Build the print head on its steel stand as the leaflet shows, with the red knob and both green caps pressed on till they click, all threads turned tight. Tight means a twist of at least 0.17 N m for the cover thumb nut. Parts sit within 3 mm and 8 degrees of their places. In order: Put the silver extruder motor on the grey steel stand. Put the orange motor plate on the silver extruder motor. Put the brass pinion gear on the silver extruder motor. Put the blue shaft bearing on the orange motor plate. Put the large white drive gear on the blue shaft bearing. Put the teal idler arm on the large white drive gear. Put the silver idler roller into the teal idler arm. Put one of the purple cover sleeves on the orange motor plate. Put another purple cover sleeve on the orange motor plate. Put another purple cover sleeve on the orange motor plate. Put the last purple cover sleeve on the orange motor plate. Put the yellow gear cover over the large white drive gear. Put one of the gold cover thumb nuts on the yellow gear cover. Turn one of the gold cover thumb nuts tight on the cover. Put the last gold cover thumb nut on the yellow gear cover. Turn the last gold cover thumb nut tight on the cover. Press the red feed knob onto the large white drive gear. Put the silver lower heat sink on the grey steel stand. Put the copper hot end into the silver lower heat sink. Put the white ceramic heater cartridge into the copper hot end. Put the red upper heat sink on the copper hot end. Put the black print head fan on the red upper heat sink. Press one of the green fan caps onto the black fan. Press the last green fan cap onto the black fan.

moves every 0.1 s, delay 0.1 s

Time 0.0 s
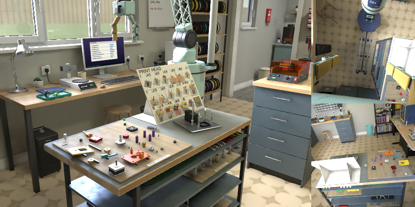C516 R447535718500600500573500432176e518381783

hold
B502500502
B507500506
B515500512
B523500519
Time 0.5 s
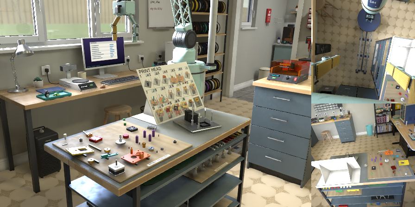C516 R447535716500600500574500432176e517381782

B531500525
B538499530
B544497535
B549496540
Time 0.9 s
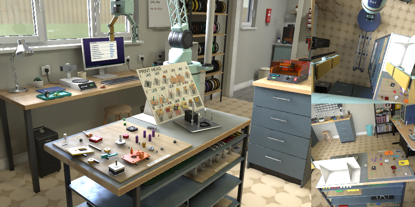C516 R446535696499600500579500439176e512381770

B554495545
B559492548
B562489551
B565486553
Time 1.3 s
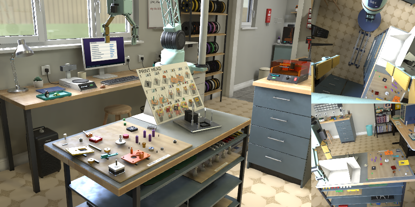C516 R446535666499600500587501450176e501381748

B566483554
B566481555
B565478556
B563475556
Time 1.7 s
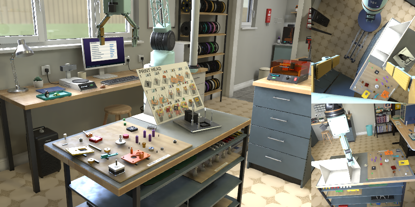C516 R448535631499600501594501465176e489381721

B560474554
B557472552
B552471550
B547472546
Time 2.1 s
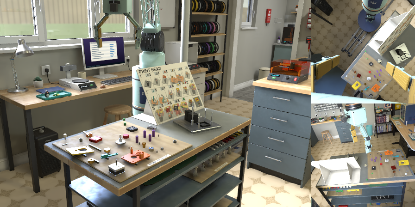C516 R451535603499600501598501481176e478381697

B541474542
B536475538
B530478533
B524481528
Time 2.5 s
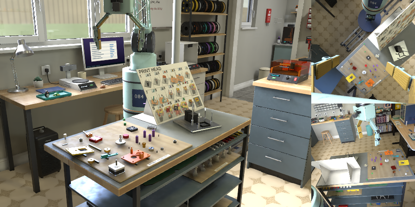C516 R455535584499600500600501493176e470381679

B518484522
B514488516
B509493509
hold
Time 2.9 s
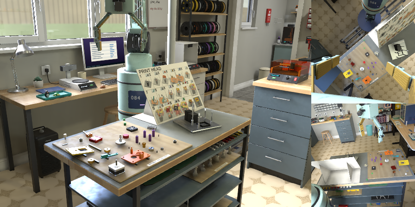C516 R458535575500600500600500499176e466381671

hold
hold
hold
hold
hold
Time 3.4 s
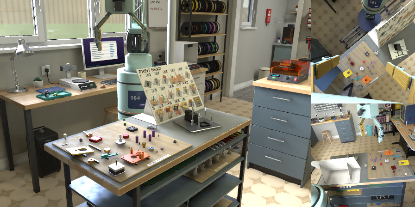C516 R458535575500600500600500499176e466381670

R500501500
R500504500e500504500
R500510500e500510500
R500516500e500517500
R500522500e500521499
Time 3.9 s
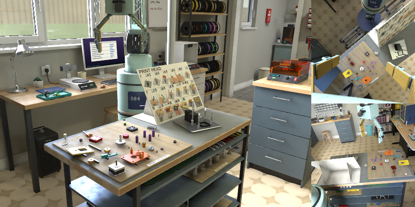C516 R458537575500600500600500499176e466383670

R500526500e500522497
R500524500e500521498
R500521500e500520500
R500519500e500520501
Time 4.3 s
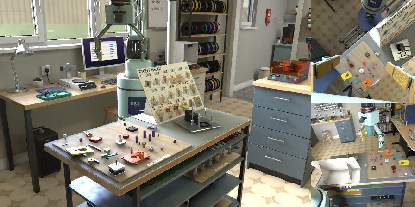C516 R458548575500600500600500499176e465392669

R500520500e500520501
R500521500e500520500
R500520500e500520500
R500519500e500520501
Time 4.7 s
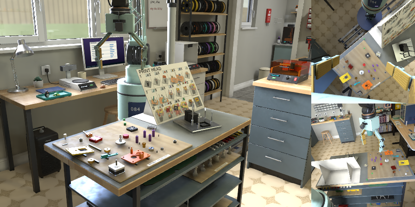C516 R458557575500600500600500499176e465401669

R500520500e500520501
R500521500e500520500
R500520500e500520500
R500519500e500520501
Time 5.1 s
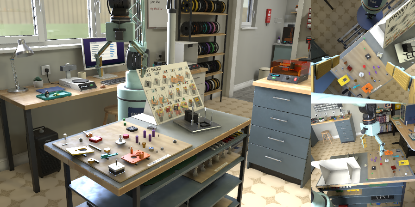C516 R458565575500600500600500499176e465410669

R500517500e500520503
R500512500e500517504
hold
hold
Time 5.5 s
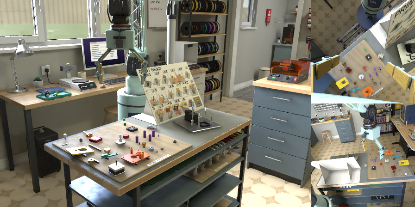C516 R458573575500600500600500499176e466418670

hold
hold
hold
R501503491500499500460
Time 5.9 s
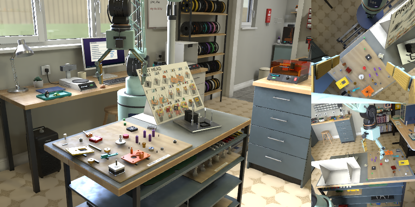C516 R458573575500600500600500499176e466418670

R501506480500498500460
R502510466500496500460
R502512457500494500460
R503514448500491500460
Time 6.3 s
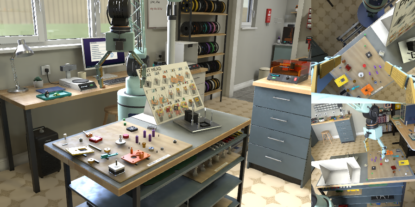C516 R458575567500600500600500503160e465421662

R503516444499489500460
R504516443498488500460
R503516443498487500460
R503516443498486500460
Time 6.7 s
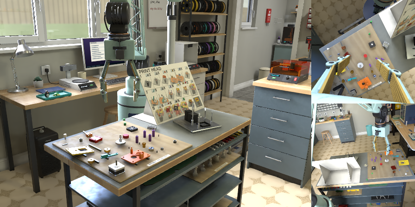C516 R460581544500600502598500518103e465431640

R503516442497486500464
R504516442497486500500
R504516442497485500500
R503517442497485500500
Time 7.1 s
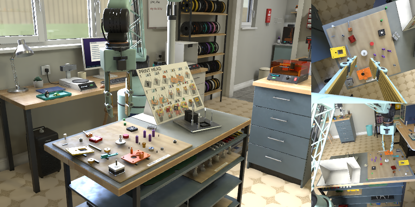C516 R461587519500600503592499539052e465445619

R503516443497486500500
R503516442496487500500
R503516442496488500500
R503515445497490500500
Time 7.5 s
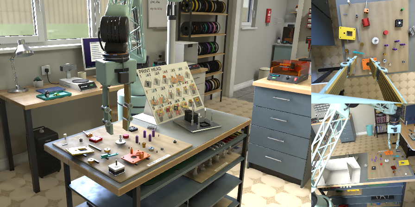C516 R463594494500600503582499557052e466462600

R503515450497492500500
R502517462497494500500
R500517474
R500516485497499500500
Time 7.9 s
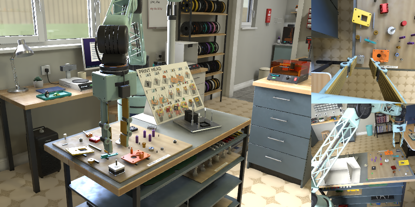C516 R464601473500600503574498568052e466482584

R500512495497499500500
R500506499
hold
hold
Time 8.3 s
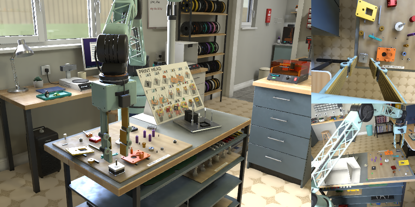C516 R464606469500600501573499569052e467486581

hold
hold
R500508501
R500516502
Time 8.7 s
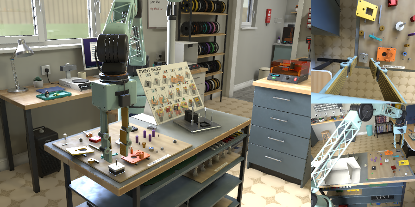C516 R464606469500600500573500569052e466485581

R500522501
R499520500
R499516500
R500511500
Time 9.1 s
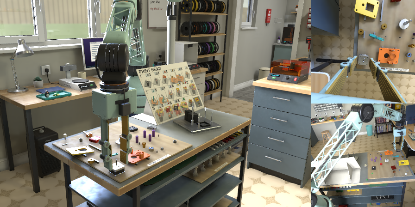C516 R464615470500600501573500569052e466488580

R501506500
R500503500
hold
R500500500500500499477
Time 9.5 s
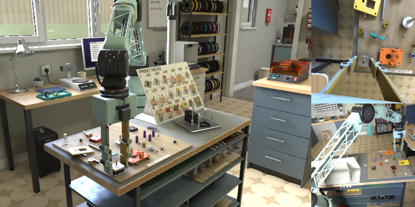C516 R464618470500600500573500569052e466489579

hold
hold
hold
hold
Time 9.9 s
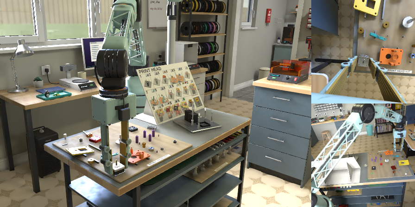C516 R464618470500600500573499569043e466489579

hold
hold
hold
R500490501
R502480503
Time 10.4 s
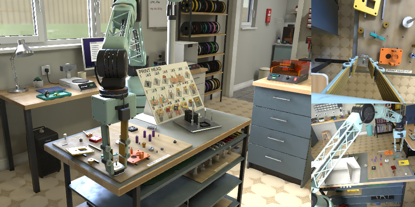C516 R464618470500600500573499569041e466489579

R510470512500501500500
R519470522
R528476535500502501500
R535485544
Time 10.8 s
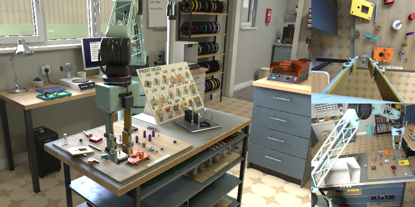C516 R468607475501600499573500568041e468480585

R539490548502502500500
R539490548502503500500
R538491547503503499500
R538490547503503499500
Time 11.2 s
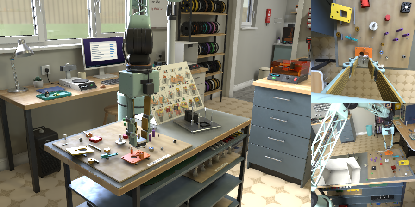C516 R484602495499600498576502565041e477462600

R539491547503503499500
R539490548503503499500
R538491547502503499500
R538491547502504499500
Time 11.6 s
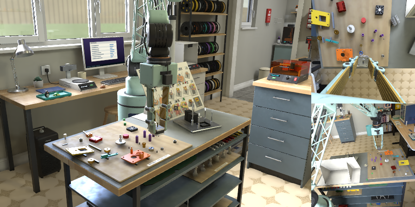C516 R501599515499600498579502561041e486449615

R539491547502504499500
R539491547503503499500
R539490547503503499500
R538490547503503499500
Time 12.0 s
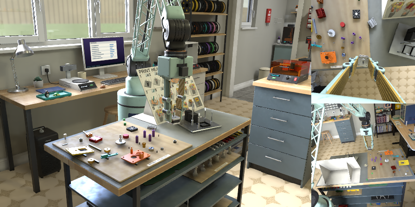C516 R518595536499600498582502557041e493440629

R538491547502503499500
R539491547502503499500
R539491547503503499500
R539492547503503499500
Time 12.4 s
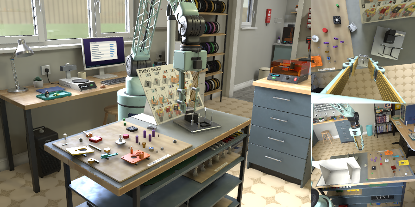C516 R534591557499600497585502553041e500432644

R538497545502503499500
R535504542502502499500
R528516533502502499500
R519527523
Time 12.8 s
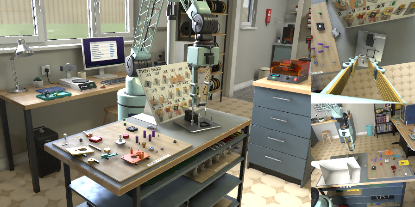C516 R550590576499600497587502549041e506428655

R511533511502501498500
R505532505502501498500
R502530501
R500527499
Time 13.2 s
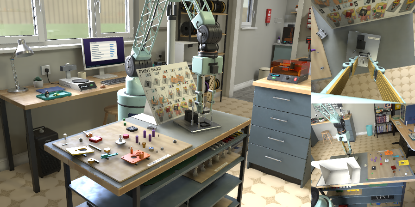C516 R556603583499600499588501548041e513432651

R500520499500501500500
R500513500
R500507500
hold
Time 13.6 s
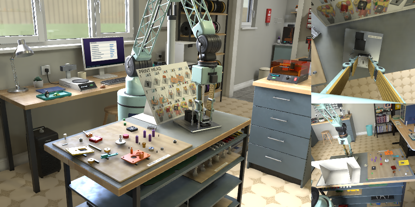C516 R556612583500600500588500547041e516436645

hold
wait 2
R500500500
R500501499
R500503499
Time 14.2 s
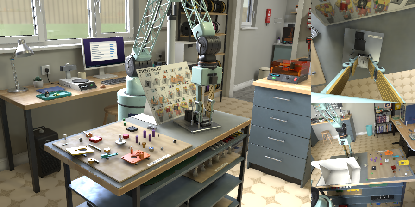C516 R556613583500600500588500547041e516436645

R500503499
R500503499
R500503500
R500504500
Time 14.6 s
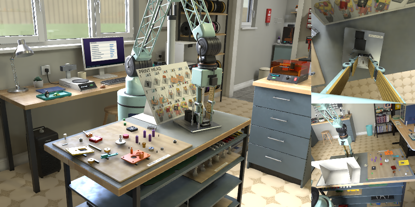C516 R556615583500600500588500547041e517437644

R500504500
R500504500
hold
R500500500
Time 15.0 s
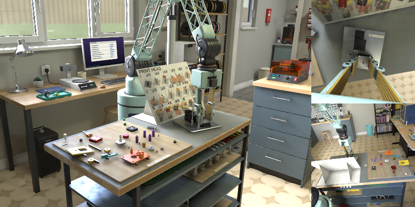C516 R556616583500600500588500547041e517438643

hold
hold
hold
hold
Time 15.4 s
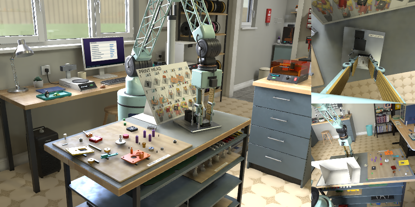C516 R556616583500600500588500547041e518438643

hold
R500500500500500500510
R500500500500500500506
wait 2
R500499500
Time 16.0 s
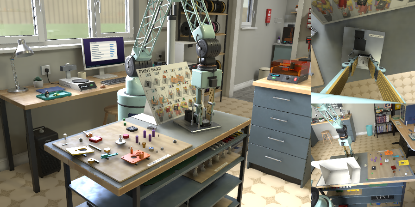C516 R556616583500600500588500547047e517438643

R500491500
R500480500500501500540
R499469500500503500540
R499464499500507500540
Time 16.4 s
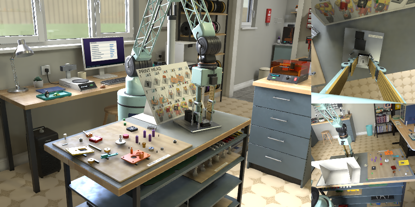C516 R556612583500600500589500546047e516436646

R496461495500512500540
R491462490501517500540
R481470478501523500500
R472480467501529500500
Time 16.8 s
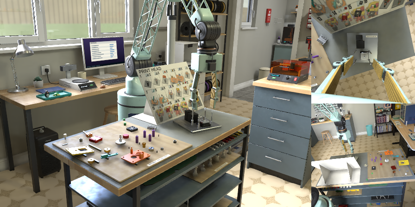C516 R554595581500600499595500530090e509429654

R465493459501534500500
R462502456500537501500
R462507456500539501500
R464508458499539501500
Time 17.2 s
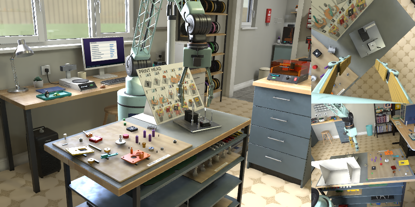C516 R540590565501600501598499481101e501431647

R465508459499539502500
R466508461499539502500
R466507461498539502500
R465507461498539501500
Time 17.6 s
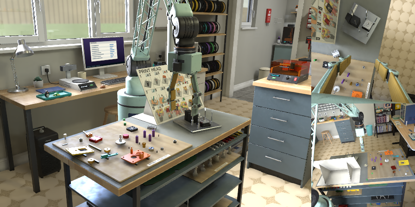C516 R525593547501600502571500429101e496436635

R466507461498539501500
R465508460499539502500
R465508459499539502500
R462509457498539501500
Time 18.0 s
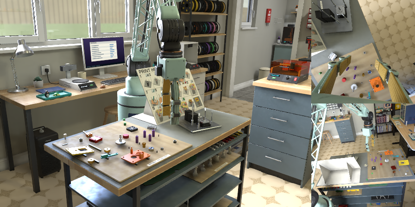C516 R510596531501600502519501402101e489443623

R460509456498538501500
R459508454498537501500
R460509453498534502500
R462509457498529502500
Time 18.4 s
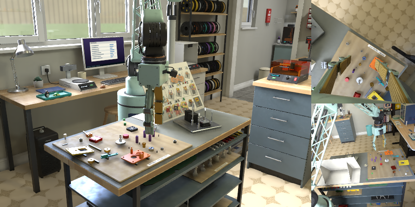C516 R493599512501600502462502408101e481452610

R469512464498521501500
R477515473498513501500
R487515485498507501500
R495515494
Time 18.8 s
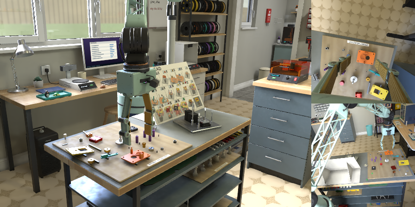C516 R480603496501600502433502425101e474463599

R499509499
R500505500
hold
hold
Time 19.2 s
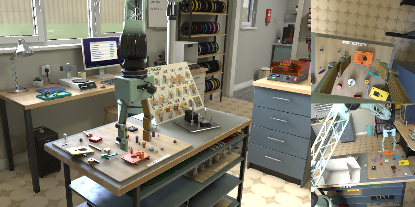C516 R478607495501600501432501427101e474465597

hold
R500508500
R500517500
R500523499
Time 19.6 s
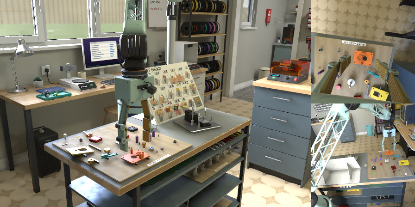C516 R478608495500600500432500427101e474465597

R500522500
R500517500
R500512500
R500507500
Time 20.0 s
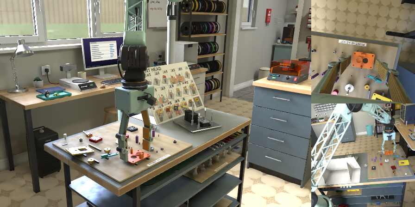C516 R478618495500600501432501427101e474469594

hold
hold
R500500500499499501477
hold
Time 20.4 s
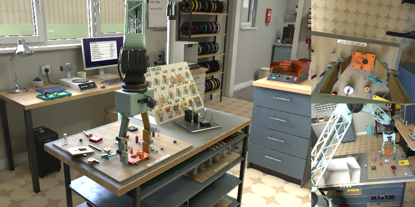C516 R478619495500600500432501427101e474470593

R501500500500500500500
R500500500
hold
hold
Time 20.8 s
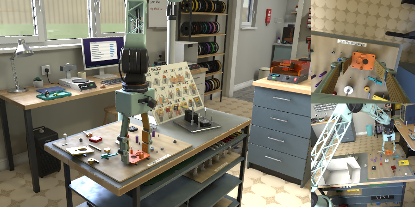C516 R478619495500600500432500426091e474469593

hold
hold
R500490501
R502479503500498500500
R511471512500490500500
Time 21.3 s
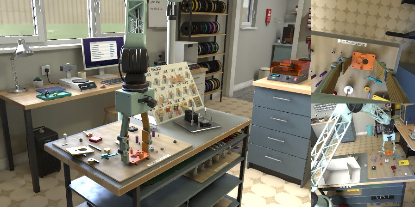C516 R478618495500600500432500426091e474469594

R520472523501481500500
R530478535501472501500
R536486542501466500500
R538492543502464500500
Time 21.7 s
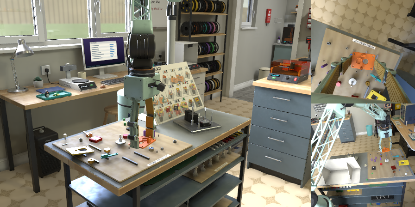C516 R486607504500600499455499411091e479458604

R535492541502463500500
R533493538503462500500
R532493537503462499500
R531494535502462499500
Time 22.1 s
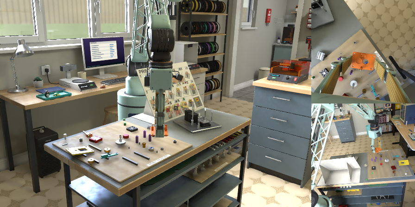C516 R502604522499600498510498401091e487448617

R530494535502462499500
R530494535502462499500
R529494534502462500500
R529494534502462500500
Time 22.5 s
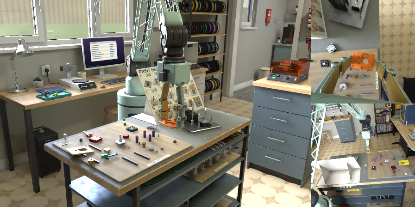C516 R515601538500600498563499422091e493441627

R531494535502462500500
R531493536502462499500
R532493537502462499500
R534493540502463499500
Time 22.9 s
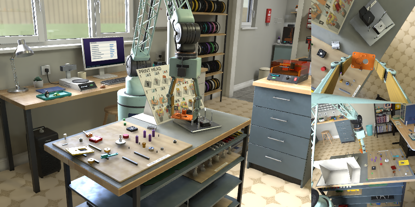C516 R529598553499600499595500470091e499436637

R537493542502463500500
R537492542502466500500
R536493540502471499500
R529499534502478499500
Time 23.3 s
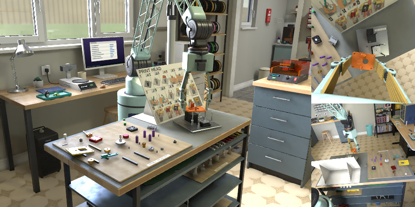C516 R544595571499600498597502525091e505431649

R521505525502486498500
R512510512503494498500
R505510504
R501508499501500499500
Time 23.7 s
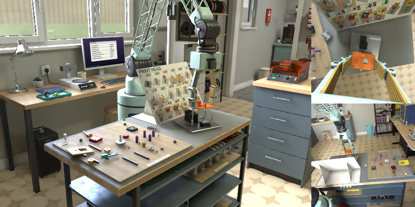C516 R553596582499600499588501547091e509429654

hold
hold
hold
hold
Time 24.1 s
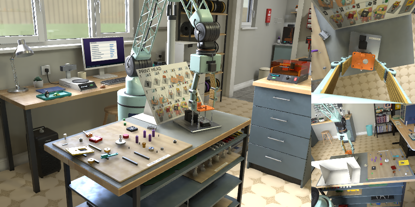C516 R554598582500600500588500547091e510430653

R500501500
R500503500
R500504499
R500505500
R500505500
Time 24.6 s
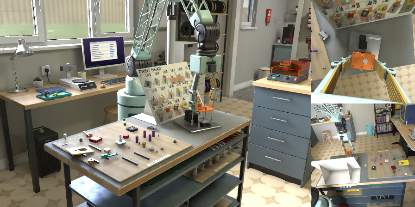C516 R554600582500600500588500547091e510431652

R500505500
R500505500
R500506500
R500505500
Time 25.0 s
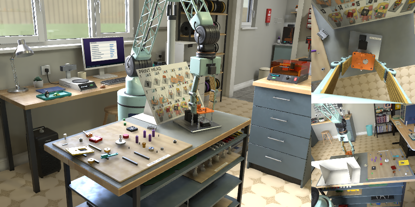C516 R553602582500600500588500547091e511432651

R500505500
R500505500
R500505500
R500505500
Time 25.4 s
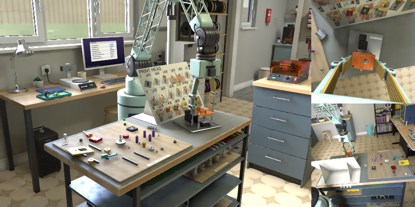C516 R553604582500600500588500547091e512432650

R500506500
R500506500
R500505500
R500505500
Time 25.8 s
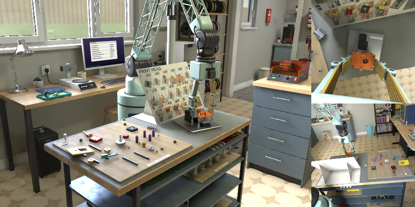C516 R553607582500600500588500547091e513433648

R500505500
R500505499
R500505499
R501505500
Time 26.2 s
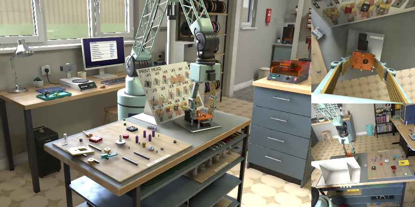C516 R553609582500600500588500547091e513434647

R501505500
R500506500
R500506499500500500500
R500506500
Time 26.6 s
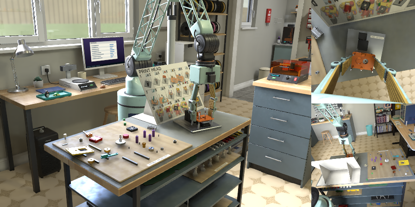C516 R554611582500600500588500547091e514435645

R500505500
R500504500
hold
hold
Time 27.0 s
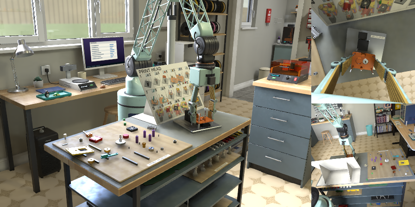C516 R554613582500600500588500547091e515436644

hold
R500501500500500500510
R500501500500500500506
hold
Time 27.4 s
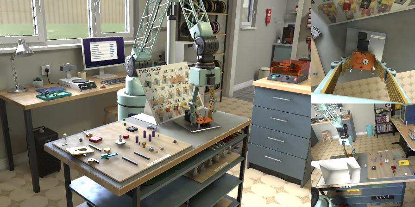C516 R554613582500600500588499547092e515436644

hold
R500498500
R500490500
R500480500
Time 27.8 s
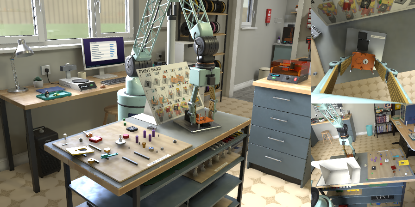C516 R554614582500600500588500547097e515436644

R499471499
R497466497500501501460
R489465490500502501460
R479471481501503500460
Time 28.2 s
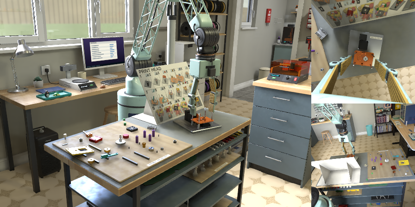C516 R553602581500600500588500547097e511431651

R467486470501505500500
R459500463501507500460
R455507459500508501460
R453509459499509501464
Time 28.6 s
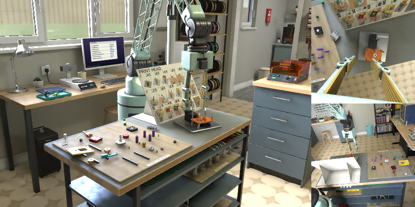C516 R540594570501600501592499540060e502430648

R454509459499509501500
R453509459499509502500
R454509458499509502500
R454509458498509502500
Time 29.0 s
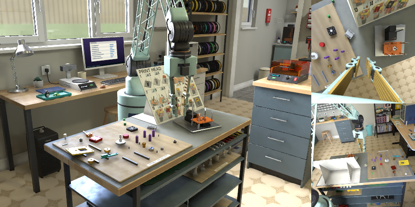C516 R520598552501600502596498528024e494435636

R453510459498509502500
R454510460498509502500
R455509461498507502500
R459509464498506502500
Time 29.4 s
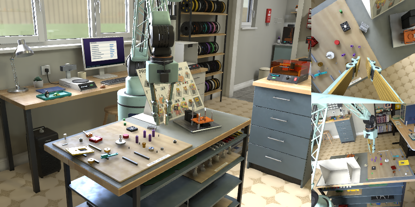C516 R501601535501600502599498515024e485442624

R468512471498504502500
R477515479498502501500
R487515489
R495513496498501502500
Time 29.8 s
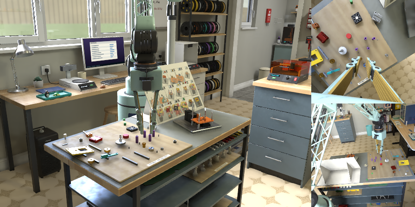C516 R487606522501600502600499509024e478449614

R500508500
R500504501499500501500
hold
hold
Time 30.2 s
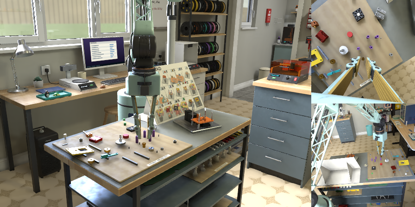C516 R485610521500600501600500508024e478451612

hold
hold
R500506499
R500512500
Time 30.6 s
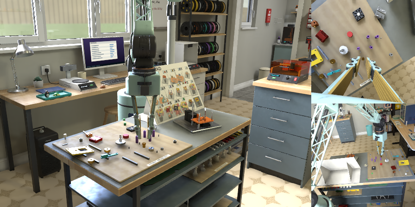C516 R485610521500600500600500508024e478451612

R500516500
R500515500
R500512499
R500508500
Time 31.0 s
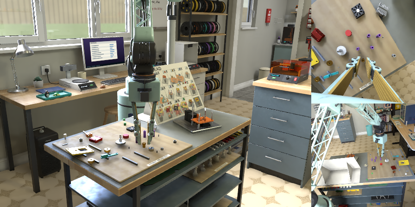C516 R485617521500600500600500508024e478453609

R500504501
hold
hold
R500500500500500500476
hold
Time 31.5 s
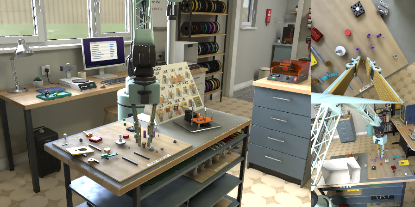C516 R485618521500600500600500508024e478454608

hold
hold
hold
hold
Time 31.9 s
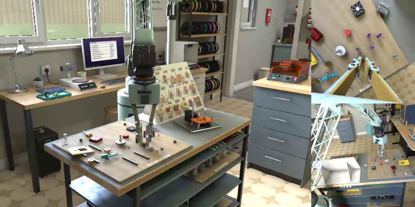C516 R485618521500600500600500508013e478454608

hold
hold
R501491500
R503482502
R513476512500498500500
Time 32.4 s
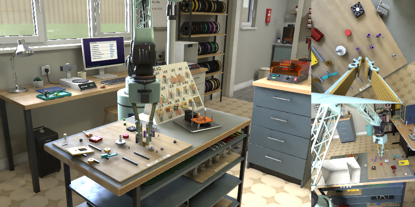C516 R485616521500600500600500508012e478454609

R525477522500496500500
R536480532500494501500
R541484536501493500500
R543486537502492500500
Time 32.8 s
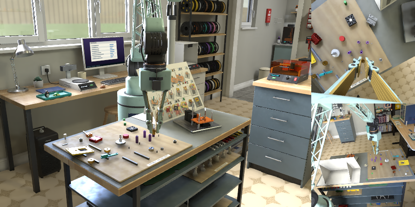C516 R497607532499600498599501515012e483445619

R542486537502492499500
R543486537502491499500
R542486537502490499500
R543486538503490499500
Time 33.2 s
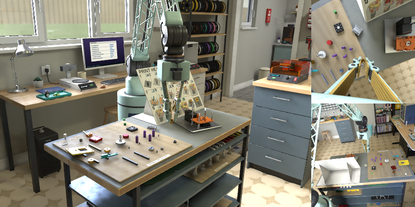C516 R516601548499600498596502528012e492438632

R543486538502490499500
R543486538502491499500
R543486538502491498500
R543487537502491498500
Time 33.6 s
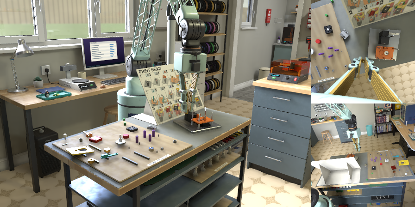C516 R535594564498600498591502541012e500432645

R542489537502492499500
R537501533503493499500
R531514527503495498500
R520524516502496498500
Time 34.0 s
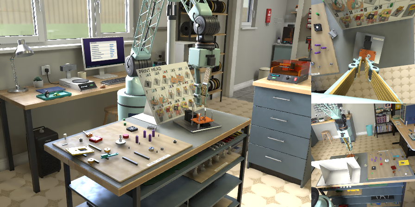C516 R552593580498600498586503551012e507428655

R510526508
R503522502501499498500
R500515500
R499506499
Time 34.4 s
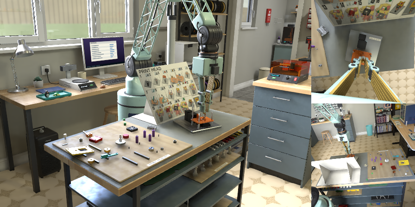C516 R556603583499600500584500554012e512432651

R500502500
hold
hold
hold
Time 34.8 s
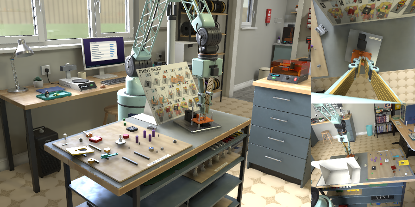C516 R556604583500600500584500554012e513432650

hold
R500502500
R500503501
R500504501
R500505500
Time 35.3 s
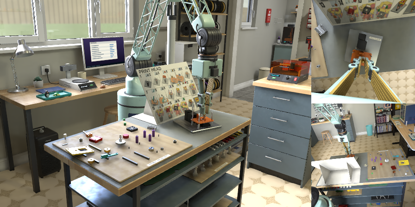C516 R556604583500600500584500554012e513433650

R500506499
R500506500
R500505500
R500505500
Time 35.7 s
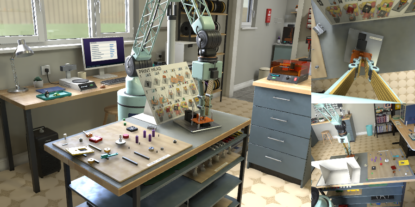C516 R556607583500600500584500554012e514433649

R500505500
R500505500
R500504500
R500504500
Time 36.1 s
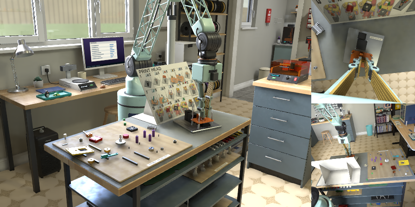C516 R556609583500600500584500554012e515434647

R500503500
hold
hold
R500501500500500500510
R500501500500500500506
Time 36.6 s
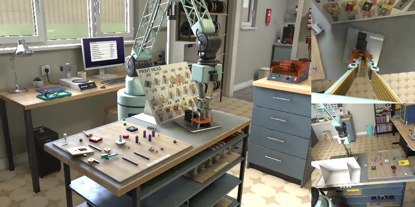C516 R556610583500600500584500554012e515435647

hold
hold
R500494500
R500485500
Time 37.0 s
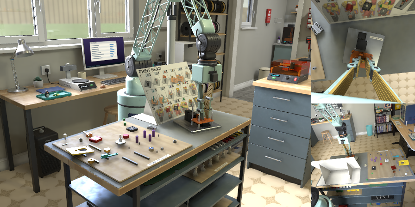C516 R556610583500600500584500554019e515435647

R498474497500503500513
R494467493500508500500
R486468485501513500500
R476475474501517500500
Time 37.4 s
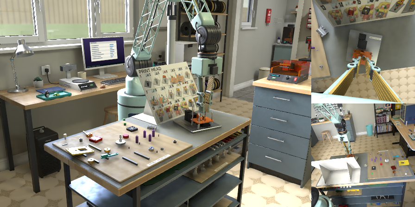C516 R555600582500600500587500549019e511431652

R467489464501522501500
R462501459500527501500
R459509456500530501500
R458512455499532501500
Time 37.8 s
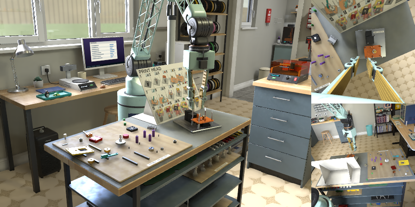C516 R542594568501600501598499519032e503431647

R458511454499534501500
R458511455499534502500
R458512455498534502500
R458512455498534502500
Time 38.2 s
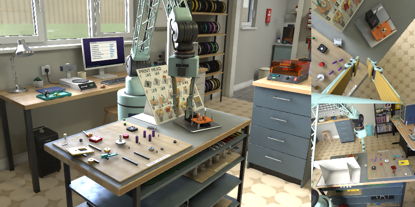C516 R524598548501600502595500470032e496438633

R457511455498533502500
R458511454498531502500
R459511456498527502500
R461511458498523501500
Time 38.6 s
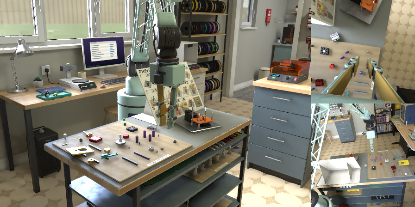C516 R506602529501600502570501428032e488446619

R467512465498518501500
R475515473498512502500
R484517484498506502500
R493515493
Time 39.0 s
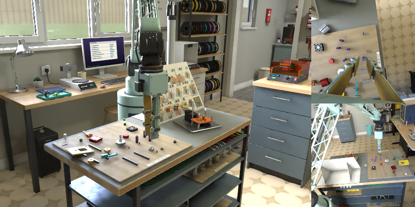C516 R492607514501600502547501412032e481454608

R498510498
R500505500498500501500
hold
R500501501
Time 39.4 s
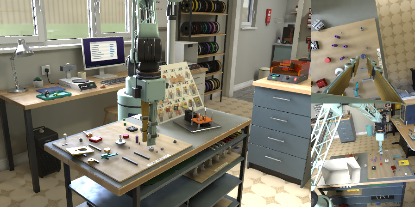C516 R490612512500600501546501411032e481457606

R500501500
hold
hold
R500508500
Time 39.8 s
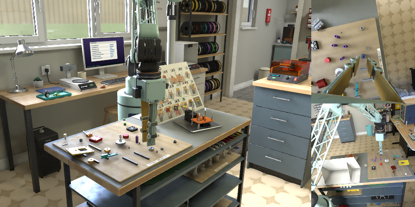C516 R490612512500600500546500411032e481456606

R500516500500499500500
R500517500
R500512501
R500506500
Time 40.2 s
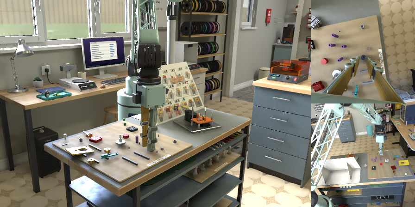C516 R490618512500600500547500412032e481459604

R500503500
hold
R500500500500500500478
hold
hold
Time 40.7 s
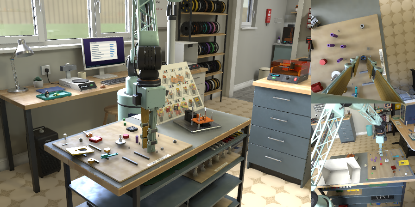C516 R490619512500600500547500411032e481459603

hold
hold
hold
hold
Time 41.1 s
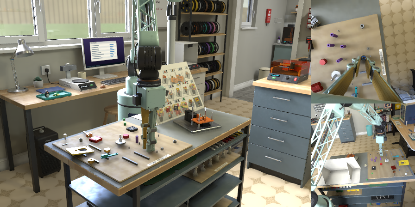C516 R490619512500600500547500411021e481459603

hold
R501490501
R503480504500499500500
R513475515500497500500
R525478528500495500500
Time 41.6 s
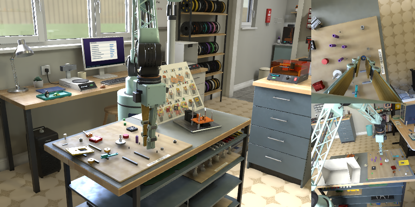C516 R490615513500600500547500412020e481457605

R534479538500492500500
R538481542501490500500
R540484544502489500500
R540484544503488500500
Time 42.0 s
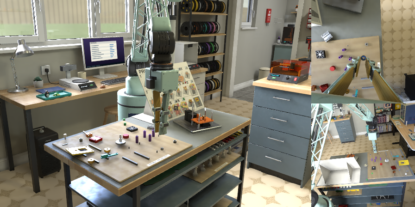C516 R504606528500600498556498417021e488446619

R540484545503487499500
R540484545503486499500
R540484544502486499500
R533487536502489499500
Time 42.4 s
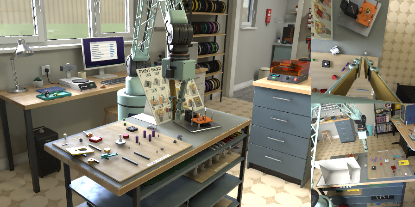C516 R521599547499600498571499430009e496437634

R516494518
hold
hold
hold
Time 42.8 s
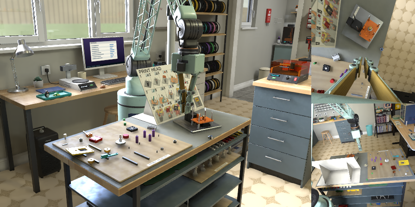C516 R530595557499600498578500437009e499433642

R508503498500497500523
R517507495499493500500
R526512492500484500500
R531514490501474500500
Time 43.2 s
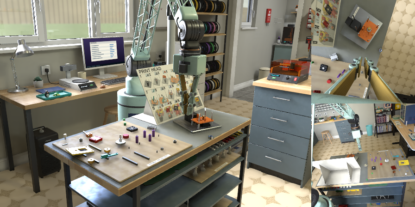C516 R533597556500600499581500441016e501435640

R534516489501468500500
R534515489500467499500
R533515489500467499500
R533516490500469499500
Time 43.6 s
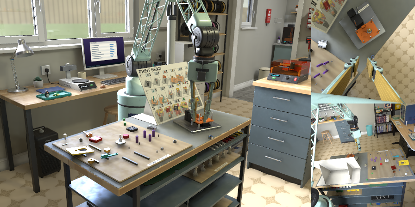C516 R547603551499600500598501482032e510442632

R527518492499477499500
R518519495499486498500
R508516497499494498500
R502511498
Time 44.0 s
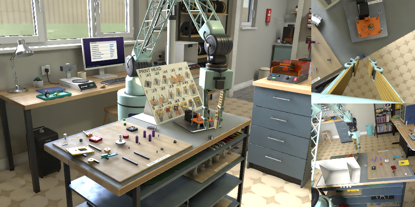C516 R559611548499600501598501518032e518449626

R500505500499500499500
hold
R500501501
hold
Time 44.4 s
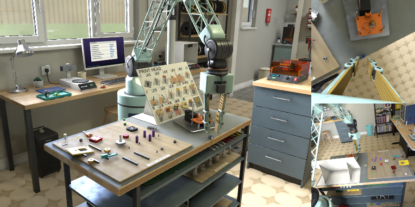C516 R559614547499600500598501519032e519450624

hold
hold
R500508500
R499516500
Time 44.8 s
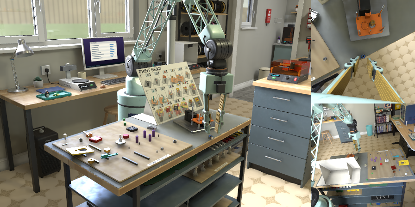C516 R559614547500600500598500519032e519450625

R499518500
R500512501
R500506500
hold
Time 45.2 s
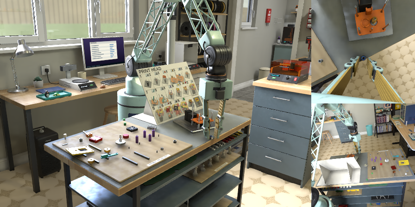C516 R559621547500600500598500519032e520453622

R500500500
R501500500500500499477
hold
R499500500500500500500
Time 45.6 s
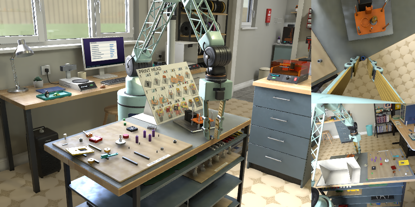C516 R559621547500600500598500519032e520453621

hold
R500500500
hold
hold
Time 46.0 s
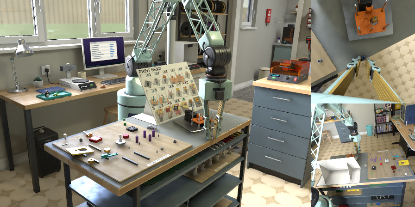C516 R559621547500600500598500519020e520453621

hold
R500490500
R500479500500501500500
R499468501500505500500
R499464503500510500500
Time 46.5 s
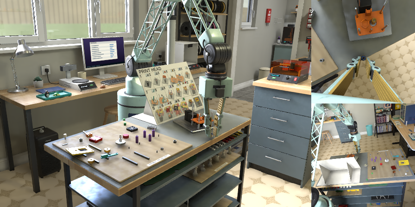C516 R559617547500600500598500518020e519451623

R496461510501515500500
R493462520501519501500
R488469533501523501500
R485477544501525500500
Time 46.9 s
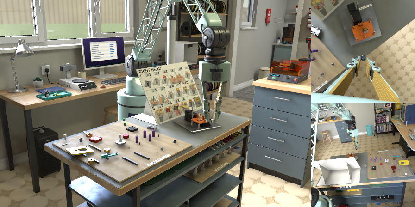C516 R557600552501600499600499497020e514442634

R482488549501525500500
R483499549502522501500
R487514536503516501500
R492523520503510501500
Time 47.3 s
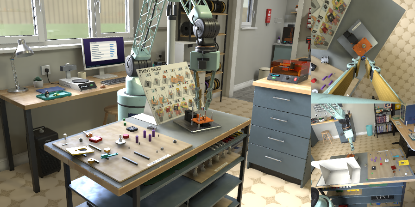C516 R551595572501600497592498461020e507431650

R497523507503505501500
R499516502
R500508500
hold
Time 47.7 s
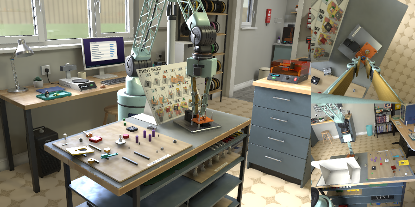C516 R548603577500600500588501452020e509433648

hold
R500500500
hold
hold
R500501500
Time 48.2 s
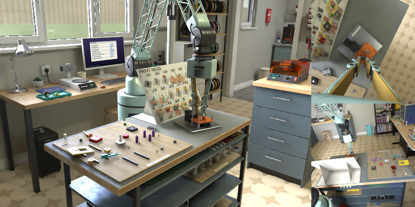C516 R549604577500600500588500453020e509433647

R500502500500499500500
R500504500500498500500
R500504500
R500505500
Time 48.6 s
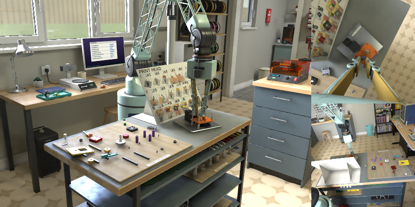C516 R549605577500600500589500454020e510433647

R500504500
R500504500
R500504500
R500505500
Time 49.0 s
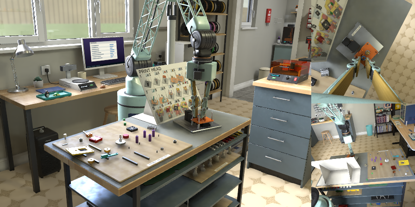C516 R549607577500600500589500454020e510434646

R500505500
R500504500
R500504500
R500503500
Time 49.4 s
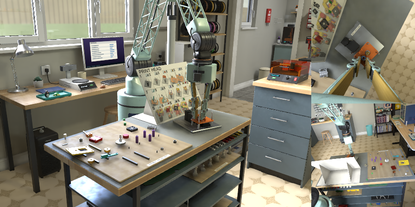C516 R549609577500600500589500454020e511435644

R500502500
hold
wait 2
R500500500500500500510
R500500500500500500503
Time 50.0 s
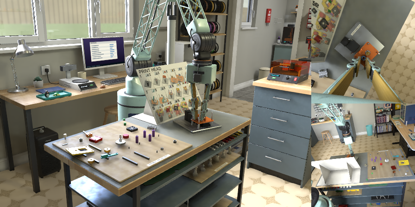C516 R549610577500600500589500454020e511435644

R500495500
R501486501
R500475501
R500468500500502500500
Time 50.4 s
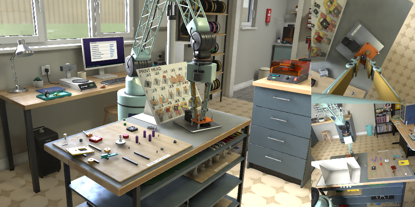C516 R549607577500600500589500454024e510434645

R499465499500503500494
R497463498500503500500
R490465494501504500500
R481468488501505500500
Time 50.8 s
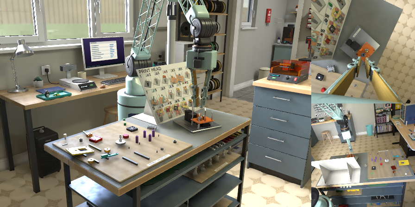C516 R548592577500600499587499451018e505428654

R469478481501506500500
R458491476501507500500
R451504471501508501500
R448510470500509501500
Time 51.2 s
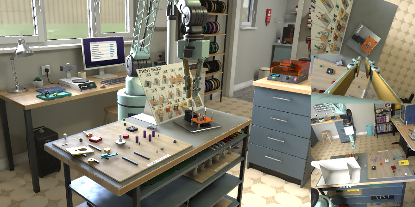C516 R535582570501600500583499444018e497426656

R448512469499509501500
R448512469499509502500
R448513470499509502500
R448513470499510502500
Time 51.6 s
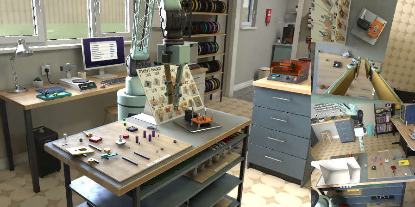C516 R513586557502600501574499433018e488429646

R448512470499510502500
R448512470499509502500
R448512470499508502500
R448513469498508502500
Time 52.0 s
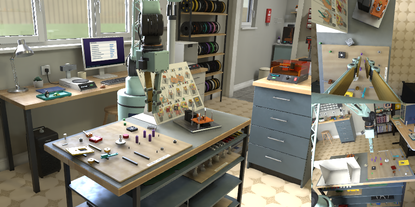C516 R491591544502600502564500423018e479434635

R450513470498507503500
R452512473498506503500
R460513477499504502500
R469516483499503502500
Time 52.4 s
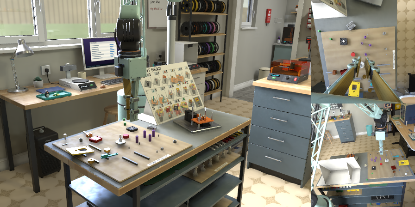C516 R470596532502600501556500417018e469440625

R481517489
R492514495
R498510499
R500506500
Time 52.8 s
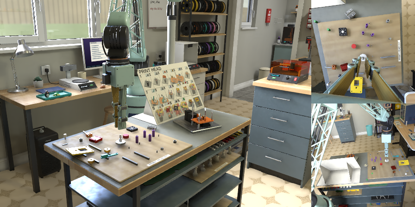C516 R461602526501600501554501416018e464445618

hold
hold
hold
hold
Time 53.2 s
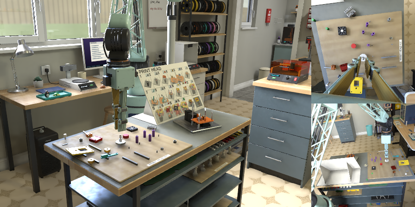C516 R461604527500600500554500416018e465445618

R500507500
R500513500
R500518500
R500517501
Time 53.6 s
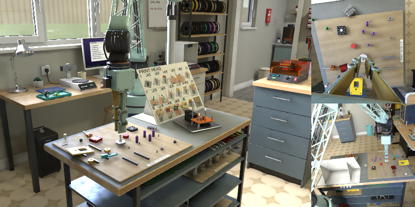C516 R461607526500600500554500416018e465447617

R500515500
R500510500
R500504500
R500501500499500500500
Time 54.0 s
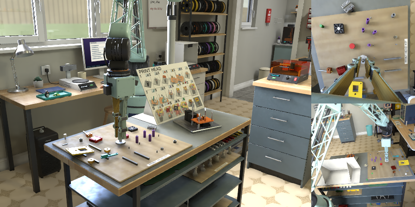C516 R461613526500600501554501416018e465449613

hold
R500500500500500500482
hold
hold
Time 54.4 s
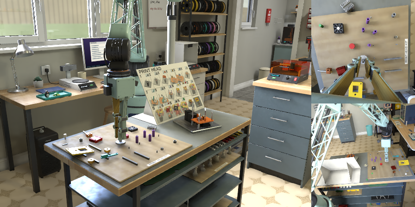C516 R461613527500600500554500416016e465449614

hold
hold
hold
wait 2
R500489500
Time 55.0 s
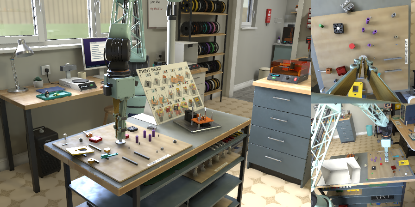C516 R461613527500600500554500416005e465449613

R503478502
R514470509500498500500
R528472517500496500500
R541477525500493500500
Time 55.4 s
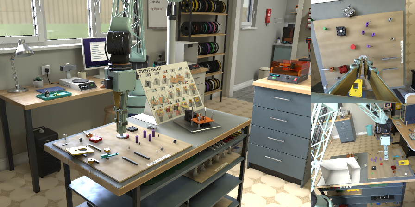C516 R463606528500600499555499416005e466445619

R550484530501492500500
R554489532502491500500
R554489533502490499500
R554489533502489498500
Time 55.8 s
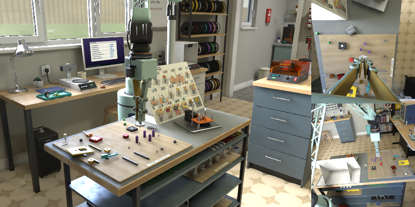C516 R484598540498600498564500423005e477436631

R554489533502489498500
R554490533502489498500
R554490533502489498500
R554489533502489498500
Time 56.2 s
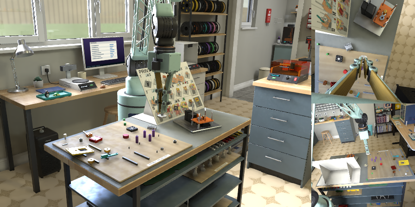C516 R507593554498600498576500435005e488431643

R554489532502489498500
R554489533503490498500
R553492532503490498500
R550501530502492498500
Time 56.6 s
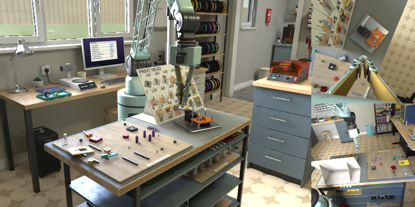C516 R530588568498600498585501448005e497427653

R543512526502493498500
R528524516502495498500
R514529508501497498500
R505525503501499497500
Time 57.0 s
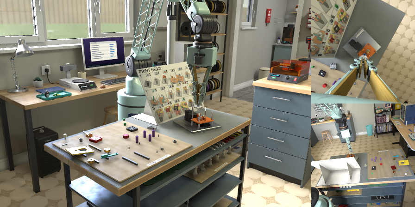C516 R548592579498600499590502457005e506428656

R501516501
R499508499
R500504499
hold
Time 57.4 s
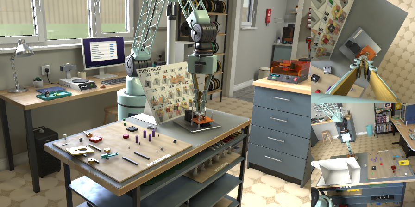C516 R550600580500600500591500458005e508430651

hold
hold
R500501500
R500502500
R500504500
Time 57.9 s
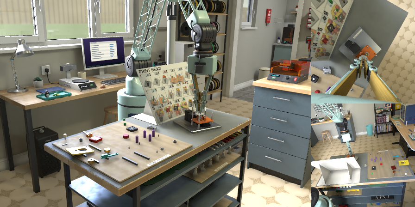C516 R550600580500600500591500458005e508431651

R500505500
R500505500
R500504500
R500504500
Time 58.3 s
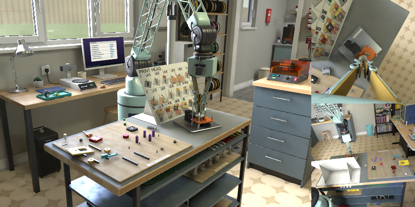C516 R550602580500600500591500458005e509431650

R500505500
R500504500
hold
hold
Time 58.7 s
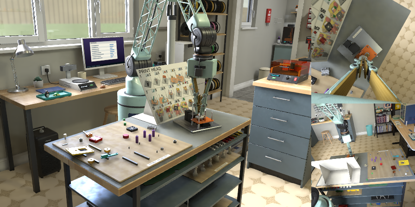C516 R550604580500600500591500458005e510432649

R500501500500500500510
R500501500500500500506
hold
hold
R500497500
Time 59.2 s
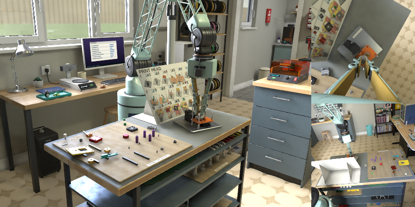C516 R550604580500600500591500458012e510432649

R499488499500499500500
R495480495500496500500
R483477486500490500500
R470483474500483500508
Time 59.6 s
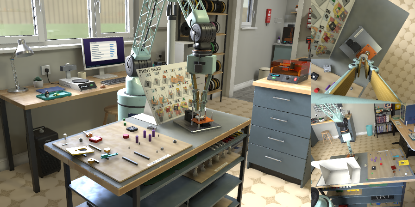C516 R548598578500600499593500462012e508430651

R460494465501477500500
R455502461500473501500
R455506461499471501500
R456505463499469501500
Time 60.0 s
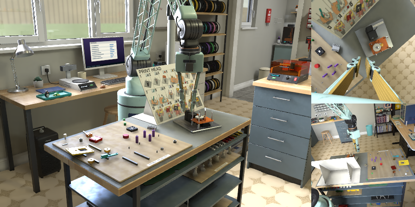C516 R531596563501600501600499498020e499431646

R458505463499468502500
R459505465499468502500
R460505466498467502500
R460505466498467502500
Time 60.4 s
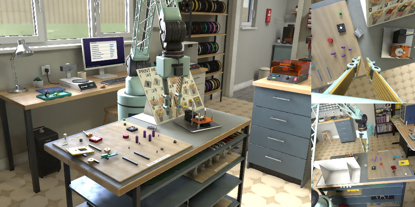C516 R513597548501600501589498545020e491436635

R461505466498467501500
R462506467498467501500
R462505467498467501500
R462505467498467502500
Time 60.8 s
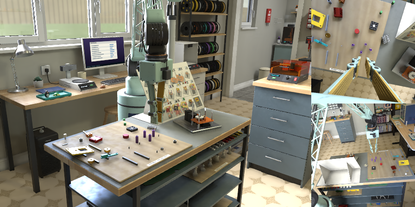C516 R496599534502600501556498583020e483441625

R460505466498467502500
R459505464498467501500
R458506463498468501500
R456506462498468501500
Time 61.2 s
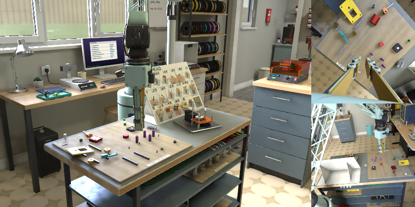C516 R478601519501600501509499600020e475448616

R454506461498469501500
R454506461498472501500
R457506462498476502500
R464508468498481502500
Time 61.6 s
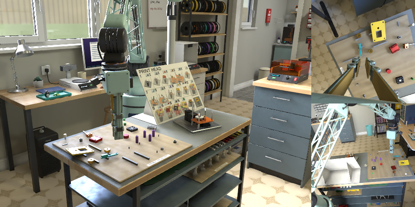C516 R459603502502600501465499594020e464458604

R473512476498487501500
R483514485498493501500
R493514494
R499510499
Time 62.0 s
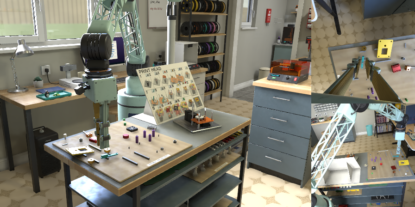C516 R448608493501600502449499586020e458467596

R501504500
hold
hold
hold
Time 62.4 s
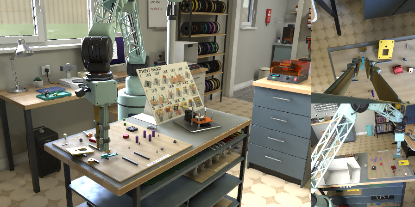C516 R448610493500600500449500586020e458468595

R500509500500499500500
R500516500500498500500
R500518500
R501512500
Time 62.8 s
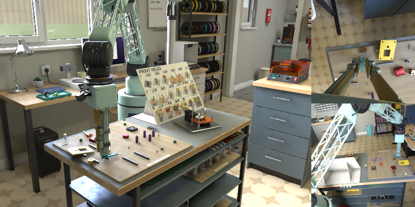C516 R448614493500600500448500585020e458469594

R501506500
R500503500
hold
hold
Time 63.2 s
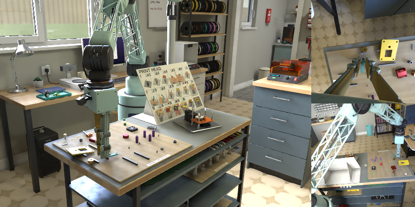C516 R449617493500600500448500585020e458470593

hold
R500499500500500500480
R500500500
hold
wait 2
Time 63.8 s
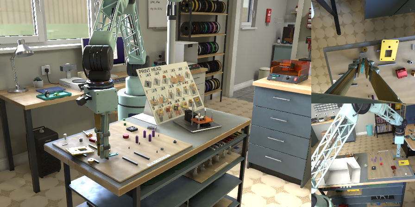C516 R448617493500600500448500585010e458470593

hold
hold
hold
R501490501
R504480504500501500500
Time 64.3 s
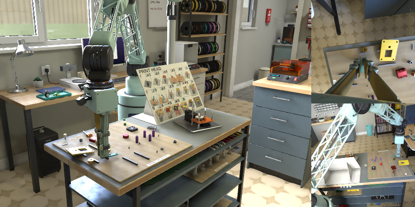C516 R448617493500600500448500585009e458470593

R517477516500505500500
R530483528500510500500
R540487538501514501500
R545489542501516500500
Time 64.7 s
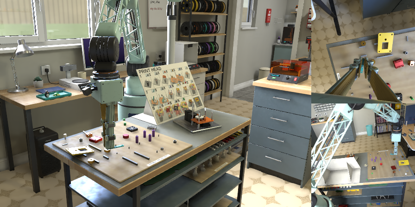C516 R455609500500600499455501589009e462462600

R546492542502519499500
R545492543502521499500
R546493542503522499500
R546492543503523498500
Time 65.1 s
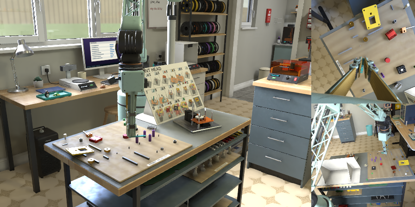C516 R475605518499600498482502598009e473449614

R546492543502524498500
R546492544502525498500
R547492543502526499500
R546492542503526499500
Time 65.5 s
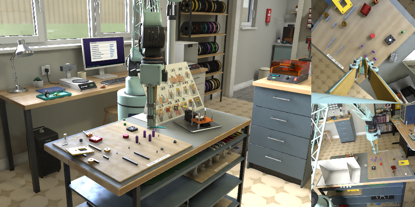C516 R495602537499600498518503598009e483440627

R546492542503525498500
R546493543502525498500
R547493543502524498500
R547492543502522498500
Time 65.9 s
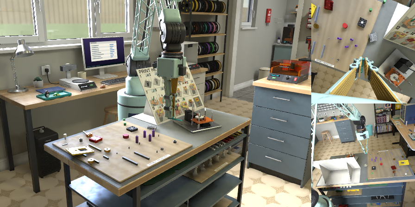C516 R515598555499600498555502584009e492433640

R546492543502521498500
R546492542502520498500
R544493540502517498500
R541496538503514498500
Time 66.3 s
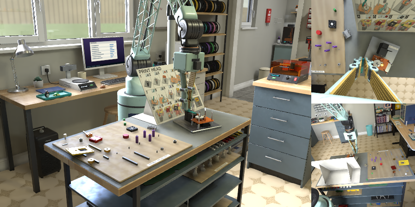C516 R535595574499600497579503562009e500428653

R531506529503510498500
R521516518502507498500
R510519509
R504514503
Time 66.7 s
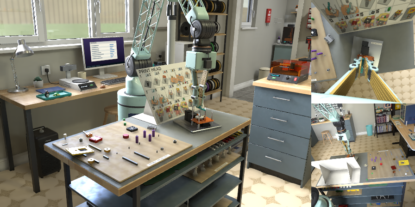C516 R549597587498600498588502548009e507427658

R501507499
R500503499
hold
hold
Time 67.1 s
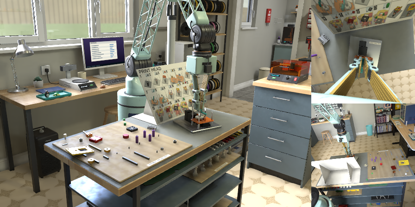C516 R550601587500600500588500547009e508429655

hold
R500501500
R500502500500501500500
R500504500
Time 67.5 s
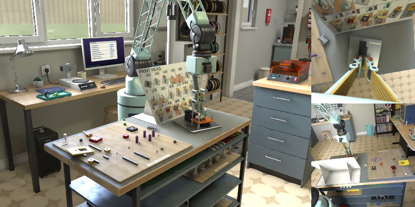C516 R550601587500600499588500547009e508429655

R500505500
R500506500
R500505500
R500499500
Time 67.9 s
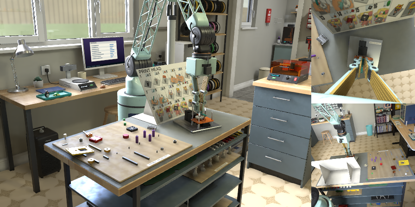C516 R550603587500600499588500547009e509430654

hold
hold
hold
hold
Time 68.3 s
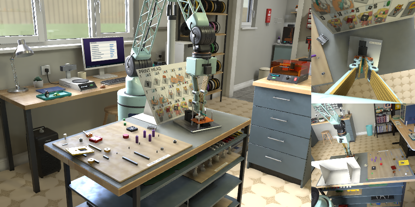C516 R550603587500600499589500547009e509429654

hold
R499501500
R499502500
R500503500
R500504500
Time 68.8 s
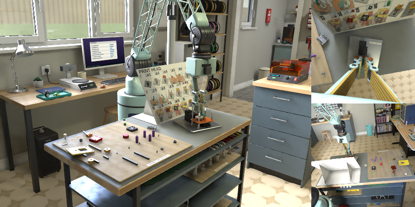C516 R550603587500600499588500547009e509429654

R500506500
R500505500
R500504500
hold
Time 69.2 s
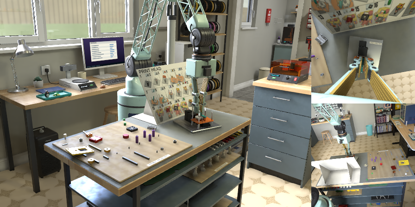C516 R550605587500600499588500547009e510430653

hold
hold
R500501500501500500510
R500501500501500500506
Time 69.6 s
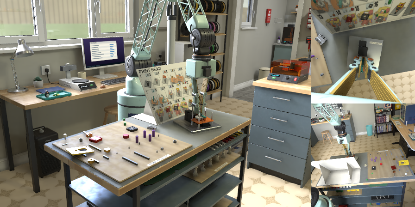C516 R550605587500600499588500547009e510430653

hold
hold
hold
R500494500
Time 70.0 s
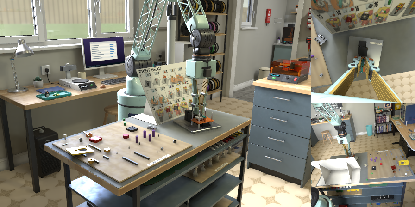C516 R550606587500600500588500547015e510431652

R500485499
R496477493500502500500
R490472484500505500507
R482479472500507500500
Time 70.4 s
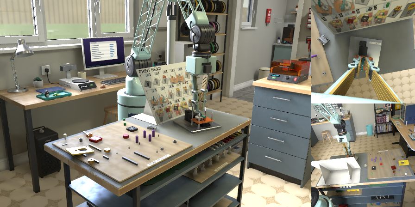C516 R549600586500600500589500546015e507429655

R474494462500509500500
R470507453500511501500
R468510451500513501500
R468511451499514501500
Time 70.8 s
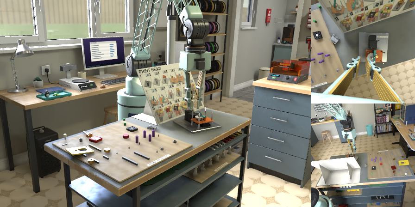C516 R539595571501600500594499534022e502430649

R468512451499515501500
R468512452499515501500
R468512451498515501500
R468512451498514502500
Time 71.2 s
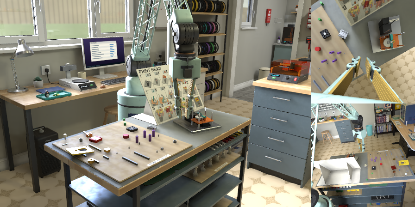C516 R525600550501600502599499512022e497438633

R468512451498513502500
R469512453497511501500
R471511457497509501500
R477513464498507501500
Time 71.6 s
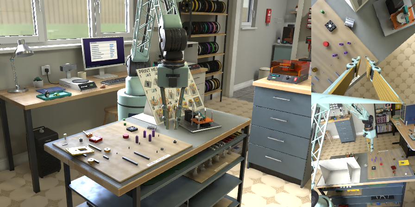C516 R512604529501600502600499493022e491447619

R483517474498505501500
R489517485
R496513493
R499509499
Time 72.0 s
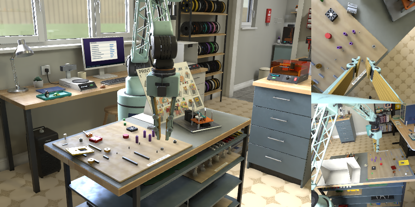C516 R504610518501600502599499485022e488454609

R500505500
hold
hold
hold
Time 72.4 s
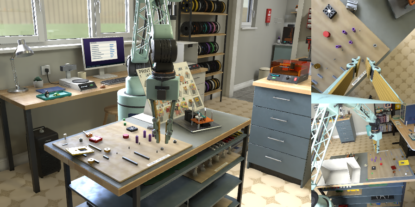C516 R504613517500600500599500485022e488455608

R500508500
R499516501500501500500
R499517500
R500511500
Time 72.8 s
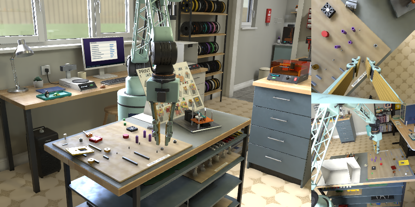C516 R504616517500600500599500485022e488456607

R500506501
R500504501
R500501500
hold
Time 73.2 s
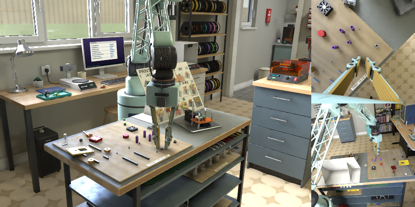C516 R504620518500600500599500485022e488458605

R500500500500500500478
hold
hold
hold
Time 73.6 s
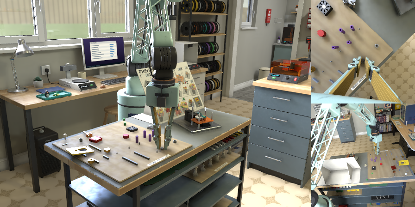C516 R504620518500600500599500485011e488458605

hold
hold
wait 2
R500491501
R502482503500501500500
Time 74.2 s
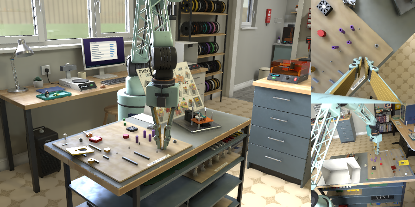C516 R504620518500600500599500485010e488458605

R511476514500504500500
R521477525500507501500
R529479536500511501500
R533482542501515500500
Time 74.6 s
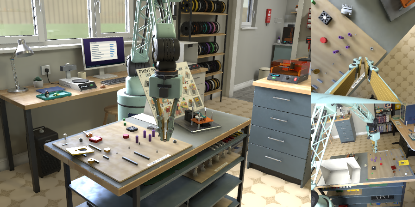C516 R508611523500600499598500479010e490451613

R534485544502517500500
R535485545502518499500
R535485544502519499500
R535484544502520499500
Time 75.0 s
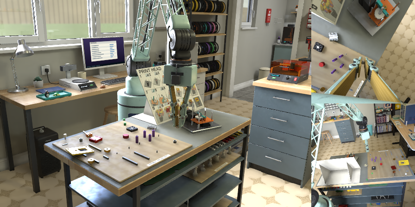C516 R523604542499600498589500455010e497441628

R535485544503520499500
R535485545503519499500
R535485544503518498500
R535485543502517498500
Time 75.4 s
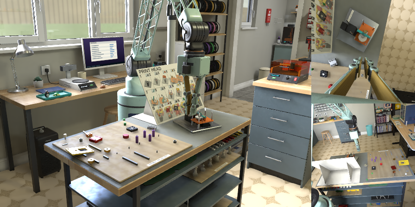C516 R538597561499600498572500431010e503433643

R532491541502515499500
R529499537502512499500
R520513525503508499500
R510521513503505498500
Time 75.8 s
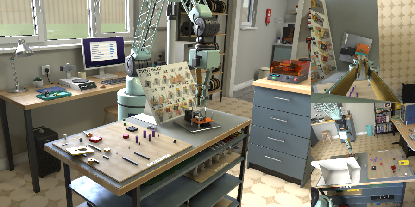C516 R552593579499600498555499416010e508429655

R504521503
R501513500501501499500
R500507500
R500503500
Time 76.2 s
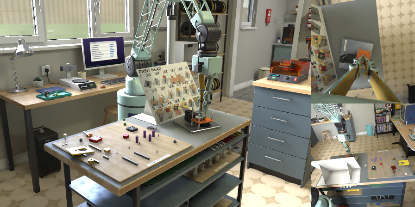C516 R555601582500600500551500414010e511431652

hold
hold
hold
R500501500
R500502500
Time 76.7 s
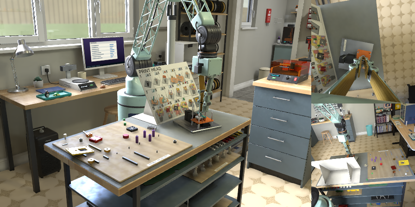C516 R555602582500600500551500414010e512432651

R500503500500501500500
R500504500
R500504500
R499505500
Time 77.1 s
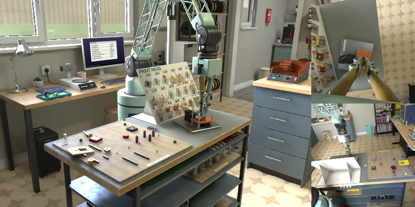C516 R555603582500600500550500413010e512432650

R499504501
R500503500
hold
R500501500
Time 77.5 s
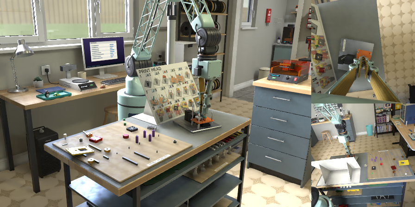C516 R555604582500600500550500413010e513433650

hold
R500501500500500499510
R500501500500500499507
hold
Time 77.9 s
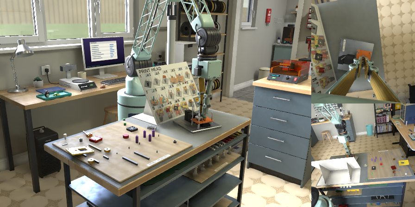C516 R555604582500600500550500413010e512433650

hold
R500500501
R499492500
R497481498500500500505
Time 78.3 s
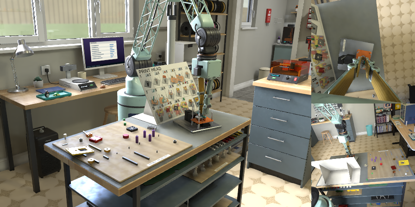C516 R555604582500600500550500413017e512432650

R487472492500498500500
R476472484500497500500
R463485475500496500500
R454498469500494501500
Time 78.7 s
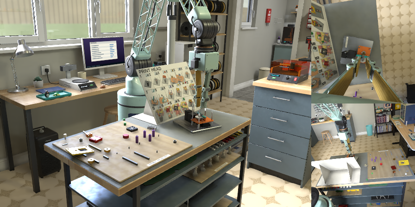C516 R549594579501600500552499415022e506429654

R449507465500493501500
R447508465500492501500
R446508465499492502500
R447508465499492502500
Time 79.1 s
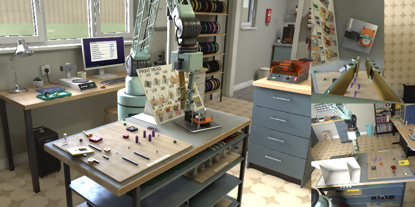C516 R528595565502600501561500421022e496430646

R448508465499492502500
R447508465499492502500
R448508466498493502500
R448508466498493502500
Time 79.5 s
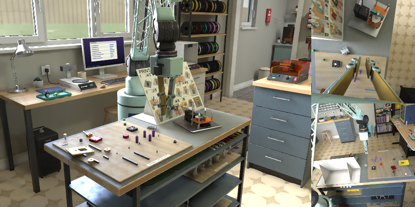C516 R505598550502600502570500429022e486435635

R450508467498494502500
R453508469498495502500
R463511476498497502500
R473514482498498502500
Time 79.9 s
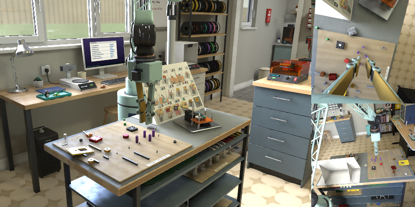C516 R484601536502600501576499435022e476440626

R486515490
R495512497
R500508500499500502500
hold
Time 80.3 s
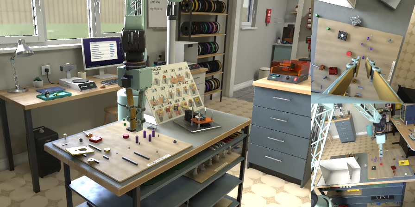C516 R477606532501600500578499437022e473444620

hold
hold
hold
R499507500
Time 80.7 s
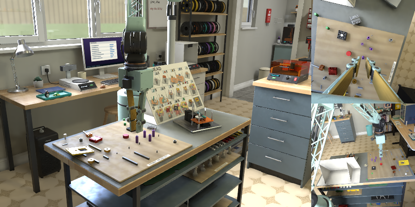C516 R477607532500600500578500437022e473444620

R499514499500499500500
R499518499
R500517500
R500513500
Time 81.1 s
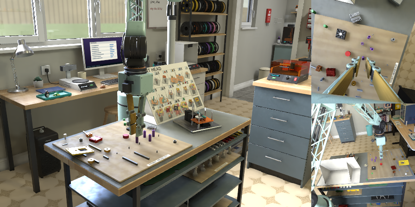C516 R476612531500600500578500438022e473446617

R500510500
R500505500
hold
hold
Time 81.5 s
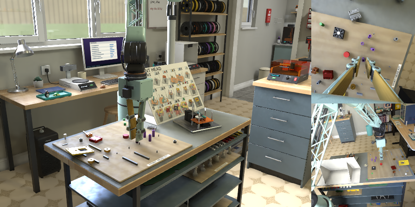C516 R476617531500600500578500438022e473448614

R500500500500500500478
hold
hold
hold
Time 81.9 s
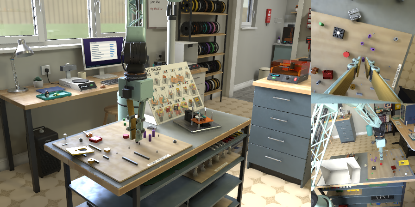C516 R476617531500600500578500438012e473448614

hold
hold
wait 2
R500489501
R503478502
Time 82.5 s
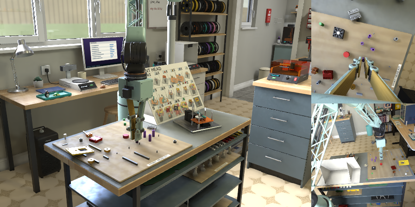C516 R476617531500600500578500438010e473448614

R514470508500498500500
R527471515500495500500
R541476523501493500500
R551482527501491500500
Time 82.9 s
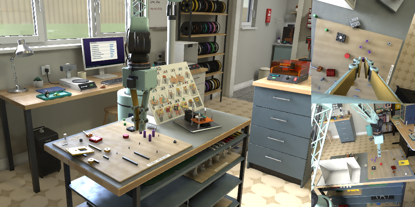C516 R482606535500600499580499440010e476442623

R555488529501490500500
R554487530501489499500
R554487530502488498500
R555487531502488498500
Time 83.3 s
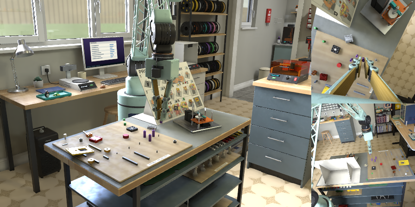C516 R505599547498600498588500453010e488435635

R555488530502489498500
R554487530502490498500
R552488528502491498500
R549489527502492498500
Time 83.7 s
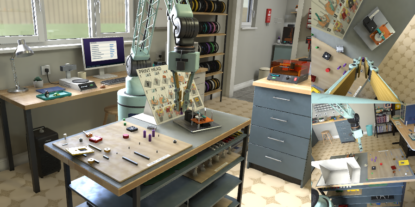C516 R529593560498600498595501468010e498431645

R541496522502494498500
R530503517502496498500
R517509509
R506511503
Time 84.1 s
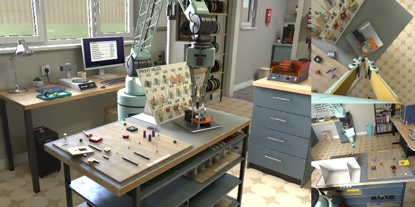C516 R546590570498600499597501477010e505430651

R500509499
hold
R500501500
hold
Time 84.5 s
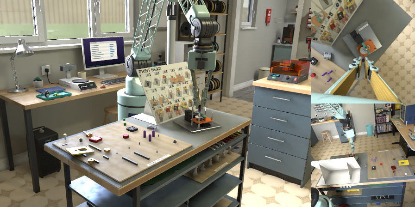C516 R548594570500600500597500477010e506431649

hold
hold
hold
R500501500
R500503500
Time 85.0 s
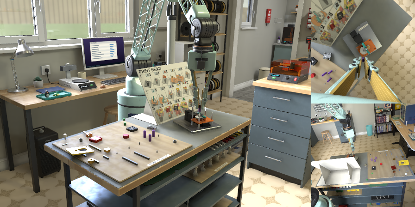C516 R548594570500600500597500477010e506431649

R500504500
R500505500
R500505500
R500505500
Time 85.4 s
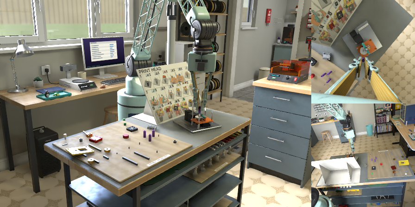C516 R548596570500600500597500477010e507432648

R500505500
R500506500
R500506500
R500506500
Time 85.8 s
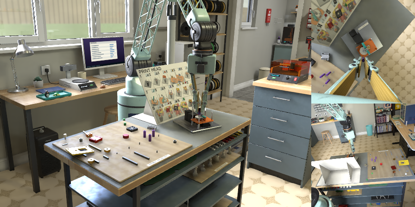C516 R548598570500600500597500477010e507432647

R500505500
R500505500
R500505500
R500505500
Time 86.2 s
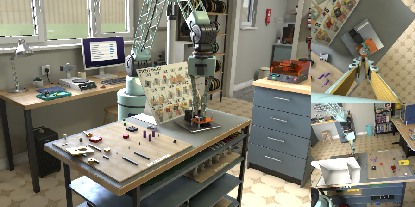C516 R548601570500600500597500477010e508433645

R500506500
R500505500
R500505500
R500505500
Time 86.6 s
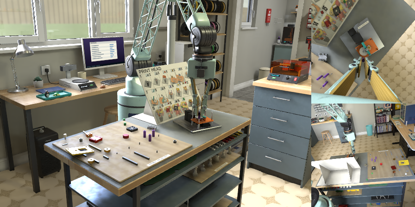C516 R548603570500600500597500477010e509434644

R500506500
R500505500
R500505500
R500505500
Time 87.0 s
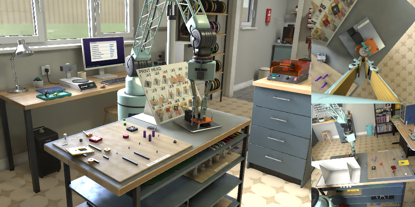C516 R548605570500600500597500477010e509435643

R500506500
R500505500
R500503500
hold
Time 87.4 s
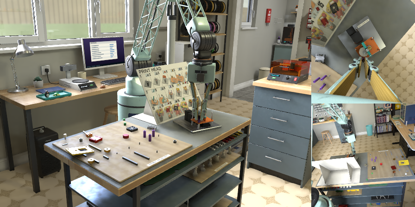C516 R548607570500600500597500477010e510436641

hold
R500500500500499500510
R500500500500499500507
R500500500500500500500
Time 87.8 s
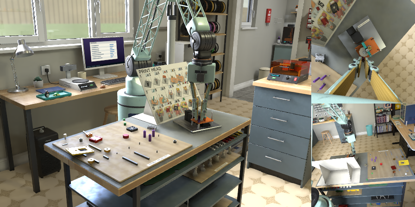C516 R548607570500600500598500478017e510436641

hold
R500495500
R500486500
R498475499500501500504
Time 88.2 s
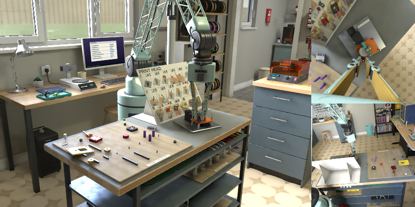C516 R548606570500600500597500478017e510436642

R495468497500502500500
R486468492501504500500
R473474484501506500500
R462486476501507500500
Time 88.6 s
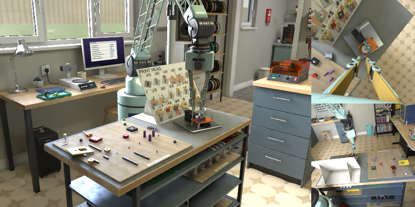C516 R544593568501600500596499473022e505431648

R454501472500508501500
R450511469500510501500
R448514469500511501500
R448513470499511501500
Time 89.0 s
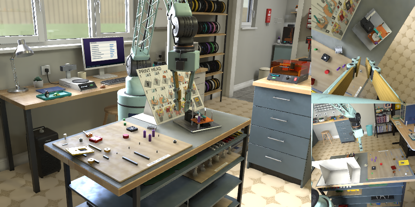C516 R524593556501600501592499461022e496432643

R449515470499510502500
R450514470499509502500
R453513472499508502500
R460514477499506502500
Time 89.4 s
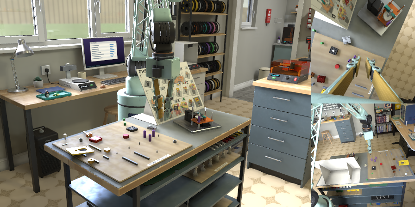C516 R502599543502600501585499448022e486437632

R471517483498504502500
R482518489498502502500
R492514495
R498510498
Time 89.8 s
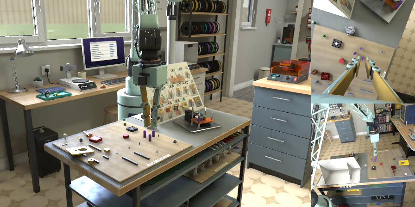C516 R491605537502600501582499443022e480442624

R500505500
hold
hold
R500501500
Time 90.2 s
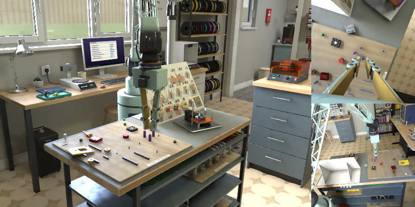C516 R491607537500600500583500444022e481442623

hold
hold
hold
R500506500
R500513500
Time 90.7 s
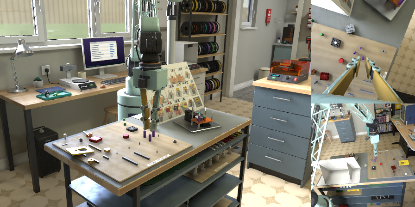C516 R491607537500600500583500444021e481442623

R500517500
R500517500
R500514500
R500509500
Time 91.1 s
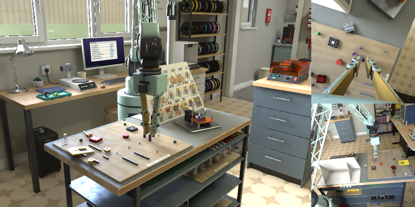C516 R491614537500600500583500444022e481445619

R500503500
R500502500
R500501500
hold
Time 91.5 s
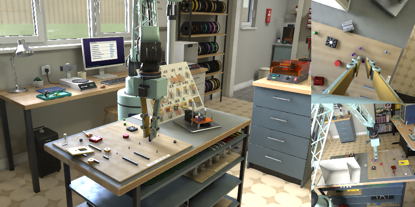C516 R491617537500600500583500444022e481446617

R500499500500500500478
R500500500
hold
hold
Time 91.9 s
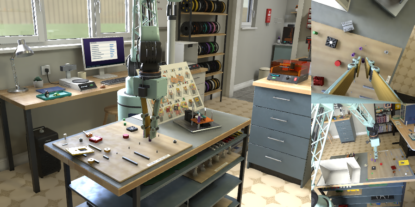C516 R491616537500600500583500444011e481446618

hold
hold
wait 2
R501491500
R504481502
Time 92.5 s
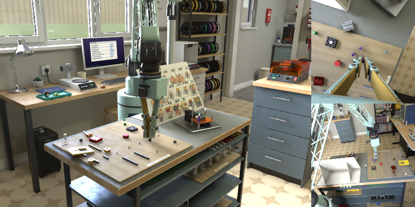C516 R491616537500600500583500444010e481446618

R515475510500498500500
R529477518500496500500
R540480524501493501500
R546483528501492500500
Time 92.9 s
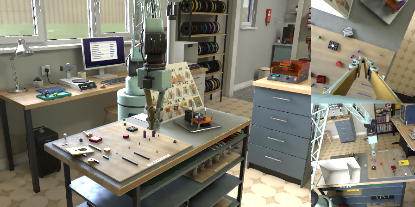C516 R498607540500600499584499446010e484441626

R549485529501491499500
R549484530502490499500
R549485529502489499500
R549485529502489499500
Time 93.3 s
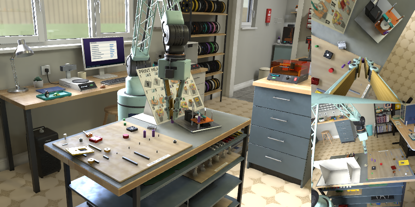C516 R518600553499600498591500458010e494435637

R549484530502489498500
R549485530502489498500
R549485529502489498500
R549485529502490498500
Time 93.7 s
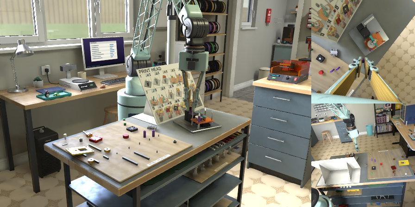C516 R539593566498600498596501474010e503431648

R546487527502492498500
R542490525502493498500
R531502519502495498500
R520513512
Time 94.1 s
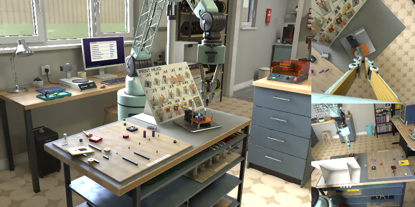C516 R559587577499600499599501486010e510429656

R510517504501499498500
R503513501
R500508500
hold
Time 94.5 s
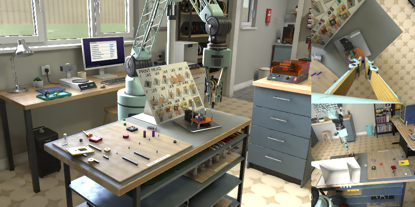C516 R565593581500600500599500489010e514431654

hold
hold
hold
R500501500
R500503500
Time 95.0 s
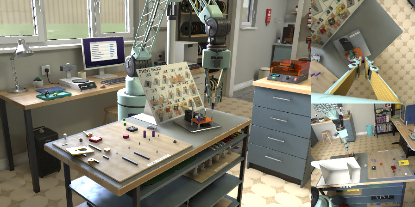C516 R565593581500600500599500489010e514431654

R500504500
R500505500
R500505500
R500505500
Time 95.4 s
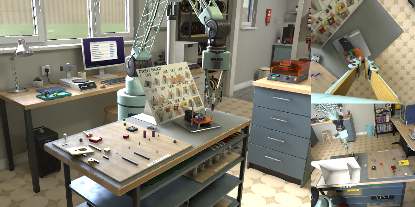C516 R565595581500600500599500489010e515432653

R500505500
R500505499
R500505499
R500505500
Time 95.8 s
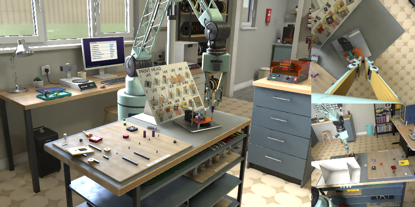C516 R565598581500600500599500489010e515432652

R500506501
R500506500
R500506500
R500506500
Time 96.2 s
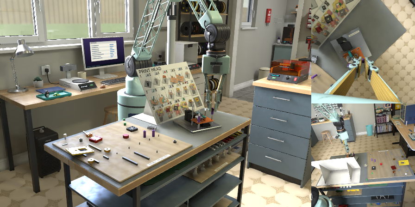C516 R565600581500600500599500489010e516433651

R500505500
R500505500
R500505500
R500505500
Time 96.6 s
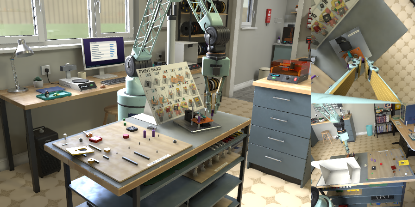C516 R565603581500600500599500489010e517434649

R500505500
R500506500
R500506500
R500505500
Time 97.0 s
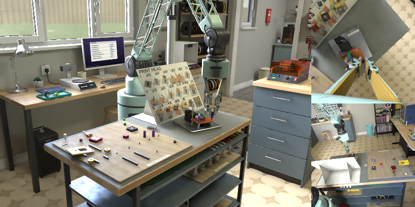C516 R565605581500600500599500489010e518435648

R500505500
R500506500
R500505500
hold
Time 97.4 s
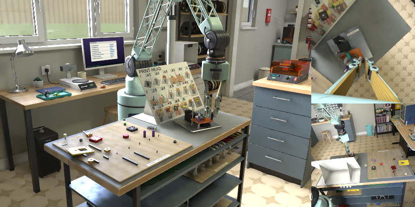C516 R565607581500600500599500489010e519436647

hold
R500500500
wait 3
R500500500500500500510
R500500500500500500506
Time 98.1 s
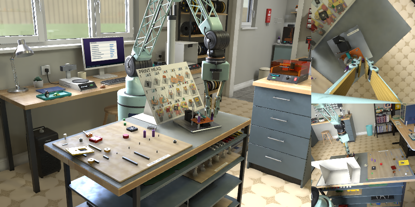C516 R565607581500600500599500489010e519436647

hold
hold
R500497500
R500488500
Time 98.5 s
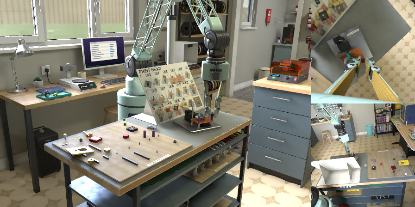C516 R565607581500600500599500489017e519436647

R497478499501501500505
R491469496501502500500
R480470491500504500500
R464481485500506501500
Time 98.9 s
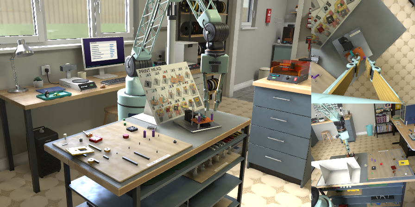C516 R562597579501600500599499487022e515433651

R452494479501508501500
R445503476501510500500
R443507477500511501500
R443509476499512502500
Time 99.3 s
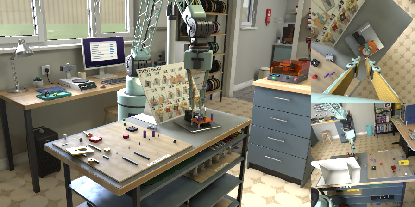C516 R541594571502600501596499474022e504430650

R444509476499512502500
R444508477500512502500
R444508477500512502500
R443508476499511502500
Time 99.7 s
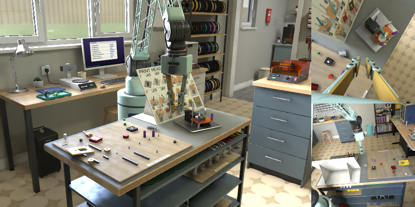C516 R517598560502600501590499457022e493431643

R444508477499510503500
R447508478499509503500
R454509480499507503500
R464511485499505502500
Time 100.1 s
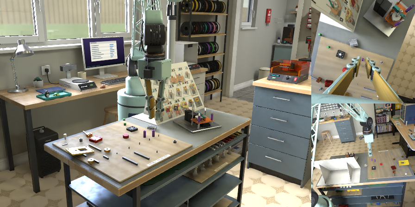C516 R494601551502600501583499444022e482434635

R476515490499503502500
R488515495
R498511499
R501506500
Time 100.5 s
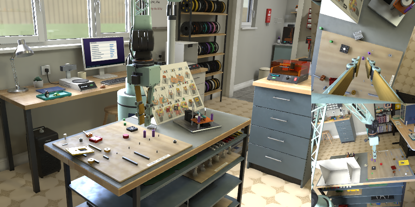C516 R485606547501600501581500441022e477438629

hold
R500501500499500501500
hold
hold
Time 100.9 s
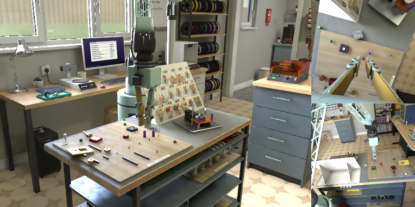C516 R485607547500600500581500441022e477438629

R500500500
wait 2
R500506500
R500513499
R500517499
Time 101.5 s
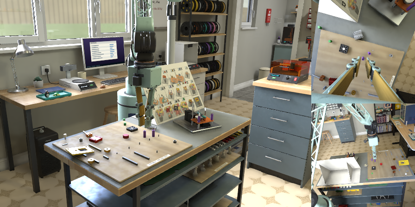C516 R485608547500600500581500441022e478438628

R499517500
R499513500
R500509500
hold
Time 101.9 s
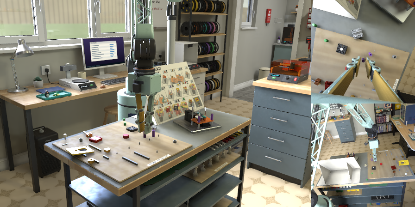C516 R485615547500600500581500441022e478441624

R500501500
R500501500
R500501500500500500478
hold
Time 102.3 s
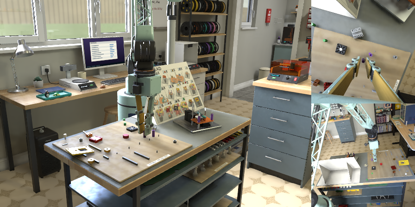C516 R485616547500600500581500441022e478442623

hold
hold
hold
hold
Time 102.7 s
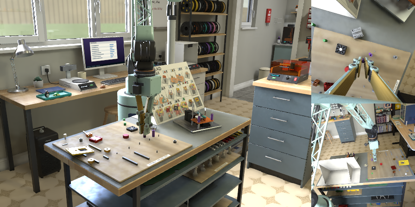C516 R485617547500600500581500441011e478442623

hold
hold
R501489500
R503478502500499500500
R513469509500495500500
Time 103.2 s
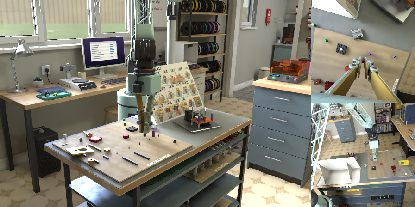C516 R485613547500600500581500441010e478441624

R526469516500490500500
R539473525501486500500
R548481531501482500500
R552485533502479500500
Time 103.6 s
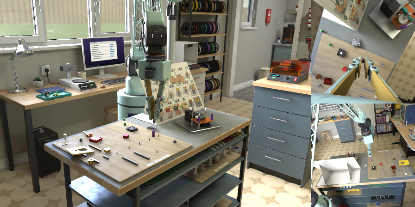C516 R498601555499600498590500456010e483434637

R553485534502478499500
R553485533502479498500
R552485533502479498500
R550485532502481498500
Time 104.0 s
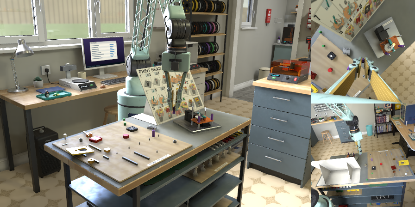C516 R521594570498600498599502486010e493428649

R547487530502484498500
R539494525503489498500
R529502518503493498500
R516508510502496498500
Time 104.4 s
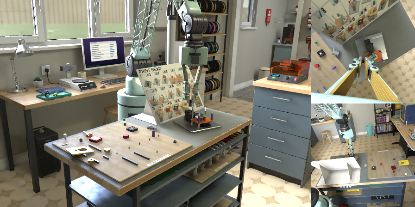C516 R539590581498600498600502507010e500425659

R506510504
R501508500
R500504499
R500501500
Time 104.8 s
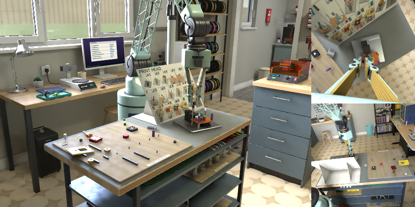C516 R542593583500600500600500510010e502426658

hold
hold
hold
hold
R500502500
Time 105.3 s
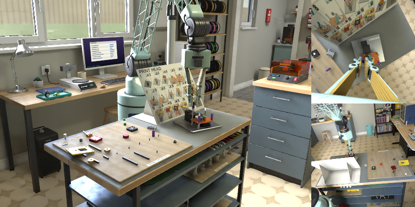C516 R542594583500600500600500510010e502426658

R500503500
R500504500
R499505500
R500506500
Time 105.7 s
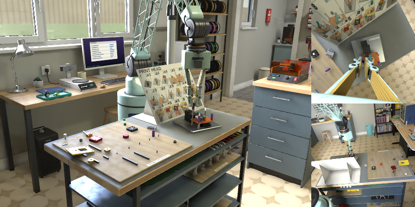C516 R542595583500600500600500510010e503427657

R500505500
R500504500
R500505500
R500506500
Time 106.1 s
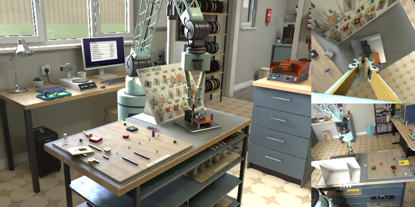C516 R542597583500600500600500510010e503427655

R500506500
R500505500
R500505500
R500505500
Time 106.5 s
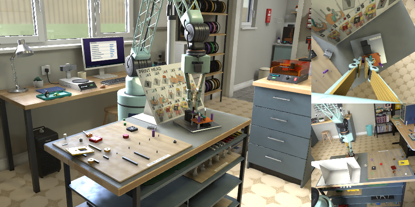C516 R542600583500600500600500510010e504428654

R500505500
R500505500
R500505500
R500505500
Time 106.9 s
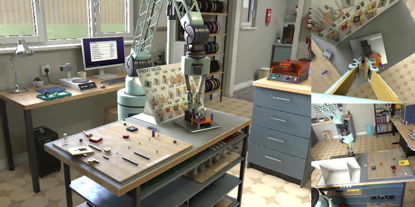C516 R542602583500600500600500510010e505429652

R500505500
R500506500
R500506500
R500505500
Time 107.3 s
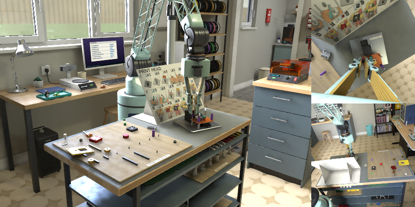C516 R542605583500600500600500510010e506430651

R500505500
R500505500
R500505500
R500503501
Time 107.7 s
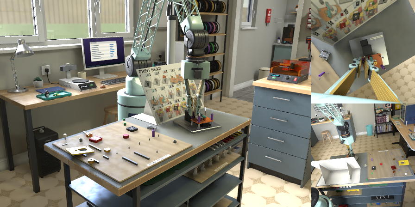C516 R542607583500600500600500510010e506431649

hold
R500500500
hold
R500500500500500500510
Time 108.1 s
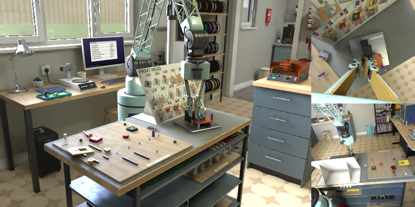C516 R542607583500600500600500510010e507431649

R500500500500500500506
hold
hold
R500499500
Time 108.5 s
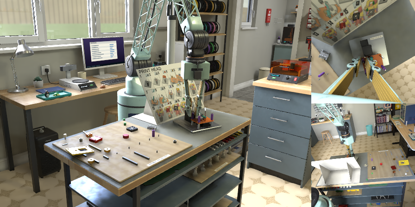C516 R542607583500600500600500510017e507431649

R500491500
R498482499
R491475494500502500500
R482475487500504500505
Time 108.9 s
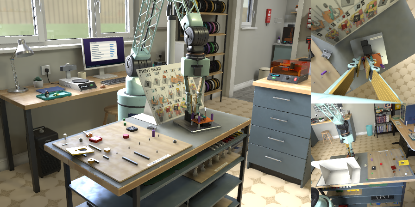C516 R541602583500600499600500509017e505430652

R469485477501507500500
R459498470501509500500
R454507466501510501500
R452507466500511501500
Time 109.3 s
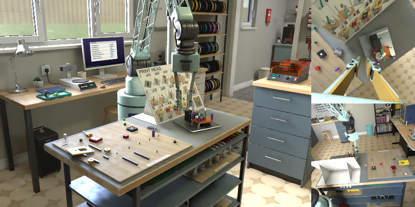C516 R527597572501600501600499498022e497428651

R452508465499511501500
R452507466499511502500
R456507468499510502500
R460508471498508502500
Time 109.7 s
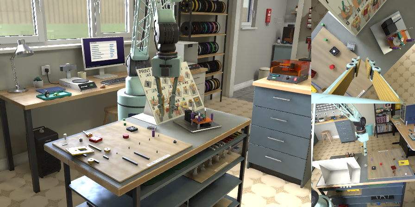C516 R507600558502600502598499482022e488432640

R469511479498505502500
R479514485498503502500
R489514492
R496512497
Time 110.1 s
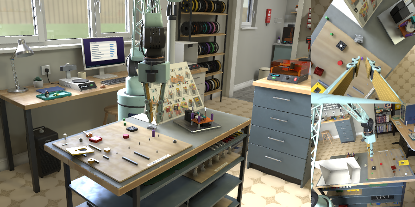C516 R495604550501600501597499475022e482436632

R500507500
R500503501
R500501500
hold
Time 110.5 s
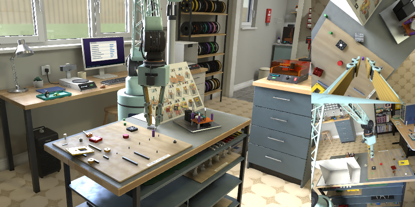C516 R495607549500600500597500475022e482437630

hold
hold
R500506500
R500513499
R500518499
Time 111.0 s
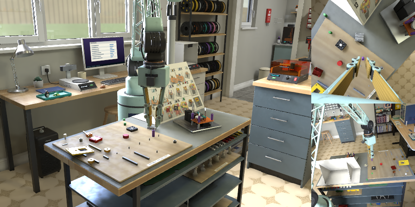C516 R495609549500600500597500475022e483438630

R499517500
R499513500
R500509501
R500505501
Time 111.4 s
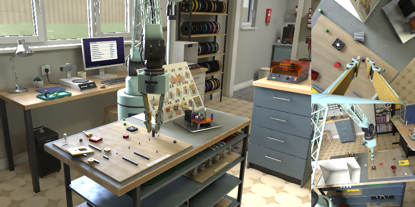C516 R494615549500600500597500475022e483441625

R500502500
hold
R500500500500500500478
hold
hold
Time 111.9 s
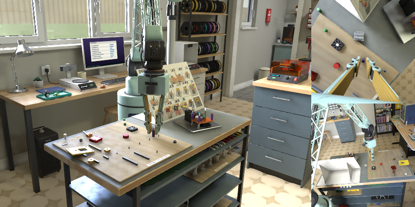C516 R494616549500600500597500475022e483441624

hold
hold
hold
hold
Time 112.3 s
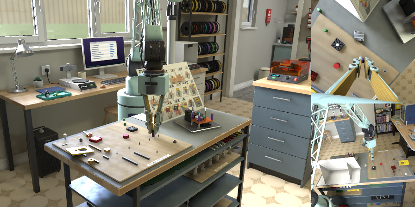C516 R494616549500600500597500475010e483441624

hold
R501491500
R504481502
R516475511500498500500
R530477520501495500500
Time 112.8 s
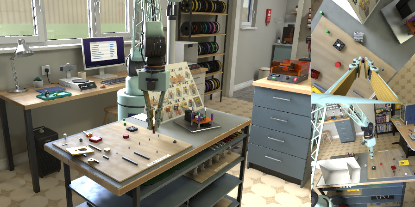C516 R496611550500600499597500476010e483439627

R540480527501492501500
R546483530501490500500
R548485533501489499500
R548485533502488499500
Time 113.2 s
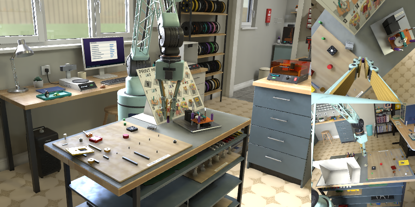C516 R514603562498600499599501488010e491433639

R549484533502488498500
R549485533502488498500
R548484532502488498500
R548484532502489498500
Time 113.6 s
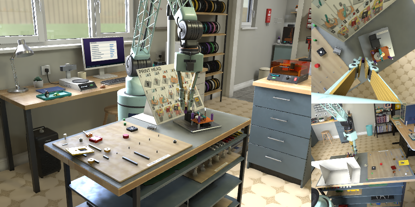C516 R535596576498600498600502506010e499428652

R546486530502490498500
R542488528502492498500
R534495522502494498500
R525502516
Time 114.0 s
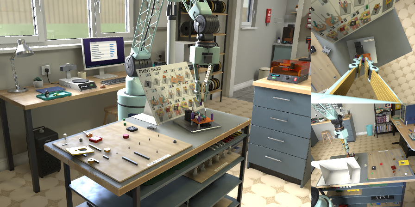C516 R554590589498600498598502519010e506426662

R514508508502499498500
R505510503
R500508500
hold
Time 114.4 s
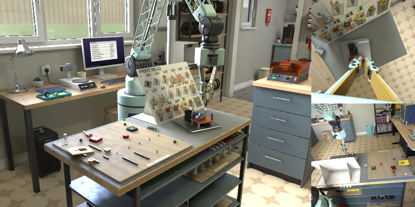C516 R559593592499600500598501521010e510427662

hold
hold
hold
R500501500
R500503499
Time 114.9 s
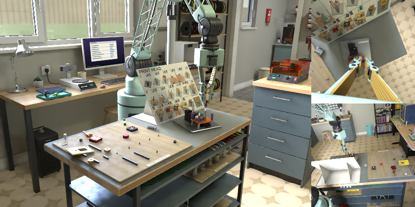C516 R559593592500600500598500521010e510427661

R500504499
R500505500
R500505500
R500505500
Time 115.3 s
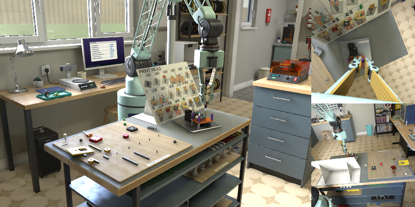C516 R559595592500600500598500521010e510427660

R500505500
R500506500
R500506500
R500506500
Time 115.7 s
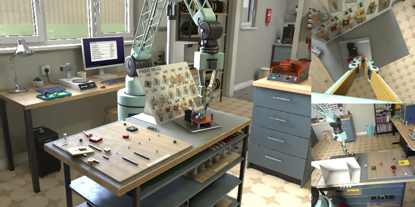C516 R559598592500600500598500521010e511428659

R500505500
R500505500
R500505500
R500506500
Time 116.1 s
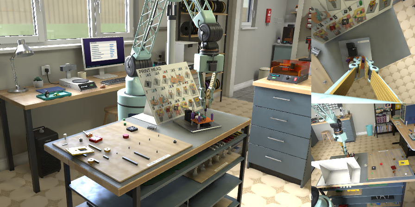C516 R559600592500600500598500521010e512429658

R500506500
R500505500
R500505500
R500505500
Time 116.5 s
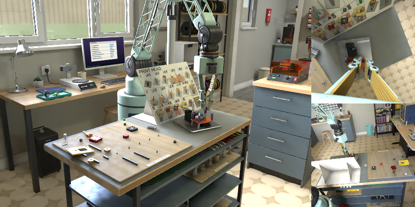C516 R559602592500600500598500521010e513430656

R500505500
R500505500
R500506500
R500506500
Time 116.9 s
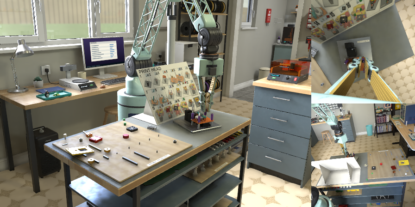C516 R559605592500600500598500521010e514431655

R500505500
R500505500
R500504500
hold
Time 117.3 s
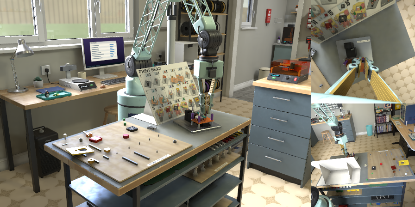C516 R559607592500600500598500521010e515432654

hold
R500501500500500500510
R500501500500500500506
hold
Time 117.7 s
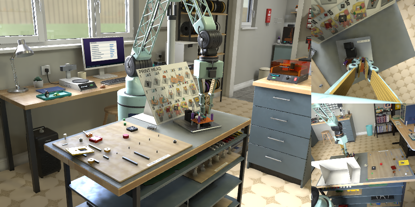C516 R559607592500600500598500521010e515432653

hold
hold
hold
R500495500
R500485500
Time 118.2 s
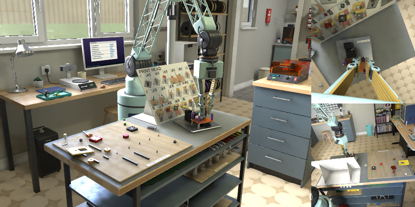C516 R559607592500600500598500521017e515432653

R499474500500500500540
R499466499500502500540
R494463495500504500540
R485463491501506500540
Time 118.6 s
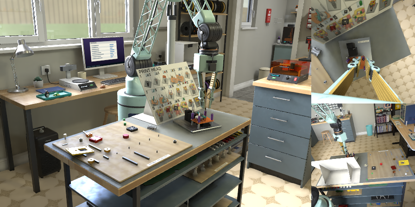C516 R559597592500600499598500520021e511428659

R472472483501507500540
R460485475501508501530
R452497469501510501500
R448505466500511501500
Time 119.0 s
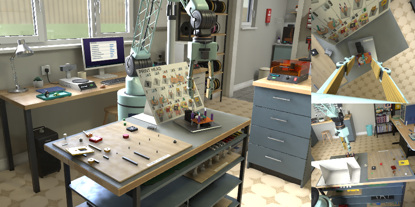C516 R547585585501600500599499510077e501424663

R446508466499512501500
R446509466499513501500
R446510466499514502500
R446510466499514502500
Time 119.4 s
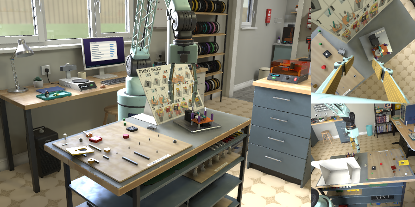C516 R525587571503600501600498493078e492426654

R446510466498514502500
R446509466498514503500
R446510466498515503500
R446510466498515502500
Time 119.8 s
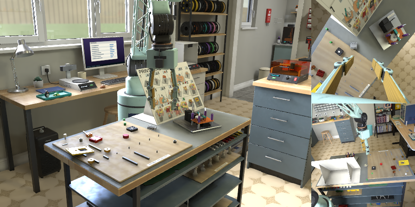C516 R502591556503600501596498472078e483430644

R445510467498515502500
R446510466498515502500
R446509466499514502500
R445510466499513503500
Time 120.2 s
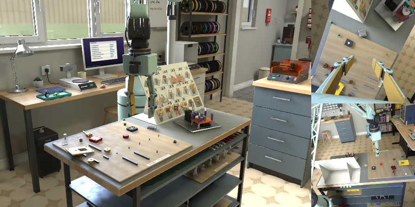C516 R479595542503600500587498451078e473435633

R446511466498513503500
R446510467498513502500
R446509466498512502500
R446510466498511502500
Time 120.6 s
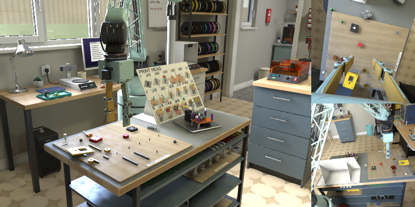C516 R456598528502600500576498435078e462443622

R447510467498510502500
R448510468498509502500
R456512473498507502500
R467514479498505502500
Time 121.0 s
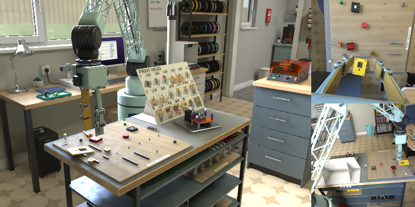C516 R433602513502600500565498424078e450453611

R479515487
R490515494498501502500
R497512499
R499506500
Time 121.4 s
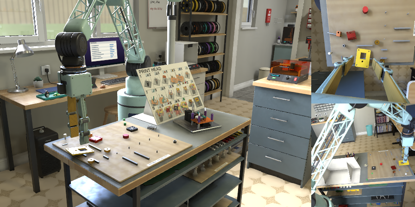C516 R423608507501600499562498421078e444459605

hold
hold
hold
hold
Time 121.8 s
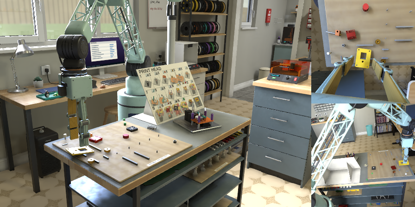C516 R423609507500600498562498421078e444459605

R500507500500500501500
R500513500
R500517499
R500516500
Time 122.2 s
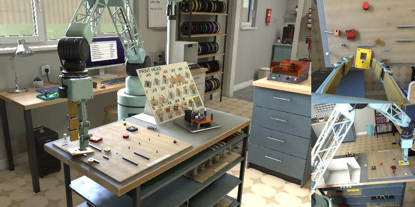C516 R423612507499600498562499421078e444460604

R500514500
R500510500
R500504500
hold
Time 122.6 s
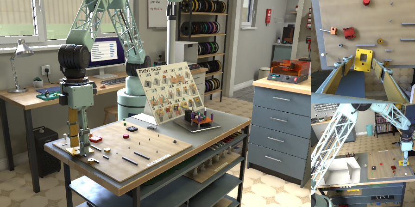C516 R423618507499600498562499421078e444463601

R500500500
R500500500500500500477
hold
hold
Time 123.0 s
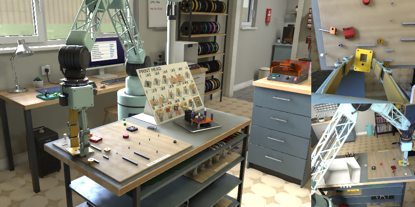C516 R423619507499600498562499421070e444463601

hold
hold
hold
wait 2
R501490500
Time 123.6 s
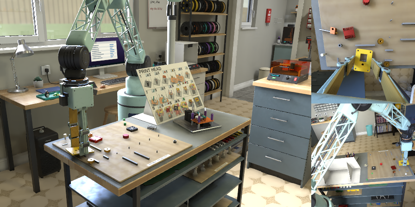C516 R423619507499600498562499421067e444463601

R504481503
R519477511
R534483519501501500500
R546487526502501500500
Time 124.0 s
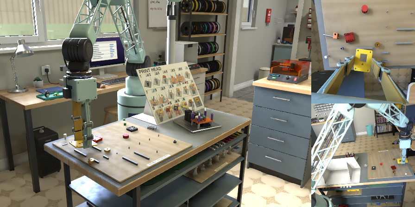C516 R428611510500600497562498421067e446459605

R551490530502501499500
R553492531503502498500
R554492531503502497500
R553493530503502496500
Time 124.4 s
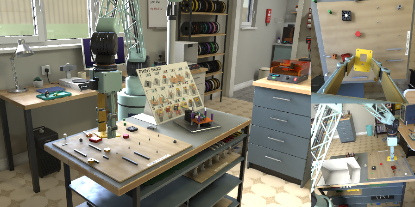C516 R451607523499600498559499419067e458449615

R553492531504502496500
R553492531504503496500
R554493531
R553493531503502496500
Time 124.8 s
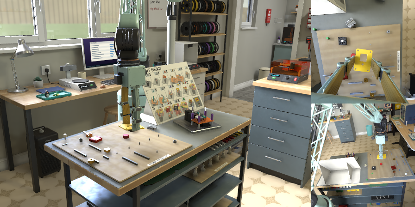C516 R474604536502600500556499417067e469442623

R554493531503503496500
R553492530504503496500
R554492530503502496500
R553492531503502496500
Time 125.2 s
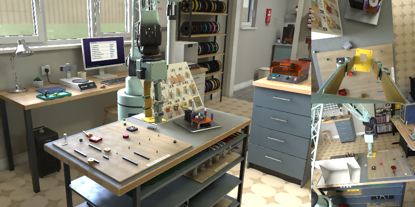C516 R497600549505600502553499415067e480436632

R553492531503502496500
R554493530503503496500
R554493530503503496500
R554493531503502496500
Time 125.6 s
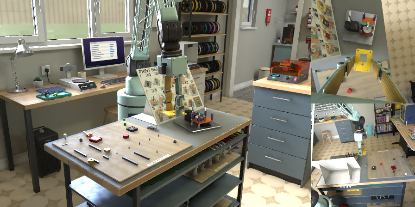C516 R520597563507600504549500413067e490432641

R553492530503501496500
R551493528502501496500
R547494527502501496500
R538499522502501497500
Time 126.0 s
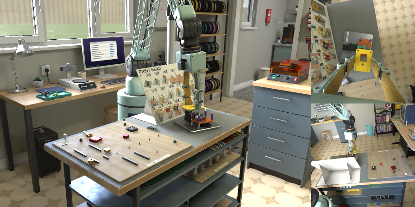C516 R542594576510599505547500412067e499429649

R528506515
R515511508
R505511502
R501507499
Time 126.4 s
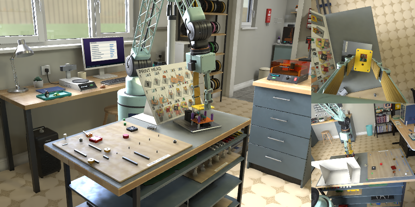C516 R553597582511599506547500412067e504430651

R500503499
hold
hold
hold
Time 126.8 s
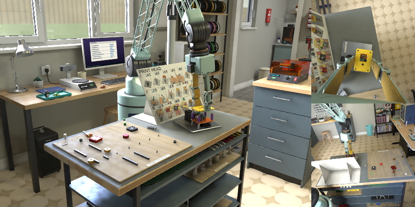C516 R553598581512599507547500412067e504430650

R500501500
R500503499
R500504499
R500504500
R500504500
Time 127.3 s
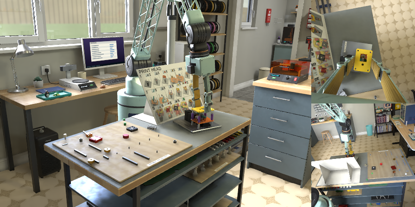C516 R553599581512599507547500412067e505431649

R500505500
R500505500
R500504500
R500504500
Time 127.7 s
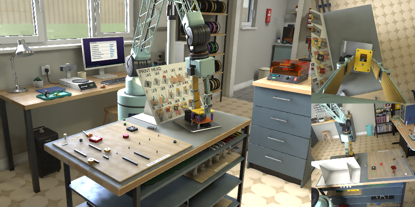C516 R553601581512599507547500412067e505431648

R500505500
R500505500
R500504500
R500503500
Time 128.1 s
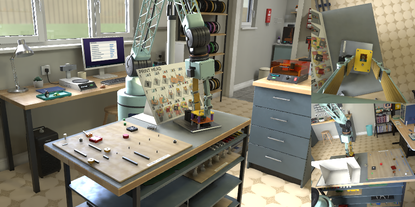C516 R553603581512599507547500412067e506432647

R500502500
hold
hold
R500500500
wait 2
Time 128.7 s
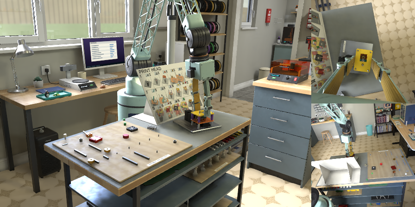C516 R552604581512599507547500412067e506432646

hold
R500500500500500500510
R500500500500500500506
hold
hold
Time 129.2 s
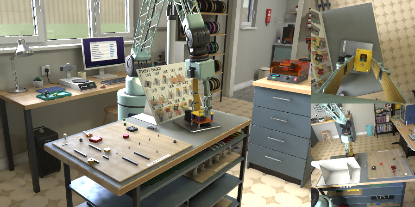C516 R552604581512599507547500412073e506432646

R500497500
R500488500500499500500
R497477498500497500500
R492468494500494500500
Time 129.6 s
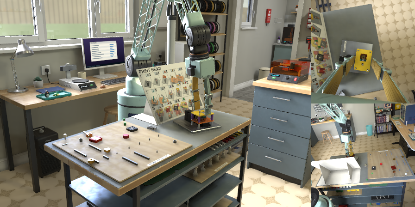C516 R552600581512599507548500412073e505432648

R483468488500490501460
R471476480500486501500
R461488472500482501500
R453501466499478502500
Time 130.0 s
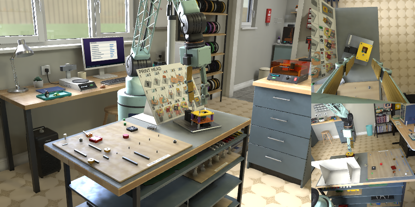C516 R543588575511599507562499422073e499428652

R451509464498476503500
R449512465498474503500
R449512464497472503500
R449512464496471503500
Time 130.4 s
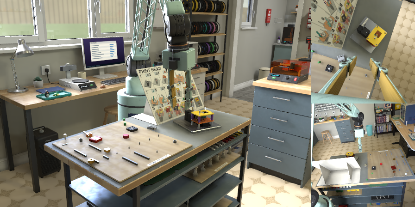C516 R522591560507599510587499450049e492432641

R449511465496470503500
R450511464496470503500
R449512464496469503500
R449511464496470502500
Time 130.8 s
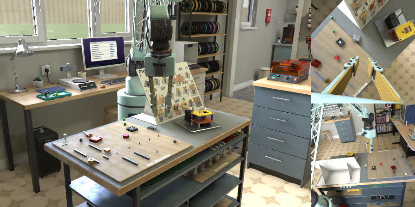C516 R500596544502600508600498493033e484437631

R449511464495471501500
R449511464495471501500
R449511465496473502500
R449511464496475501500
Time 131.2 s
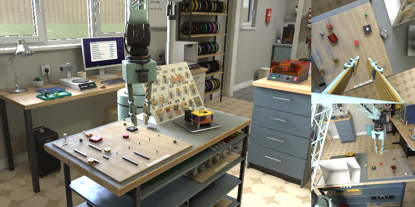C516 R478600529501600504593498537033e475443621

R450512465497477501500
R452511467497480501500
R458512470497485501500
R467514477497490501500
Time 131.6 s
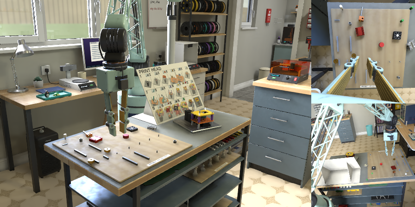C516 R457604515501600503576498565033e464451611

R478516485497493502500
R490515493498497502500
R497511498
R500507499
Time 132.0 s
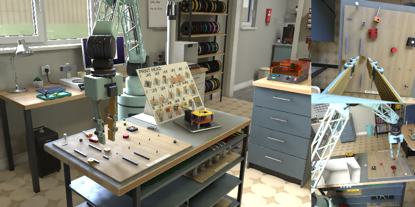C516 R449610509501600501571499571033e458458605

R500503500
hold
hold
hold
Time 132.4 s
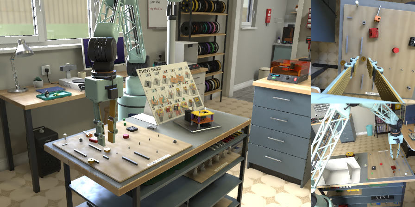C516 R449611509500600500571500570033e459458604

R500509500
R501518501
R501520500
R500513500
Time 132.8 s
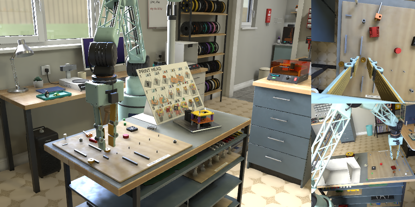C516 R450617509500600501571500570033e459459603

R499507500
hold
hold
R500500500500500500477
hold
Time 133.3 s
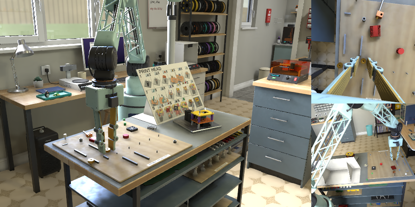C516 R449619509500600500571500570033e458461601

hold
hold
hold
hold
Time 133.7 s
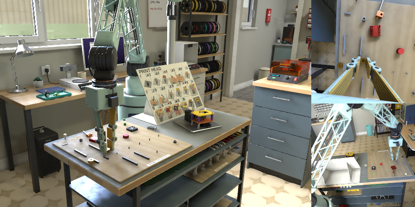C516 R449619509500600500571500570022e458461601

hold
hold
R501490501500499500500
R505480503500497500500
R518476512500491500500
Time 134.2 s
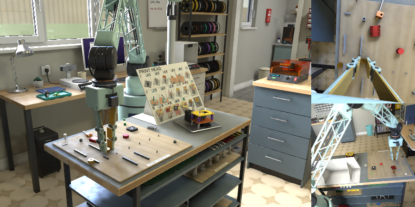C516 R449618509500600500571500571022e458460602

R533480520500484500500
R544484528500477500500
R550487532501471500500
R551489532502466500500
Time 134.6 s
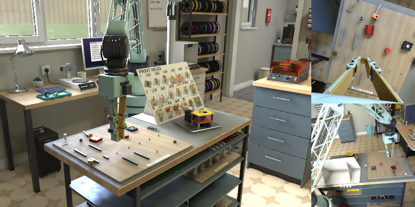C516 R462609517499600499552501585022e466451611

R551489532502464499500
R549490531502463499500
R547490530502462499500
R546490529502462499500
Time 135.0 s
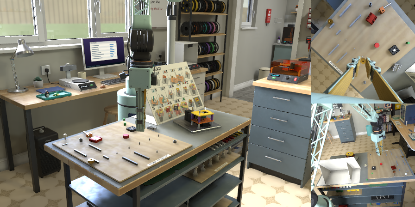C516 R484604531498600498502502600022e478443622

R546490529503462499500
R546491528502462499500
R546491528502462498500
R547490530502462498500
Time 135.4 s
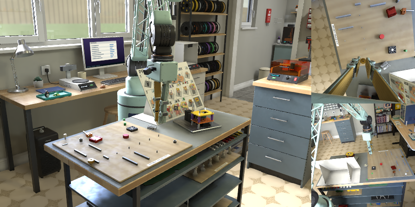C516 R504600544498600498446500584022e488437632

R548489530502463499500
R550489531502464499500
R551489532502466499500
R550490531502470498500
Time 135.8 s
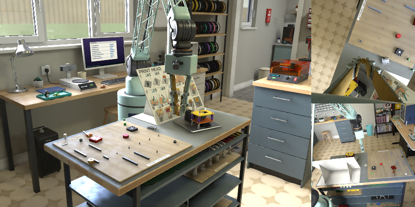C516 R525596557498600498409499542022e497433642

R546492528502475498500
R536497523502482498500
R527505517502489498500
R515510509502494498500
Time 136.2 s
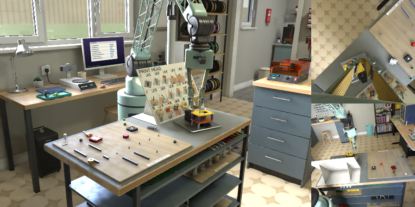C516 R544592569498600498400498506022e505430650

R505511502
R500507499
R500503499
hold
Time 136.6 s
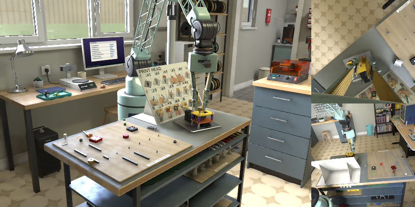C516 R548596572500600500400500500022e507432648

hold
hold
hold
R500501500
R500503500
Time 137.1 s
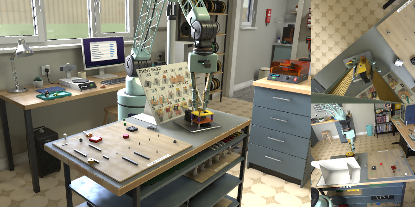C516 R548596572500600500400500500022e507432648

R500504500
R500504500
R500504500
R500505500
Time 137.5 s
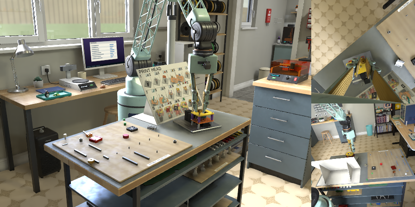C516 R548598571500600500400500500022e507432647

R500506500
R500505500
hold
hold
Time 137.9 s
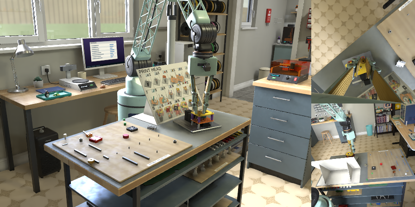C516 R548600572500600500400500500022e508433646

hold
hold
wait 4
R500500500500518500500
R500500500500535500500
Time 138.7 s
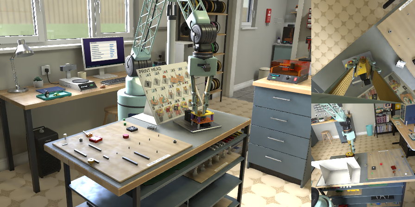C516 R548600572500600500400500500022e508433646

R500500500500540500500
R500500500500540500500
R500500500500540500500
R500500500500541500500
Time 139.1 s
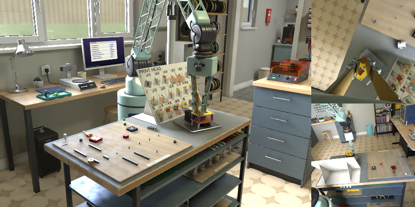C516 R548600572500600500416500554022e508433646

R500500500500541500500
R500500500500540500500
R500500500500539500500
R500500500500539500500
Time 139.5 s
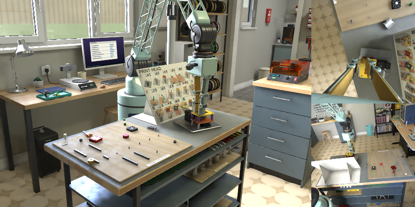C516 R548600572500600500464500593022e508433646

R500500500500539500500
R500500500500540500500
R500500501500540500500
R500500501500539500500
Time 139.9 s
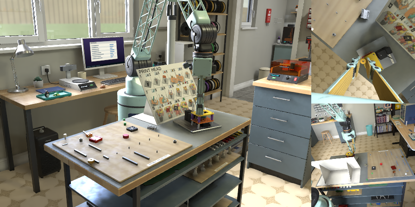C516 R548600572500600500523500597022e508433646

R500500501500539500500
R500500501500539500500
R500500501500539500500
R500500501500539500500
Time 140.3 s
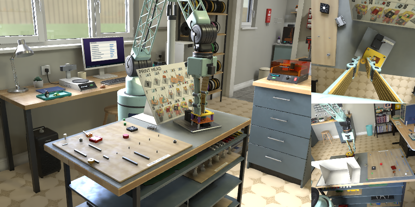C516 R548600572500600500574500567022e508433646

R500500501500539500500
R500500501500539500500
R500500501500539500500
R500500501500539500500
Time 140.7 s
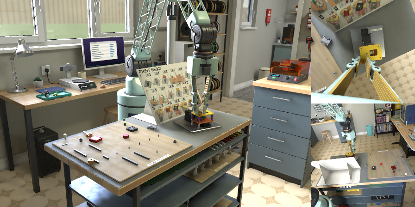C516 R548600572500600500599500513022e508433646

R501500501500539500500
R501500501500540500500
R501500501500540499500
R501500500500539499500
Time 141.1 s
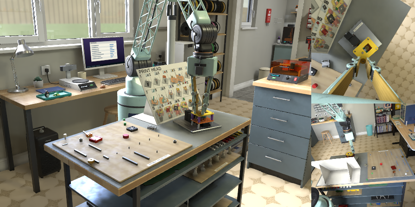C516 R548600572499600500589500454022e508433646

R501500500500540500500
R501500500500541499500
R501500500500541499500
R501500500500540499500
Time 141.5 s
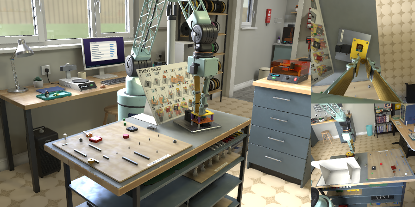C516 R548600572499600500546500411022e508433646

R501500500500540500500
R501500500500541499500
R501500500500541500500
R501500500500541500500
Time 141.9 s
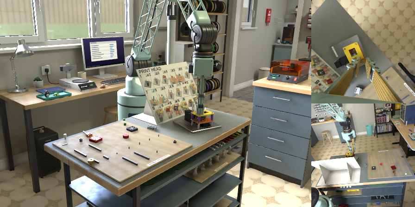C516 R548600572500600500486500401022e508433646

R501500500500540500500
R501501500499535499510
R501501500500519499505
R501500500500505500500
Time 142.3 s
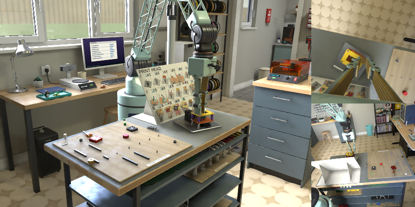C516 R548600572500600500433500426022e508433646

hold
R500500500
hold
R500500500500494500500
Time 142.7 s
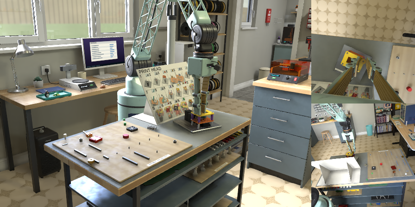C516 R548600572500600500429500429027e509433646

R499499500500478500500
R499500500500465500500
R500500501500461500500
R500500501500461500500
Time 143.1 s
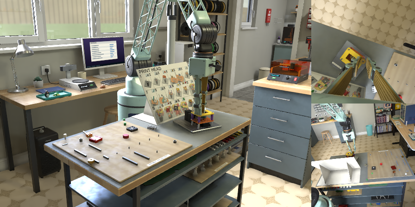C516 R548600572500600500453500412027e508433646

R500500500500460500500
R500500499500460500500
R500500500500461500500
R500500500500461500500
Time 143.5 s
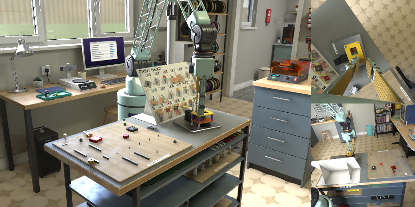C516 R548600572500600500512500401027e508433646

R500500500500461500500
R500500500500461500500
R500500500500461500500
R500500500500461500500
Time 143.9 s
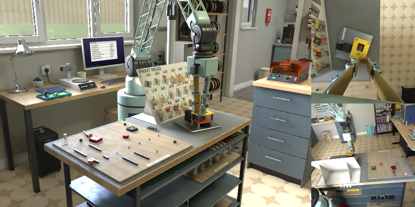C516 R548600572500600500566500425027e508433646

R500500500500460500500
R500500500500461500500
R500500500500461500500
R500500500500461500500
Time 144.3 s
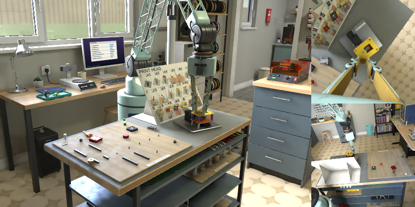C516 R548600572500600500597500476027e508433646

R500500500500461500500
R500500500500461501500
R500500500500461501500
R500500500500461500500
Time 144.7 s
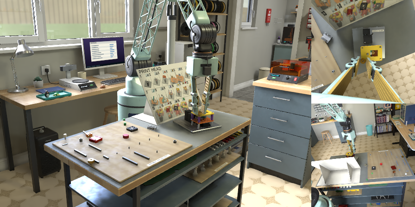C516 R548600572500600500594500535027e508433646

R500500500500461500500
R500499500500461500500
R500500500500460500500
R500500500500460500500
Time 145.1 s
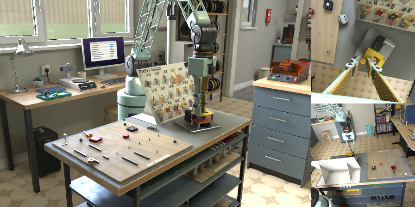C516 R548600572500600500557500582027e508433646

R500500500500461500500
R500500500500461500500
R500500500500461500500
R500500500500461500500
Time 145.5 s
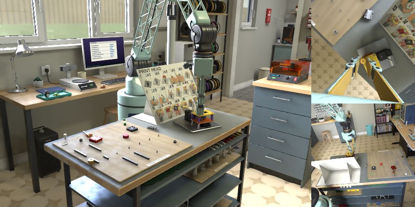C516 R548600572500600500499500600027e508433646

R500500500500461500500
R500500500500461500500
R500500500500461500500
R500500500500461500500
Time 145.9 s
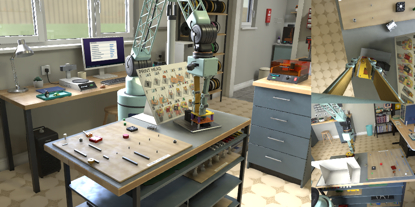C516 R548600572500600500443500582027e508433646

R500500500500461500500
R500500500500461500500
R500500500500461500500
R500500500500460500500
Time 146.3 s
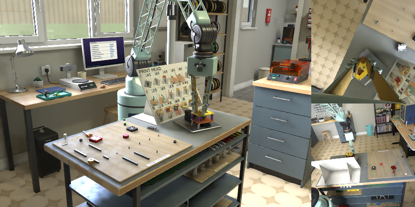C516 R548600572500600500406500535027e508433646

R500500500500461500490
R500500500500471500500
R500500500
R500500500500498500500
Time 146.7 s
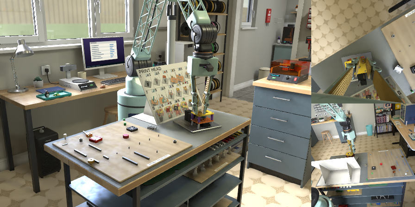C516 R548600572500600500402500482023e508433646

hold
hold
R500500500500517500500
R500500500500534500500
R500500500500539500500
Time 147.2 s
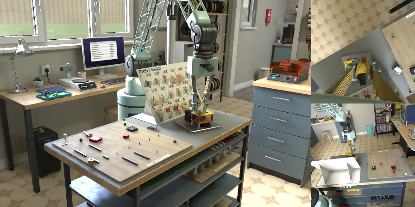C516 R548600572500600500401500490022e508433646

R500500500500539500500
R500500500500539500500
R500500500500539500500
R500500500500540500500
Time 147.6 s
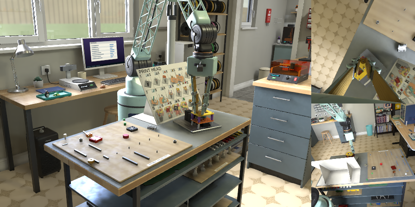C516 R548600572500600500412500548022e508433646

R500500500500540500500
R500500500500539500500
R500500500500539500500
R500500500500539500500
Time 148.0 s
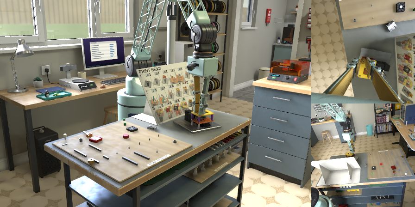C516 R548600572500600500455500589022e508433646

R500500500500539500500
R500500500500539500500
R500500500500540500500
R500500500500540500500
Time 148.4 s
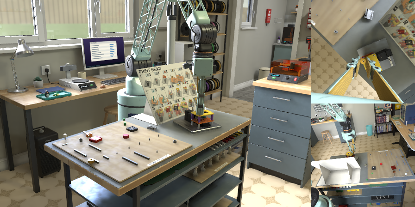C516 R548600572500600500514500599022e508433646

R500500500500539500500
R500500500500539500500
R500500500500539500500
R500500500500539500500
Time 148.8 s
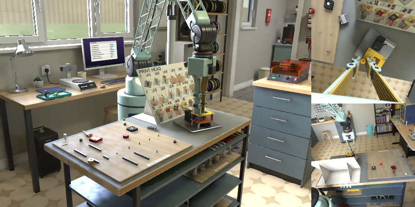C516 R548600572500600500568500574022e508433646

R500500500500539500500
R500500500500540500500
R500500500500539500500
R500500500500539500500
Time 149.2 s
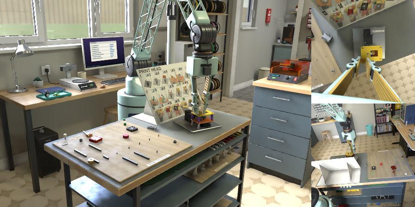C516 R548600572500600500598500522022e508433646

R500500500500539500500
R500500500500539500500
R500500500500539500500
R500500500500540500500
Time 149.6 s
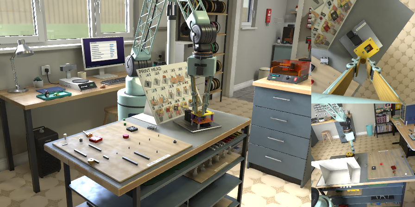C516 R548600572500600500593500463022e508433646

R500500500500539500500
R500500500500539500500
R500500500500539500500
R500500500500540500500
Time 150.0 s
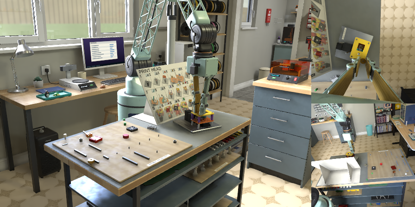C516 R548600572500600500555500417022e508433646

R500500500500540500500
R500500500500539500500
R500500500500539500500
R500500500500539500500
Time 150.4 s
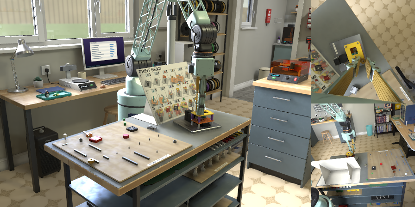C516 R548600572500600500498500400022e508433646

R500500500500539499500
R500500500500539499500
R500500500500533500510
R500500500501518500504
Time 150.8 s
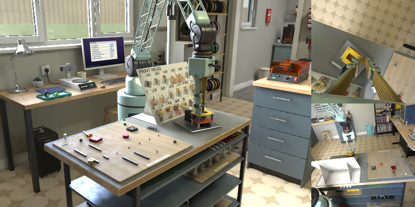C516 R548600572501600499442500419022e508433646

R500500500501505500500
hold
hold
hold
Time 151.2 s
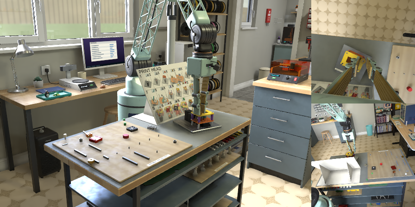C516 R548600572500600500429500429026e508433646

R501500500500493500500
R500500500500478500500
R500500500500466500500
R500500500500461500500
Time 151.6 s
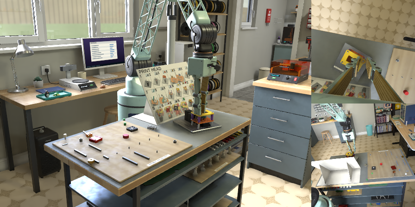C516 R548600572500600500441500419026e508433646

R500500500500460500500
R500500500500460500500
R500500500500461500500
R500500500500461500500
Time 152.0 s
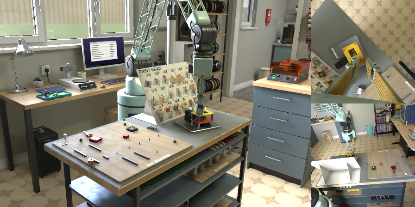C516 R548600572500600500497500400026e508433646

R500500500500461500500
R500500500500461500500
R500500500500461500500
R500500500500461500500
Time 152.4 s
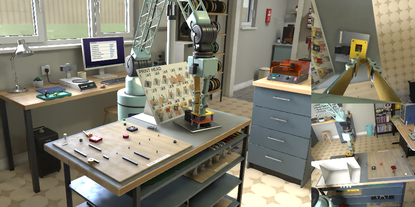C516 R548600572500600500554500416026e508433646

R500500500500460500500
R500500500500460500500
R500500500500461500500
R500500500500461500500
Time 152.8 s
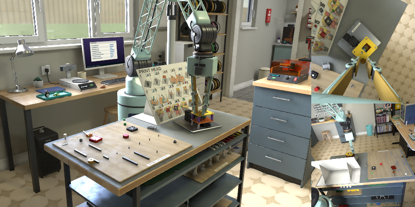C516 R548600572500600500593500462026e508433646

R500500500500461500500
R500500500500461500500
R500500500500461500500
R500500500500461500500
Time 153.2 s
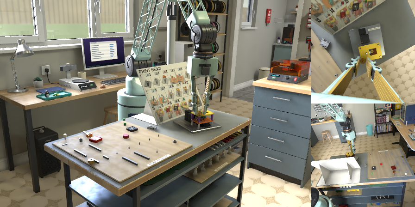C516 R548600572500600500598500521026e508433646

R500500500500461500500
R500500500500461500500
R500500500500460500500
R500500500500460500500
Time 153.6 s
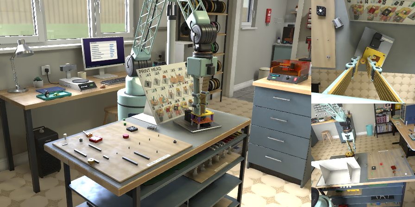C516 R548600572500600500569500573026e508433646

R500500500500461500500
R500500500500461500500
R500500500500461500500
R500500500500461500500
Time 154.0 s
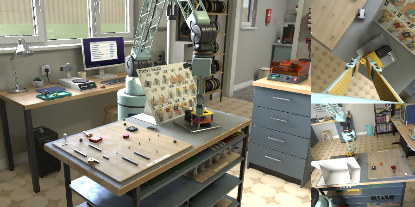C516 R548600572500600500515500599026e508433646

R500500500500461500500
R500500500500461500500
R500500500500461500500
R500499500500461500500
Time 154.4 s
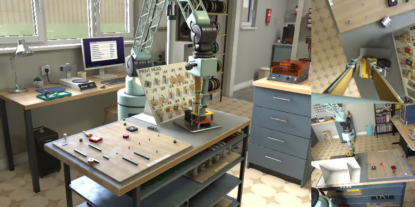C516 R548600572500600500456500590026e508433646

R500499500500460500500
R500500500500460500500
R500501500500461500500
R500500500500461500500
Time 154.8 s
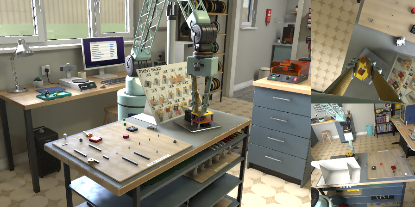C516 R548600572500600500412500548026e508433646

R500499500500461500500
R500500500500461500491
R500500500500472500500
R500500500500488499500
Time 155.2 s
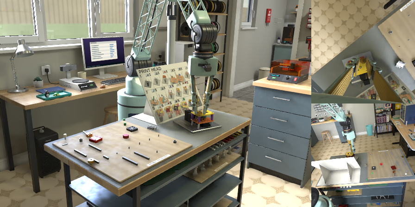C516 R548600572500600500400500490026e508433646

hold
hold
hold
R500500500500517500500
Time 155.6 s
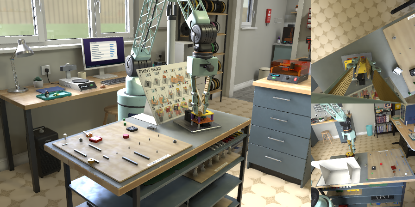C516 R548600572500600500402500480022e508433646

R500500500500533500500
R500500500500539500500
R500500500500540500500
R500500500500540500500
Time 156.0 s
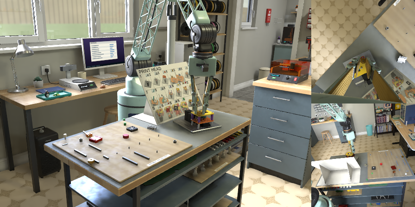C516 R548600572500600500402500519022e508433646

R500500500500539500500
R500500500500539500500
R500500500500539500500
R500500500500539500500
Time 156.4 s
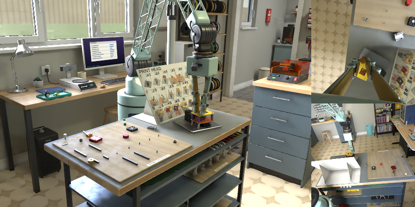C516 R548600572500600500431500572022e508433646

R500500500500539500500
R500500500500540500500
R500500500500539500500
R500500500500539500500
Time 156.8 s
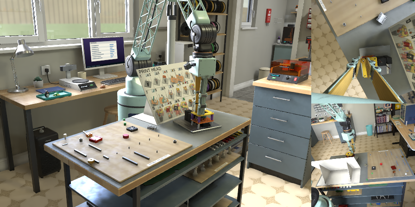C516 R548600572500600500484500599022e508433646

R500500500500540500500
R500500500500540500500
R500500500500539500500
R500500500500539500500
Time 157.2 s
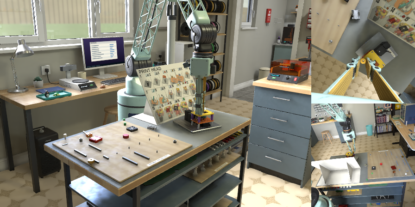C516 R548600572500600500543500590022e508433646

R500500500500539500500
R500500500500539500500
R500500500500539500500
R500500500500540500500
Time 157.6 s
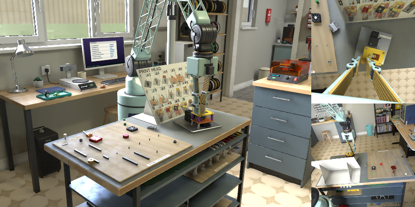C516 R548600572500600500586500550022e508433646

R500500500500540500500
R500500500500539500500
R500500500500539500500
R500500500500539500500
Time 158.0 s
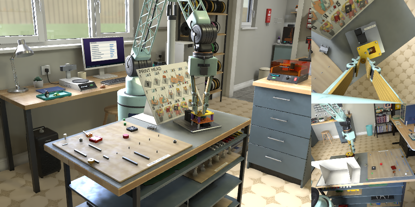C516 R548600572500600500600500492022e508433646

R500500500500539500500
R500500500500539500500
R500500500500539499500
R500500500500539499500
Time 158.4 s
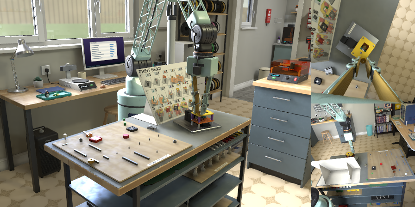C516 R548600572500600500578500437022e508433646

R500500500500540500500
R501500500500540501500
R501500500500539500500
R500500500500539499500
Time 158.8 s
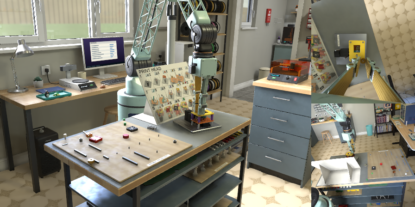C516 R548600572499600500527500404022e509433646

R500500500500539499500
R500500500500539500500
R501500500500539500500
R501501500500540500500
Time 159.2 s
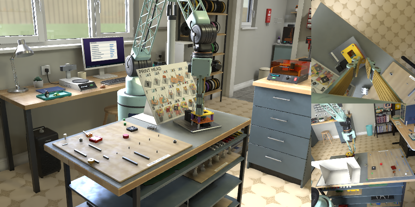C516 R548600572500600500468500405022e508433646

R501501500500533500510
R500500500500517500504
hold
R500500500
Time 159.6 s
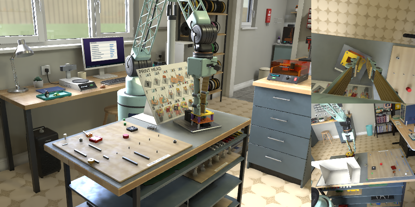C516 R548600572500600500430500429032e508433646

R500500500500494500500
R500500500500479500500
R500500500500465500500
R500500500500460500500
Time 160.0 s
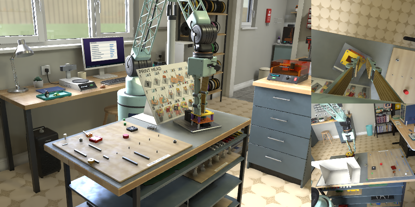C516 R548600572500600500440500420026e508433646

R500500500500460500500
R500500500500461500500
R500500500500461500500
R500500500500461500500
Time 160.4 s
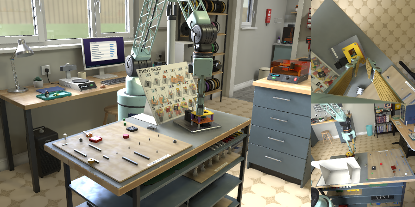C516 R548600572500600500497500400026e508433646

R500500500500460500500
R500500500500460500500
R500500500500461500500
R500500500500461500500
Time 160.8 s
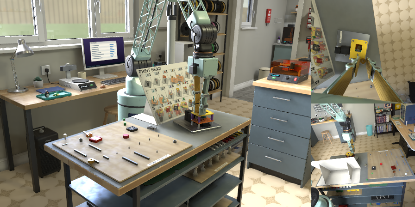C516 R548600572500600500554500416026e508433646

R500500500500461500500
R500500500500461500500
R500500500500461500500
R500500500500461500500
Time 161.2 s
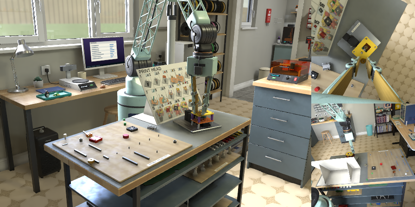C516 R548600572500600500592500462026e508433646

R500500500500461500500
R500500500500461500500
R500500500500461500500
R500500500500461500500
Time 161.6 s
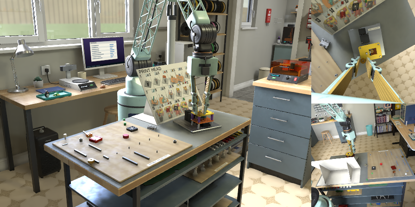C516 R548600572500600500598500521026e508433646

R500500500500461500500
R500500500500460501500
R500500500500460501500
R500500500500461500500
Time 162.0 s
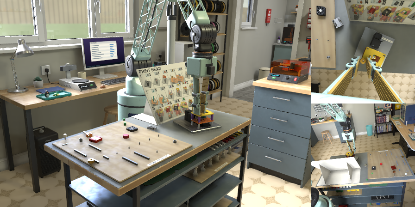C516 R548600572500600500568500573026e508433646

R500500500500461500500
R500500500500461500500
R500500500500461500500
R500499500500461500500
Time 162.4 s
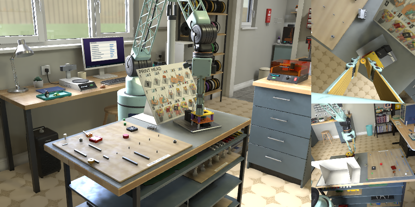C516 R548600572500600500515500599026e508433646

R500500500500461500500
R500500500500461500500
R500500500500461500500
R500500500500461500500
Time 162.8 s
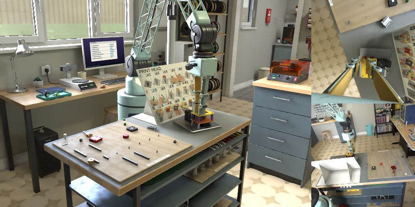C516 R548600572500600500456500590026e508433646

R500500500500460500500
R500500500500460500500
R500500500500461500500
R500500500500461500500
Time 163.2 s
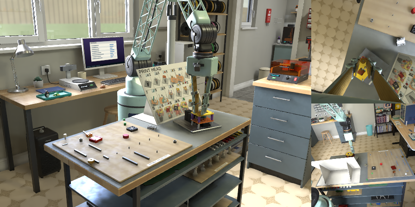C516 R548600572500600500413500548026e508433646

R500500500500461500500
R500500500500461500491
R500500500500471500500
R500500500500488500500
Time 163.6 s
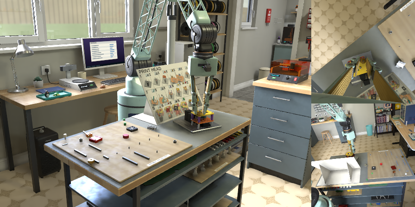C516 R548600572500600500400500491026e508433646

R500500500500498500500
hold
hold
R500500500500517500500
R500500500500534500500
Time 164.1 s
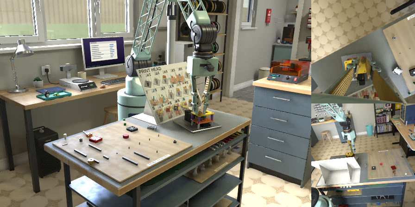C516 R548600572500600500402500480022e508433646

R500500500500539500500
R500500500500539500500
R500500500500539500500
R500500500500539500500
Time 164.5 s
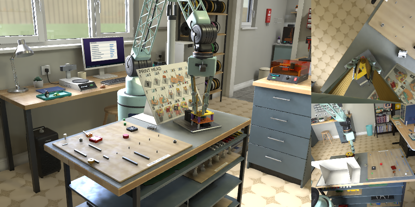C516 R548600572500600500406500534022e508433646

R500500500500539500500
R500500500500540500500
R500500500500540500500
R500500500500539500500
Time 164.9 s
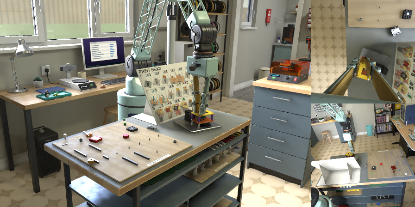C516 R548600572500600500442500582022e508433646

R500500500500539500500
R500500500500539500500
R500500500500539500500
R500500500500539500500
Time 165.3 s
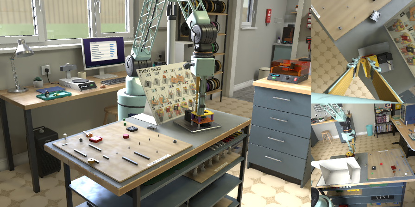C516 R548600572500600500499500600022e508433646

R500500500500540500500
R500500500500540500500
R500500500500539500500
R500500500500539500500
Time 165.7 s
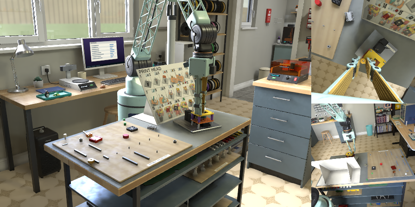C516 R548600572500600500556500583022e508433646

R500500500500539500500
R500500500500539500500
R500500500500539500500
R500500500500539500500
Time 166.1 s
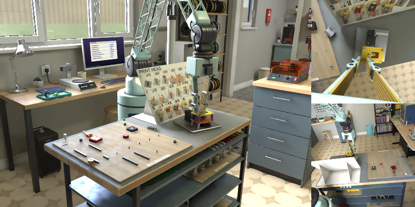C516 R548600572500600500593500537022e508433646

R500500500500540500500
R500500500500540500500
R500500500500539500500
R500500500500539500500
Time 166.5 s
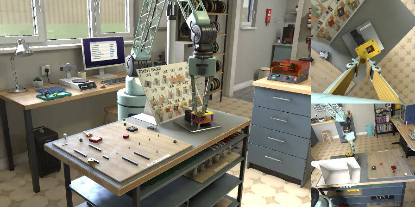C516 R548600572500600500597500477022e508433646

R500500500500539500500
R500500500500539500500
R500500500500539500500
R500500500500540500500
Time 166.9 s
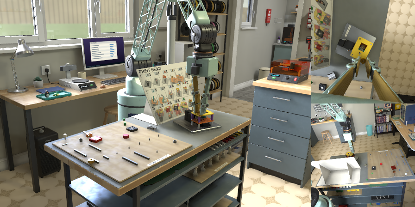C516 R548600572500600500567500426022e508433646

R500500500500539500500
R500500500500539500500
R500500500500539500500
R500500500500540500500
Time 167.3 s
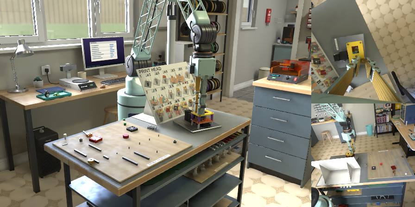C516 R548600572500600500513500401022e508433646

R500500500500539500500
R500500500500539500500
R500500500500539500500
R500500500500533500510
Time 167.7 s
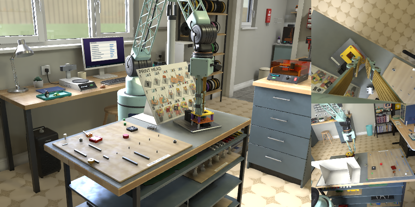C516 R548600572500600500454500411022e508433646

R500500500500518500505
hold
hold
hold
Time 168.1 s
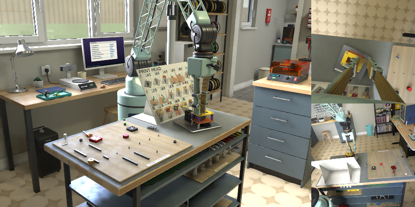C516 R548600572500600500429500430031e508433646

hold
R500500500500493500500
R500500500500478500500
R500500500500465500500
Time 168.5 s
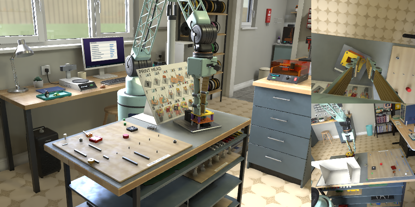C516 R548600572500600500432500426027e508433646

R500500500500460500500
R500500500500459500500
R500500500500460500500
R500500500500460500500
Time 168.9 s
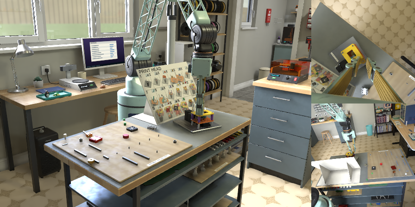C516 R548600572500600500483500401027e508433646

R500500500500460500500
R500500500500460500500
R500500500500460500500
R500500500500460500500
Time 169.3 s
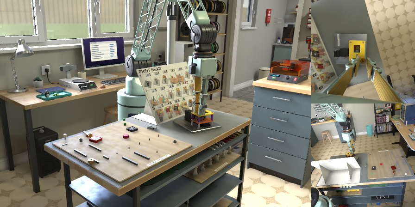C516 R548600572500600500543499410027e508433646

R500500500500460500500
R500500500500460500500
R500500500500460501500
R500500500500460501500
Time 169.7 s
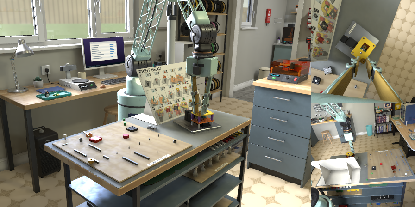C516 R548600572501600500587499452027e508433646

R500500500500460500500
R500500500500460500500
R500500500500461500500
R500500500500461500500
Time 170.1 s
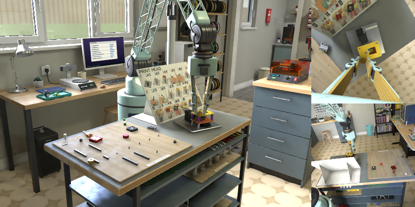C516 R548600572500600500599500511027e508433646

R500499500500460500500
R500499500500460500500
R500500500500460500500
R500500500500460500500
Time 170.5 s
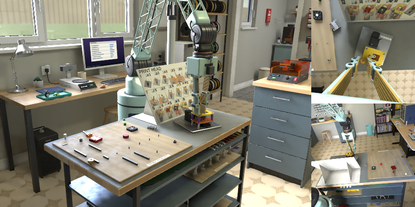C516 R548600572500600500575500566027e508433646

R500500500500460500500
R500500500500460500500
R500500500500460500500
R500500500500460500500
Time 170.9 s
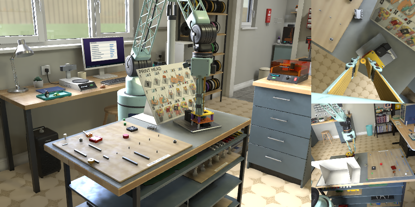C516 R548600572500600500523500597027e508433646

R500500500500460500500
R500500500500460500500
R500500500500460500500
R500500500499460500500
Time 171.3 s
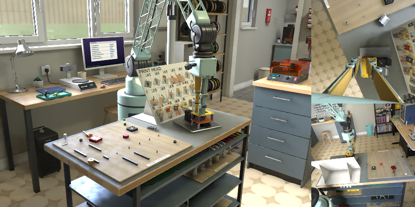C516 R548600572500600500462500593027e508433646

R500500500499460500500
R500500501500460500500
R500500500500460500500
R500500500500460500500
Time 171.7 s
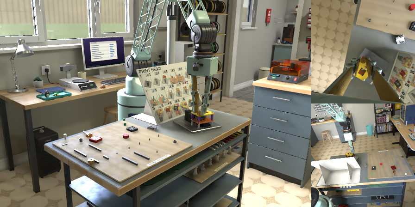C516 R548600572500600500415500553027e508433646

R500500500500466500483
R500500500500481500500
R500500500500494500500
hold
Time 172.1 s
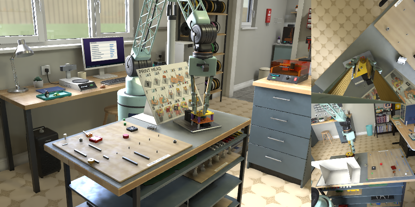C516 R548600572500600500400500509023e508433646

hold
hold
hold
hold
R500500500500517500500
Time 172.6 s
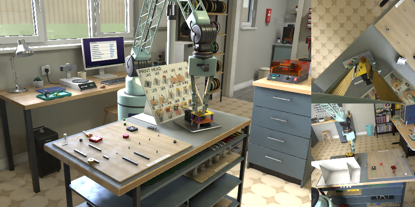C516 R548600572500600500400500508022e508433646

R500500500500534500500
R500500500500540500500
R500500500500540500500
R500500500500540500500
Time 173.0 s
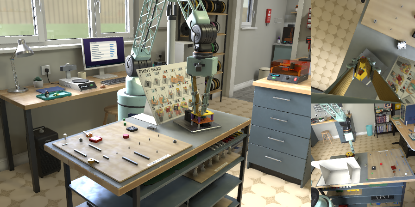C516 R548600572500600500416500554022e508433646

R500500500500540500500
R500500500500540500500
R500499500500540500500
R500499500500540500500
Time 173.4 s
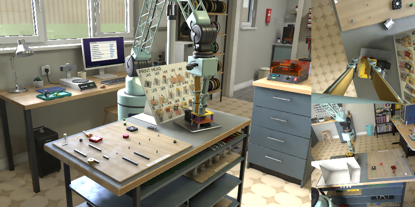C516 R548600572500600500462500593022e508433646

R500499500500540500500
R500499500500540500500
R500499500500540500500
R500499500500541500500
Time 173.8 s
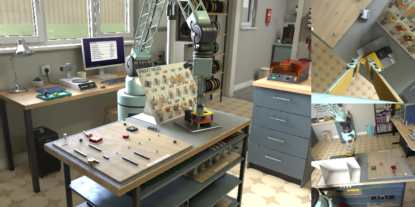C516 R548600572500600500523500597022e508433646

R500499500500540500500
R500499500500540500500
R500499500500540500500
R500499500500540500500
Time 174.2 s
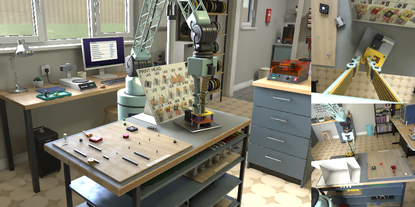C516 R548600572500600500575500566022e508433646

R500499500500540500500
R500499500500540500500
R500499501500540500500
R500499501500540500500
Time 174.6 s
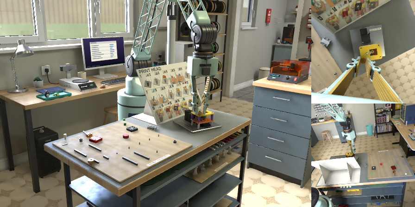C516 R548600572500600500599500511022e508433646

R500499501500541500500
R500499500500541500500
R500499500500541500500
R500499500500541500500
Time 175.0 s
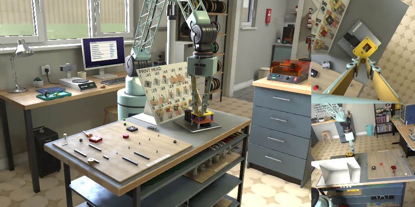C516 R548600572500600500587500451022e508433646

R500499501500538500500
R501499500500524500500
R500499500500509500500
hold
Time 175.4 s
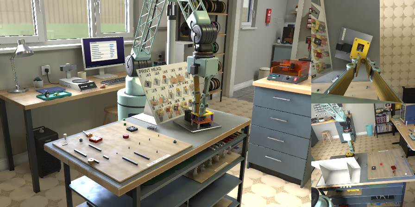C516 R548600572500600500559500419022e508433646

hold
hold
R500499500500513500500
R500499500500525500500
R500499500499529500500
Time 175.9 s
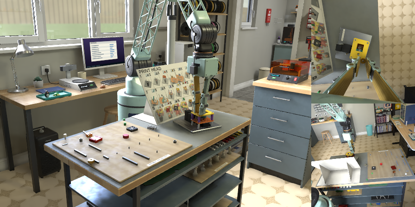C516 R548600572500600500552500415022e508433646

R500500500499529500500
R500500500500530500500
R500500500501527500500
R500500500500517500500
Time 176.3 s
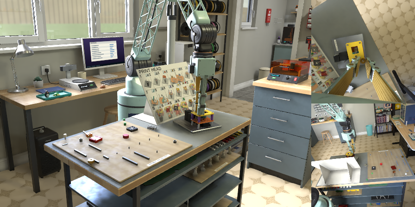C516 R548600572500600500512500401022e508433646

hold
hold
R500500500500501500500
hold
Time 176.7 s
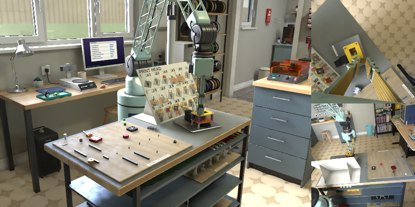C516 R548600572500600500497500400022e508433646

hold
R500500500500501500510
R500500500500501500505
hold
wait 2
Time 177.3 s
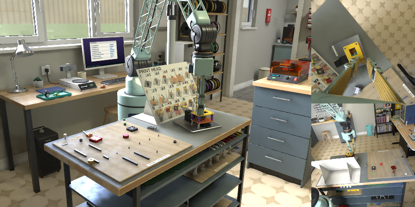C516 R548600572500600500497500400031e508433646

hold
R499495499
R497485498
R487483490500498500506
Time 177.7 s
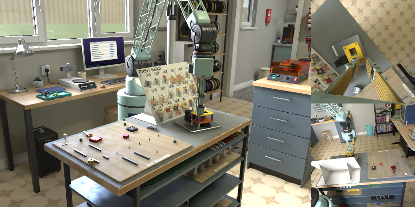C516 R548600571500600500497500400027e508433646

R472491478500496500500
R459500467500495500500
R453503463501493500500
R451505462500491500500
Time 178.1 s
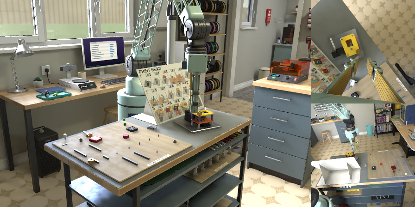C516 R537595563500600500502500400033e502432644

R450507461499491501500
R450506461499490501500
R450506461499489502500
R450506461498489502500
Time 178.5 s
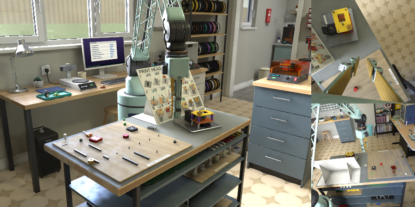C516 R516597547502600502516501401033e492437633

R451505461498489502500
R451506461498489502500
R450507461498488502500
R450506461498488501500
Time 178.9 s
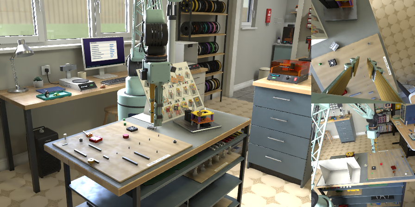C516 R495600530501600502532501405033e482443621

R450506461498489501500
R450506461498489502500
R451506461498489502500
R451506461498490502500
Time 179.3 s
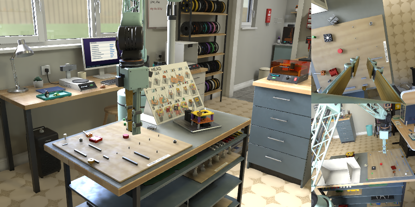C516 R473602513502600502549501413033e470452610

R450506460498491502500
R452506462498492501500
R454506464498493501500
R460508469498494502500
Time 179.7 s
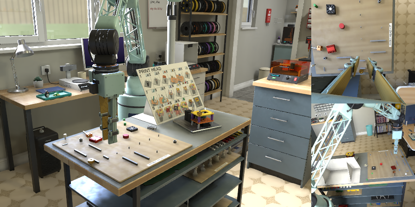C516 R452604497502600502560501420033e459464599

R469512475498496502500
R481515484
R492514493
R499510498
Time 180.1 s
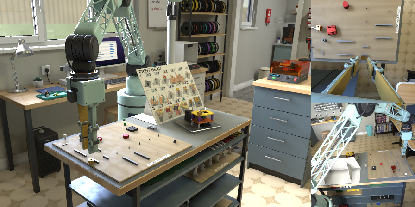C516 R438609486501600502565501424033e452474590

R501504500498499501500
R501501500
R501500500
hold
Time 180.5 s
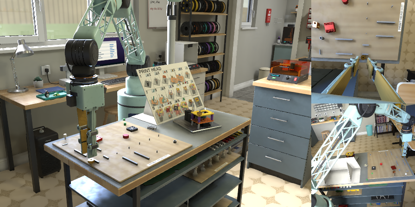C516 R437612486501600500566500425033e452475590

hold
hold
R500509500
R500517501
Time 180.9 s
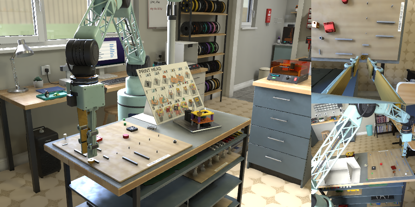C516 R437612485500600500566500425033e452475590

R500519501
R500513501
R500508500
hold
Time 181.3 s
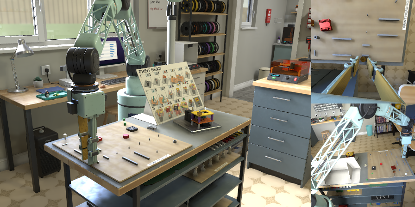C516 R437619486500600500566500425033e451477588

hold
R500500500500500500477
hold
hold
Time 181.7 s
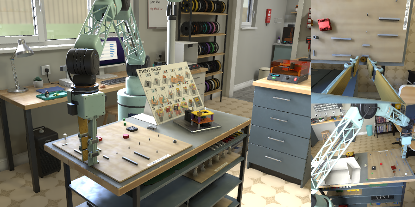C516 R437619486500600500566500425033e451478588

hold
hold
hold
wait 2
R501490501
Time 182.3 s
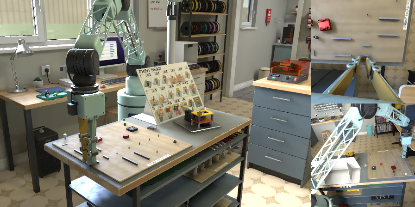C516 R437619486500600500566500425022e451478588

R504481503500498500500
R515477514500490500500
R528482525500481501500
R538486534500473501500
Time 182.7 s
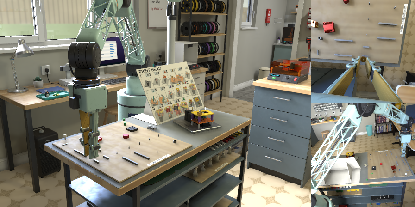C516 R440613488501600500571499429022e453472592

R543489538501468500500
R543492538502465500500
R541492537503464499500
R538493535503463499500
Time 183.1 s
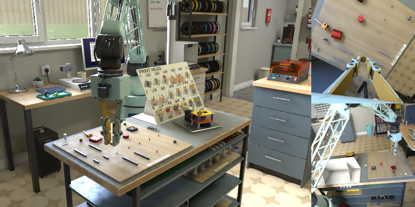C516 R458608504499600498595500469022e464458604

R536494533503463499500
R535494531502463499500
R533494530502463499500
R532494529502463500500
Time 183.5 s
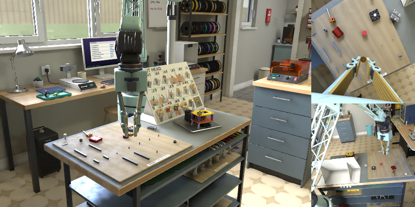C516 R474605518499600498597501524022e472449613

R532494528502463500500
R532495528502463499500
R531495528502463499500
R531495527502463499500
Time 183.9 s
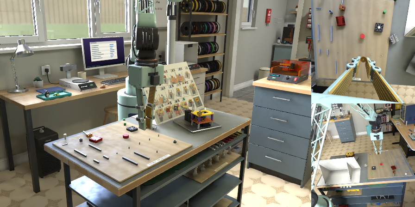C516 R488603531499600499569502573022e480443622

R531494527502463500500
R530494527502463500500
R531494528502463499500
R531495527502464499500
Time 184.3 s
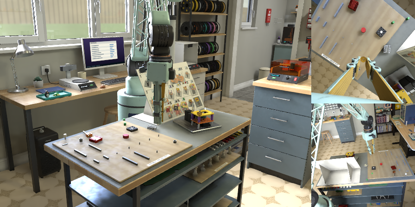C516 R502601543498600499518501598022e486438631

R532495528501464499500
R532494528501464499500
R532494529502463499500
R533494530502463499500
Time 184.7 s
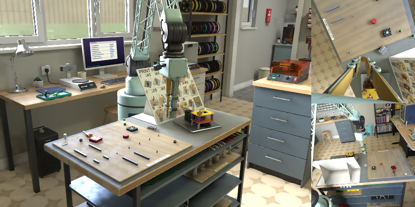C516 R516598555499600498463501593022e492433639

R535494530502463499500
R537493532502463499500
R538494533502464499500
R541494536502464499500
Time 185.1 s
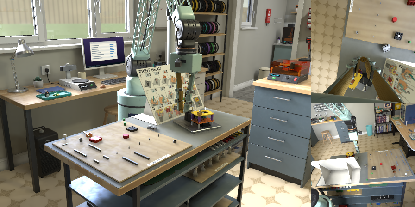C516 R531596569498600499419499558022e499430649

R543493538502465498500
R542492537502468498500
R538494534502473498500
R532500527502481498500
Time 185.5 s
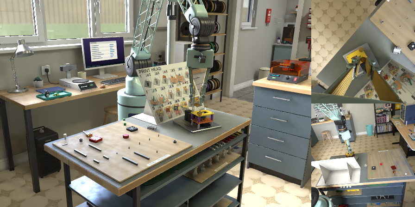C516 R548593585498600498400498509022e505427659

R524507519502488498500
R512510510502494498500
R504510503
R500507500
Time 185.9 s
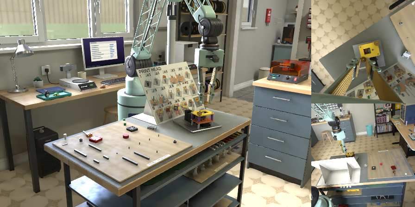C516 R559594594499600499401499488022e510427662

R500504499
hold
hold
hold
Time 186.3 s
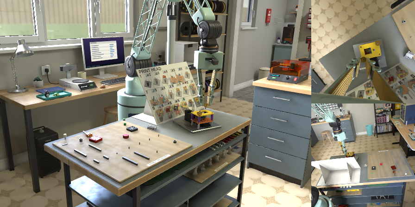C516 R559597594500600500401500488022e510427661

hold
R500501500
R500503500
R500504500
R500504500
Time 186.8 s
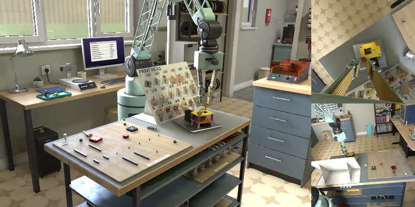C516 R559597594500600500401500488022e511427660

R500504500
R500505500
R500506500
R500507500
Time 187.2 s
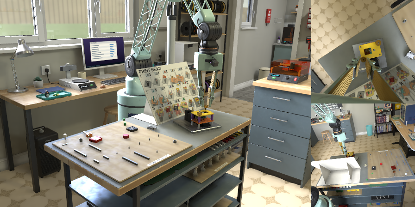C516 R559599594500600500401500488022e511428659

hold
hold
hold
hold
hold
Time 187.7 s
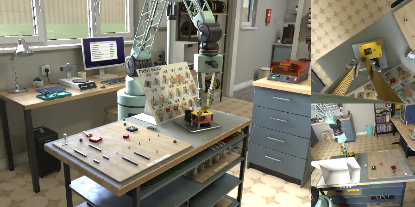C516 R559600594500600500401500488022e512428659

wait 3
R502500499500517500500
R502500499500534500500
R503500499500540500500
R502500499500540500500
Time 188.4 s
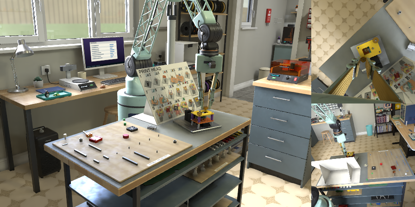C516 R559600594500600500401500513022e512429658

R502500498500539500500
R502500498500539500500
R502500498500540500500
R501500498500541500500
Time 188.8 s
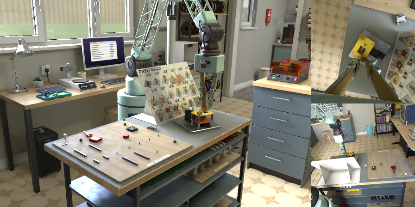C516 R560600593500600500426500567022e513429658

R501500498500541500500
R500500498500541500500
R500500498500540500500
R500500498500540500500
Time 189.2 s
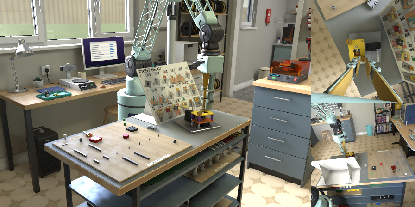C516 R560600592500600500480500598022e513429657

R499500498500540500500
R499500498500540500500
R499500498500540500500
R499500498500541500500
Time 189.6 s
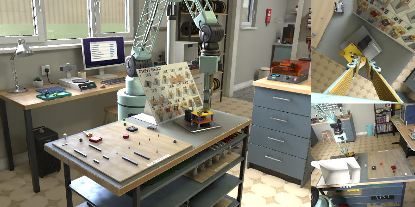C516 R560600591500600500540500591022e513430657

R498500499500541500500
R498500499500540500500
R498500499500540500500
R498500500500540500500
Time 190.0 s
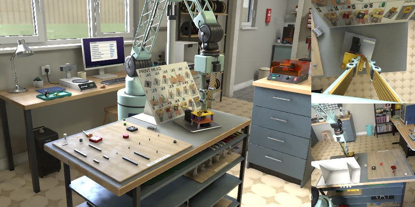C516 R560600591500600500586500550022e513430657

R498500500500541500500
R498500501500541500500
R498500501501541500500
R498500501501540500500
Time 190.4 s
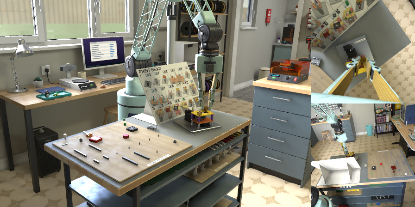C516 R559600590500600500600500490022e512429657

R498500501501540500500
R499500502500541500500
R499500502500541500500
R499500502500540500500
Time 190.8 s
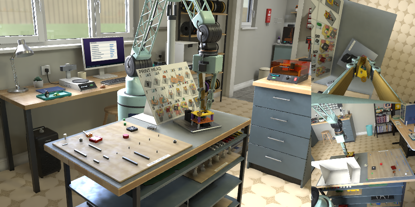C516 R558600591500600500575500434022e512429657

R500500502501540500500
R500500502501539500500
R501500502500539500500
R501500502500539500500
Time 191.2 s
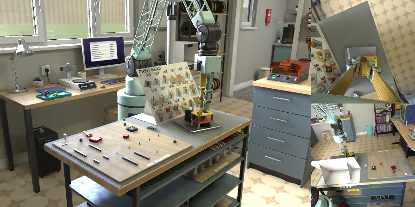C516 R557600592500600500524500403022e512429657

R501501502500539500500
R501501502500539499500
R502501502500539499500
R502501501500532499510
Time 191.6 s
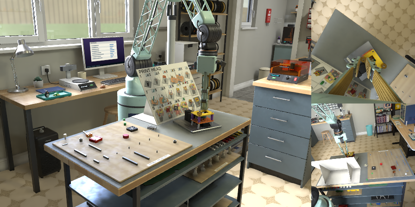C516 R557600593499600500464500407022e512429658

R501501501500517500505
R501501500
hold
R501500499500491499500
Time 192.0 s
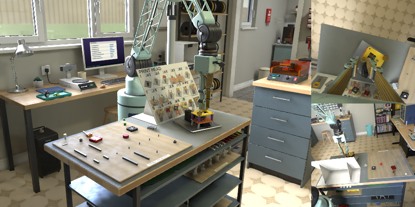C516 R558601593499600500438499422032e512429658

R502499498500475500500
R503499497500463500500
R503500498501459500500
R501500499500460500500
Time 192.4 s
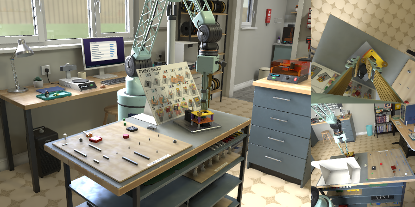C516 R559600592500600500467500406027e512429658

R501500500500461500500
R500500500500461500500
R500500499500461500500
R500500500500461500500
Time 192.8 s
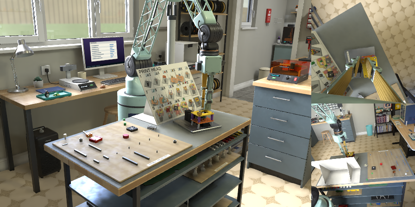C516 R559601592500600500527500404027e513429657

R500500501500461500500
R500500500500460500500
R500499500500460500500
R500500500500461500500
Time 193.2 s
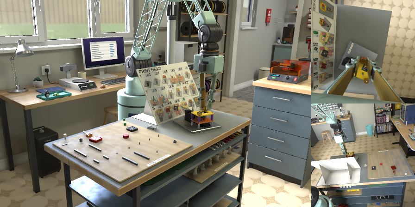C516 R559601592500600500577500436027e513429657

R500500500500461500500
R500500500500461500500
R500500500500461500500
R500500500500461500500
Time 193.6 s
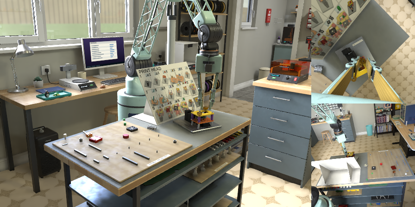C516 R559600592500600500600500491027e512429657

R500500500500461500500
R500500500500461500500
R500500500500461500500
R500500500500461500500
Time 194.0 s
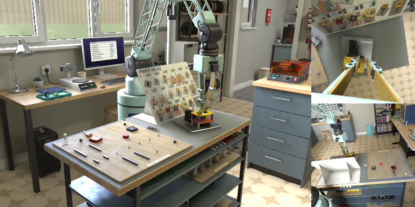C516 R559600592500600500587500549027e512429657

R500500500500460500500
R500500500500460500500
R500500500500461500500
R500500500500461500500
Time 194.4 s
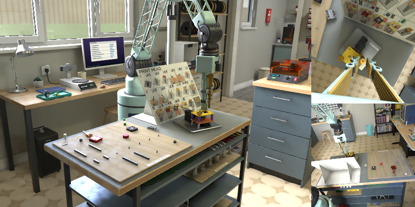C516 R559600592500600500543500590027e512429657

R500500500500461500500
R500500500500461500500
R500500500500461500500
R500500500500461500500
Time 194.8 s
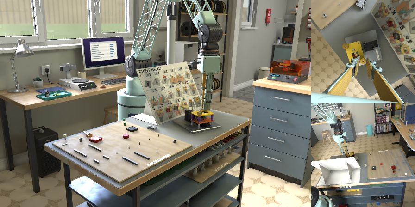C516 R559600592500600500485500599027e512429657

R500499500500461500500
R500500500500461500500
R500500500500461500500
R500500500500461500500
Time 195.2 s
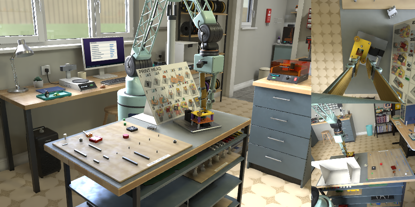C516 R559600592500600500431500573027e513429657

R500500500500461500500
R500500500500460500500
R500500500500461500500
R500500500500461500500
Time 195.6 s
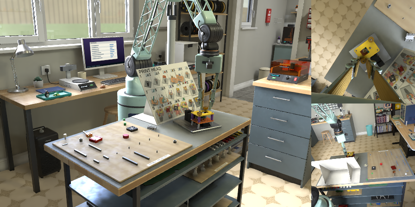C516 R559600592500600500402500521027e513429657

R500500500500462499490
R500500500500474499500
R499500500500490500500
hold
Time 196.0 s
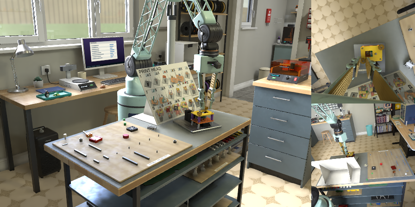C516 R559600592500600500405500469022e512429657

hold
hold
R500499500500517500500
R500499500500534500500
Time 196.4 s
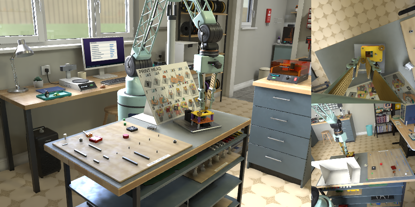C516 R559600592500600500404500471022e513429657

R500499500500540500500
R500499500500539500500
R500500500500539500500
R500500500500539500500
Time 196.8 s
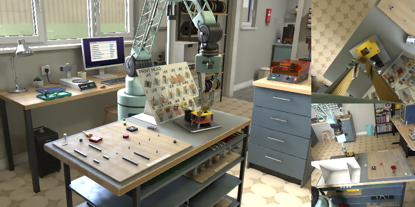C516 R559600592500600500405500530022e512429657

R500500500500539500500
R500500500500539500500
R500500500500539500500
R500500500500540500500
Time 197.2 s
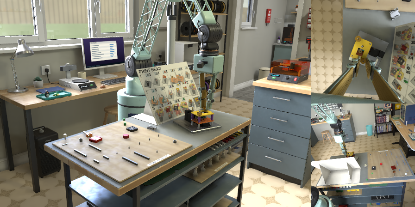C516 R559600592500600500438500579022e512429657

R500500500500540500500
R500500500500539500500
R500500500500539500500
R500500500500539500500
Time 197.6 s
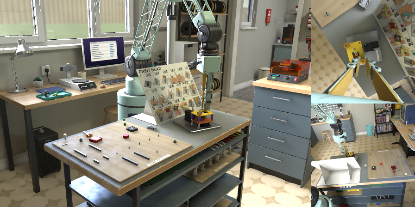C516 R559600592500600500494500600022e512429657

R500500500500539500500
R500500500500539500500
R500500500500539500500
R500500500500539500500
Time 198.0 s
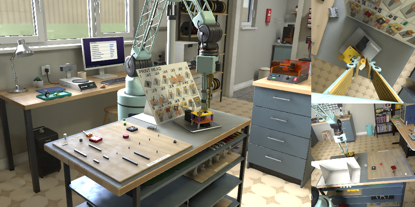C516 R559600592500600500552500585022e512429657

R500500500500540500500
R500500500500540500500
R500500500500539500500
R500500500500539500500
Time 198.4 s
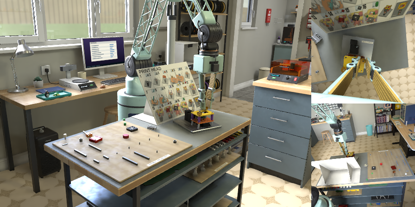C516 R559601592500600500591500540022e512429658

R500500500501539500500
R500500500501539500500
R500500500500540500500
R500500500499539500500
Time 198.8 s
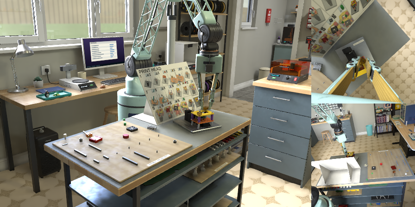C516 R559601592500600501598500481022e513429657

R500500500500539500500
R500500500501539500500
R500500500500539500500
R500500500499539500500
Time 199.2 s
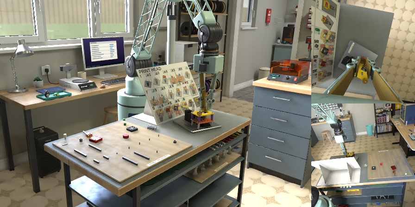C516 R559601592500600501570500429022e513429657

R500500500500540500500
R500500500500540499500
R500500500500539499500
R500500500500539500500
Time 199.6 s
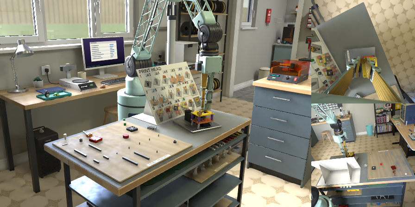C516 R559601592500600500517500401022e512429657

R501500500500539500500
R501500500500539500500
R500500500500540500500
R500500500500534500510
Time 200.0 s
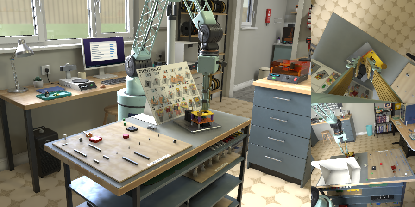C516 R559601592500600500459500409022e513429657

R500500500500517500504
R500500500500504500500
hold
R500500500500493500500
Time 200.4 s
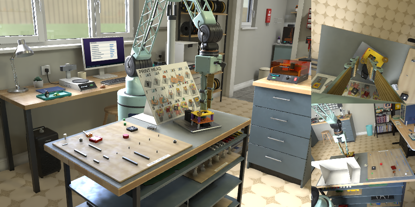C516 R559601592500600500438500421029e513429657

R500500500500478500500
R500500500500466500500
R500500500500461500500
R500500500500460500500
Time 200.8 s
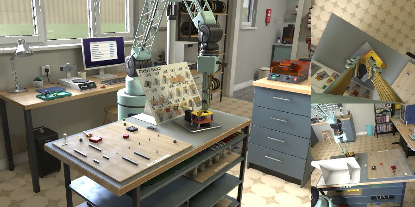C516 R559601592500600500471500404026e513429657

R500500500500460500500
R500500500500461500500
R500500500500461500500
R500500500500461500500
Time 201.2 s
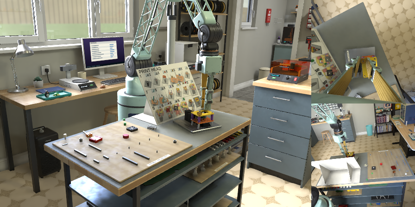C516 R559601592500600500531500405026e513429657

R500500500500461500500
R500499500500461500500
R500499500500461500500
R500500500500460500500
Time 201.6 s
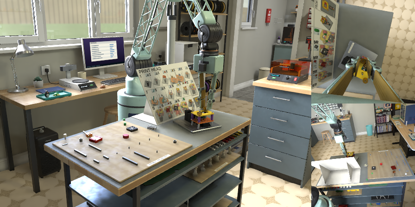C516 R559600592500600500579500439026e512429657

R500501500500460500500
R500500500500461500500
R500500500500461500500
R501500500500461500500
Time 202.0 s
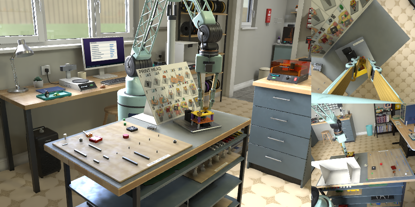C516 R559600592500600500600500495026e512429657

R501500500500461500500
R500499500500461500500
R499500500500461500500
R500500500500461500500
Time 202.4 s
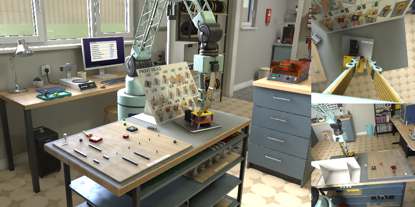C516 R559600592500600500585500553026e512429657

R500500500500461500500
R500500500500460500500
R500500500500460500500
R500500500500461500500
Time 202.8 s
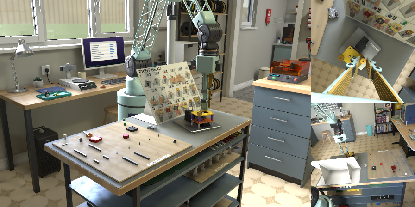C516 R559600592500600500539500592026e512429657

R500500500500461500500
R500500500500461500500
R500500500500461500500
R500500500499461500500
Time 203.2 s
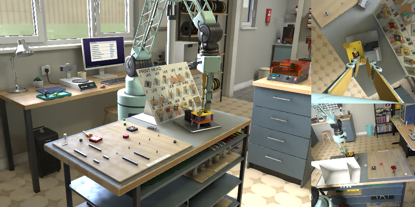C516 R559600592500600501480500598026e512429657

R500500500499461500500
R500499500500461500500
R500500500500461500500
R500500500500461500500
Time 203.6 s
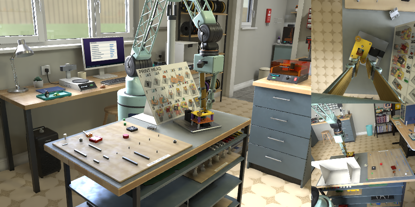C516 R559600592500600500428500569026e512429658

R500500500500461500500
R500500500500461500500
R500500500500460500500
R500500500500461500500
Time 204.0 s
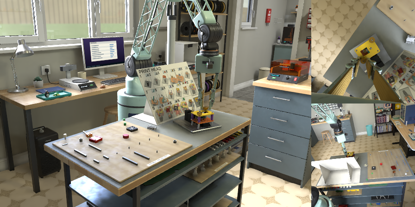C516 R559600592500600500401500516026e512429657

R500500500500461500491
R500500500500471500500
R500500500500487500500
R500500500
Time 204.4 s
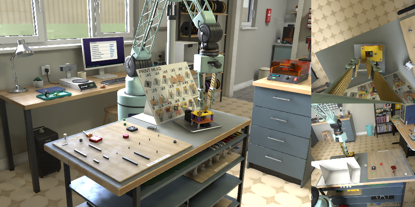C516 R559600592500600500405500468023e512429657

hold
hold
R500500500500517500500
R500500500500534500500
R500500500500540500500
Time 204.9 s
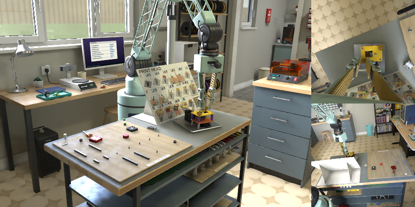C516 R559600592500600500403500477022e512429657

R500500500500540500500
R500500500500539500500
R500500500500539500500
R500500500500539500500
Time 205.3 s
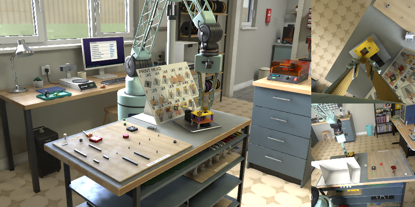C516 R559600592500600500407500537022e512429657

R500500500500539500500
R500500500500539500500
R500500500500539500500
R501500500500540500500
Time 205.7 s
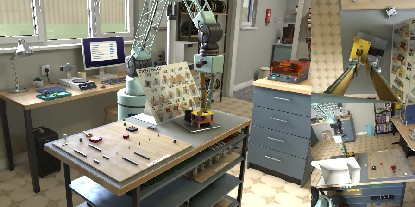C516 R559600592500600500444500583022e512429657

R501500500500539500500
R500500500500539500500
R500500500500539500500
R500500500500540500500
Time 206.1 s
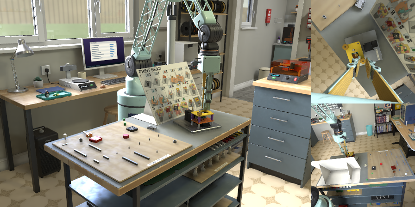C516 R559600592500600500502500600022e513429657

R500500500500540500500
R500500500500539500500
R500500500500539500500
R500500500500539500500
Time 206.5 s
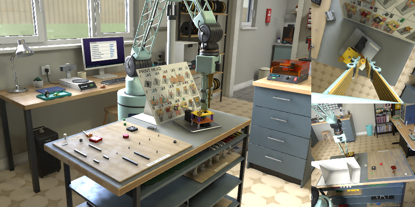C516 R559600592500600500558500581022e513429657

R500500500500539500500
R500500500500539500500
R500500500500539500500
R500500500499540500500
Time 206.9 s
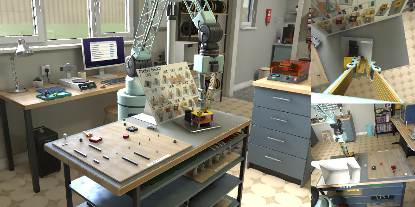C516 R559600592500600500594500534022e513429657

R500500500499540500500
R500500500500539500500
R500500500501539500500
R500500500501539500500
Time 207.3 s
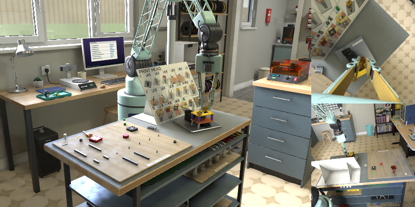C516 R559600592500600499597500474022e513429658

R500500500500539500500
R500500500499539500500
R500500500500540500500
R500500500500539500500
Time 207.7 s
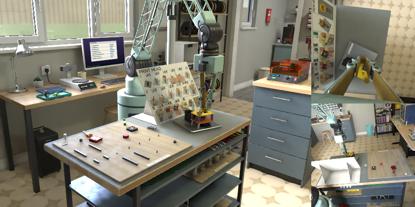C516 R559600592500600500565500424022e513429657

R500500500500539499500
R500500500500539500500
R500500500500539500500
R500500500500540500500
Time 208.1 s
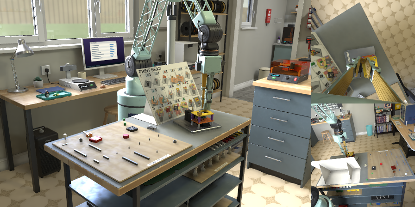C516 R559600592500600500510500401022e513429657

R500500500500540500500
R500500500500539500500
R500500500500533500510
R500500500500517500505
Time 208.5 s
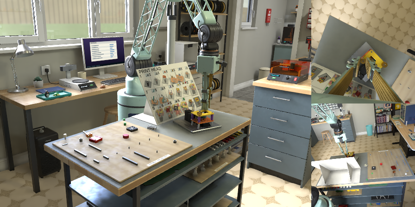C516 R559600592500600500451500413022e513429657

R500500500500505500500
hold
hold
hold
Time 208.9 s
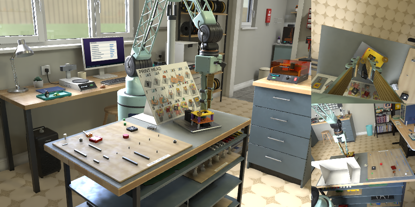C516 R559600592500600500438500422027e513429657

R500500500500493500500
R500500500500478500500
R500500500500465500500
R500500500500461500500
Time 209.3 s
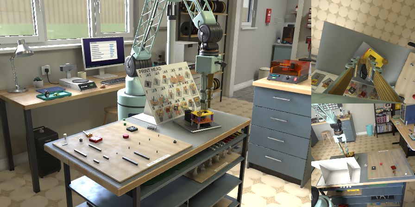C516 R559600592500600500451500413027e513429657

R500500500500461500500
R500500500500460500500
R500500500500460500500
R500500500500461500500
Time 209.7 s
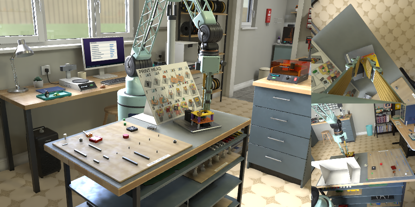C516 R559600592500600500509500400027e513429657

R500500500500461500500
R500500500500461500500
R500500500500461500500
R500500500500461500500
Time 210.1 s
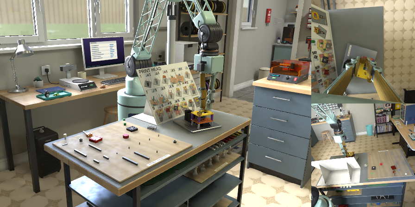C516 R559601592500600500564500423027e513429657

R500500500500461500500
R500500500500461500500
R500500500500460500500
R500500500500460500500
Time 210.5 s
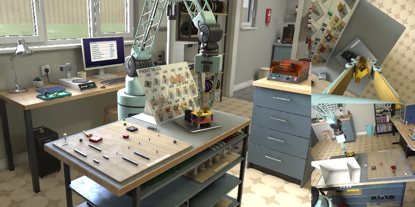C516 R559601592500600500596500473027e513429657

R500500500500461500500
R500500500500461500500
R500500500500461500500
R500500500500461500500
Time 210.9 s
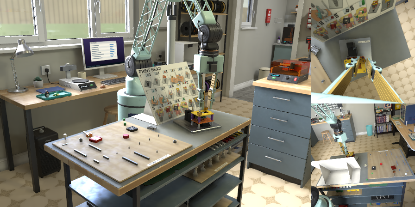C516 R559601592500600500594500533027e512429657

R500499500500461500500
R500499500500461500500
R500500500500461500500
R500501500500461500500
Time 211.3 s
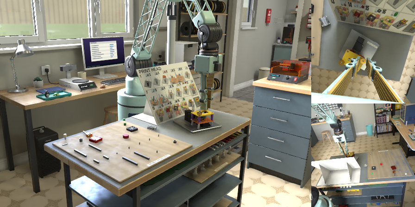C516 R559600592500600500559500581027e512429658

R500500500500461500500
R500500500500461500500
R500500500500461500500
R500500500500461500500
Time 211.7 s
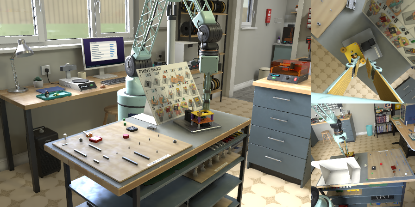C516 R559600592500600500503500600027e512429657

R500499500500461500500
R500500500500460500500
R500500500500460500500
R500500500500461500500
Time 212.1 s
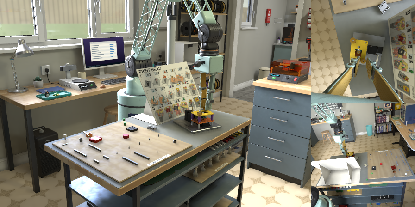C516 R559600592500600500445500584027e512429657

R500500500500461500500
R500500500500461500500
R500500500500461500500
R500500500500461500500
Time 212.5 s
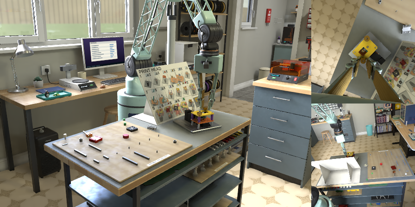C516 R559600592500600500407500538027e513429657

R500500500500461500500
R500500500500461500490
R500500500500471500500
hold
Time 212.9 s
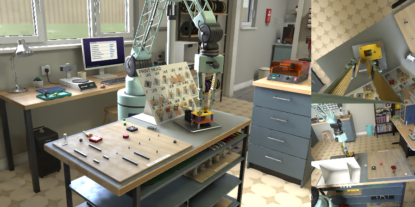C516 R559600592500600500402500479027e513429657

R500500500500498500500
hold
hold
R500500500500517500500
R500500500500534500500
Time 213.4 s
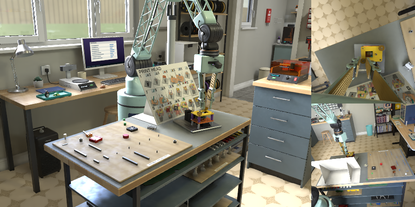C516 R559600592500600500405500468022e513429657

R500500500500540500500
R500500500500539500500
R500500500500539500500
R500500500500539500500
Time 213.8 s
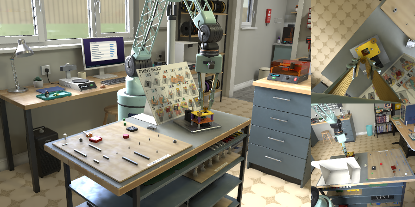C516 R559600592500600500403500523022e513429657

R500500500499539500500
R500500500499539500500
R500500500500539500500
R500500500501540499500
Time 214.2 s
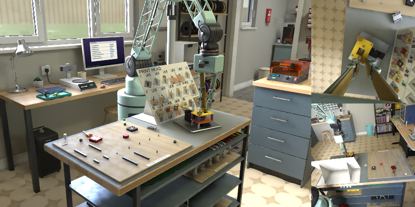C516 R559600592499600499433500574022e513429658

R500500500500540499500
R500500500500539500500
R501500500500538501500
R501500500500539500500
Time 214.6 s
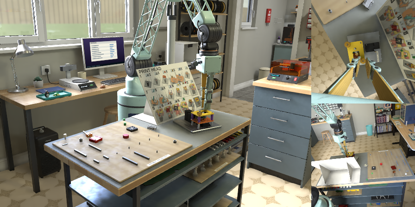C516 R559600592500600500487500599022e512429657

R501500500500539500500
R500500500500539499500
R500500500500540499500
R500500500500540500500
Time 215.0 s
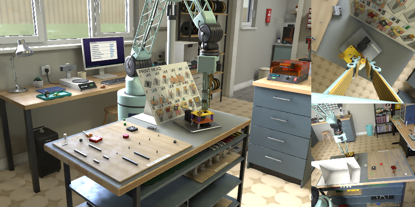C516 R559600592500600500545500589022e513429657

R501500500500539500500
R501500500500539500500
R500500500500539500500
R500500500500540500500
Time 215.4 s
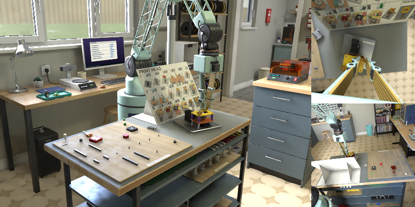C516 R559600592500600500588500548022e513429657

R500500500500540500500
R500500500500539500500
R500500500500539500500
R500500500500539500500
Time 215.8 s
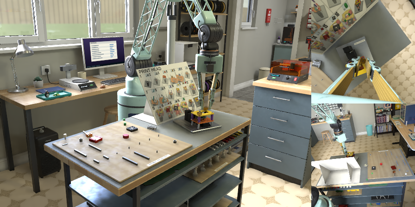C516 R559600592500600500599500489022e513429657

R500500500500539500500
R500500500500539500500
R500500500500539500500
R500500500500540500500
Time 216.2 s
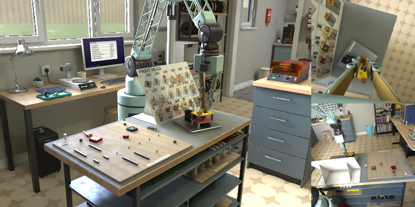C516 R559600592500600500576500435022e513429657

R500500500500540500500
R500500500500539500500
R500500500500539500500
R500500500500539500500
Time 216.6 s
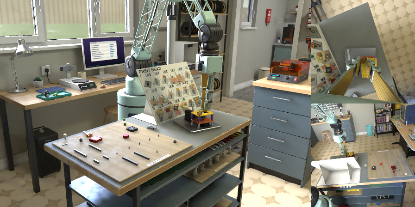C516 R559600592500600500525500403022e513429657

R500500500499539500500
R500500500499539500500
R500500500500539500500
R500500500500533500510
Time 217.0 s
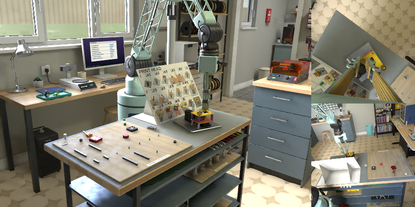C516 R559600592500600500465500406022e513429657

R500500500500518500505
hold
hold
R500500500500493500500
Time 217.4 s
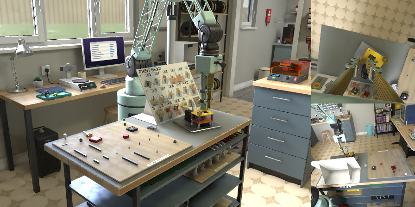C516 R559601592500600500438500422031e513429657

R500500500500477500500
R500500500500464500500
R500500500500460500500
R500500500500460500500
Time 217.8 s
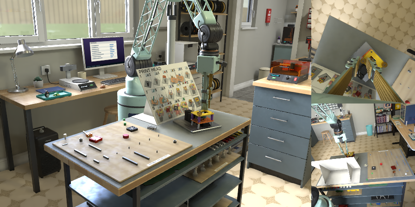C516 R559600592500600500465500406027e513429657

R500500500500460500500
R500500500500460500500
R500500500500460500500
R500500500500460500500
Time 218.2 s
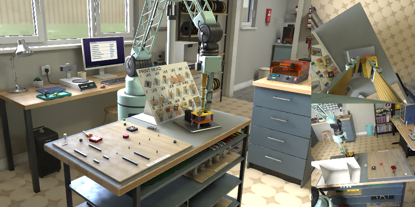C516 R559601592500600500525500403027e513429657

R500500500500460500500
R500500500500460500500
R500500500500460500500
R500500500500460500500
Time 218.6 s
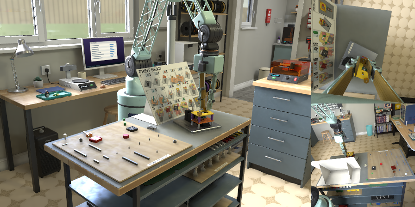C516 R559601592500600500577500436027e513429657

R500500500500460500500
R500500500500460500500
R500500500500460500500
R500500500500460500500
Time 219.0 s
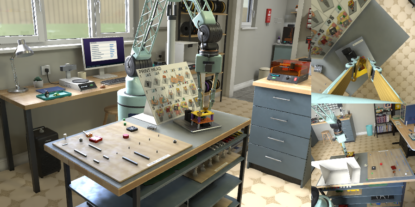C516 R559601592500600500600500492027e512429657

R500499500500460500500
R500499500500460500500
R500500500500460500500
R500501500500460501500
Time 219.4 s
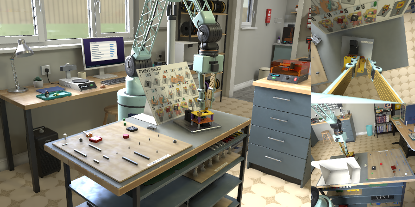C516 R559600592500600500586500551027e512429658

R500500500500460501500
R501500500500460500500
R500500500500460500500
R500500500500460500500
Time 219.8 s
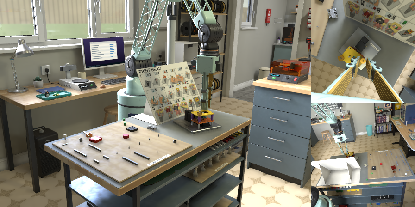C516 R559600592500600500540500592027e513429657

R500500500500460500500
R500500500500460500500
R500500500500460500500
R500499500500460500500
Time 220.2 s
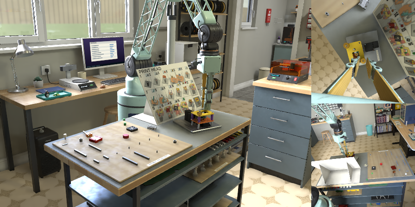C516 R559600592500600500480500598027e513429657

R500500500500460500500
R500500500500460500500
R500500500500460500500
R500500500500460500500
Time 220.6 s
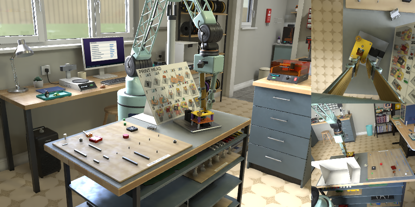C516 R559600592500600500427500568027e513429657

R500500500500460500500
R500500500500460500500
R500500500500465500483
R500500500500481500500
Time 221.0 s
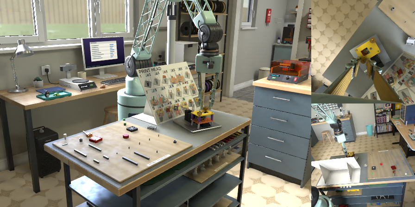C516 R559600592500600500401500513027e513429657

R500500500500495500500
hold
hold
hold
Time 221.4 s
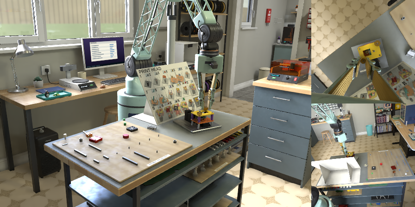C516 R559600592500600500400500496021e513429657

R500499500500517500500
R500499500500534500500
R500499500500540500500
R500499500500540500500
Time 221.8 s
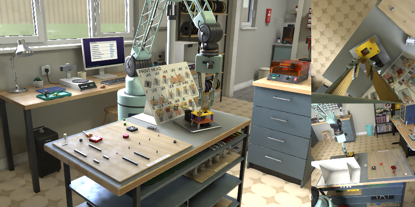C516 R559600592500600500404500529021e513429657

R500499500500540500500
R500499500500540500500
R500499500500540500500
R500499500500540500500
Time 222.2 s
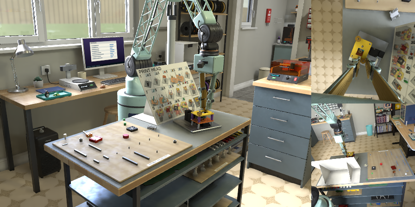C516 R559600592500600500439500579021e513429657

R500499500500541500500
R500499500500540500500
R500499500500540500500
R500499500500540500500
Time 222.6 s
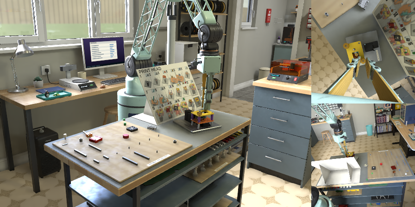C516 R559600592500600500496500600021e513429657

R500499500500540500500
R500499500500540500500
R500499500500540500500
R500499500500540500500
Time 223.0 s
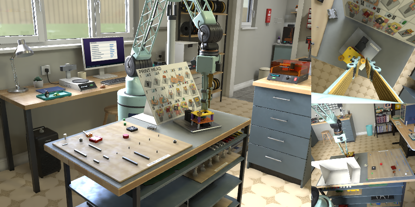C516 R559600592500600500554500584021e513429657

R500499500500540500500
R500499500500541500500
R500499500500541500500
R500499500500540500500
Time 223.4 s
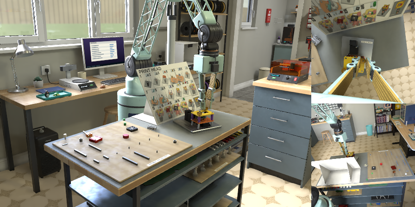C516 R559600592500600500593500537021e513429657

R500499500500540500500
R500499500500541500500
R500499500500541500500
R500499500500541500500
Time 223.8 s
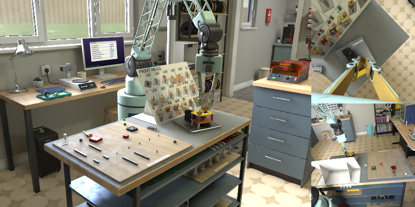C516 R559600592500600500597500477022e512429657

R500499500500541500500
R500499500500539500500
R500499500500524500500
R500499500500509500500
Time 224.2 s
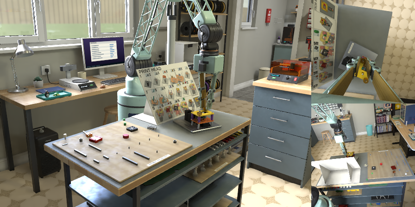C516 R559600592500600500570500428022e512429657

hold
hold
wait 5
R500499500500512500500
R500499500500524500500
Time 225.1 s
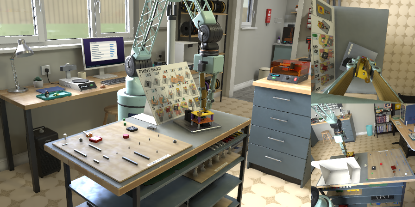C516 R559600592500600500567500426022e512429657

R500499500500529500500
R501499500500530500500
R500499500500530500500
R500499500499527500500
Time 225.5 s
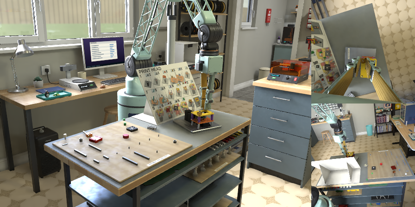C516 R559600592500600501534501406022e513429657

R500499500499517500500
R500499500500507500500
hold
R500499500
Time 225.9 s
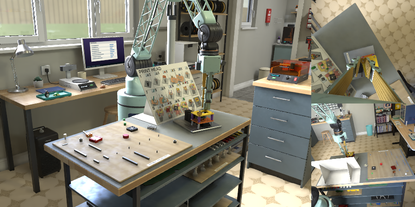C516 R559600592500600500509500400022e512429658

hold
hold
R500499500500501500510
R500499500500501500505
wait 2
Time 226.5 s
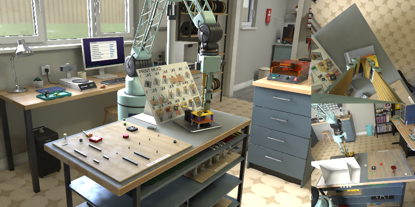C516 R559600592500600500509500400026e512429658

hold
hold
R500495500
R499486500500499500500
R489480495500498500508
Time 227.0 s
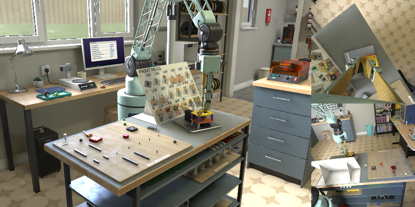C516 R559599592500600500508500400027e512429658

R474482487500496500500
R460490480501494500500
R451500476501492500500
R448508473500490501500
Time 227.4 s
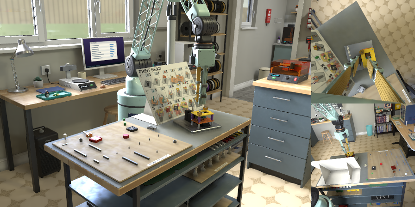C516 R549592587501600500514500401035e504426660

R446510473499489501500
R446510474499488502500
R445509474499488502500
R446509474499488502500
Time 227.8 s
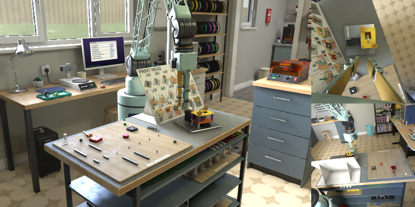C516 R526596576502600501530500405035e494427652

R446509474499487502500
R446510473498487503500
R446509473498488503500
R446509473499489503500
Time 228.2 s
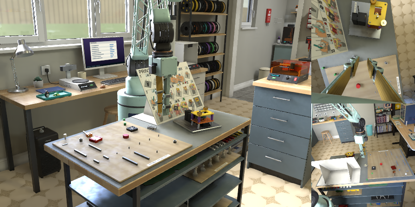C516 R502600564502600501548500412035e484430644

R446510473499489503500
R448509474498490502500
R450508476498492502500
R458510479499494503500
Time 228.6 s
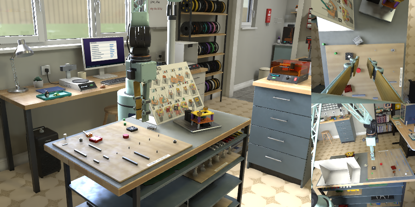C516 R479603553502600501562500422035e473434635

R469514484499496503500
R481515490
R491514496498499502500
R499510499
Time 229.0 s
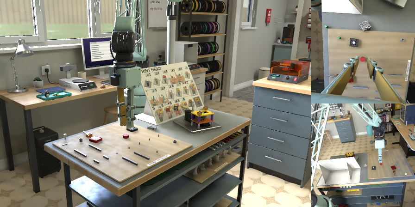C516 R465608546502600501567500426035e466439627

R501505500
hold
R500500500500500501500
hold
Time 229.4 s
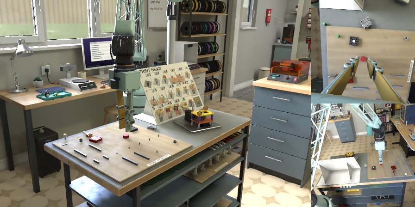C516 R464611546500600500567500426035e466440626

hold
hold
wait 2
R500501500
hold
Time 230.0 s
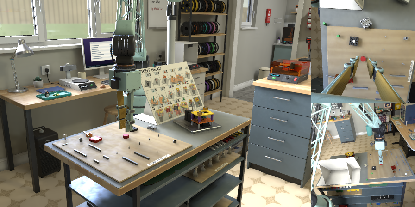C516 R464611546500600500567500426035e467440626

hold
hold
R500506500
R500512500
R500516499
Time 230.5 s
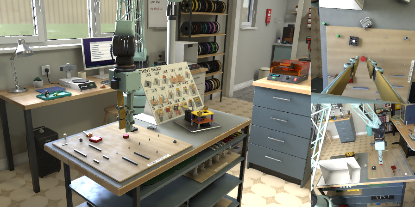C516 R464612546500600500567500426035e467440625

R500516500
R500513500
R500508500
R500503500
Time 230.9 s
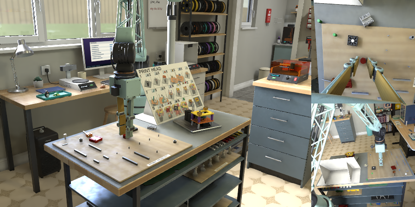C516 R464619546500600501567500426035e467443621

R500502500
hold
R500500500500500500477
hold
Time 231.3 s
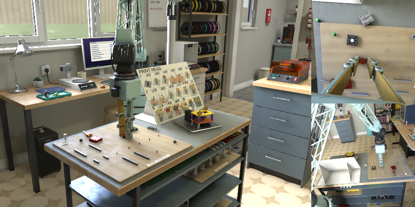C516 R464620546500600500567500426035e467444620

hold
hold
hold
hold
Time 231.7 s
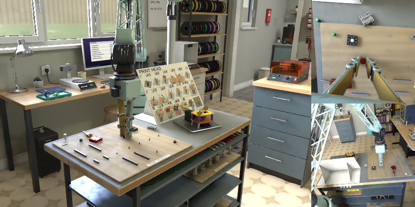C516 R464620546500600500567500426023e467444620

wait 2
R501491501
R504481502500499500500
R518476508500497500500
R534478513500495500500
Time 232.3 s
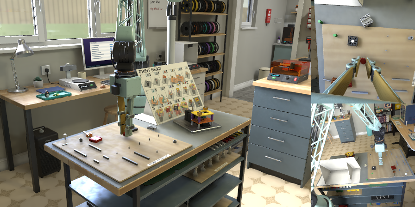C516 R465616546500600500568500427023e467442623

R547482519500493500500
R552485521501491500500
R555487522501489499500
R556487523502488498500
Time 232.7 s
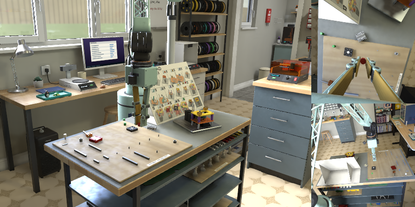C516 R483608553498600498575500434023e477435633

R555487522502488498500
R555488522502488498500
R555487522502487498500
R555486523501487497500
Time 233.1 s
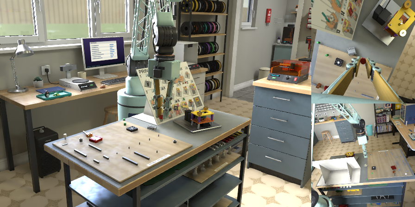C516 R507602563498600499586501448023e489431642

R555487522501488497500
R555488522502490498500
R553488520502491498500
R548490519502492498500
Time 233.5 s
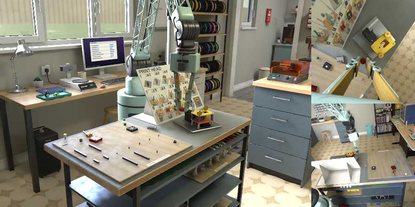C516 R531596573498600498593501464023e499429651

R538496515501494497500
R529504511501497497500
R515509506
R506510502
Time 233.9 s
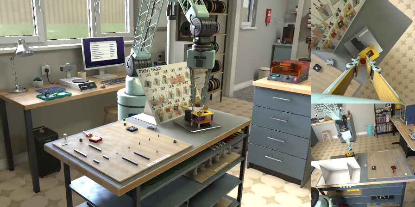C516 R548594580499600499596501473023e506428655

R500507499
hold
R500501499500500500500
hold
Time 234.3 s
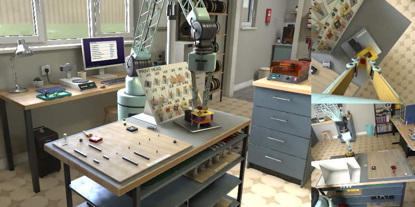C516 R550597580500600500596500473023e507429653

hold
hold
hold
R500502500
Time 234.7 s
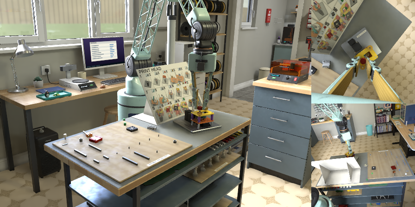C516 R550597580500600500596500473023e507430653

R500504500
R500506500
R500505501
R500505500
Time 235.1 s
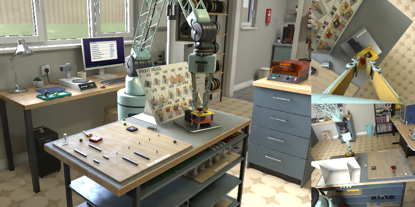C516 R550599580500600500596500473023e508430652

R500505500
R500506500
R500505500
R500506500
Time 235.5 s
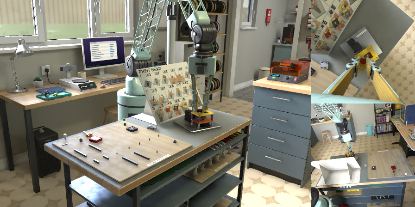C516 R550601580500600500596500473023e509431651

R500508500
hold
hold
R500505500
R500503500
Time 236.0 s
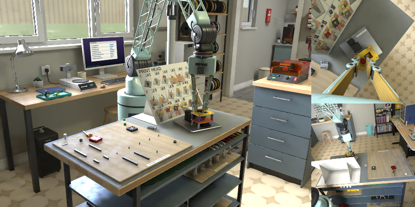C516 R550601580500600500596500473023e509431650

R500500500
R500498500
R500497500
hold
hold
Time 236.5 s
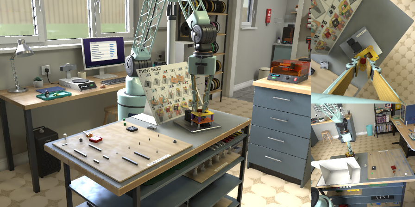C516 R550601580500600500596500473023e508431651

R500500500
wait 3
R500500500500500500510
R500500500500500500507
hold
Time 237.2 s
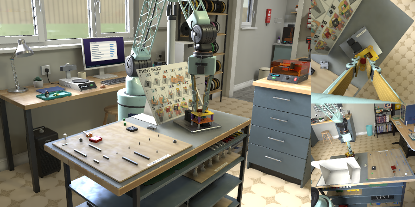C516 R550601580500600500596500473023e509431651

hold
R500497500
R499488500500499500500
R495480500501495500515
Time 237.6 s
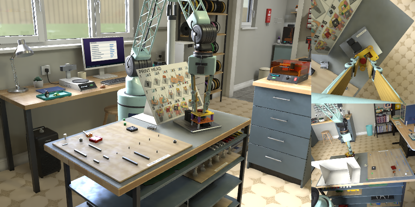C516 R550600580500600500596500473030e508431651

R481481500501485501500
R468488498502475502500
R460498498502469503500
R459508497502466504500
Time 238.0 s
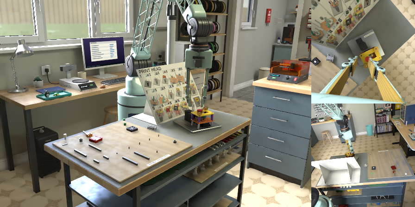C516 R542593580499600501600501494045e503428655

R460511498501464505500
R463511498500464505500
R464510499500464505500
R464510498499464505500
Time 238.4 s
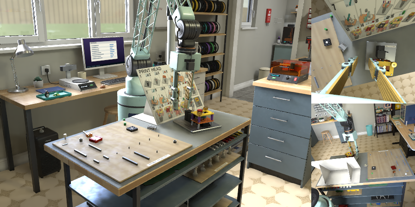C516 R525597579495600501589504546045e497427653

R463511498498464505500
R461511498498464505500
R459512498497465505500
R459513498497468505500
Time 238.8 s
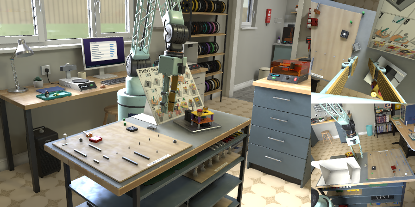C516 R509601578491599495552509585045e492426653

R466515498497477504500
R476517498498486503500
R487515500499493502500
R496512501
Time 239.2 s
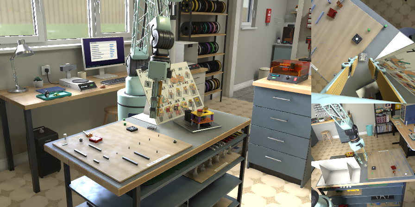C516 R495608577491599488517513598045e486426651

R500507500
hold
hold
hold
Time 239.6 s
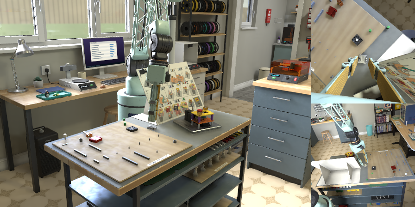C516 R494611577490599488515514598045e487428649

hold
R500507499500501501500
R500514497499501502500
R500519496
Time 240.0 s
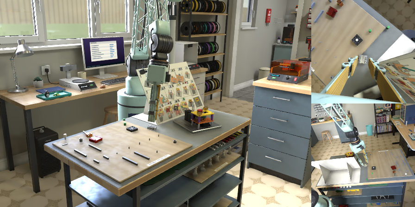C516 R494612577489599488516514598045e487428648

R499517498
R499514498
R500510499
R500505500
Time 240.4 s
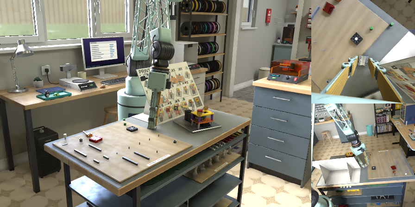C516 R494620576488598487516515598045e490432640

hold
hold
R500500500500501500481
hold
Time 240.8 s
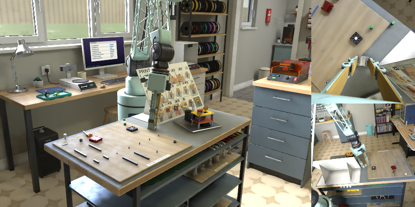C516 R494621576488598487516515598045e490433639

R500500500500500500500
hold
hold
hold
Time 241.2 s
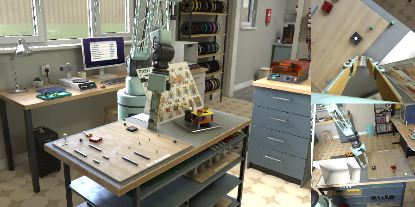C516 R494621576488598487517515597039e490433639

R500491500
R503482501500501500500
R513474505501506499500
R526472509502512498500
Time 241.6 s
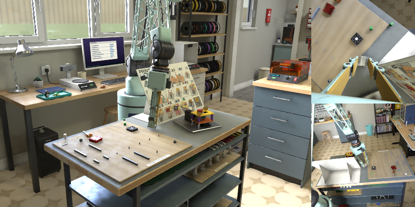C516 R494617576488598487517515597039e489431643

R538472514503518497500
R546474517504523496500
R548476518504526495500
R549475519504528493500
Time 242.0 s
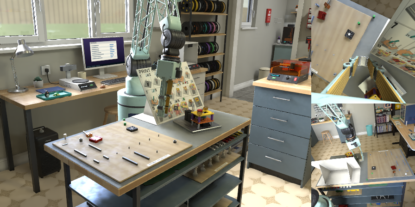C516 R509605581488599492542513590039e494426654

R549475519503528492500
R548475518503527492500
R545478517503523492500
R541483515502519493500
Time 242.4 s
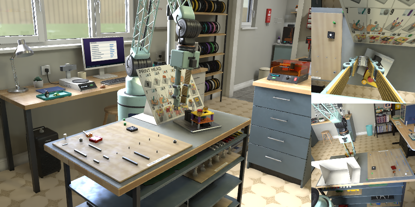C516 R529594589493600497576507565039e498423663

R531496511502513495500
R521510507501508496500
R511515503
R503511502
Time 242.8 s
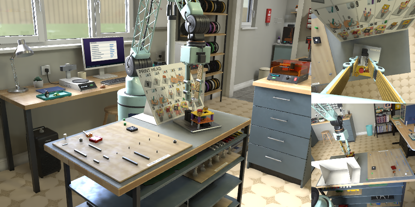C516 R543592594499600499588502548039e501423666

R500506500
R500503500
hold
hold
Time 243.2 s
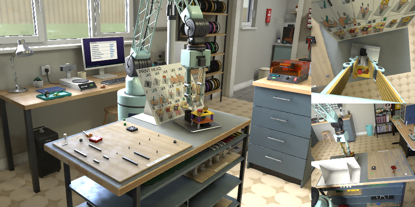C516 R544595595500600500588500547039e502424664

hold
R500501500
R500503500501500501500
R500504500
R500505500
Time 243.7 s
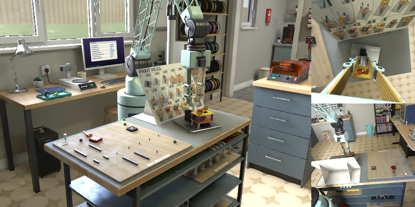C516 R544596595500600500588500547039e502424663

R500505501
R500505500
R500505500
R500505500
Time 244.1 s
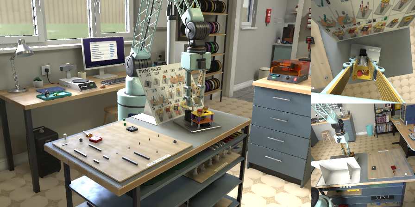C516 R544598595499600500588500547039e504425662

R500505500
R500505500
R500506500
R500506500
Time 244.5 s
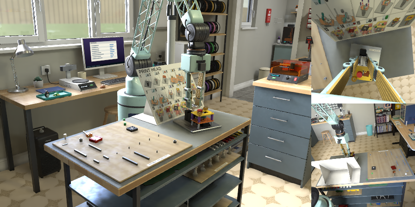C516 R544600595500600500588500547039e504426660

R500506500
R500505500
R500505500
R500505500
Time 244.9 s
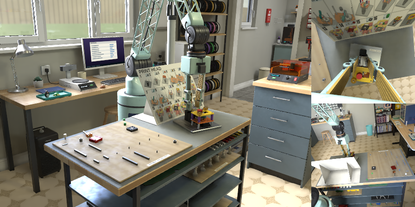C516 R544603595499600500588500547039e505427659

R500505500
R500505500
R500505500
R500506500
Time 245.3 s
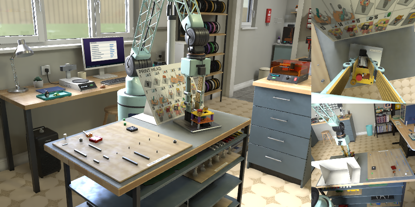C516 R544605595499600500588500547039e506428657

R500506500
R500505500
R500504500
hold
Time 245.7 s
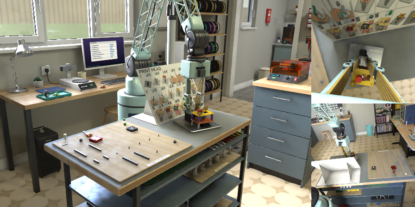C516 R544607595500600500588500547039e507428655

hold
R500500500
hold
hold
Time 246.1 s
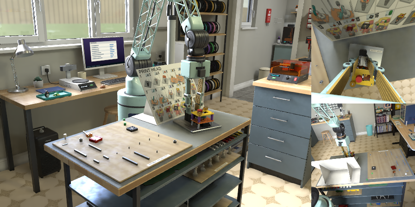C516 R544607595500600500588500547039e507428655

hold
R500500500500500500510
R500500500500500500506
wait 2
R500497500
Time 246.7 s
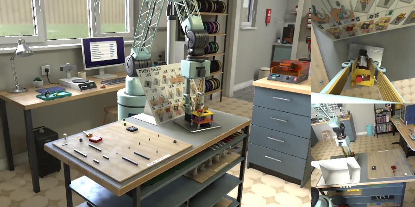C516 R544607595500600500588500547045e507428655

R500489500
R500478500500503500500
R499469499500508500500
R494465498501512500489
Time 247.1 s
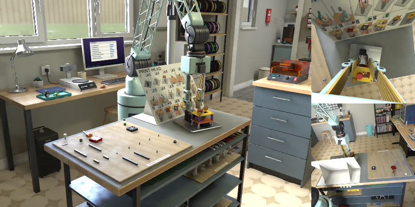C516 R544600595500600500590500544045e505427659

R485465495501516500500
R474470489500521500500
R461483484500526500500
R452497480501531501500
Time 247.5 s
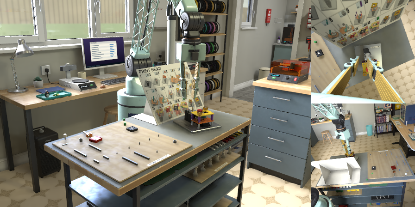C516 R536586591501600500598499518034e497422668

R447506478501534501500
R446510478500536501500
R447511479500538502500
R450510480500538503500
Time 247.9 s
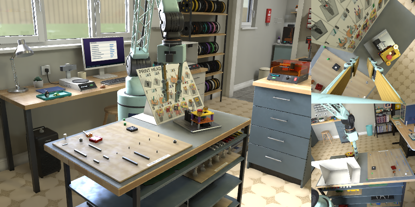C516 R513589582503600501594498467034e487422663

R451510480499537503500
R452510481499537503500
R453510481499537503500
R453510481499537503500
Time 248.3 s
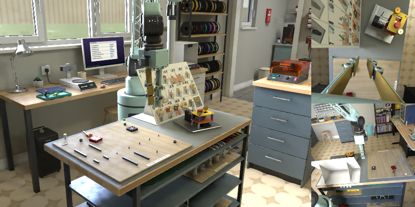C516 R493593574503600501561499421034e480424656

R453510481500538503500
R452510481500538503500
R451510481499537503500
R450510480499537502500
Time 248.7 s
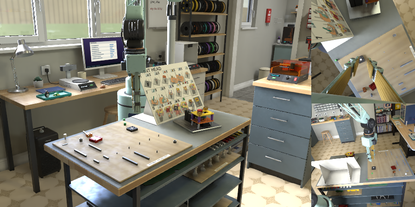C516 R472597566502600501509501400034e471427648

R448511479499537502500
R446512478499537503500
R445511478500535503500
R445511478499532502500
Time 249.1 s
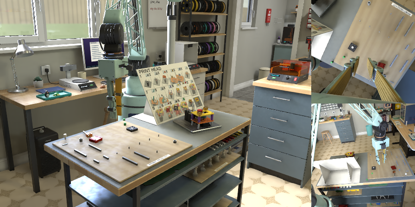C516 R450601557502600501455502411034e460432639

R447512478499527502500
R454511482499522503500
R465515486499516503500
R477516491499509503500
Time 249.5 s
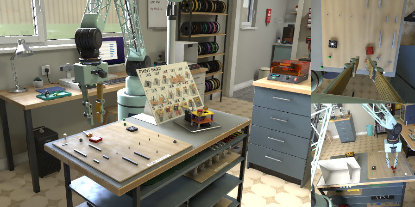C516 R429606548502600501425502434034e449438631

R489515495
R497512499499501502500
hold
R500503500
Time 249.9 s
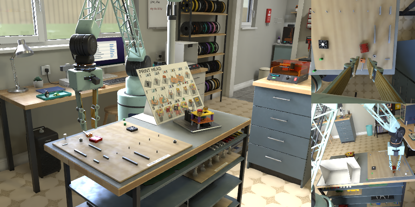C516 R424611546501600501421501438034e445442626

hold
hold
hold
R500506500500502500500
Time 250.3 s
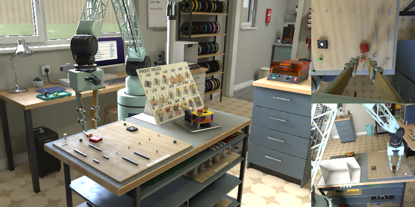C516 R424611546500600500422500438034e445442626

R500512500500505500500
R500516500
R500515501500502500500
R500513501
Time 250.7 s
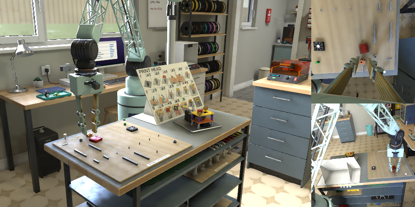C516 R425616546500600500419500442034e445444623

R500509500
hold
R500501500
R500500500499500500477
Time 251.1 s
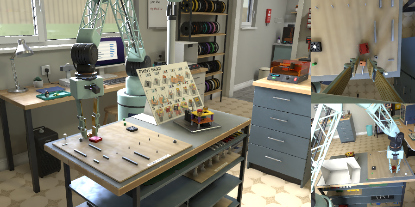C516 R424620546500600500418500442034e444446621

hold
hold
hold
hold
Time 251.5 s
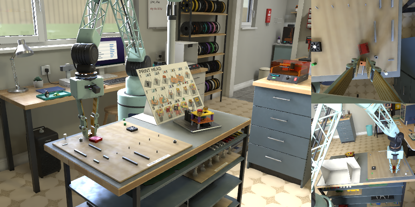C516 R425620547500600500418500442023e444446621

hold
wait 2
R501490501
R504480503500498500500
R519474510500491500500
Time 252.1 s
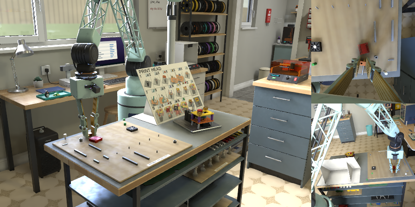C516 R425619546500600500418500442023e444445622

R535477517501483500500
R546479523501476501500
R551481526501471500500
R554483527502467499500
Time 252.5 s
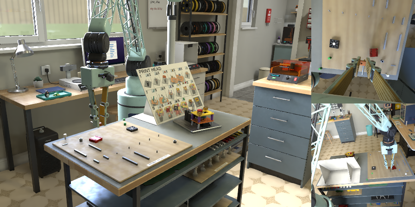C516 R438608553499600499434498425023e453436633

R554483527502464498500
R552484526503462498500
R550484526503462498500
R548485525502462498500
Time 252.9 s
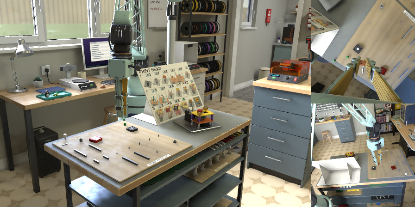C516 R461601565498600498482498402023e466428645

R547485524502461498500
R546486524502461498500
R546486523503462498500
R546486523503462498500
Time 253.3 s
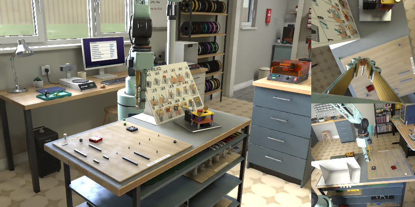C516 R481594575498600498540499408023e475423657

R546486523502462498500
R546486523502462498500
R547485524502461498500
R549485524503461498500
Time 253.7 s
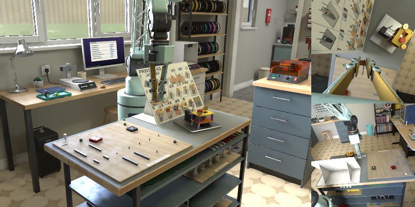C516 R501588585498600498583501445023e483420667

R551485525503462498500
R551488525502464497500
R536493518502476497500
R515497507
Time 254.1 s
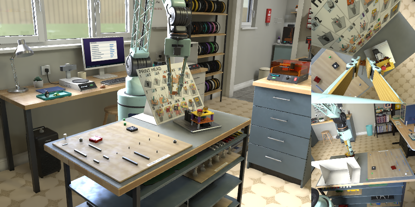C516 R523582596497600499600503499023e489418676

R502500500502498497500
hold
hold
B500500501
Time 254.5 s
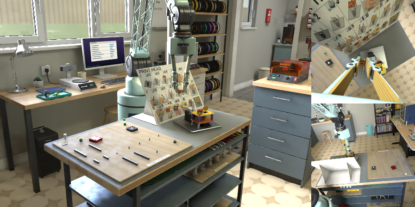C516 R527581598500600500600500508023e489418677

B500500511
B500500527
B500500540
B500500541
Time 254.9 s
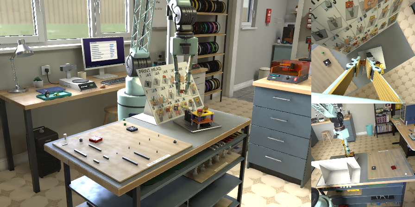C516 R531581600500600500599500511023e491418678

B500500529
hold
hold
hold
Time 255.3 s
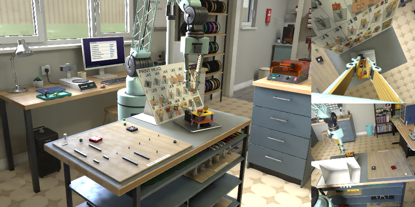C516 R542581606499600499598501520023e495418680

hold
hold
hold
R495509498500497500500
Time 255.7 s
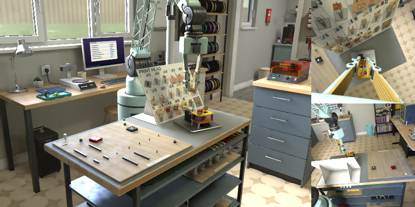C516 R542581605500600500598500520023e495418680

R491519495500494500500
R491528494500488500500
R492533496500482500500
R495533497499484500500
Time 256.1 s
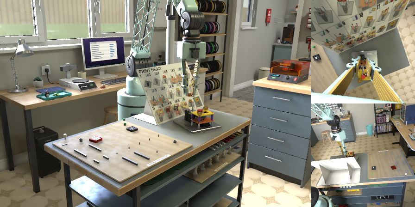C516 R539588604500600501596500530023e497419674

R498528499499489500500
R500520501
R501514500499498500500
R500507500
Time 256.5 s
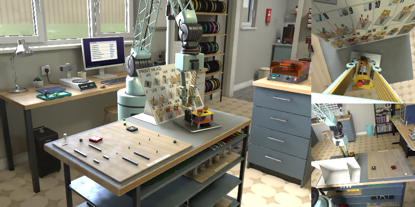C516 R538601603500600501589500546023e501423665

hold
hold
hold
hold
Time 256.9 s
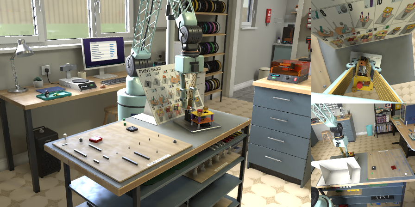C516 R538603603500600500589500546023e502424664

R500501500
R500502501501499501500
R501504501
R501505500
R500506500
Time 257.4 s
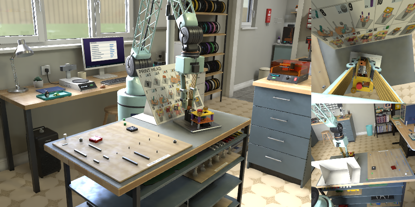C516 R538604603499600501588500547023e503424663

R499505500
R500504500
hold
R500500500
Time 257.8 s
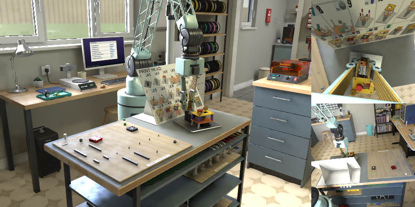C516 R538606603499600501588500547023e504425661

hold
hold
hold
hold
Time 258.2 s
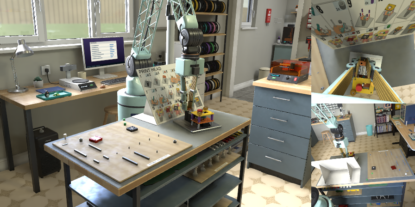C516 R538606603499600501588500547023e504425661

hold
R500500500500500500510
R500500500500500500506
hold
hold
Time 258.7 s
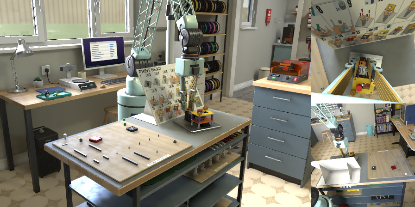C516 R538606603499600501588500547033e504425661

hold
R499494500
R498484499500500500493
R487480494500502500500
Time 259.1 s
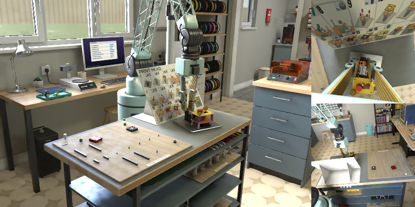C516 R538605603499600501588500547029e503425662

R469486486500504500500
R455494478500506500500
R447499475500508500500
R444502474500510501500
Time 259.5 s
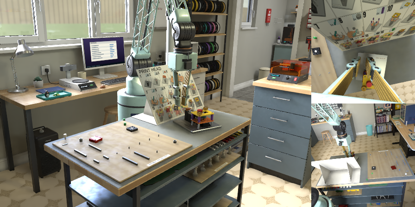C516 R526599598500600501591499542022e495422664

R442502473499511502500
R443502473499511503500
R442503474499512503500
R443503474499513503500
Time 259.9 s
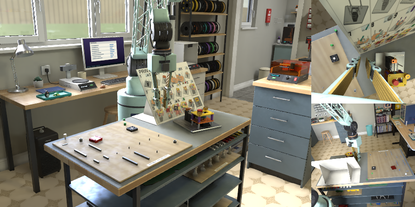C516 R501599586502600502596497528022e484423658

R443503473499513503500
R442503473499514504500
R442503473499514504500
R443503474499514503500
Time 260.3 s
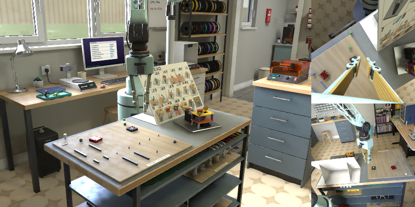C516 R477600575503600502600497508022e472426650

R442503473499514503500
R443503474499514503500
R443503473498513503500
R442503473499513504500
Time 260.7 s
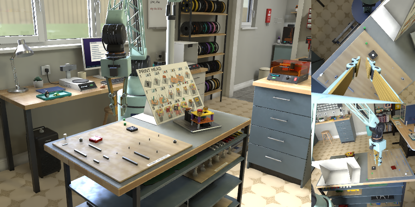C516 R452601564503600502599497487022e460430642

R443503474499512503500
R443503473499511503500
R442503473499511503500
R444503473499510503500
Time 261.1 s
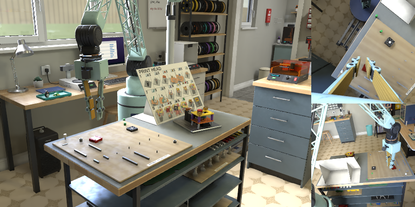C516 R427602552502600501595498470022e448436634

R447503475499508503500
R455506479498506503500
R466511484498505503500
R479513490
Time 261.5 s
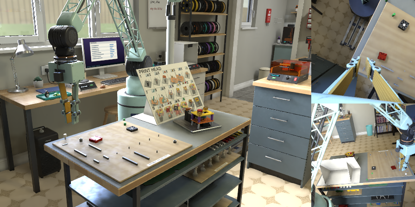C516 R405603542502600501591499458022e436444626

R491513495499501502500
R498510499
hold
R501502500
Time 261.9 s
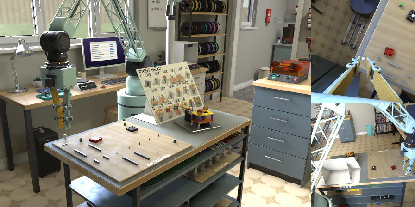C516 R399608539501600501590499456022e432448623

hold
hold
hold
R500506499
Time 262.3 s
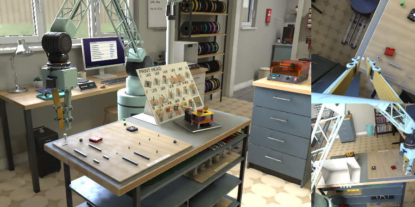C516 R399609539500600500590500456022e433447623

R501512499
R501516499
R501515500
R500512500
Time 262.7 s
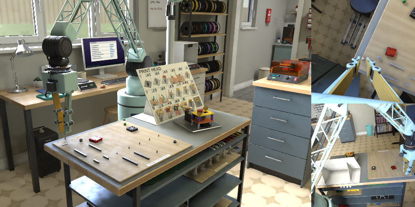C516 R400613539500600500590500456022e432449620

R500508500
R500504500
hold
hold
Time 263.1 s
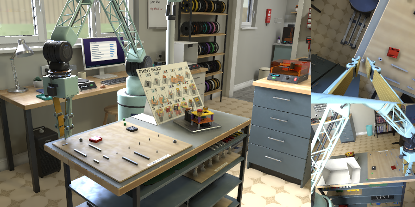C516 R400617539500600500590500456022e431451619

R500500500500500500478
hold
hold
hold
hold
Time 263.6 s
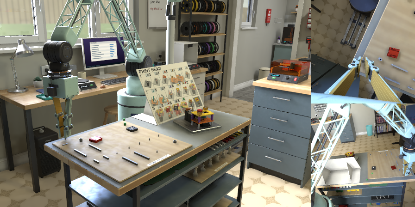C516 R400617539500600500590500456011e431451619

hold
hold
hold
R501490501
R505480502500499500500
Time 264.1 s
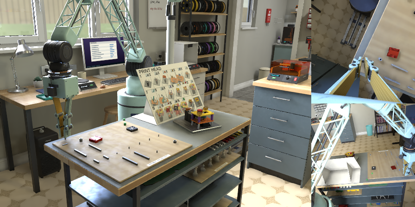C516 R400617539500600500590500456010e431451619

R520478509500497500500
R536483516500495500500
R549488522500493500500
R555490525501492500500
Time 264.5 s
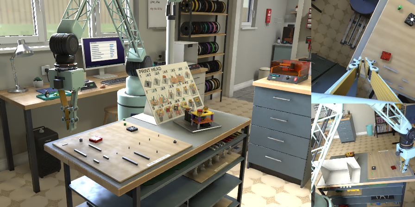C516 R408609543500600499591500459010e437444625

R556493525502491499500
R556493525502490498500
R556493526502489498500
R557493526502488498500
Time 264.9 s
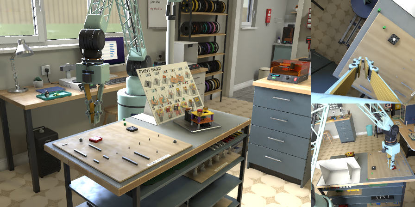C516 R432606553498600499596502472010e452436634

R557493525502488498500
R557494526502487497500
R557493526502487497500
R556493525501487497500
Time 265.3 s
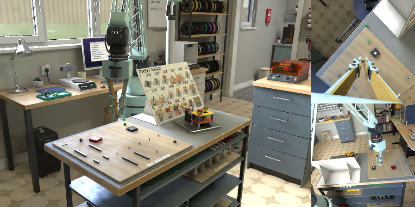C516 R457603565498600499599502490010e465429643

R557493525502487498500
R556494526502487498500
R557494526502487497500
R557493525501487497500
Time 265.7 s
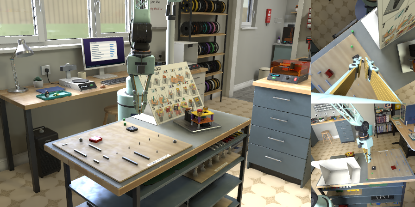C516 R481600576497600499599503510010e477425653

R557493525502488497500
R557493526502489497500
R556493525502489497500
R556493525502490497500
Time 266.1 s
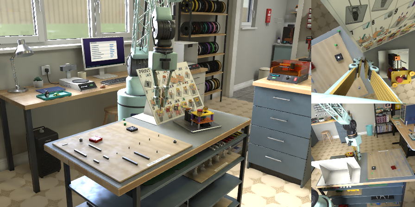C516 R506597586497600498596503527010e487422662

R554495524502492497500
R551495523502493497500
R541500518502495497500
R530506513502496497500
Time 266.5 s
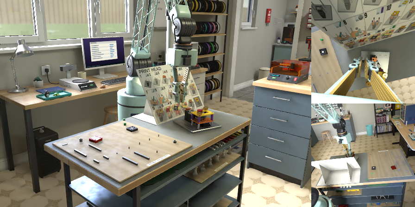C516 R529594597497600498592503540010e496421668

R516511507
R506511503
R500508499
R500503499
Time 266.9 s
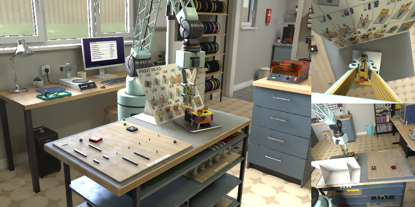C516 R538597601499600500590501543010e500422667

R500500500
hold
hold
hold
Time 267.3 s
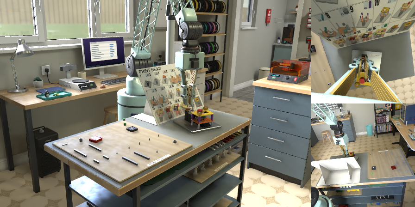C516 R538598601500600500590500543010e500423666

R500502500
R501503500
R501504500
R500504500
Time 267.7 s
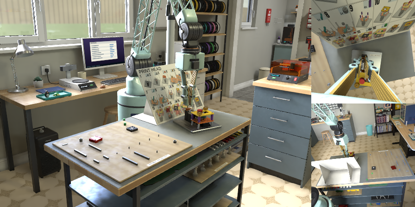C516 R538599601500600500590500543010e500423665

R500505500
R500505500
R500505500
R500505499
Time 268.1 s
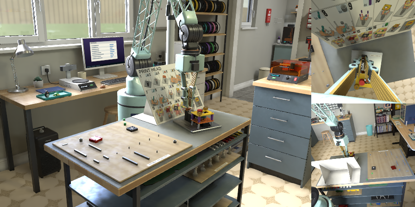C516 R538601601500600500590500543010e501424664

R500505500
R500505500
hold
hold
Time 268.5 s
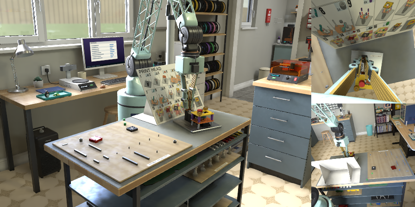C516 R538603601500600500590500543010e502424662

R500500500
hold
hold
hold
hold
hold
R500500500500500500510
R500500500500500500507
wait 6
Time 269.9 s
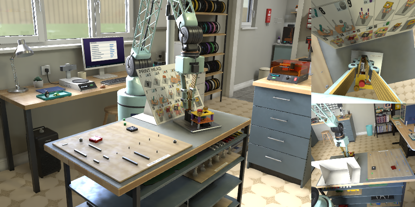C516 R538603601500600500590500543018e502424662

R500495500
R499485499
R489482493500499500500
R473487483500497500500
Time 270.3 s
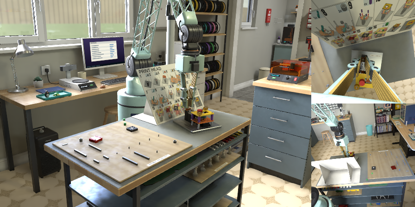C516 R538600600500600500590500543017e501423665

R458495475501496500533
R451501471501494500500
R448505467500493501500
R447506467499492502500
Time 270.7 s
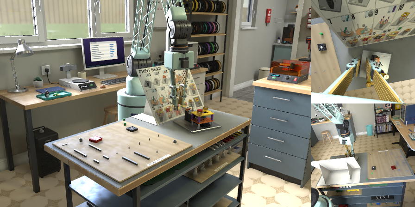C516 R522597591502600501587498549029e492423662

R446506468499492502500
R447506468498491503500
R447506468498490503500
R447506468498490503500
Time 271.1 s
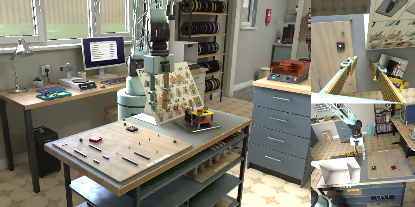C516 R499599577502600501581497559050e483426652

R446506467498491503500
R447506467499491503500
R446506468499490503500
R447507467498490503500
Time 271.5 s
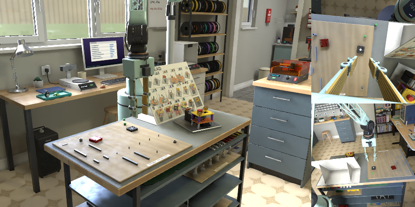C516 R476601563502600501571497570050e472430642

R447506468498491503500
R447506468498492502500
R448506468498493502500
R450505470498494502500
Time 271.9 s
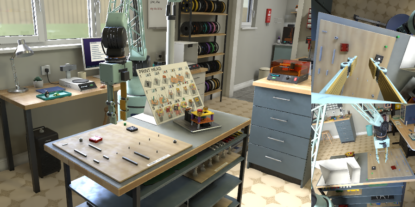C516 R453604549502600501560498580050e461436632

R458508474499496503500
R467512480499497503500
R481515487
R491513494
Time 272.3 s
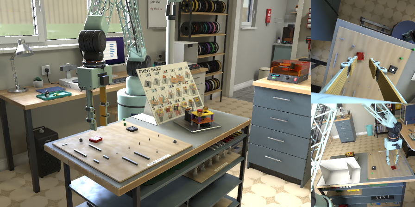C516 R435607538502600502554498584050e451443623

R498510499
hold
R501501500
hold
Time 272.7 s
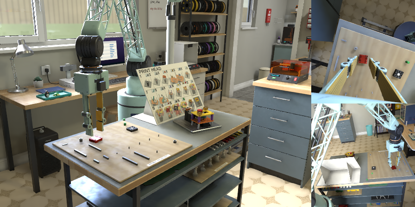C516 R432611537500600501554499584050e450446620

hold
hold
R501506500
R501513499500499500500
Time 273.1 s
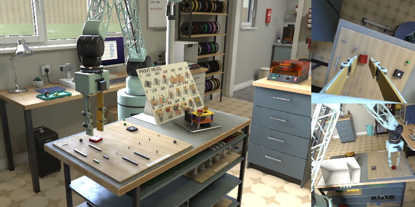C516 R433611537500600500554500584050e450445620

R501517499
R501515500
R500512500
R500509500
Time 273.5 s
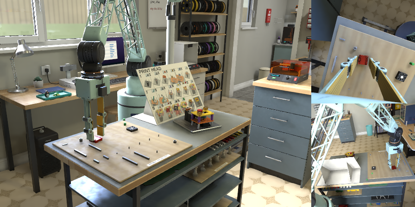C516 R433617537500600501554500584050e450448617

R500504500
R500501500
hold
R500500500500500500476
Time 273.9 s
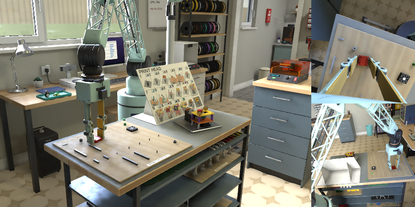C516 R433620536500600500554500584050e449449615

hold
hold
hold
hold
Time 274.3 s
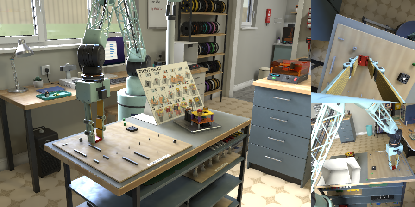C516 R433620536500600500554500584039e449449615

hold
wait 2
R501490501
R505480503
R520476511500502500500
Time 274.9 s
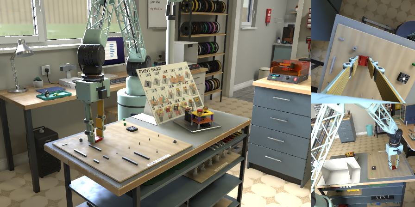C516 R433619537500600500554500584039e450448616

R536481519500504500500
R547484525500505500500
R553486528501506499500
R555489529502507499500
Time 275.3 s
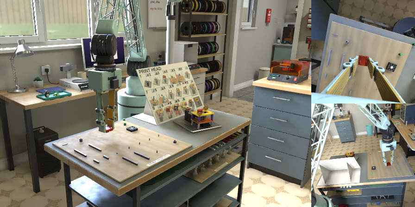C516 R447610544499600498558502581039e458440626

R555489529502507498500
R555489529502508498500
R555489530502508498500
R555489530502509498500
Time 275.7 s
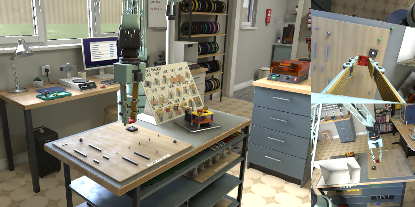C516 R471605556498600498567503574039e471433637

R555488529502509497500
R555489529502509497500
R555489529502509498500
R555489529502508498500
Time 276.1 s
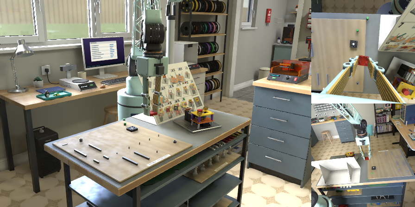C516 R495600569498600499576503565039e483427648

R555488529502508497500
R555489529502508497500
R555489529502507497500
R553490528502506497500
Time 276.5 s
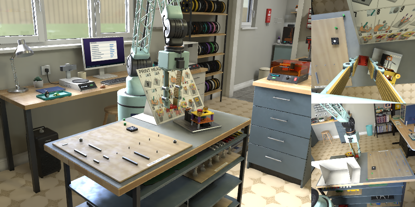C516 R519595582498600499584503554039e492424659

R549491526502505497500
R540496520
R530503515502502498500
R517510508
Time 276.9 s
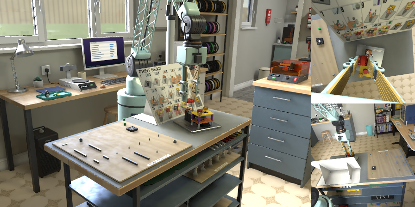C516 R539591593498600499588503548039e500423666

R506511502
R500507499
R500503499
hold
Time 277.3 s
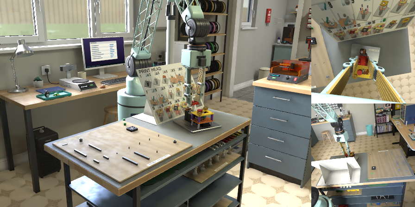C516 R544595595499600501588500547039e503424664

hold
hold
R500501500
R501502499500501500500
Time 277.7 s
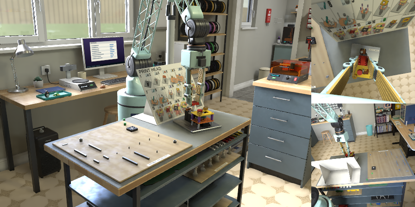C516 R544595595500600500588500547039e503424664

R501503498
R501504498
R500505499
R500506499
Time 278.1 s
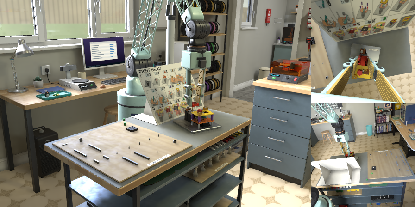C516 R544596594499600501589500546039e504425662

R500500500500500500500
R501495500500500500500
hold
hold
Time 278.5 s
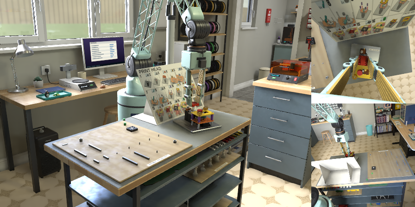C516 R544596594499600501589500546039e504425662

hold
hold
hold
R500502499
R500503499
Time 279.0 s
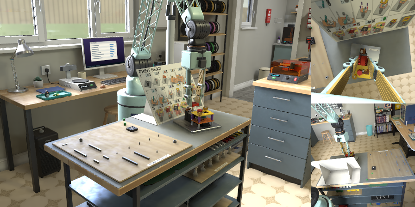C516 R544596594499600501589500546039e504425662

R500505499
R500506499
R500505499
R501505500
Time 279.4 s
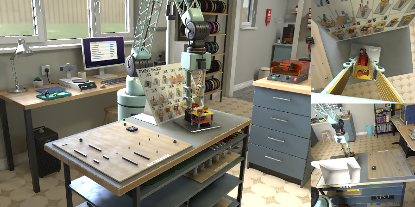C516 R544598594500600501589500546039e504425661

R501505500
R500505499
R500505499
R500505499
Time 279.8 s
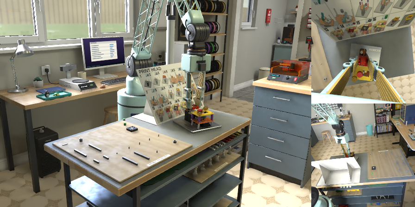C516 R544600594499600501589500546039e505426660

R501505500
R501505500
R500505499
R500505499
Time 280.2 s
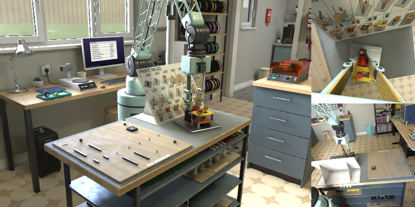C516 R544602594499600501589500546039e506427659

R500505500
R501505500
hold
R500503499
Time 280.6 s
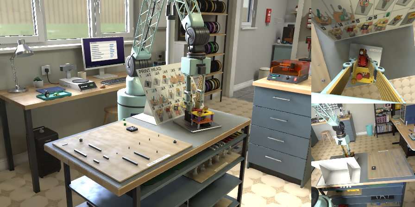C516 R544604594499600501589500546039e507427657

hold
hold
R500501500
R500499500
R500498500
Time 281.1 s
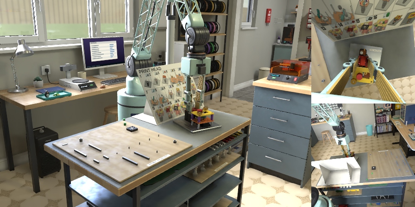C516 R544604594500600501589500546039e506427657

hold
hold
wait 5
R500501500
R500502500
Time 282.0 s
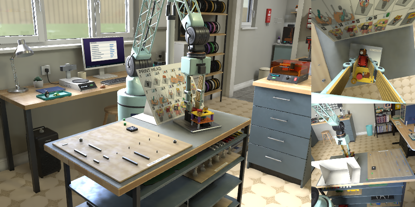C516 R544603594499600501589500546039e506427658

R500502500
R501502500
hold
hold
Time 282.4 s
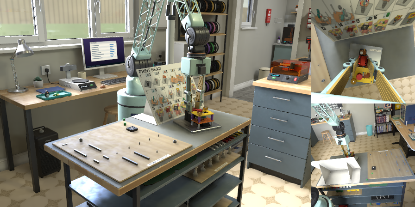C516 R544604594499600501589500546039e506427657

R500500500
R500498500
hold
R500498500
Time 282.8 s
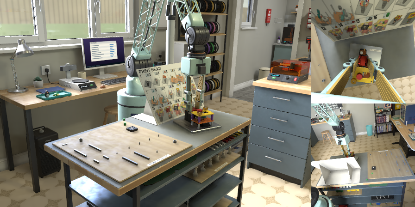C516 R544603594500600501589500546039e506427658

hold
hold
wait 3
R500501500501500500500
R500502500
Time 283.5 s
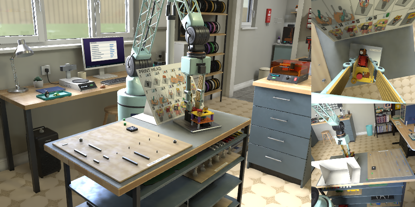C516 R544603594500600501589500546039e506427658

R500503500
R500502500
R500502500
hold
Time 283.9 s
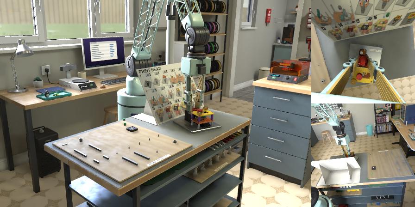C516 R544604594499600501589500546039e507427657

hold
R500500500
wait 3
R500500500500500500510
R500500500500500500506
hold
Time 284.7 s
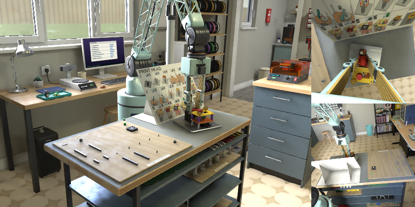C516 R544604594500600501589500546039e506427657

hold
R500497500
R500488500500501500500
R499477500500503500500
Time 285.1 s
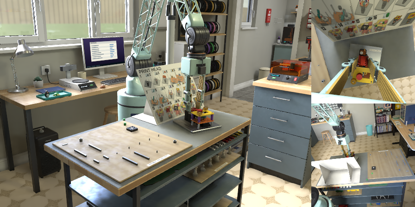C516 R544603594499600502589500546045e506427657

R497467499500506500500
R491465496500510500505
R479467492500514500500
R466478488501518500500
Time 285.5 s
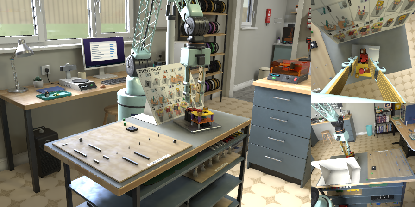C516 R542590594500600501593500538047e500423666

R454496484501522501500
R446512480500526501500
R443519480500529501500
R442520481500530502500
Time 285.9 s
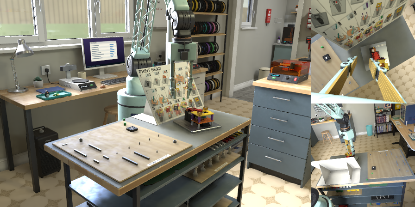C516 R524587587501600501600499506050e491421666

R442521480499531503500
R442522479499531503500
R442521480499529503500
R443522480499526503500
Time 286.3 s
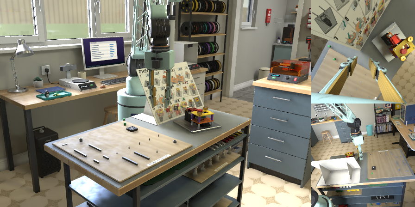C516 R499596579503600502592498461050e482424656

R445520482498523503500
R451520483498519503500
R462520487499513503500
R475520491499508504500
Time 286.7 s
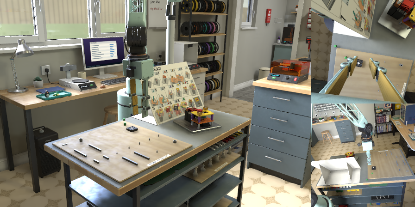C516 R476604571503600501573498432050e472428645

R488517496
R497512500
R500507500
hold
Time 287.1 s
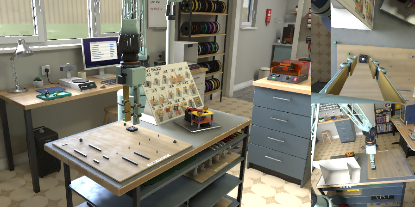C516 R470612569501600501568500427050e469432638

R499501500
R500501500500500500500
hold
R500500500
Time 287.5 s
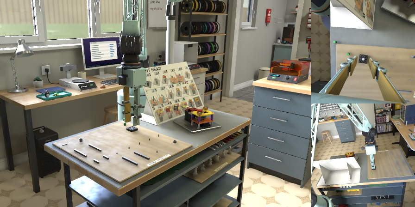C516 R469612569500600500568500427050e470432638

hold
hold
R500505500
R500511500
R500515499
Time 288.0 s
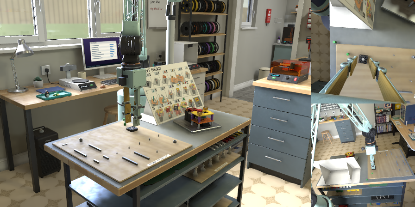C516 R470614569500600500568500427050e470432637

R500515500
R500512500
R500507500
R500503500
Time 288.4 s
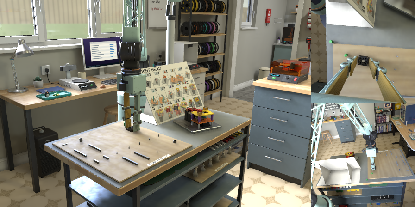C516 R469619569500600500568500427050e470435632

R500502500
hold
hold
R500499500500500500477
hold
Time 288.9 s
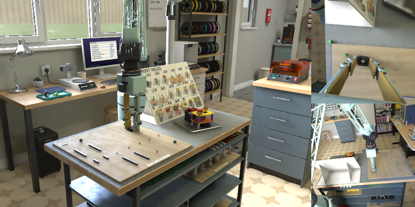C516 R469620569500600500568500427050e470436632

R500500500
hold
hold
hold
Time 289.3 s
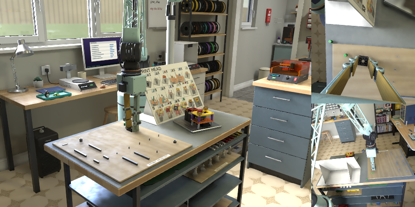C516 R469620569500600500568500427039e470436632

hold
hold
R501491500
R504481502500499500500
R518475507500493500500
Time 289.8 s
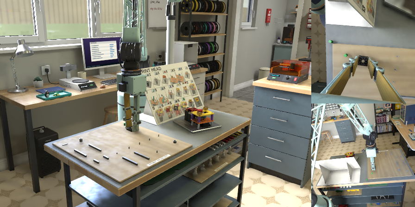C516 R470619568500600500568500427039e470435633

R534476512500486500500
R547479517500478501500
R553481519501473500500
R556483519502470498500
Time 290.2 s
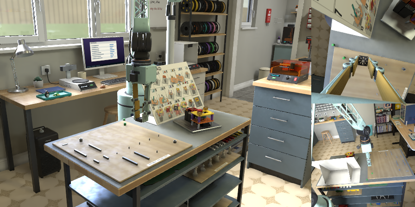C516 R483608573499600499582500442039e477429644

R556483520502468498500
R556484520502467497500
R556484520502467498500
R556483520502467497500
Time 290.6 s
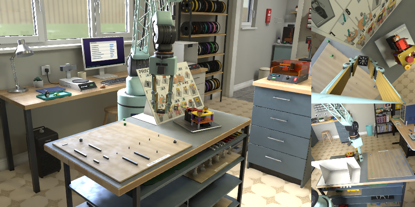C516 R507601582498600499599502486039e488425655

R555483520502469497500
R552484519502473497500
R549487517502478498500
R540493514502485498500
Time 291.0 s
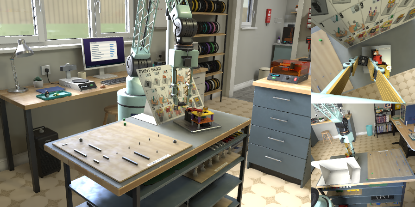C516 R531594590498600498595502531039e497423664

R530501510502490497500
R516508505
R505510501501499498500
R500508499
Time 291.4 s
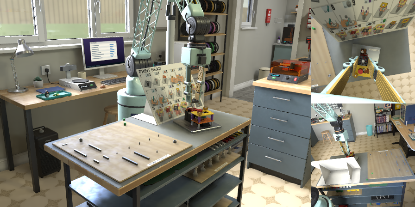C516 R544593595499600500588501547039e502423665

hold
hold
hold
hold
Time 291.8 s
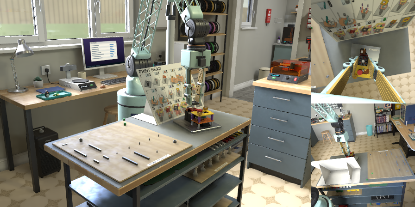C516 R544595595500600500588500547039e503424664

R500501500
R500503500
R500504500
R500505500
R500505500
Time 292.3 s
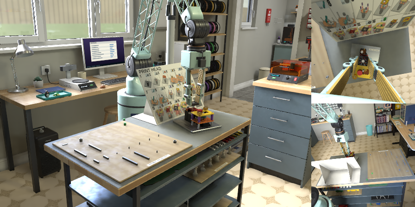C516 R544596595500600500588500547039e503424663

R500505500
R500504500
R500505500
R500505500
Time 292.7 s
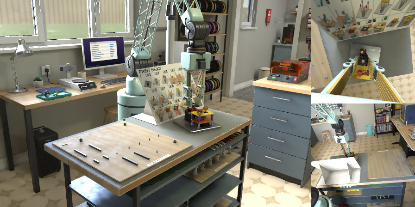C516 R544598595500600500588500547039e504425662

R500505500
R501505499
R500506500
R500504500
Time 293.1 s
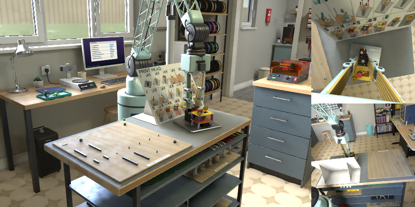C516 R544600595500600500588500547039e505426660

R500502500
hold
hold
R500501500500500500510
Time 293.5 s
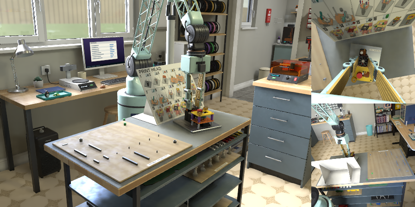C516 R544601595500600500588500547039e505426660

R500501500500500500506
hold
hold
R500498500
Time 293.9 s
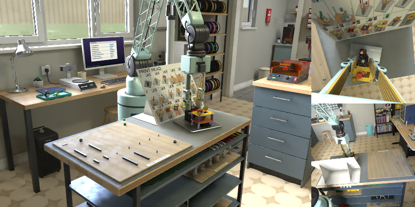C516 R544602595500600500588500547046e505426659

R500490500
R497482500
R484477498500503500500
R469479496500507500476
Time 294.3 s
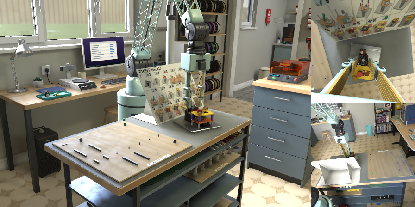C516 R543597595500600500588500547046e504425662

R454489495500511500500
R445501493500514500500
R441507492501516501500
R440507493501517502500
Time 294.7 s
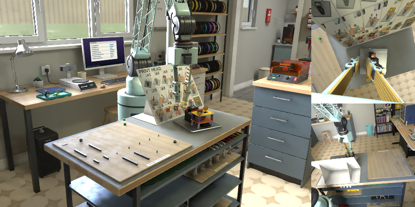C516 R525592592501600500594499533022e493421666

R441507493500518502500
R440507493499518502500
R440507493499518503500
R440507493500518504500
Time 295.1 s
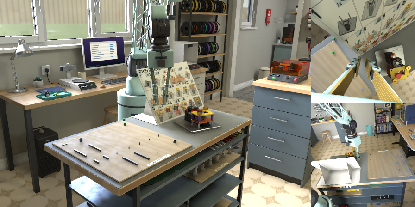C516 R500595589503600501600497507022e482421664

R440507493500517504500
R441508493500516503500
R446512494500514503500
R454519494500511504500
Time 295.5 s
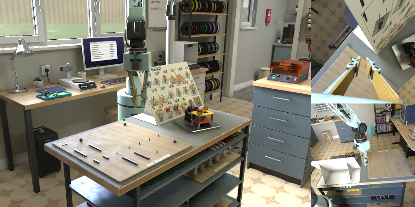C516 R474598586503600500598497481022e471422660

R469525496500508504500
R484527499499505504500
R494522500
R498514500
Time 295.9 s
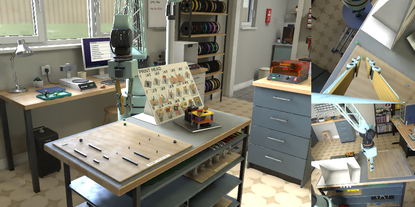C516 R460608585502600501595498469022e464426651

R500507500
R501503500500500501500
hold
hold
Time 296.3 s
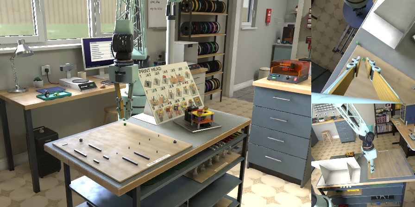C516 R459612585500600500595500468021e465427647

hold
R500506500
R500512500
R500516499
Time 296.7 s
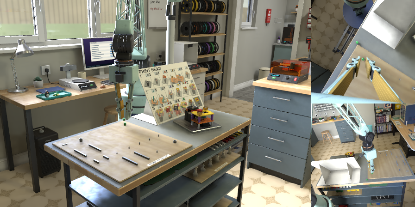C516 R460613585500600500595500468022e465428647

R500516499
R500512500
R500508500
R500504500
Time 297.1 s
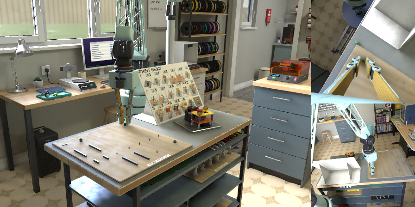C516 R460619584500600500595500468021e464431640

hold
hold
R500500500500500500478
R500500500
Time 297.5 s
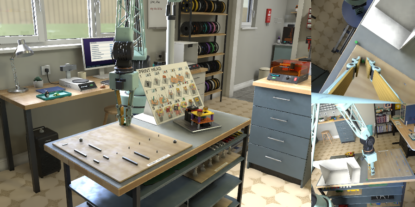C516 R460620584500600500595500468022e464431640

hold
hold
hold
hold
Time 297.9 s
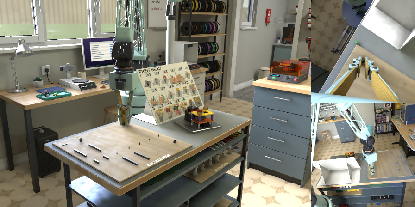C516 R460620584500600500595500468011e464431640

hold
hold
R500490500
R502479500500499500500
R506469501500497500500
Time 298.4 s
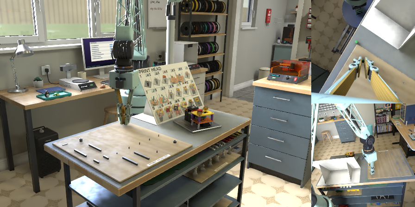C516 R460617584500600500595500468011e464431641

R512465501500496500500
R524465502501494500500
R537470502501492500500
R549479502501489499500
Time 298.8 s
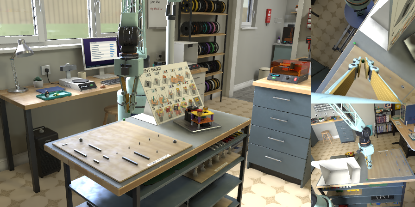C516 R467602585499600499597501476012e468424655

R556487504501488498500
R561492504501487498500
R562492504501486498500
R562492504501486497500
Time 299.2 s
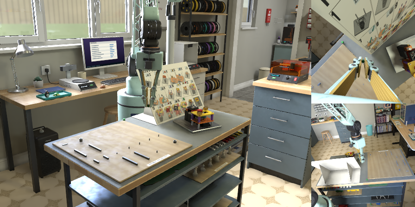C516 R492596586497600499600503494011e479422661

R562493504501486496500
R562493504501486496500
R561493504501487497500
R558493504501490497500
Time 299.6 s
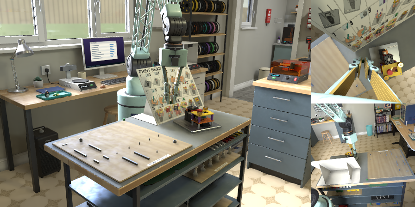C516 R518593588497600499599503514011e490422664

R554495503501492497500
R544500503501493497500
R532507502501495497500
R518511501
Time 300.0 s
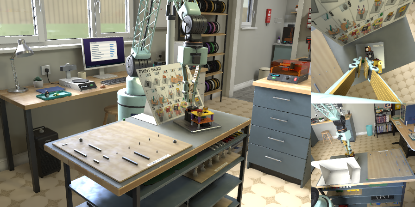C516 R539591589497600499597503526011e500423663

R506512500
R501508500
R500503500
hold
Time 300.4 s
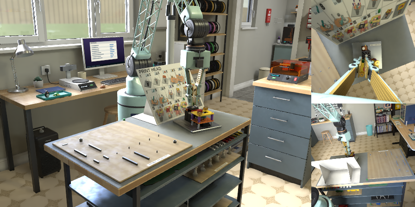C516 R542595589500600500596500527011e503425660

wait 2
R500501500
R500503501
R500505501
R500505500
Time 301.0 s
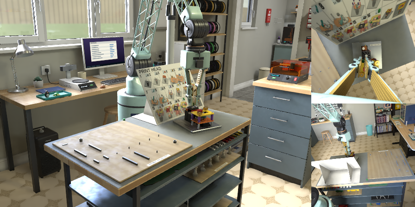C516 R542596589500600500596500527011e503425660

R500505500
R500505500
R500506500
R500507500
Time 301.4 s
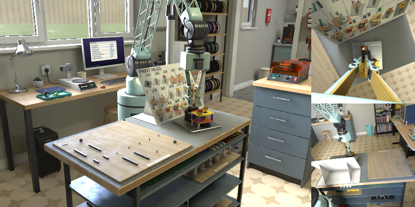C516 R542597589500600500596500527011e503426659

R500506500
R500506500
R500506500
hold
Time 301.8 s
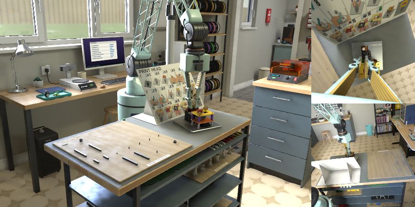C516 R542599590500600500596500527011e504426658

R500505500
R500503500
R501501500
R501499500
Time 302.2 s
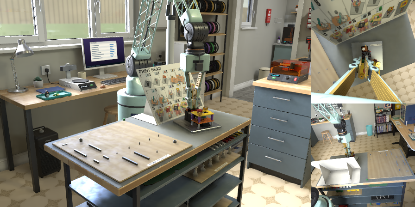C516 R542599589500600500596500527011e504426658

R500498500
R500497500
hold
hold
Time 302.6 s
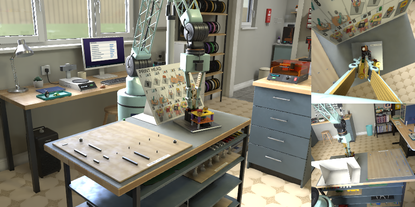C516 R542599589500600500596500527011e504426658

R500500500
hold
hold
hold
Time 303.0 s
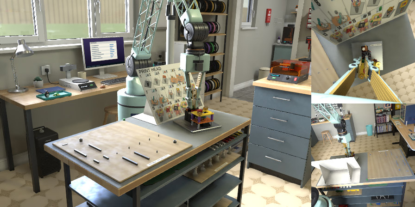C516 R542599589500600500596500527011e504426658

R500500500500500500510
R500500500500500500506
hold
hold
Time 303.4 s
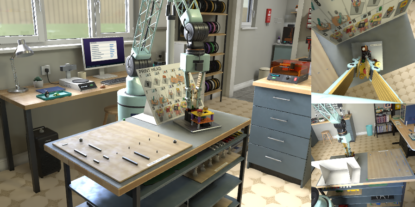C516 R542599589500600500596500527021e504426658

hold
hold
R500496500
R499485500
R492478498501501500505
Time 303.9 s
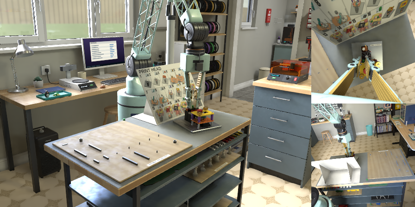C516 R542598589500600500596500527017e504426659

R476479493503504501500
R460488486505506501500
R448501483506508501500
R442510482507510502500
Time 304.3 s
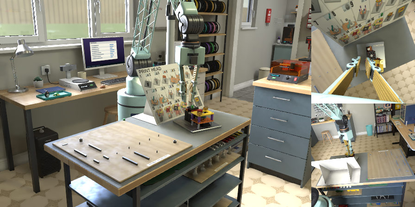C516 R533590587500600503598500522022e497424661

R440514484508511502500
R439513490508511503500
R438514498509512503500
R439514506509512503500
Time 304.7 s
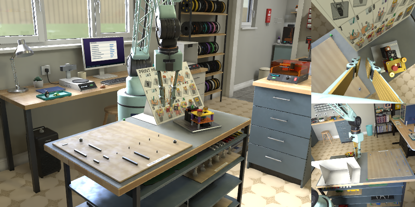C516 R507595580501599515600498506022e487428649

R440515514509512502500
R443514523508512502500
R446513531508511502500
R450512535508509502500
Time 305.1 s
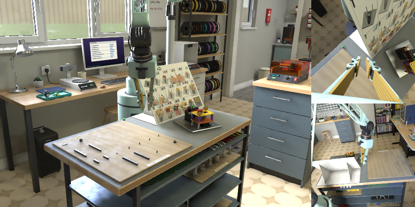C516 R482601586506596527599497487022e474431641

R453512535507508501500
R458512531506507501500
R467514525505504502500
R479516517503502502500
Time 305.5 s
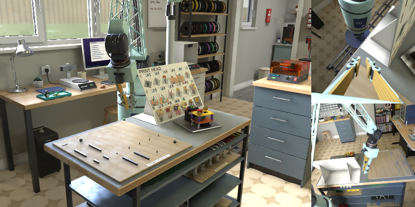C516 R462606600512593535596497474022e460432640

R490515508
R497511502
R500507500
hold
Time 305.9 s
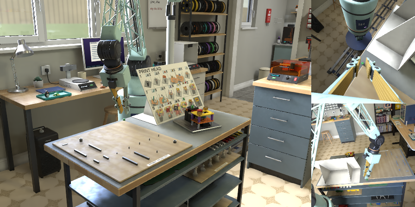C516 R456612605513592537596498471022e456434636

hold
hold
hold
R500506500
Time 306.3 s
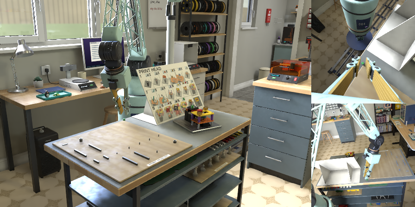C516 R456613605511592537596499472022e457434635

R500513499
R500517499
R500516500
R500512500
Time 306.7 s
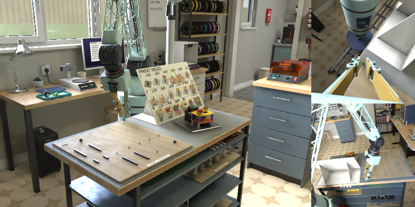C516 R456617605511592537596500472022e456437631

R500508500500500501500
R500504500
R500502499
hold
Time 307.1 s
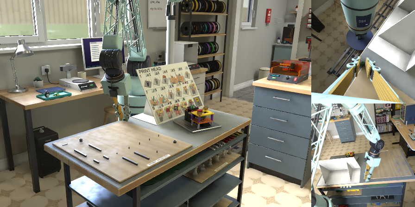C516 R456621605511592538596500472022e456439628

hold
hold
R500500500500500500478
hold
hold
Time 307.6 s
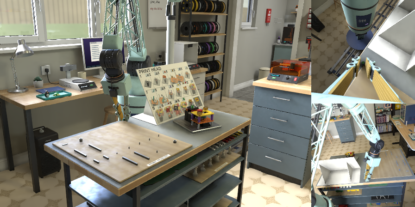C516 R456621605511592538596500472021e456439628

hold
hold
hold
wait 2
R500490500
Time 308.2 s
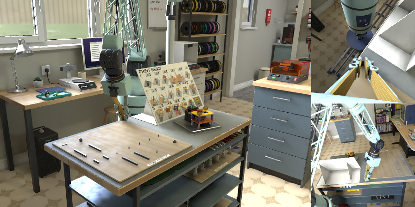C516 R456621605511592538596500472011e456439628

R503480497500499500500
R516476486500497500500
R529480473500495500500
R539484465501492500500
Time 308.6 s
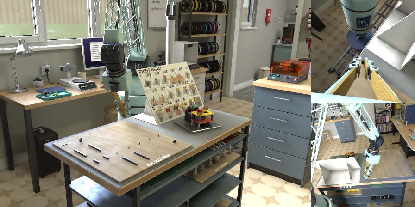C516 R459614602510593536596500474011e459436633

R544487461501490499500
R547488460501489498500
R548487462500489498500
R551487468500488498500
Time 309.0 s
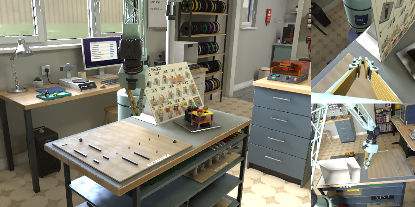C516 R477608586503592539599502488011e472439628

R555486475499487498500
R558485488499487498500
R559485500500487498500
R558485513500487498500
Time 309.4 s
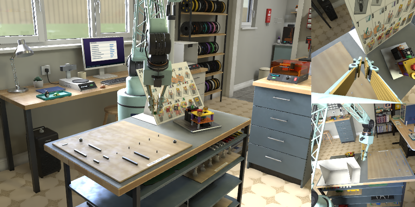C516 R499601575495592539600502508011e488441625

R556486523500488498500
R553486532500489498500
R550487535501489498500
R547488536502491498500
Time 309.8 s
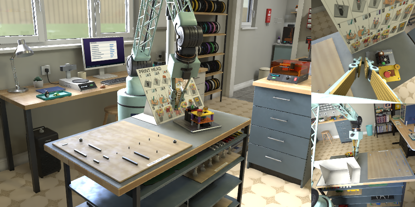C516 R524595583488593536596502527011e502438635

R543490533502493498500
R535496527502495499500
R527503521502497499500
R515509512
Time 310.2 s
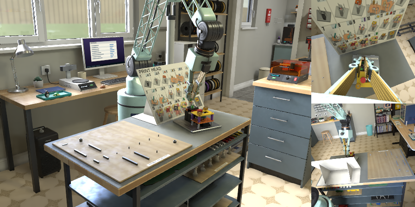C516 R542591597483593534592502539011e512434645

R505510504502500498500
R500508500
hold
R500501501
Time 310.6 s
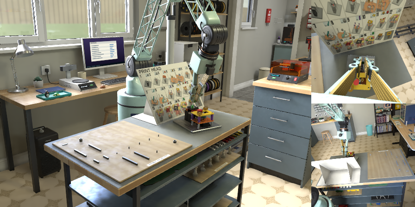C516 R546594600484592536592500540011e515436644

hold
hold
hold
hold
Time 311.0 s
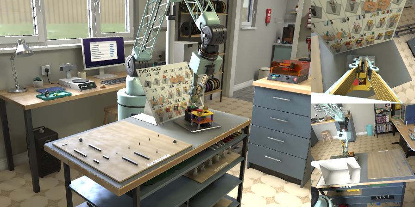C516 R546594600484592536592500540011e515436644

R499502501
R499504502
R499505502
R500505501
R500505500
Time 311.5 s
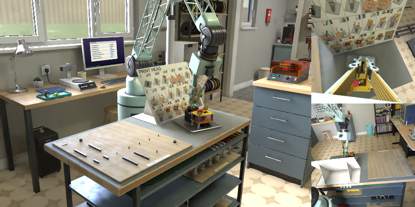C516 R545596601484592536592500540011e515436643

R500506499
R500508500
R500510500
R500500499
hold
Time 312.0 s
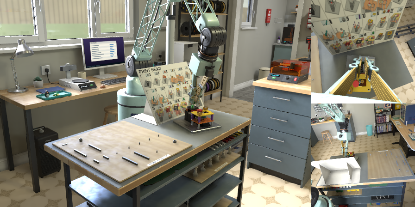C516 R545596601484592536592500540011e515436643

R500501500
hold
hold
hold
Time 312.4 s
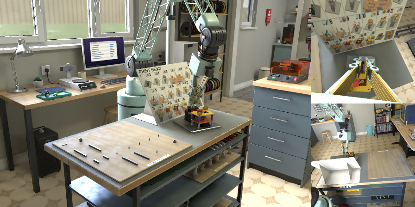C516 R545596600484592536592500540011e515436643

R500499499
R500498499
R500498500
hold
hold
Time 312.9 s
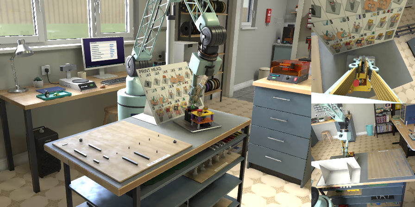C516 R545595600484592536592500540011e515436643

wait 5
R500502500499500499500
R500504500498500499500
R500505500
R500505501
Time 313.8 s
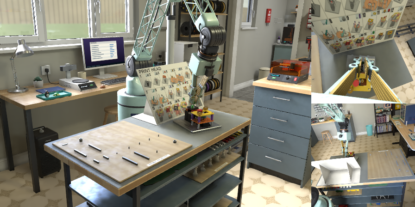C516 R545596600485593535592500540011e514436644

R499506501
R499505501
R499505501
R499506502
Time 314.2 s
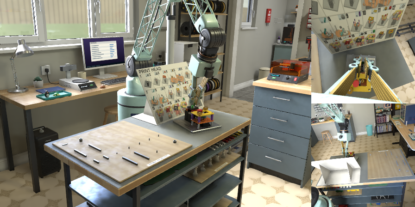C516 R545598600485593534592500540011e515436643

R499508502
hold
R499509502
R499507502
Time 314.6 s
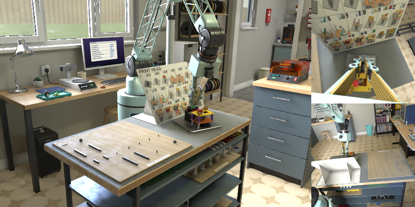C516 R545598600486593534592500540011e515436643

R499505502
R499503502
R499500501
R499498501
R499497501
hold
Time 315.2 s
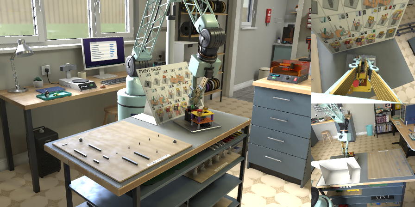C516 R545598600486593534592500540011e515436643

R499496501
hold
hold
R500500500500500500500
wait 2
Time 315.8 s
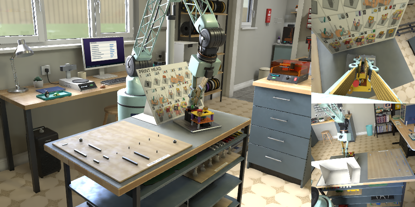C516 R545598600486593534592500540011e515436644

hold
R500500500500500500510
R500500500500500500506
hold
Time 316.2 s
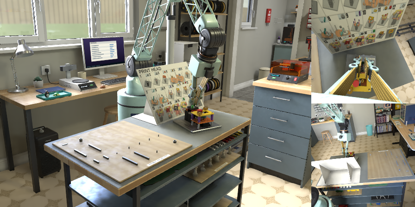C516 R545598600485593534592500540013e515436643

hold
R500496500
R499485501
R499474501500500500540
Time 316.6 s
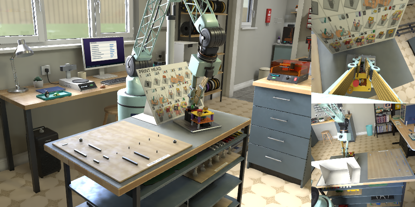C516 R545597600485593534592500540017e515436644

R500464501500500501540
R501459500501500501540
R500456500501500500540
R500457499501500500540
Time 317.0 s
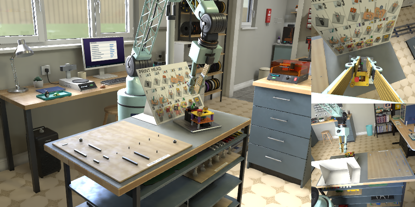C516 R545581601485593533592500540036e510431651

R500461500501500501540
R500468500502500501540
R500478500502500501529
R500487499
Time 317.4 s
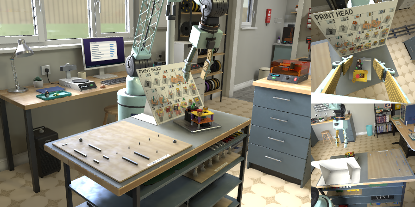C516 R545565601486593533592500540093e506426659

R500494500
R500498500
hold
hold
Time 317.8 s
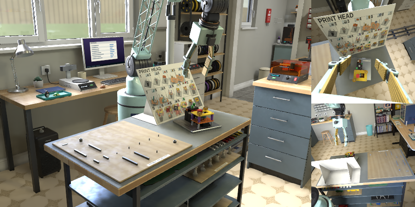C516 R545562600485593534592500540100e505426660

hold
hold
hold
hold
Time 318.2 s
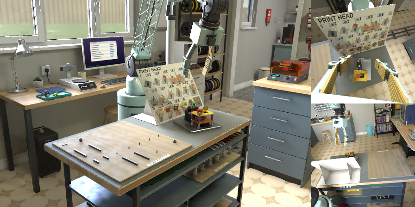C516 R545562600485593535592500540100e505426660

hold
hold
hold
hold
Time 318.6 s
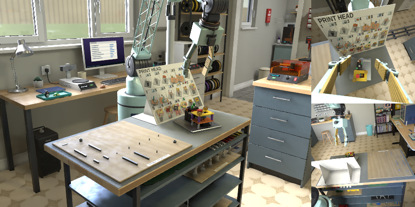C516 R545562600485593535592500540100e505426660

done
